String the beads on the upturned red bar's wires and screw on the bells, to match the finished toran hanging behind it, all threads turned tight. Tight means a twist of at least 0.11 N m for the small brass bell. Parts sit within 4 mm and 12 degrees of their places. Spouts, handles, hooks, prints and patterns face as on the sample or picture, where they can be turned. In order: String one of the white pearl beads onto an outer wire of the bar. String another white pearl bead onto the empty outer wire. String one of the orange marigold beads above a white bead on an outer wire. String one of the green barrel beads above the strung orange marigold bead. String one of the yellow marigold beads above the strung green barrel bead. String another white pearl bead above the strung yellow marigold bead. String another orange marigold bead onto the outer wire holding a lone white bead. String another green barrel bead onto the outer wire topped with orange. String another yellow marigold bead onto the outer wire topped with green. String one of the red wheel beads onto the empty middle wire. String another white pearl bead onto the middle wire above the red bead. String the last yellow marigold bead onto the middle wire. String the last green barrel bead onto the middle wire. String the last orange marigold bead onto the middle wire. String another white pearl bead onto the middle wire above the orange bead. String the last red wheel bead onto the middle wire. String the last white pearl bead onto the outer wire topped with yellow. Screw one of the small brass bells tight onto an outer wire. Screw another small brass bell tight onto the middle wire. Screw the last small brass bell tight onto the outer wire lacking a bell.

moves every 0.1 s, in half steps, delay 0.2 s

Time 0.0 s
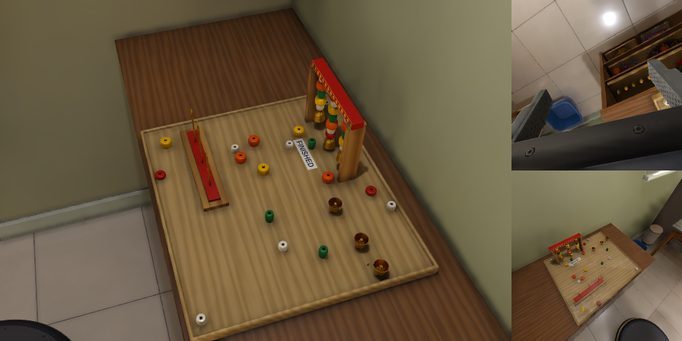C549 R411670312501600501492500600110e340596354

hold
R500500500501498496500
R502500501504492493500
R503498503506486487500
R504500501508482478500
R503500503511478475500
R505500504511478475500
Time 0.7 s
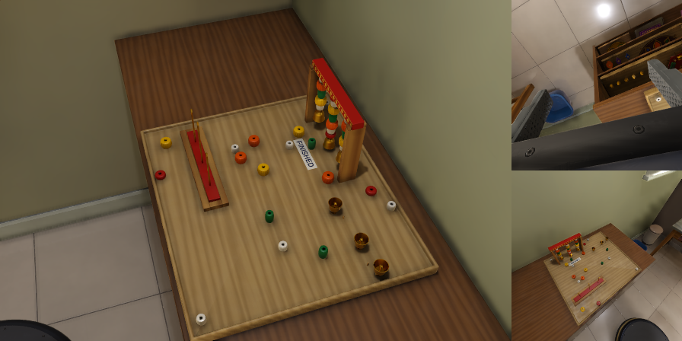C549 R412670312508600504484497599110e338596354

R506498505511478475500
R506498505510478477500
R505498504510478477500
R505498504511478475500
R503498505511478475500
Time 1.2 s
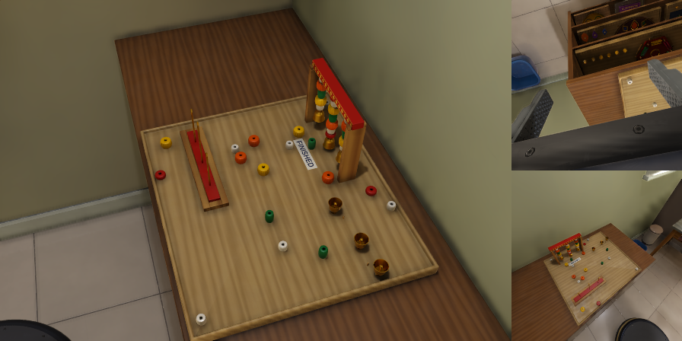C549 R414670314531593519461494592110e333595355

R503498505511478475500
R503496505511478475500
R503498505511478475500
R502498504508482478500
R502498504506486484500
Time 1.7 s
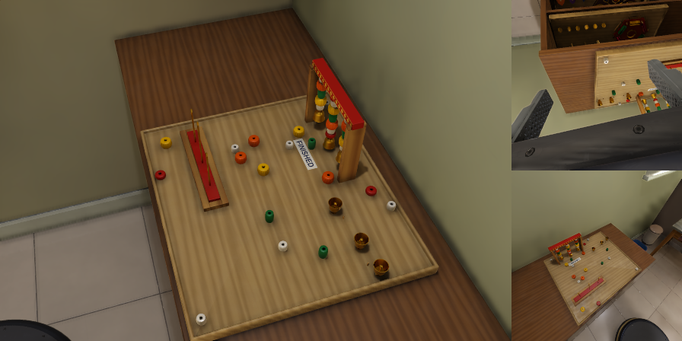C549 R415669315546581536441497581110e334596352

R500498503503490490500
hold
hold
hold
B503502500
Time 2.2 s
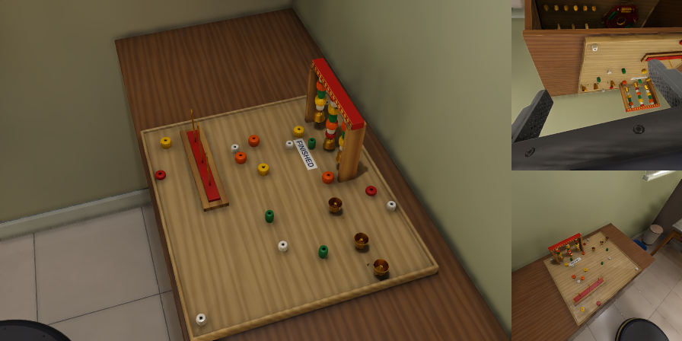C549 R415669315550576542435500576110e334596351

B511506500
B522512500
R505500504 B533518500
B541523500
B547527500
B552530500
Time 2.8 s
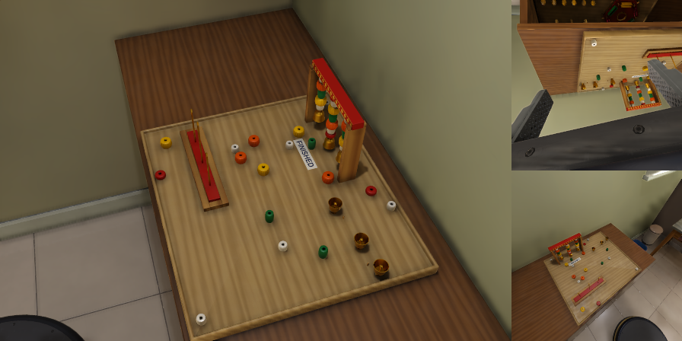C549 R423669321550576542435500576110e343596356

B555531500
B556531500
B553530500
B549528499
B543524499
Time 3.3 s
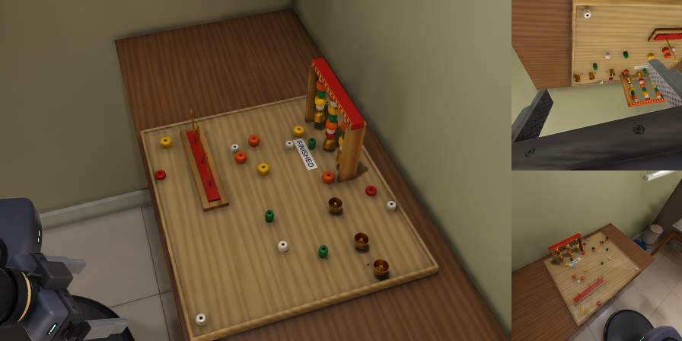C549 R453669341550576542435500576110e375596378

B535519500
B525514500
B515508500
hold
hold
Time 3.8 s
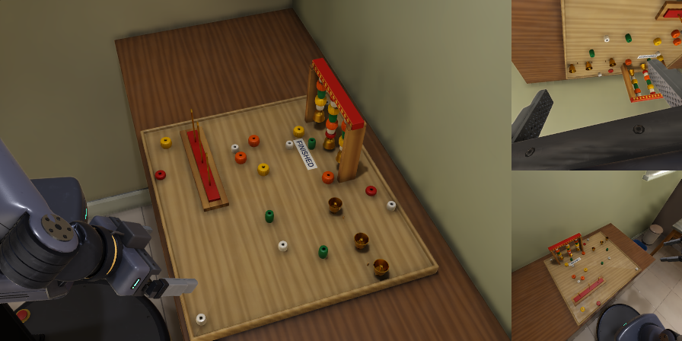C549 R472669354550576542435500576110e391596389

hold
hold
hold
R509498511495502506460
R520500523490506512460
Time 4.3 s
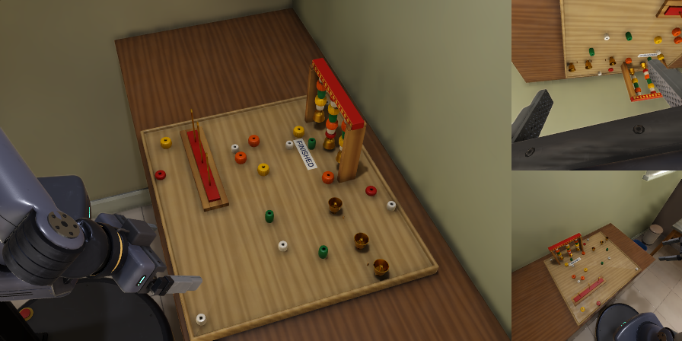C549 R472669353550576542435500576110e391596389

R534520537483508520460
R543544545481510526460
R546558547479510527460
R545560549478510529460
R545560549480512530463
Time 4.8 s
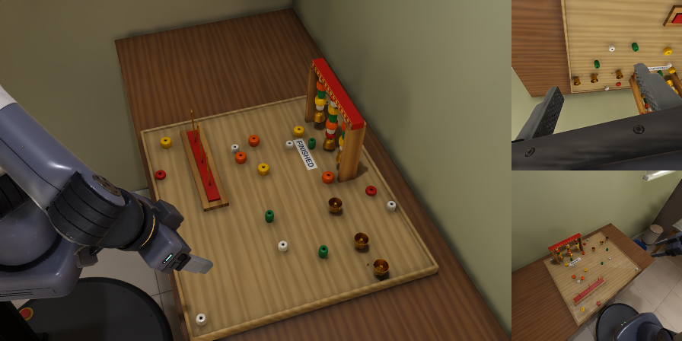C549 R480675362538588528441500581073e395596392

R546560547481512528500
R545562546482512530500
R543560548482512530500
R543560548482512530500
R543562548485510530500
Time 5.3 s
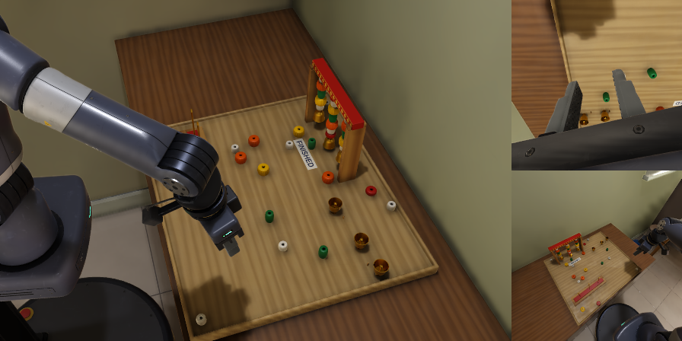C549 R493692375513599508450499587032e414601393

R542562546485510530500
R542562546487512531500
R542562546487512531500
R543562545487510531500
R540562545486510532500
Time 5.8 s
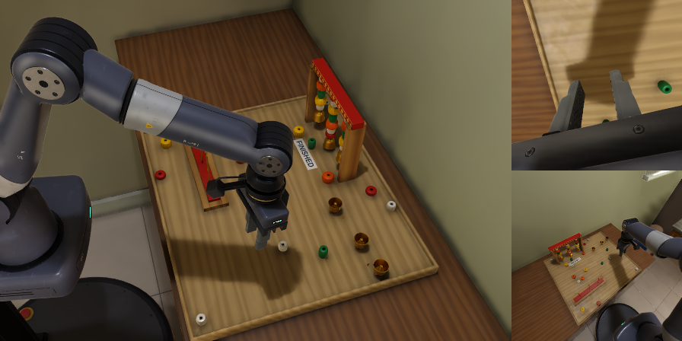C549 R504708387486599495459499591032e436613397

R536560541488512532500
R528554532491510526500
R517542520493508520500
R508522509495504512500
hold
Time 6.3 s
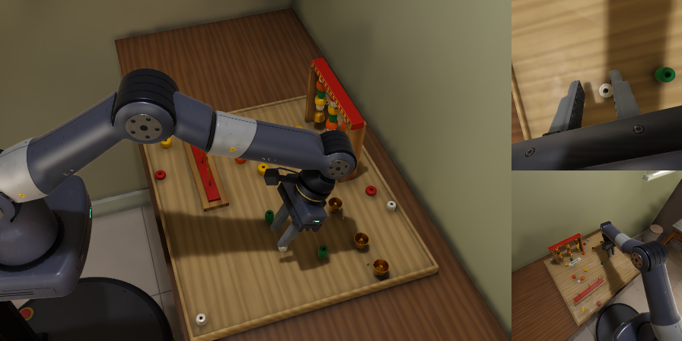C549 R515725399455588486469499595032e463646405

hold
hold
hold
hold
R497498497
hold
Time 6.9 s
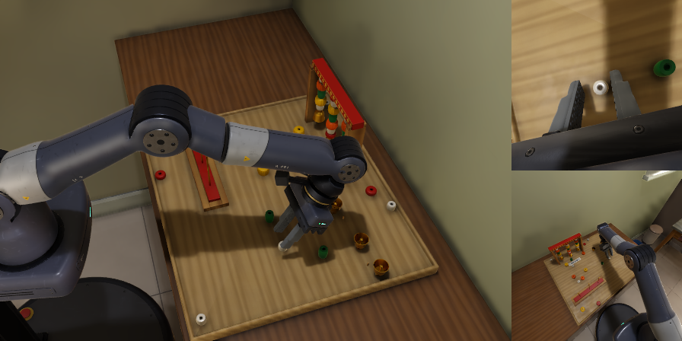C549 R516727400452587485470499595032e464649405

R497498497
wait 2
R497512500
R497524500
R497530500
R498528499
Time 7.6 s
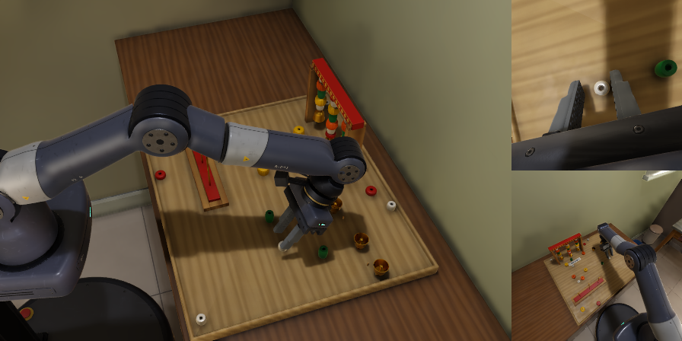C549 R515729400452587485470499595032e464650405

R498520499
R498512499
hold
hold
R497498500501500498482
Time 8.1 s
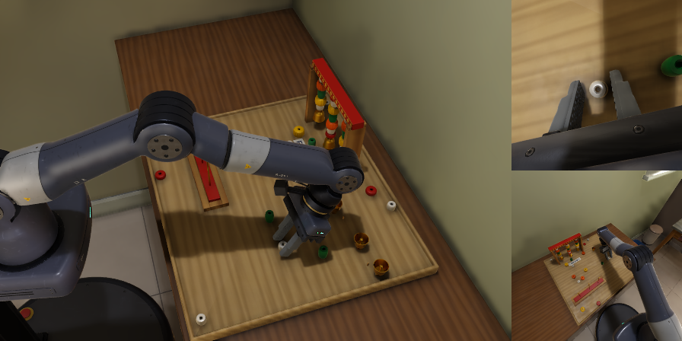C549 R515735400452587485470499595032e465652405

hold
R498498499
hold
hold
hold
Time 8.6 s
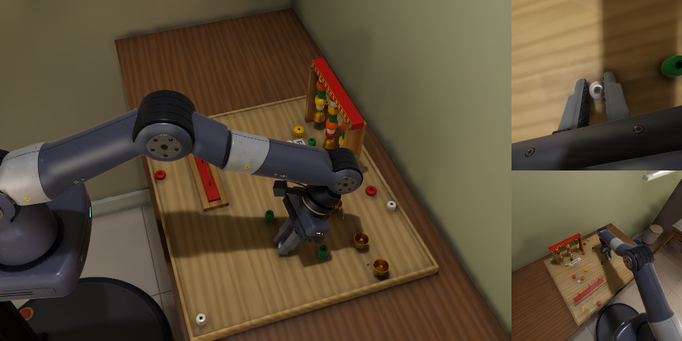C549 R515735400453587486470499595018e465651405

R498498499500500500494
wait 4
R491478508
R482456521
R465442541
R451442558
R446442567
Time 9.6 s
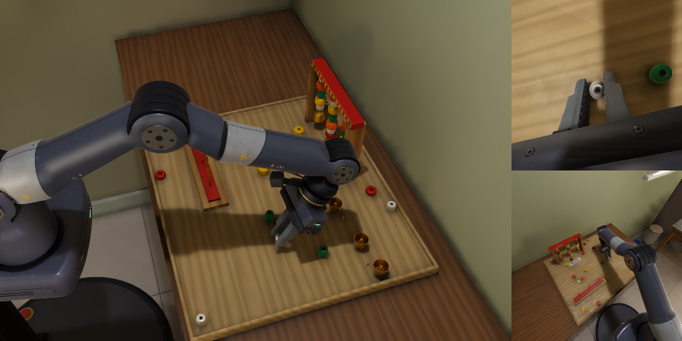C549 R513729403453587486470499595018e463647406

R444444568
R443448567
R442448568
R442448568
R442450568
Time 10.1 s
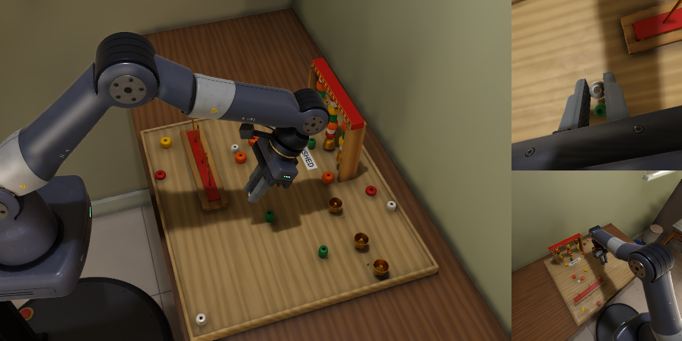C549 R496713423453587485469499595018e449627416

R440452567
R440456561
R447468544
R457482526
R472492511
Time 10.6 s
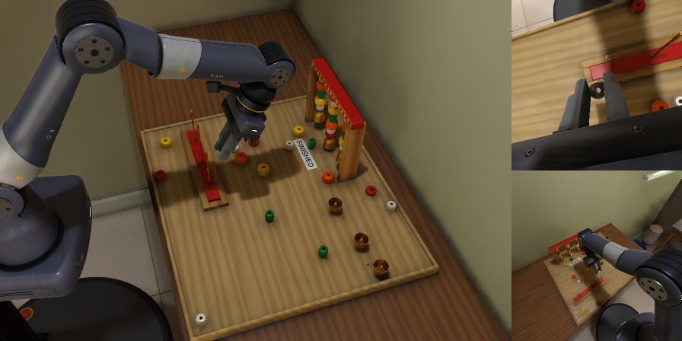C549 R482702439453587485469499595018e438618421

hold
hold
hold
R490502494
R478504489
R481504489
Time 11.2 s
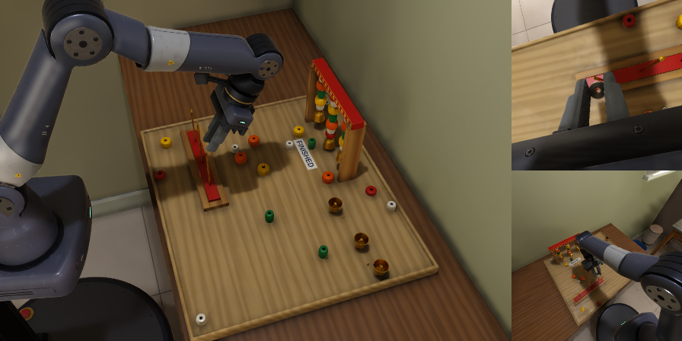C549 R477701442452587486470499595018e434614422

R488502492
R495502496
R498506499
R498520499
R498534499
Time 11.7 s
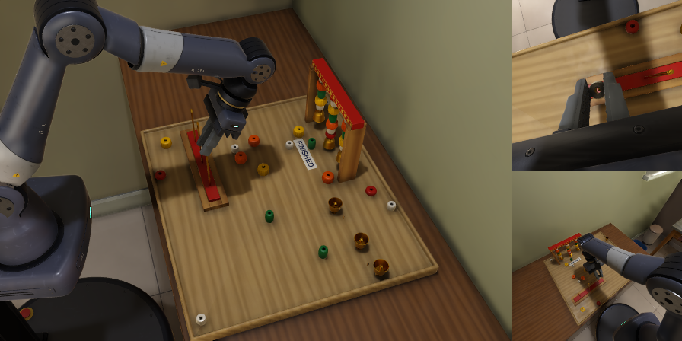C549 R474702440452587486470499595018e432613421

R498542499
R498548499
R498554499
R497558497
R497558497
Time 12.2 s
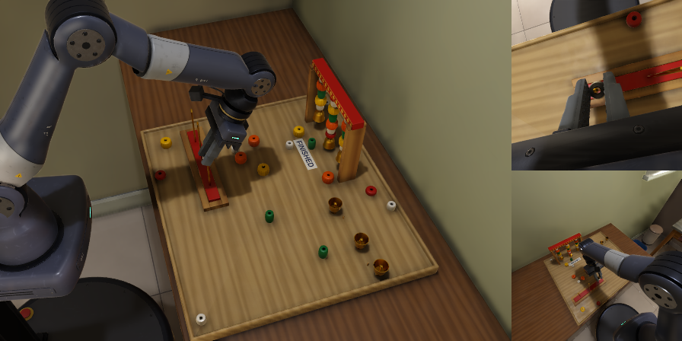C549 R474711440452587486470499595018e435616423

R498556499
R498546499
R498534499
R500522497
R498512499500502500513
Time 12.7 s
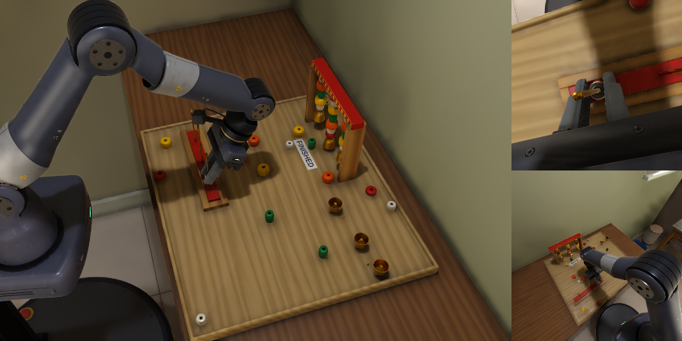C549 R474727440452587486470499595018e442622425

R498504499
hold
hold
hold
hold
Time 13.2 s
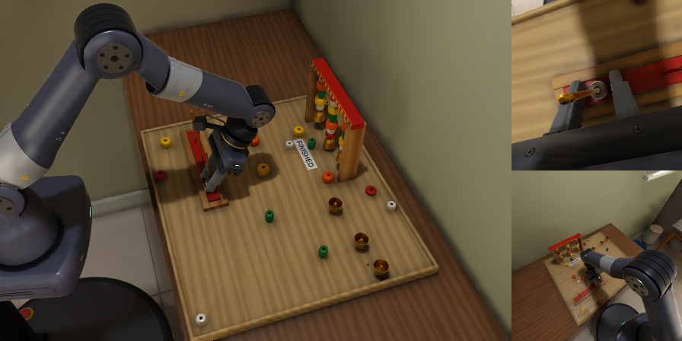C549 R474730440452587486471499596031e443624426

R511474502
R525450505
R537430500
R540424487
R527444452
R512474418
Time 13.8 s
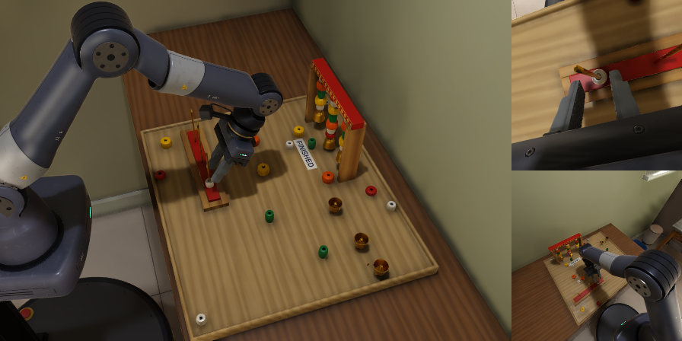C549 R481719440452587486471499596031e442622424

R499498399
R492510396
R489516396500498500500
R489518399500498500494
R489516396
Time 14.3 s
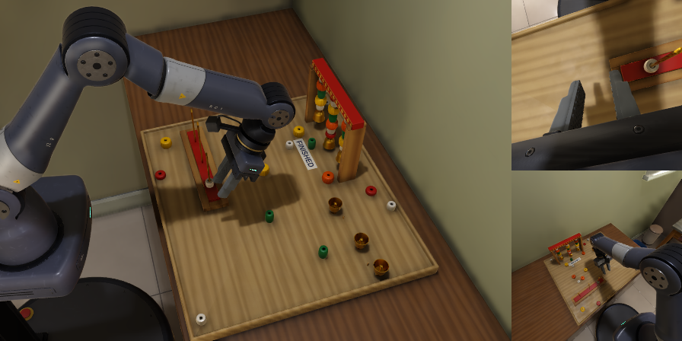C549 R483715417452587486471499596031e441618411

R489516396
R489516399
R489516399
R488518397
R489518399
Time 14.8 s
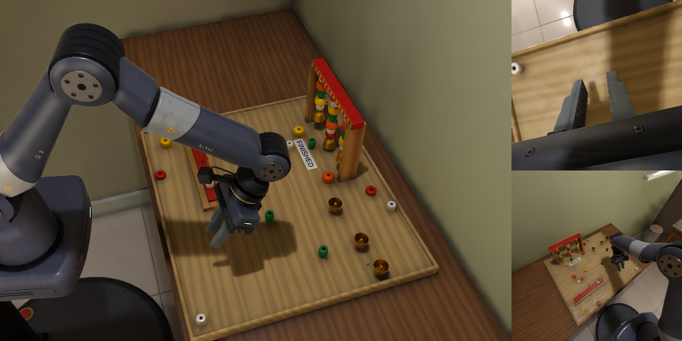C549 R481720392452587486470499595025e441618401

R488518400
R486518406
R479516426
R476514451
R484508476
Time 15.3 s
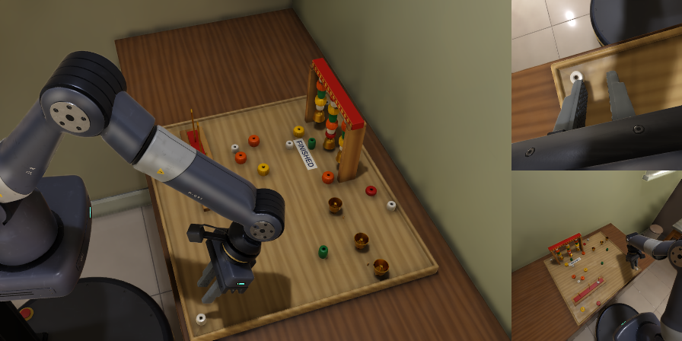C549 R477725365452587486470499595025e442620387

hold
hold
hold
hold
hold
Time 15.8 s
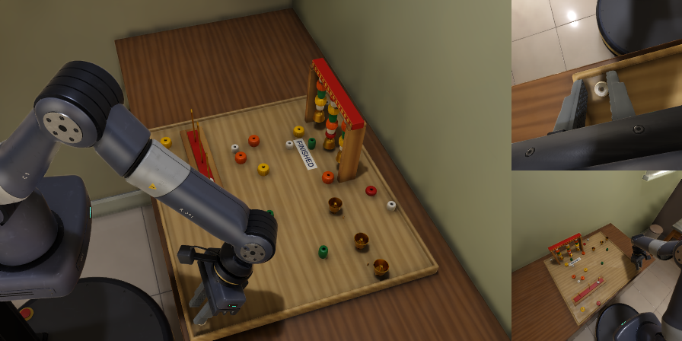C549 R475727358452587486470499595025e442620384

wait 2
R499514502
R499528502
R499532502
R499530502
R497520500
R498510499
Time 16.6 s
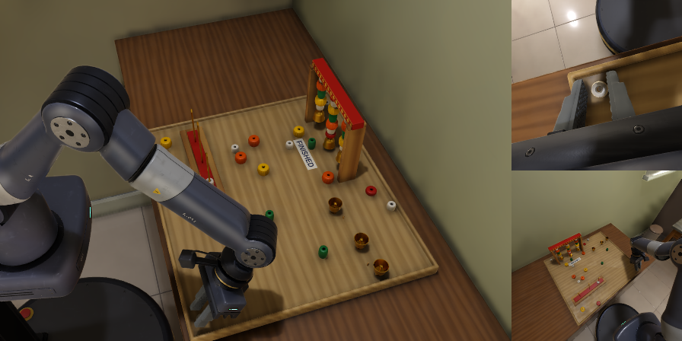C549 R475732358452587486470499595025e444623383

R500504500
hold
hold
R498498499500500500489
hold
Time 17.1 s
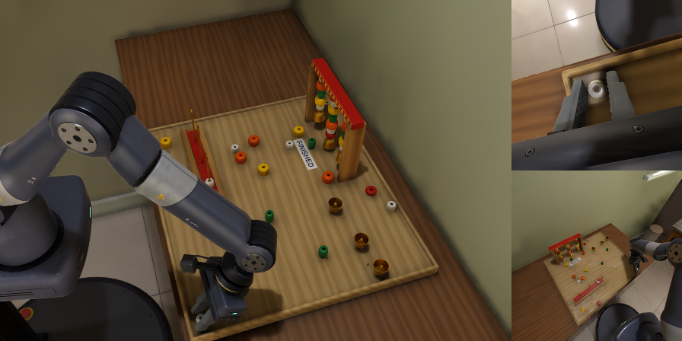C549 R475735359452587486470499595025e446624383

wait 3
R497500500500500500494
hold
hold
R509486521
R516472546
R510460572
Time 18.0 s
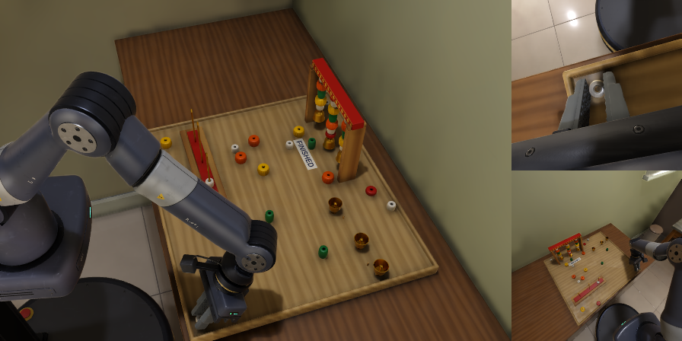C549 R475735359452587486470499595018e446624384

R498454588
R492452598
R491452597
R488452597
R486454599
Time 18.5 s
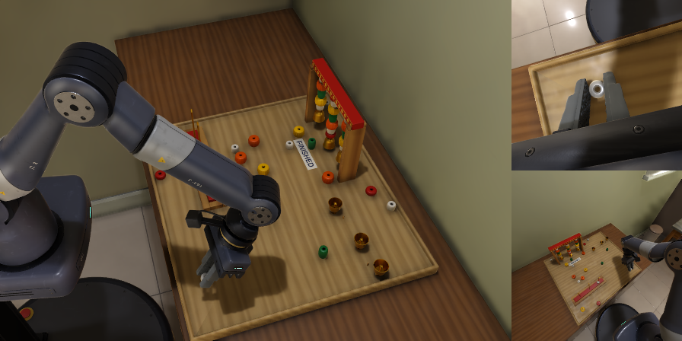C549 R476725378452587485470500595018e442618394

R486454599
R486454599
R486454596
R486454596
R485454598
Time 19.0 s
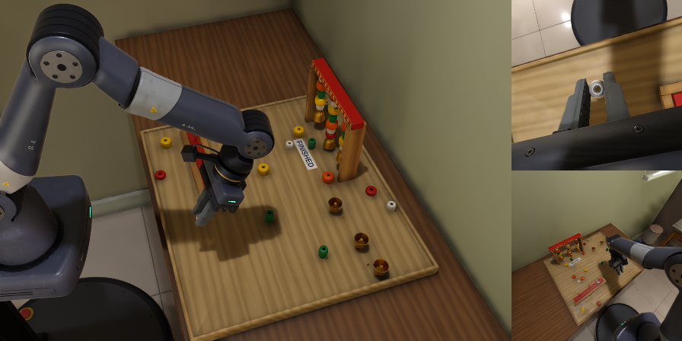C549 R473711408452587485470499595018e432611409

R486456599
R486458599
R485460600
R485462600
R485466600
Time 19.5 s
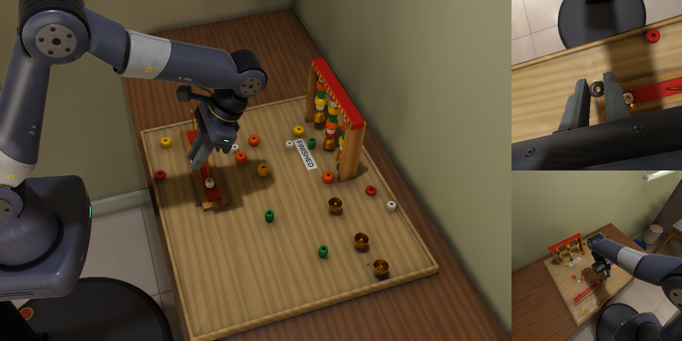C549 R469700433452587485470499595018e428609417

R484474602
R484482602
R485502600
R487524592
R491542560
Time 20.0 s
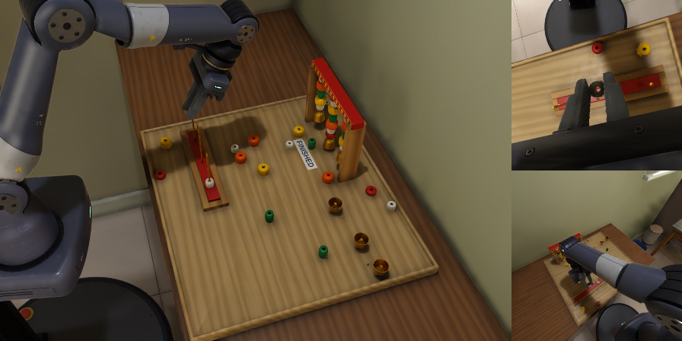C549 R465692464452586485469499595018e427613432

R495548527
R499532504
hold
R498500496
hold
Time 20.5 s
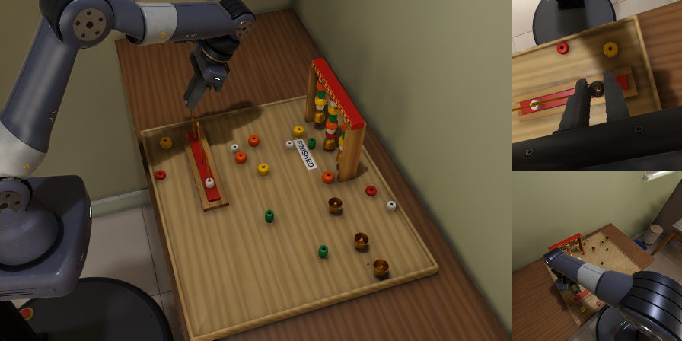C549 R464701476451586486470499595018e429618438

hold
hold
R498498496
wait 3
R498500496
R498506496
R497520497
R497534497
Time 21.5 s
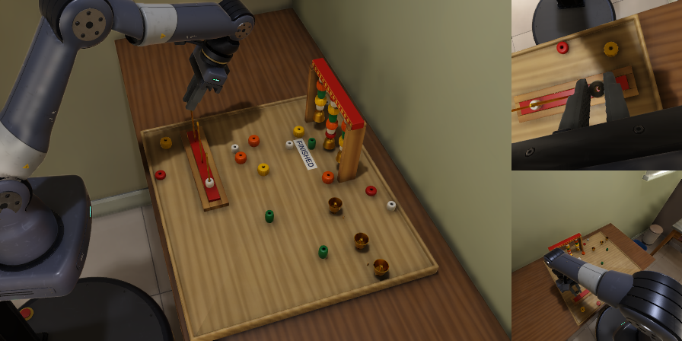C549 R463702475452586486470499595018e429618437

R498542499
R500548497
R500554497
R500558497
R498560499
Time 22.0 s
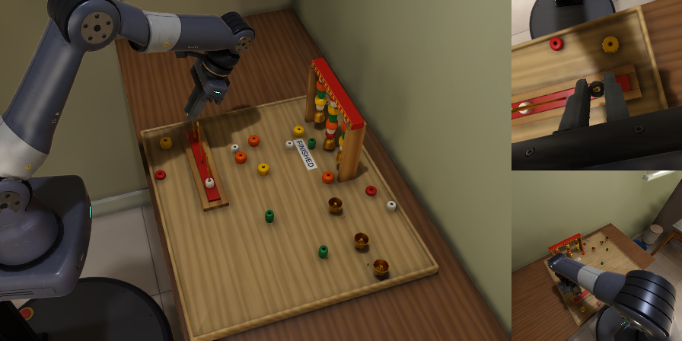C549 R463711475451586486470499595018e432621439

R497556497
R497546497
R500534497
R500520497
R498510499500500500513
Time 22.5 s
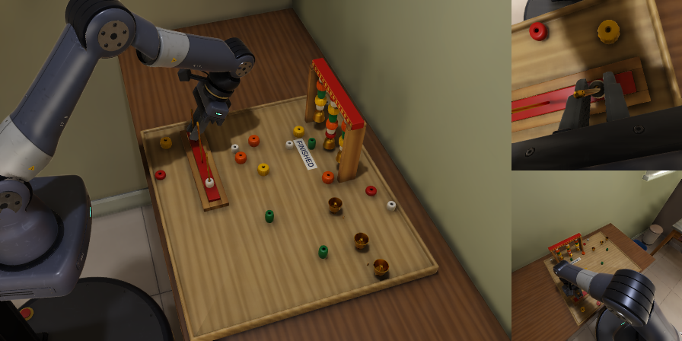C549 R463728475452586486470499595018e437628443

R498502499
R498500499
hold
hold
hold
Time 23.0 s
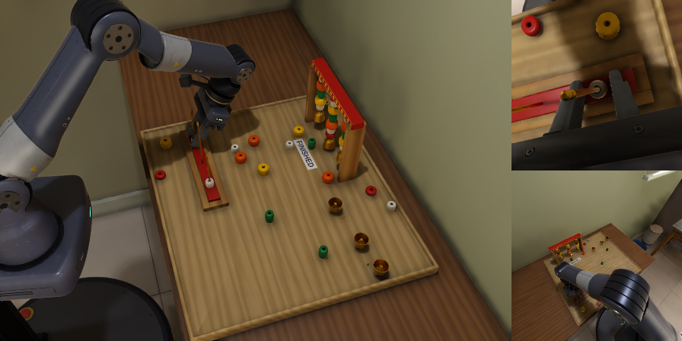C549 R463730475451586486470499595031e438629444

R521490503500486500500
R547484506500470500500
R566484506500452500500
R577484503501440498511
R582484499501436498500
R585486496500434500500
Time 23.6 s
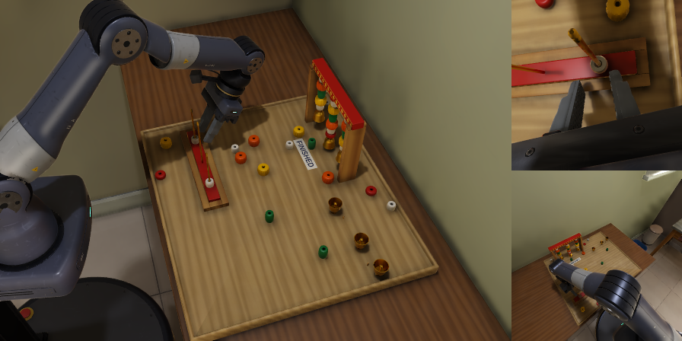C549 R475727477457586473445499584031e442637448

R582490496498434499500
R578494498498436499500
R561504499500444500500
R543514500501454498500
R521510497501472498500
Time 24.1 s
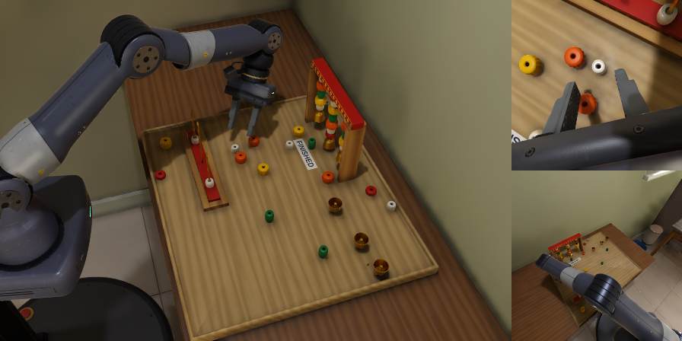C549 R495725476478587455410499543042e445647453

hold
hold
hold
R497514497
R497528497
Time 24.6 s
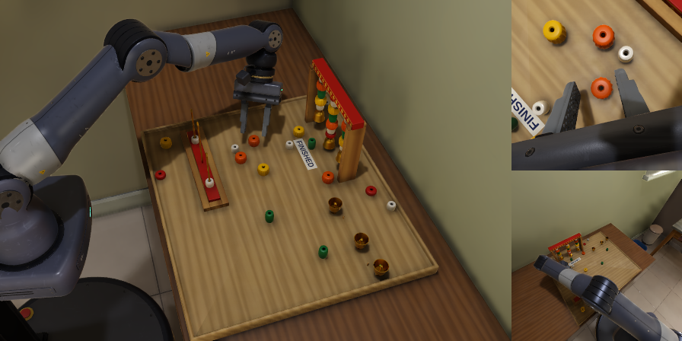C549 R501727476488587452402499522042e445649454

R498532499
R498526499
R498520499
R498512499
hold
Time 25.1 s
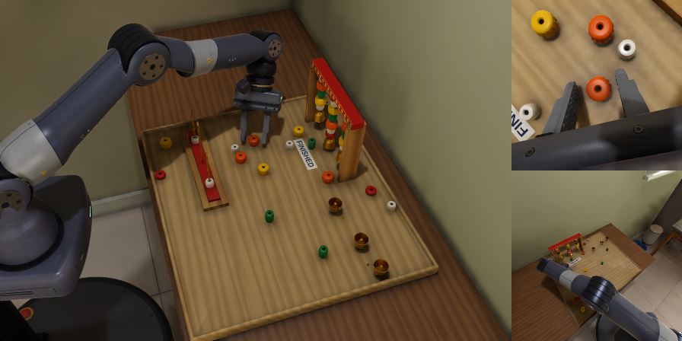C549 R501734476488587452402499522042e447653455

hold
R497498497500500500481
hold
hold
hold
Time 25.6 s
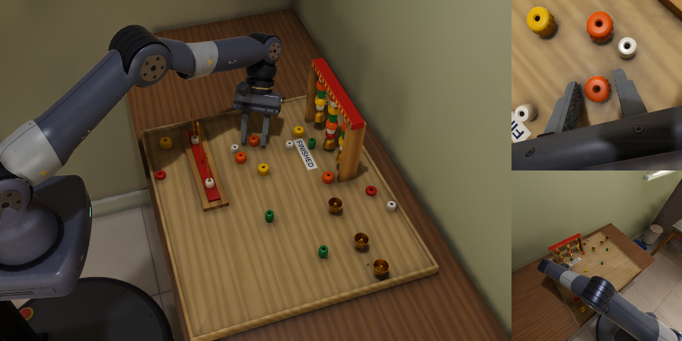C549 R501735476488587452402499522035e447653455

hold
hold
R498498499500500500494
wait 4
R491474498501496498500
R479448497501488498500
R457428500500480500500
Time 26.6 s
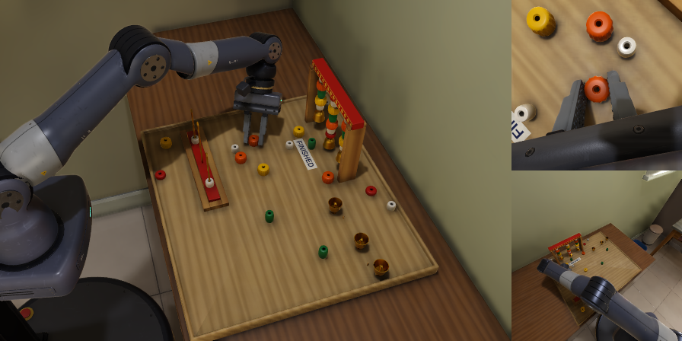C549 R501735476488587452402499522027e446651455

R441426502499476502500
R431422504500474500500
R426424503500474500500
R426426500500474500500
R426430500500474500500
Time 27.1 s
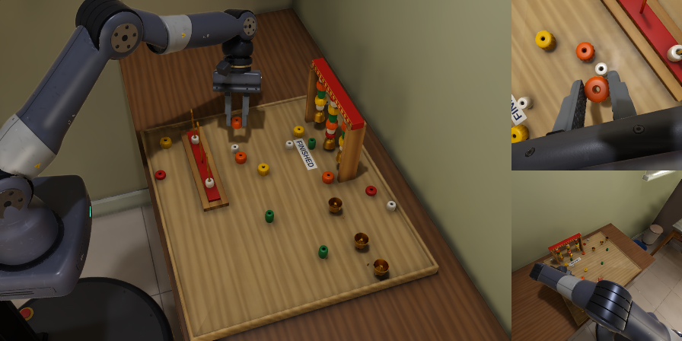C549 R487716477499587451400500501027e430628452

R423434497499474502500
R426444492499474502500
R447476481500478500500
R471508475500482500500
R489514482
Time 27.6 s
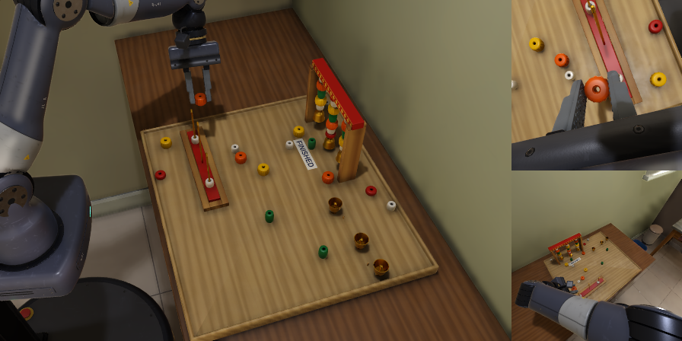C549 R467699476512587452403500476027e413612444

hold
R501498498500500500500
hold
R500500497
hold
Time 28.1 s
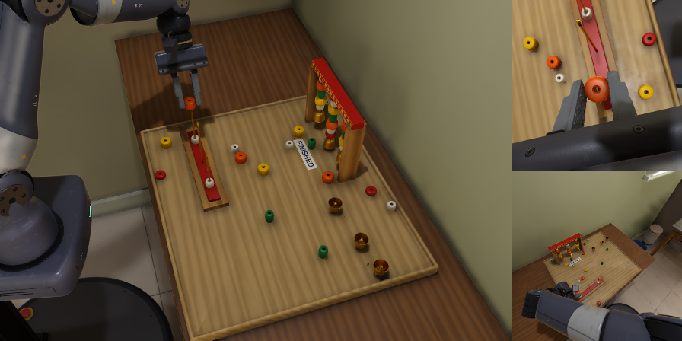C549 R465701474514587452404500471027e412611443

hold
R498504499
R498514499
R500530497
R500544497
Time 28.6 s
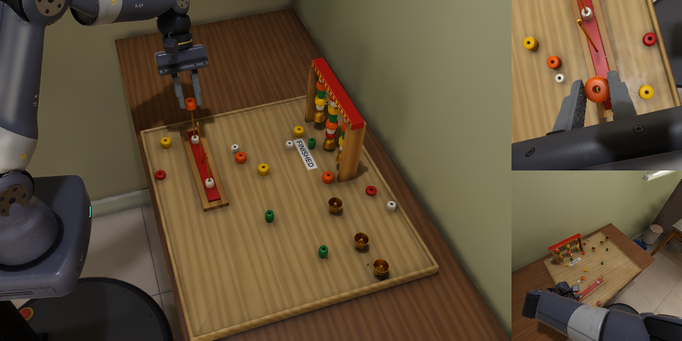C549 R465702474514587452404500471027e412611443

R500552497
R498558499
R498562499
R498556499
R500546497
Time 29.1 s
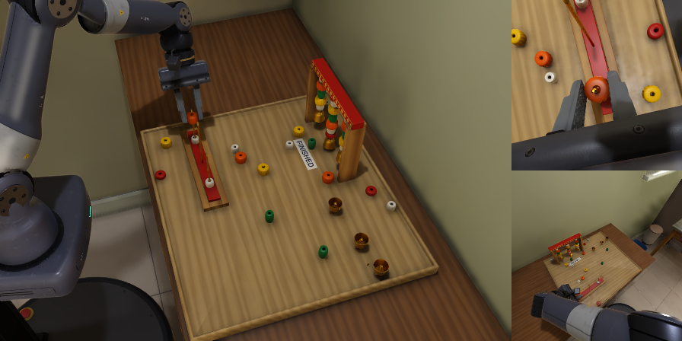C549 R465716474514587452404500471027e416616448

R498532499
R498518499
R498508499500500500515
hold
hold
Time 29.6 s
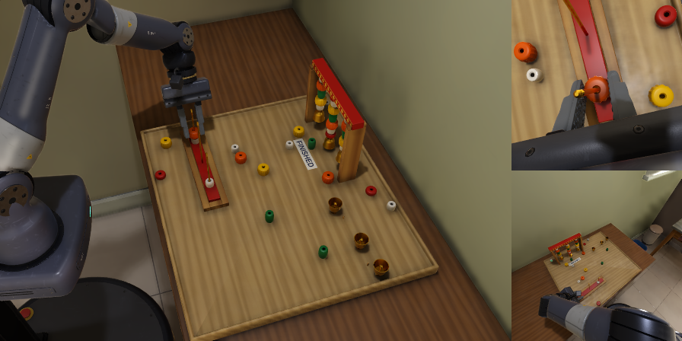C549 R465726474514587452404500471027e418620451

hold
hold
hold
R495488522500492500500
R491476548500484500500
R506464563501476498500
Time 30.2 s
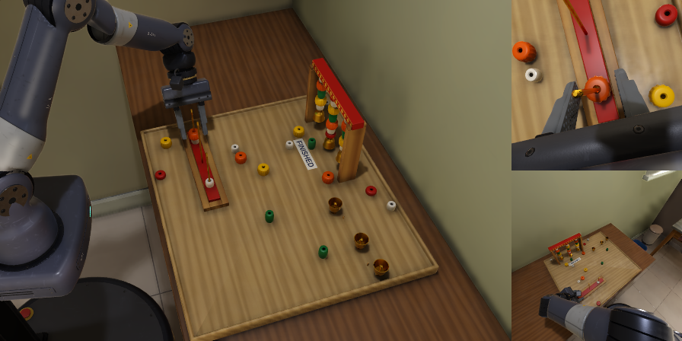C549 R465726474514587452404500471042e418620451

R532458564500470500500
R564462539500468500500
R589474510502466501500
R601484486502466501500
R602490476501466498490
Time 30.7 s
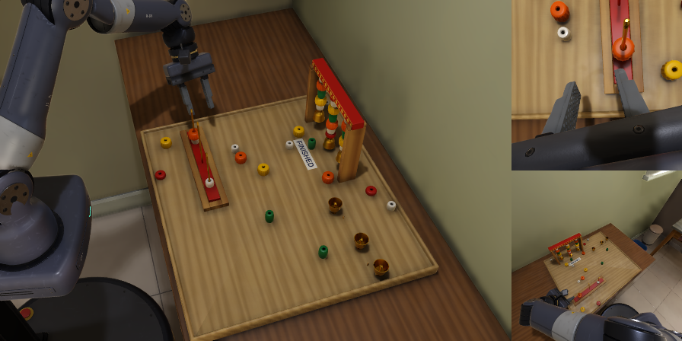C549 R471717488525587456414500450042e417621455

R601496474501466498500
R600504472501466498500
R600510472501466498500
R597516473500466500500
R597522475500466500500
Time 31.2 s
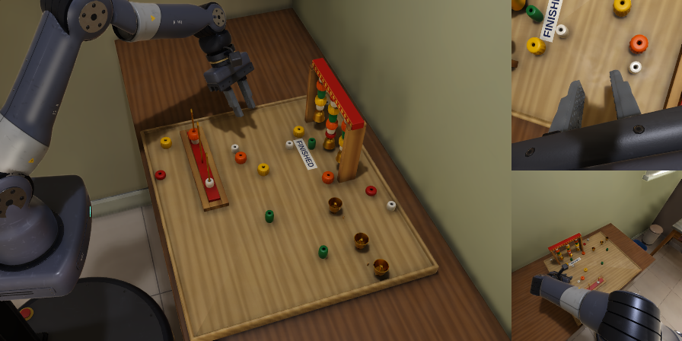C549 R502716482538587469437500423032e429624448

R597526475501466498500
R595530476501466498500
R588530478501466498500
R572528483501470498500
R553520487501478498500
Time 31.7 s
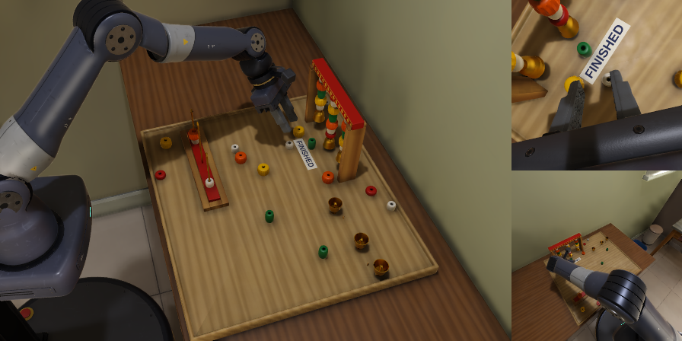C549 R529723476546587482464500407032e442633443

R528512492501488498500
hold
R496498499500498500500
hold
R498498499
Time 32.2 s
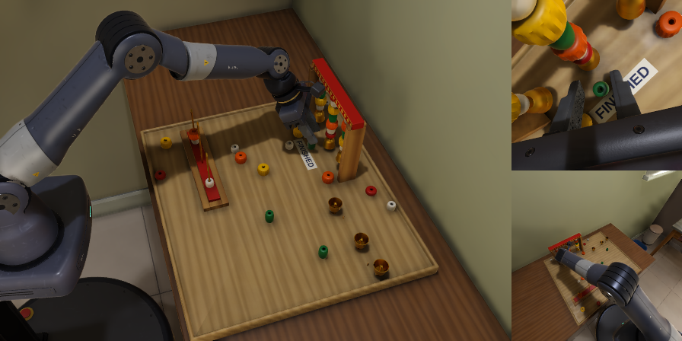C549 R539727474548587489477501403032e446637441

R498500499
R497512497
R497524497
R498530499
R498528499
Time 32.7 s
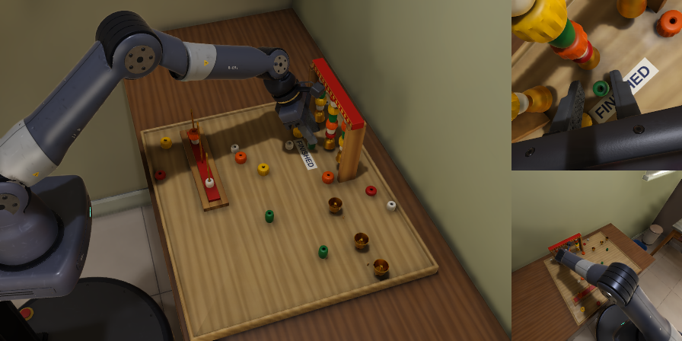C549 R539728474548587489478501402032e447637441

R497520497
R497510497
hold
hold
R498498499500500500482
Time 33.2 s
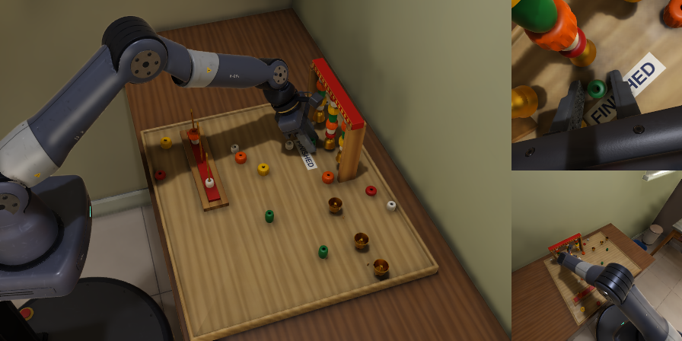C549 R539735474548587489478501402032e448641442

hold
hold
hold
hold
hold
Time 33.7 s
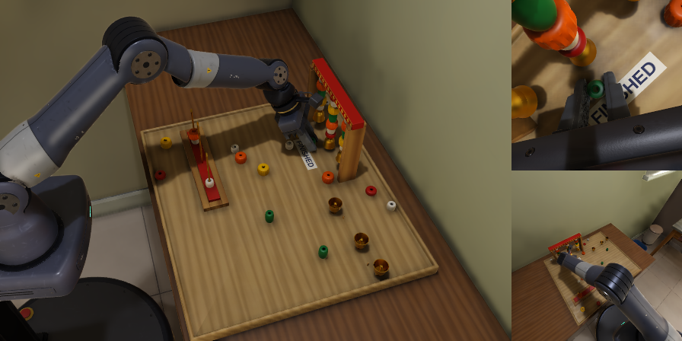C549 R539735474548587489478500402019e448641443

R498496496500500500492
hold
R498498499
R498498499
hold
R494494498
R479480500
R459462502
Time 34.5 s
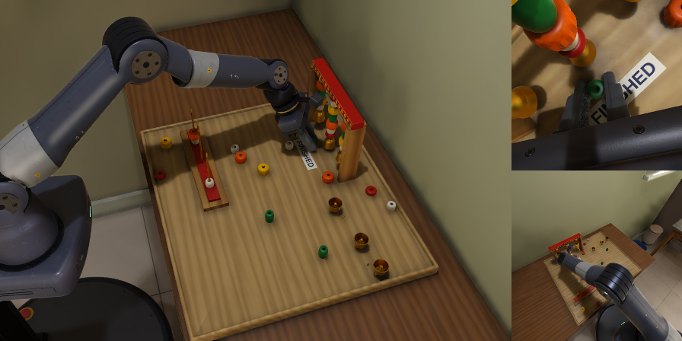C549 R539735474548587489478500402019e448640443

R433450501
R413448500
R405450500
R403452499
R402454498
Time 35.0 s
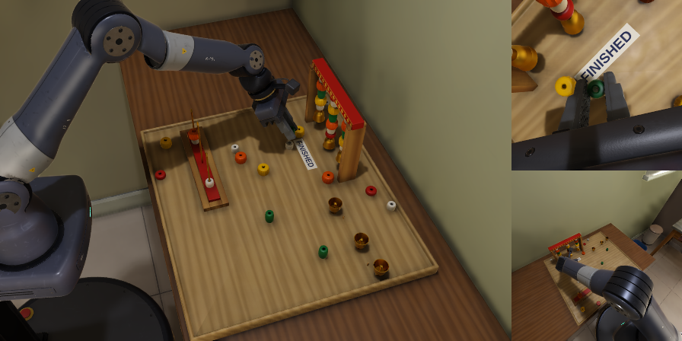C549 R520723475549587489478501402019e435624440

R402454498
R403454499
R405454498
R403456496
R402456498
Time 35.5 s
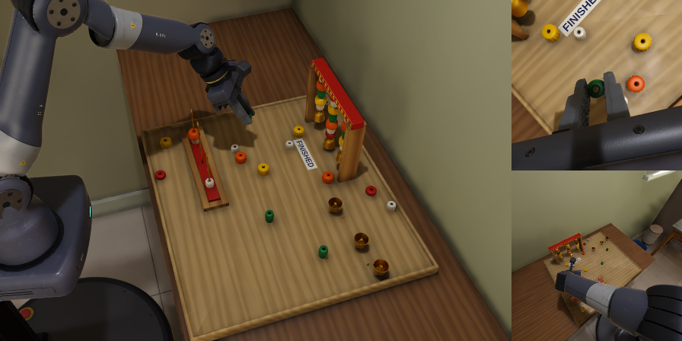C549 R494711475549587489478501402019e416609435

R402458501
R408464500
R426478497
R449494498
R473500498
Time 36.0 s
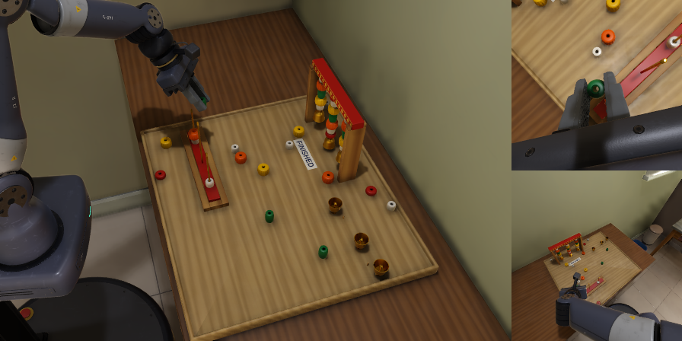C549 R470701475549587489478500402019e400600427

hold
hold
hold
hold
R500502500
R500508500
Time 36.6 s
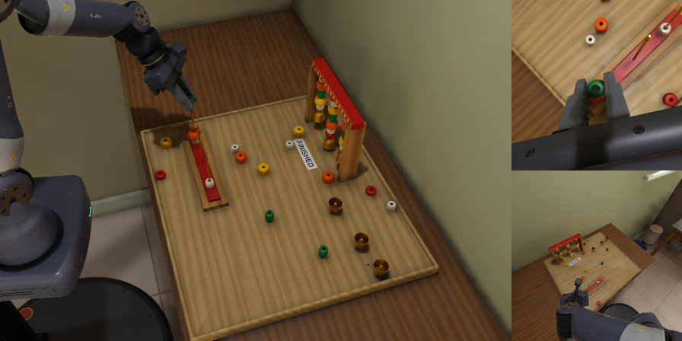C549 R466701475548587489478500403019e399600426

R498520499
R500532497
R500538497
R500542497
R500544497
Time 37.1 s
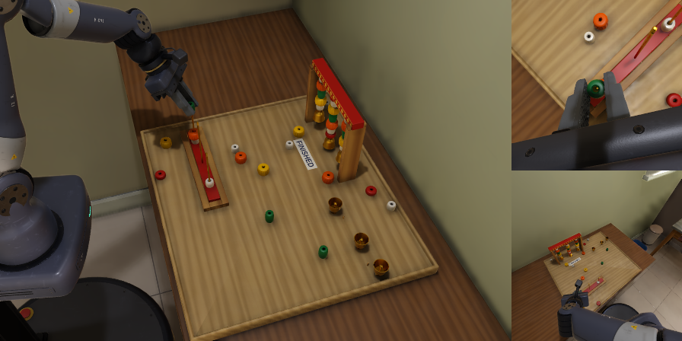C549 R466708475548587489478500403019e401601430

R500546497
R498540499
R498530499
R500518497
R500510497500500500513
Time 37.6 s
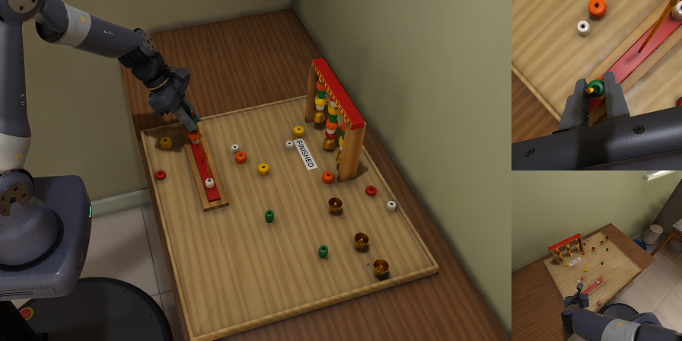C549 R466719475548587489477500403019e405605435

hold
hold
hold
hold
hold
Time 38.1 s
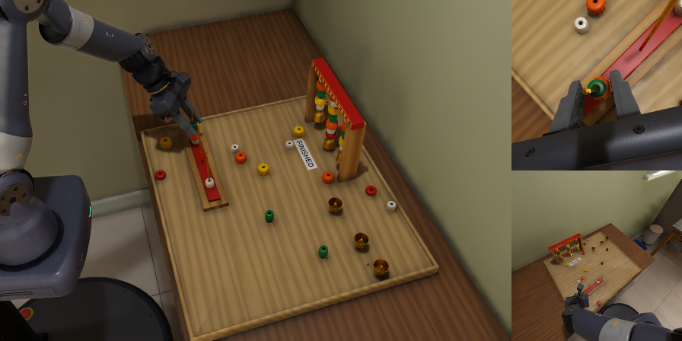C549 R467721475548587489478500403032e406606437

R477496502
R452496504501500498510
R428508504
R422522502
R439530501
R462532499
R483520499
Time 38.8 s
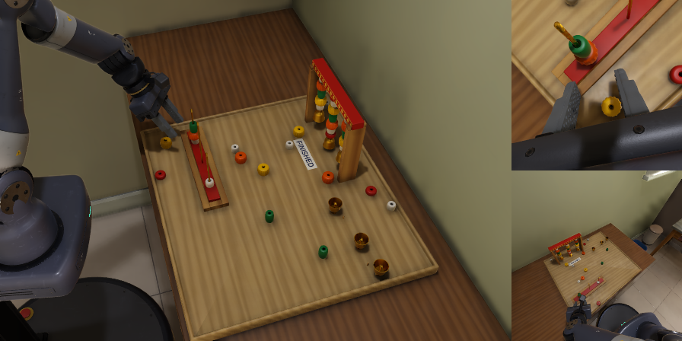C549 R453723476549586489478501403042e400605438

R494506498
hold
hold
hold
hold
hold
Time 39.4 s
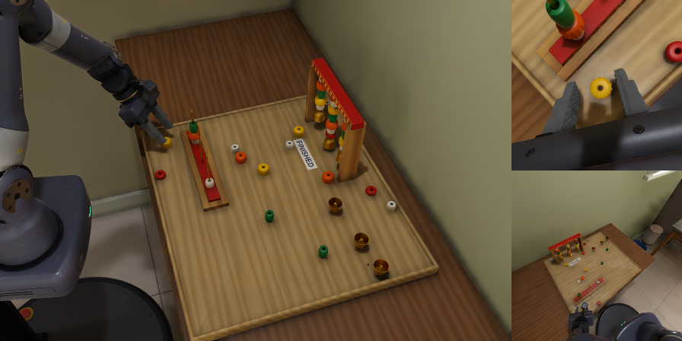C549 R448727476549587489478500403042e399606441

R501500498
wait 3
R500512500
R500526500
R498532499
R500530497
R500520497
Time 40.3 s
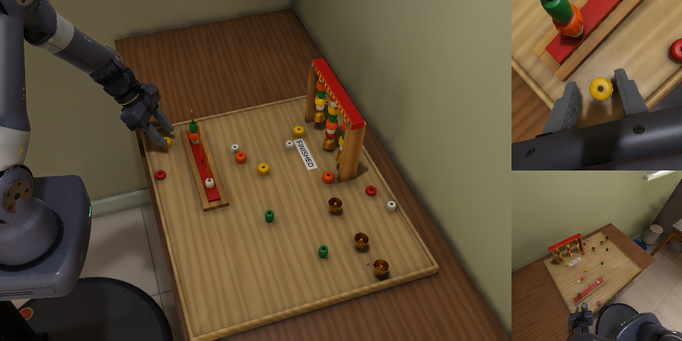C549 R448732477549586489478500403042e401608445

R500512497
hold
hold
hold
R500498500500500500481
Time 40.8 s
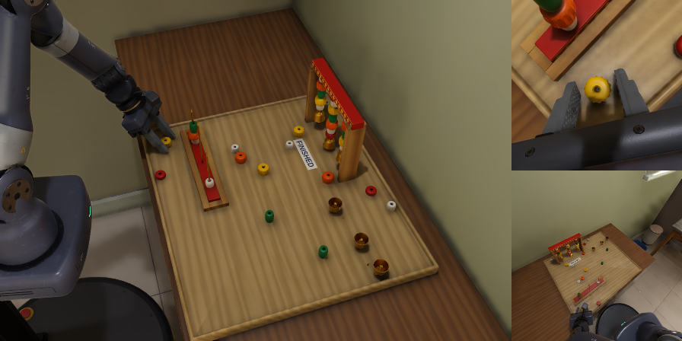C549 R448735476549586489477500403042e402610447

hold
hold
R500500497
hold
hold
R500500497500500500492
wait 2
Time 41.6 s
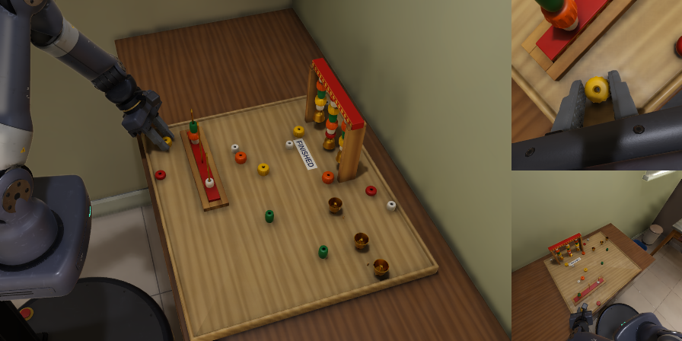C549 R448735476549586489478500403028e402610447

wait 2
R501476498
R507448498
R516424500
R521412500
R527404499
R533406499
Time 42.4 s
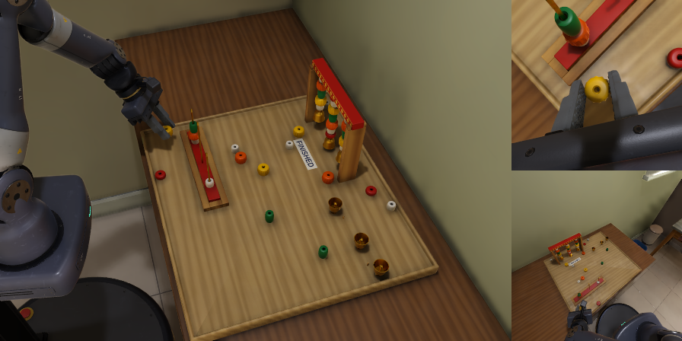C549 R451720477549587489478500403028e398603436

R545416496
R555430494
R556462490
R549492489
R528502492
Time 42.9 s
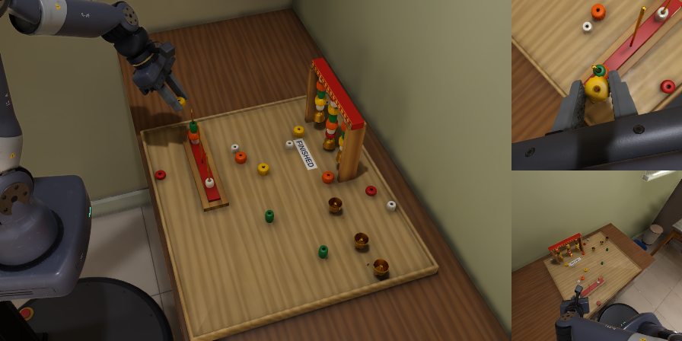C549 R462701476548587489478500402028e396599426

R508500497
hold
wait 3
R498500499
hold
hold
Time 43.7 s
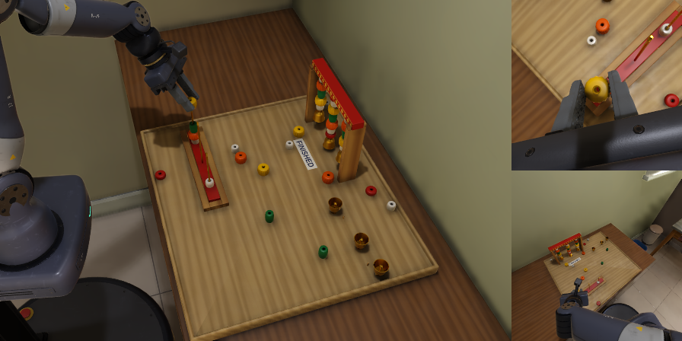C549 R467702475549587489478500403028e399600427

hold
R498502496
R498508496
R500518497
R501528498
R501534498
R498536499
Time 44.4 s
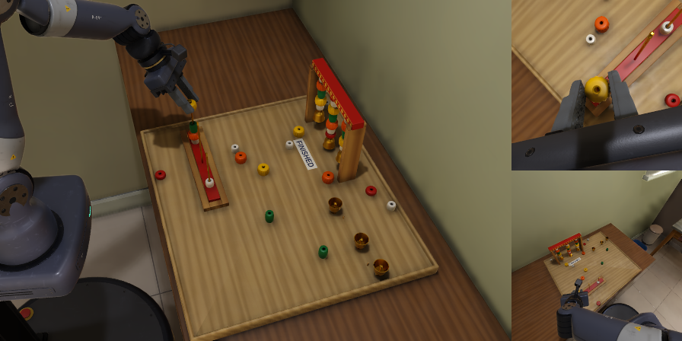C549 R466704475549587489478500403028e399600428

R497532497
R498526499
R500516497
R500508497500500500514
R500502497
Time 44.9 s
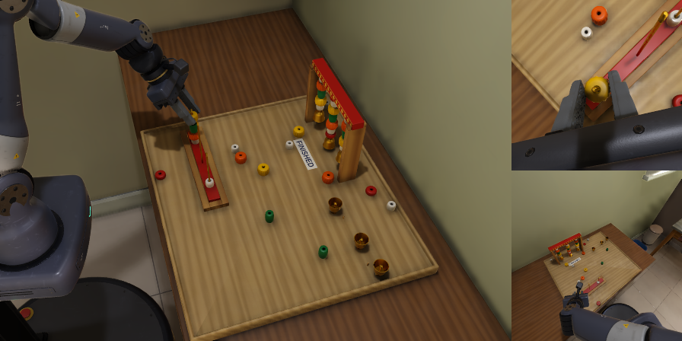C549 R467713475549587489478500403028e403603432

hold
hold
hold
hold
R503472500500500497500
R510444503499500492500
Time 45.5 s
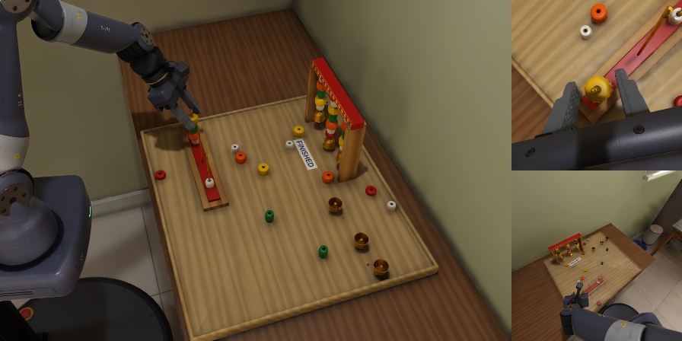C549 R467714475549587489478500403042e403603433

R533436520499500489500
R560446538496500486500
R579474549496502486500
R586500553497500485500
R589518553497500485500
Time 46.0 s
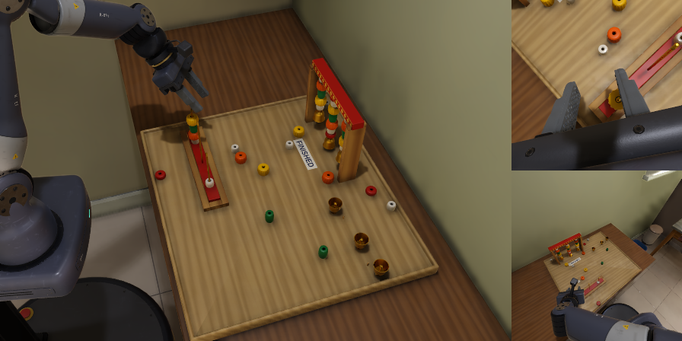C549 R476701481556582487477500403042e405604435

R589528553496500483500
R585536552497500482500
R585540552499500483489
R586540550497498485500
R586540547497498485500
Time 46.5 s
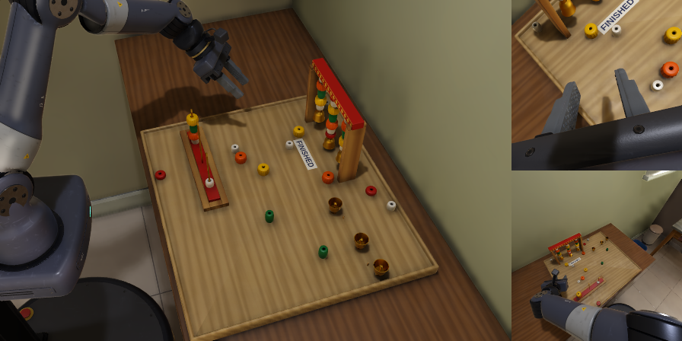C549 R498707494566573484477500403042e416616448

R589540544499500483500
R591538538499500483500
R595536534496498483500
R597534528496498483500
R598532518499498483500
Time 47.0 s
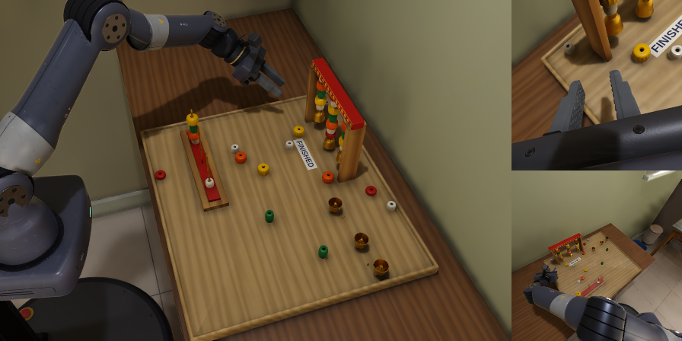C549 R522718507576563482476501403031e430639461

R597526509499500483500
R582518499497500485500
R561510494499498489500
R532502493501498493500
R511500496
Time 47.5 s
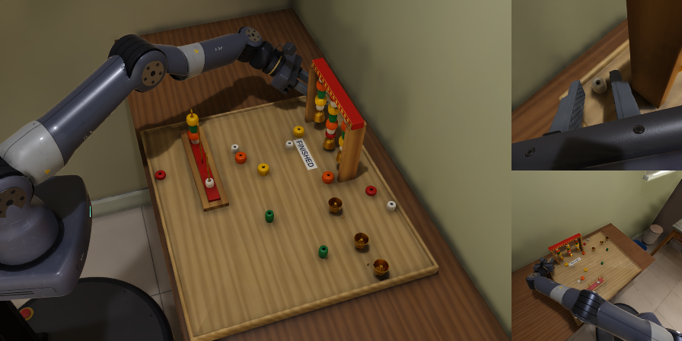C549 R547726512583551480476500403031e442668466

hold
hold
R498512499
R498524499
R498532499
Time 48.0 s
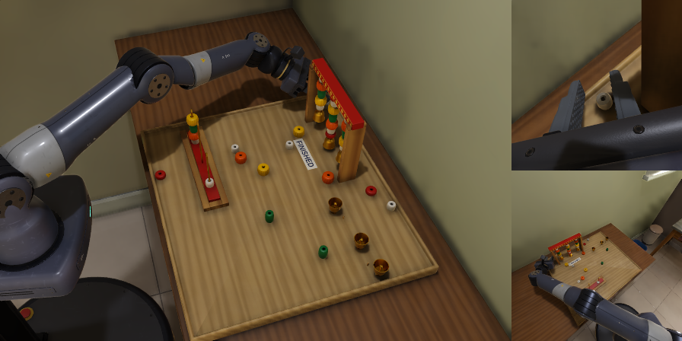C549 R552727511585549481477501403031e444674465

R498528499
R497520497
R497508497
R498502499
hold
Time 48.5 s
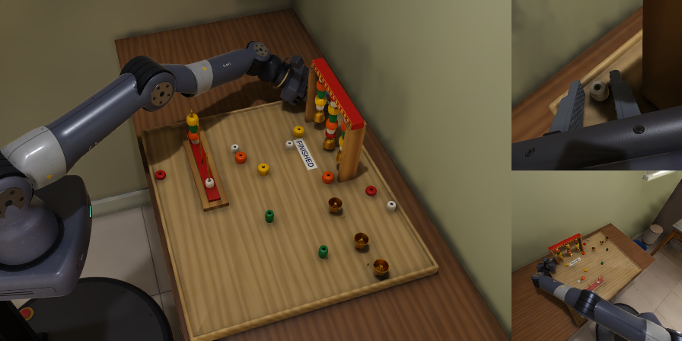C549 R552734511585549481477501403031e445679466

hold
R497496497500500500482
hold
hold
hold
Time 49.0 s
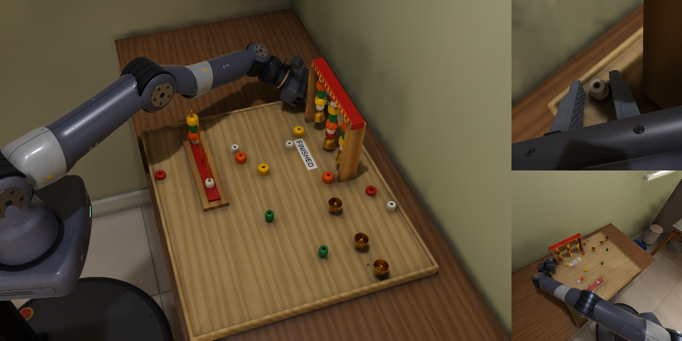C549 R552734511585549481477501403026e445680466

hold
R500498497500500500494
hold
hold
R497498497
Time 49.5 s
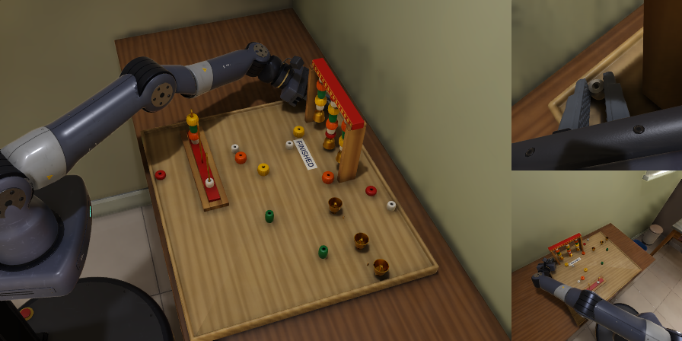C549 R552734511585549481477501403018e445680466

hold
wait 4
R497498497
hold
hold
hold
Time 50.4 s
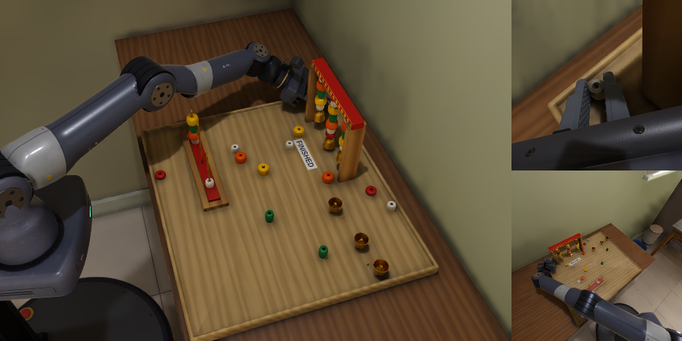C549 R552734511585549481477501403018e445679466

R474486499
R450472500
R430460493500500500500
R418458479
R413456470
R411458463
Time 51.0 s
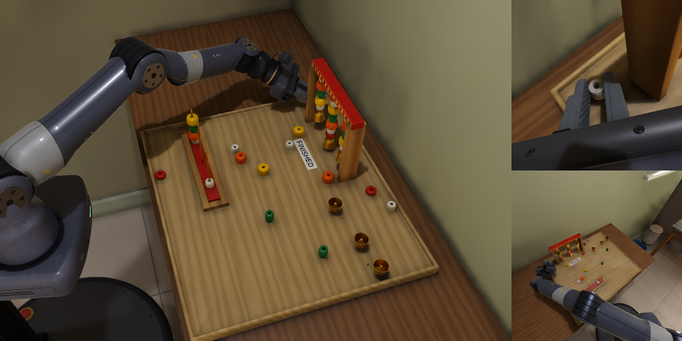C549 R543730511585548481478501403018e441664466

R412460459
R412460459
R413460457
R414462456
R414462453
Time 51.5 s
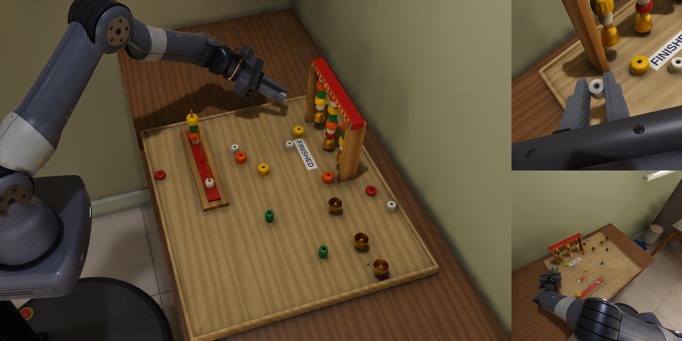C549 R519719502585548481478501403018e428637462

R414462453
R413462454
R416464454
R414464453
R414464453
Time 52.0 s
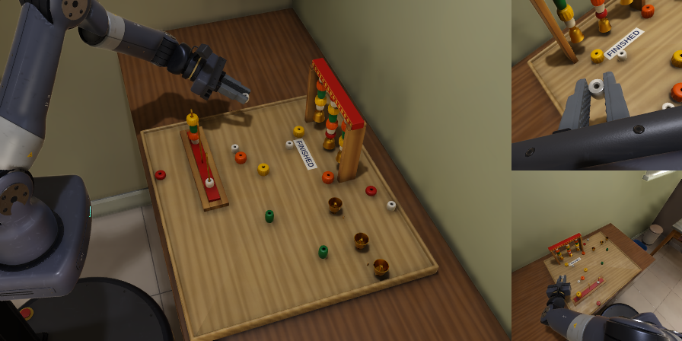C549 R496709490585548481478501403018e414619453

R414466453
R419472457
R435484465
R455498475
R478502486
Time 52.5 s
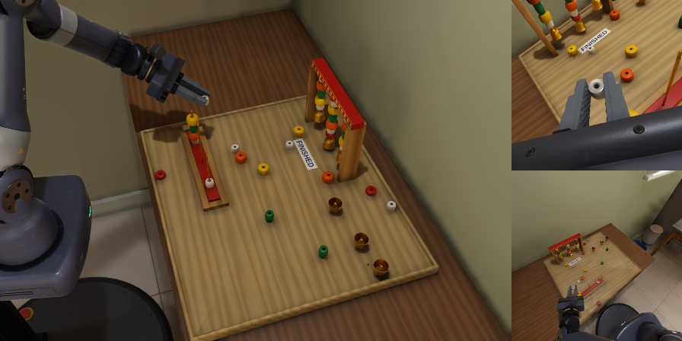C549 R473701478585548481478501403018e400606442

R494500495
hold
hold
hold
hold
R501500498
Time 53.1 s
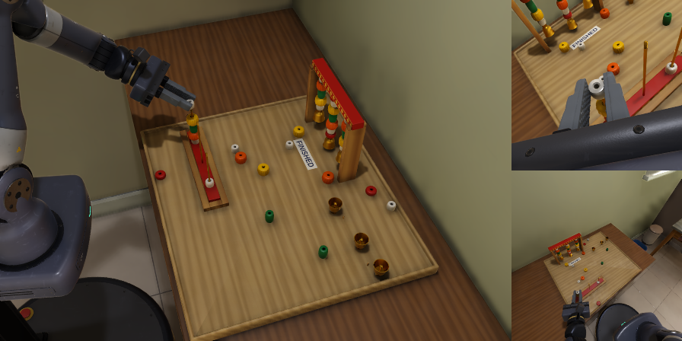C549 R467701475585548480477501403018e397605440

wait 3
R500502500
R500508500
R500524497
R500536497
R500532497
R500516497500500500514
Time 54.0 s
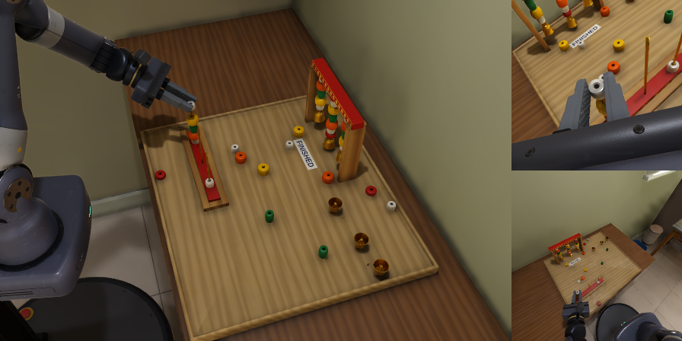C549 R467705475585548480477501403018e398607444

R500504497
hold
hold
hold
hold
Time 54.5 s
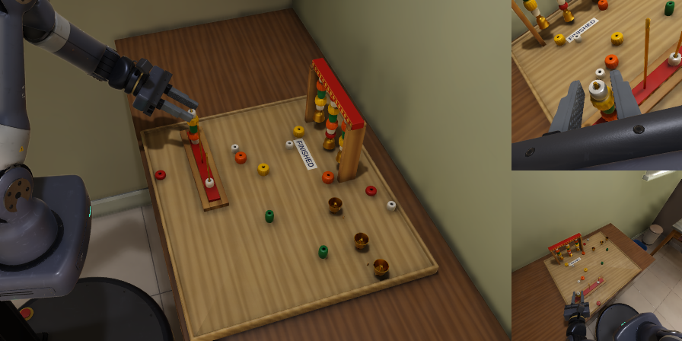C549 R467708475585548480477501403032e399608445

R498478499
R496452499
R490430499
R489422501
R498436499
R511458496
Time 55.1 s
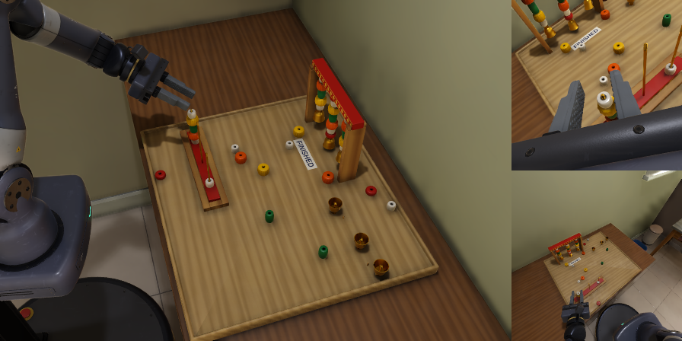C549 R465697475585549480477501403032e396604439

R512480495
hold
hold
hold
B500497500
B503489500
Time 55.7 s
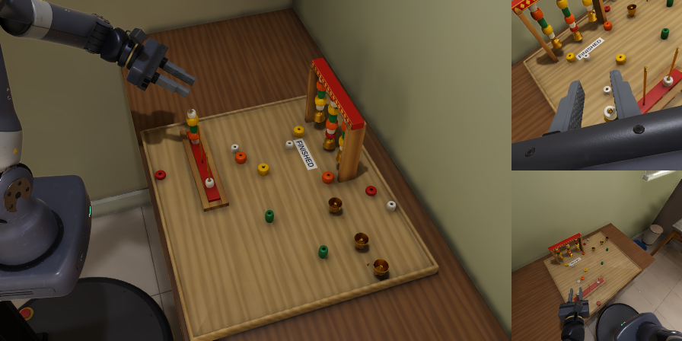C549 R467689475585549480477501403032e393601432

B506477500
B509464500
B511454500
B513447500
B515442500
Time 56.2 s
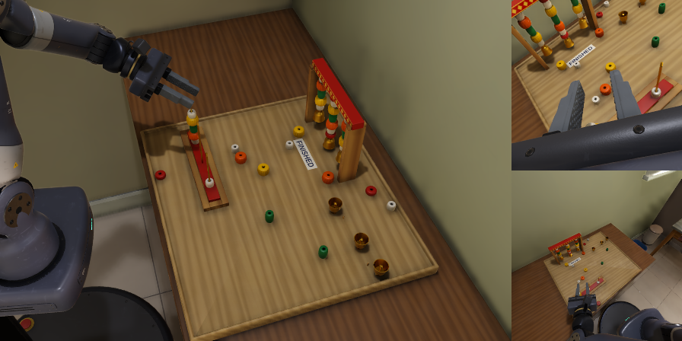C549 R471689460585548480477501403032e398601417

B516440500
B516439500
B515442500
B514446500
B512453500
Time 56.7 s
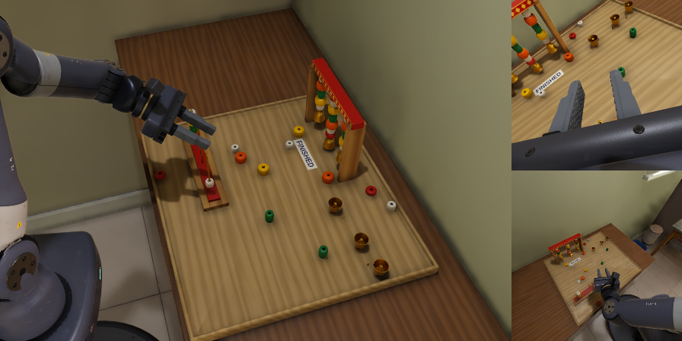C549 R482689429585549480477501403032e409601386

B509463500
B506474500
B503486500
hold
hold
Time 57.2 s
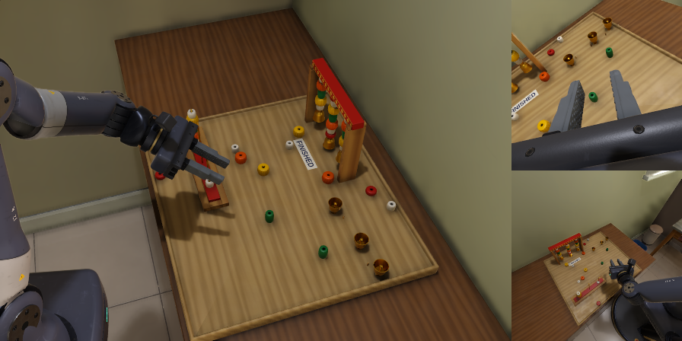C549 R488689411585549480477501403032e415601368

hold
hold
hold
R513494506500498503500
R530492518502498507500
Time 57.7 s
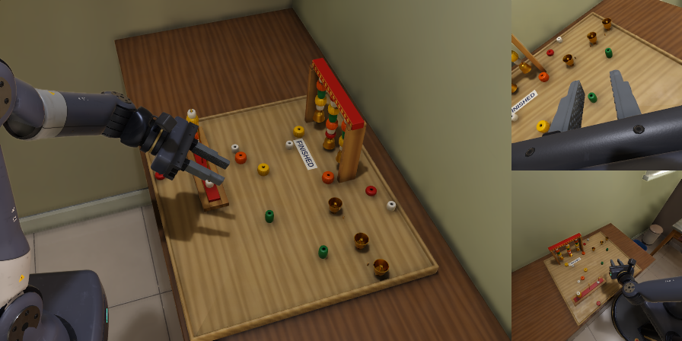C549 R488689411585549480477501403032e415601369

R549512532504498511500
R564538542504496514500
R573550547503494515500
R573552547503494515500
R572554548504494514500
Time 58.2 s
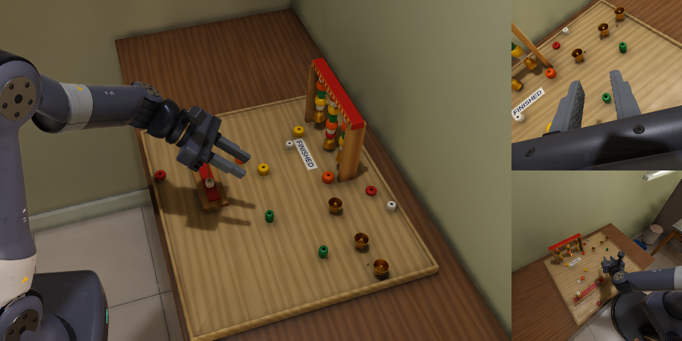C549 R502695421580558484480500402032e423605376

R570556547504494514510
R570556547503494515500
R570556547503494515500
R570554547504494514500
R569556546504494514500
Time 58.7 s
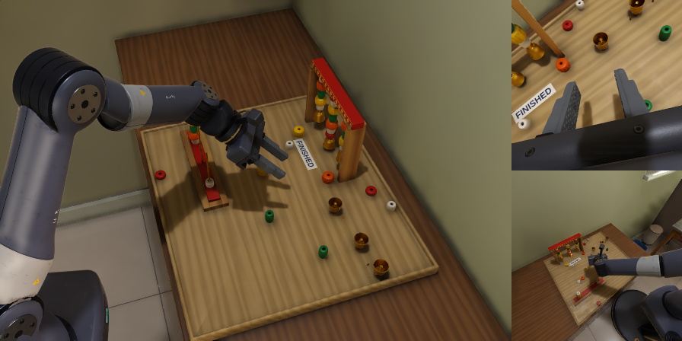C549 R522711434572569489485500401042e439619387

R567556544503494515500
R564554542503494515500
R555546531502496513500
R538534520502496510500
R518518507
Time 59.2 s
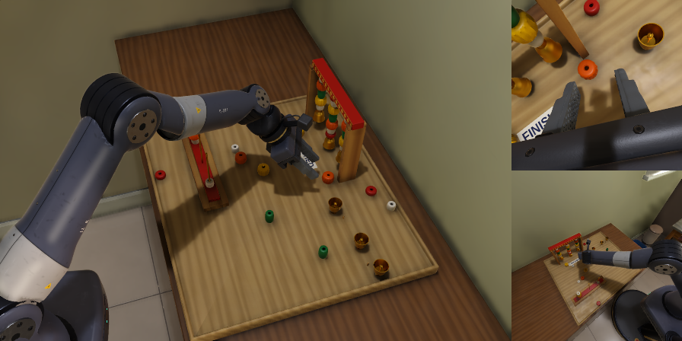C549 R540726446562578493489500401042e454638395

hold
R498498499
hold
R500500497502500501500
R505508497
R515520497
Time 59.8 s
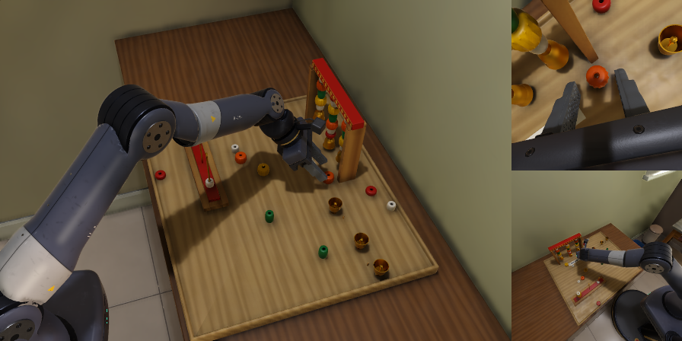C549 R542728447560580495491500400042e456641396

R518526497
R518522497
R513514498
R505508497
hold
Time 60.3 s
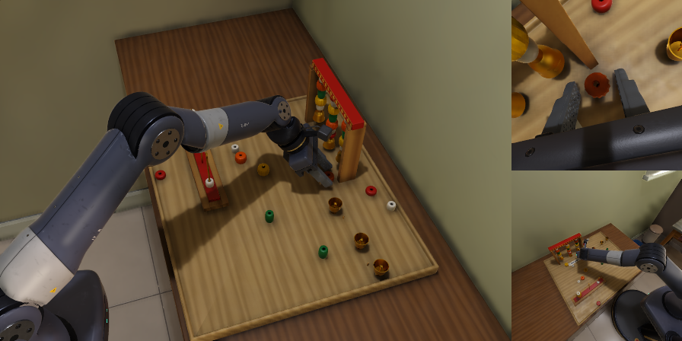C549 R547734447559580495490501400042e460647397

R498498499
R498496499500500500481
hold
R498498499
hold
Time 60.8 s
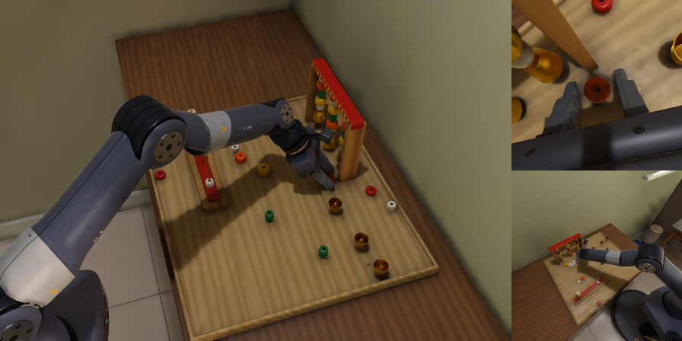C549 R547735447559580495491501400037e460647397

hold
hold
R498498499500500500494
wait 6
R497498497
hold
hold
hold
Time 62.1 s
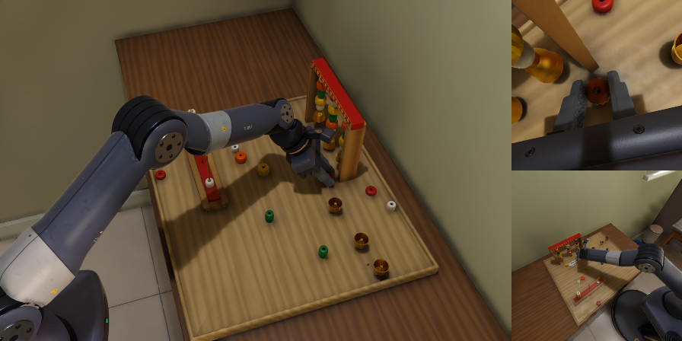C549 R547735447559580495491501400027e460647397

R470484498
R443470496
R420454492
R410448486
R402442485
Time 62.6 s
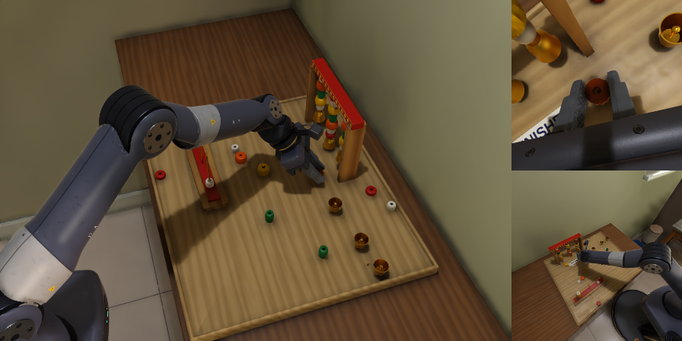C549 R539731447560580495491501400027e456642397

R405442485
R406440483
R405440482
R405440482
R405442482
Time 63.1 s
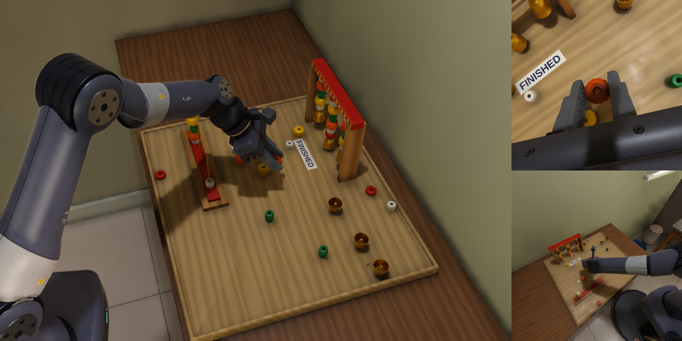C549 R514716443560580495491501400027e440622390

R404444483
R408450484
R425468486
R448486490
R474496494
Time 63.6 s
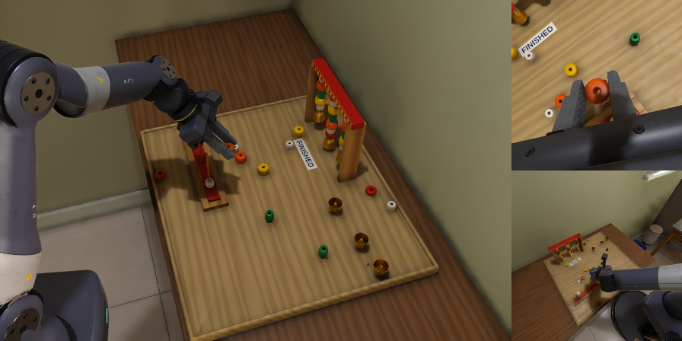C549 R488701439560580495491501400027e423608380

R491498498
hold
hold
hold
hold
hold
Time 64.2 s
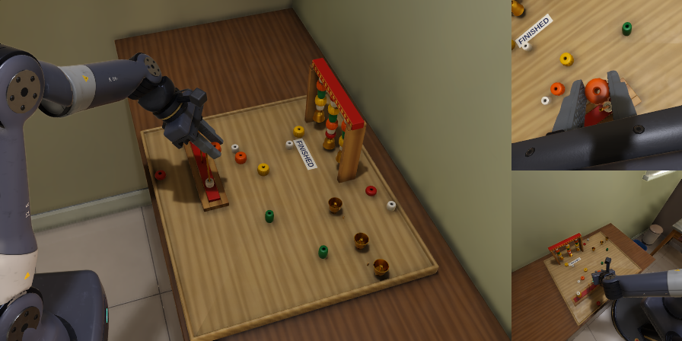C549 R483701438559580495490501400027e420605378

R501500498
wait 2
R500498497
hold
R492500501
R476504506
R471504509
R479502506
R490502499
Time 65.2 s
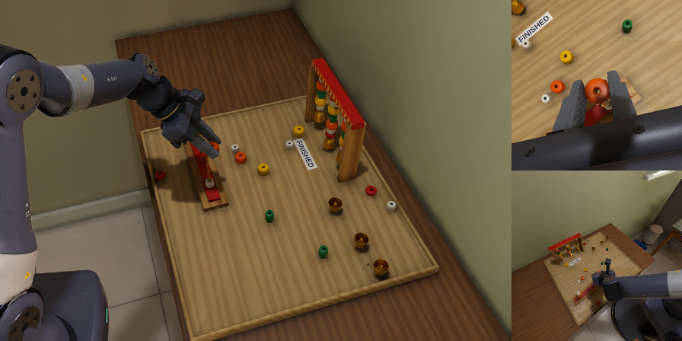C549 R480701439559580495490501400027e418606379

R497504497
R500512500
R500528500
R500542497
R500552497
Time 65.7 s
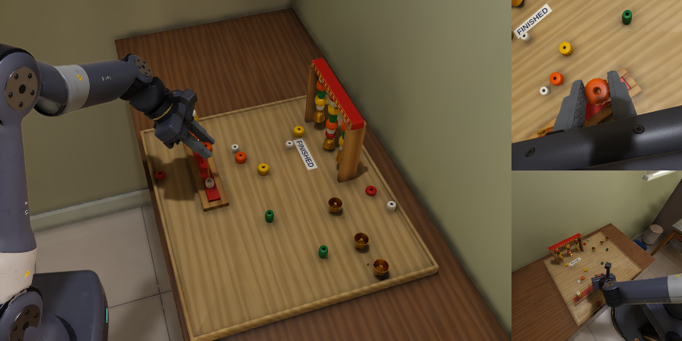C549 R478703440559580495490500400027e418606380

R500558497
R500562497
R500556497
R500546497
R498532499
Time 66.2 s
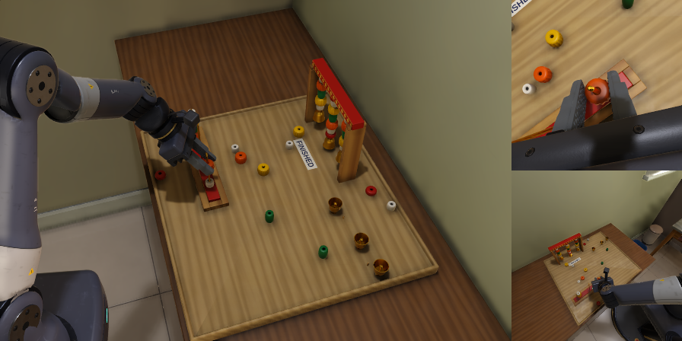C549 R478719440559580494490500400027e422613389

R498518499
R500508500500500500516
hold
R500500497
hold
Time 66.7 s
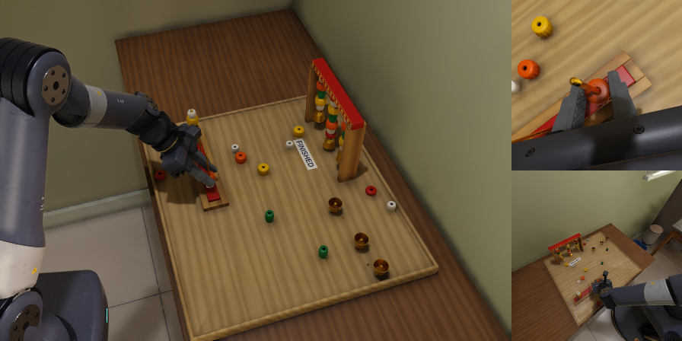C549 R478726440559580494490500400032e423615392

hold
hold
R500472497
R501444498502500501500
R505420494502500504500
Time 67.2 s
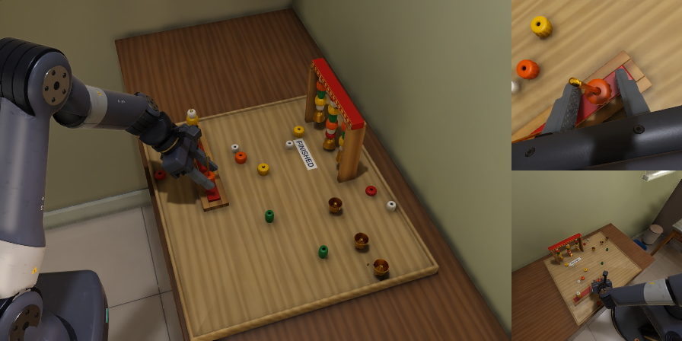C549 R478725440559580494490500400043e423615392

R513410488500500506500
R531420476500500506500
R548444465500500506489
R560492454
R566534451500500503500
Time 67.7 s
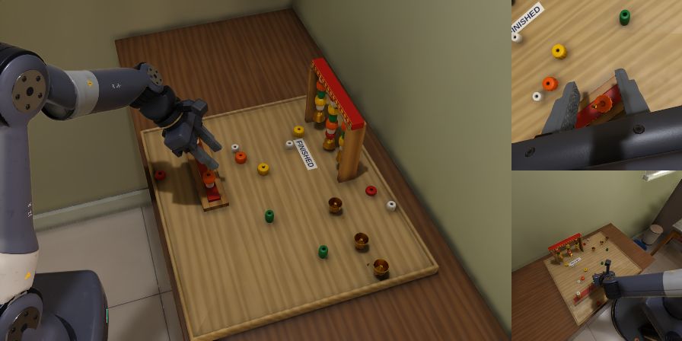C549 R485704435555583495490501400040e422606377

R567560452500500506500
R565566455500500506500
R562568455500500506500
R559564458
R551550468500500503500
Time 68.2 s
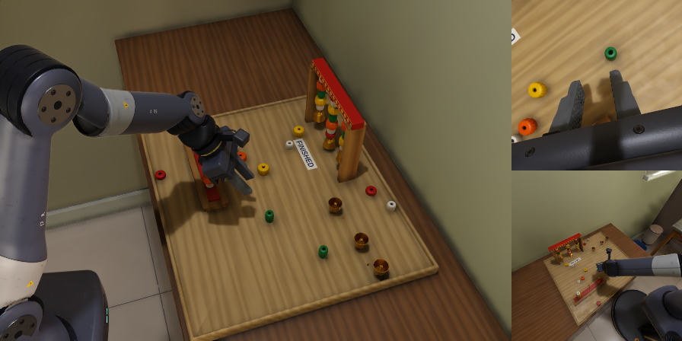C549 R503719423551586495491500400032e434610378

R538534480500500503500
R522516490
hold
hold
hold
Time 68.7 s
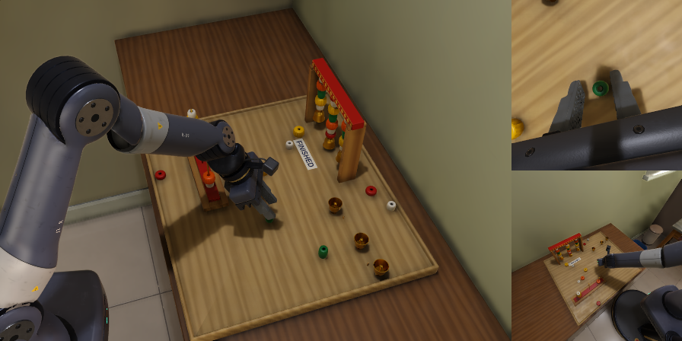C549 R512727418550587495490500400032e442615379

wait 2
R500512497
R500526497
R500532497
R498528499
R498520499
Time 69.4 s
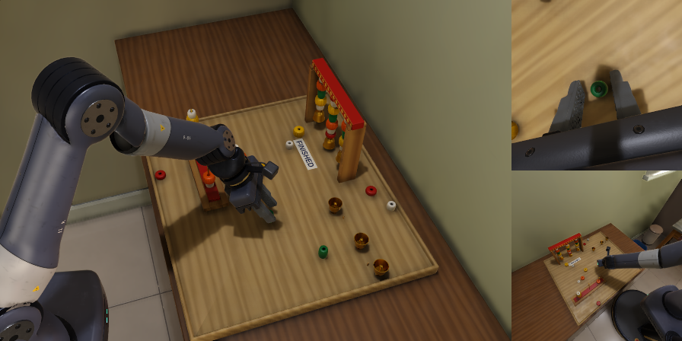C549 R512731418550587495490500400032e443616381

R498512499
hold
hold
hold
R498498499500500500482
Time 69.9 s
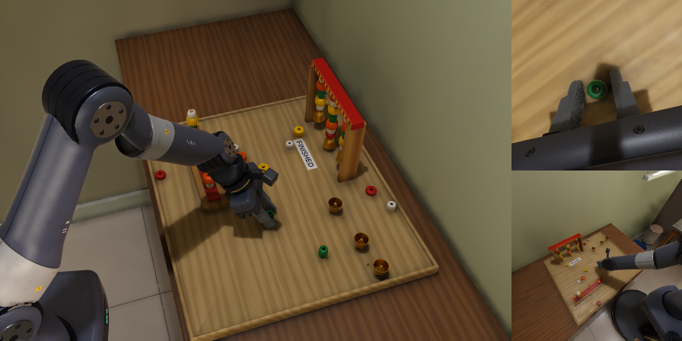C549 R512735418550587495490500400032e445619383

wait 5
R500498497500500500492
hold
hold
hold
R486476501
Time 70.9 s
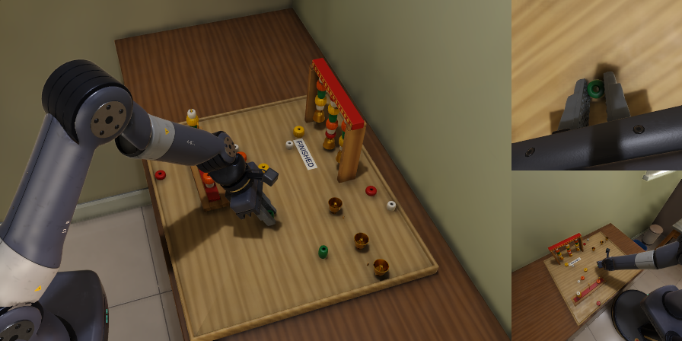C549 R512735418550587495490500400019e445619383

R471452504
R455432506
R446422514
R440420525
R439426532
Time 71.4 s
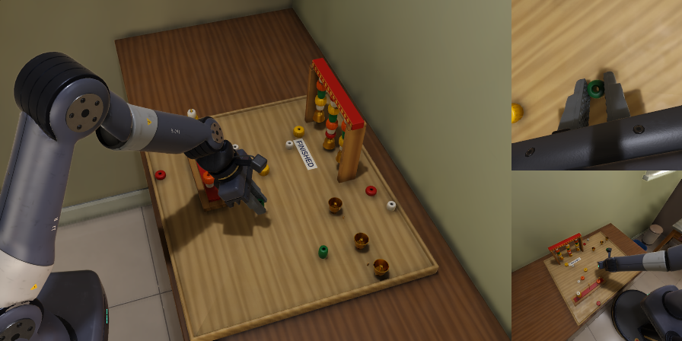C549 R503722420550586495490500400019e435611378

R436432540
R436440548
R435448555502500501500
R438456555
R449474541
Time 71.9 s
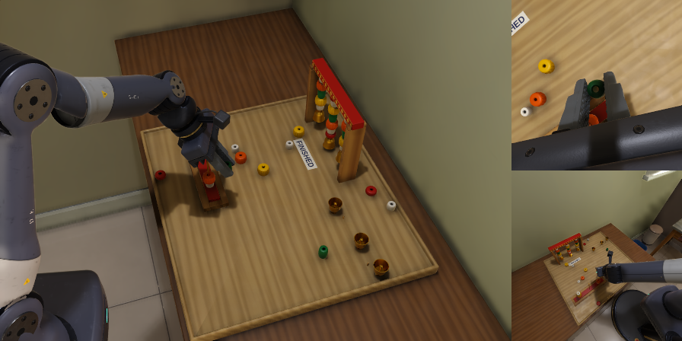C549 R487705431550587495490500400019e425605375

R465494528
R483502514
hold
hold
hold
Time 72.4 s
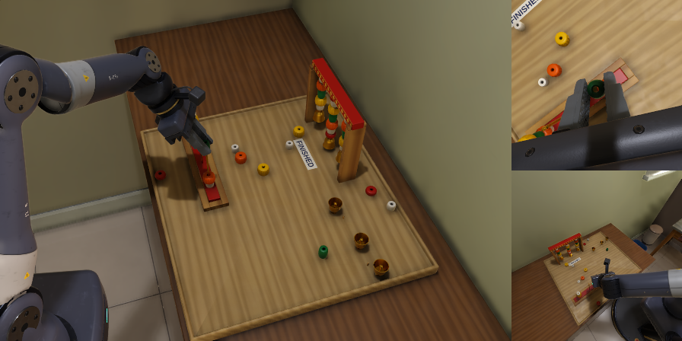C549 R477701440549587496490501400019e419605377

hold
R501502498
R500506500
R498518499
R500532497
R500540497
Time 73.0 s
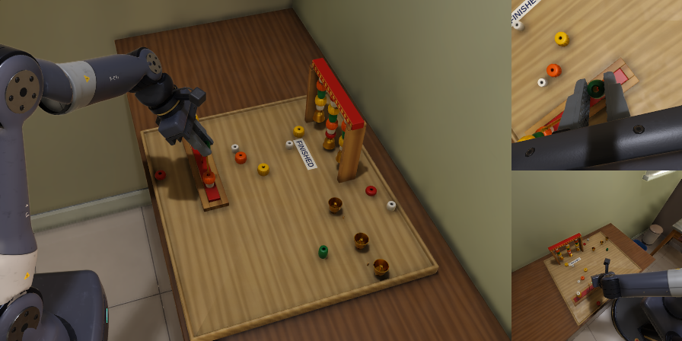C549 R477702440549587496490501400019e420605378

R501542498
R500544497
R500546497
R498540499
R498528499
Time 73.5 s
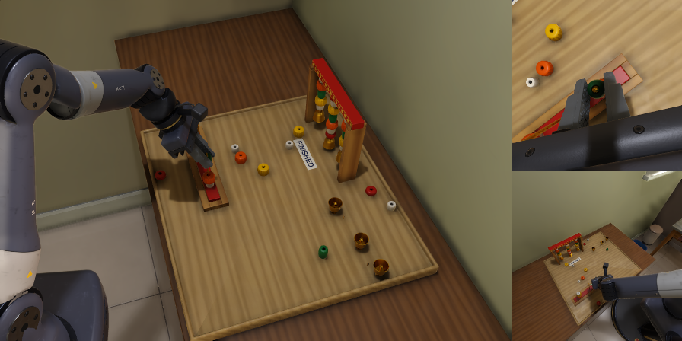C549 R478713440549587496490501400019e422609383

R498518499
R500510497500500500513
hold
hold
hold
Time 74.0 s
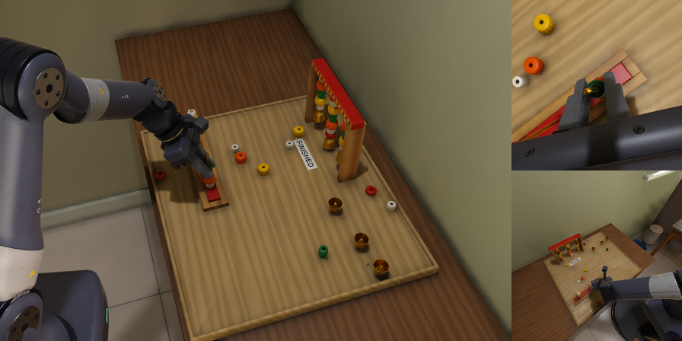C549 R478720440549587496490500400019e423612386

hold
hold
hold
hold
R498470499
R501440498
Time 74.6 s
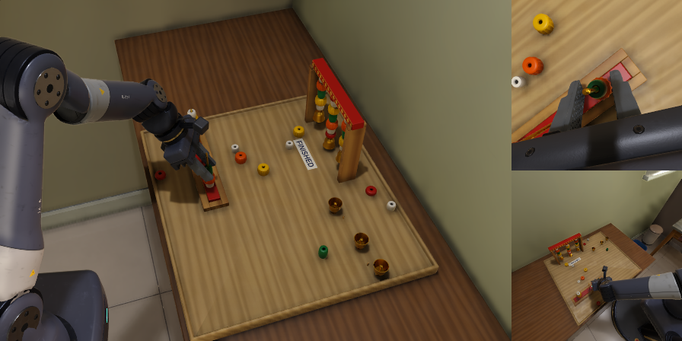C549 R478721440549587496490500400032e424612387

R511418502
R526420509
R554458523
R579506534500500500510
R591540538
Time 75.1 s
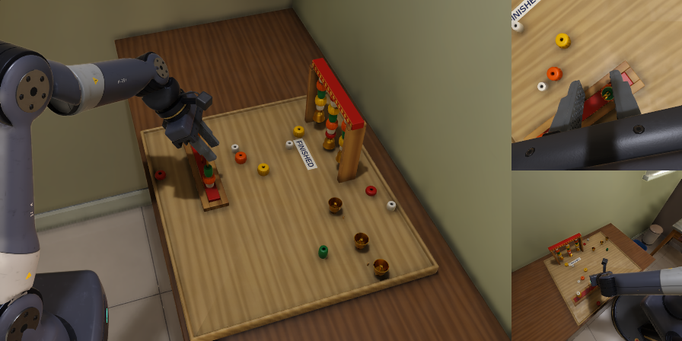C549 R481704442549587496491501400032e422607380

R588552536
R579564531
R567572526
R545570518
R522558508
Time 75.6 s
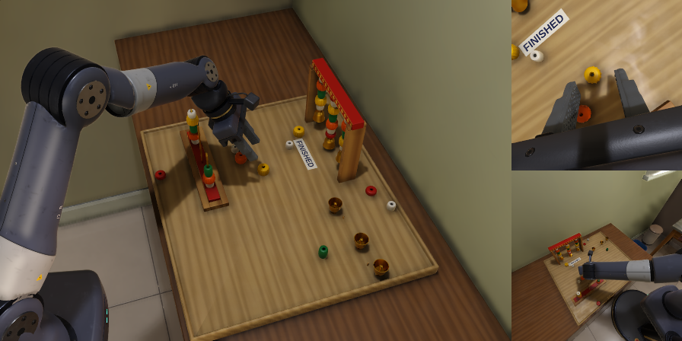C549 R506719452549587495490500400042e438624394

R506532502
R498510499501500498500
hold
hold
hold
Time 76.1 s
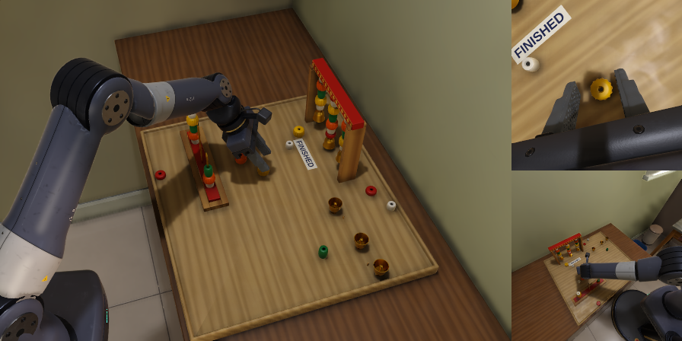C549 R509727454549587496490501400042e441629398

hold
R500512497
R500526497
R500532497
R498528499
R498520499
R498512499
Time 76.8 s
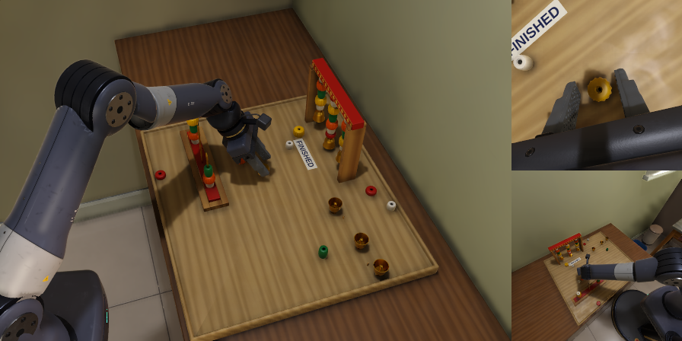C549 R509733454549587496490501400042e442632400

hold
hold
R498498499500500500481
hold
hold
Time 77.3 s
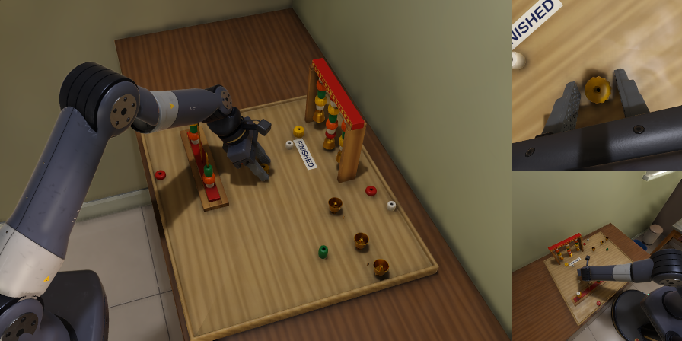C549 R509735454549587496490501400042e443633400

hold
hold
hold
R500498497500500500492
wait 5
R485476495
R470454492
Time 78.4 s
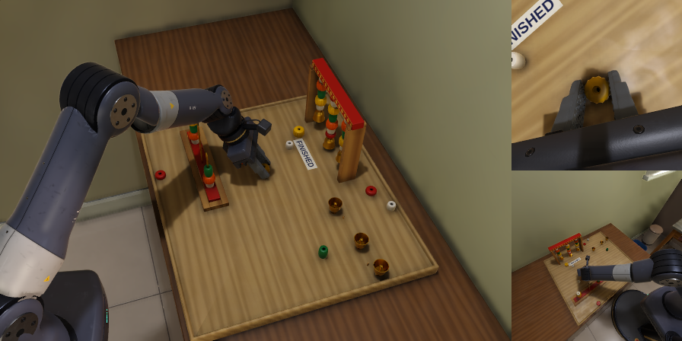C549 R509735454549587496490500400028e443633400

R455436485
R449426477
R444420473
R442422472
R442422472
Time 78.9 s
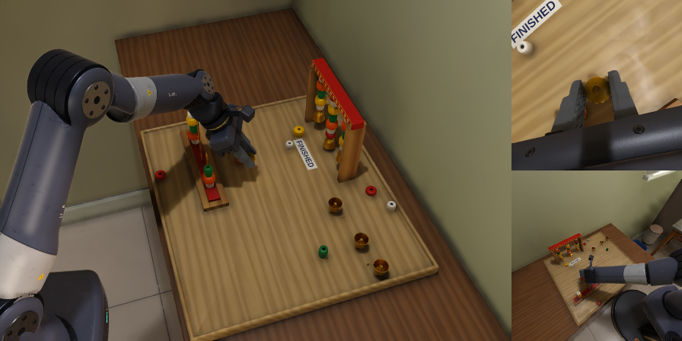C549 R497718449549587496491501400028e433619392

R441424471
R439430466
R441444468
R456480478
R473512485
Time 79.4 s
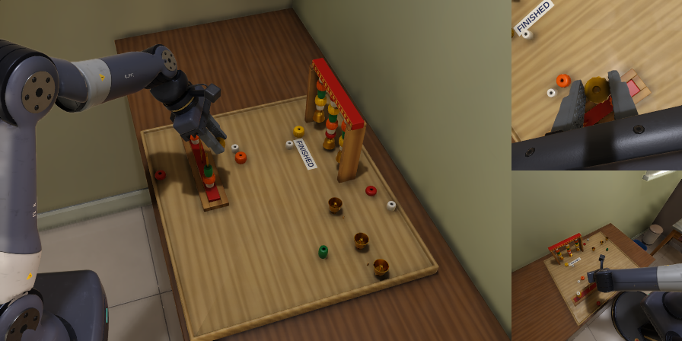C549 R483701442549587496491501400028e423608381

R488518492
hold
hold
hold
R501502498
R501508498
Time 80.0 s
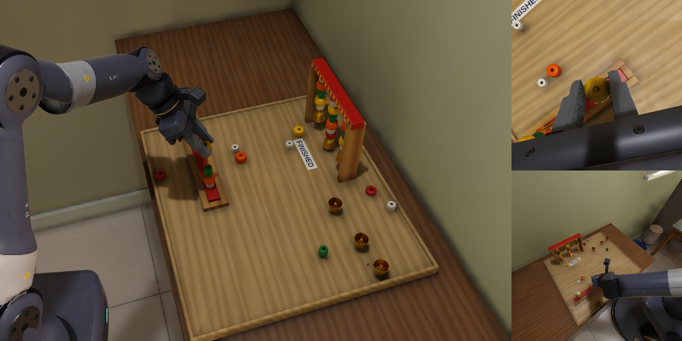C549 R478702440549587496490500400028e419605377

R501518498
R500528497
R500536497
R498536499
R498532499
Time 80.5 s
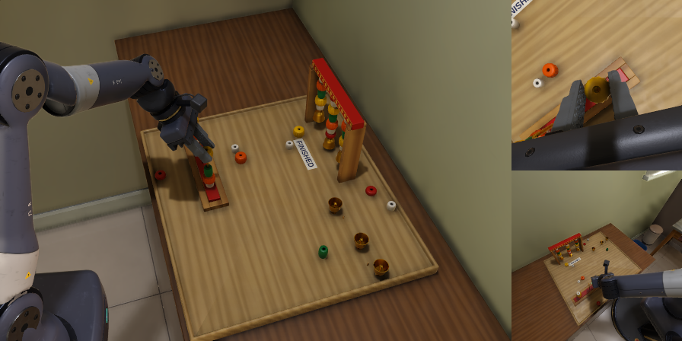C549 R478707440549587495490500400028e420607379

R498524499
R500516497
R500508497500500500514
R501502498
hold
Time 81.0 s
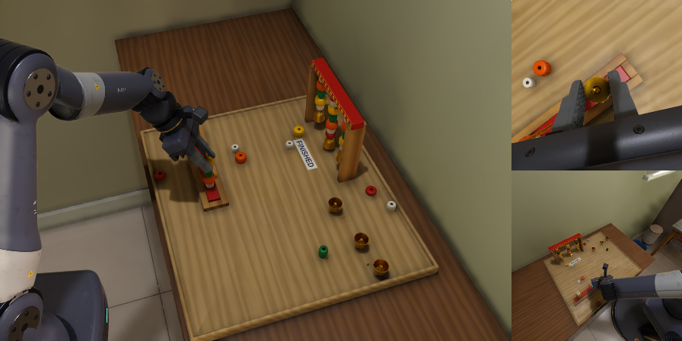C549 R478714440549587495490500400034e422609383

hold
R498498499
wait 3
R480496502
R458496506500496500500
R439506513501488498500
R426520519500478500497
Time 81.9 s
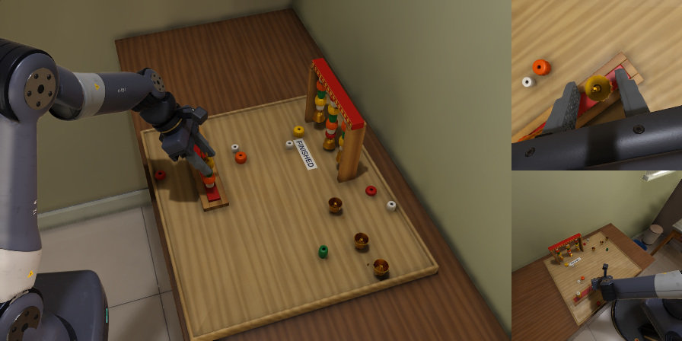C549 R475714441549587496491500400042e420609383

R422530523500472500500
R421536525500470500500
R427538524502472501500
R435536524502472501500
R459530520500476500500
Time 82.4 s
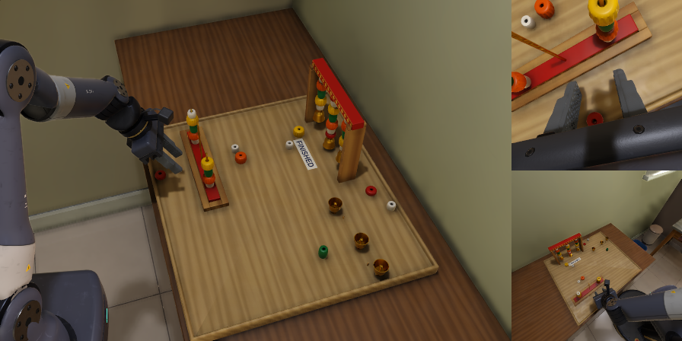C549 R457720446550586505511500401039e413609386

R481524516500482500500
R495514509
hold
hold
R501500498
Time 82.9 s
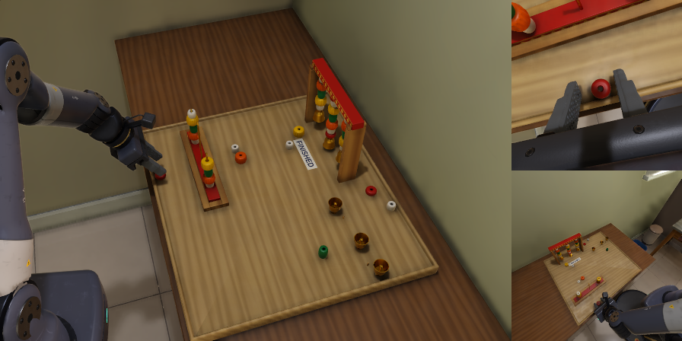C549 R447727451548586515529500404039e410611390

R501502498
R501512498500498500500
R501524498
R500532497
R498530499
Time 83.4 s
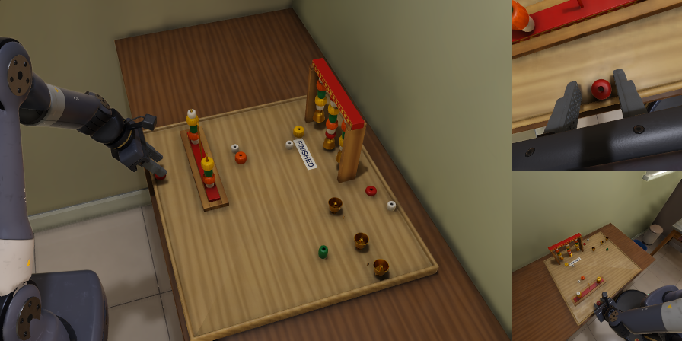C549 R448730451548586515530500404039e411613392

R498520499
R500510500
R501504498
hold
hold
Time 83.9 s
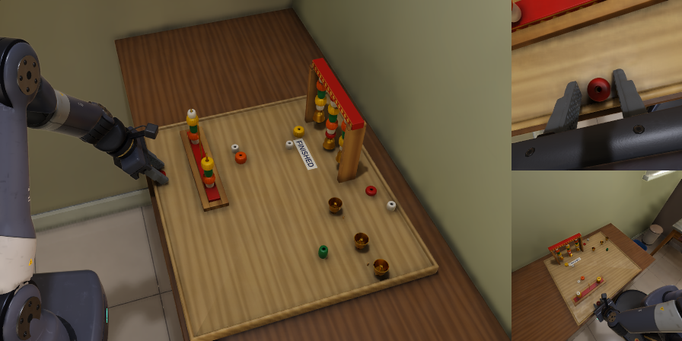C549 R447735452548586515529500404039e411615395

R500500497500500500480
hold
hold
hold
hold
hold
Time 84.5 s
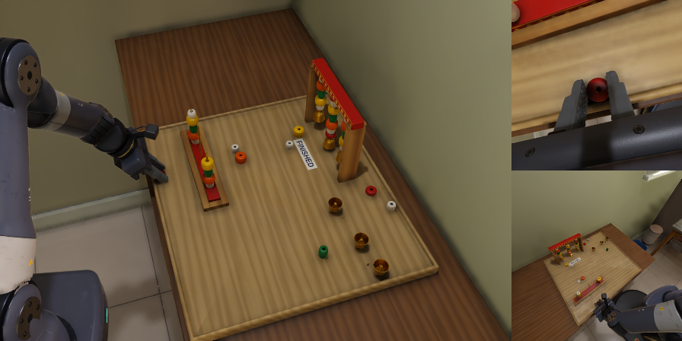C549 R448736452548586515529500404024e411615395

R500498497500500500493
R500498497500500500504
hold
R500498500
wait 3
R504476498
R508452499
R517430501
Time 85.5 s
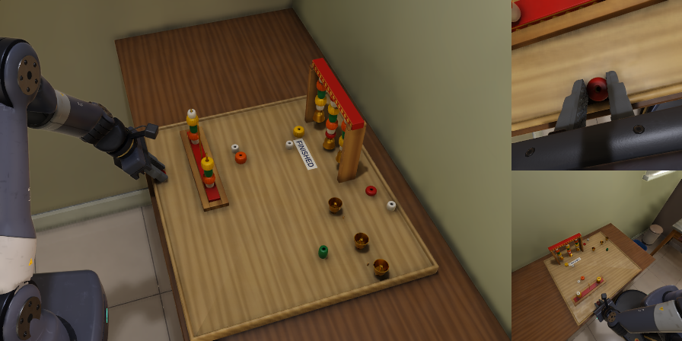C549 R448735452548586515529500404024e411614394

R527418505
R533412507
R536412507
R539412507
R543416508
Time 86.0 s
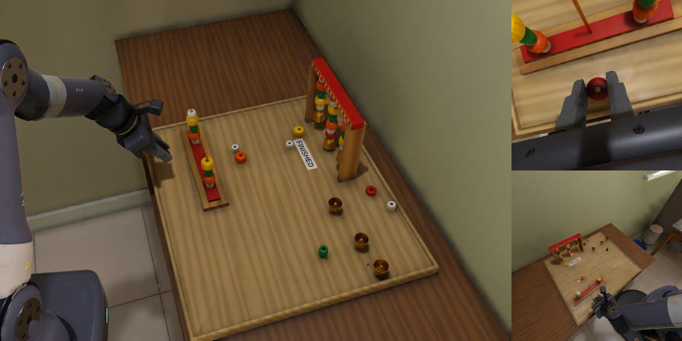C549 R453717453548587515530500404024e412608384

R552426513
R559442517
R556470514
R546494511
R525502505
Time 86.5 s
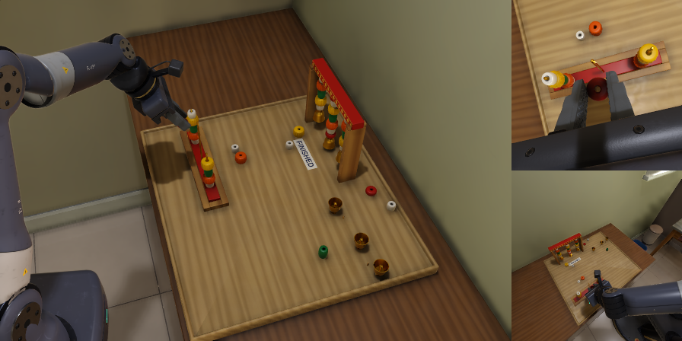C549 R467695457547587515530500405024e416605378

R507500501
hold
hold
R498502499
R498508499
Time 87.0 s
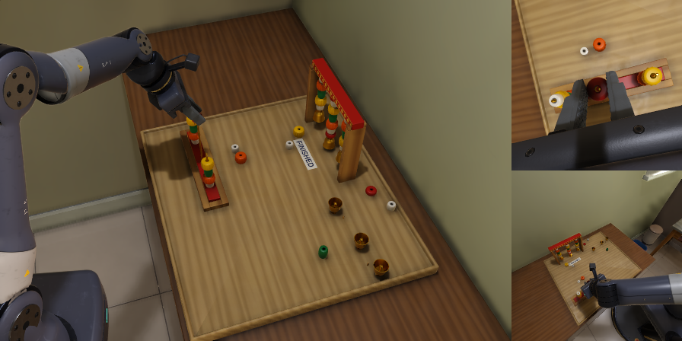C549 R472695458548587515530500405024e417606379

R500522497
R500534497
R500542497
R500546497
R500552497
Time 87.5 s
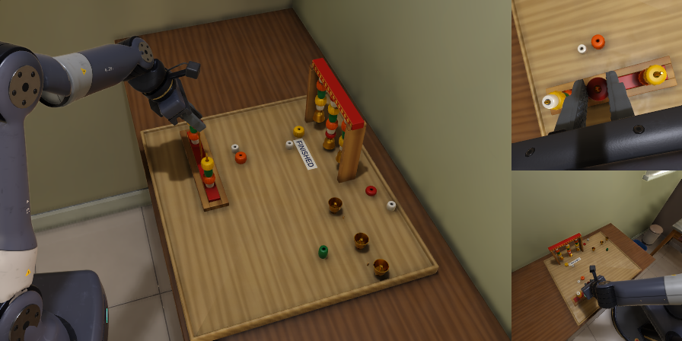C549 R472703458548587515530500404024e419608382

R500558500
R500560500
R500560497
R498558496
R500554497
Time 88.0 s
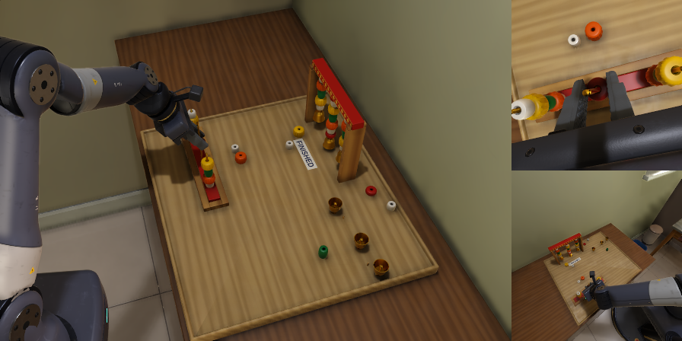C549 R472717458548586515530500404024e421612388

R498544499
R498534499
R500522497
R500512497500500500515
hold
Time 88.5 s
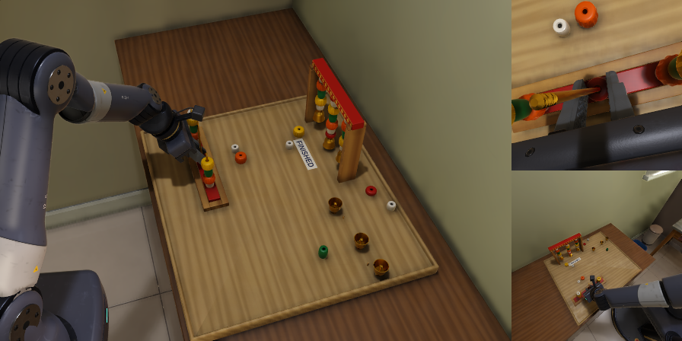C549 R472730458548586515529500404024e423617395

hold
hold
hold
hold
R487474494
R474446488501500498500
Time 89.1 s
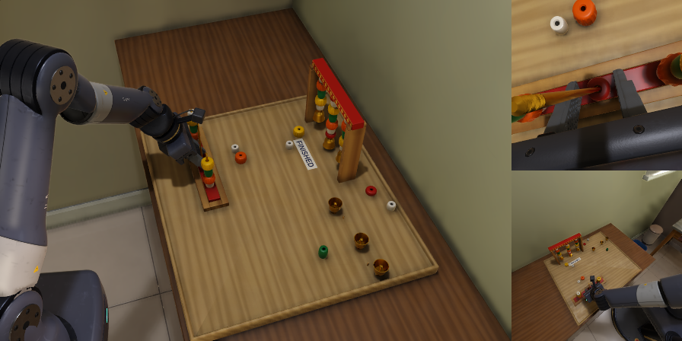C549 R472731458548586515529500404039e424618395

R463422482
R464412474501500498500
R473406467501500498500
R488410458
R517420449500500497500
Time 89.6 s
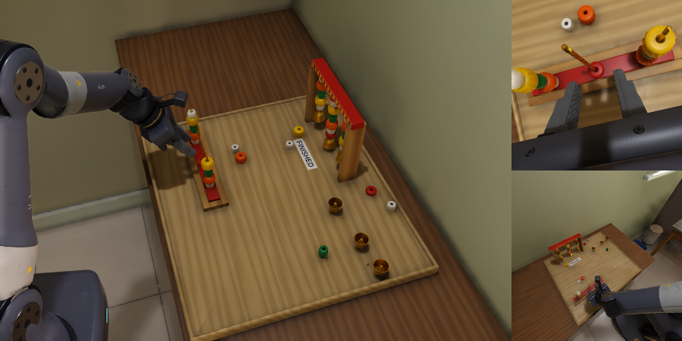C549 R464711453549586516530501404039e416607381

R545438441
R569464438
R583486442501502498500
R590504448
R593512450500500497500
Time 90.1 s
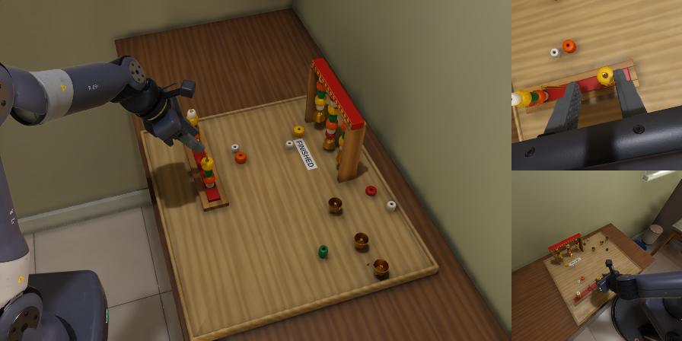C549 R477697438550585516529501404039e416600366

R594520454501500496500
R596524458501500496493
R595524463
R595524466500500497500
R597526470
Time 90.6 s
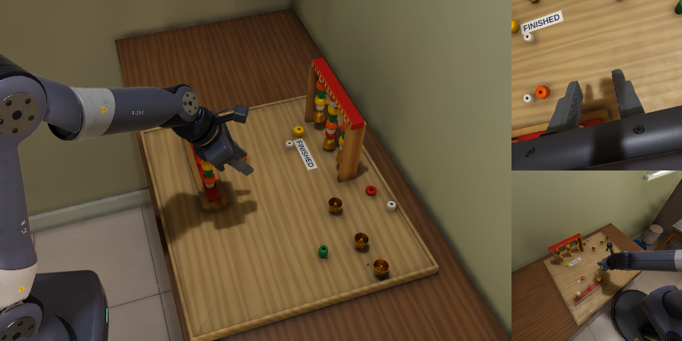C549 R503702427552584517529501404032e427603366

R596528474503500497500
R596528480
R598528484501500496500
R600528491
R600530494
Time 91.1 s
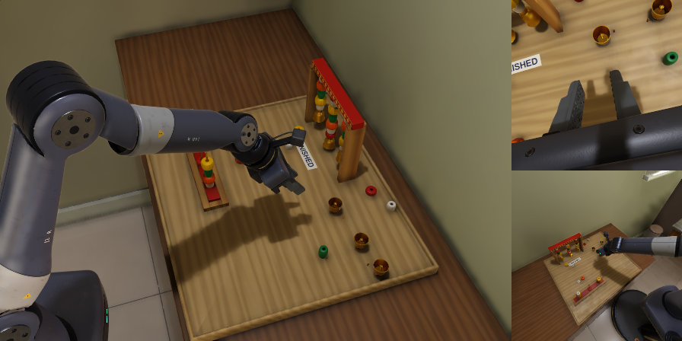C549 R530710421554582518530501405032e444611370

R599530498500502497500
R598530502501502496500
R594528510
R596530514503500497500
R595530518
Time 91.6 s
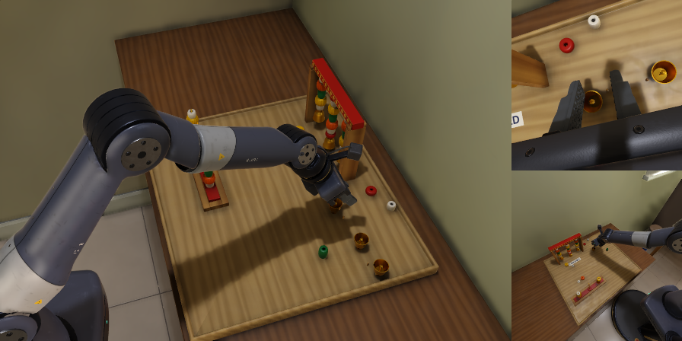C549 R558719421555581517529501404032e463628374

R591528520501500496500
R572522520
R552516516
R529506509
hold
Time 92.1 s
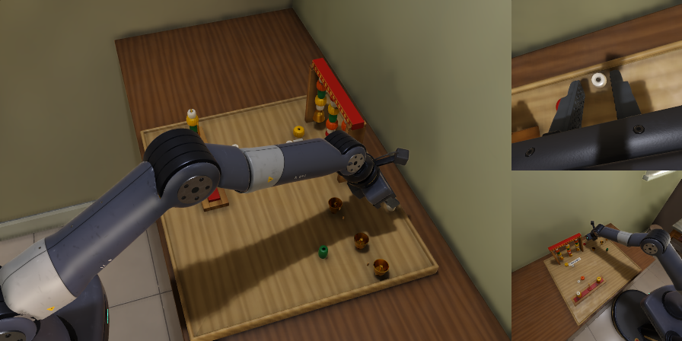C549 R578726426557580518530501404032e475647377

hold
hold
hold
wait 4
R496510499
R496524499
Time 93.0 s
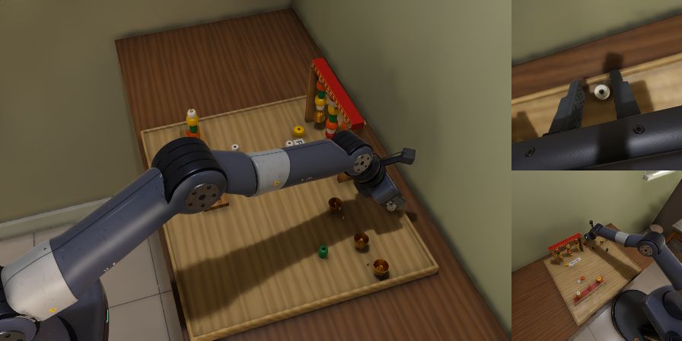C549 R581727427557580518529501404032e477652378

R498532499
R500526497
R498520499
R498510499
R498502499
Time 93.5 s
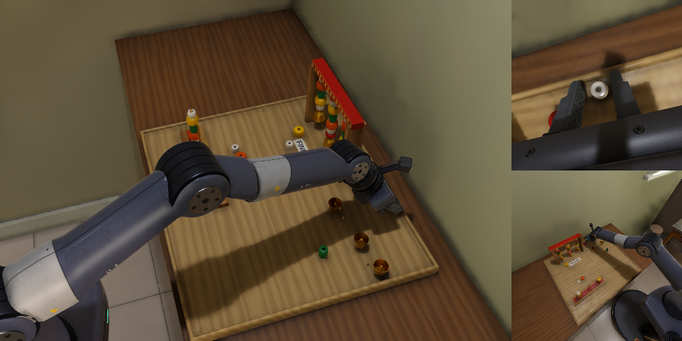C549 R581734427557580518529501404032e478656379

hold
hold
R498496499501500498482
hold
R498498499500500500500
hold
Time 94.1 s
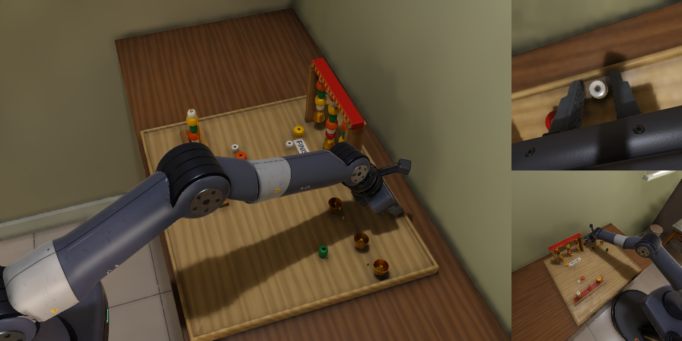C549 R581735427558580519529501404028e478656379

hold
hold
R497498497500500500494
hold
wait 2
R473488498
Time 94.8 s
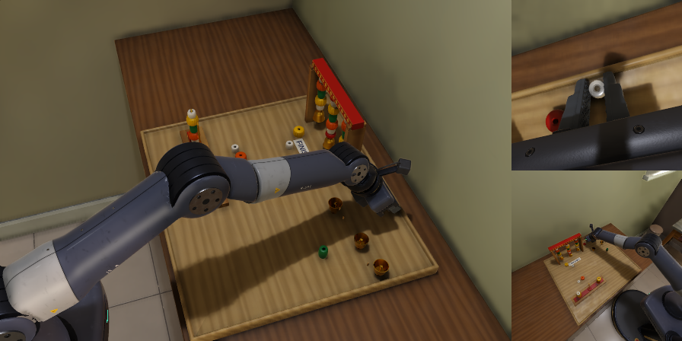C549 R581734427557580518529501404018e478656379

R442476500
R417464511
R407462520
R403460525
R400458528
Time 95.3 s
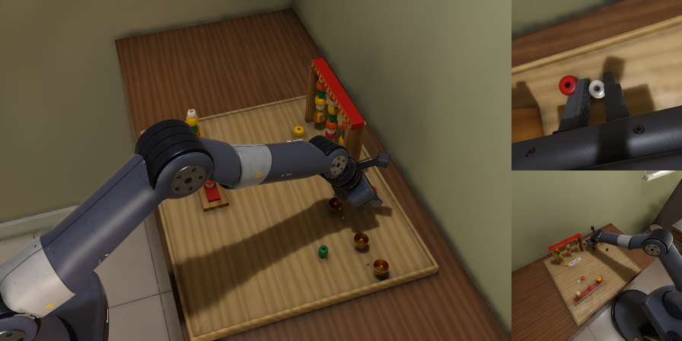C549 R568729429558579518529501404018e472644379

R400458528
R400458528
R402460529
R402460529
R402460529
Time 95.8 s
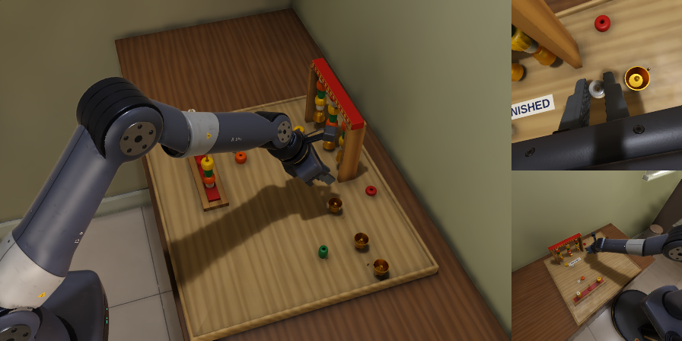C549 R541719436558580518529501404018e455626381

R402458529
R402460529
R402460529
R402460529
R402460529
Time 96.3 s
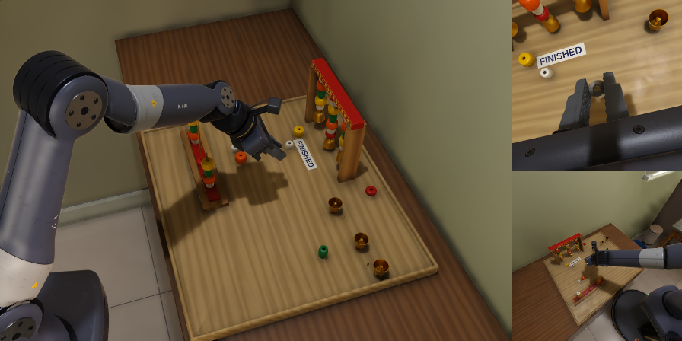C549 R511707446558580518529501404018e435612380

R402462529
R402464529
R403464530
R407468529
R425482523
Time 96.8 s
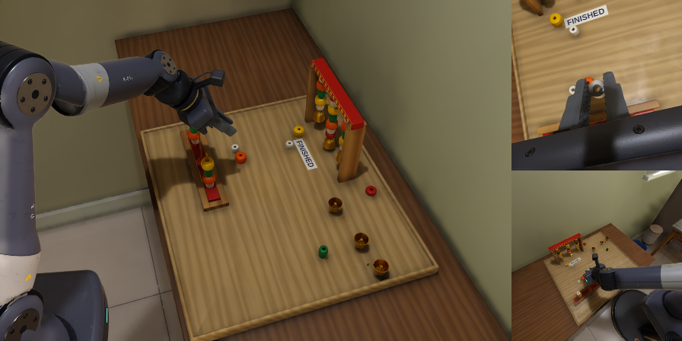C549 R487698453558580518529501404018e423607379

R444494516
R474500506
hold
R500500497
hold
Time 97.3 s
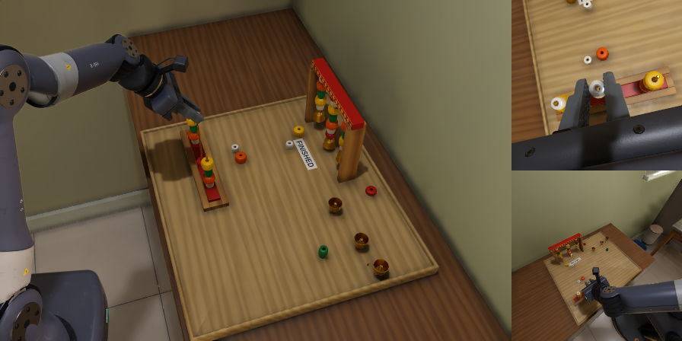C549 R472695458557580518529501404018e415605378

hold
R501498498
hold
R504500498
hold
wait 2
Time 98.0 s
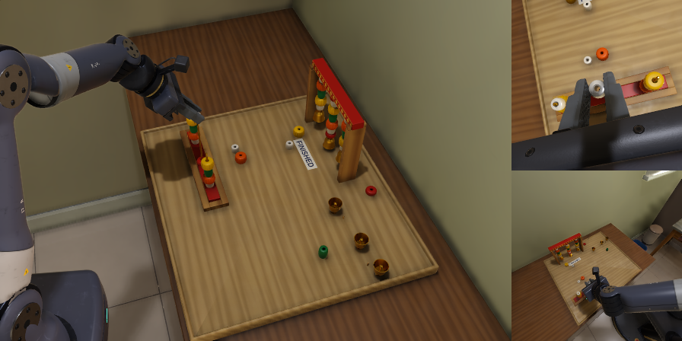C549 R472695458557580518529501404018e415605379

R500502497
R500506497
R500522497
R498538499
R498548499
R500552497
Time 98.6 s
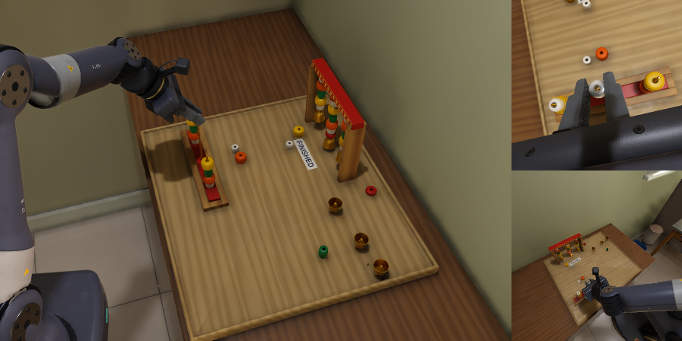C549 R472699458557580518529501404018e416606381

R500562497
R500566500
R500566500
R500562497
R500552497
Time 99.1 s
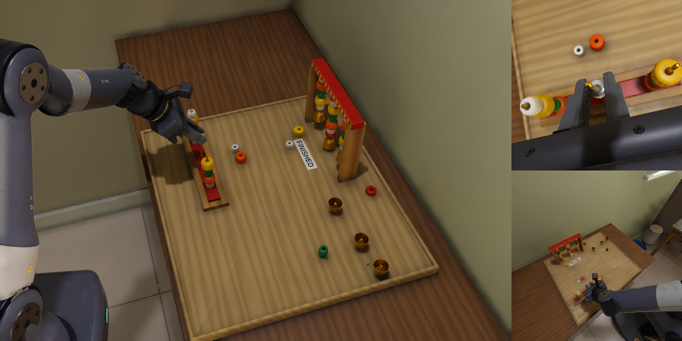C549 R472715458558580518529500404018e419612389

R500538497
R500524497
R500512497500500500514
R498504499
hold
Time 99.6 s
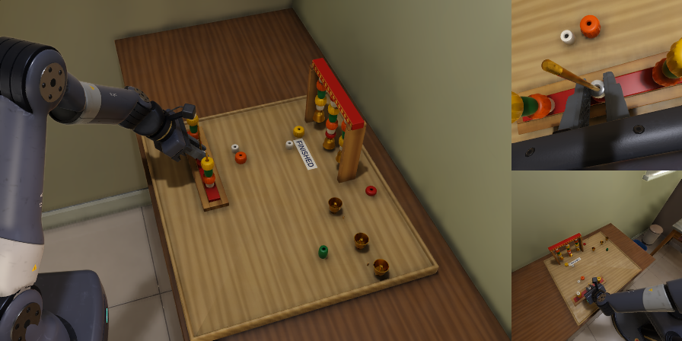C549 R473726458558580518529501404018e421617395

hold
hold
hold
R500472497
R500442497
R501416498
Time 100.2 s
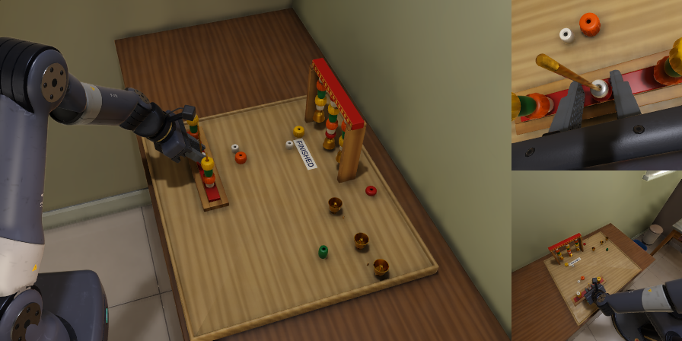C549 R472727458558580518529500404032e421617395

R501404498
R504398501
R515406505
R544442519
R572484533
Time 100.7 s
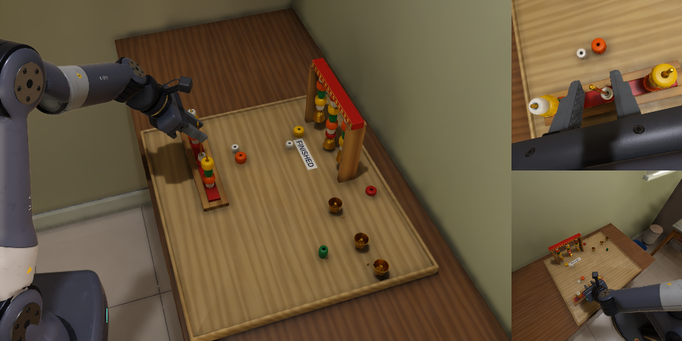C549 R473705458557580518529501404032e417608383

R585518536
R587534537501500498510
R585542539
R584544537
R584544537
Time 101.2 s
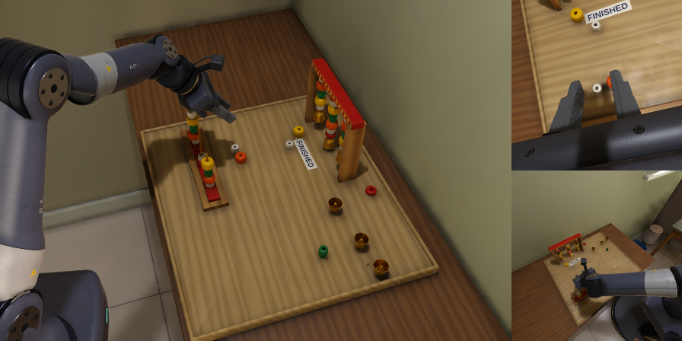C549 R491701467557580518529500404032e426614389

R584544537
R584544537
R584544537
R582546536
R575546535
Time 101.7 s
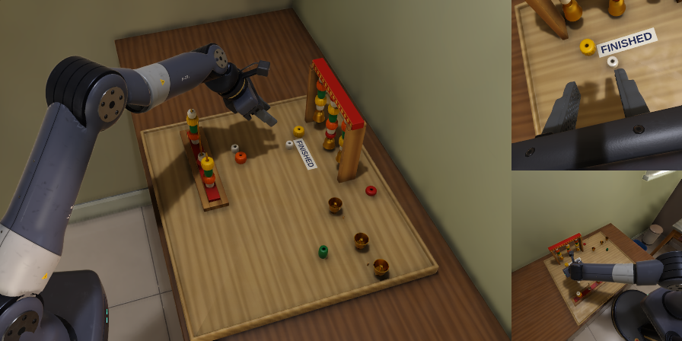C549 R514713478557580518529500404042e440632401

R557544525
R537538516
R516520506
hold
hold
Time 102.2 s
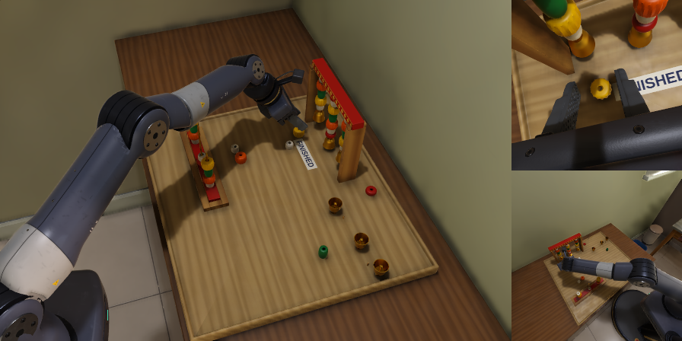C549 R532726486557580518529501404042e451655409

hold
hold
R498498499
R498506499
R498520499
R498528499
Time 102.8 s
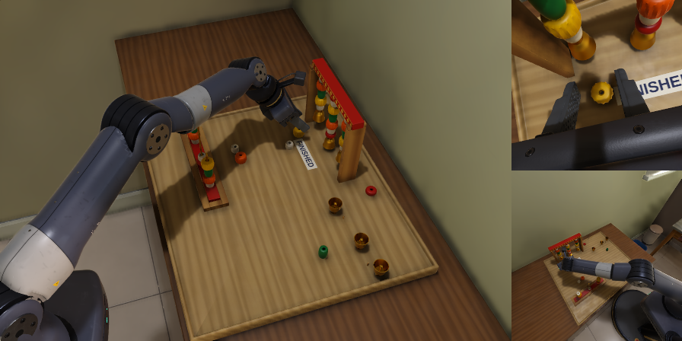C549 R532727486558580518529501404042e452657409

R497530497
R497524497
R498514499
R498506499
hold
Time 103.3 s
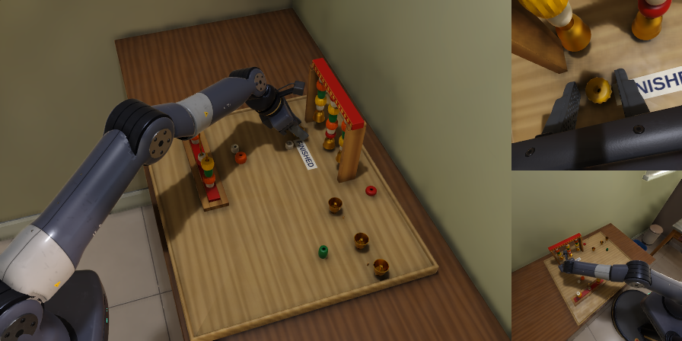C549 R532734486558580518529501404042e452660410

hold
R500498497500500500481
hold
hold
hold
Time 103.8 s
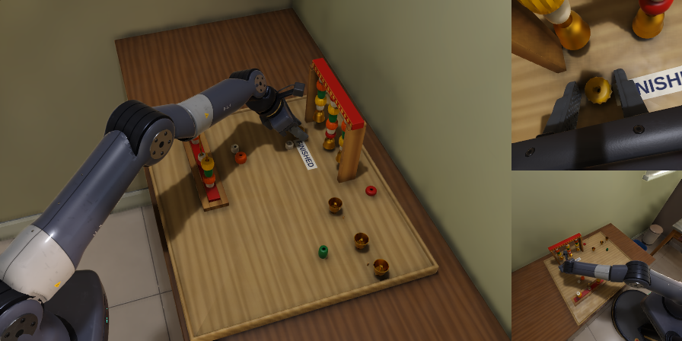C549 R532735486557580518529501404036e452661410

hold
hold
R498496499500500500494
hold
hold
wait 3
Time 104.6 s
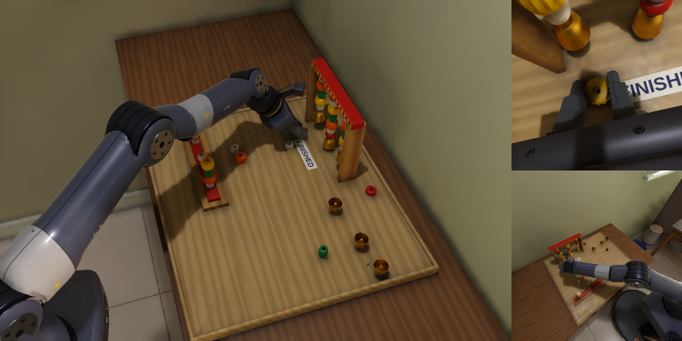C549 R532735486557580518529501404027e452661410

R497498497
R495496496
hold
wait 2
R482478493
R465456486
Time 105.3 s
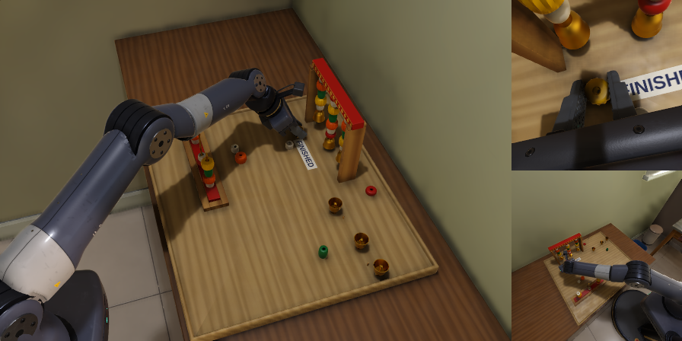C549 R532734486557580518529501404027e452660410

R447436479
R437432475
R428428470
R425434465
R422438462
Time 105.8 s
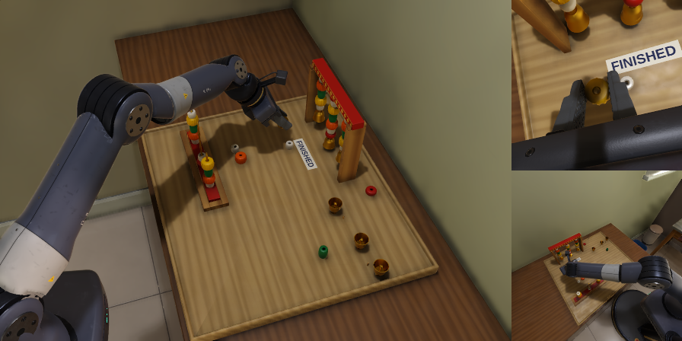C549 R520721482558580518529501404027e445643406

R422444462
R420448461
R419450457
R417452455
R416456457
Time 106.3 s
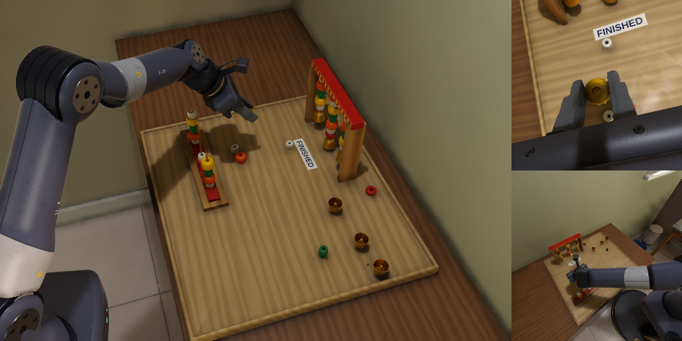C549 R499706472558580518529501404027e432622395

R416458457
R420462458
R438480465
R457496476
R479500487
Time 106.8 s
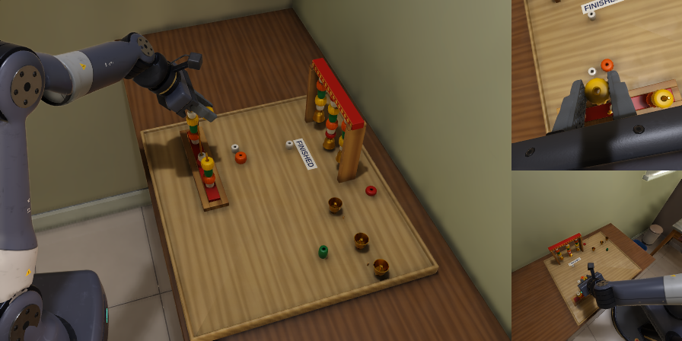C549 R477695460558580518529501404027e418607382

hold
R500500497
hold
hold
hold
R501500498
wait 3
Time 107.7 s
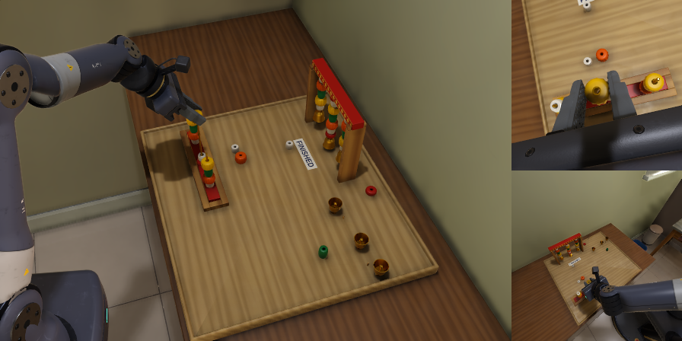C549 R473695458557580518529500404027e416605379

R500502497
R501508498
R501520498
R498534499
R498542499
R500544497
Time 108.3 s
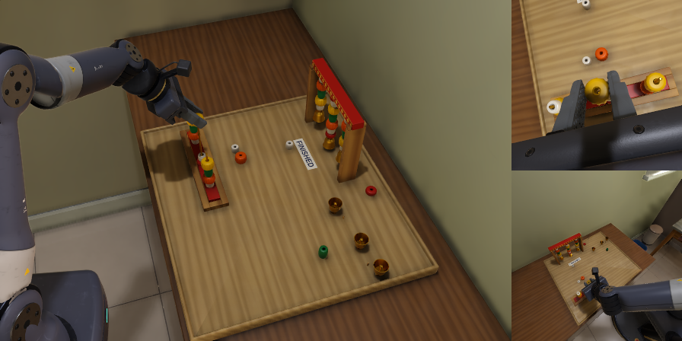C549 R473699458557580518529500404027e416606380

R500552497
R500556497
R498556499
R498552499
R500544497
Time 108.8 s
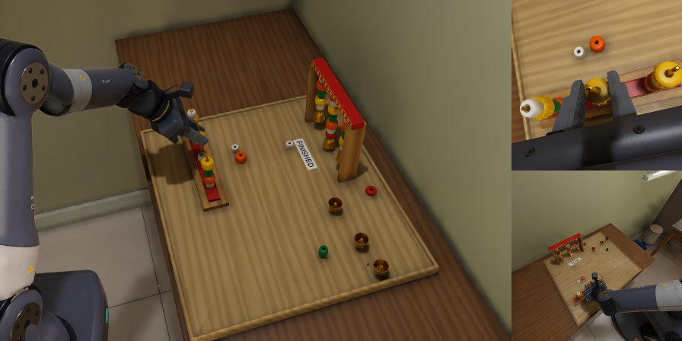C549 R473714458558580518529500404027e419611388

R500534497
R501522498
R500510500500498500515
R500502497
hold
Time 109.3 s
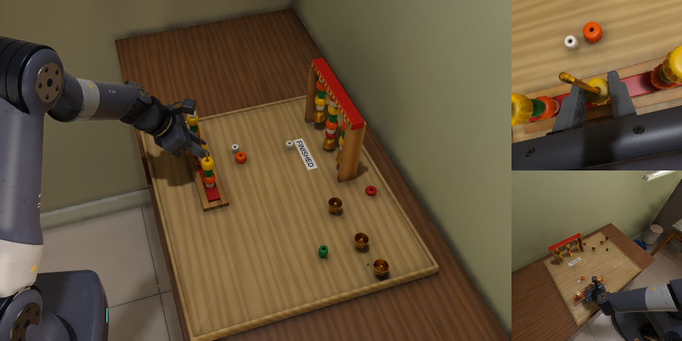C549 R473723458558580518529500404029e420615393

hold
hold
hold
R501470498502514501500
R504440495502530501500
R513416488500546503500
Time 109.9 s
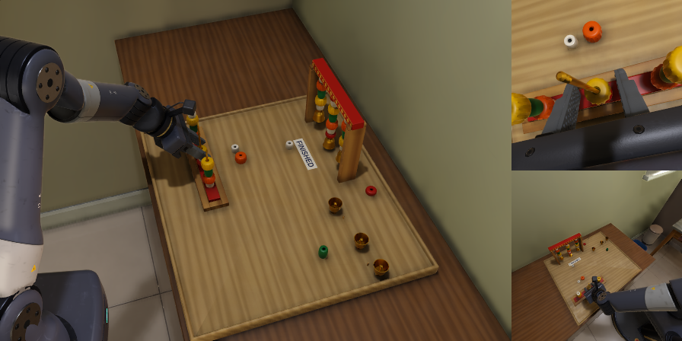C549 R473721458558580516526501403042e420614392

R528408479499558504500
R548420465499560504500
R566442451500560503500
R581470443500562503500
R586492439500562503500
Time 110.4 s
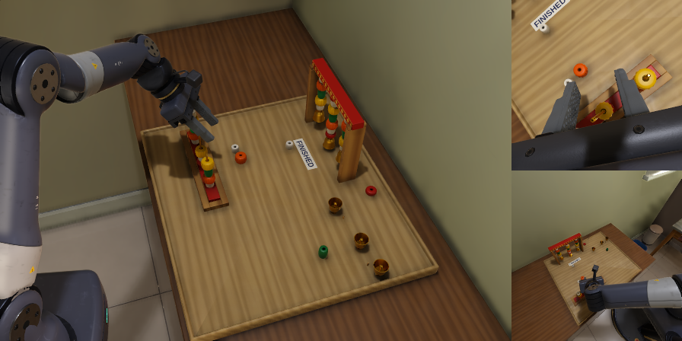C549 R483700451555582487475501403042e422613389

R586512439500562503500
R583522440503562503490
R582530441503560503500
R579534441502558501500
R576538442502558501500
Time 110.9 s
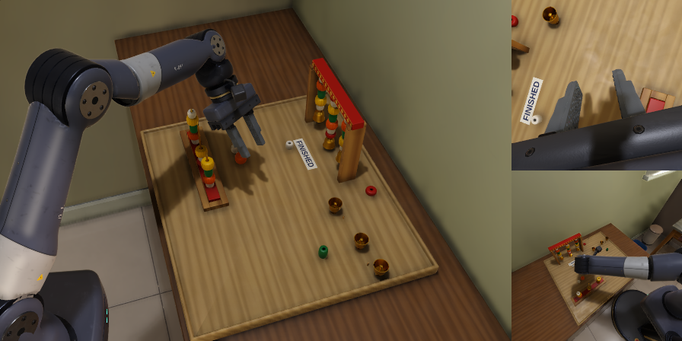C549 R504702437538584462429500429033e436621393

R573536439504558501500
R570536436504558501500
R566538432503558500500
R561542429503558500500
R555542423503554500500
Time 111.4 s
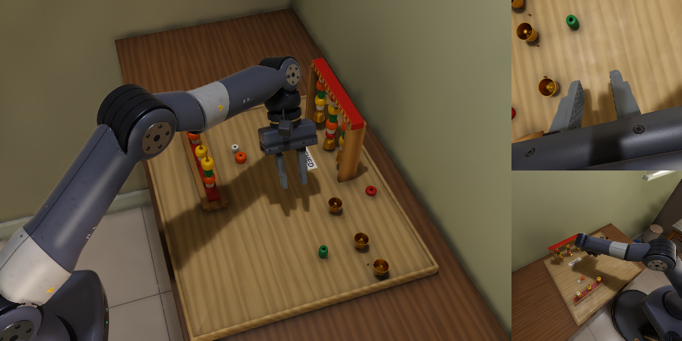C549 R526714419508586450402500483032e461643393

R545542417503534500500
R532540417
R517532425
R505524441
R499510467
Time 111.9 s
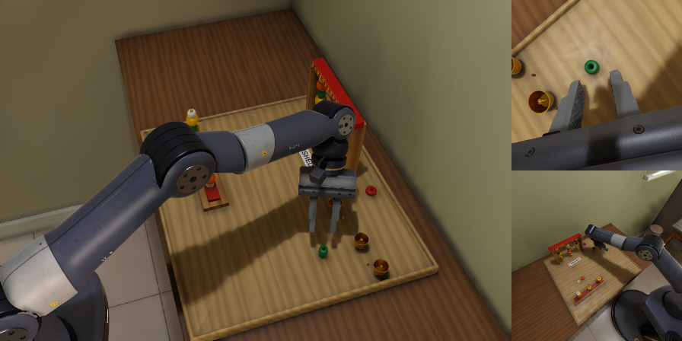C549 R537725398495587451400499509032e472649383

hold
hold
hold
hold
hold
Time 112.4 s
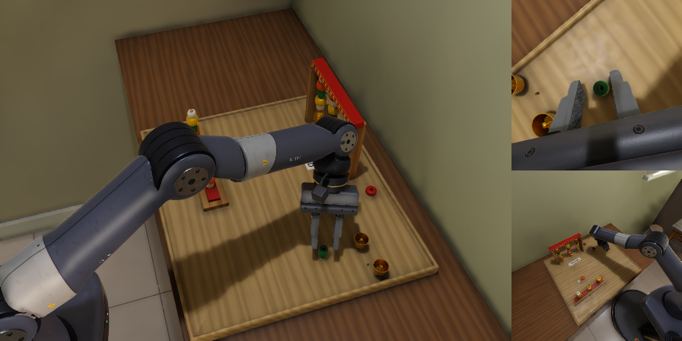C549 R538727394495587451400499509032e472647381

hold
R496498499
hold
R498498499
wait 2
R497512497
R500526497
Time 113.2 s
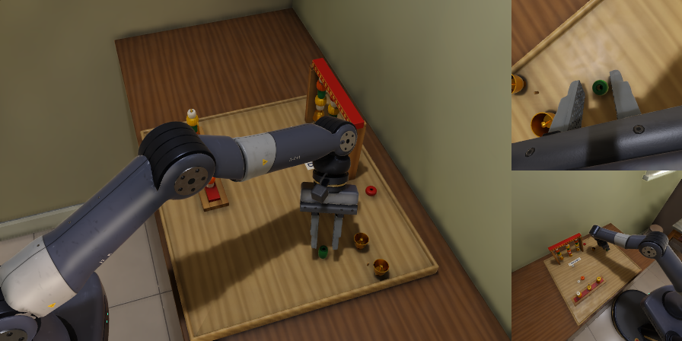C549 R537727394495587451400499509032e472647381

R500532497
R498528499
R497518497
R498508499
R498504499
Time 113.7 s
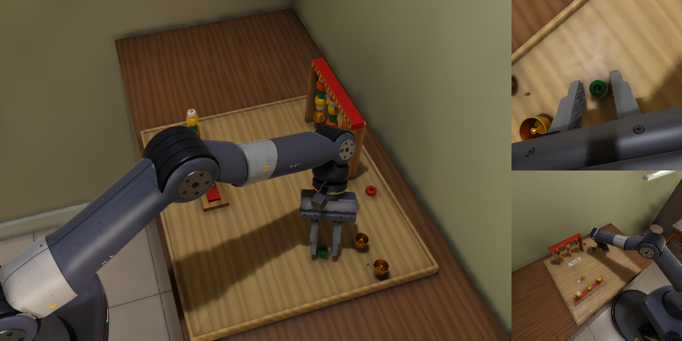C549 R538733394495587451400499509032e474650382

hold
hold
R498498499500500500482
hold
hold
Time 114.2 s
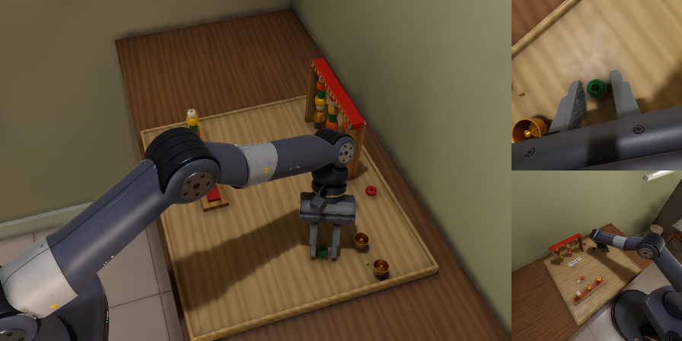C549 R538735394495587451400500509032e474651382

hold
hold
R498498496501500498492
hold
hold
hold
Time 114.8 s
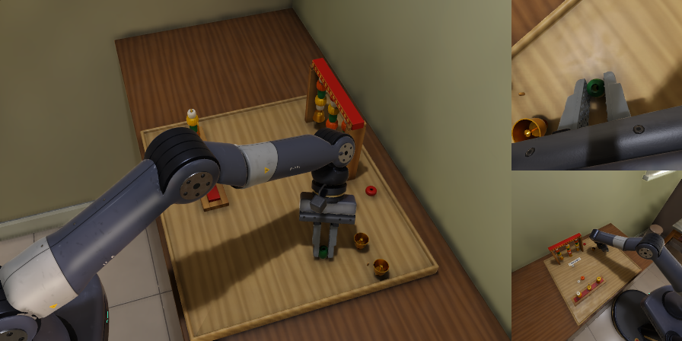C549 R538735394495587451400500509019e474651382

R488478508500508500500
R476460519500518500500
R460452534500526500500
R445454545500532500500
R438456555500534500500
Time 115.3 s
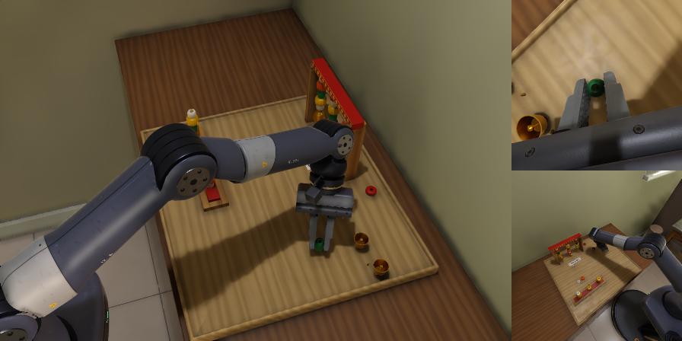C549 R533728398490587452402500520019e472649383

R436458556500536500500
R435460558500536503500
R433462556500536503500
R433462556500536500500
R433462556500536500500
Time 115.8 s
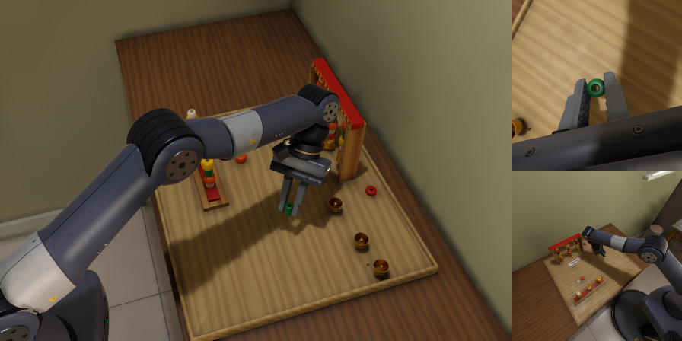C549 R516717414474587458414499551019e466646389

R435462558502534501500
R435464558502534501500
R435464558500536500500
R433462556500536500500
R435464558500536500500
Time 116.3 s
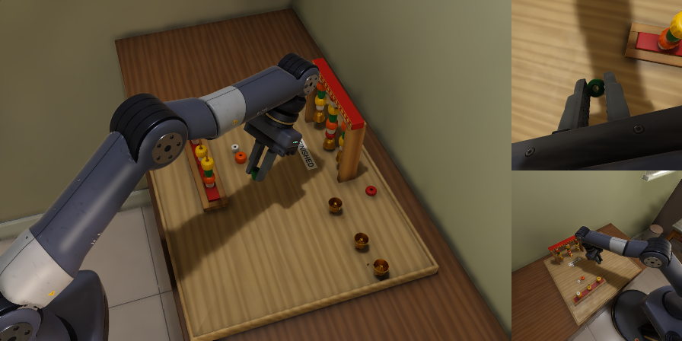C549 R498707431462587468435500576019e460641393

R435464558502534501500
R435464558502534501500
R435464558501536498500
R435468558501536498500
R438472555500534500500
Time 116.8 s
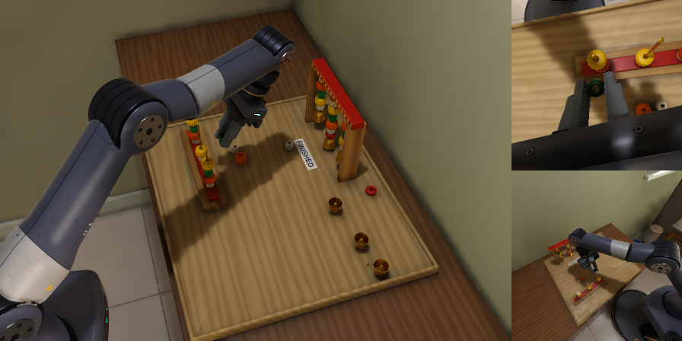C549 R482699445454587480460499592019e454637395

R450484544502524501500
R464494530502514501500
R480500514500508500500
hold
hold
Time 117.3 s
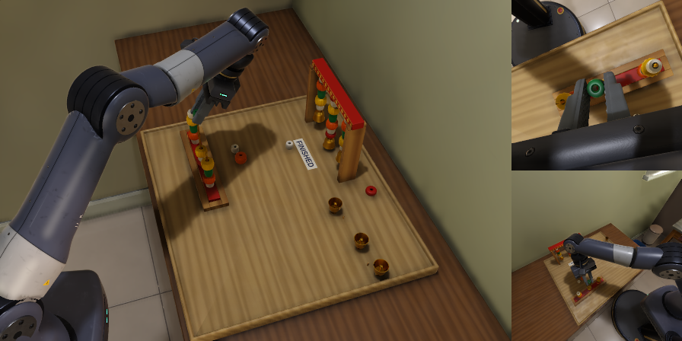C549 R469694458451587492483500598019e447632396

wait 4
R500500497
hold
hold
hold
R498500499
R498506499
R500520497
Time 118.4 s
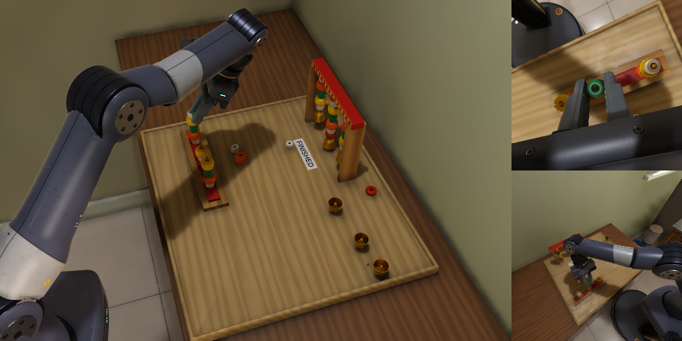C549 R469695457451587492483500599019e447632396

R498534496
R497544497
R498548499
R498554499
R500556497
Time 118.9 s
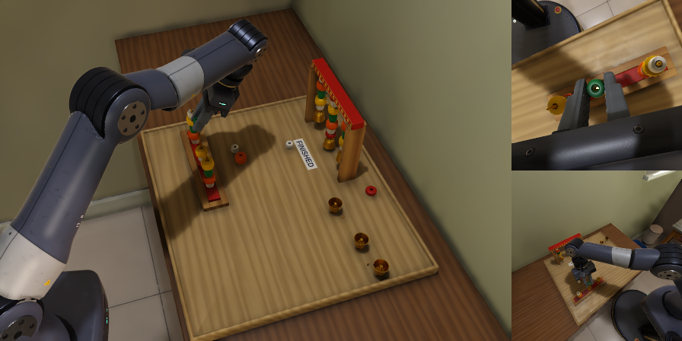C549 R469702457451587492483500599019e447633397

R500546497
R500534497
R498522499
R498512499500500500513
R498504499
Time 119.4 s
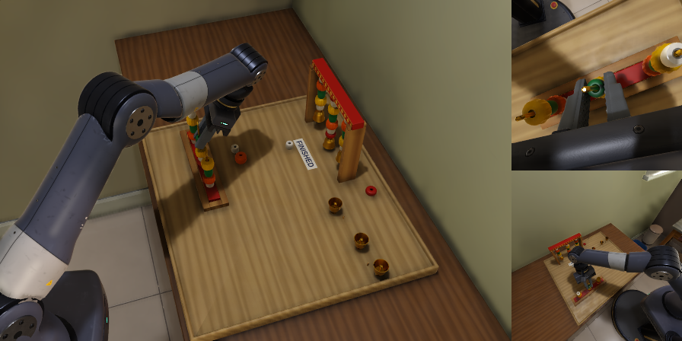C549 R469715458451587492483500599019e449637399

hold
hold
hold
hold
R517494501500514500500
R534492506500532500500
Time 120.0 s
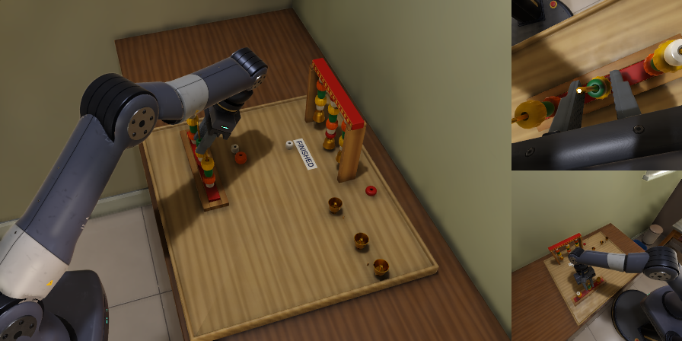C549 R469717458451587492483500599032e449638400

R548500509502548501500
R551508514502558501510
R552516516500564500500
R552522516501566498500
R548524515501564498500
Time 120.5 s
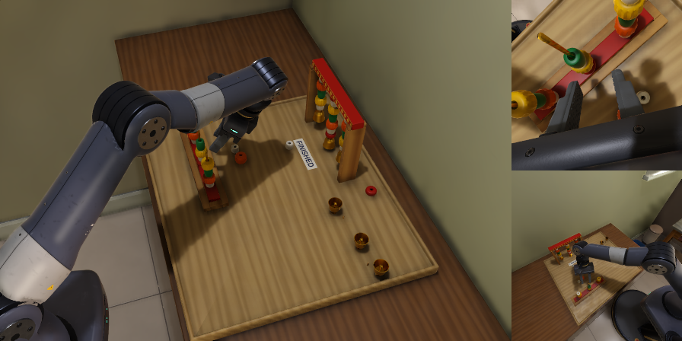C549 R482718461451586514528500596042e456639395

R542524512500564500500
R529526509500556500500
R519524506501546498500
R509514502501526498500
R501504498
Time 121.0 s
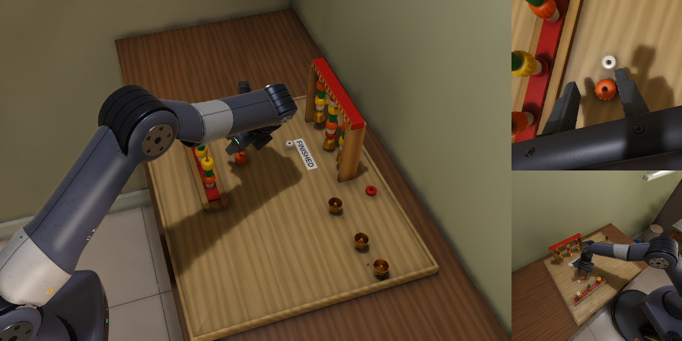C549 R492726465465586538574500567042e458637391

R500500497500502500500
hold
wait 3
R496498499
hold
R497496500
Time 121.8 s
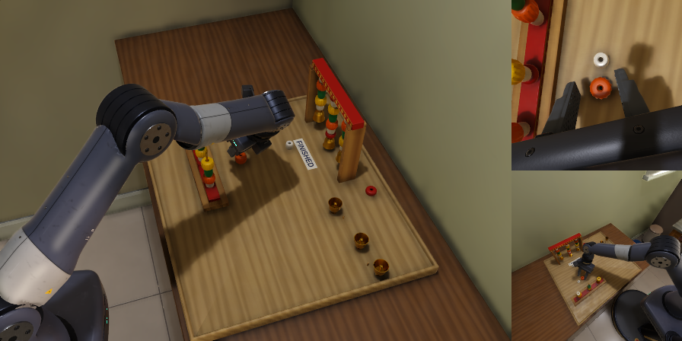C549 R493727465467586539577500564042e458636391

hold
hold
hold
R498512496
R498526496
R498532499
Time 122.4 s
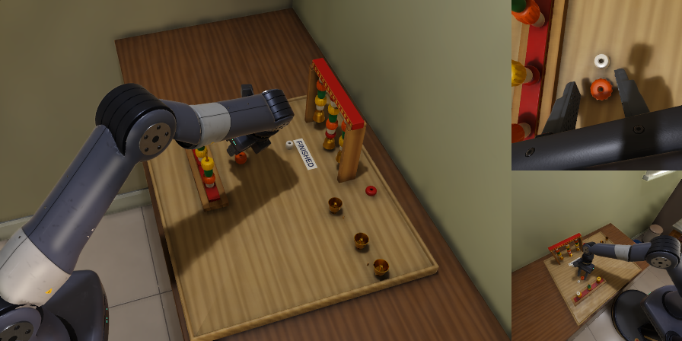C549 R492727465467586539577500564042e458637391

R498528499
R498520499
R498512499
hold
hold
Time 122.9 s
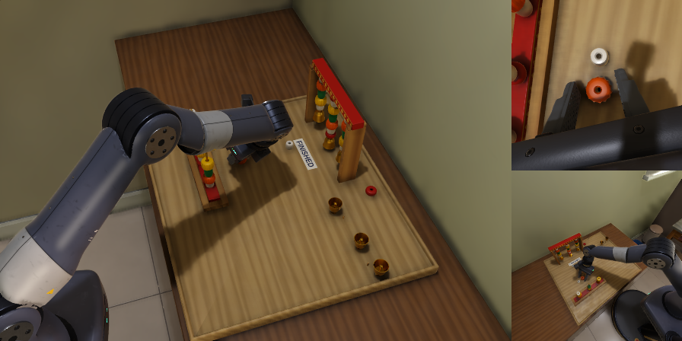C549 R492734465467586539577500564042e459640392

R500496497500500497481
hold
R497498497500500500500
hold
hold
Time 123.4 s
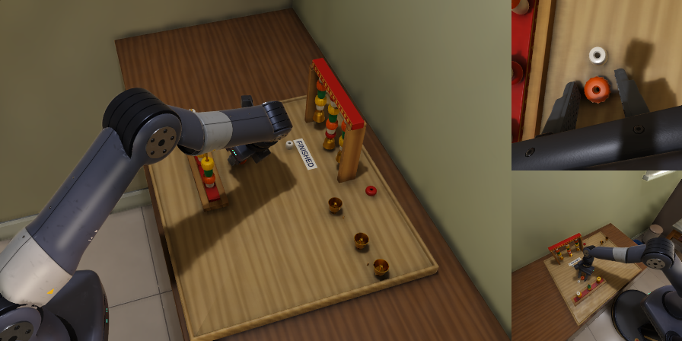C549 R492734465468586539577499564042e459640392

hold
hold
hold
hold
R498498499500500500492
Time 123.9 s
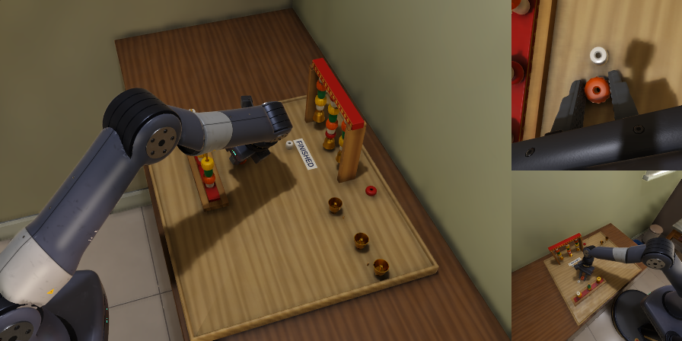C549 R492735465468586539577500564028e459640392

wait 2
R497474497
R495448496
R488426490
R476416482
R468410476
R464412472
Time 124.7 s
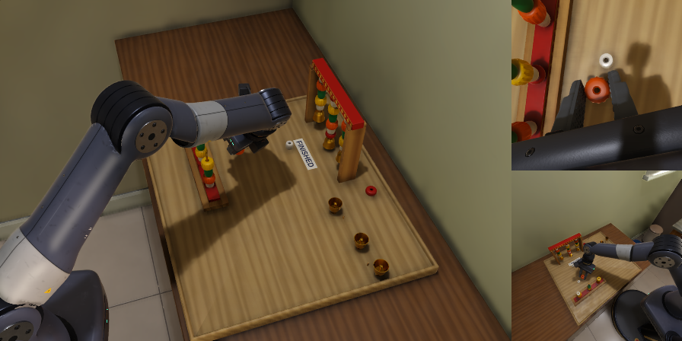C549 R490720463468586539577500564028e454631388

R458414469
R451418471
R443426480
R441440492
R448466508
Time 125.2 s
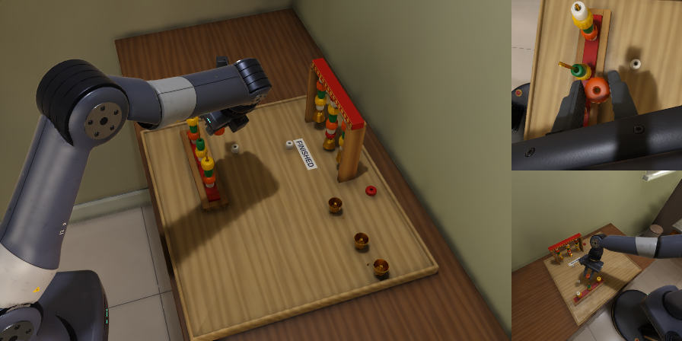C549 R478698456468586539577500564028e442614378

R460492519
R479504516
hold
hold
hold
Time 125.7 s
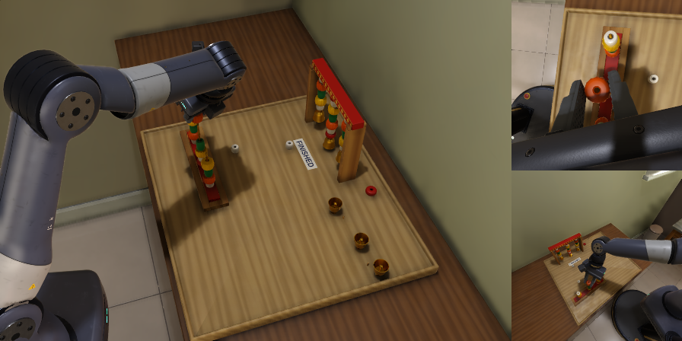C549 R469695460467586539577500564028e437611378

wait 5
R500502497
R500508497
R500520497
R500534497
R500544497
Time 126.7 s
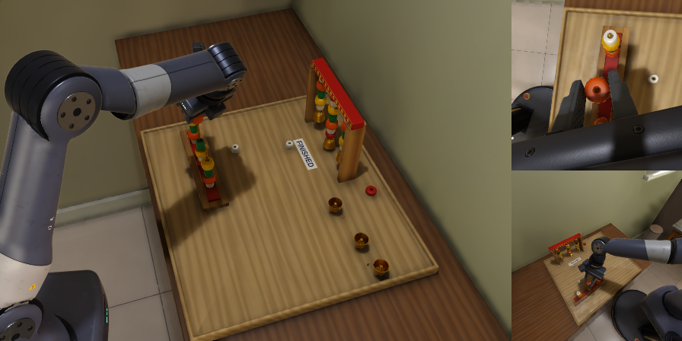C549 R469696459467586539577500564028e437612378

R498546499
R498540499
R500534497
R500522497
R500512497500500500514
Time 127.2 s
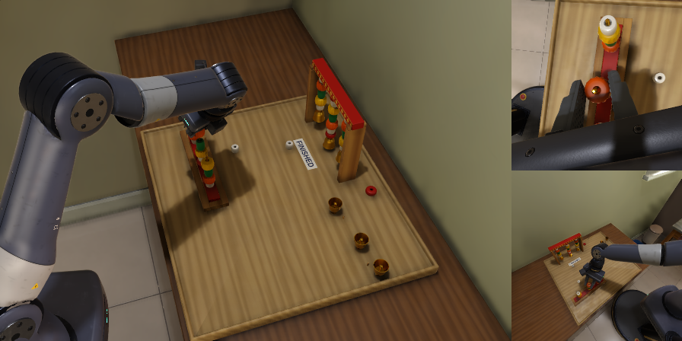C549 R469708460467586539577500564028e440615382

hold
hold
R498498499
hold
hold
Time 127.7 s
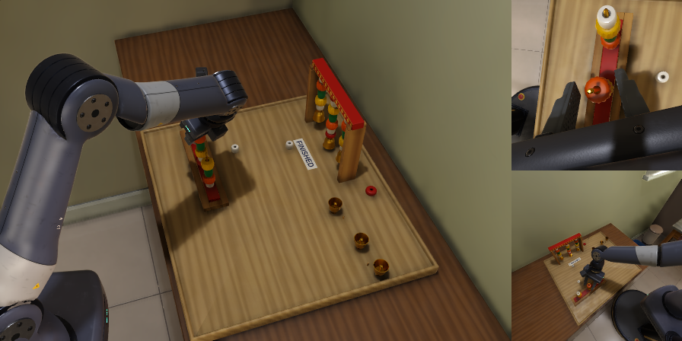C549 R469710459467586539577500564042e441616382

hold
R517486477501504498500
R537478460501508498500
R559482458500512500500
R570498476499514502489
R561526518500516500500
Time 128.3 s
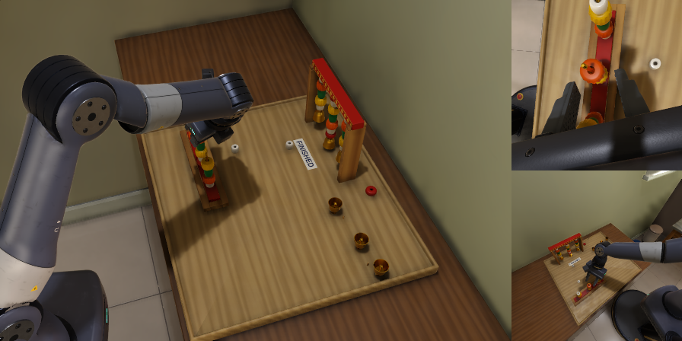C549 R477707453470586541580499560042e443615378

R543552558500516500500
R526566577500516500500
R517566578501516498500
R509556563501514498500
R502544544501512498500
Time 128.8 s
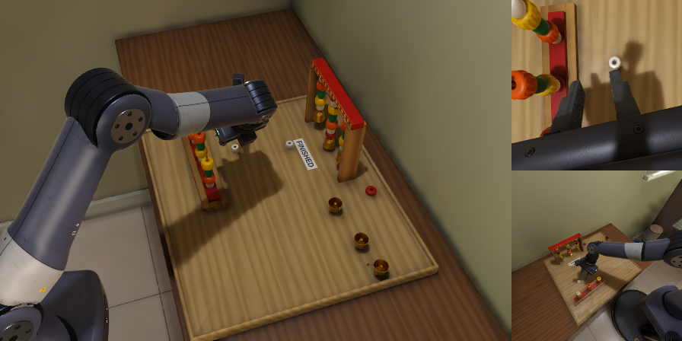C549 R488719465475586544587501549031e450625386

R499524523501508498500
hold
hold
hold
hold
hold
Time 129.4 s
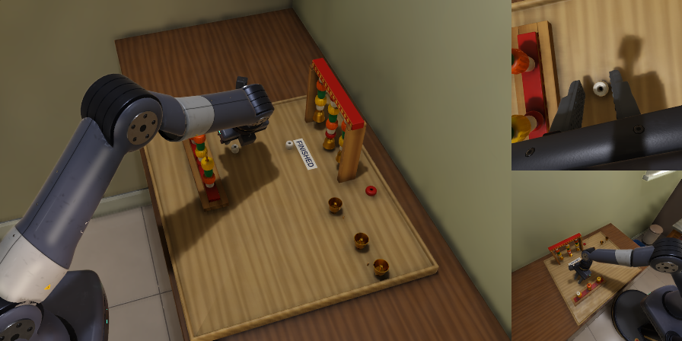C549 R489727473479586546591500542031e452633393

R498512499
R498526499
R497532497
R497528497
R498518499
R500510497
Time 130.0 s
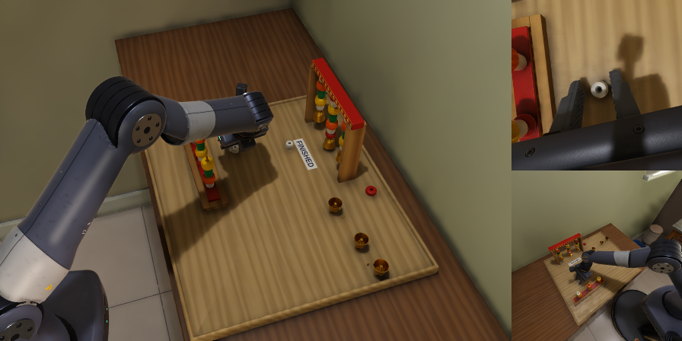C549 R489733474479586546591500542031e454636394

R500504497
hold
R498498499500500500482
hold
hold
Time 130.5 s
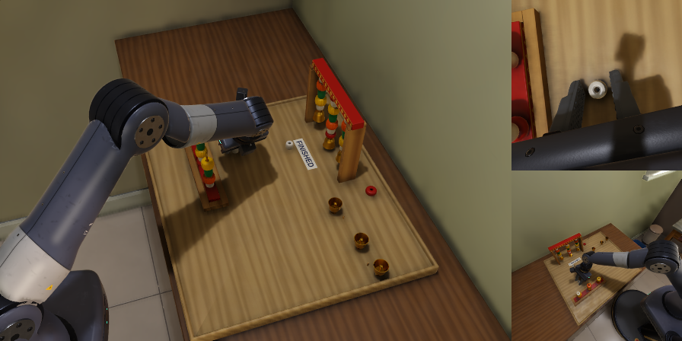C549 R489735474479586546591500542029e454637395

hold
hold
hold
R502476486500500500494
R504450474
R495426466
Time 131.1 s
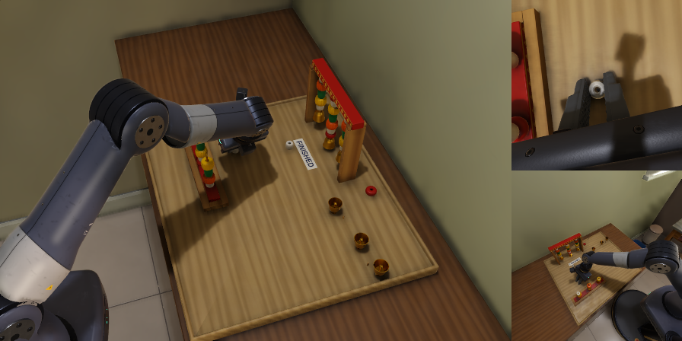C549 R489735473479586546591500542018e454637395

R484416463
R474410462
R465410464
R458412466
R455414469
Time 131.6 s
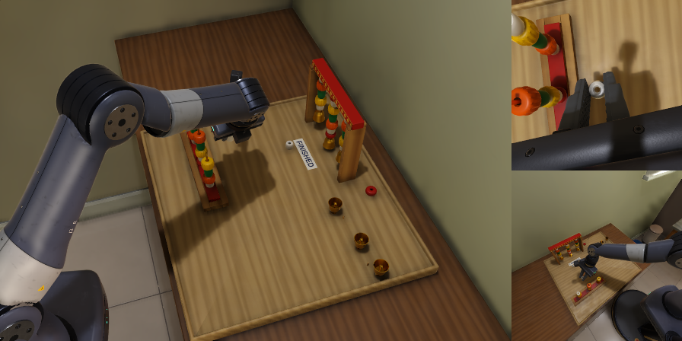C549 R485711463479586546591500542018e446620383

R448418474
R446430480
R456468494
R468504507
R484514510
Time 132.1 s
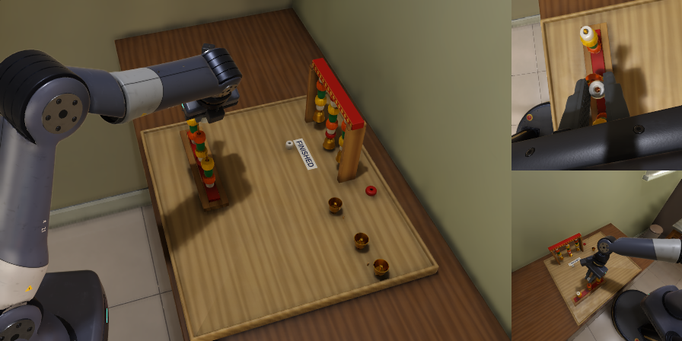C549 R473693458479586546591500542018e435609374

hold
hold
hold
R500502497
R500508497
R498522499
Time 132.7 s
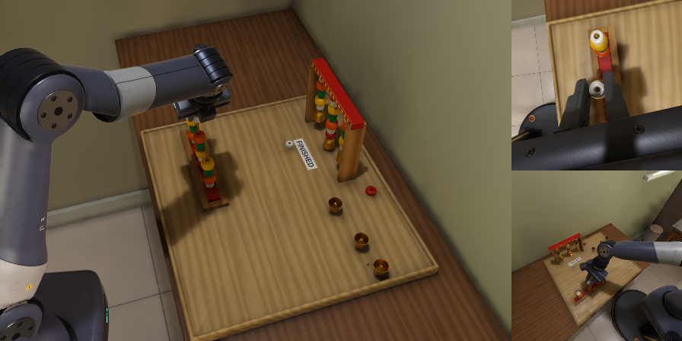C549 R470695459479586546591500542018e433608375

R498534499
R498536499
R500532497
R500522497
R500512497500500500513
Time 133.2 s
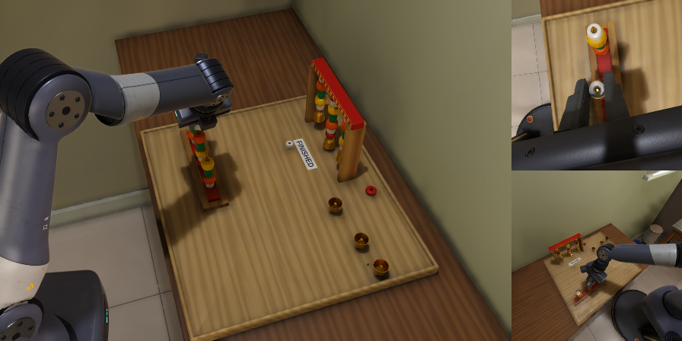C549 R470703460478586546591500542018e435610377

R500504497
hold
hold
R498498499
hold
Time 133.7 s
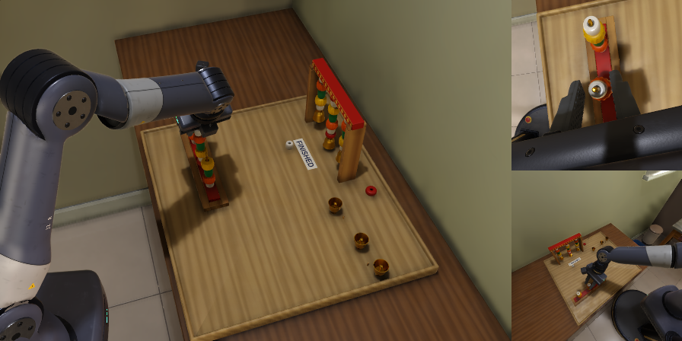C549 R470705460478586546591500542031e436611378

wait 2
R516480485500508500500
R536464470500518500500
R565472461500528500500
R591492462500534500500
R604508465500536500500
R605516469501538498500
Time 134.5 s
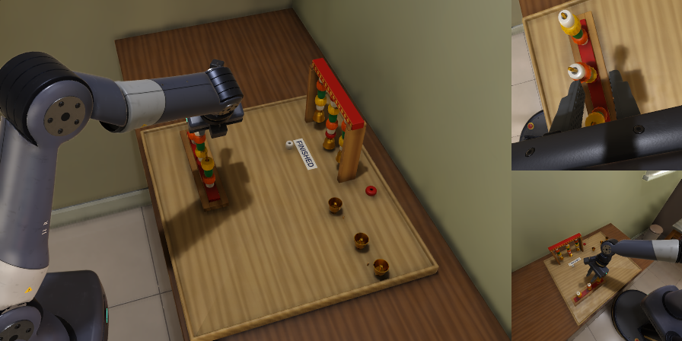C549 R480701453486586549596500527031e436609373

R604522471501538498500
R604524471500538500500
R603528472498538499500
R601530474498538499508
R601530474501538498500
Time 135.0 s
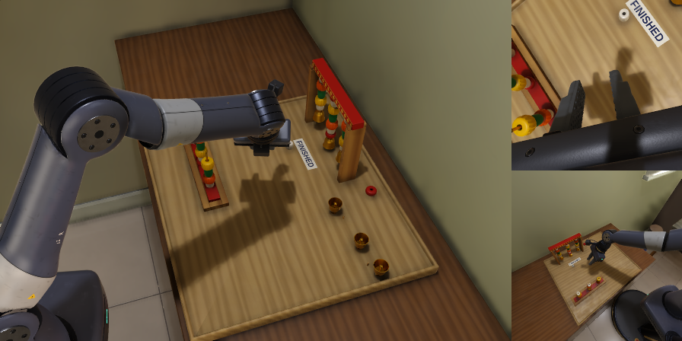C549 R512707445505586550599501489031e449616372

R603530475501538498500
R602530476498536499500
R602530479498536499500
R603532481501538498500
R601532484501538498500
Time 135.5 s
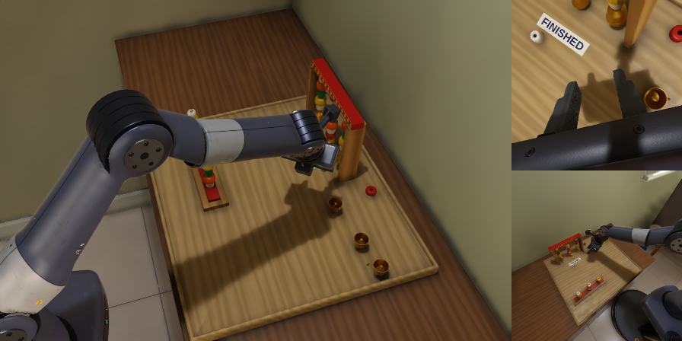C549 R538715440520587546591501458039e460625374

R601532489501538498500
R595532497500536497500
R579528507498532499500
R555522513500526500500
R528512511501516498500
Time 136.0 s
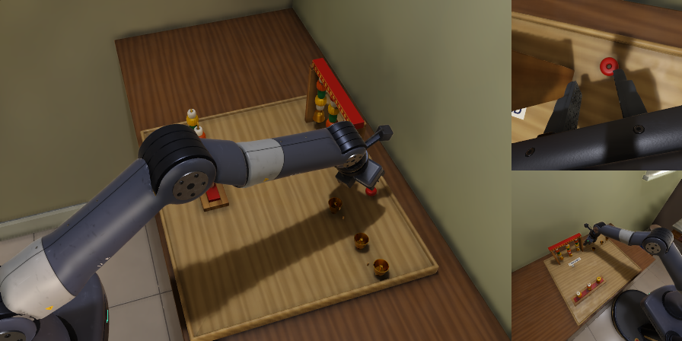C549 R565724437535587536571501430039e473644377

hold
R498496499
hold
R498500499
R498512499
R498524499
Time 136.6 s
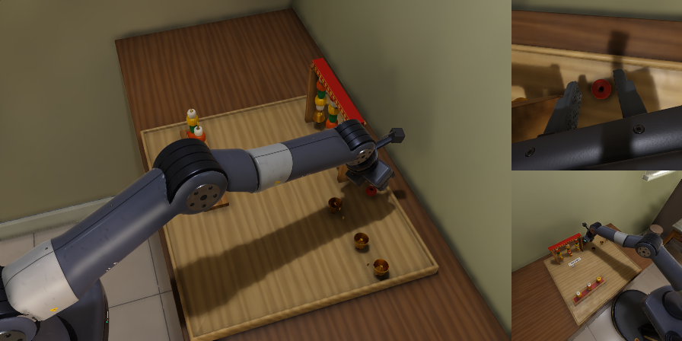C549 R571727439538586533564501423039e477655380

R498530499
R498528499
R498520499
R498510499
hold
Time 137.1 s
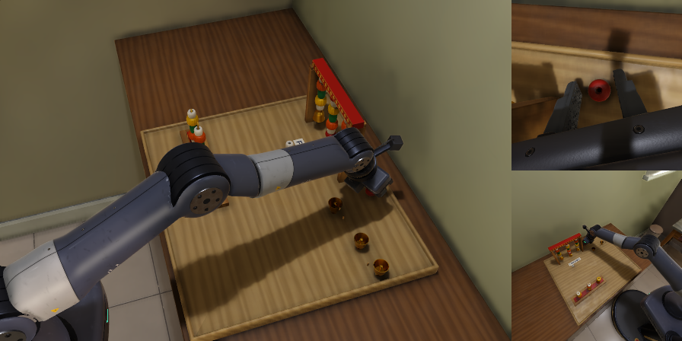C549 R571734439538586533564501423039e478659380

R497498497
R497498497500500500480
hold
hold
hold
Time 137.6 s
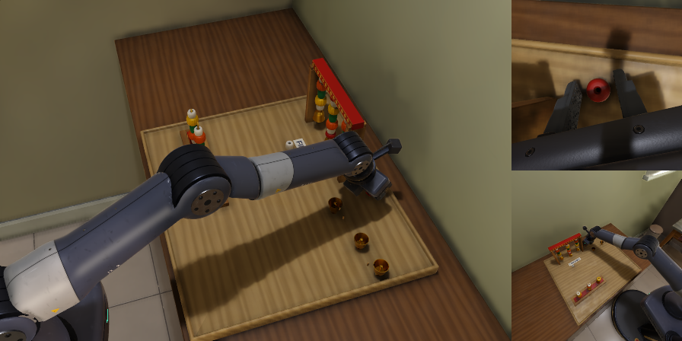C549 R571735439538586533564501423039e478659381

hold
hold
R498496499500500500493
R498496499500500500504
R498498499
hold
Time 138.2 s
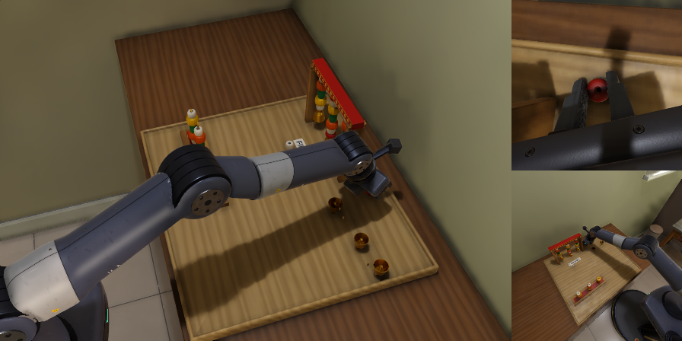C549 R571735439538586533564501423024e478659381

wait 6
R497496497
hold
hold
hold
R476486488500498500500
R453474478500494500500
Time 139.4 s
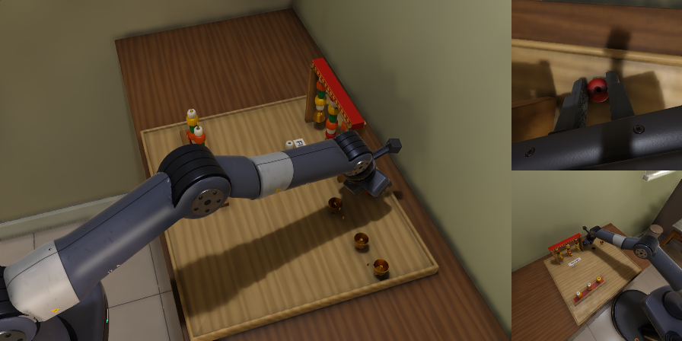C549 R571735439538586533564501423024e478659381

R431462483500490500500
R415460495500488500500
R405456506500486500500
R404458510500486500500
R408460516499486502500
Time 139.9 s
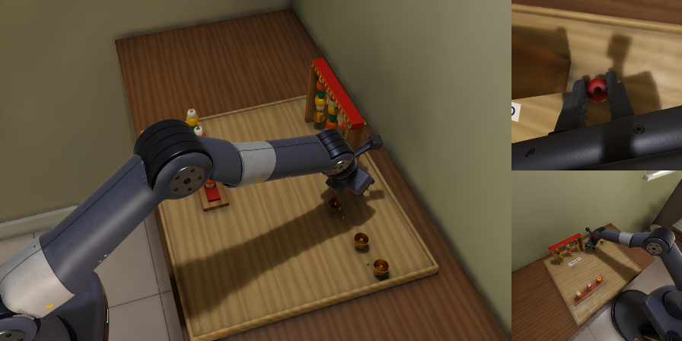C549 R557728437537586535569500428024e470640378

R407458520499486502500
R408458521500486503500
R408458521502486501500
R408460524500486500500
R408460524500486500500
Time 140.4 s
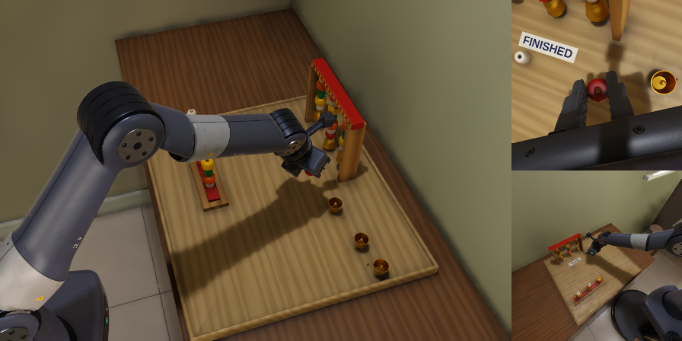C549 R532717441531586539578500437024e455622376

R408460524500486500500
R408460524500486500500
R408462527499486502500
R408462527500486503500
R408462527502486501500
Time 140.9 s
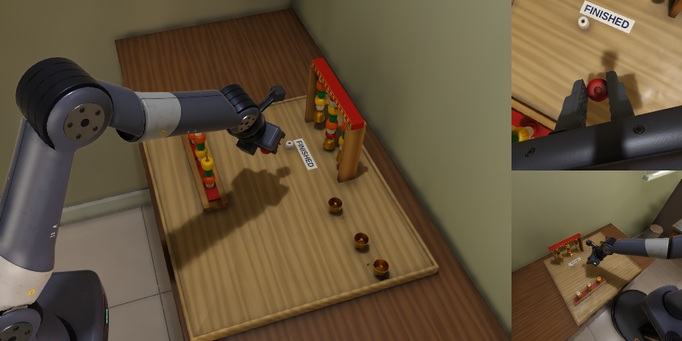C549 R505706449526586543586500449024e437609374

R408462527500486500500
R408464527500486500500
R414470524500486500500
R429482518502488501500
R453496512500492503500
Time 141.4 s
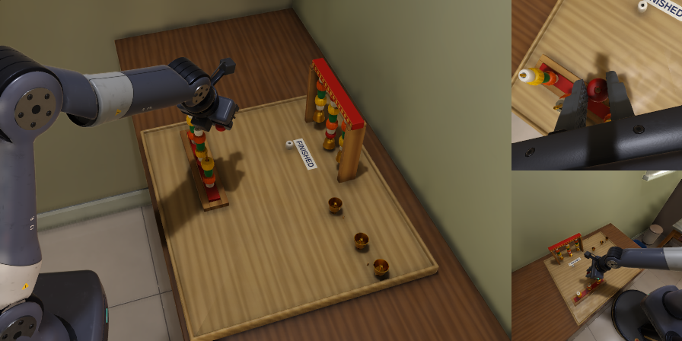C549 R482697456521586546591500459024e426604371

R476500506499496502500
R492500501500498500500
hold
hold
hold
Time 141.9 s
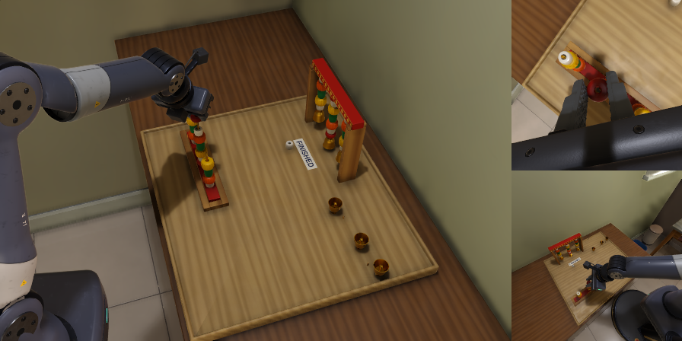C549 R471695460517587547594501465024e422603370

hold
R501498498
hold
R501500498
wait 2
R500498497
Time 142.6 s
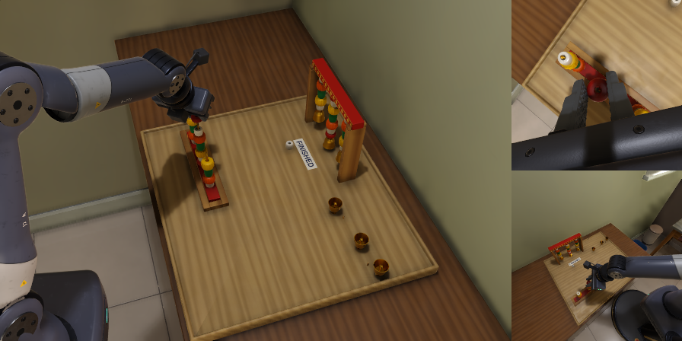C549 R471695460517586547594501466024e422603370

R500500497
R500502497
R500512497
R500528497
R498530499
R498518499
R500506497500500500515
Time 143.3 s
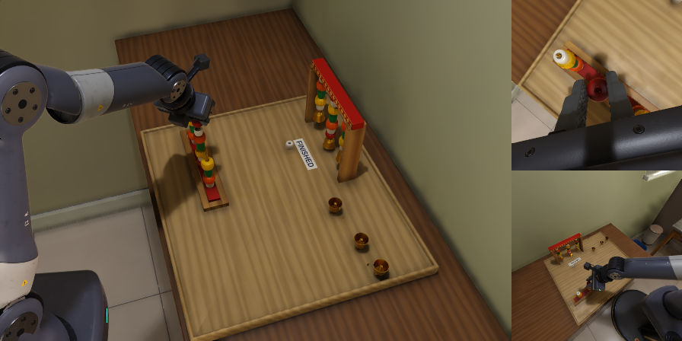C549 R471700460517587547594501466024e423603371

R500502497
hold
hold
hold
hold
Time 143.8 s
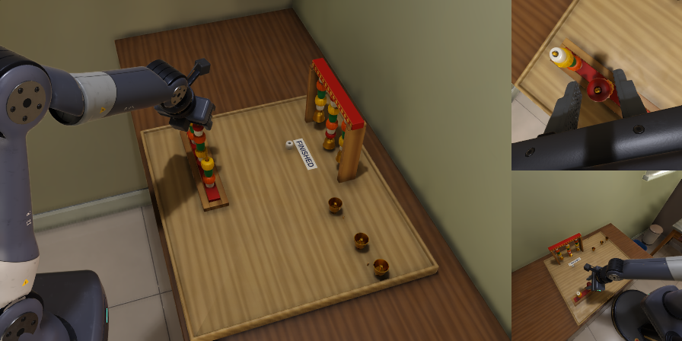C549 R471701460517587547594501465039e424604373

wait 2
R501472498500496500500
R507448501500492500500
R532442506501486498500
R556456514500482500500
R575492520500480500500
R583528523500480500500
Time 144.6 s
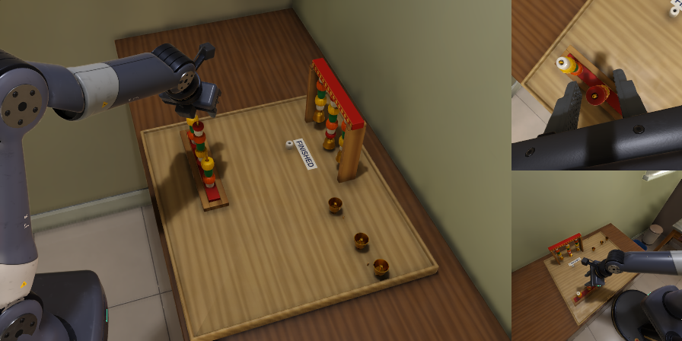C549 R478691461512587549597500475039e426604371

R582548521500482500500
R578556519503482500493
R577560518503480500500
R574562518500480500500
R571562519501482498500
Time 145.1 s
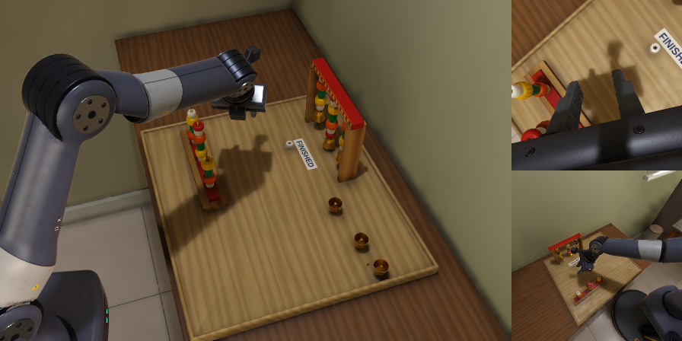C549 R498701467504586550600501491032e441615380

R570564520501482498500
R570564520501482498500
R564560521500482500500
R550552519500484500500
R531540516501488498500
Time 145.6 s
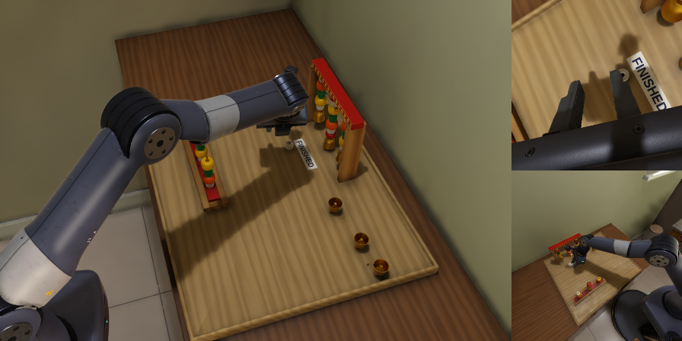C549 R517719473495586550600500510032e459637390

R513520509501494498500
R502504501501498498500
R498496499
hold
R498500499
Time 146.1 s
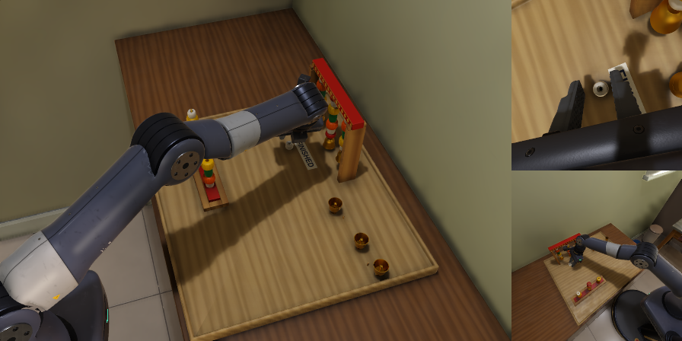C549 R523727476491586550598500518032e467654394

R498512499
R498524499
R497530497
R497528497
R498518499
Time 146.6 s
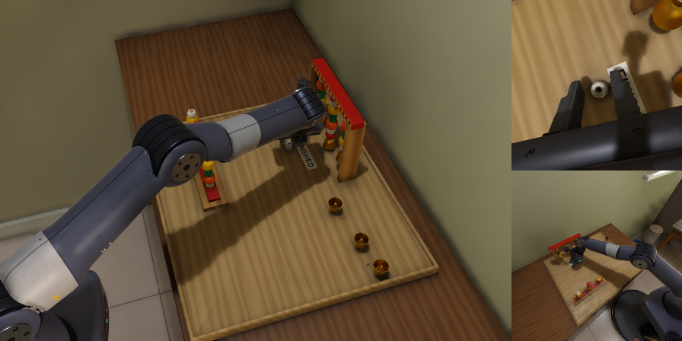C549 R524731476491586550598500518032e467655394

R498510499
hold
hold
R500498497500500500482
hold
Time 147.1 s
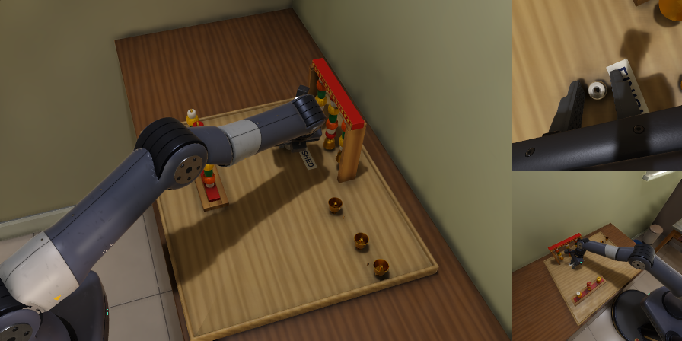C549 R523735476491586550598500517032e468658395

hold
R497496497
hold
hold
R498498499500500500494
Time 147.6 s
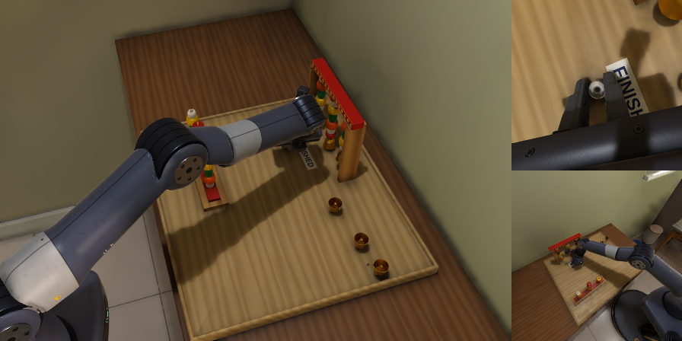C549 R524735476491586550598500517018e468658395

hold
hold
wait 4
R497496497
hold
hold
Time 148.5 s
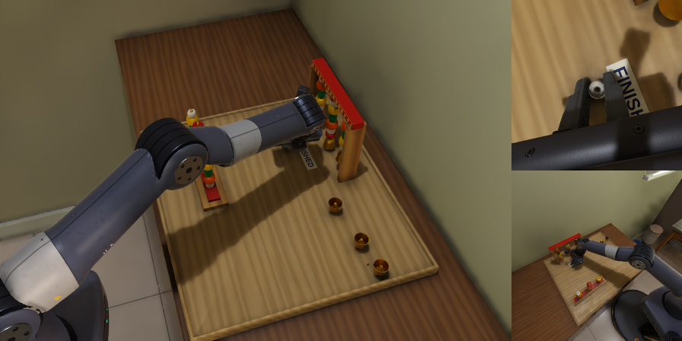C549 R523735476491586550598500517018e468657395

hold
R493484489500492500500
R488470480500482500500
R479464472500472500500
R472466471500466500500
R467468471500464500500
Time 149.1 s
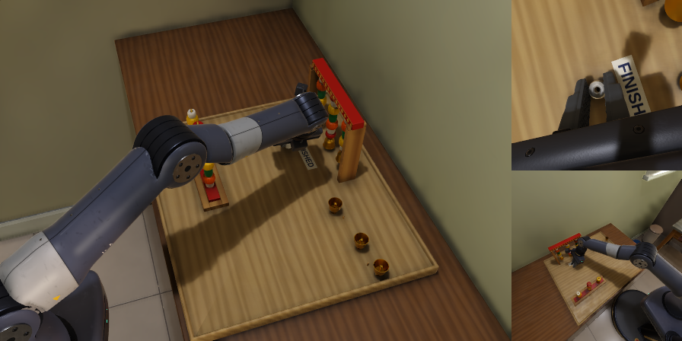C549 R522731474487586549596500526018e468655393

R462470470502464501500
R461472469502464501500
R461470469500462500500
R461472472499462502500
R461472472499464502500
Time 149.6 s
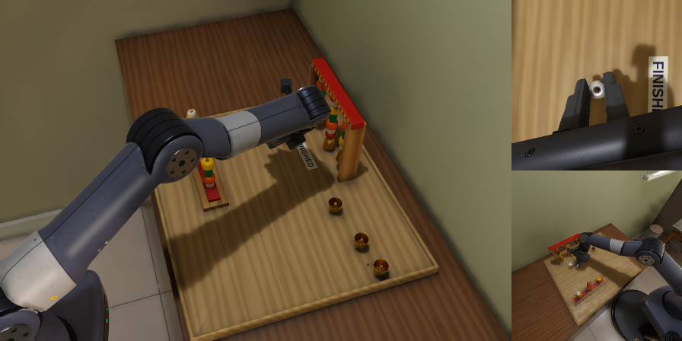C549 R513723466471586543582499557018e467648390

R459474471500464500500
R459472471500464500500
R459472471500464500500
R459474471500464500500
R459474471500464500500
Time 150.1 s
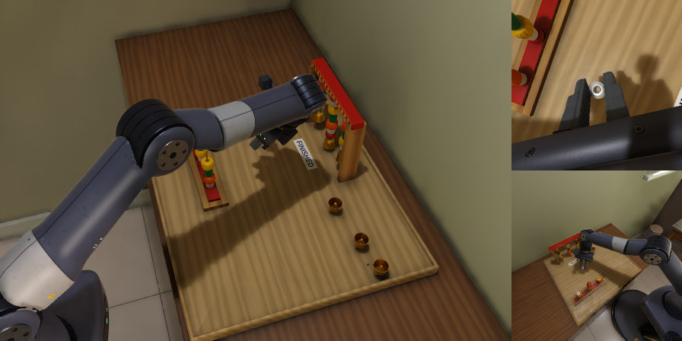C549 R501715458458586529555499584018e463641389

R459474471500462500500
R459474471500464500500
R458474472497464500500
R459474471497464500500
R461474472500464500500
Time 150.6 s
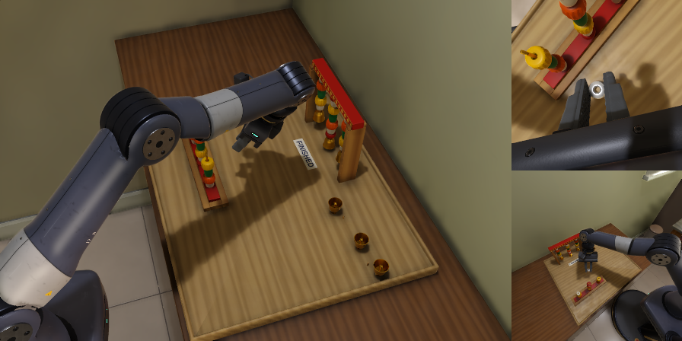C549 R490709450451586513523499597018e458635389

R459474471500464500500
R459476471500464500500
R461478475500462500500
R465482476500464500500
R467488480500468500500
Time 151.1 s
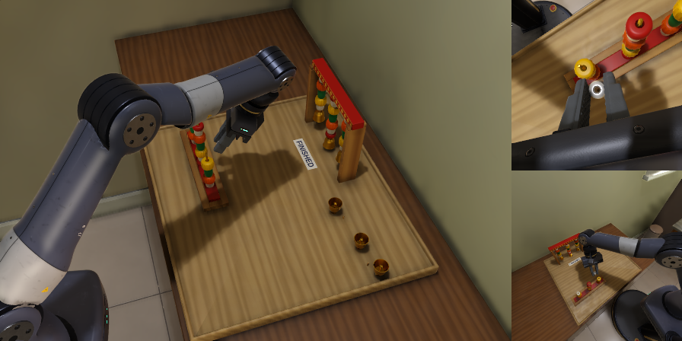C549 R480703443450587495489499599018e452628388

R470494482500474500500
R481498489500484500500
hold
hold
hold
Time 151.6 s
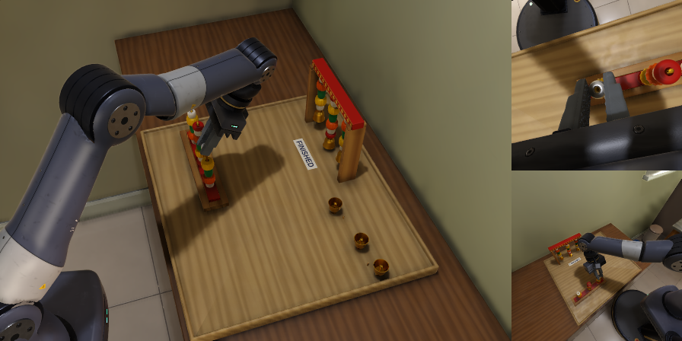C549 R474701440452587486470499595018e448625388

hold
R498502499
R498508499
R498522499
R500534497
R500530497
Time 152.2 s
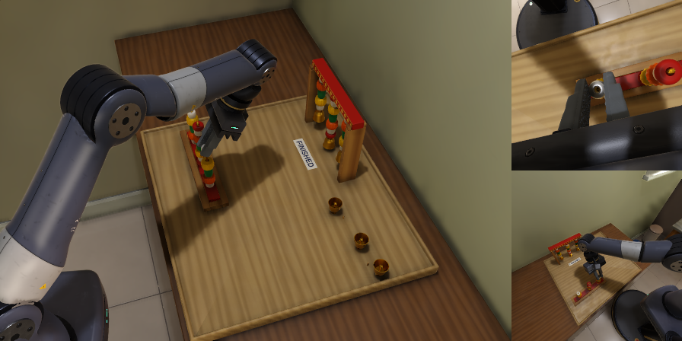C549 R474703440452587486470499595018e448626389

R498516496500500500513
R497506497
R498500499
hold
hold
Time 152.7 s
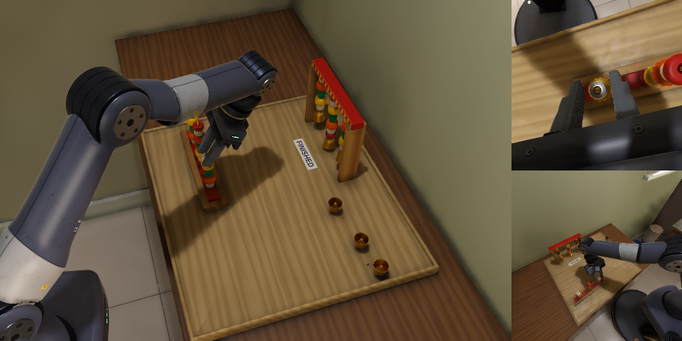C549 R474709440452586486470499595031e449628390

hold
R520478496501486496500
R543462492504470493500
R571470479506454490500
R591486465509442487500
R600500454509438487500
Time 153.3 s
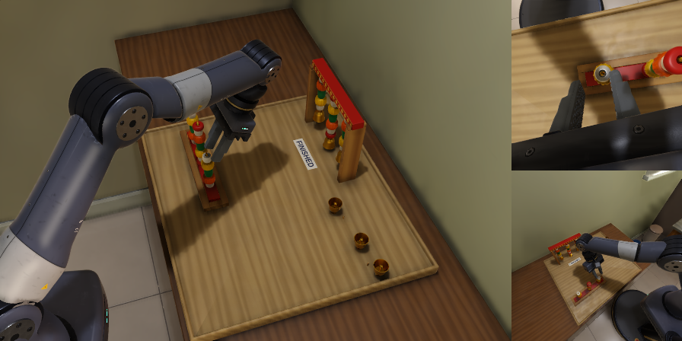C549 R483703438460589479451498587031e451630391

R600510448510436488500
R600518448513436488500
R597520448515436489513
R595522447515436492500
R595524447516436493500
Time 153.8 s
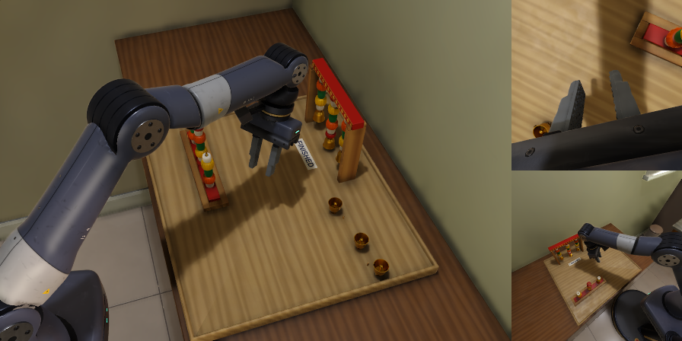C549 R510706425485595474411499545034e457632387

R595526447518436494500
R592526447518438497500
R592528447517436499500
R591528449516436500500
R590528450516438503500
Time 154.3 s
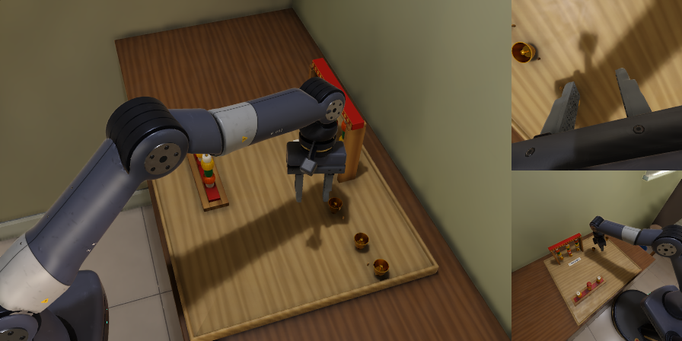C549 R534713413500599485400499492044e464633379

R586528452516440506500
R567530462513446506500
R543530474510456503500
R520516486506474502500
R505502494
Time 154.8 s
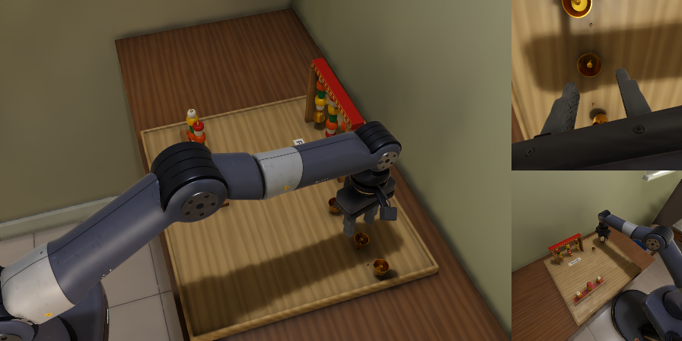C549 R557722401500600500421500439044e479649370

R498498499
hold
R498500499
R498512499
R498524499
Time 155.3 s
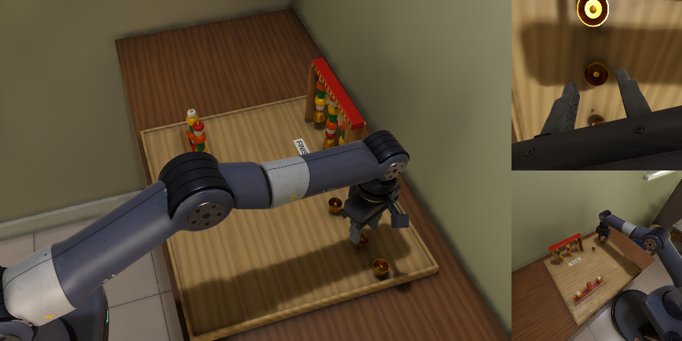C549 R558723400500600501423500436044e480651369

R498530499
R498528499
R498520499
R497510497
hold
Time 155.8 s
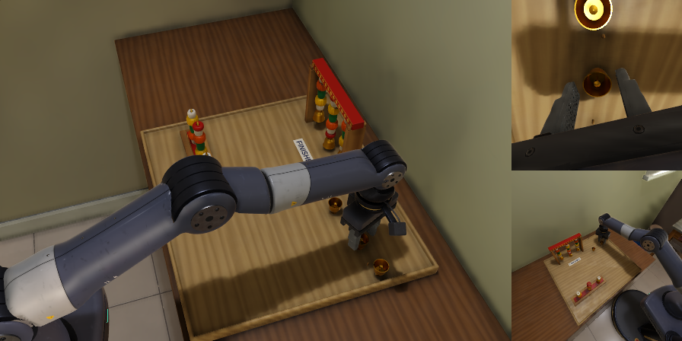C549 R558730401500600501423500436044e481654370

R498500499
R498498499
R498498499500500500481
hold
hold
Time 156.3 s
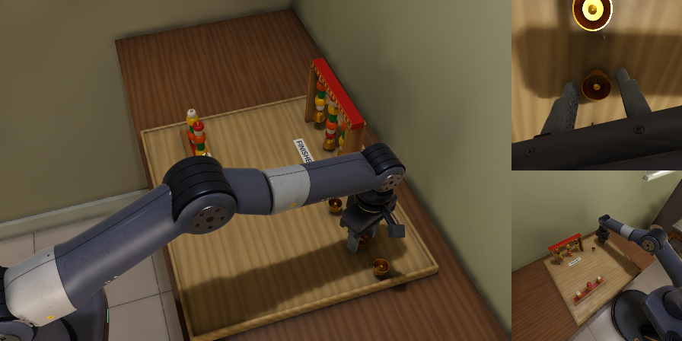C549 R558731401500600501423500436043e481654370

hold
hold
R497498497500500500494
hold
hold
R498498499
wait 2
R494476500501492498500
R486456504501482498500
R468446512500474500500
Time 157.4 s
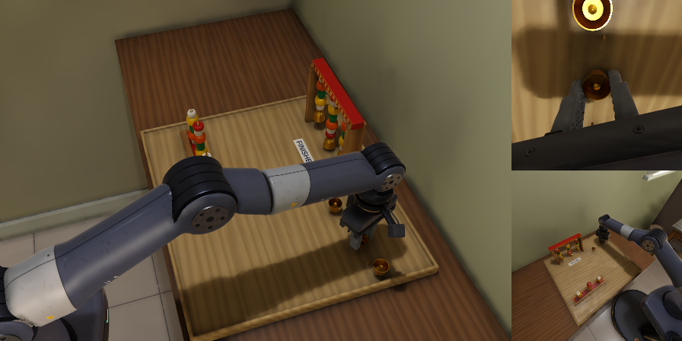C549 R558731401500600500424500435029e481652370

R453450521499468502500
R444454526500464500500
R438460526500464500500
R435466526502466501500
R436468529502464501500
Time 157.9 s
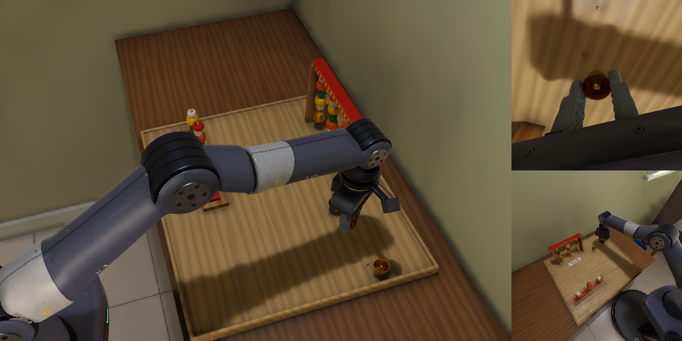C549 R547718406500600501445501417029e471637371

R434470531500464500500
R433472529500464500500
R433474529500466500500
R433476529500466500500
R431476531500464500500
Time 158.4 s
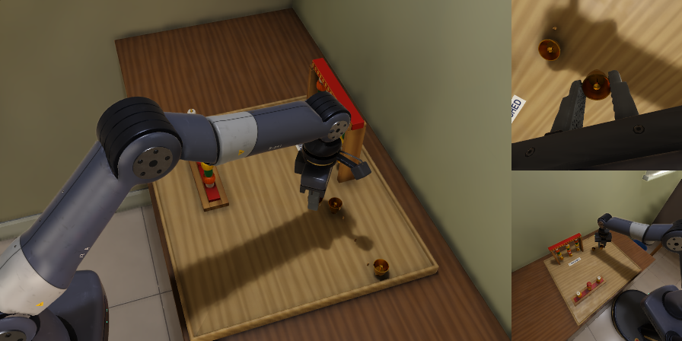C549 R529710414500600501476501403029e459624373

R433478529502464501500
R433478529500466503500
R433478529499466502500
R431478531500464500500
R433478529500464500500
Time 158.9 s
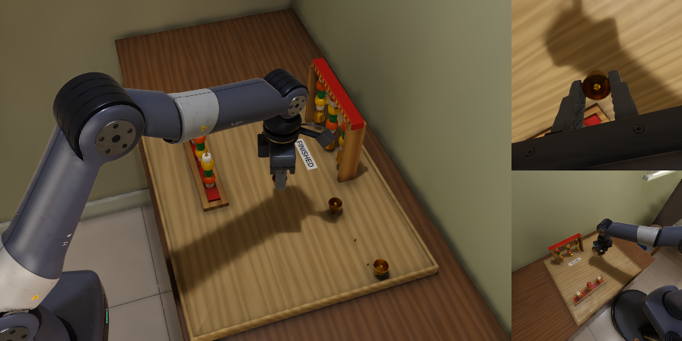C549 R513705422500600501505501400029e450617374

R431480531500464500500
R433480529502466501500
R431480531502466501500
R433480529500464500500
R434484531500464500500
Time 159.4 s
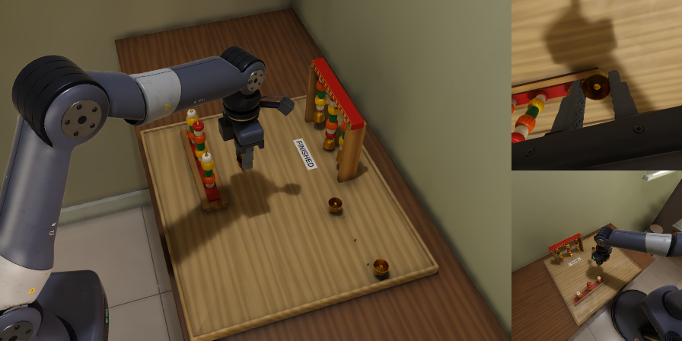C549 R493699432500600501541501409029e437610375

R438486529502466501500
R449496522502470501500
R464504514500476500500
R482504506500486500500
hold
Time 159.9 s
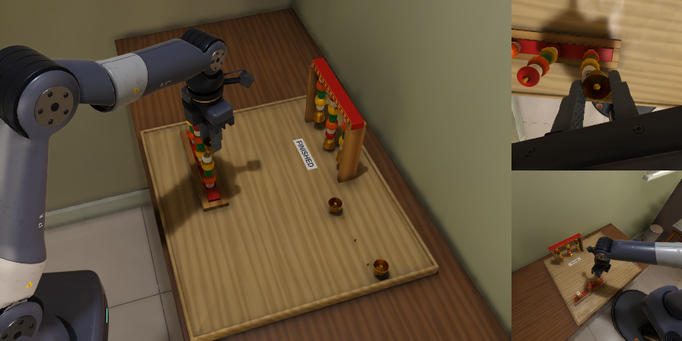C549 R477697440500600501567501426029e430608376

hold
R498498499500500500500
hold
R500502497
R500504497
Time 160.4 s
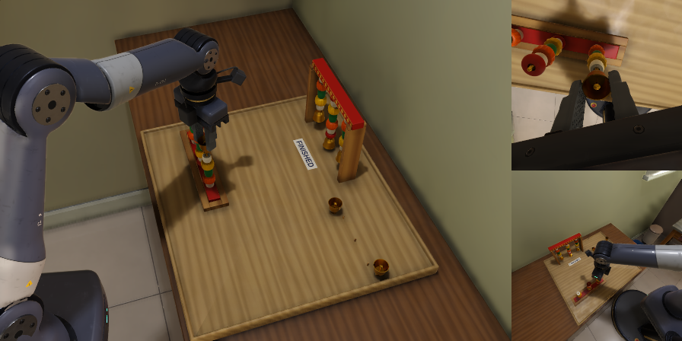C549 R476697440500600501571501429029e430608376

R501506498
R500506500
R498506499
R497506497
R500504497
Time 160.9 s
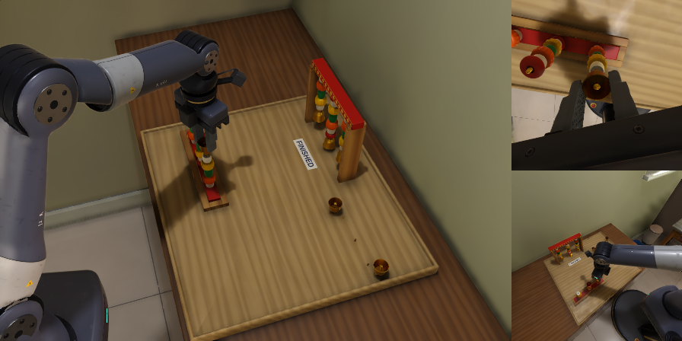C549 R476699441500600501571501429029e430608377

R500504497
hold
hold
R498500499500544500500
R498500499500588500500
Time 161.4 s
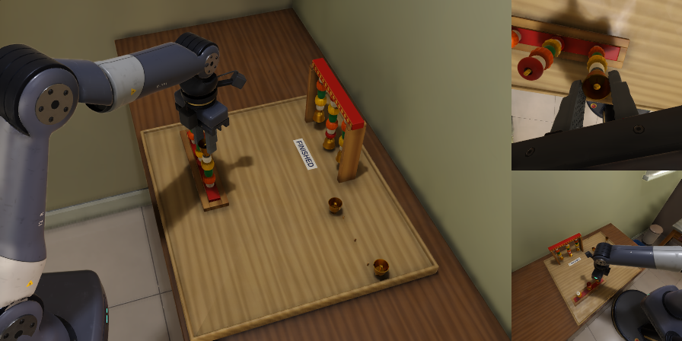C549 R476700440499600501571501429029e430608377

R498500499500604500500
R500500497500606500500
R500500497500606500500
R500500497500604500500
R498500499500606500500
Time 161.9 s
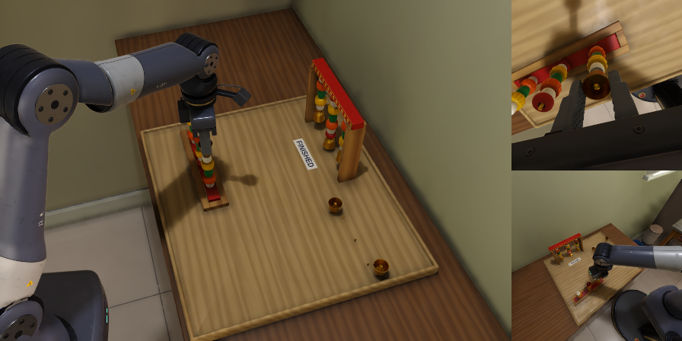C549 R476700440500600501496501400029e430608377

R497500497500606500500
R497500497500606500500
R498500499499606502500
R500500497499606502500
R500500497500606500500
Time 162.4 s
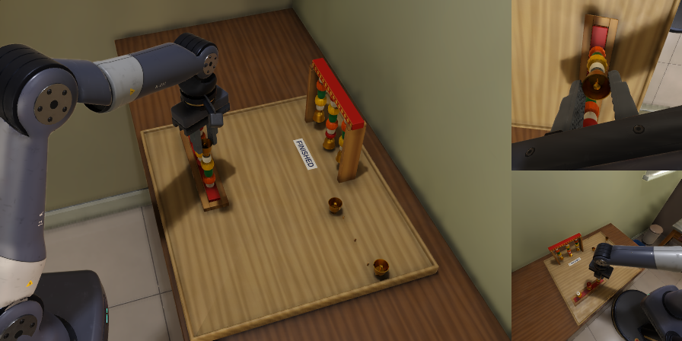C549 R476700440500600501414501449029e430608377

R498500499500606500500
R500500497500602500500
R500500497500578500500
R500500497500550500500
R500500497500536500500
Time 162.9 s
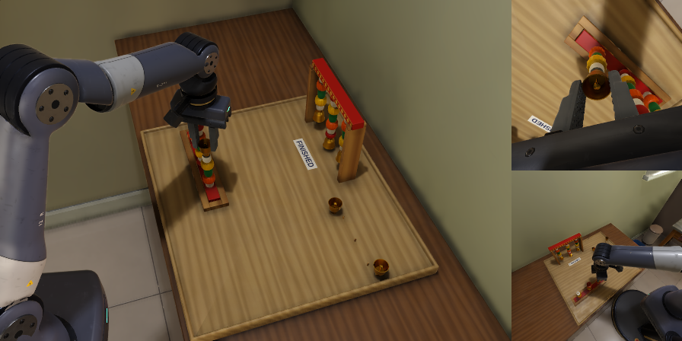C549 R476700440500600500409500540029e430608377

R500500497501534498500
R500500497501534498500
R500500497500540500500
R498500499500564500500
R498500499500590500500
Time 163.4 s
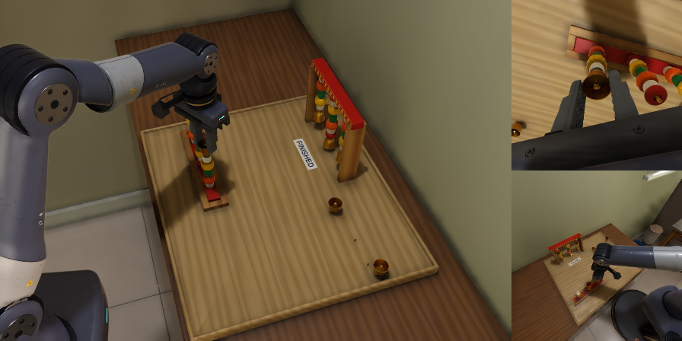C549 R476700440500600501429499570029e430608377

R498500499500604500500
R500500497500606500500
R500500497500606500500
R500500497500606500500
R500500497500604500500
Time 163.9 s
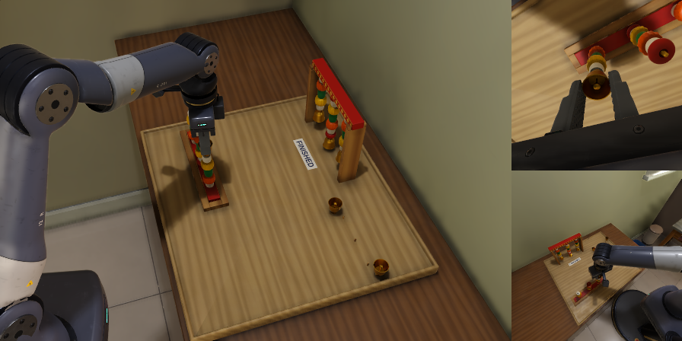C549 R476700440500600500498500600029e430608377

R500500497500606500500
R500500497500606500500
R498500499500602500500
R498500499500576500500
R498500499500550500500
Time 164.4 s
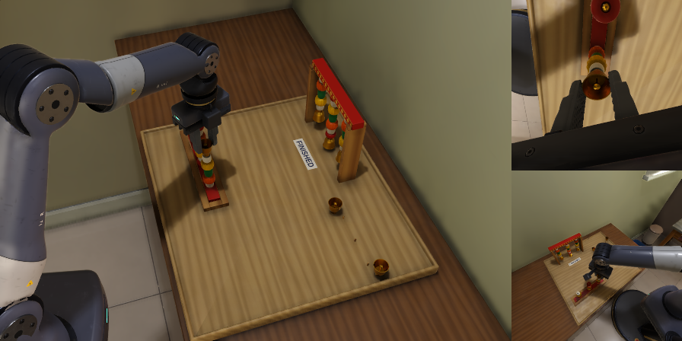C549 R476700440499600501588500548029e430608377

R500500497500536500500
R500500497500534500500
R500500497500536500500
R500500497500540500500
R500500497500564500500
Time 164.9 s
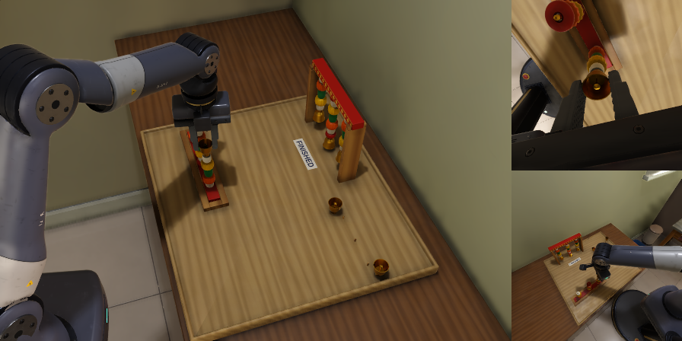C549 R476700440499600501600501508029e430608377

R500500497500582500500
R498500499500558500500
hold
hold
hold
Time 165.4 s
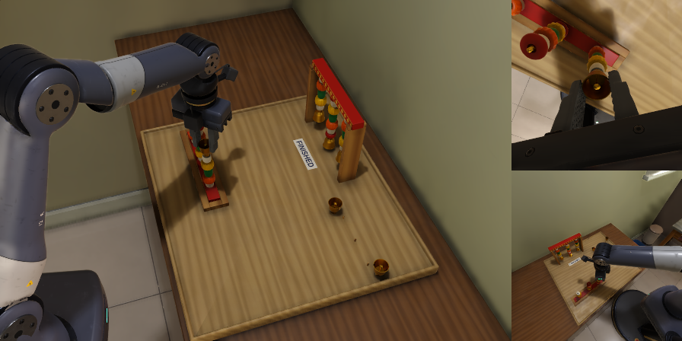C549 R476700440499600501589501454029e430608377

R500500497500500500510
R500500497500500500508
hold
hold
R498498499501476498500
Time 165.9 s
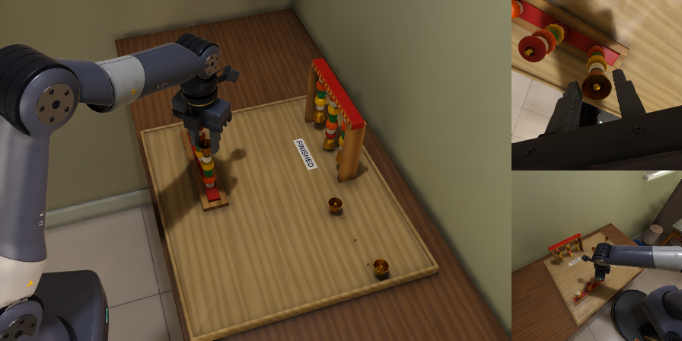C549 R476700440499600501589501454037e430609377

R498498499501434498500
R498498499500406500500
R500498497500396500500
R500498497500394500500
R500498497500394500500
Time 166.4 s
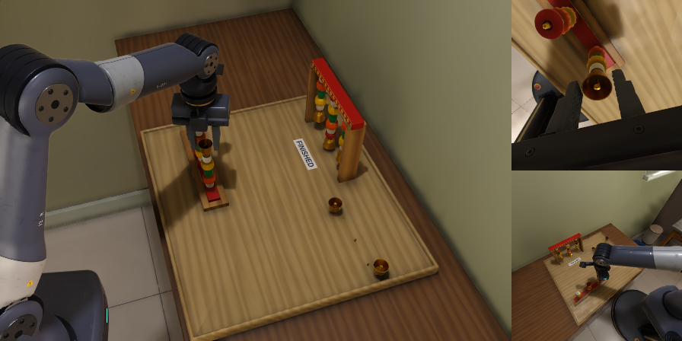C549 R476700440500600501599500514037e430608377

R498500499500394500500
R498500499500394500500
R500498497500394500500
R500498497500394500500
R500498497500394500500
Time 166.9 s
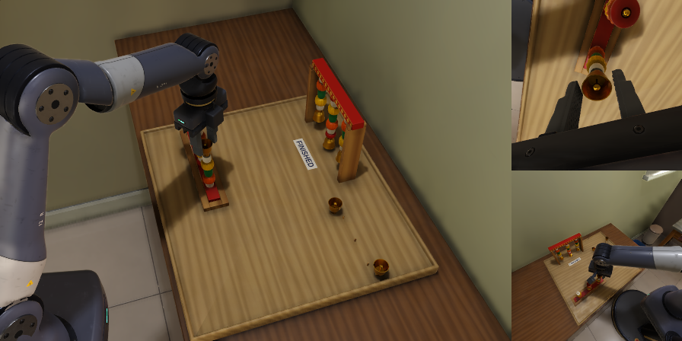C549 R476700440500600501551500586037e430608377

R498498499500394500500
R498498499500394500500
R498500499500396500500
R500500497500396500500
R500498497500394500500
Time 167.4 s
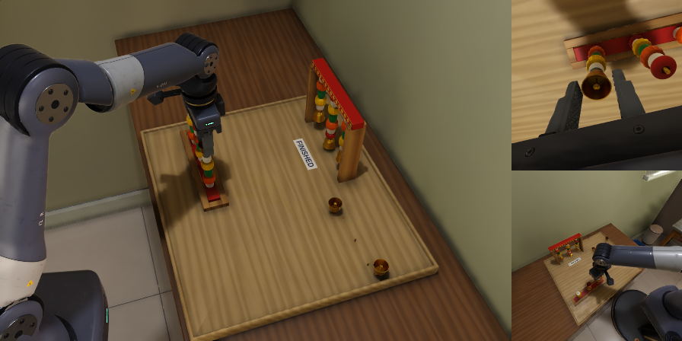C549 R476700440500600501455499589037e430608377

R500498497500394500500
R498498499500394500500
R498500499500394500500
R500498497500394500500
R500498497500394500500
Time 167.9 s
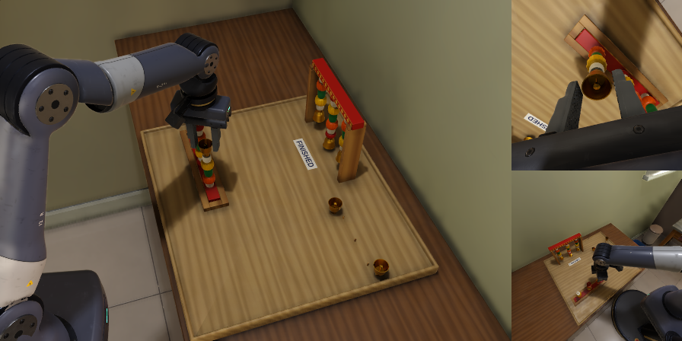C549 R476700440500600501401499511037e430608377

R500498497500394500500
R498500499500396500500
R498500499500396500500
R498498499500394500500
R500498497500394500500
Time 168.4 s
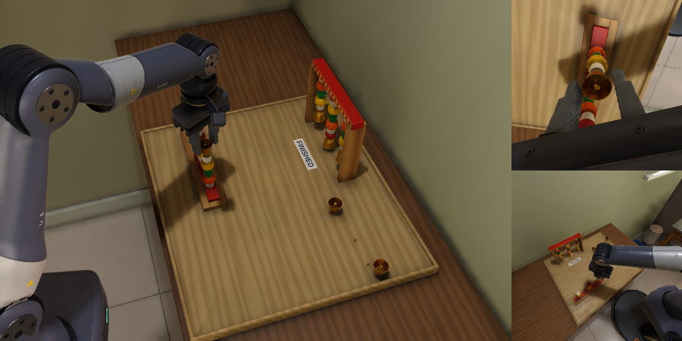C549 R476700440499600500437500423037e430608377

R500498497501394498500
R500498497501394498500
R498498499500394500500
R498500499500394500500
R500500497500420500500
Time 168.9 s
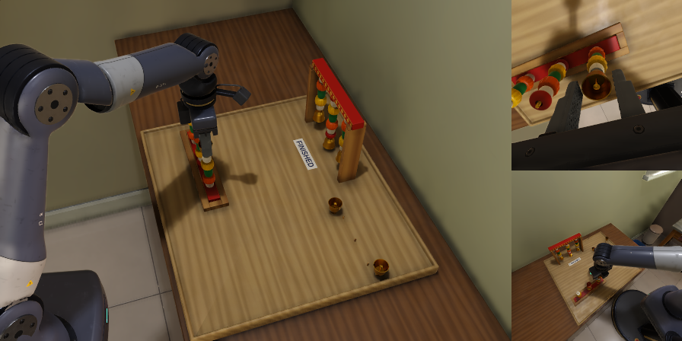C549 R476700440500600501540501408037e430608377

R500498497500462500500
hold
hold
R498498499500500500488
hold
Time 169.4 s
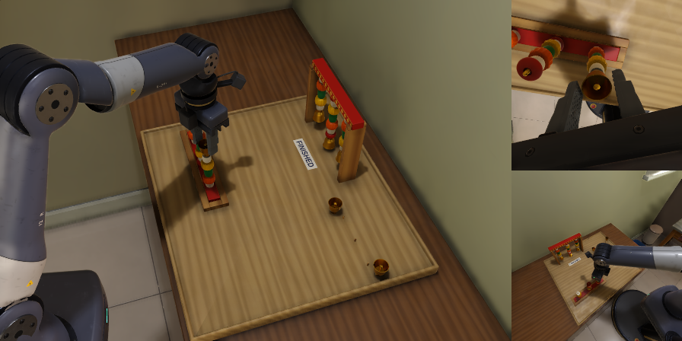C549 R476700440500600501570501429037e430608377

hold
hold
R500498497500508500500
R500498497500544500494
R500498497500584500500
R500500497500602500500
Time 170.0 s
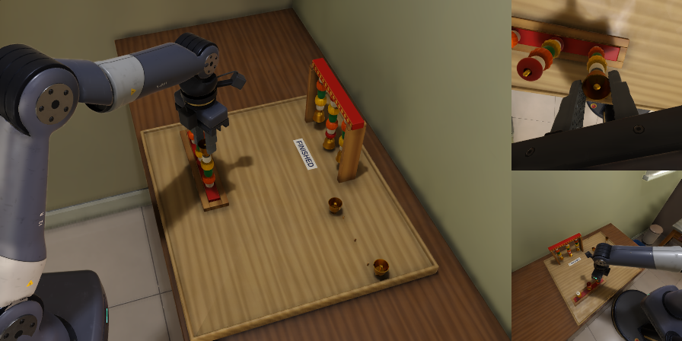C549 R476700440500600500569501428029e430608377

R500500497500606500500
R498500499500606500500
R498500499500606500500
R498500499501606498500
R498500499500604500500
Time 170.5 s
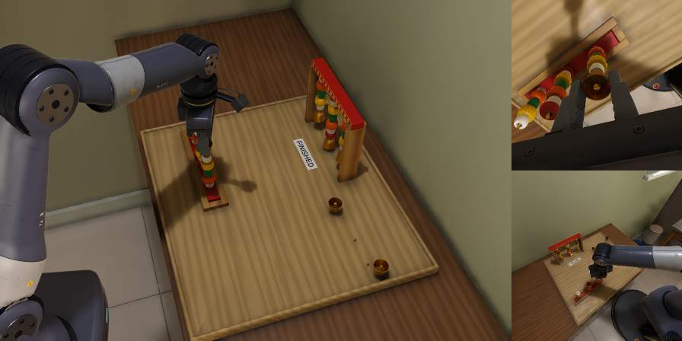C549 R476700440499600500476500403029e430609377

R500500497500606500500
R500500497500606500500
R500500497500606500500
R498500499500606500500
R498500499500604500500
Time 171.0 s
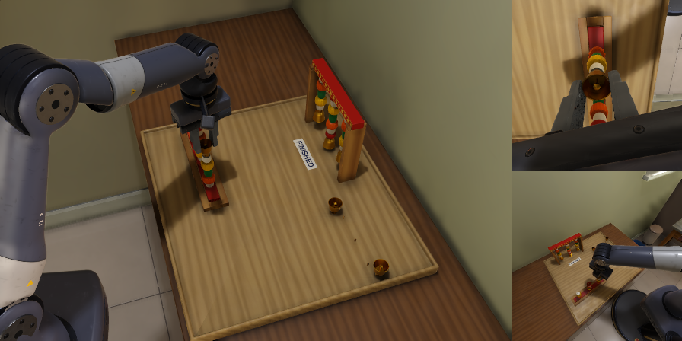C549 R476700440499600500406500467029e430608377

R498500499500606500500
R500500497500606500500
R500500497500606500500
R500500497500606500500
R500500497500604500500
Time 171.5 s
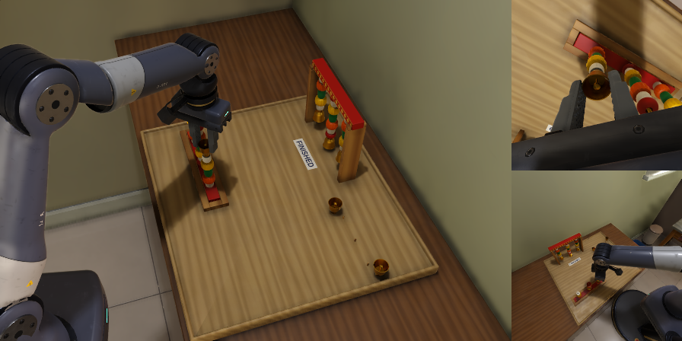C549 R476700440499600501421499561029e430608377

R500498497500606500500
R500498497500606500500
R500500497500604500500
R498500499500606500500
R498500499500606500500
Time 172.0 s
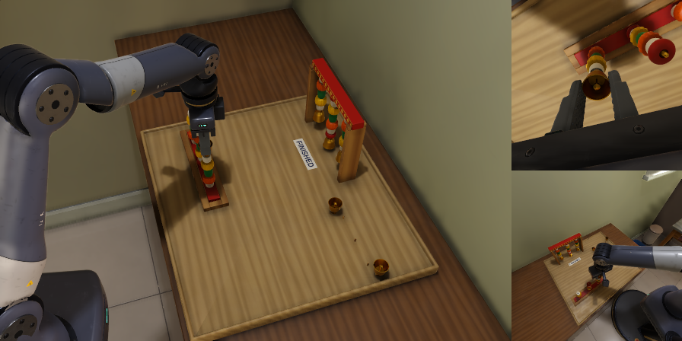C549 R476700440499600501498499600029e430608377

R500498497500606500500
R500500497500604500500
R500500497500606500500
R498500499500606500500
R498498499500608500500
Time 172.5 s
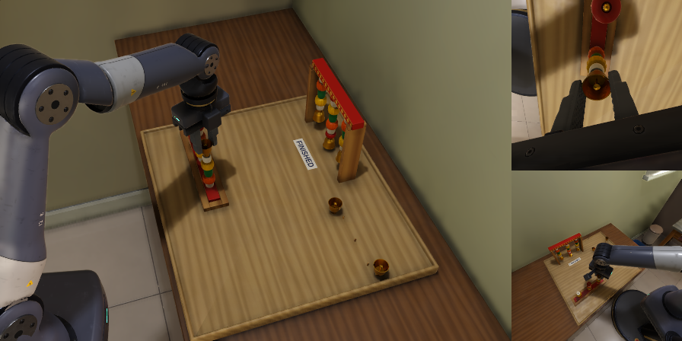C549 R476700440499600501583500556029e430608377

R498500499500606500500
R498500499500598500500
R498500499500562500500
hold
hold
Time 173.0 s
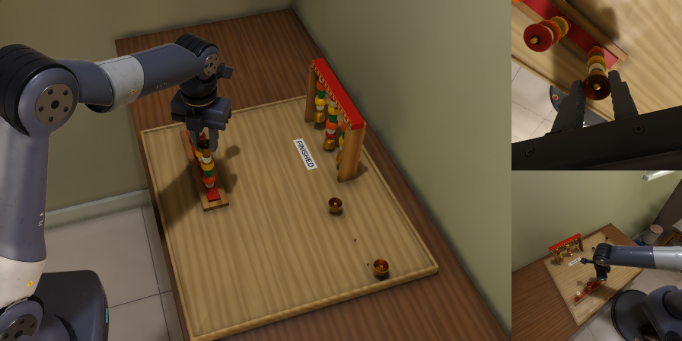C549 R476700440500600501590501457029e430608377

hold
R500498497500500500510
R500498497500500500508
hold
hold
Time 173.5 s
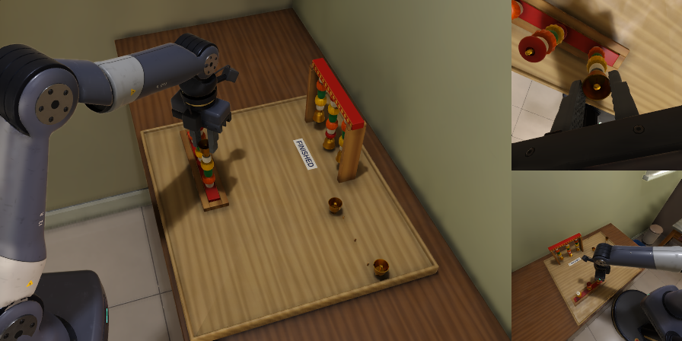C549 R476700440500600501589501454038e430608377

R498500499500476500500
R498500499500434500500
R500498497500404500500
R500498497500396500500
R500498497500396500500
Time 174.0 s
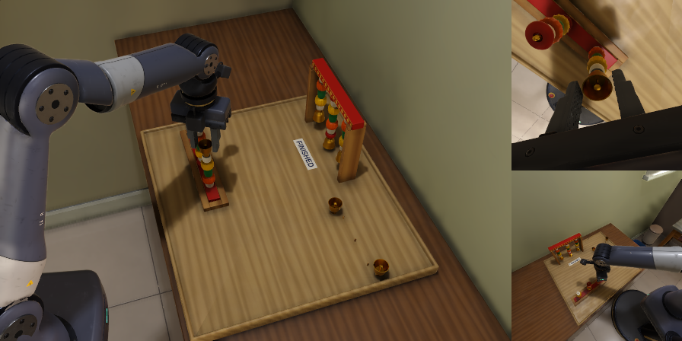C549 R476700440500600501600500495037e430608377

R498498499500394500500
R498498499500394500500
R498498499500394500500
R500500497500394500500
R500500497500394500500
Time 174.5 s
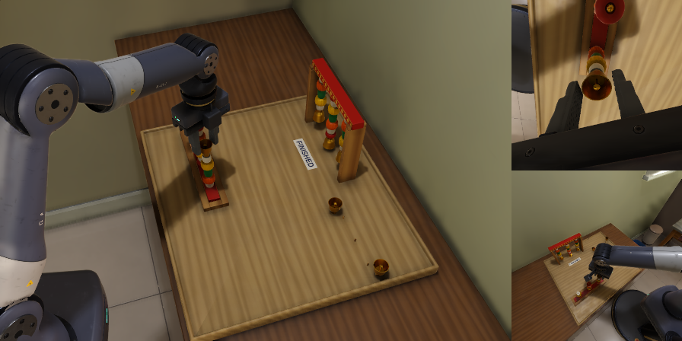C549 R476700440500600501559500581037e430608377

R500498497500396500500
R498498499500396500500
R498498499500394500500
R500498497500394500500
R500498497500394500500
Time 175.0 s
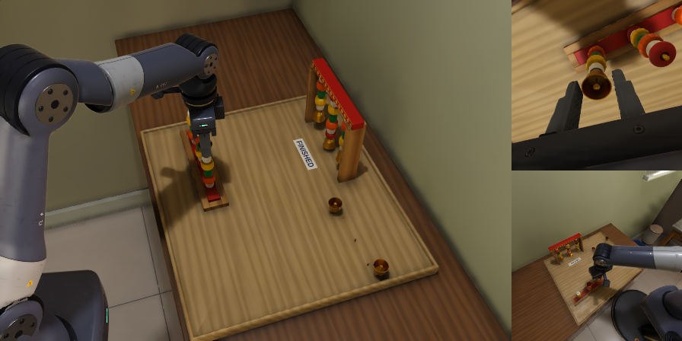C549 R476700440500600501464499593037e430608377

R500500497500394500500
R498500499500394500500
R498498499500394500500
R500498497500394500500
R500498497500396500500
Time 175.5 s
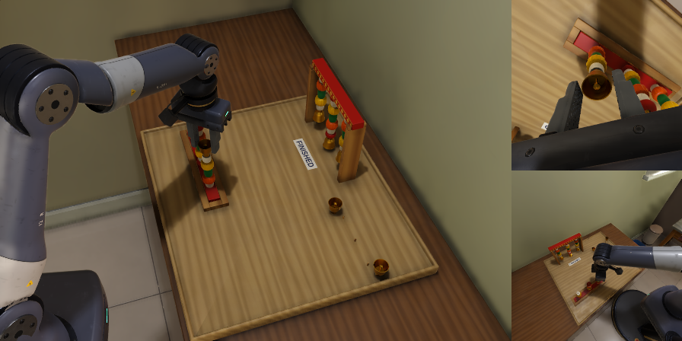C549 R476700440499600501402499520037e430608377

R500500497500396500500
R498500499500394500500
R498498499500394500500
R498498499501394498500
R500498497501394498500
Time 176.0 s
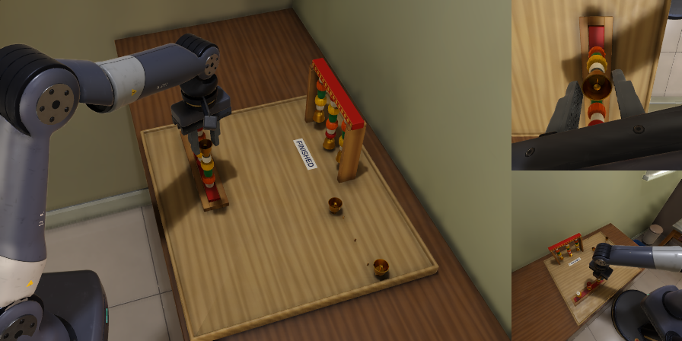C549 R476701440499600501423500437037e430609377

R500498497500394500500
R500498497500394500500
R498500499500394500500
R498498499500394500500
R500498497500394500500
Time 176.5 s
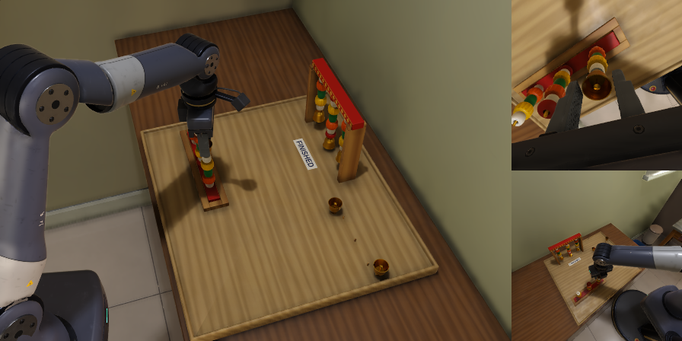C549 R476700440499600501521501402037e430608377

R500498497500418500500
R500498497501462498500
hold
R498500499500500500500
R498500499
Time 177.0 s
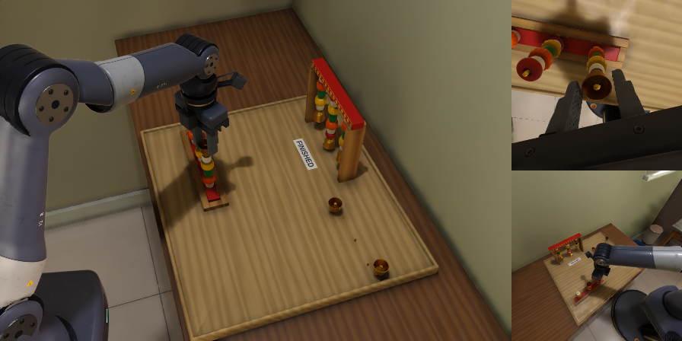C549 R476700440500600501570501429037e430608377

hold
R500498497500500500488
hold
hold
hold
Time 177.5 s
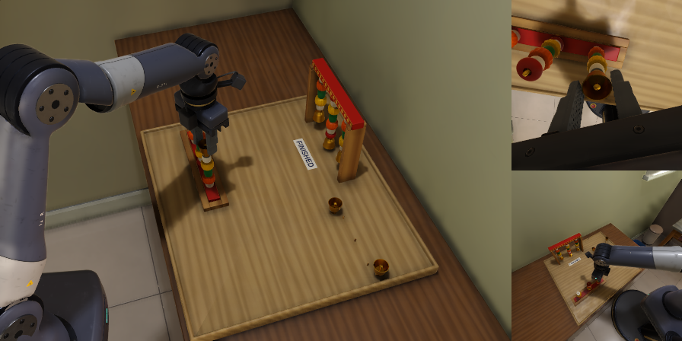C549 R476700440500600500570501429030e430608377

R498498499500524500500
R498498499500566500494
R498498499500596500500
R500498497501604498500
R500498497501604498500
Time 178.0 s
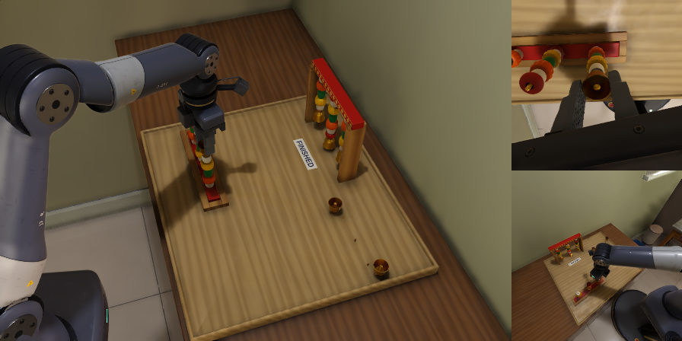C549 R476700440499600500544501410029e430609377

R498498499500604500500
R498498499500606500500
R498498499500606500500
R500498497500606500500
R500498497500604500500
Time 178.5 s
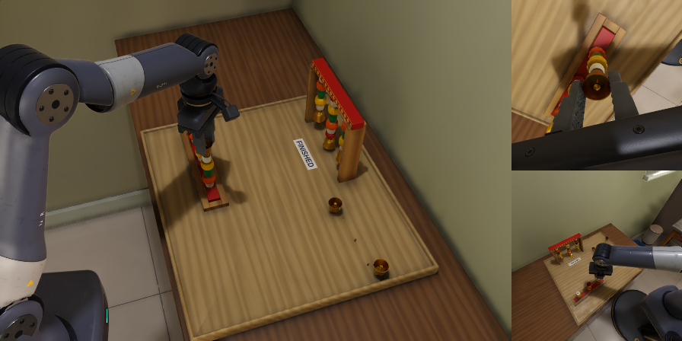C549 R476700440500600500449500414029e430608377

R500498497500606500500
R498498499501606498500
R498498499501606498500
R498498499500606500500
R500498497500606500500
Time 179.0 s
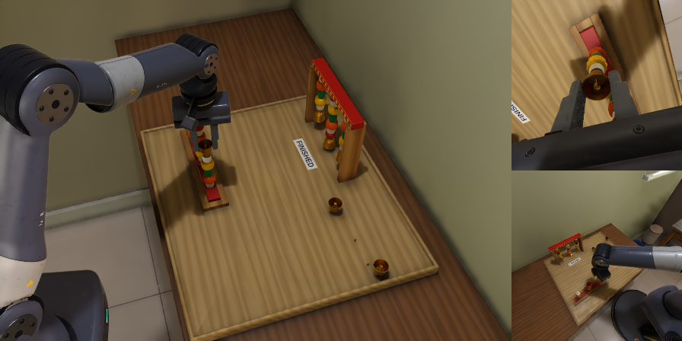C549 R476701440500600500400500496029e430608377

R500500497500606500500
R500498497500606500500
R500498497500606500500
R500498497501604498500
R500498497500604500500
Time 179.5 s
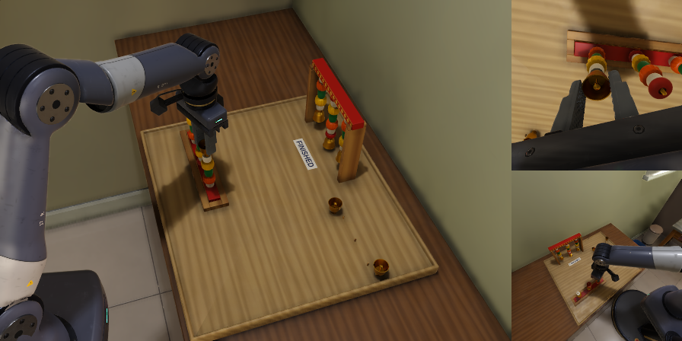C549 R476701440499600500451499587029e431609377

R498498499500606500500
R498498499500606500500
R498498499500604500500
R500498497500606500500
R500498497500606500500
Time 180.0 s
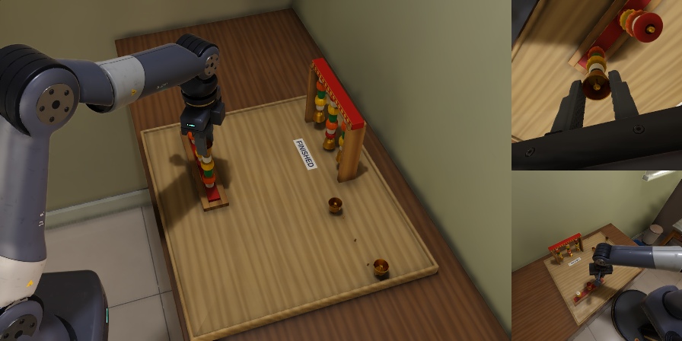C549 R476701440499600501546500589029e431609377

R500498497500606500500
R498498499500606500500
R498498499500606500500
R498498499500606500500
R498498499500606500500
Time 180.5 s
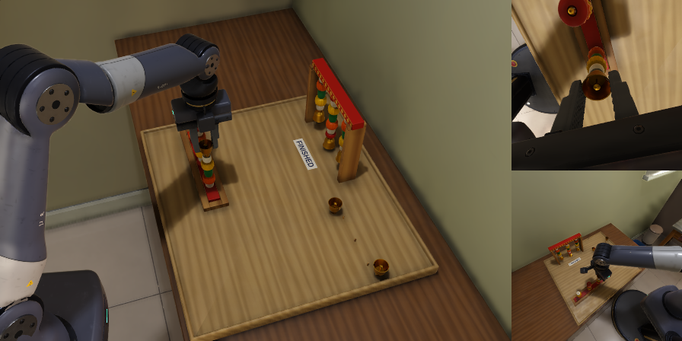C549 R476701440499600501600501510029e430608377

R498498499500582500500
R498498499500540500500
hold
hold
R500498497500500500510
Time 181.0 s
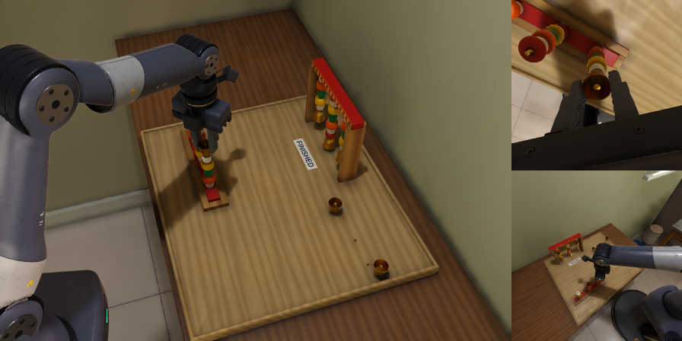C549 R476701440500600501589501454029e430608377

R500498497500500500508
hold
hold
R498500499500492500500
R498500499500456500500
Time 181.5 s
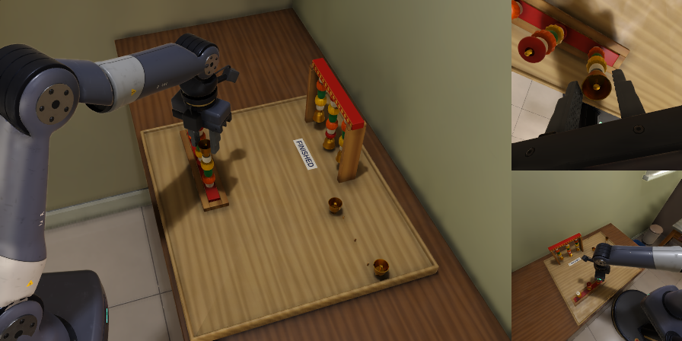C549 R476701440500600501589501454037e430608377

R500498497500416500500
R500498497500398500500
R500498497500394500500
R498498499500394500500
R497498497500396500500
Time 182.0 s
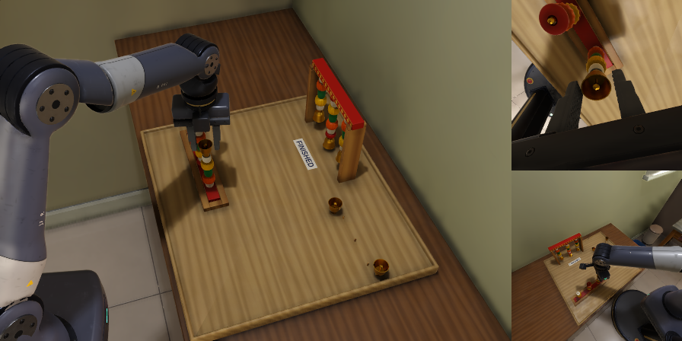C549 R476701440500600500599500514037e430609377

R498500496500394500500
R500500497500394500500
R500498497500394500500
R498498499500394500500
R498498499500394500500
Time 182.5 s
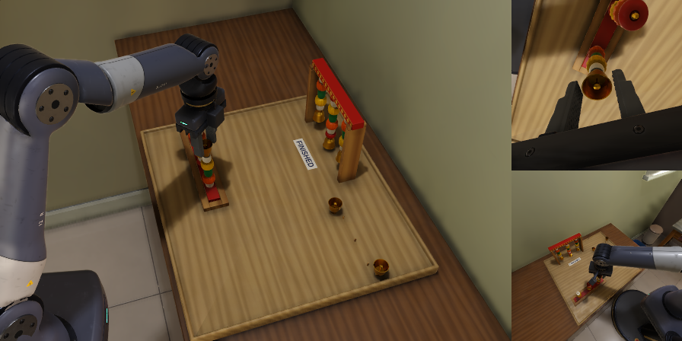C549 R476701440500600500542500591037e430608377

R498500499500394500500
R500498497500394500500
R500498497500396500500
R500498497500396500500
R498500499500394500500
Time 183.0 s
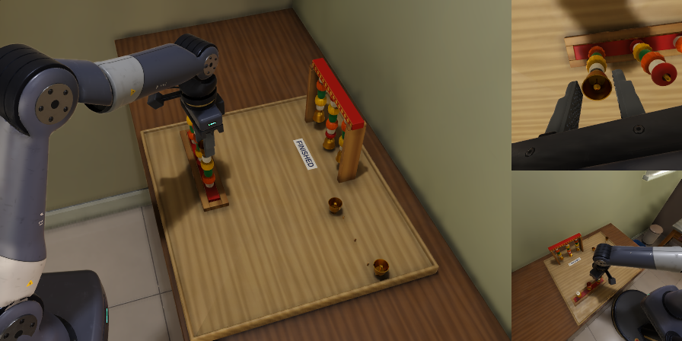C549 R476701440500600501447499585037e430608377

R498500499500394500500
R500498497500394500500
R500498497500394500500
R500498497500394500500
R498498499500396500500
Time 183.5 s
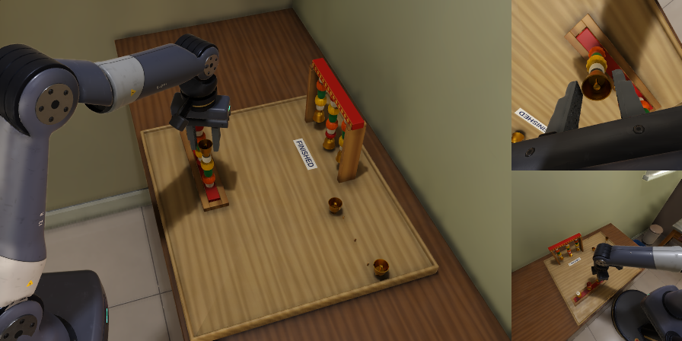C549 R476701440500600501400500501037e430608377

R498498499500396500500
R500500497500394500500
R500500497500394500500
R500498497501396498500
R498498499501394498500
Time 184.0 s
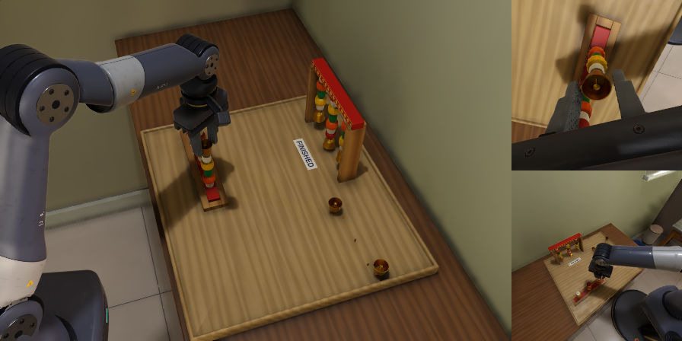C549 R476701440499600501453500412037e431609377

R498498499500394500500
R498498499500394500500
R500498497500394500500
R500498497500402500500
R500500497500440500500
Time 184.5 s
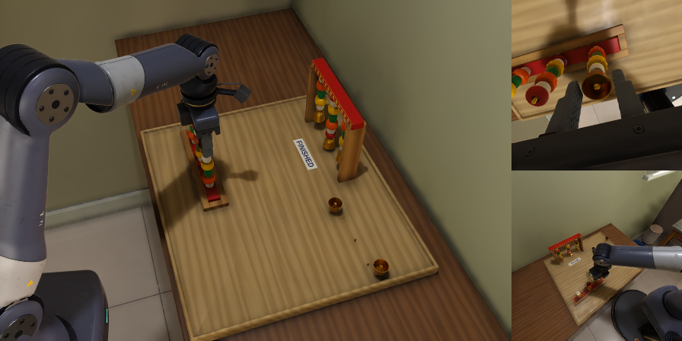C549 R476701440499600501540501408037e430608377

R498500499500478500500
hold
hold
R500498497501502498486
hold
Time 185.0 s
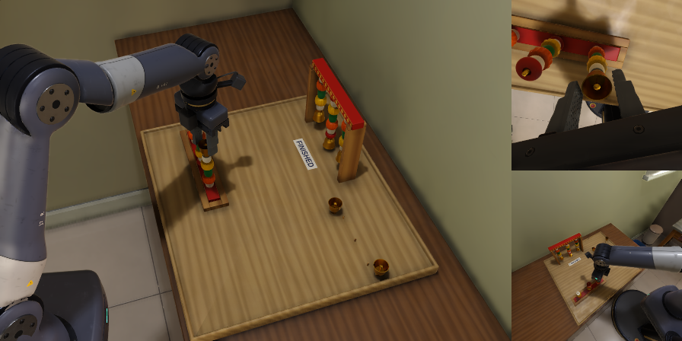C549 R476701440499600500571501429037e430609377

hold
hold
R498498499500506500500
R498498499500544500492
R500498497500584500500
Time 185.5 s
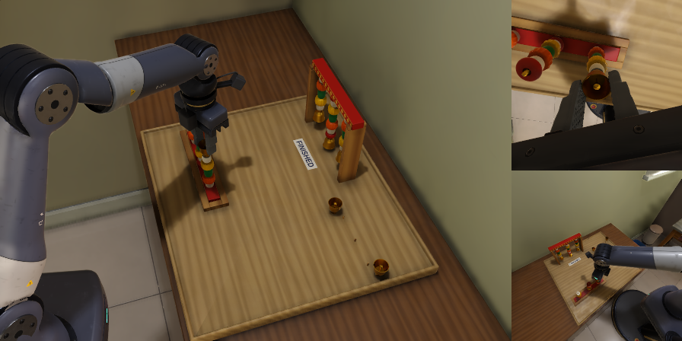C549 R476701440500600501570501429029e430608377

R500498497500600500500
R500498497500604500500
R498498499500604500500
R498498499500604500500
R500498497500604500500
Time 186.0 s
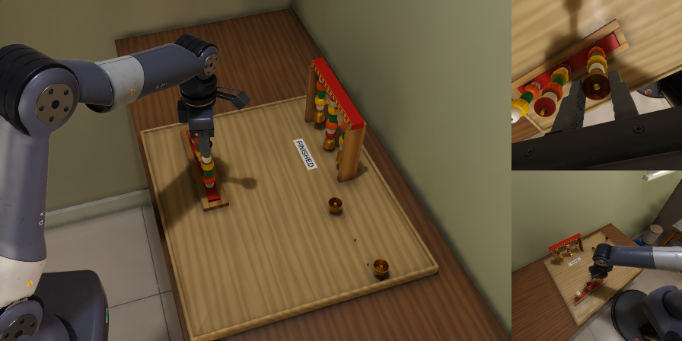C549 R476701440500600500488500401029e430608377

R500498497500604500500
R500498497500604500500
R498498499501606498500
R498498499501604498500
R500498497500602500500
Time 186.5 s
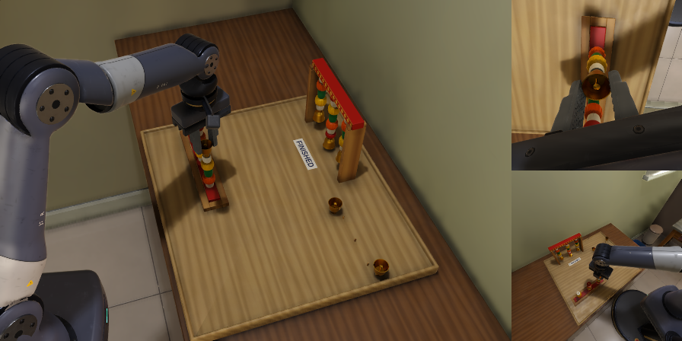C549 R476701440500600500415500447029e430609377

R500498497500604500500
R500498497500604500500
R498498499500606500500
R498498499500606500500
R498498499500604500500
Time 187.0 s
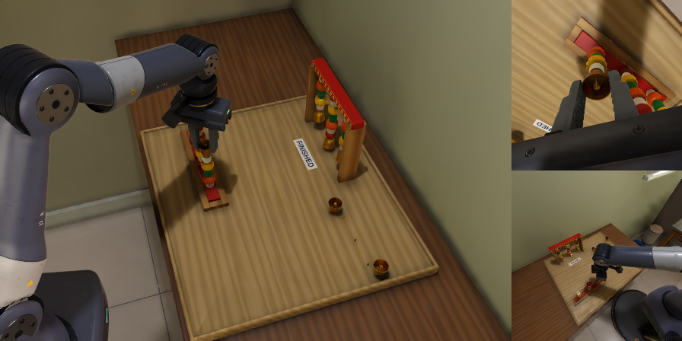C549 R476701440499600500409499540029e430609377

R500498497500602500500
R500498497500604500500
R500498497500606500500
R498498499498606499500
R498498499498604499500
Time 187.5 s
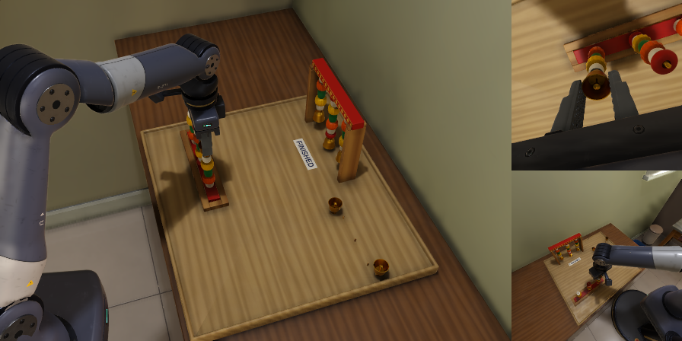C549 R476701440499600501493499600029e431609377

R498500499500604500500
R500500497500604500500
R500498497500604500500
R498498499500604500500
R498498499500604500500
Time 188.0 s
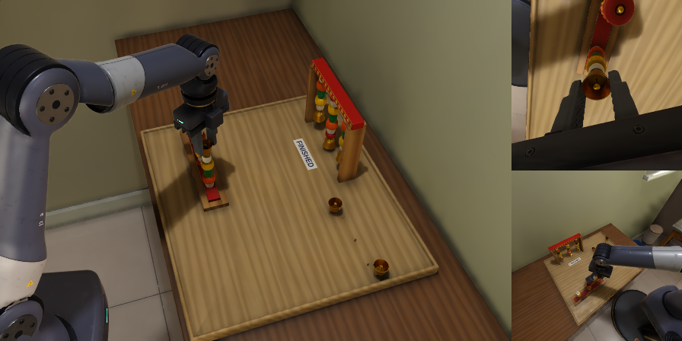C549 R476701440499600501579500561029e431609377

R498498499500600500500
R498498499500584500500
R500498497500560500500
R500498497500532500500
hold
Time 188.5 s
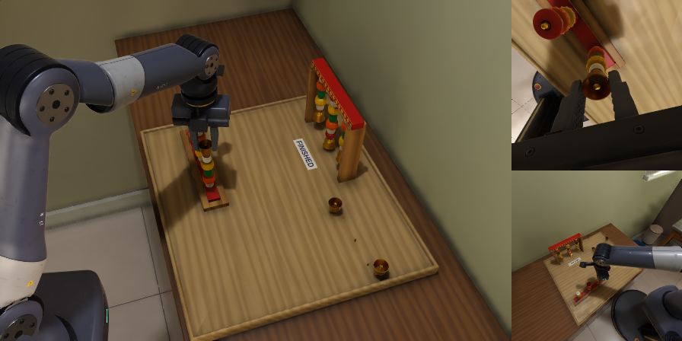C549 R476701440499600501599501484029e431609377

hold
R498498499500500500510
R498498499500500500508
hold
hold
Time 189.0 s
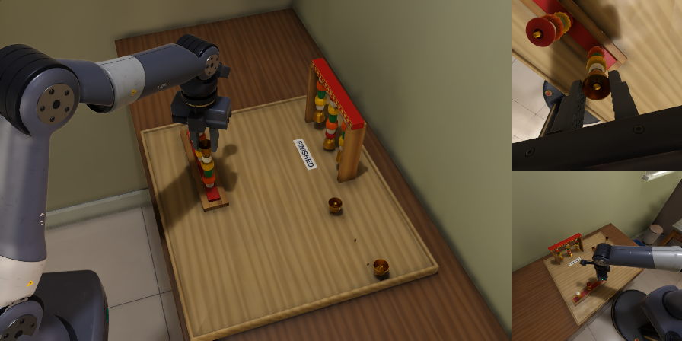C549 R476701440499600501598501480033e431609377

R500500497500492500500
R500498497500454500500
R500498497500414500500
R498498499500396500500
R498500499500394500500
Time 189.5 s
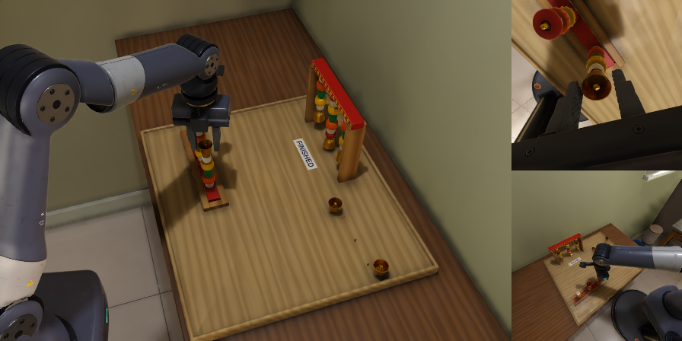C549 R476701440499600500599501513037e431609378

R500498497502394501500
R500498497502392501500
R500498497500392500500
R498500499500392500500
R498500499500392500500
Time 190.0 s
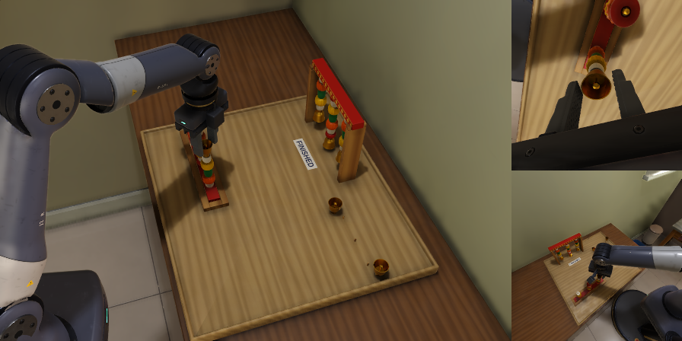C549 R476701440499600501551500586037e431609377

R500498497500392500500
R500498497500392500500
R500498497500392500500
R498498499500392500500
R498498499500392500500
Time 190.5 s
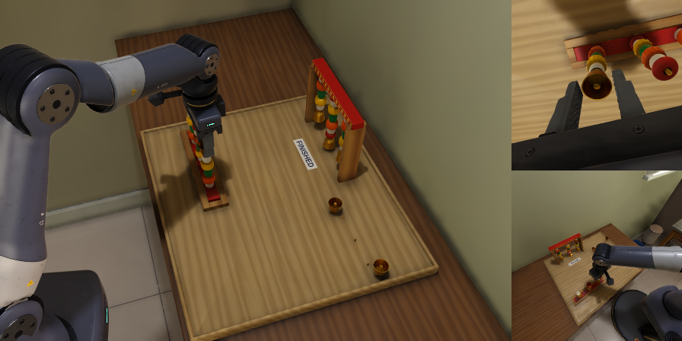C549 R476701440500600500444500583037e431609378

R498498499500392500500
R500498497500394500500
R500500497500392500500
R500500497500392500500
R498498499500392500500
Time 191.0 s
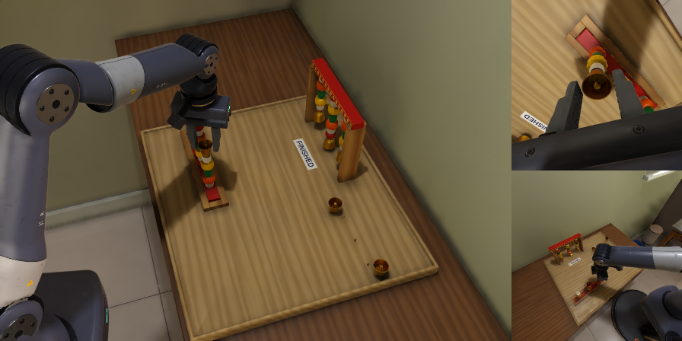C549 R476701440500600500400500507037e430609378

R498498499500392500500
R500498497500392500500
R500498497500392500500
R498498499500392500500
R498500499500392500500
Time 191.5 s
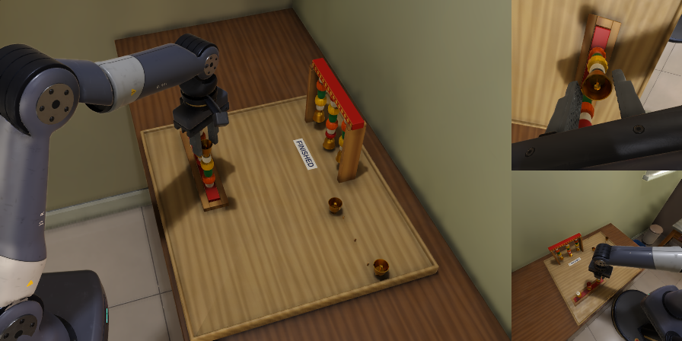C549 R476701440500600500450500413037e430609377

R500500497500392500500
R500498497500392500500
R500498497500392500500
R498498499500400500500
R498498499500436500500
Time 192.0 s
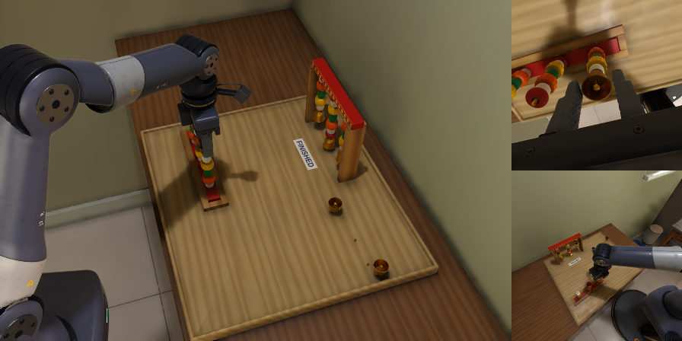C549 R476701440500600500548501412037e430609377

hold
hold
R500500497
R500500497502500501486
hold
hold
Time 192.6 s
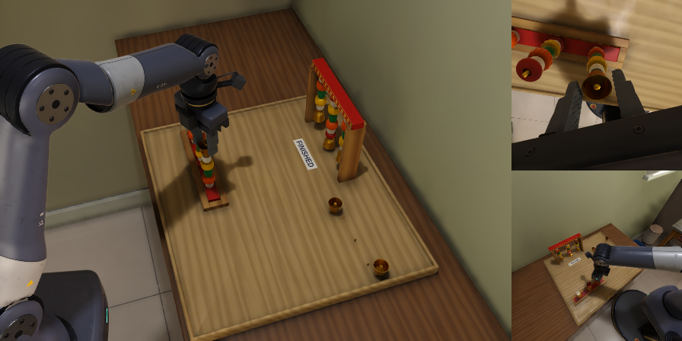C549 R476701440500600500570500429037e430609377

hold
R498498499500508500500
R500498497500544500492
R500498497500584500500
R500498497500604500500
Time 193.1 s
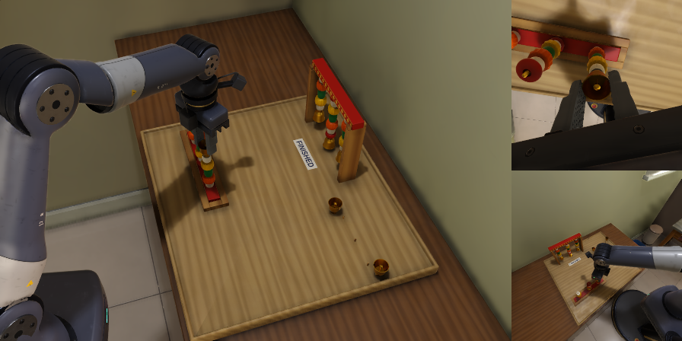C549 R476701440499600501566501425029e431609377

R498498499500606500500
R498498499500606500500
R498498499500602500500
R498498499500584500500
R500498497500560500500
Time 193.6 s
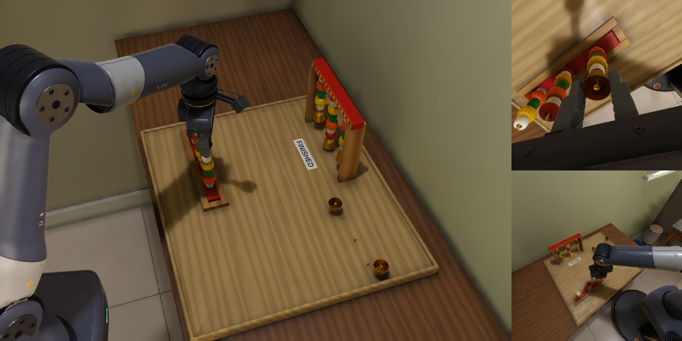C549 R476701440499600501476501403029e430609377

R500498497500532500500
hold
R498498499500502500500
hold
hold
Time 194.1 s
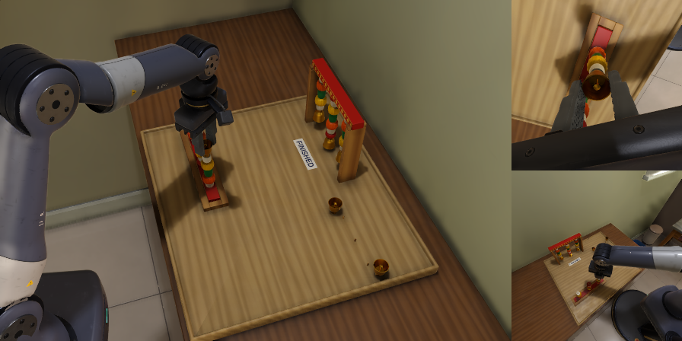C549 R476701440499600501442500418029e430609377

R500498497500544500500
R500498497500588500500
R498498499500604500500
R498498499500606500500
R498498499500606500500
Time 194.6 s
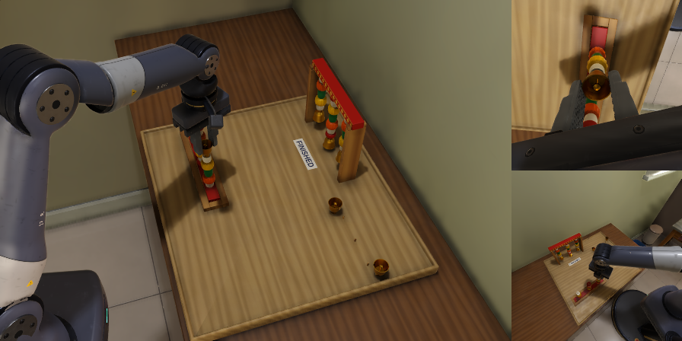C549 R476701440500600501419500441029e431609377

R500498497500602500500
R500498497500584500500
R500498497500560500500
R498498499500532500500
R498498499500512500500
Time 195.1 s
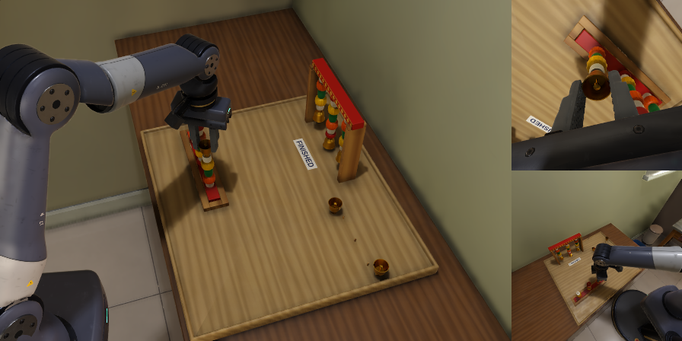C549 R476701440499600500406499535029e431609378

hold
hold
R500498497500544500500
R500498497500588500500
R500498497500604500500
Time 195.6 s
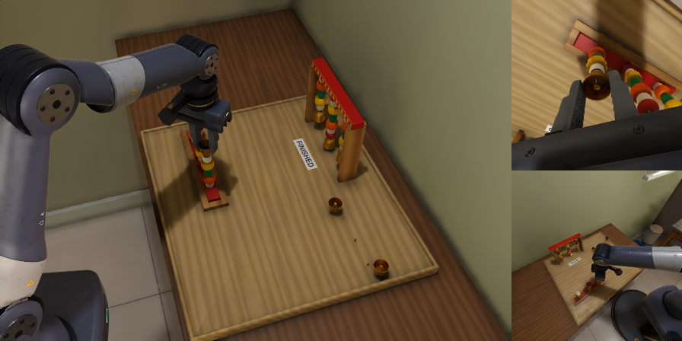C549 R476701440499600500412499547029e431609378

R498498499500606500500
R498498499501608498500
R500498497501608498500
R500498497500606500500
R500498497500608500500
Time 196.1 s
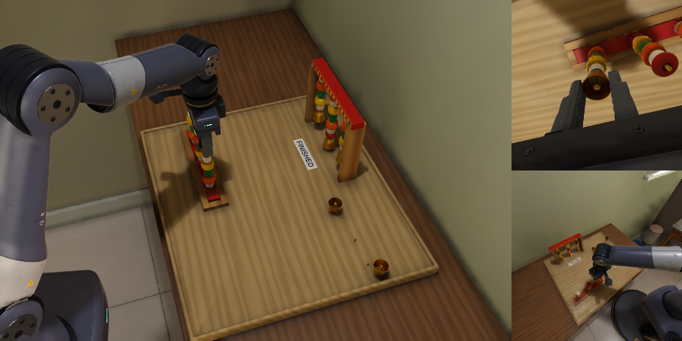C549 R476701440500600501490499599029e430609377

R498498499500608500500
R498498499500608500500
R498498499500608500500
R500500497500610500500
R500500497501610498500
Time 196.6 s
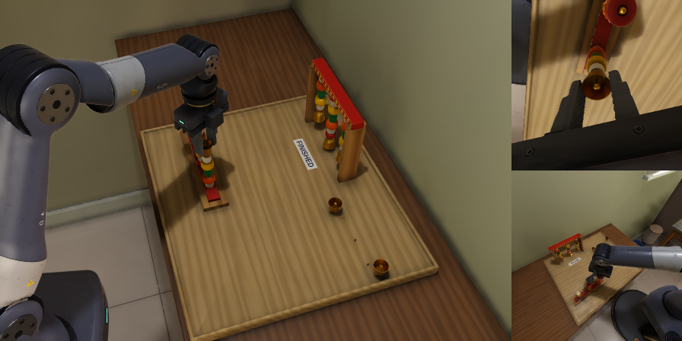C549 R476701440499600500571500571029e431609378

R500498497501604498500
R498498499500586500500
R498498499500564500500
R500498497500536500500
hold
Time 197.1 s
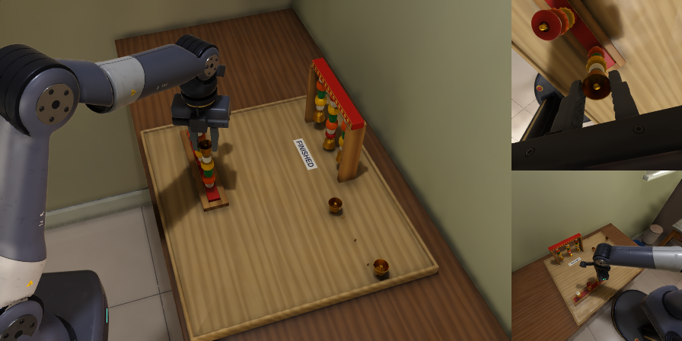C549 R476701440499600501598501480029e430609377

hold
R500498497500502500515
hold
hold
R498500499
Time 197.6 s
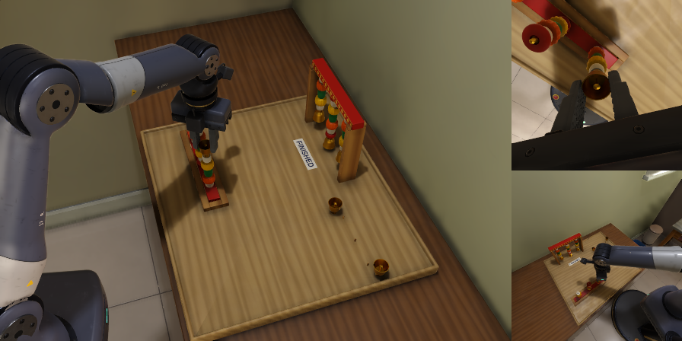C549 R476701440499600501595501470035e431609377

hold
hold
hold
R503472497500478500500
R509448492500452500500
R528442479500430500500
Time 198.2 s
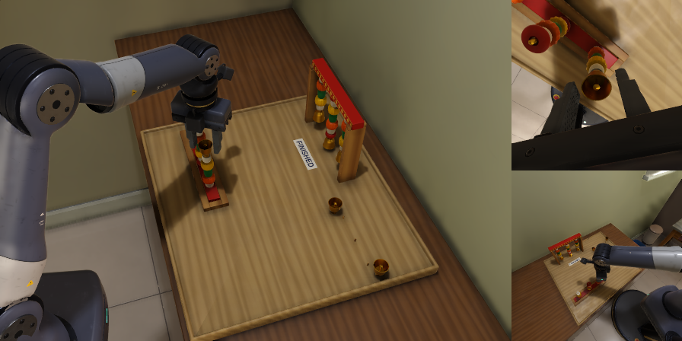C549 R476701440499600500596501471044e430608377

R548452465500414500500
R563470457500406500500
R570490455500408500500
R573506452500408500500
R573512452500408500500
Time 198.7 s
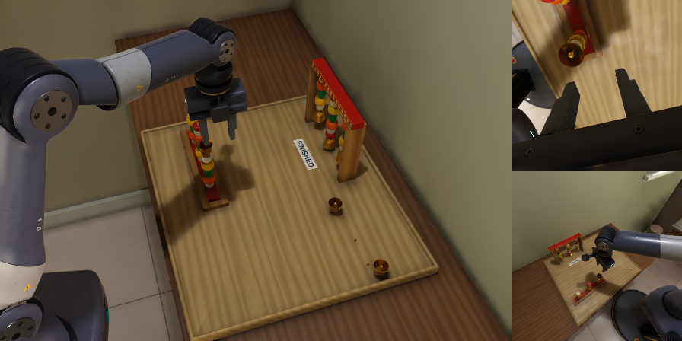C549 R486689434499600501594500535044e432607373

R572518453500406500500
R572522453500406500500
R570524452501406498500
R570526452501406498500
R570528452500404500500
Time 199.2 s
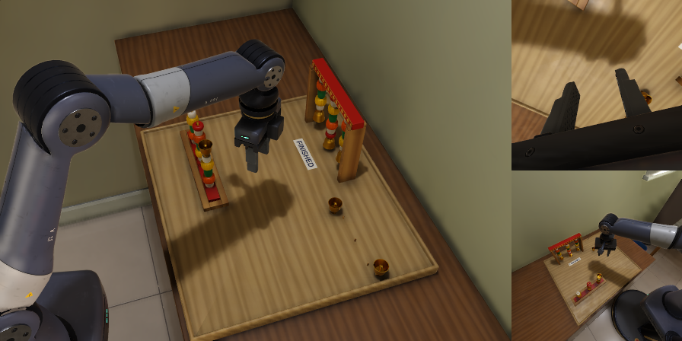C549 R506693422499600501533500594044e443611371

R570530455498404499500
R570530455500406497500
R569532453501404498500
R570532452500402500500
R570532452500402500500
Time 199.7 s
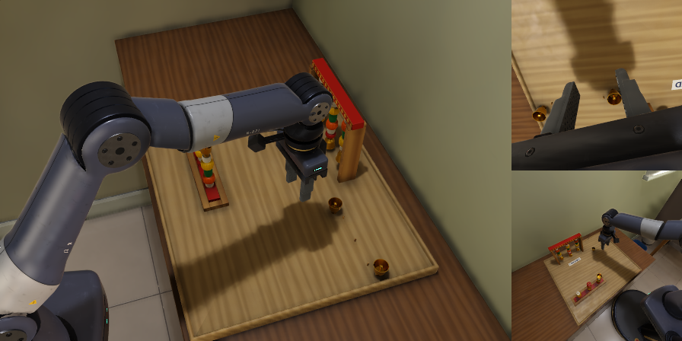C549 R525701410500600501448499585044e455619369

R570532452500402500500
R572534453500402497500
R572534453500402497500
R569534453501402498500
R569536453500400500500
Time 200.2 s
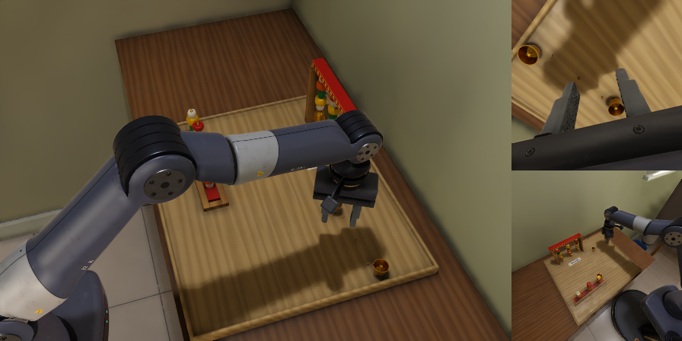C549 R545711397500600501401500510044e470631366

R566536457500404500500
R551534465501428498500
R535530475501458498500
R516516487500482497500
hold
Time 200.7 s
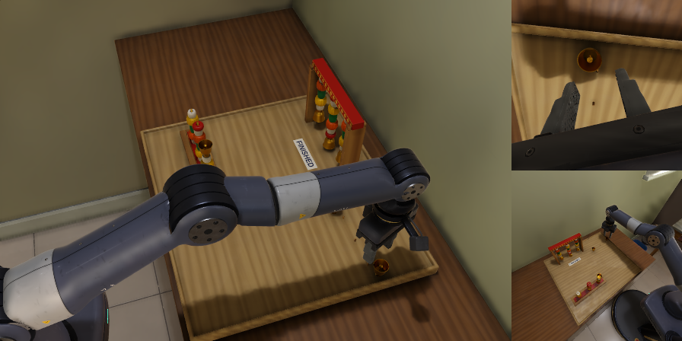C549 R564721385499600501429501430044e484654361

R498498499
R498498499500500500500
hold
hold
R498512499
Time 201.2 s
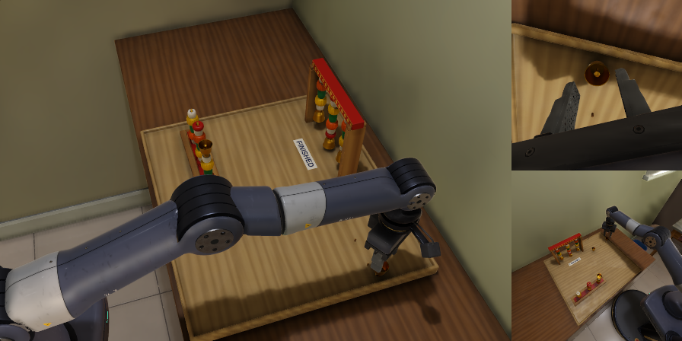C549 R566723384500600501432501426044e485655361

R498526499
R497532497
R498528499
R498520499
R498512499
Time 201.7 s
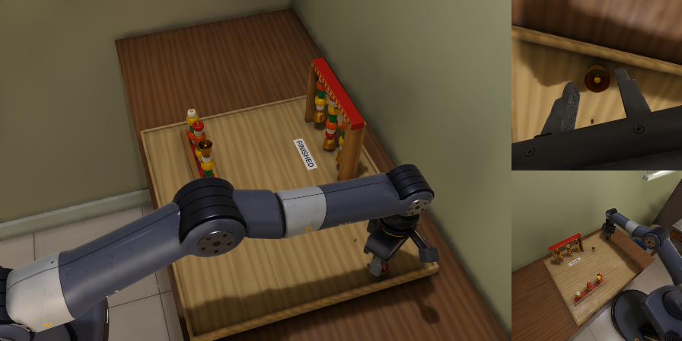C549 R566729384500600501432501426044e485657361

hold
hold
R497498497500500500481
hold
R498498499
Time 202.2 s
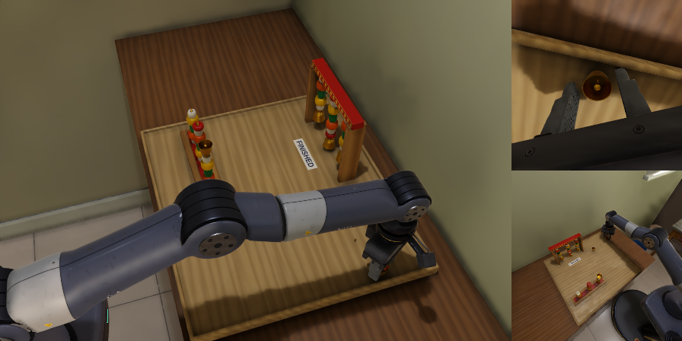C549 R566731384500600501432501426044e485658362

hold
hold
R498498499500500500494
hold
hold
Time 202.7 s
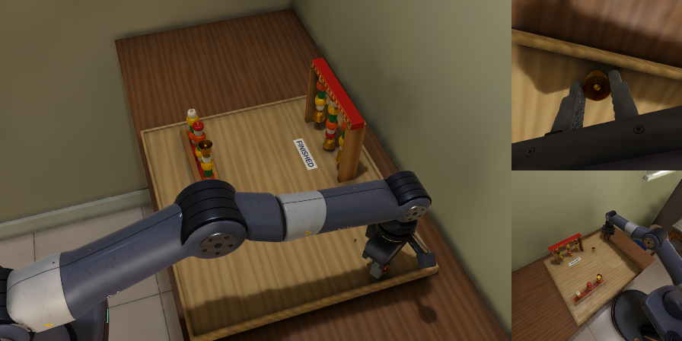C549 R566731384500600501432501426029e486658362

R484478510500490500500
R466458521500480500500
R445450540501472498500
R429458552500466500500
R421460559500462500500
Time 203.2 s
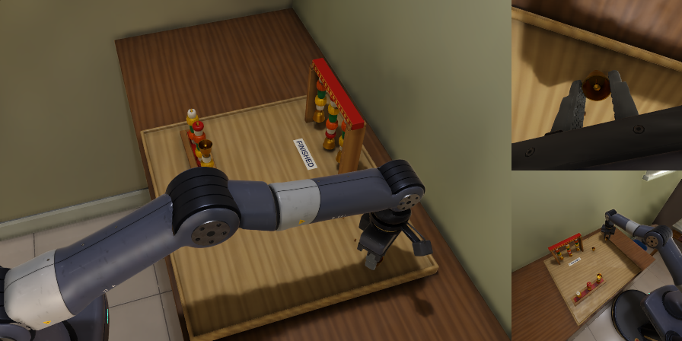C549 R559725389500600501443501418029e481647364

R421462559500462500500
R420462560500462500500
R420464560502462501500
R420464560502462501500
R418464559499462502500
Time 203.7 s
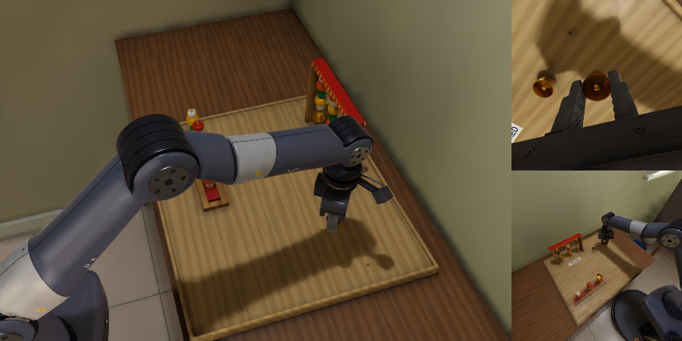C549 R538715406501600501475501403029e466629370

R418466559500462500500
R418466559502462501500
R420466560502462501500
R420466560500462500500
R418466559500462500500
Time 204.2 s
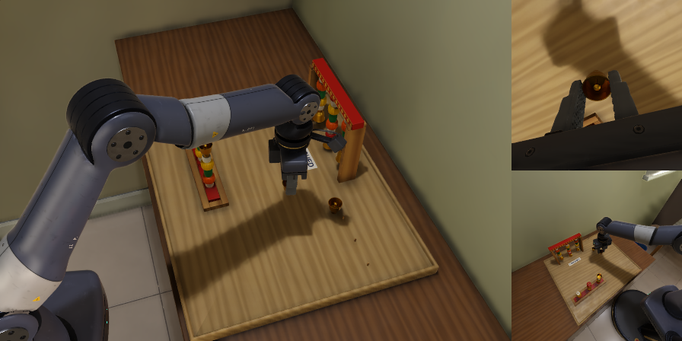C549 R516706423500600501511501401029e452619375

R418468559500464500500
R418468562502462501500
R420468560502462501500
R420468560500462500500
R418468559500462500500
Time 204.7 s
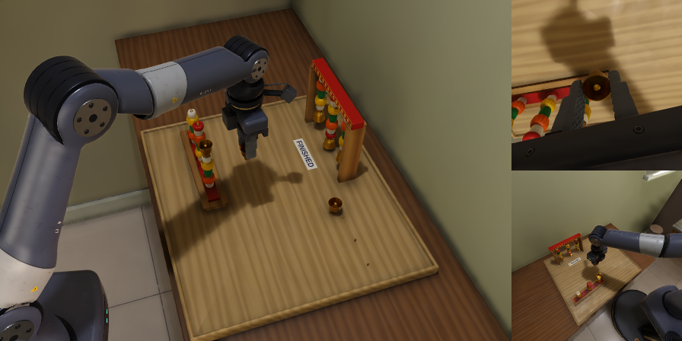C549 R496698438500600501543501410029e442614379

R418472559500462500500
R423474556502464501500
R438486547502468501500
R457498532499474502500
R476502516499484502500
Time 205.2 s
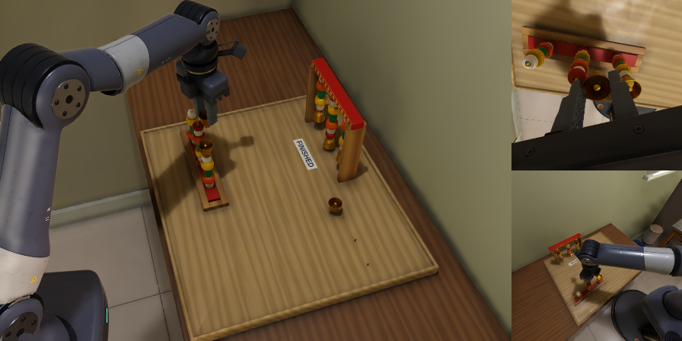C549 R473691456500600501573501432029e430613385

hold
hold
hold
hold
hold
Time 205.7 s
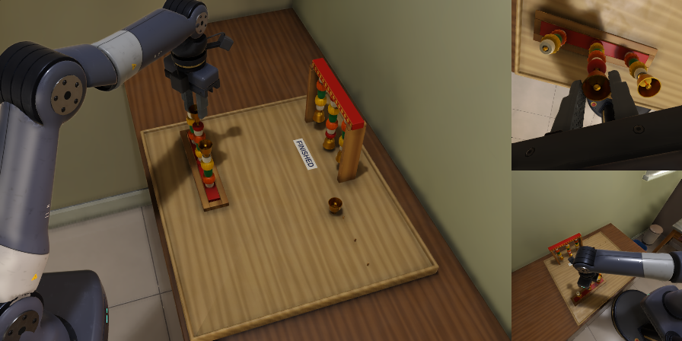C549 R470692458499600500578501437029e430614386

hold
R500500497
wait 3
R500502500
R500504500
R498506499
R500506497
R500506497
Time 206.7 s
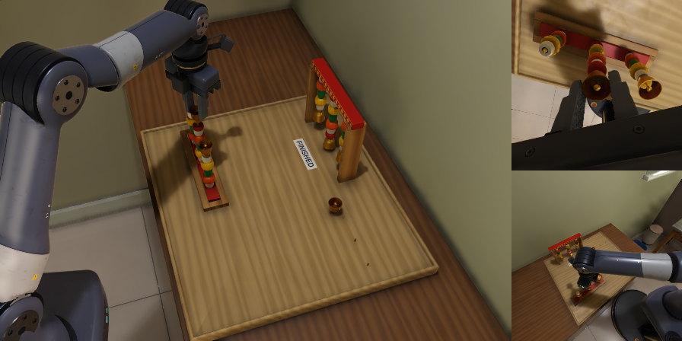C549 R470693458499600500578501437029e430614387

R500504497
hold
hold
R500502497501544498500
R500502497501588498500
R500502497502606501500
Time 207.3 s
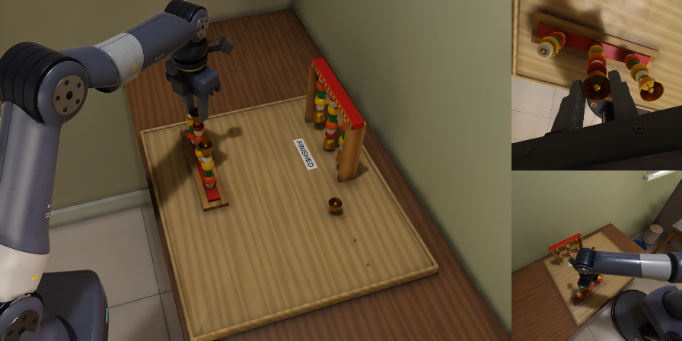C549 R470694458499600500578501437029e430614387

R500502497502606501500
R500502497500606500500
R500500497500602500500
R500500497500578500500
R500500497500552500500
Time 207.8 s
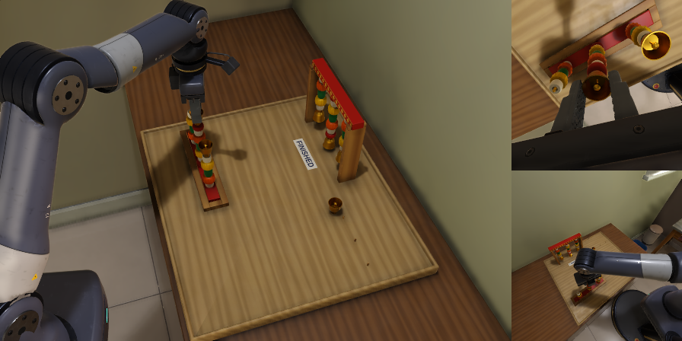C549 R470694458500600500489500401029e430614387

R500500497500538500500
R500500497500536500500
R500500497500534500500
R500500497500540500500
R500500497501564498500
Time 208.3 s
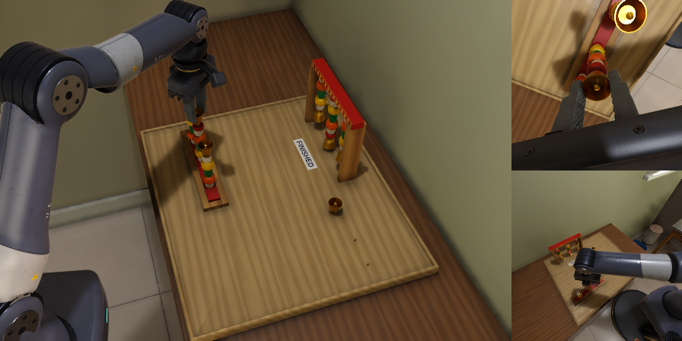C549 R470694458499600500448500415029e430614387

R500500497501590498500
R500500497500604500500
R498500499500600500500
R498500499500576500500
R498500499500550500500
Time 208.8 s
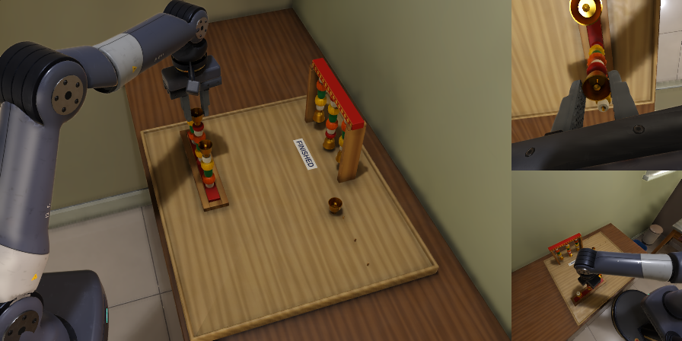C549 R470694458499600500403499475029e430614387

R500500497500538500500
R500500497500534500500
R500500497500534500500
R500500497500540500500
R498500499500564500500
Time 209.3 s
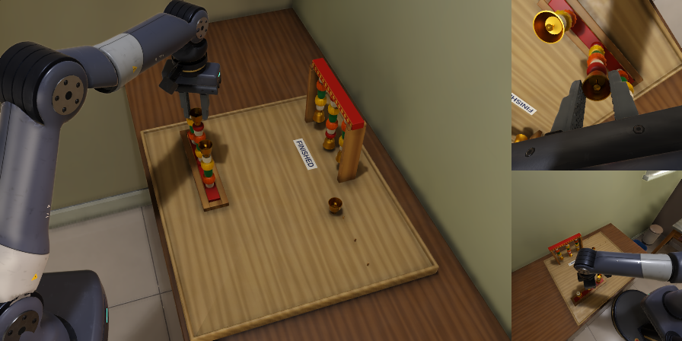C549 R470694458499600500402499520029e430614387

R498500499500590500500
R498500499500602500500
R498500499500606500500
R498500499500604500500
R498500499500604500500
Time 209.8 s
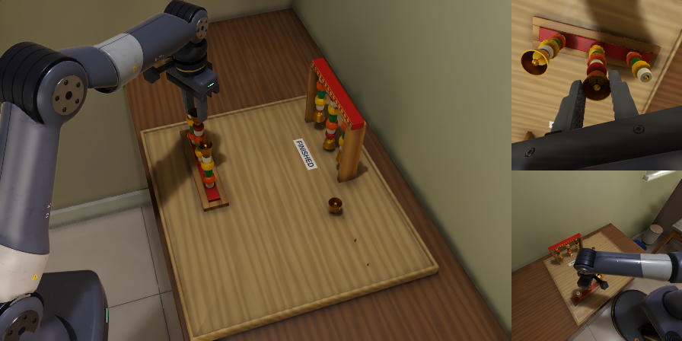C549 R470694458499600500434499575029e430614387

R501500498500606500500
R501500498500606500500
R500500497500606500500
R498500499500604500500
R498500499500606500500
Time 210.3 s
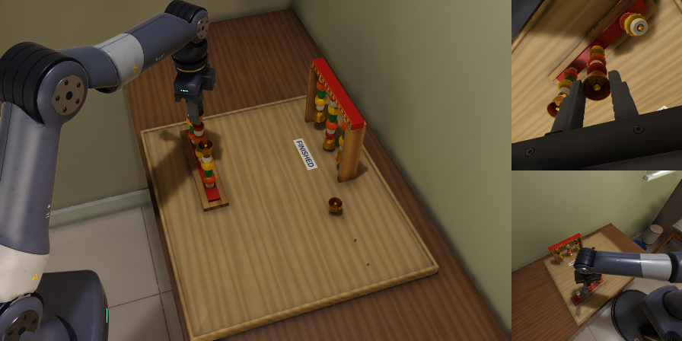C549 R470694458499600501527500596029e430614387

R501500498500606500500
R500500497500606500500
R500500497500606500500
R500500497500606500500
R500500497500598500500
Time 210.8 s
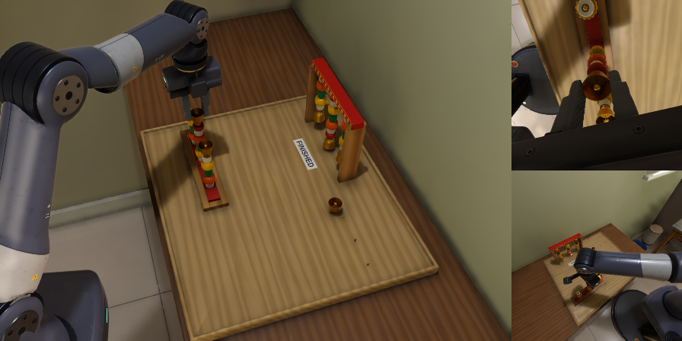C549 R470694458499600501598501520029e430614387

R500500497500562500500
R500500497500522500500
hold
hold
R498500499500500500510
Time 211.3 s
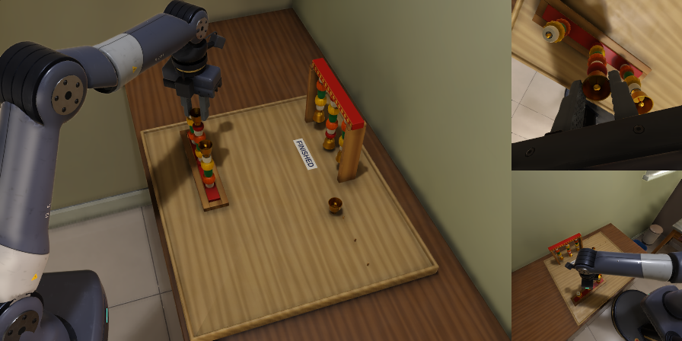C549 R470694458499600501593501464029e430614387

R498500499500500500508
hold
R500498497
R500498497500476500500
R500498497500434500500
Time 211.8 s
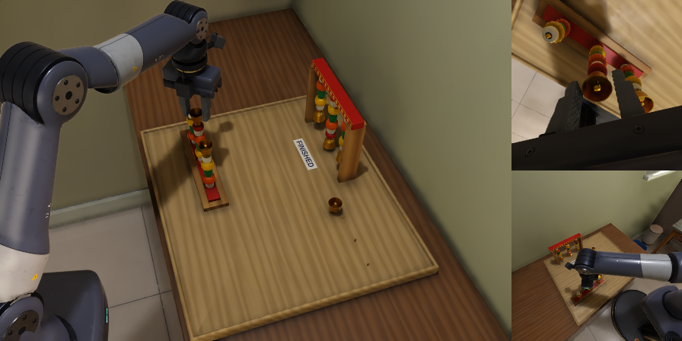C549 R470694458499600501593501464037e430614387

R498500499500404500500
R498500499500396500500
R500498497500396500500
R500498497500394500500
R500498497500394500500
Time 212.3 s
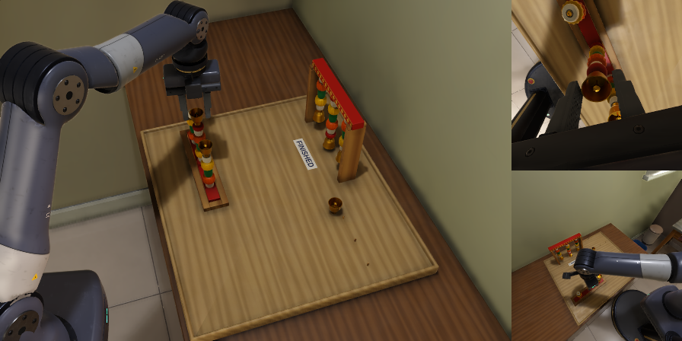C549 R470694458499600500594501534037e430614387

R498498499500394500500
R498498499500394500500
R498498499500394500500
R500498497502394501500
R500498497502394501500
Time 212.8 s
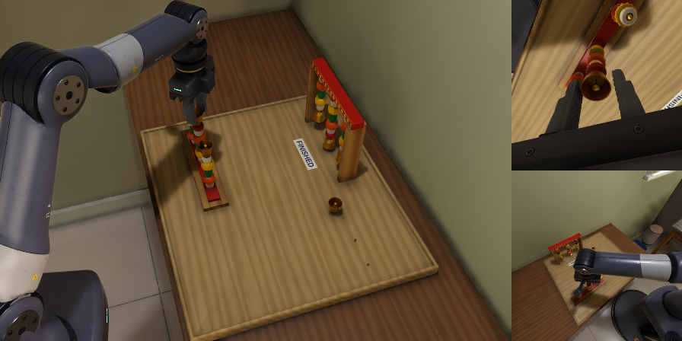C549 R470694458499600500532500595037e430614387

R500498497500394500500
R498500499500396500500
R498500499500396500500
R500498497500394500500
R500498497500394500500
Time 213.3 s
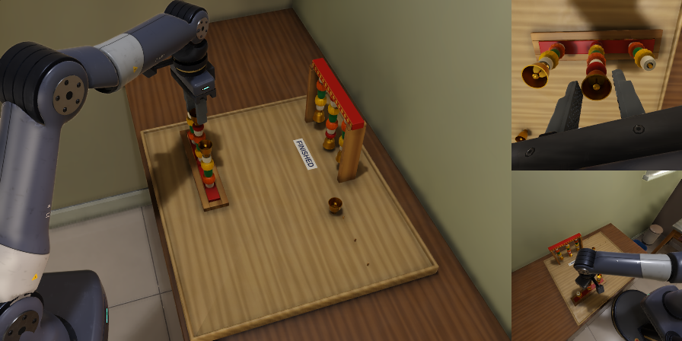C549 R470694458499600500431499572037e430614387

R500498497500394500500
R500498497500394500500
R498498499501394498500
R498498499501394498500
R500498497500394500500
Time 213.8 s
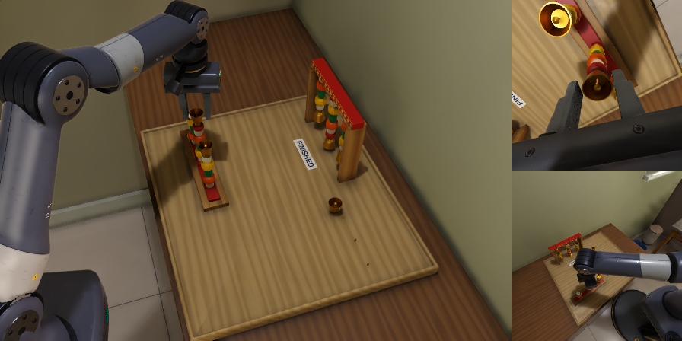C549 R470694458499600500400499491037e430614387

R500500497500394500500
R500500497500396500500
R498498499500394500500
R498498499500394500500
R498498499500394500500
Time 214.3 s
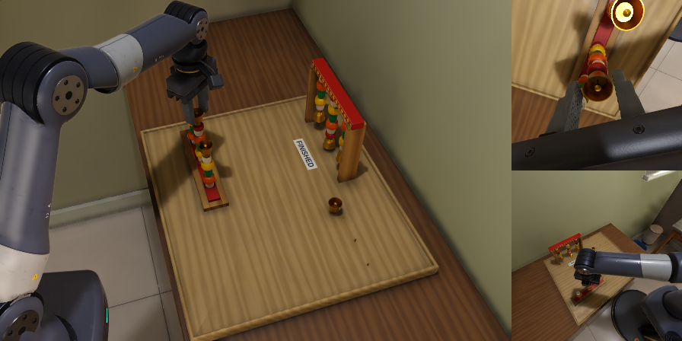C549 R470694458500600501463500407037e430614387

R500498497500394500500
R500498497500394500500
R500498497500396500500
R498498499500418500500
R498500499500460500500
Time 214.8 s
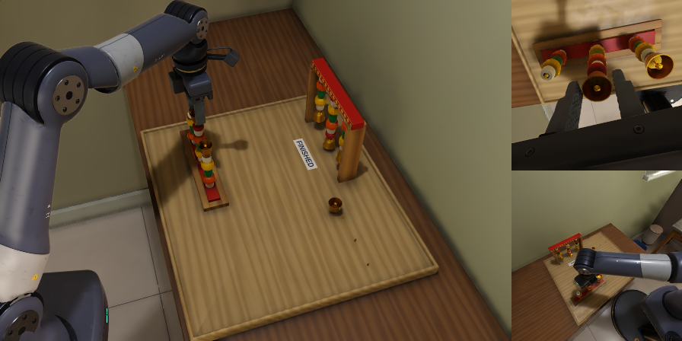C549 R470694458499600500549501413037e430614387

hold
R500498497
hold
hold
R500498497502500501488
hold
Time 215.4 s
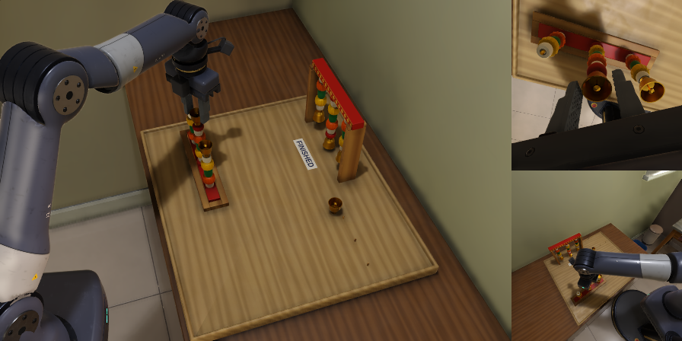C549 R470694458499600500577501437037e430614387

hold
hold
R498500499501506498500
R498500499501544498494
R498500499500584500500
R498500499500602500500
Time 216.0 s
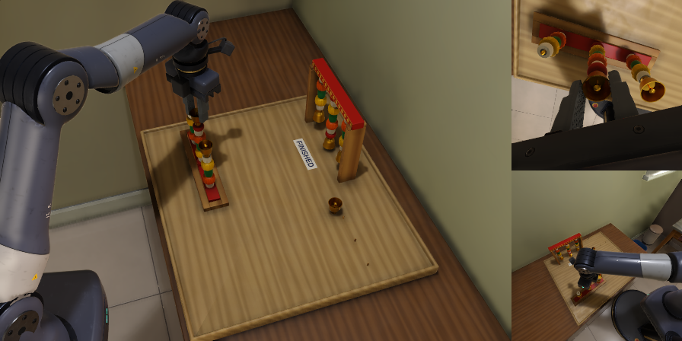C549 R470694458499600501574501432029e430614387

R498500499500604500500
R498500499500606500500
R498500499500606500500
R498500499500606500500
R500500497500606500500
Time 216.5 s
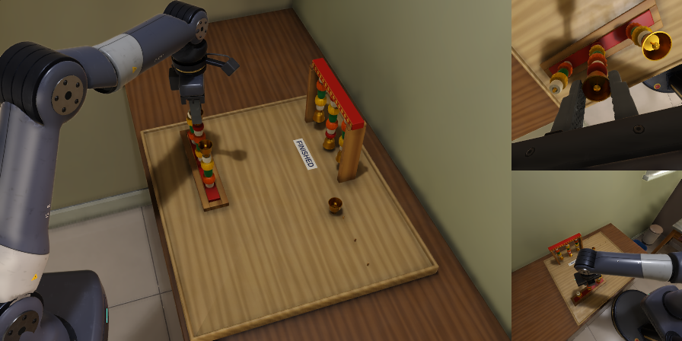C549 R470694458500600501497501400029e430614387

R500500497500606500500
R500500497500606500500
R500500497500606500500
R498500499500604500500
R498500499500604500500
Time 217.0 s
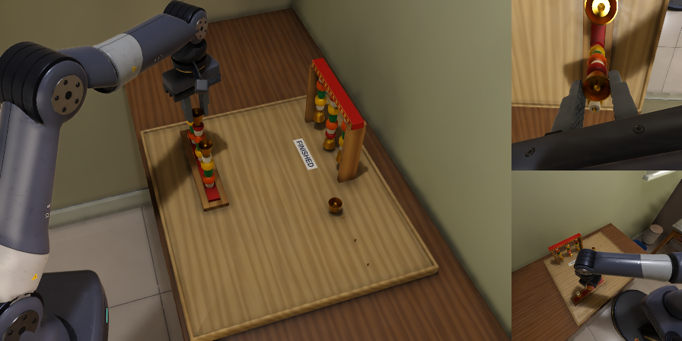C549 R470694458500600500414500448029e430614387

R498500499500606500500
R501500498502606501500
R501500498501606498500
R500500497500606500500
R500500497500604500500
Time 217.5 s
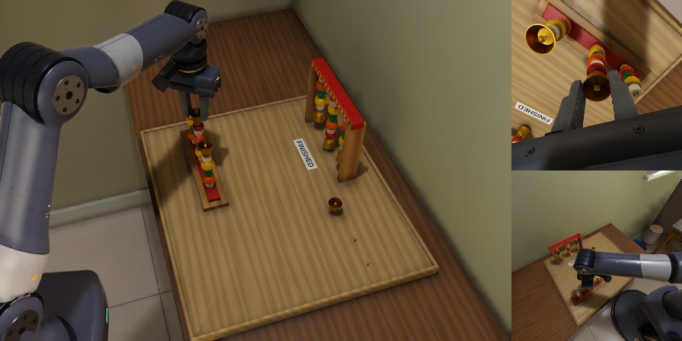C549 R470694458499600500415499552029e430614387

R500500497500606500500
R500500497500606500500
R500500497501606498500
R500500497501604498500
R500500497500606500500
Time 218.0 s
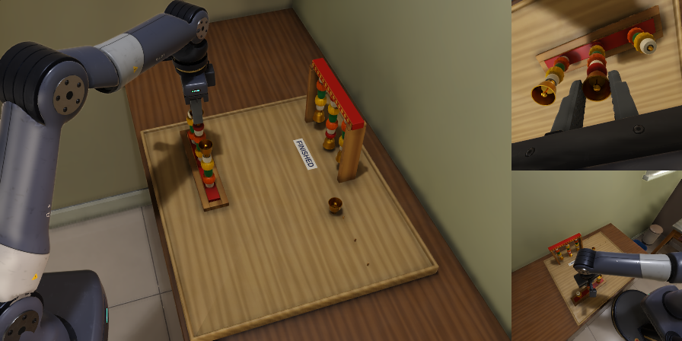C549 R470694458499600500488500599029e430614387

R500500497500606500500
R500500497500606500500
R500500497501606498500
R500500497501604498500
R500498497500606500500
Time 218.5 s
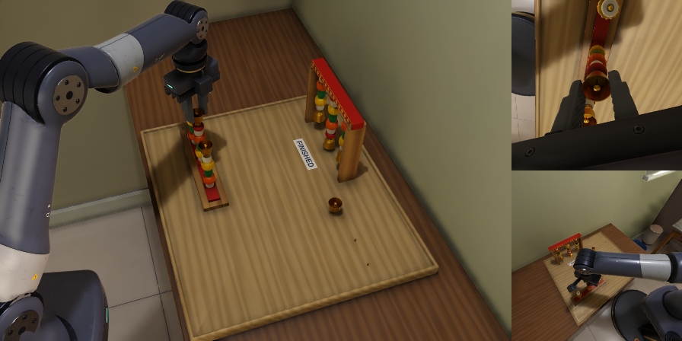C549 R470694458499600500577501564029e430614387

R501498498500606500500
R500500497500598500500
R500500497501562498500
hold
hold
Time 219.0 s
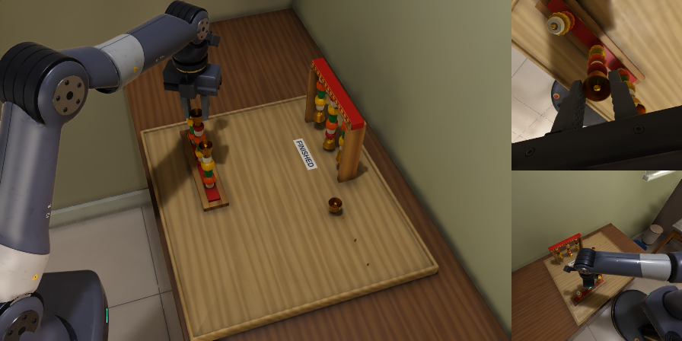C549 R470694458499600501595501468029e430614387

hold
R498498499500500500510
R498498499500500500508
hold
hold
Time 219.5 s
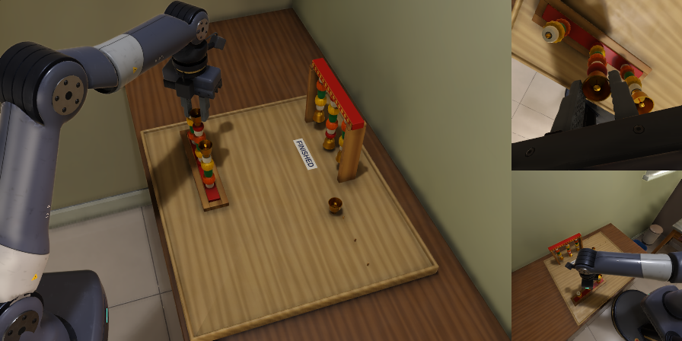C549 R470694458499600501593501464033e430614387

R500500497500476500500
R500500497500434500500
R500498497500404500500
R498498499500394500500
R498498499500396500500
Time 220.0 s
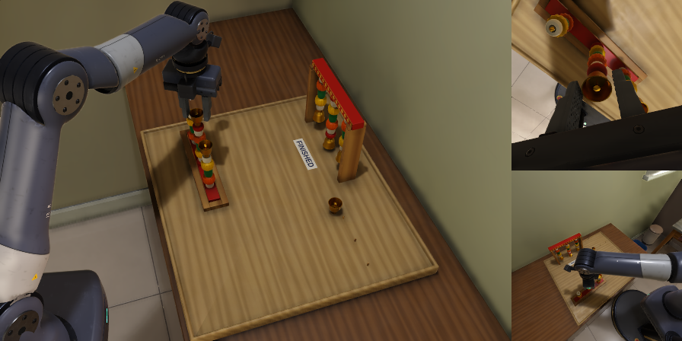C549 R470695458499600501599501486037e430614387

R500498497500394500500
R500498497500394500500
R500498497502394501500
R498498499502394501500
R498498499501394498500
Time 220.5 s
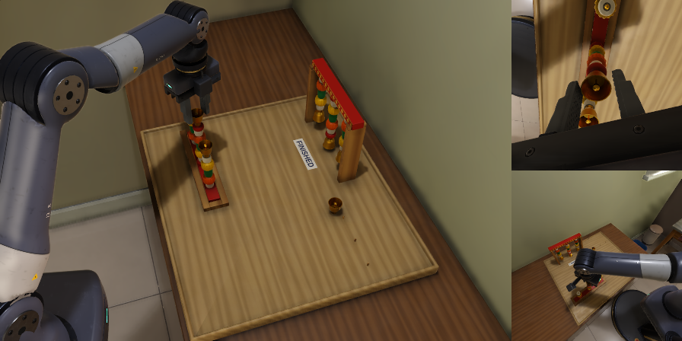C549 R470695458499600500566501575037e430614387

R498498499501396498500
R500498497500396500500
R500500497500394500500
R500500497500394500500
R500498497500396500500
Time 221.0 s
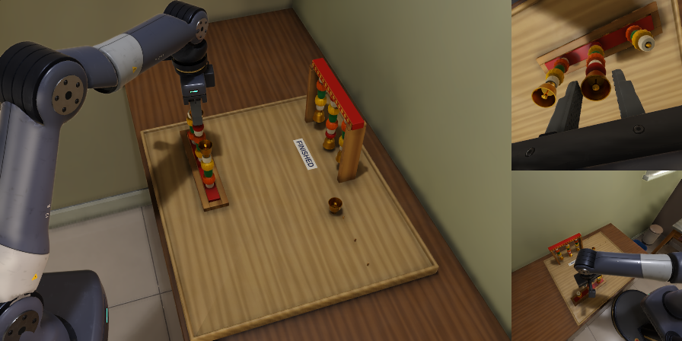C549 R470694458499600501464499593037e430614387

R500498497500396500500
R498498499500394500500
R498498499500394500500
R498500499500394500500
R500500497500394500500
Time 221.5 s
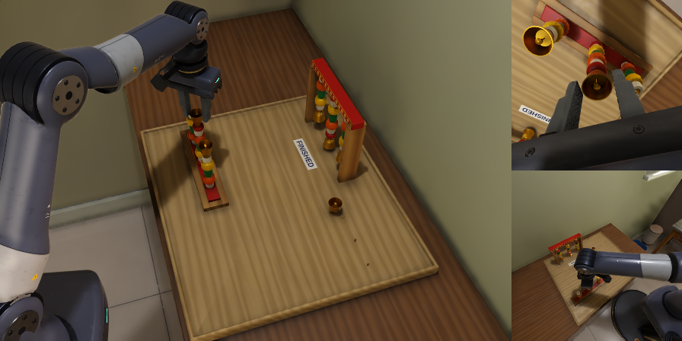C549 R470694458499600501405499530037e430614387

R500498497500396500500
R500498497500394500500
R498498499501394498500
R498498499501396498500
R498498499500396500500
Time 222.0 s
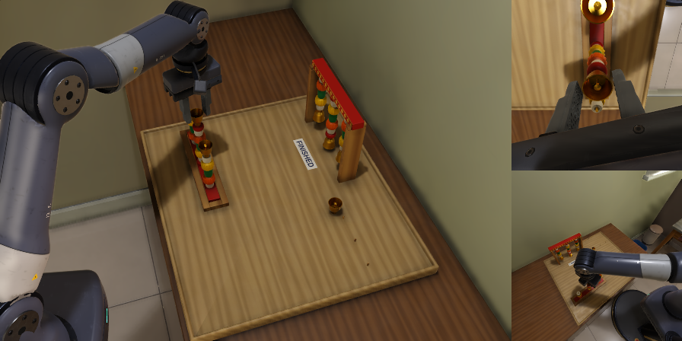C549 R470695458499600500430500429037e430614387

R500500497500394500500
R500498497500394500500
R500498497500394500500
R498498499500394500500
R498498499500394500500
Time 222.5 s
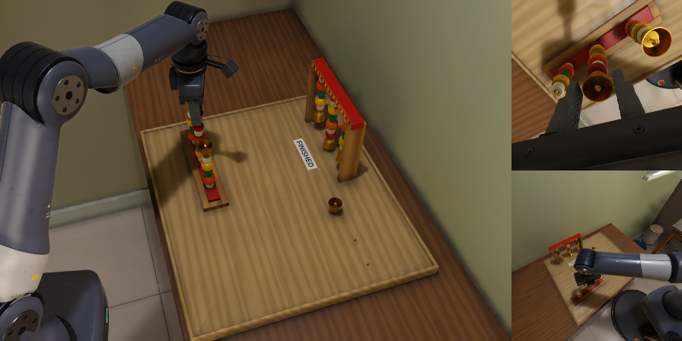C549 R470694458499600501521501402037e430614387

R500498497500418500500
R500498497500460500500
hold
hold
R498500499502502501488
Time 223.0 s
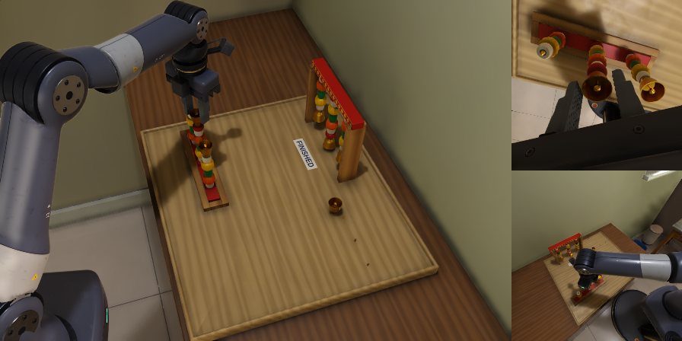C549 R470694458499600500578501437037e430614387

hold
R500498497501500498500
hold
R500498497500508500500
R500498497500544500493
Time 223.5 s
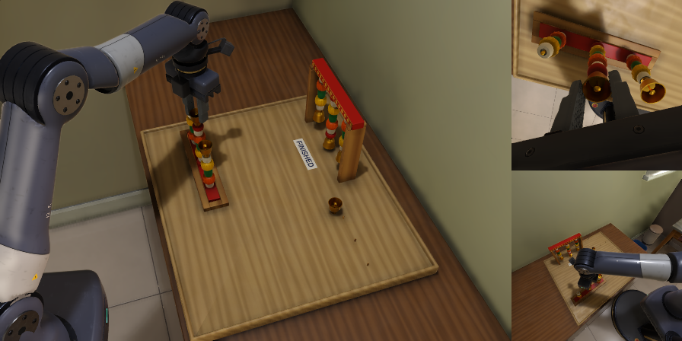C549 R470695458499600501578501437029e430614387

R500498497500584500504
R498498499500602500500
R498498499500604500500
R498498499500606500500
R498498496500606500500
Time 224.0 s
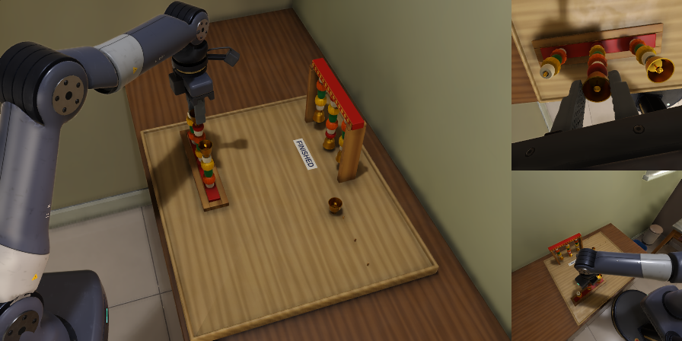C549 R470695458499600501527501404029e430614387

R500498497500606500500
R498498499499604502500
R498498499499606502500
R498498499500608500500
R498498499500606500500
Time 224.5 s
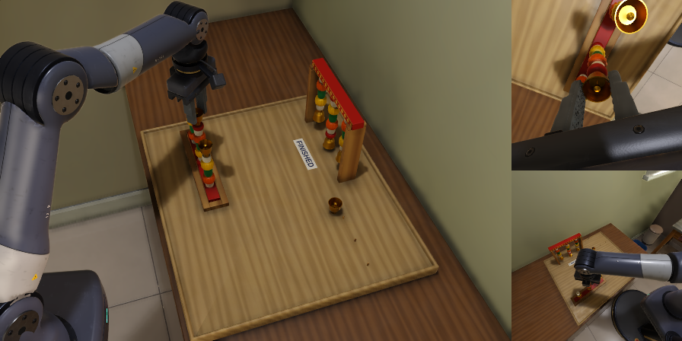C549 R471695458500600501442500419029e430614387

R498498499500606500500
R498498499500604500500
R498498499500606500500
R500500497500606500500
R500500497500602500500
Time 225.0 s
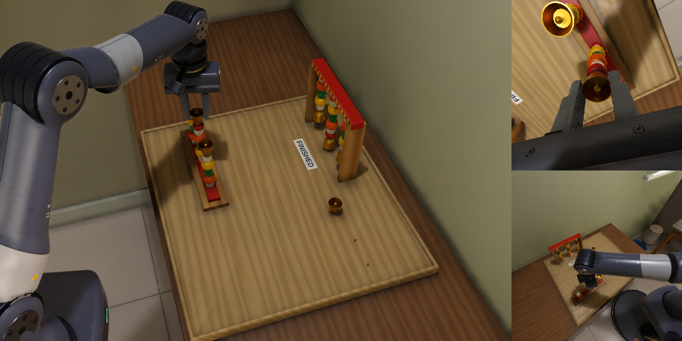C549 R470695458500600500400500505029e430614387

R498498499500576500500
R498498499501550498500
R500498497501536498500
R500498497500534500500
R500498497500536500500
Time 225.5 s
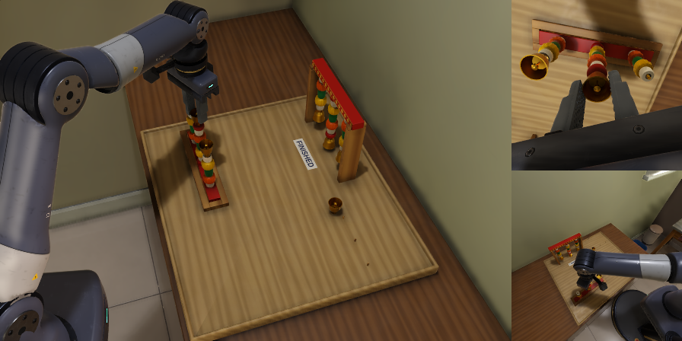C549 R470695458500600500435500576029e430614387

R500498497500540500500
R500498497500564500500
R500498497500590500500
R498498499500602500500
R498498499501606498500
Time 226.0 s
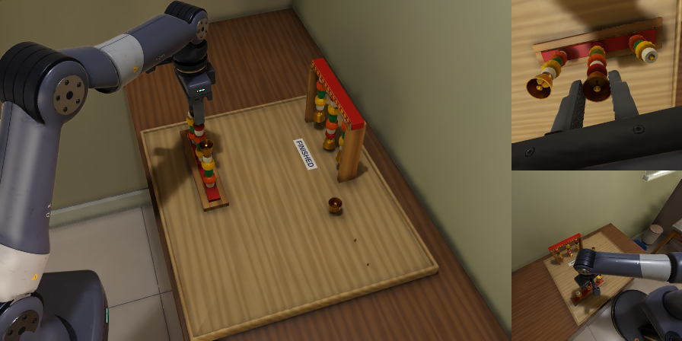C549 R470695458499600500470500595029e430614387

R498498499501606498500
R500498497501604498500
R500498497500606500500
R500498497500606500500
R500498497501606498500
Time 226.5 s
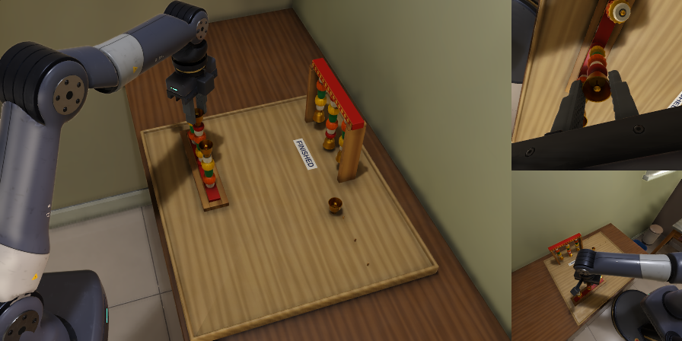C549 R470695458499600500569500572029e430614387

R500498497501606498500
R500498497500606500500
R500498497500598500500
R500498497500562500500
R500498497500522500500
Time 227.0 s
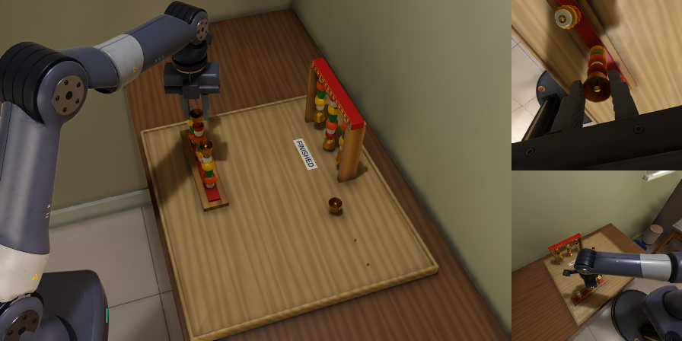C549 R470695458499600501600501491029e430614387

hold
hold
R498498499500500500510
R498498499500500500508
hold
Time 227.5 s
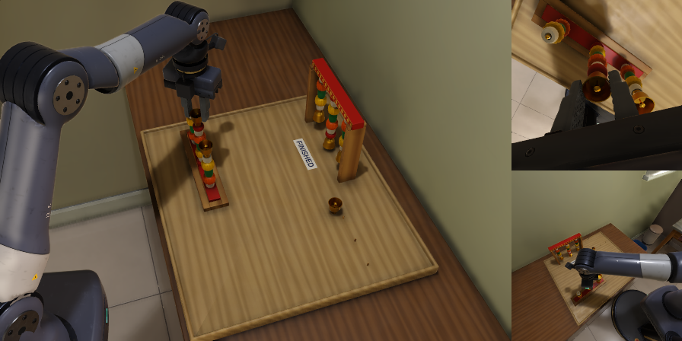C549 R470695458499600501593501464029e430614387

hold
R500498497500476500500
R500498497500434500500
R500500497501404498500
R498500499501394498500
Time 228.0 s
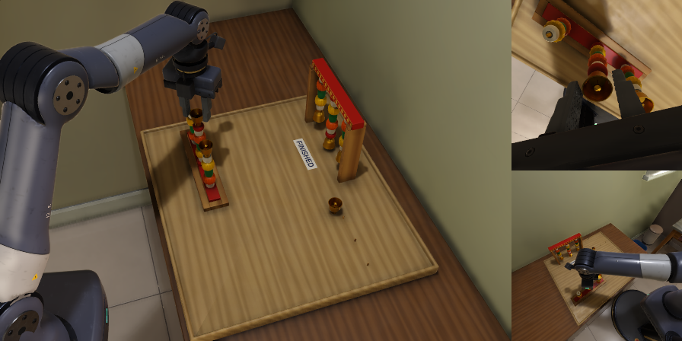C549 R470695458499600500597501477037e430614387

R497498497500396500500
R498498499500394500500
R500498497500394500500
R500498497500396500500
R500498497500394500500
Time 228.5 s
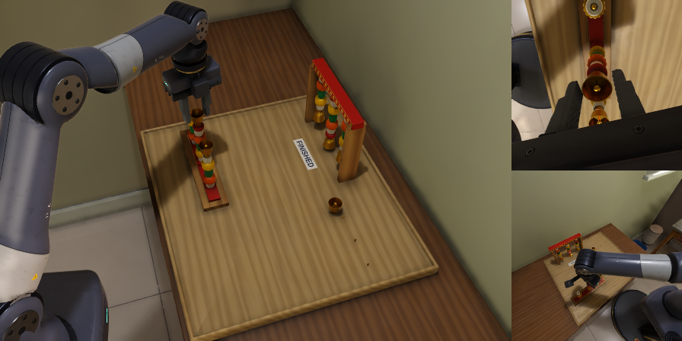C549 R470695458499600501573500568037e430614387

R500498497500394500500
R498500499500394500500
R498500499500396500500
R498498499500396500500
R500498497500394500500
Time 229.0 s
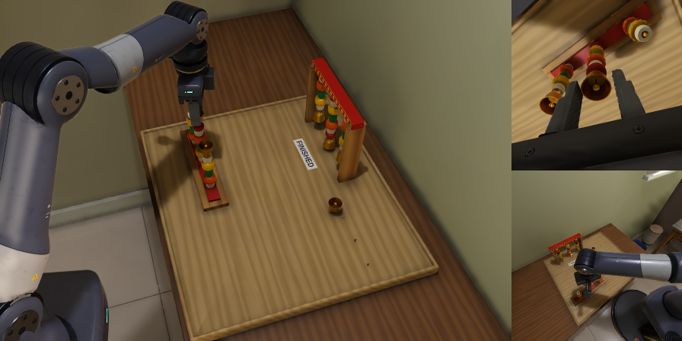C549 R470695458499600501483499598037e430614387

R500498497500394500500
R500498497500396500500
R500498497500394500500
R498498499500394500500
R498498499500396500500
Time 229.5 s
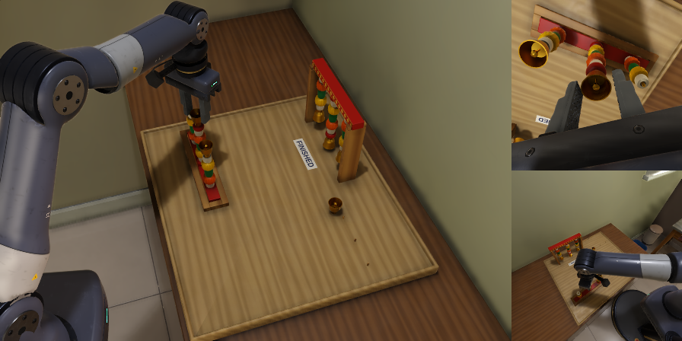C549 R470695458499600501408499539037e430614387

R498498499500394500500
R500498497500394500500
R500500497500394500500
R500500497500394500500
R498498499500394500500
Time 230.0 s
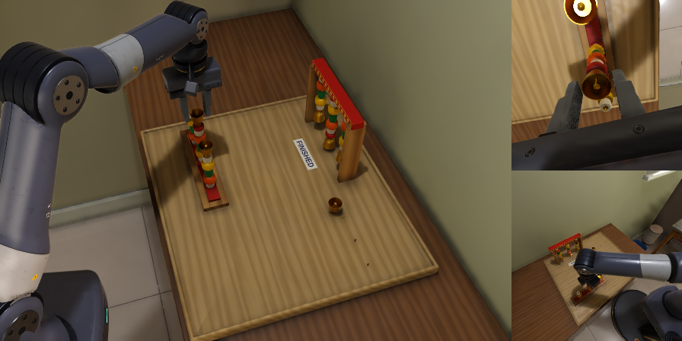C549 R470695458499600500417500445037e430614387

R498498499500394500500
R500498497501394498500
R500498497503396500500
R500498497500396500500
R498500499500394500500
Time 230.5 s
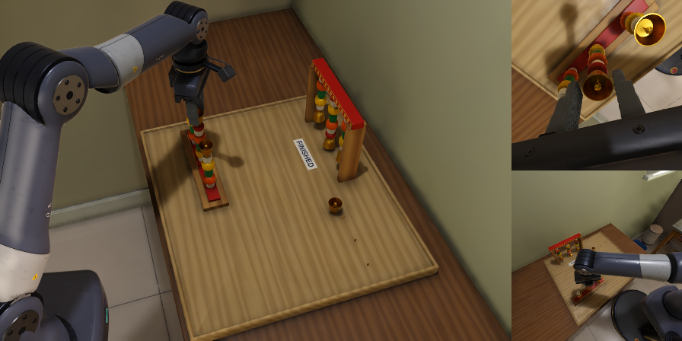C549 R470695458500600501502501400037e430614387

R498500499500394500500
R498498496500418500500
R500498497500460500500
hold
hold
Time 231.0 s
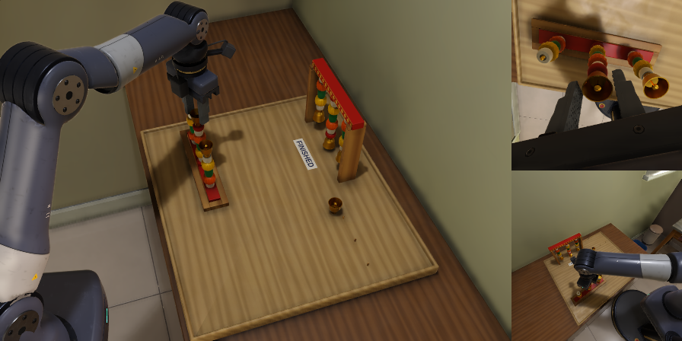C549 R470695458499600501577501436037e430614387

hold
R497498497500500500488
hold
hold
hold
R500498497500524500500
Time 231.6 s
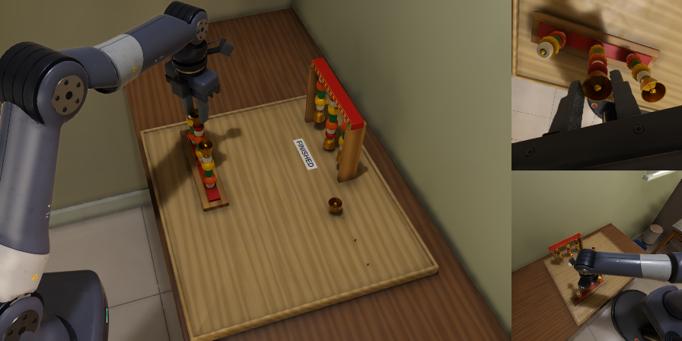C549 R470695458499600501578501437030e430614387

R500498497500566500494
R500498497500596500500
R500498497500604500500
R500498497500604500500
R498498499500606500500
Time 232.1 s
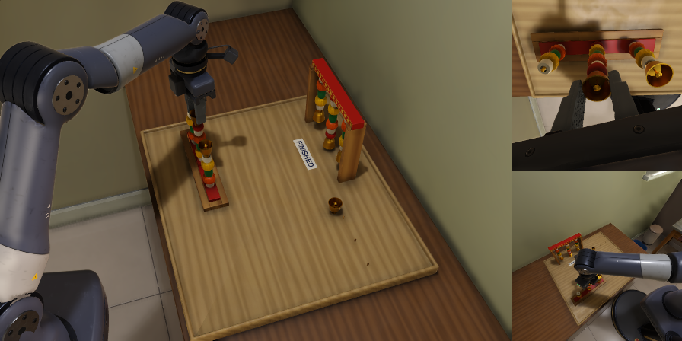C549 R470695458499600501545501411029e430614387

R498498499498606499500
R498498499498606499500
R500498497500606500500
R500498497500606500500
R500498497500590500500
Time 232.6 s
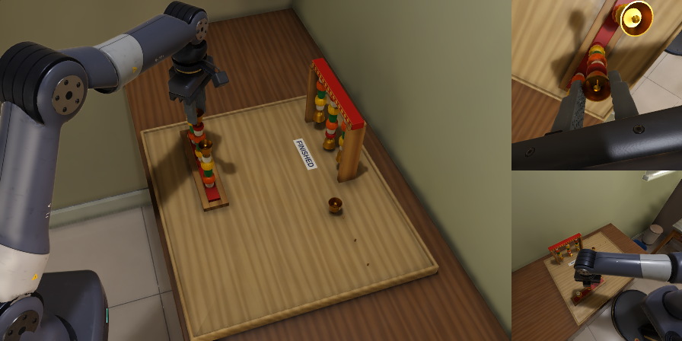C549 R470695458500600500450500414029e430614387

R498498499500560500500
R498498499500542500500
R498498499500536500500
R498498499500534500500
R500498497500534500500
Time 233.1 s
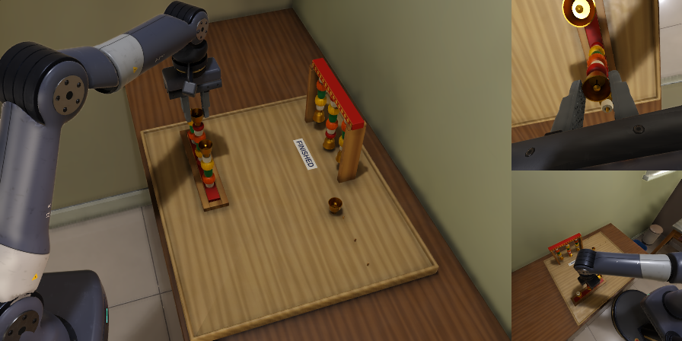C549 R470695458499600500404499471029e430614387

R500498497500550500500
R500498497500578500500
R500498497501598498500
R500498497501606498500
R500498497500590500500
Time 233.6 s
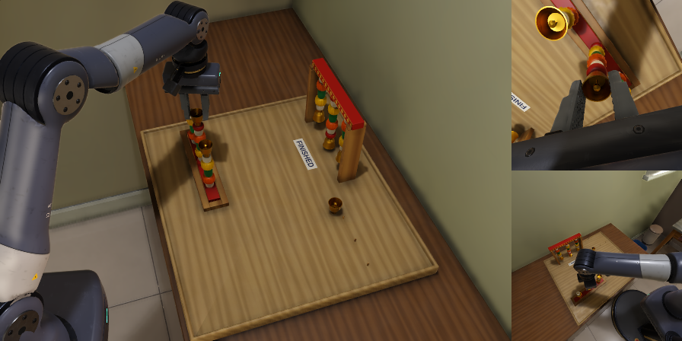C549 R470695458499600500403499524029e430614387

R500498497500562500500
R498498499500542500500
R498498499500536500500
R498498499500534500500
R498498499500534500500
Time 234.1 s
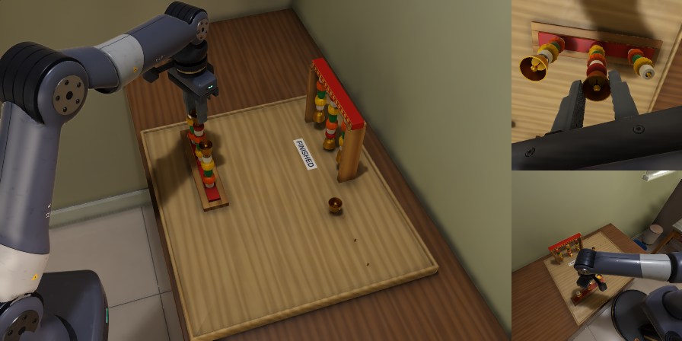C549 R470695458499600500438499578029e430614387

R500498497500550500500
R500498497500578500500
R500498497500598500500
R498498499500606500500
R498498499500590500500
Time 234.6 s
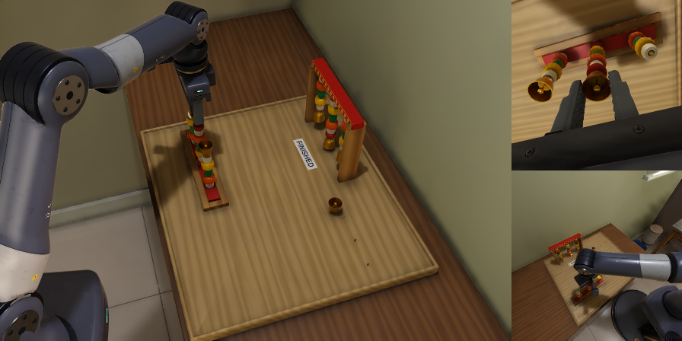C549 R470695458499600500478500597029e430614387

R498498499500562500500
R500498497500542500500
R500498497501534498500
R500498497501534498500
R500498497500534500500
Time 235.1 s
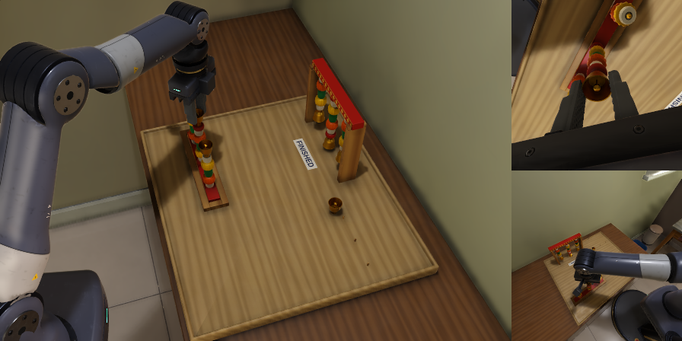C549 R470695458499600500547500588029e430614387

R500498497500552500500
R498498499500580500500
R498498499500582500500
R498498499500560500500
R498498499500542500500
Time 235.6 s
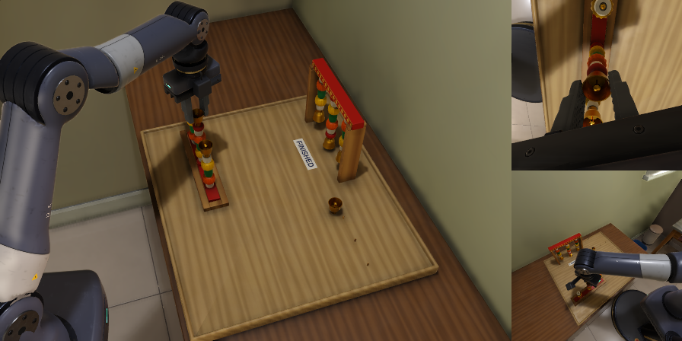C549 R470695458499600500583501556029e430614387

R500498497500536500500
R500498497500534500500
R500498497500534500500
R498498499501550498500
R498498499501578498500
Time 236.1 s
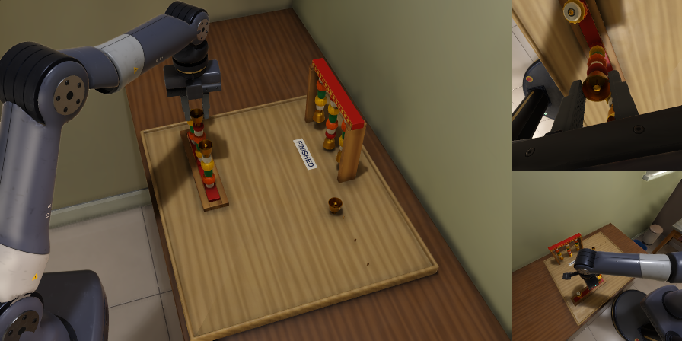C549 R470695458499600500599501515029e430614387

R500498497500574500500
R500498497500540500500
hold
hold
R500498497500500500510
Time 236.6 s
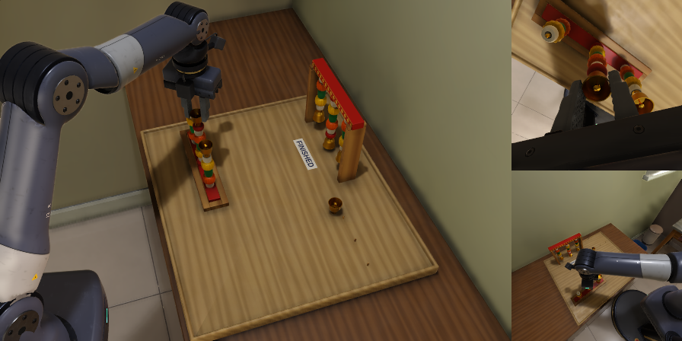C549 R470695458499600501593501464029e430614387

R500498497500500500508
hold
hold
R498498499500492500500
R498498499500454500500
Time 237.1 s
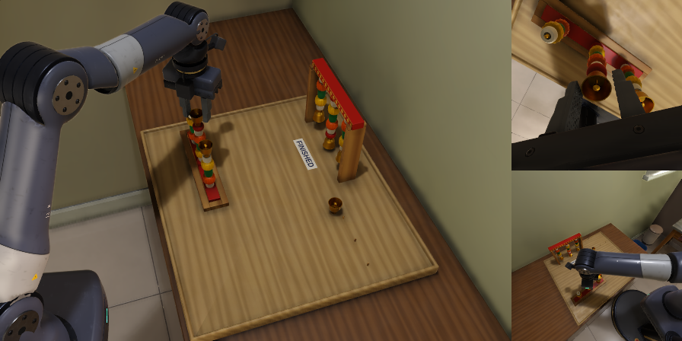C549 R470695458499600501593501463037e430614387

R498500499500416500500
R500500497500398500500
R500498497500394500500
R500498497500394500500
R498498499500396500500
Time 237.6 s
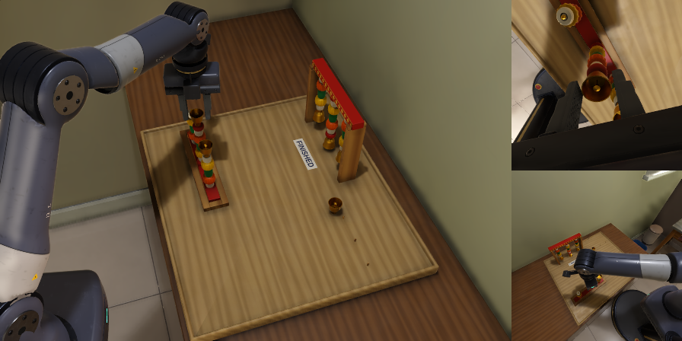C549 R470695458499600501599501515037e430614387

R498498499500394500500
R498498499500394500500
R500498497502394501500
R500498497502394501500
R500498497500394500500
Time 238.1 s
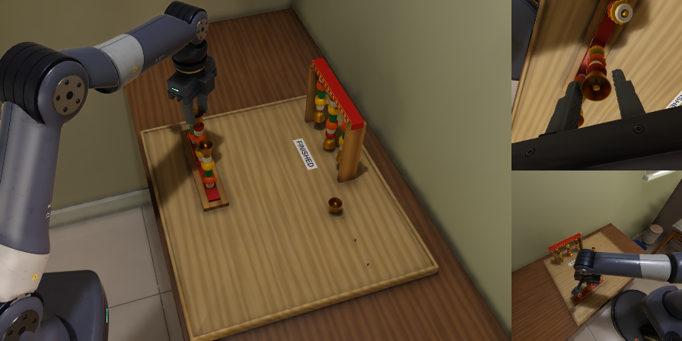C549 R470695458499600500541500591037e430614387

R498500499500394500500
R498500499500396500500
R500498497500394500500
R500498497500394500500
R500498497500396500500
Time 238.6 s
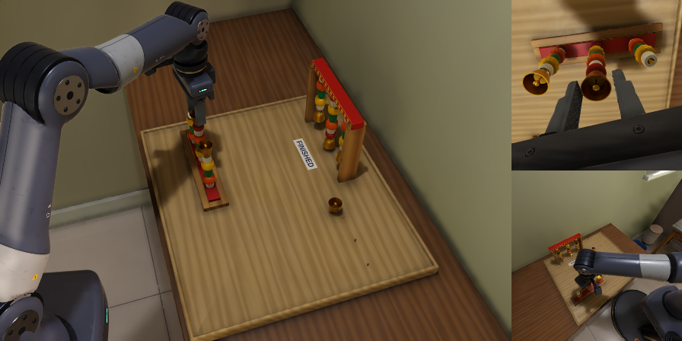C549 R470695458499600500438499578037e430614387

R498498499500394500500
R498498499500394500500
R500498497500394500500
R500498497500394500500
R500498497502396501500
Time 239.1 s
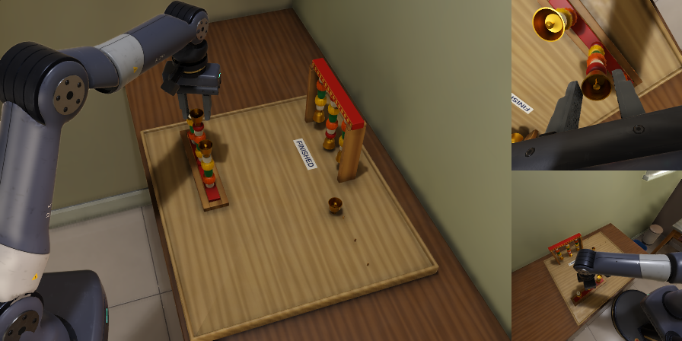C549 R470695458499600500400499500037e430614387

R498498499502394501500
R498498499501396498500
R498500499501394498500
R498500496500394500500
R500500497500394500500
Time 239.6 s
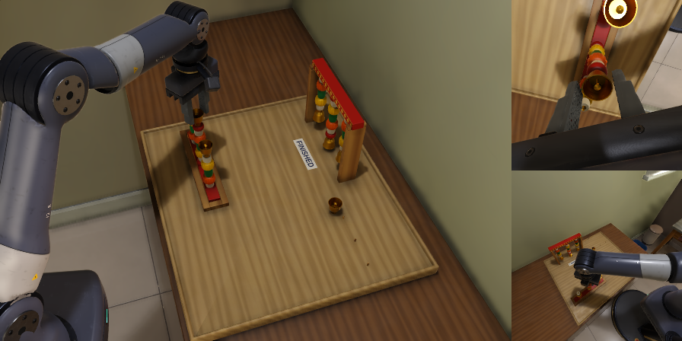C549 R470695458499600501445500417037e430614387

R500498497500394500500
R500498497500396500500
R498498499500396500500
R498498499500400500500
R498498499500438500500
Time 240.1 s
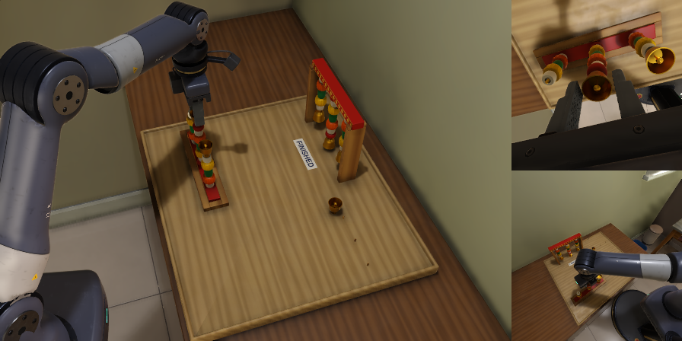C549 R470695458499600501540501408037e430614387

hold
hold
hold
R500498497501500498486
hold
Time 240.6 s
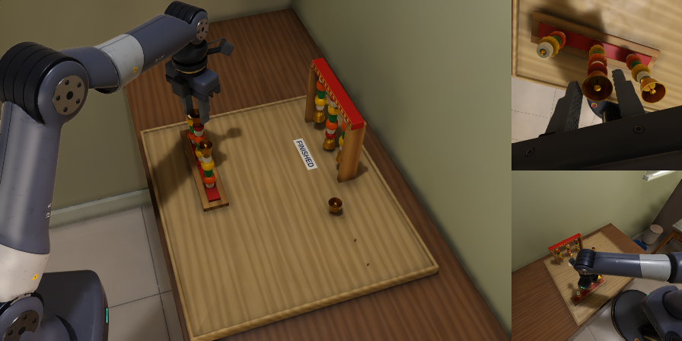C549 R470695458499600500578501437037e430614387

hold
hold
R500498497500524500500
R500498497500566500492
R500498497500596500500
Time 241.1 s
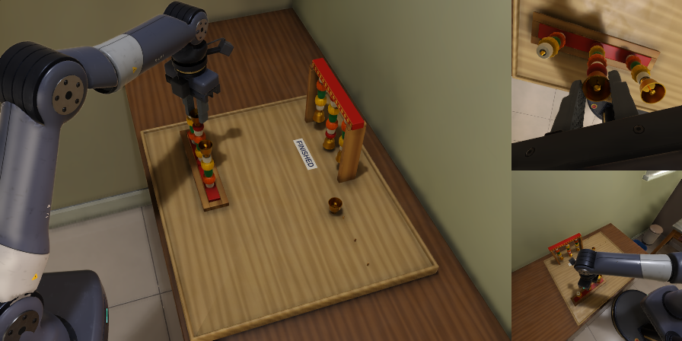C549 R470695458500600501576501435029e430614387

R498500499500606500500
R497500497500608500500
R498498499500606500500
R498498499500606500500
R500500497500606500500
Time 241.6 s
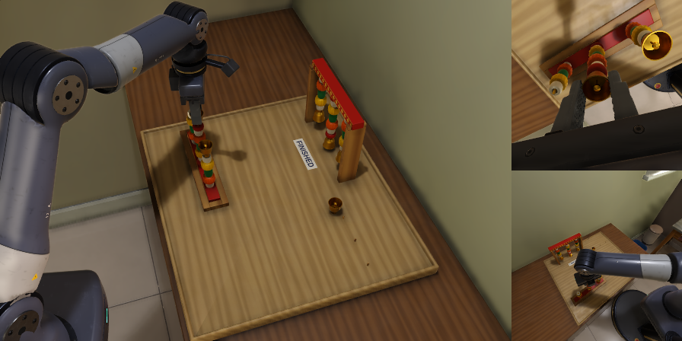C549 R470695458500600501496500400028e430614387

R500500497500606500500
R498498499500606500500
R498498499500608500500
R498500499500606500500
R500500497500606500500
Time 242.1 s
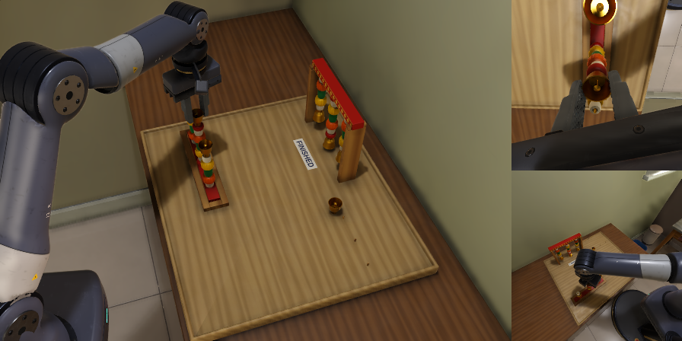C549 R470695458499600500409500458028e430614387

R498500499500608500500
R498498499500606500500
R500500497500606500500
R500500497500606500500
R500500497500608500500
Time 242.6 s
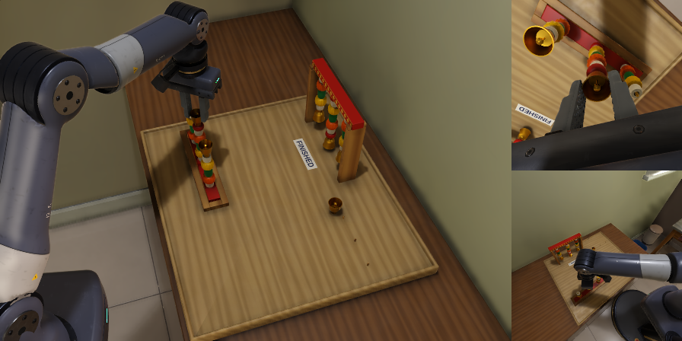C549 R470695458499600500416499554028e430614387

R500498497500608500500
R500498497498606499500
R500500497498608499500
R500500497500608500500
R500500497500596500500
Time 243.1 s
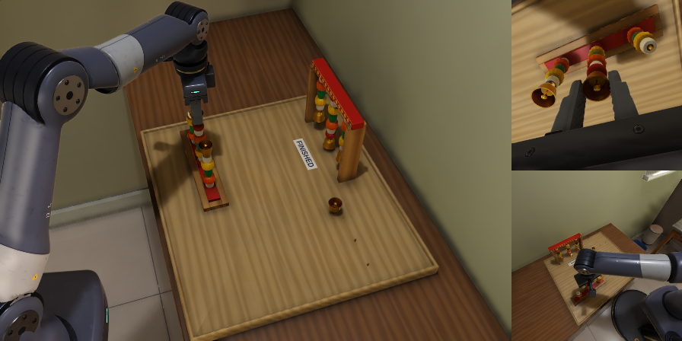C549 R470695458499600500490499600028e430614387

R500500497500574500500
R500500497500548500500
R500498497500522500500
hold
hold
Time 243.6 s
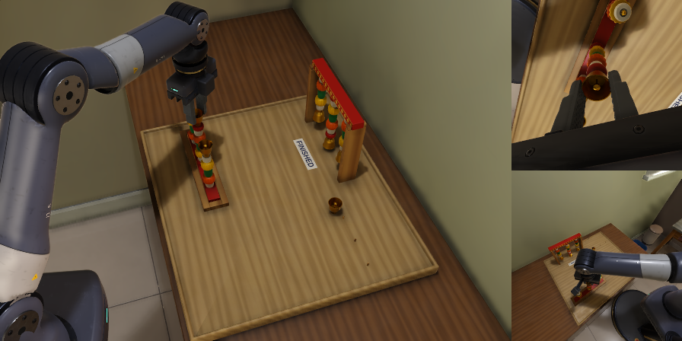C549 R470695458499600501554500584029e430614387

R500498497500502500515
hold
hold
hold
hold
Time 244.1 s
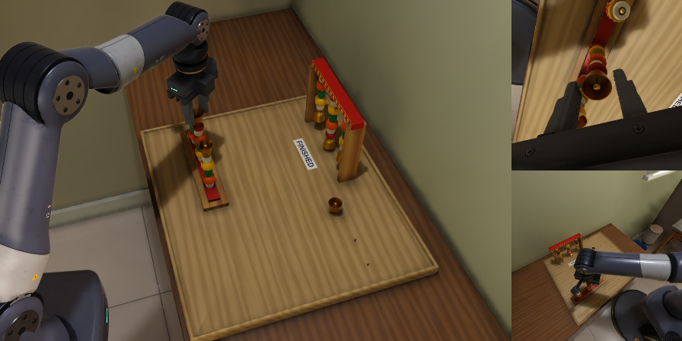C549 R470695458499600501555500584043e430614387

R498500499
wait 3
R516490490500480500500
R537484482501456498500
R562496471501432498500
R579514463500414500500
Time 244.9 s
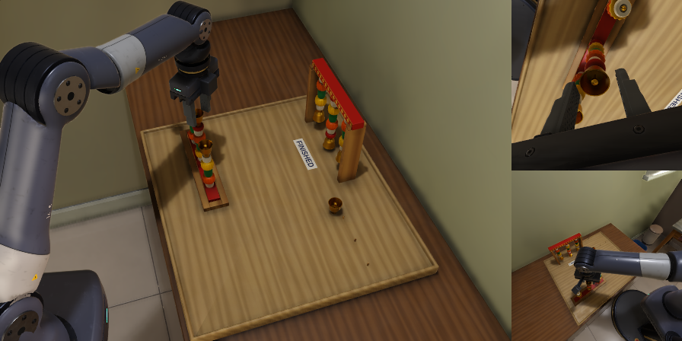C549 R473694457499600500546500589044e431614387

R588528459500406500500
R588530459500406500500
R586530458500404500500
R586532458500404500500
R588534459501404498500
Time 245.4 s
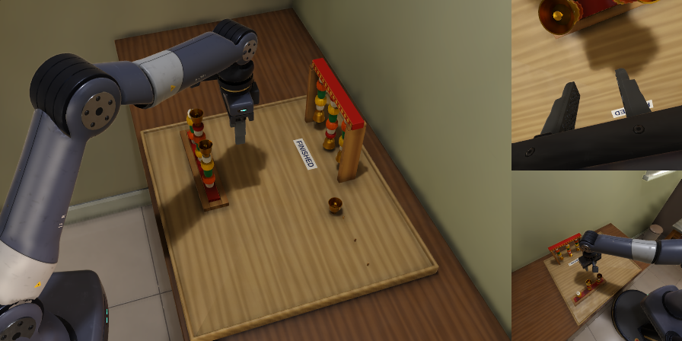C549 R497700446499600501458499591044e444619385

R588534459501402498500
R588534459500402497500
R588534459500402497500
R588536459500402500500
R589538458500400500500
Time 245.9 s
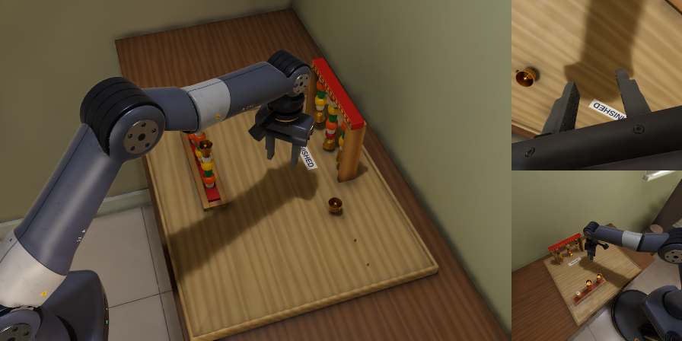C549 R522710435500600501403499523044e458630384

R585538459501402498500
R578536461501404498500
R563536470501416498500
R542534478500432497500
R519518490500460497500
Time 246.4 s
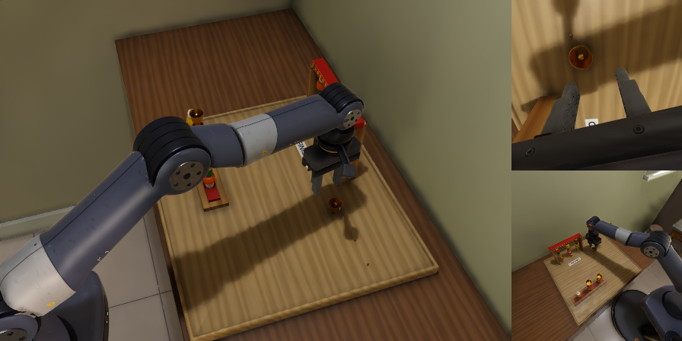C549 R542719426499600501417500445044e471645382

hold
R498498499
hold
R498500499
R497512497
R497524497
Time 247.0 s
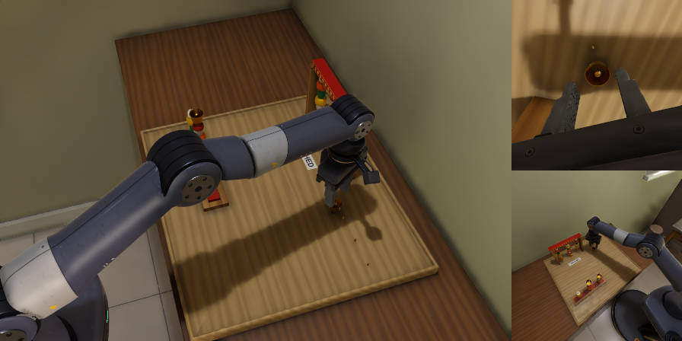C549 R547723424500600501432501426044e475652381

R500530497
R500528497
R498518499500500500500
R497510497
hold
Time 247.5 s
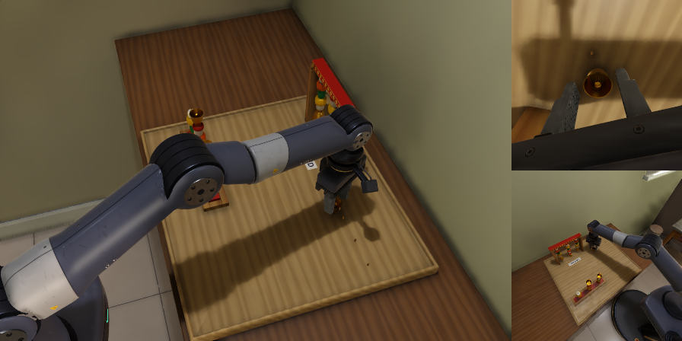C549 R547730424500600501432501426044e475654382

hold
R498498499500500500481
hold
hold
hold
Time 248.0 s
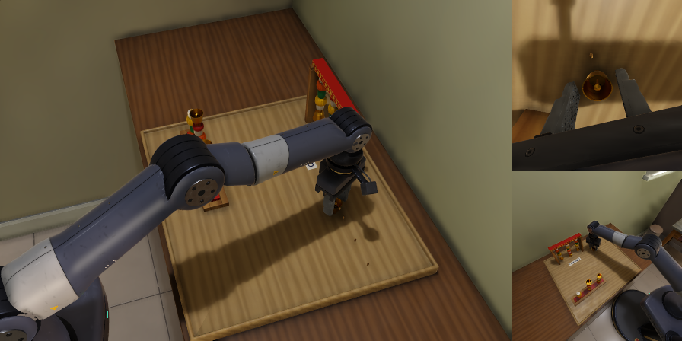C549 R547731424500600501432500426044e476655382

hold
hold
hold
hold
hold
hold
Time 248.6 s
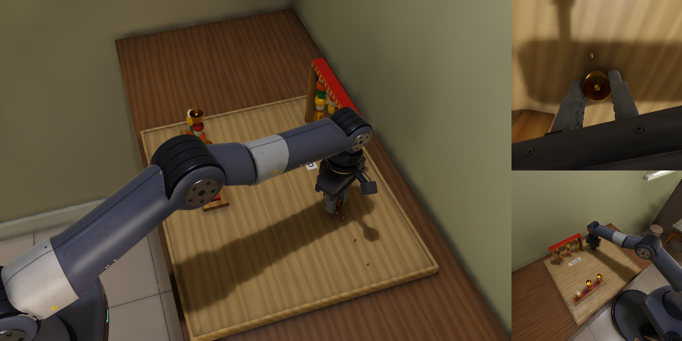C549 R547731424500600501432500426029e476655382

R498498499500500500494
R496494499
R489480504500492500500
R477464512500482500500
R459460523500472500500
R444464531500466500500
R439468535500464500500
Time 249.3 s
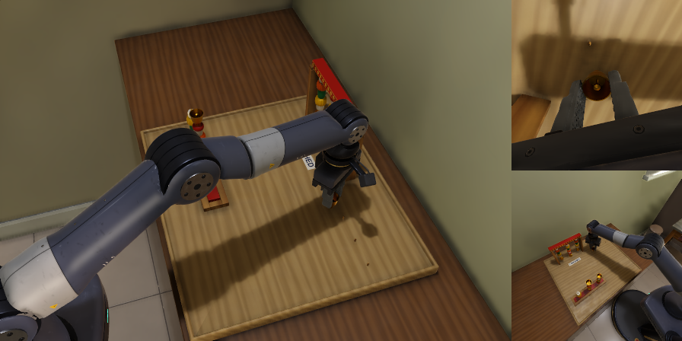C549 R542725428500600500442500418029e472649383

R436468538502464501500
R436470538502462501500
R436472538500462500500
R436472538500464500500
R435472536500464500500
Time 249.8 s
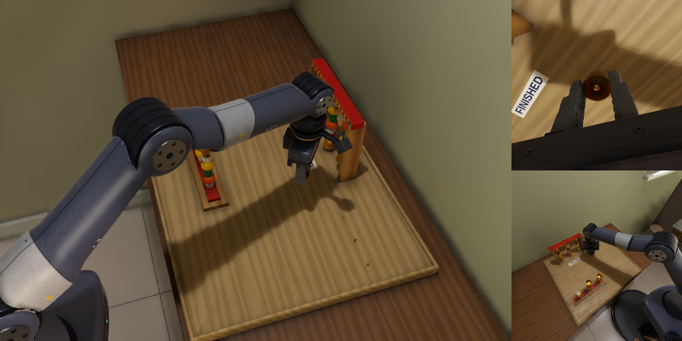C549 R525718438500600500474500403029e462637387

R435472536500464500500
R436472538502464501500
R436472538502464501500
R435474536500464500500
R436474538500464500500
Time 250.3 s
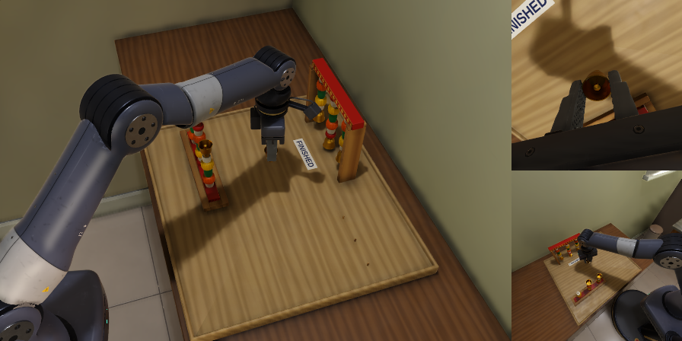C549 R509711448500600501505501400029e453630389

R435474539500462500500
R436474538500464500500
R436474538502464501500
R436474538502464501500
R436476538500464500500
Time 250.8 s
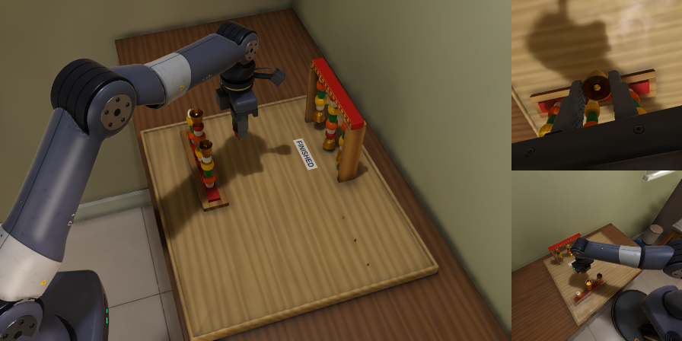C549 R492705459500600500539500408029e444626392

R433476538500462500500
R435476539500462500500
R436478538500464500500
R439482535502464501500
R451492527502468501500
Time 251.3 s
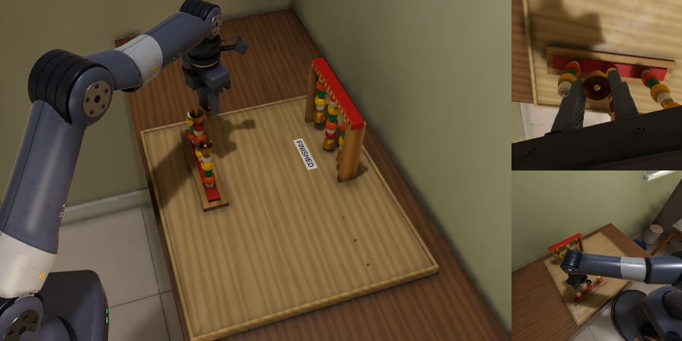C549 R473698471500600500571500429029e434624397

R466502518500474500500
R481504510500486500500
hold
hold
hold
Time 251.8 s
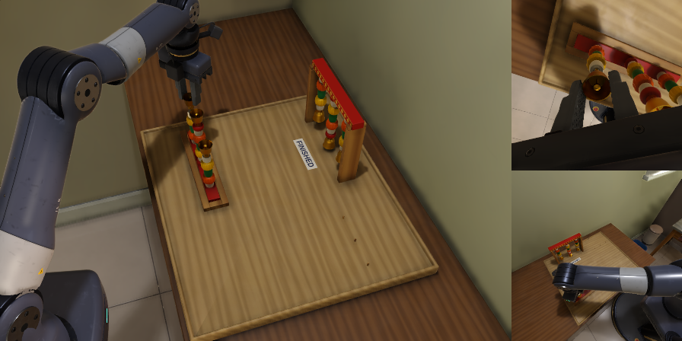C549 R465698475499600501583501444029e430624399

R500502497
R500504497
R500506497
R500506497
R498508499500498500500
R498506499
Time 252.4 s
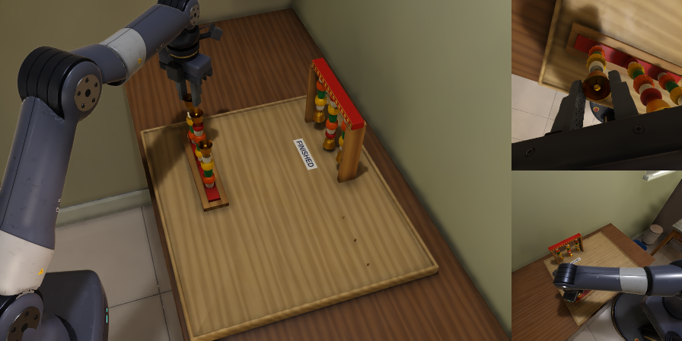C549 R465699475499600501583501444029e430625400

hold
hold
R500500497500544500500
R500500497500590500500
R500500497500604500500
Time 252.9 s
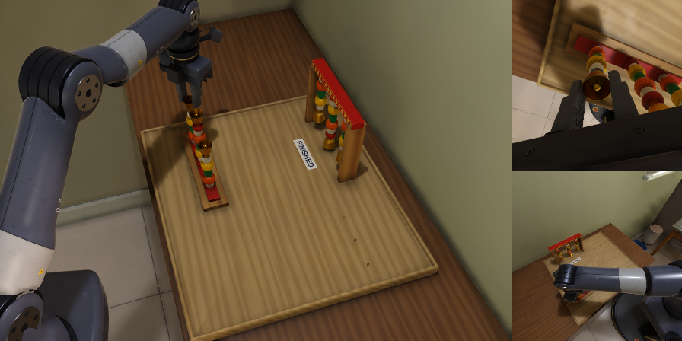C549 R465700475499600501581501441029e430625400

R500500497500606500500
R500500497500606500500
R500500497500606500500
R500500497500606500500
R500500497500606500500
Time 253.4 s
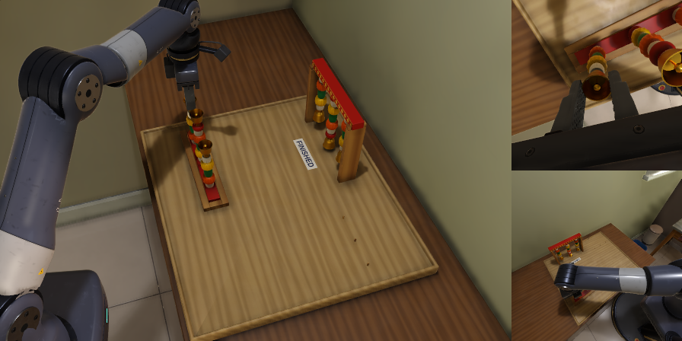C549 R465700475499600501506501400029e430625400

R498500496500604500500
R498500496500606500500
R500500497499606502500
R500500497499606502500
R497500497500606500500
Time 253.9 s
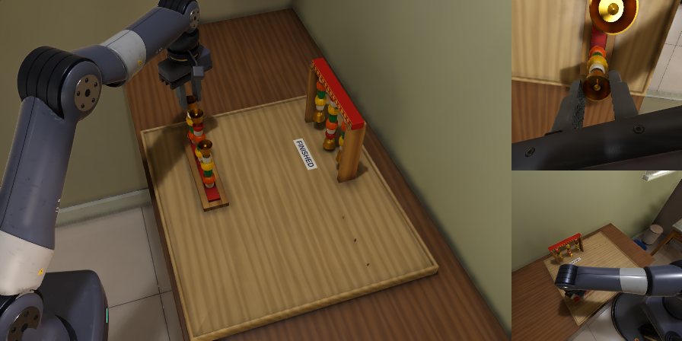C549 R465700475500600501414500449029e430625400

R497500497500606500500
R498500499499604502500
R498500499499606502500
R498500499500606500500
R498500499501606498500
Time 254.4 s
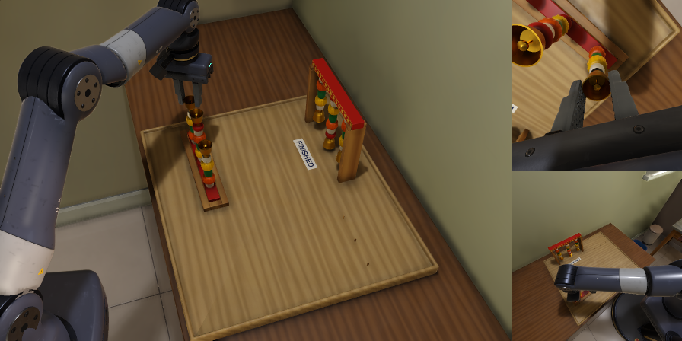C549 R465700475499600500410499544029e430625400

R500500497500606500500
R500500497500604500500
R500500497500606500500
R498500499500606500500
R500500497500606500500
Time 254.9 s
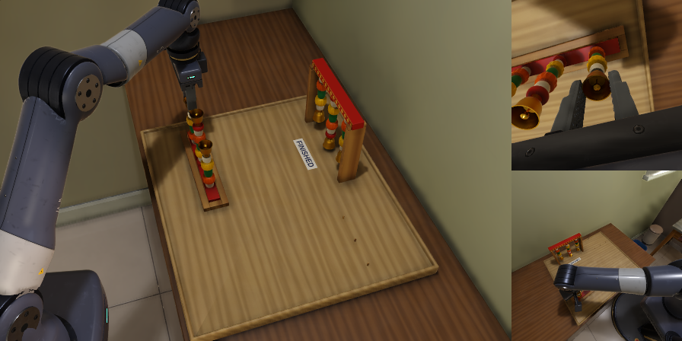C549 R465700475499600500488500599029e430625400

R500500497500606500500
R500500497500606500500
R500500497500606500500
R500500497500606500500
R500500497500606500500
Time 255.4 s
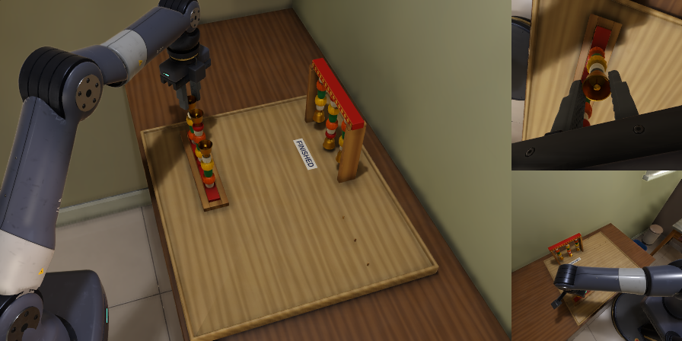C549 R465700475499600501570500571029e430625400

R500500497500606500500
R500500497500598500500
R500500497500562500500
hold
hold
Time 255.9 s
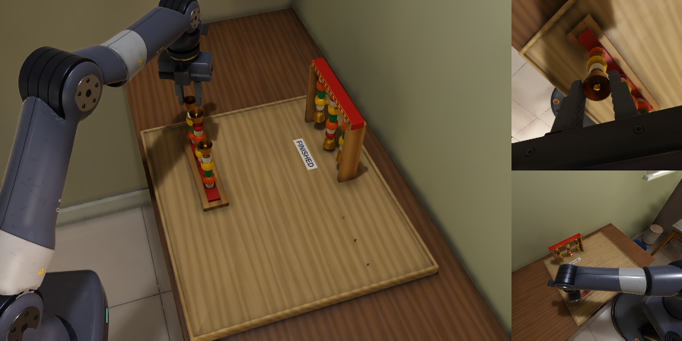C549 R465700475499600501597501476029e430625400

R500500497500500500500
hold
R500500497500500500510
R498500499500500500508
hold
R498498499500498500500
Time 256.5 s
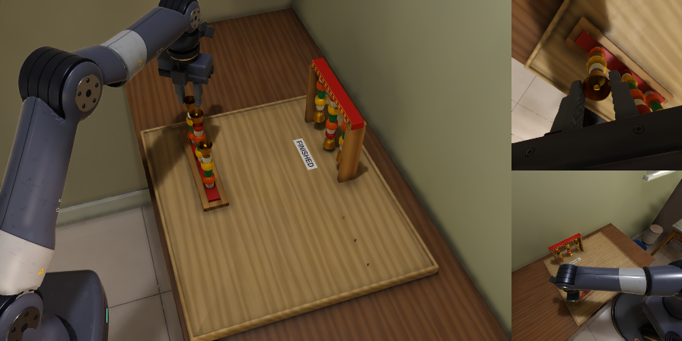C549 R465701475499600501596501472038e430625400

R500498497500492500500
R500498497500456500500
R500498497500416500500
R498498499500398500500
R498498499500396500500
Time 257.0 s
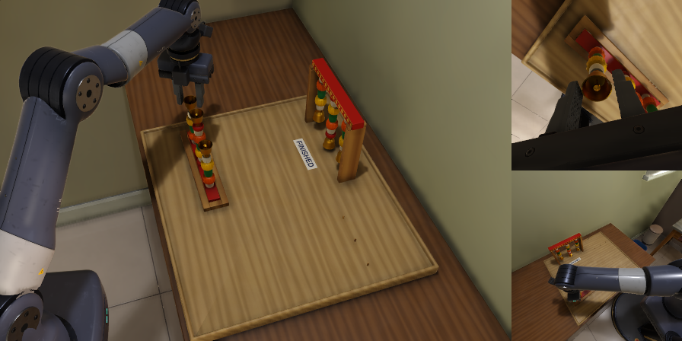C549 R465700475499600501599501486037e431625400

R498498499500394500500
R500498497500394500500
R500498497500394500500
R500498497502394501500
R498500499502396501500
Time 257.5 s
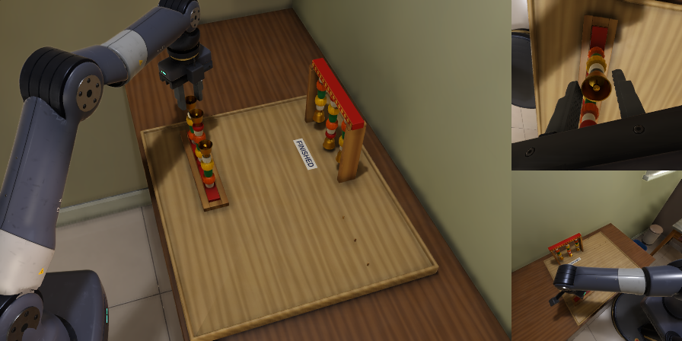C549 R465700476499600500567500574037e430625400

R500500497500396500500
R498498496500394500500
R497498497500392500500
R498498499500394500500
R500498497500396500500
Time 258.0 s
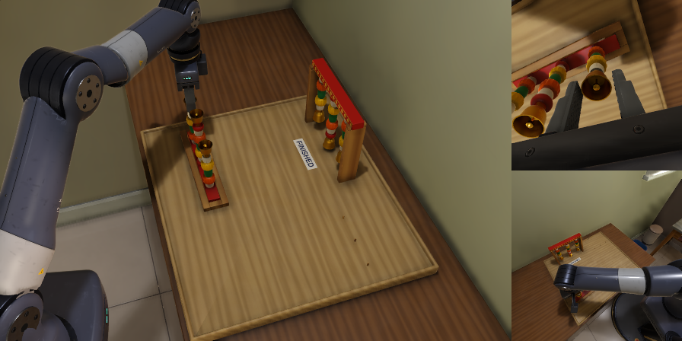C549 R465701475499600500474500597037e430625400

R500498497500396500500
R500498497500394500500
R498500499500394500500
R498500499502394501500
R500498497500394500500
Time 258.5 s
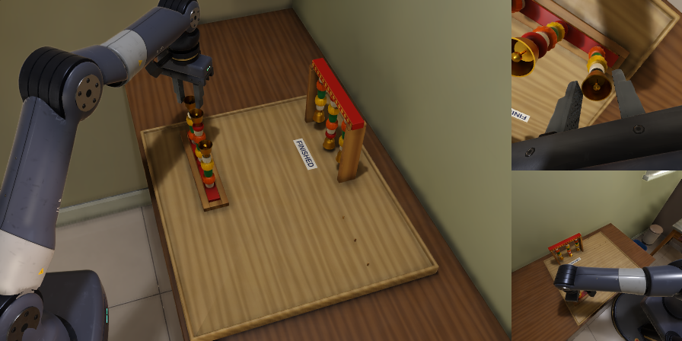C549 R465700475499600500402499521037e430625400

R500498497500394500500
R498498499500396500500
R500498497500394500500
R500498497500394500500
R500498497500396500500
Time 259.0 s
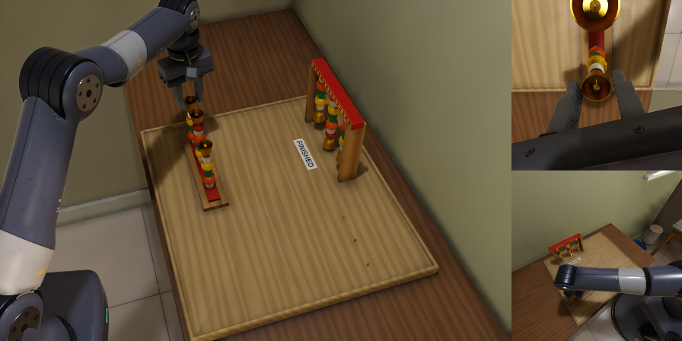C549 R465701475499600500429500429037e430625400

R498498499502394501500
R498498499502394501500
R500498497501394498500
R500500497501394498500
R498498499500394500500
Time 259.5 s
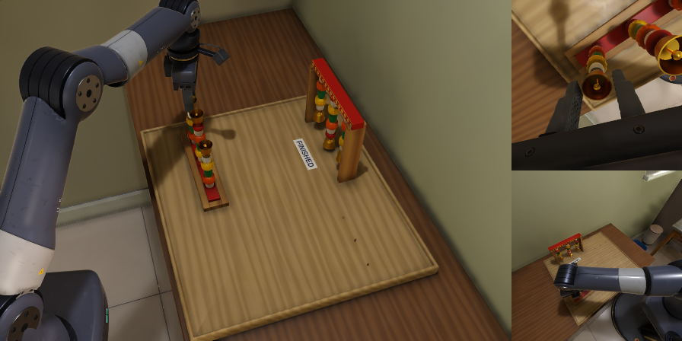C549 R465700475499600500511501401037e430625400

R498498499500402500500
R500498497500438500500
hold
hold
hold
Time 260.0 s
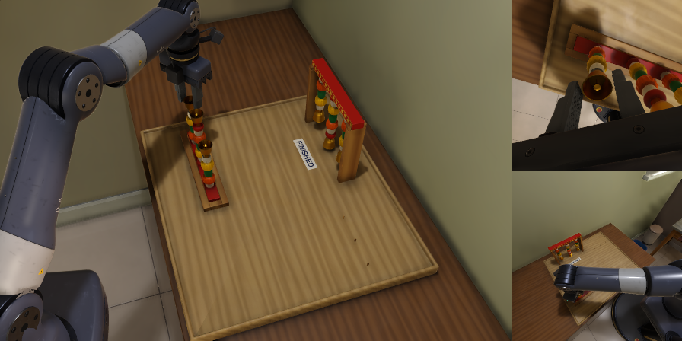C549 R465700475499600500583501444037e430625400

R498498499500500500488
hold
hold
hold
R500500497500524500500
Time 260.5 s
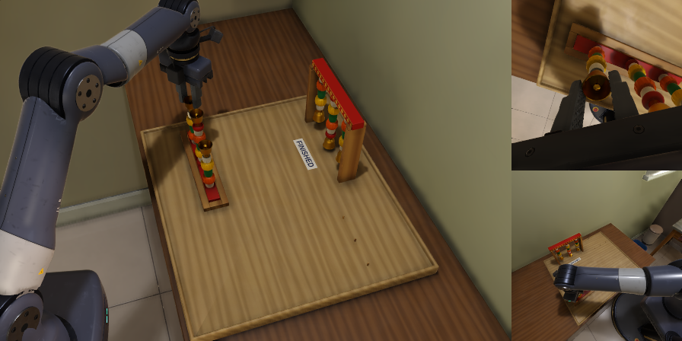C549 R465700475499600500583501444029e430625400

R500500497500566500494
R500500497500596500500
R500500497500604500500
R498500499500604500500
R498500499500604500500
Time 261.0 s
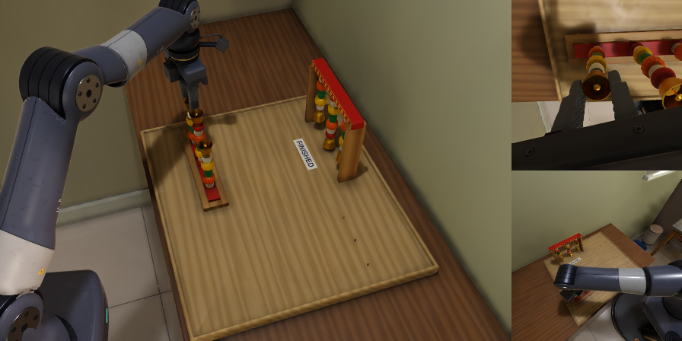C549 R465700475499600500535501406029e430625400

R498500499500590500500
R500500497500564500500
R500500497500542500500
R500500497500534500500
R500500497500534500500
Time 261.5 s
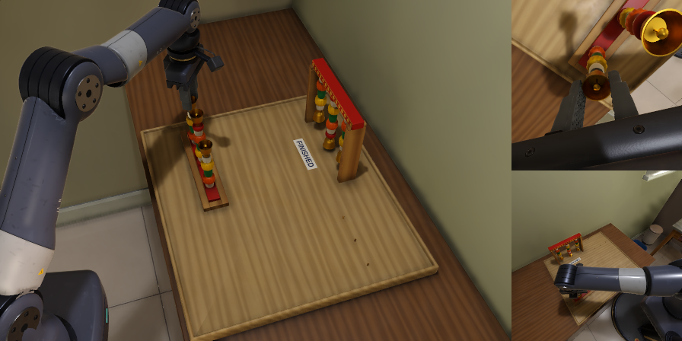C549 R465700475499600501468500405029e430625400

R500500497500536500500
R498500499500550500500
R498500499500578500500
R500500497500598500500
R500500497500604500500
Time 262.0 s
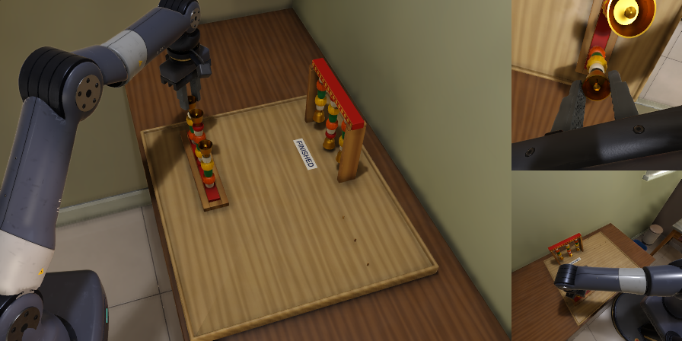C549 R465700475499600501426500433029e430625400

R500500497500590500500
R500500497500562500500
R500500497500542500500
R498500499500536500500
R498500499500536500500
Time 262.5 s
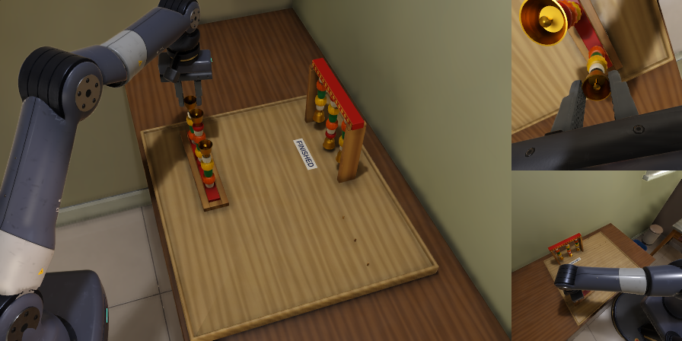C549 R465700475499600501400499494029e430625400

R500500497500534500500
R500500497500550500500
R500500497500578500500
R500500497500598500500
R500500497500606500500
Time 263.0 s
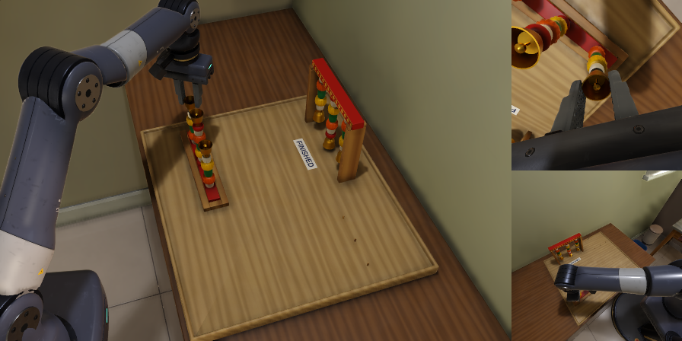C549 R465700475499600501407499536029e430625400

R498500499500590500500
R498500499500562500500
R500500497500542500500
R500500497500536500500
R500500497500534500500
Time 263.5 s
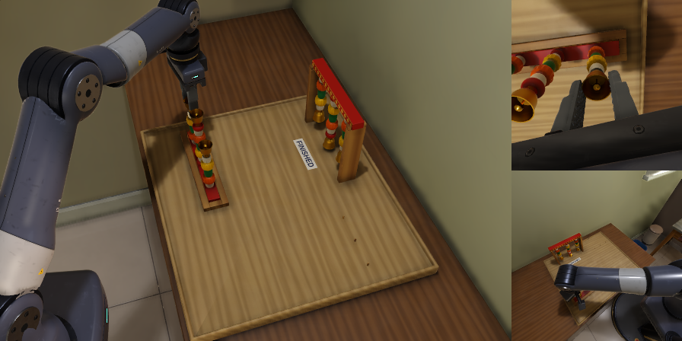C549 R465700475500600501458499591029e430625400

R500500497500534500500
R500500497500550500500
R498500499500578500500
R498500499500598500500
R498500499500606500500
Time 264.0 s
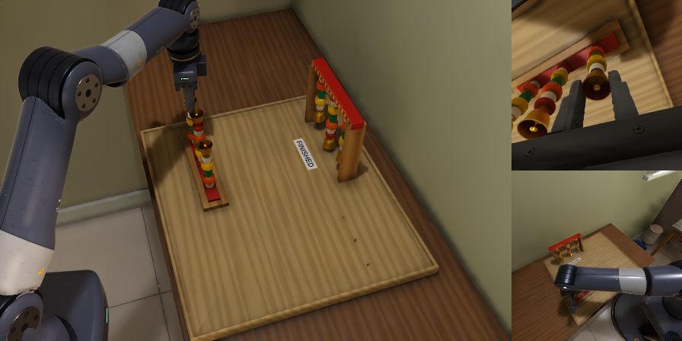C549 R465700475500600501499499600029e430625400

R500500497500606500500
R500500497500606500500
R500500497500588500500
R500500497500562500500
R498500499500542500500
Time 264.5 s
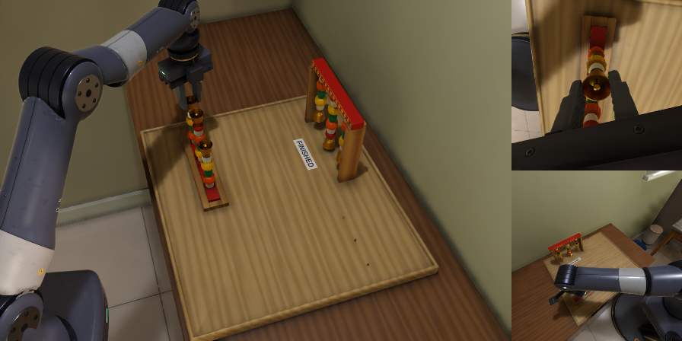C549 R465701475499600500582500557029e430625400

R498500499500536500500
R498500499500534500500
R500500497500534500500
R500500497500550500500
R500500497500580500500
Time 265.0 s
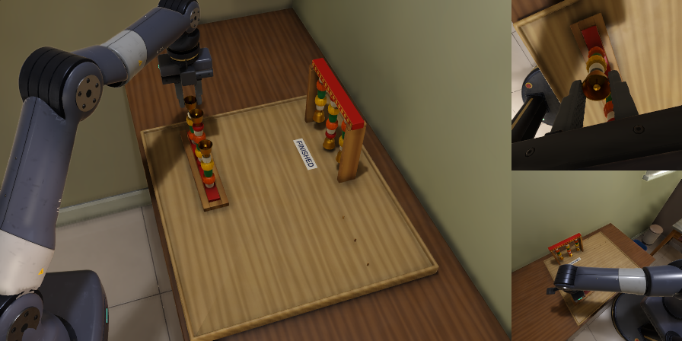C549 R465701475499600500598500521029e430625400

R500500497500574500500
R498500499500538500500
hold
hold
R500500497500500500510
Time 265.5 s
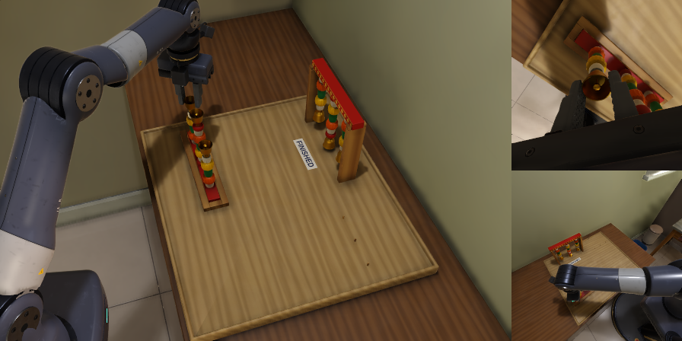C549 R465701475499600500596501472029e430625400

R500500497500500500508
hold
hold
R498496499500492500500
R498498499500456500500
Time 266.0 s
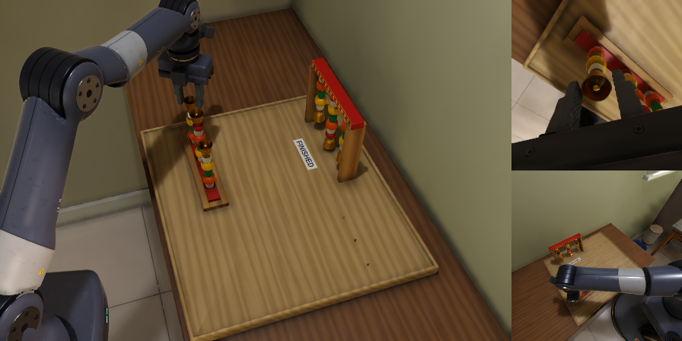C549 R465701475499600500596501472037e430625400

R498498499502416501500
R500498497502398501500
R500498497501396498500
R500498497501396498500
R498498499500394500500
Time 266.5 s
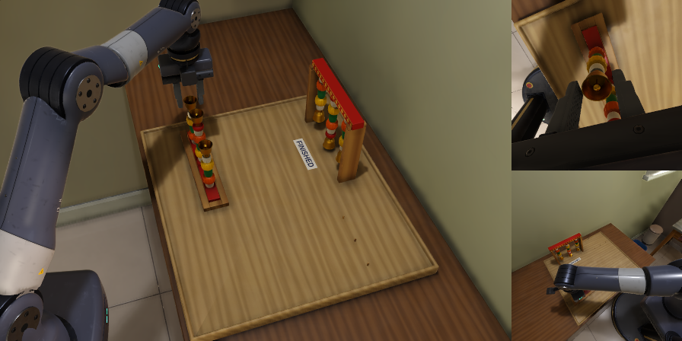C549 R465701475499600501594501534037e431625400

R500498497500394500500
R500500497500394500500
R500498497500394500500
R498498499500394500500
R498498499500394500500
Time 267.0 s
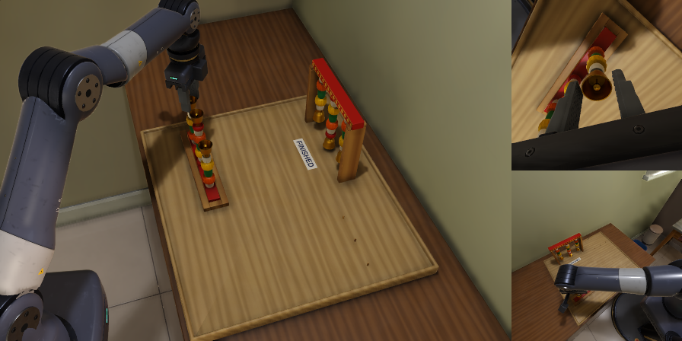C549 R465701475499600501523499597037e430625400

R498498499500394500500
R500498497500396500500
R498498496500394500500
R500500497500394500500
R498500499500394500500
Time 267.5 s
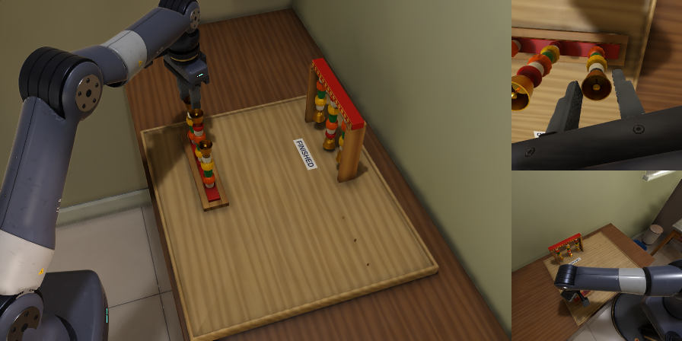C549 R465701475499600501431499572037e430625400

R498498499500396500500
R500498497500396500500
R500498497500396500500
R500498497500394500500
R498498499500394500500
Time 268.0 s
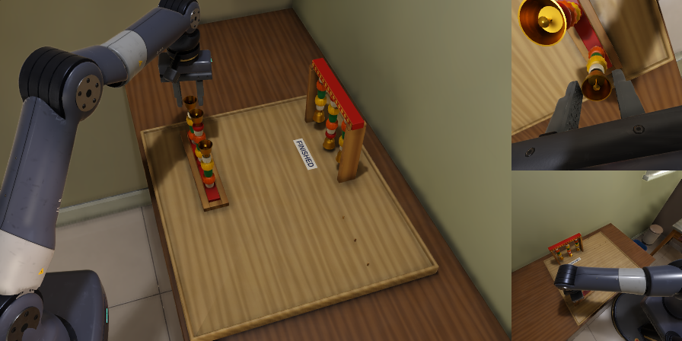C549 R465701475499600500404499472037e430625400

R498498499500394500500
R500500497500394500500
R500500497501396498500
R500498497501396498500
R498496499500394500500
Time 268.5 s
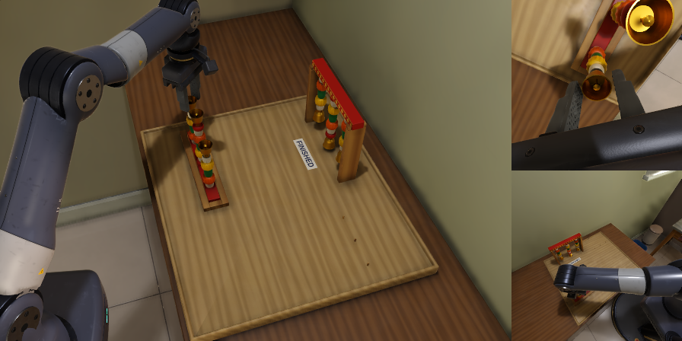C549 R465701475500600500471500404037e430625400

R498498499500394500500
R498500499500394500500
R500498497500394500500
R500498497500402500500
R500498497500438500500
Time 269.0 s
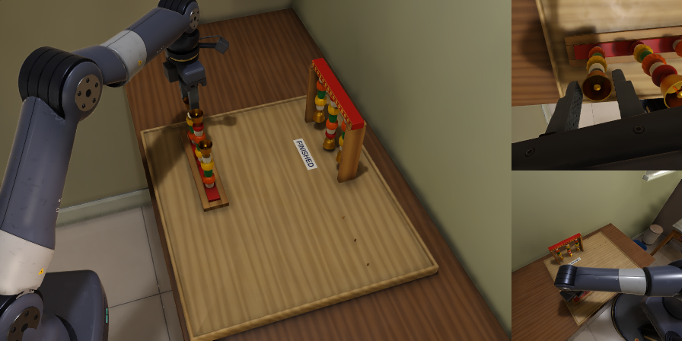C549 R465701475500600500557501418037e430625400

R498498499500478500500
hold
hold
R500500497500500500488
hold
R500498497
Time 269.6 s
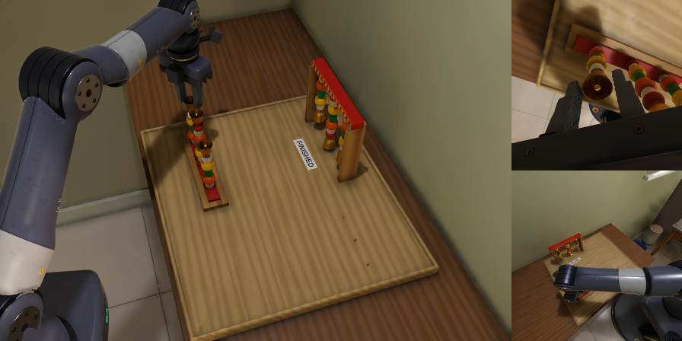C549 R465701475500600500583501444037e430625400

hold
R500498497500508500500
R498498496500544500494
R498498496500584500500
R498498499500602500500
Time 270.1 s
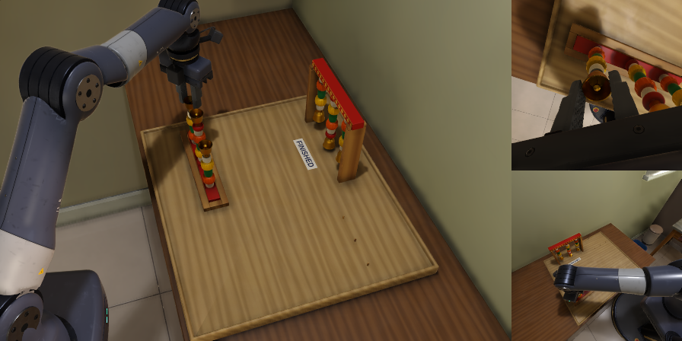C549 R465701475499600500582501443029e430625400

R498498499500604500500
R500498497500606500500
R500498497501606498500
R500498497500604500500
R498498499500604500500
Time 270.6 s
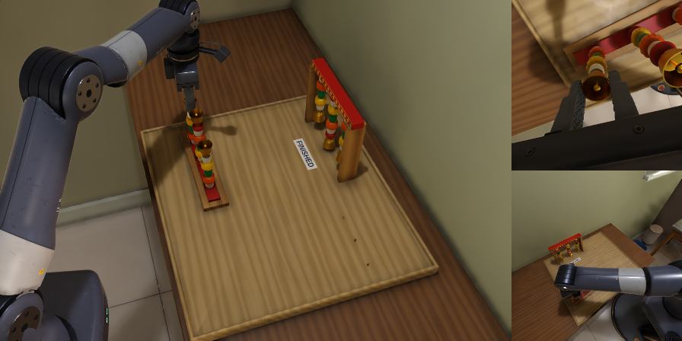C549 R465701475499600500496500400029e430625400

R498498499500606500500
R498498499500608500500
R500498497500606500500
R500498497500606500500
R500498497500606500500
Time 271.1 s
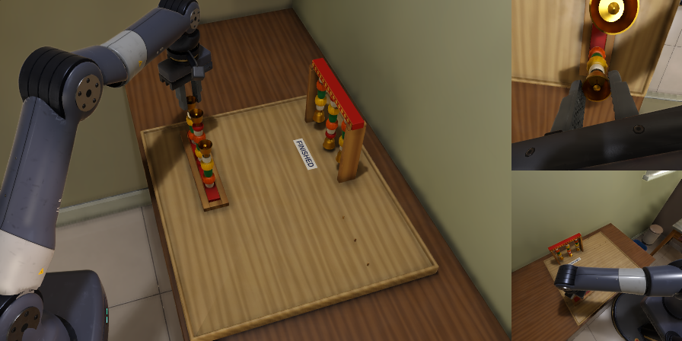C549 R465701475499600500420500441029e430625400

R500498497500606500500
R500498497500606500500
R498498499500604500500
R500498497500606500500
R500498497500606500500
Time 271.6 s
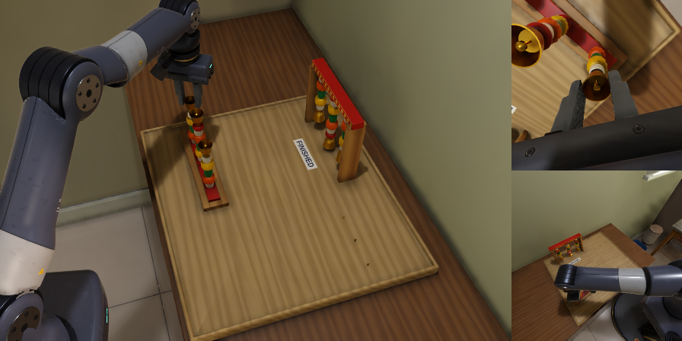C549 R465701475499600500406499535029e430625400

R500498497500604500500
R500498497500606500500
R500498497498606499500
R498498499498606499500
R497498497500606500500
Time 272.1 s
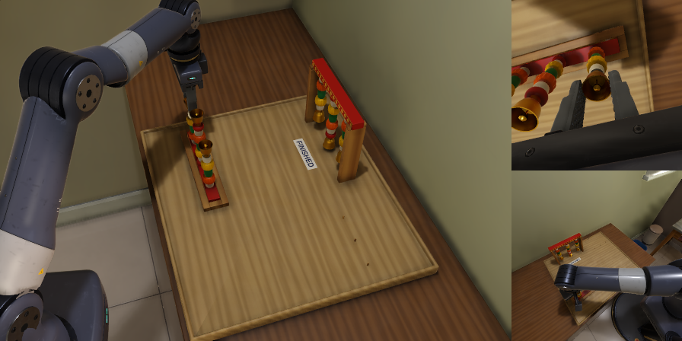C549 R465701475499600501488499599029e431625400

R497498497500606500500
R500498497500606500500
R500498497500606500500
R500498497500608500500
R500498497500606500500
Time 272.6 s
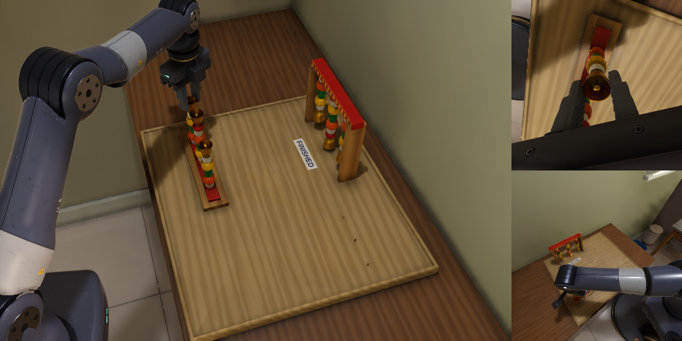C549 R465701475499600501577500564029e430625400

R500498497500606500500
R498498499500598500500
R498498499500560500500
R498498499500522500500
R498498499500504500500
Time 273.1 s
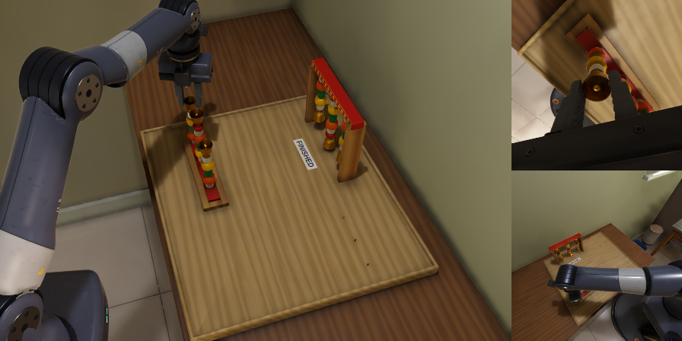C549 R465701475499600501598501482029e430625400

hold
R500498497500500500510
R500498497500500500508
hold
hold
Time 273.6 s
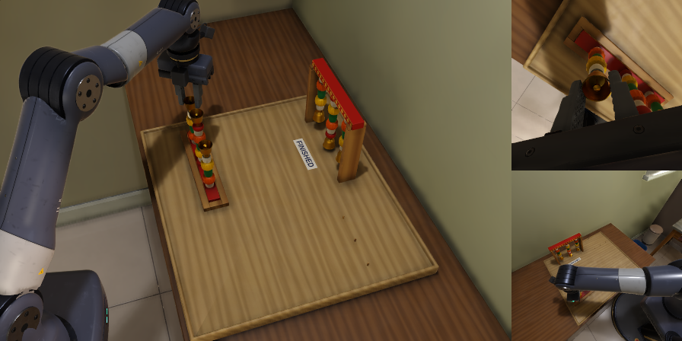C549 R465701475499600501596501472032e430625400

R498498499500492500500
R498498499500456500500
R498498496500416500500
R498500496500398500500
R500498497500394500500
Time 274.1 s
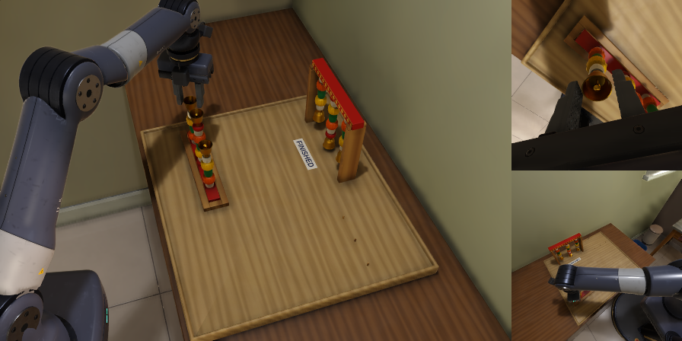C549 R465701475499600500600501495037e430625400

R498498499500394500500
R498498499502394501500
R500498497502394501500
R500498497500394500500
R500498497500394500500
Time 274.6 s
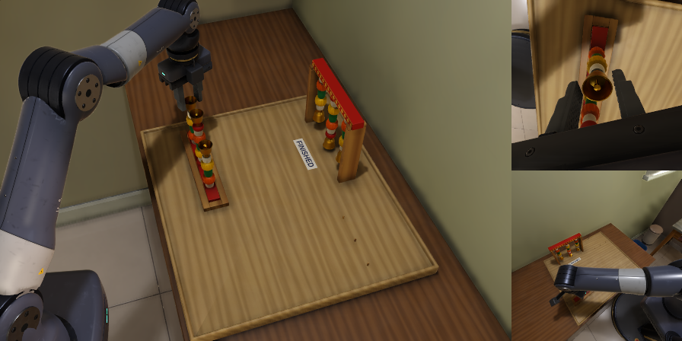C549 R465701475499600500567500574037e430625400

R498500499500394500500
R500500497500394500500
R498498499500396500500
R500498497500394500500
R500498497500394500500
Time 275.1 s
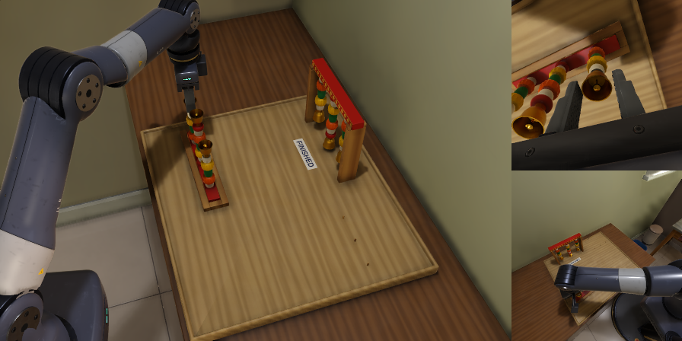C549 R465701475499600500465499594037e430625400

R500498497500394500500
R498498499500394500500
R498498499500396500500
R498498499500396500500
R500498497500394500500
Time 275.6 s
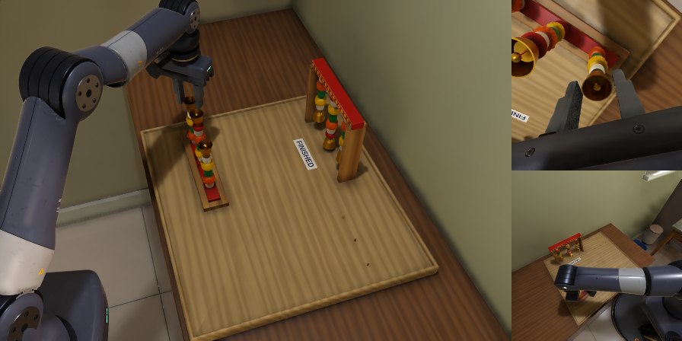C549 R465701475499600500405499530037e430625400

R500500497500394500500
R500500497500394500500
R498498499500394500500
R498498499500394500500
R500498497500396500500
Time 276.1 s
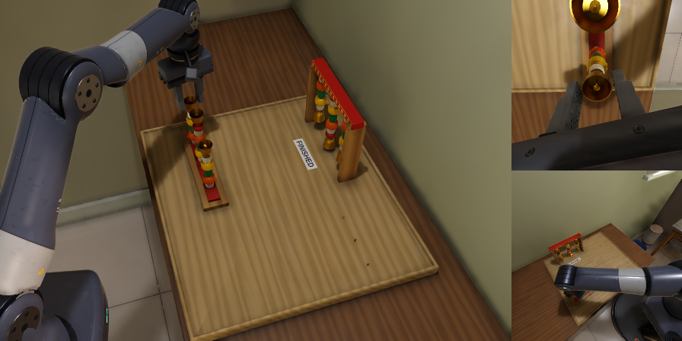C549 R465701475499600500422500437037e430625400

R500498497502394501500
R500498497502394501500
R500498497500394500500
R498498499500394500500
R498498499500394500500
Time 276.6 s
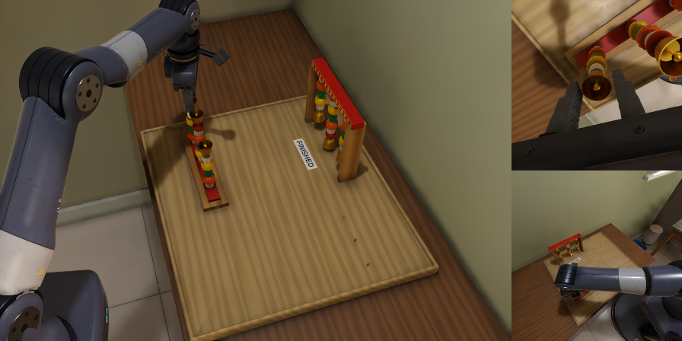C549 R465701475499600501521501402037e430625400

R498498499501402498500
R500498497501438498500
R500498497500478500500
hold
hold
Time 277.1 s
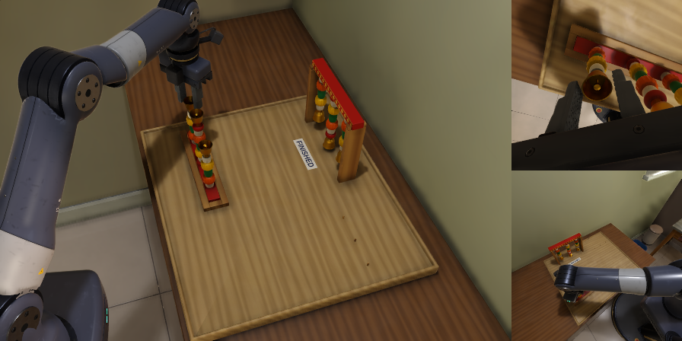C549 R465701475500600501583501444037e430625400

R498500499500502500488
hold
hold
hold
R500498497500506500500
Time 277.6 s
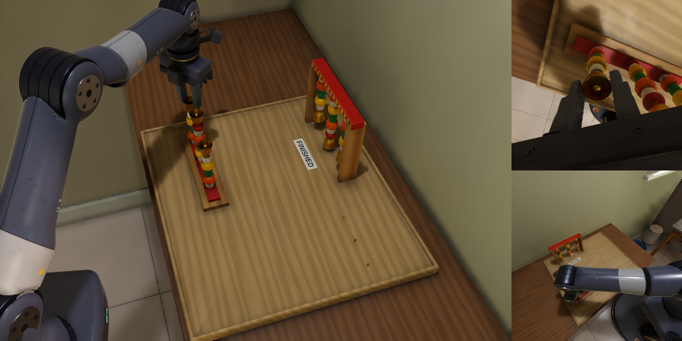C549 R465701475499600500583501444029e430625400

R500498497500544500494
R500498497500584500500
R500498497500602500500
R500498497501604498500
R500498497501606498500
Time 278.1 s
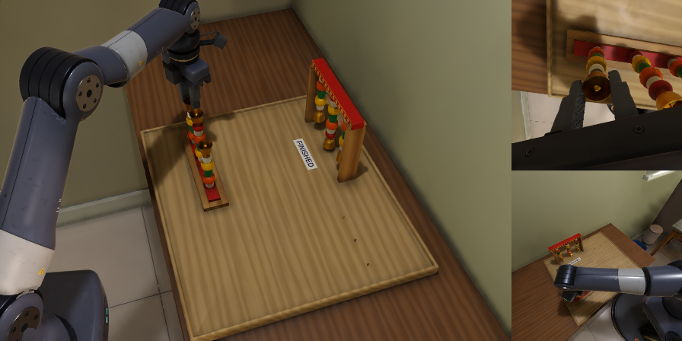C549 R465701475499600500553501415029e431625400

R497498497500602500500
R498498499500576500500
R498498499500548500500
R498498499500538500500
R500498497500536500500
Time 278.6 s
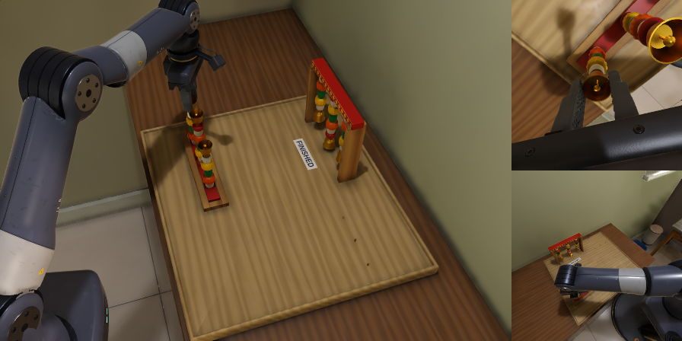C549 R465701475500600500476500403029e430625400

R500498497500534500500
R500498497500538500500
R498498499500564500500
R498498499500590500500
R498498499500604500500
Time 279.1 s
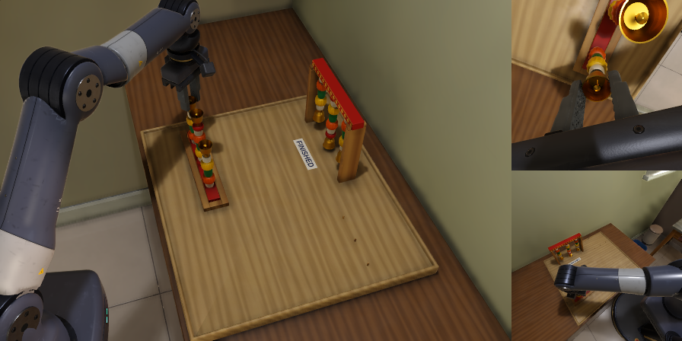C549 R465701475499600500443500418029e430625400

R500498497500606500500
R500498497500606500500
R500498497501606498500
R500498497501606498500
R500498497500606500500
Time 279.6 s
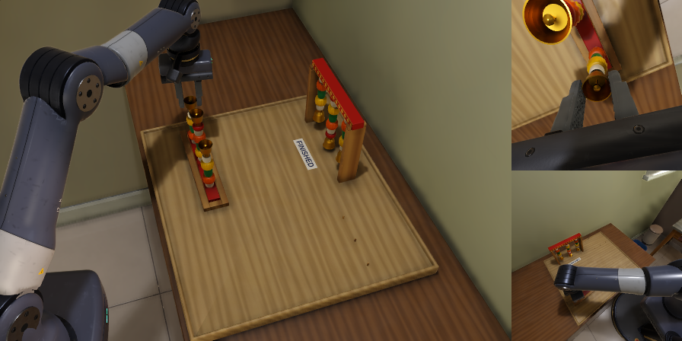C549 R465701475499600500400499496029e431625400

R500498497500606500500
R500498497500606500500
R500498497500606500500
R500498497500606500500
R500498497500604500500
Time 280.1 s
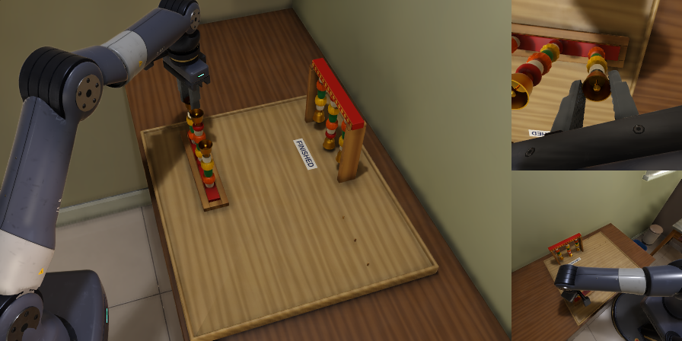C549 R465701475499600501451499587029e430625400

R498498499500604500500
R498498499500606500500
R498498499500606500500
R500498497500606500500
R500498497500606500500
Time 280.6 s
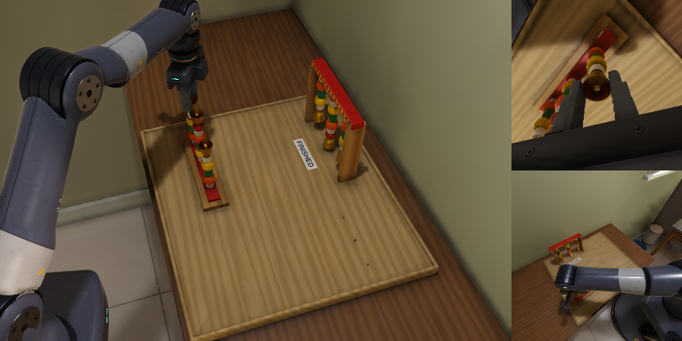C549 R465701475499600501546500589029e431625400

R498498496500606500500
R497498497500606500500
R498498499500606500500
R500498497500600500500
R500498497500560500500
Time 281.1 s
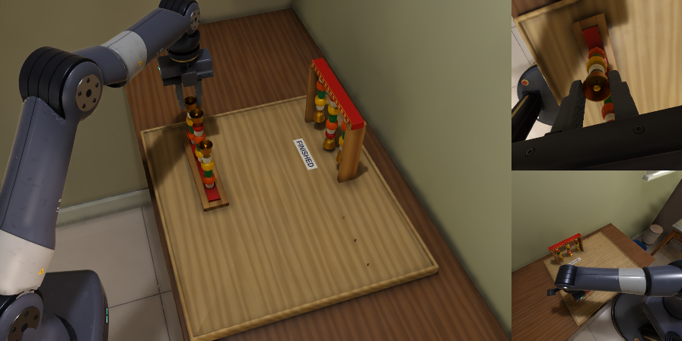C549 R465701475499600501600501509029e430625400

R500498497500522500500
hold
hold
R498498499500500500510
R498498499500500500508
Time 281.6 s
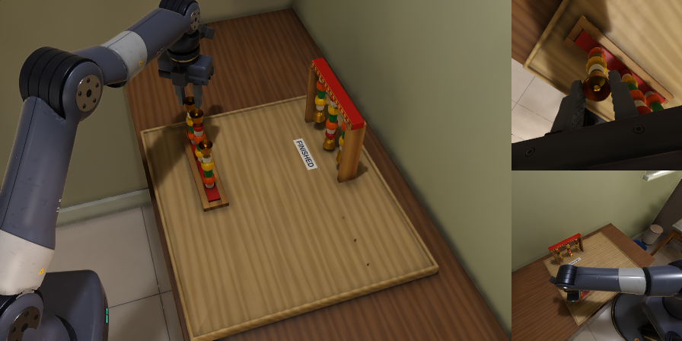C549 R465701475499600501596501472029e430625400

hold
hold
R500498497500492500500
R500498497500456500500
R500498497500418500500
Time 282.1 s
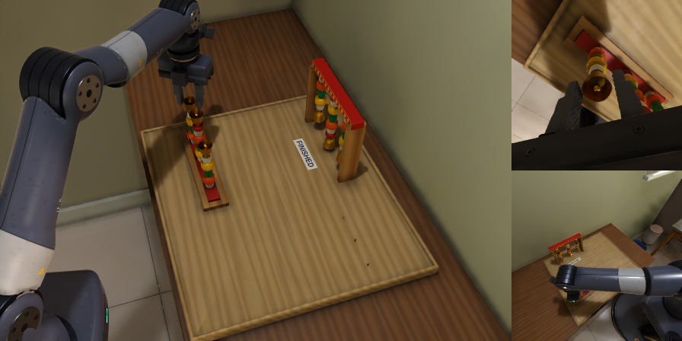C549 R465701475499600500596501473037e430625400

R498498499500400500500
R498498499500396500500
R500500497500396500500
R500500497502396501500
R500498497502396501500
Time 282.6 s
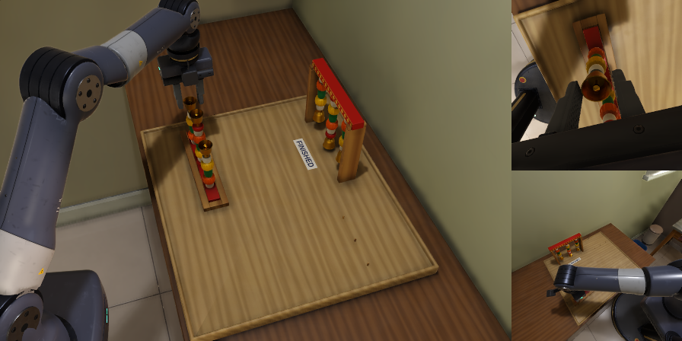C549 R465701475499600500591501541037e430625400

R500498497500396500500
R498498499500396500500
R498498499500396500500
R500498497500396500500
R500498497500396500500
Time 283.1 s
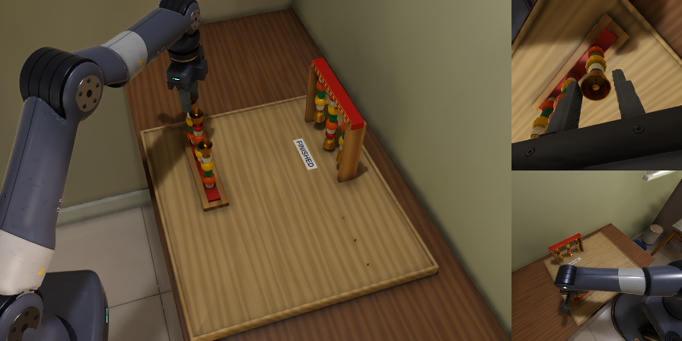C549 R465701475499600500507500600037e430625400

R498498499500396500500
R498498499500396500500
R500498497500398500500
R500498497500398500500
R500498497500396500500
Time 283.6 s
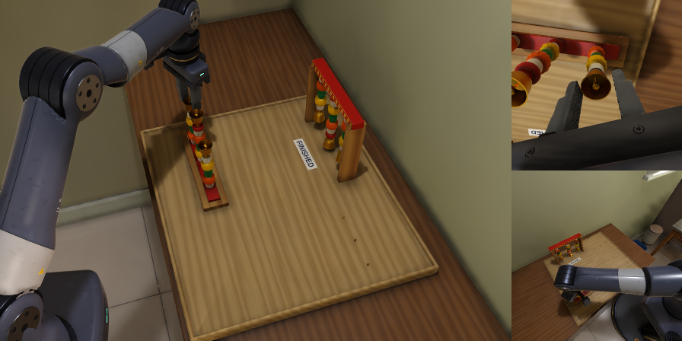C549 R465701475499600500427500568037e430625400

R498500499500396500500
R498500499500396500500
R498498496500394500500
R498498496500396500500
R500498497500404500500
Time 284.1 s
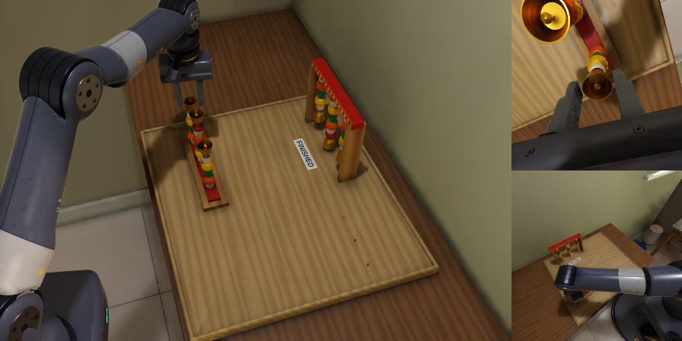C549 R465701475500600500402500478037e430625400

R498498499500440500500
R498498499500478500500
hold
hold
R500498497500500500486
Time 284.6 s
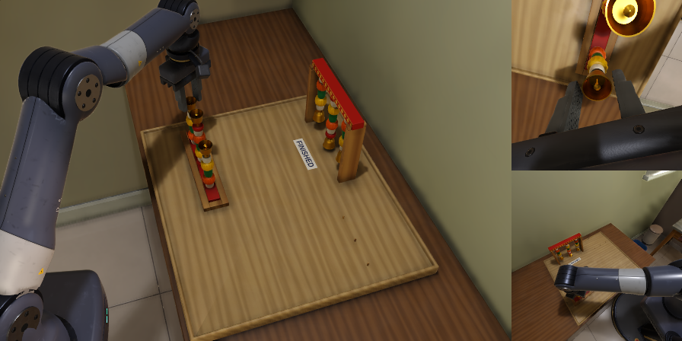C549 R465701475500600500437500423037e430625400

hold
hold
hold
R500498497500508500500
R500498497500546500492
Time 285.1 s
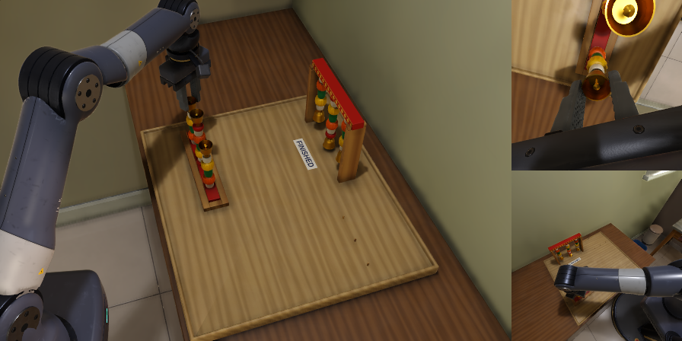C549 R465701475500600500437500422029e430625400

R500498497500588500500
R498498499500606500500
R498498499500608500500
R498498499501610498500
R500498497501612498500
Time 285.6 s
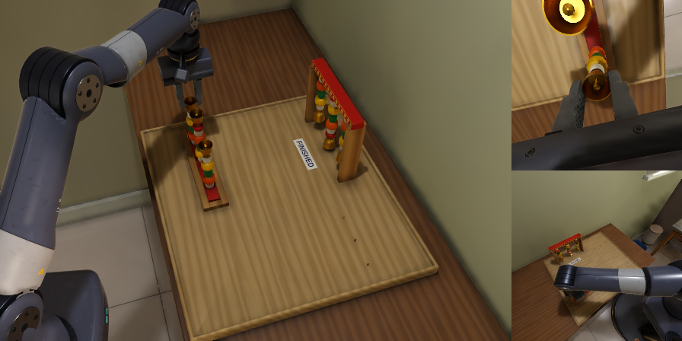C549 R465701475499600500403499476029e430625400

R500498497500610500500
R500498497500610500500
R498498499500608500500
R498498499501610498500
R500498497501610498500
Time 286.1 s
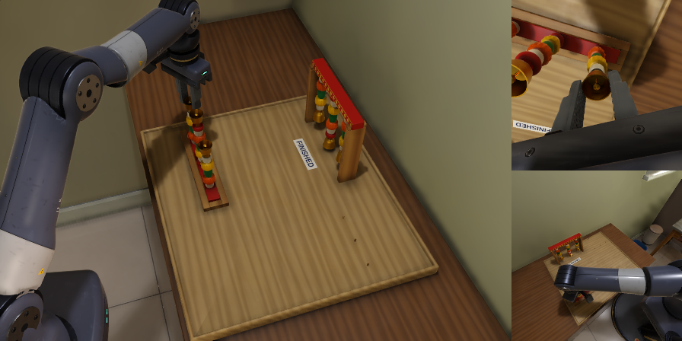C549 R465701475499600500438499578029e430625400

R500498497500610500500
R500498497500610500500
R498498499500610500500
R498498499500610500500
R498498499500606500500
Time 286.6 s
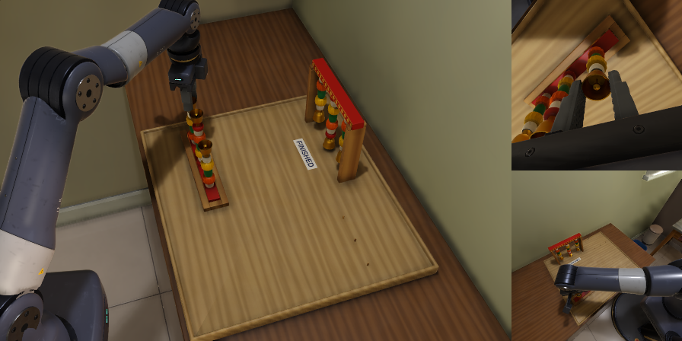C549 R465701475499600501525500597029e430625400

R500498497500586500500
R500498497500560500500
R500498497500534500500
hold
hold
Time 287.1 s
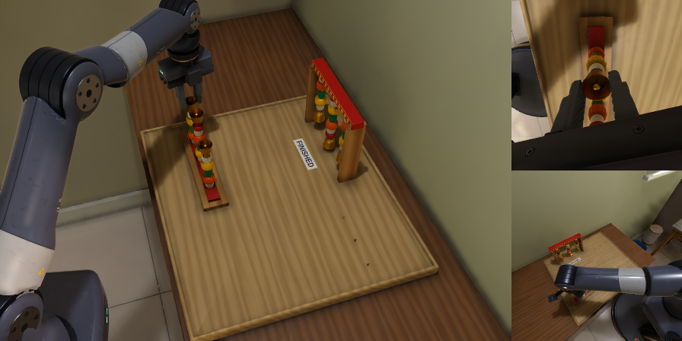C549 R465701475499600501586500551029e430625400

R498498499500500500515
hold
hold
hold
hold
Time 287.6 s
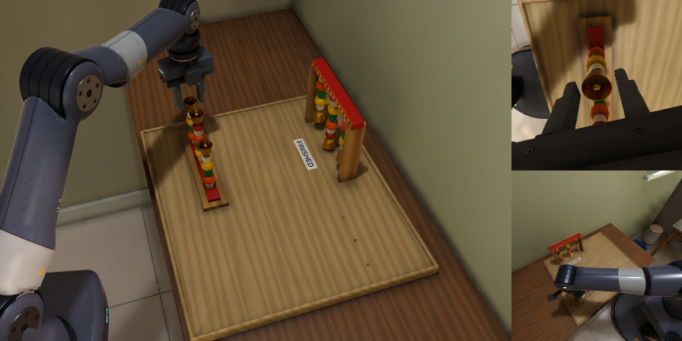C549 R465701475499600500587501550044e430625400

hold
R498480496
R498460496
R499440492
R499428483
R500424463
R500430445
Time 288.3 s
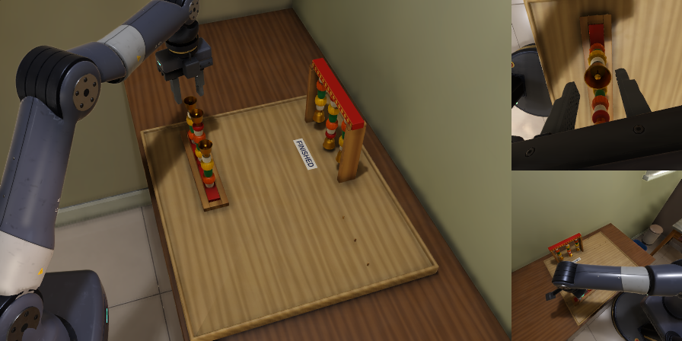C549 R465692474499600501587500550044e429622397

R500442426
R499456415
R499470409
R500480411
R500490426
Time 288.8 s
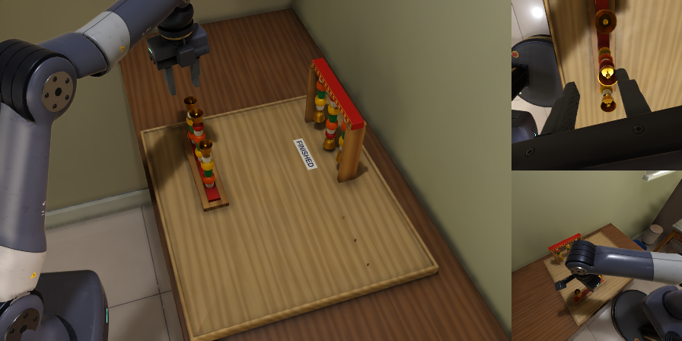C549 R465676457499600501586500550044e425608380

R499498449
R499500473
hold
hold
hold
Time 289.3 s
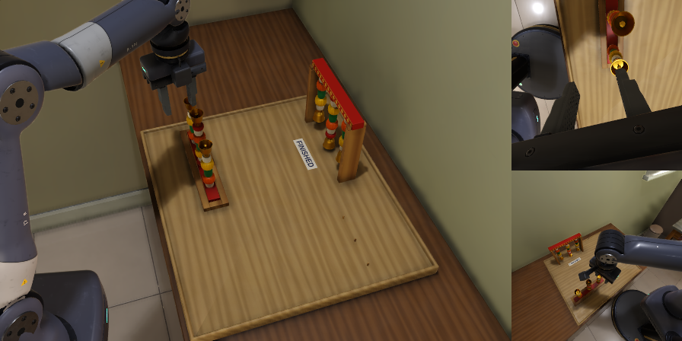C549 R465675443499600501586500550044e422603371

hold
hold
hold
hold
hold
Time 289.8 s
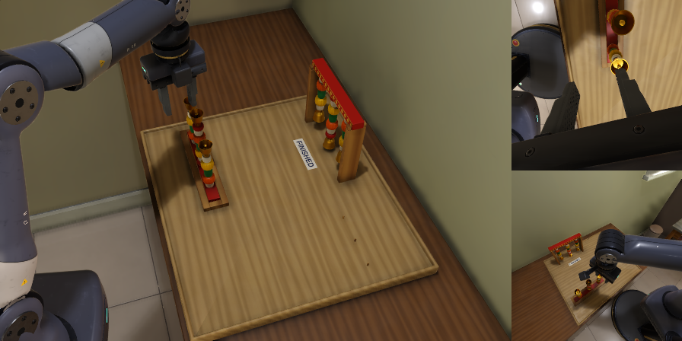C549 R465675443499600500587500550044e422603371

R500498497
hold
hold
hold
hold
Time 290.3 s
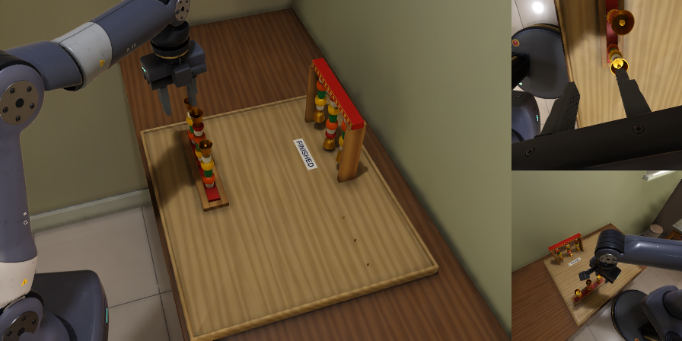C549 R465675443499600500587500550044e422603371

done
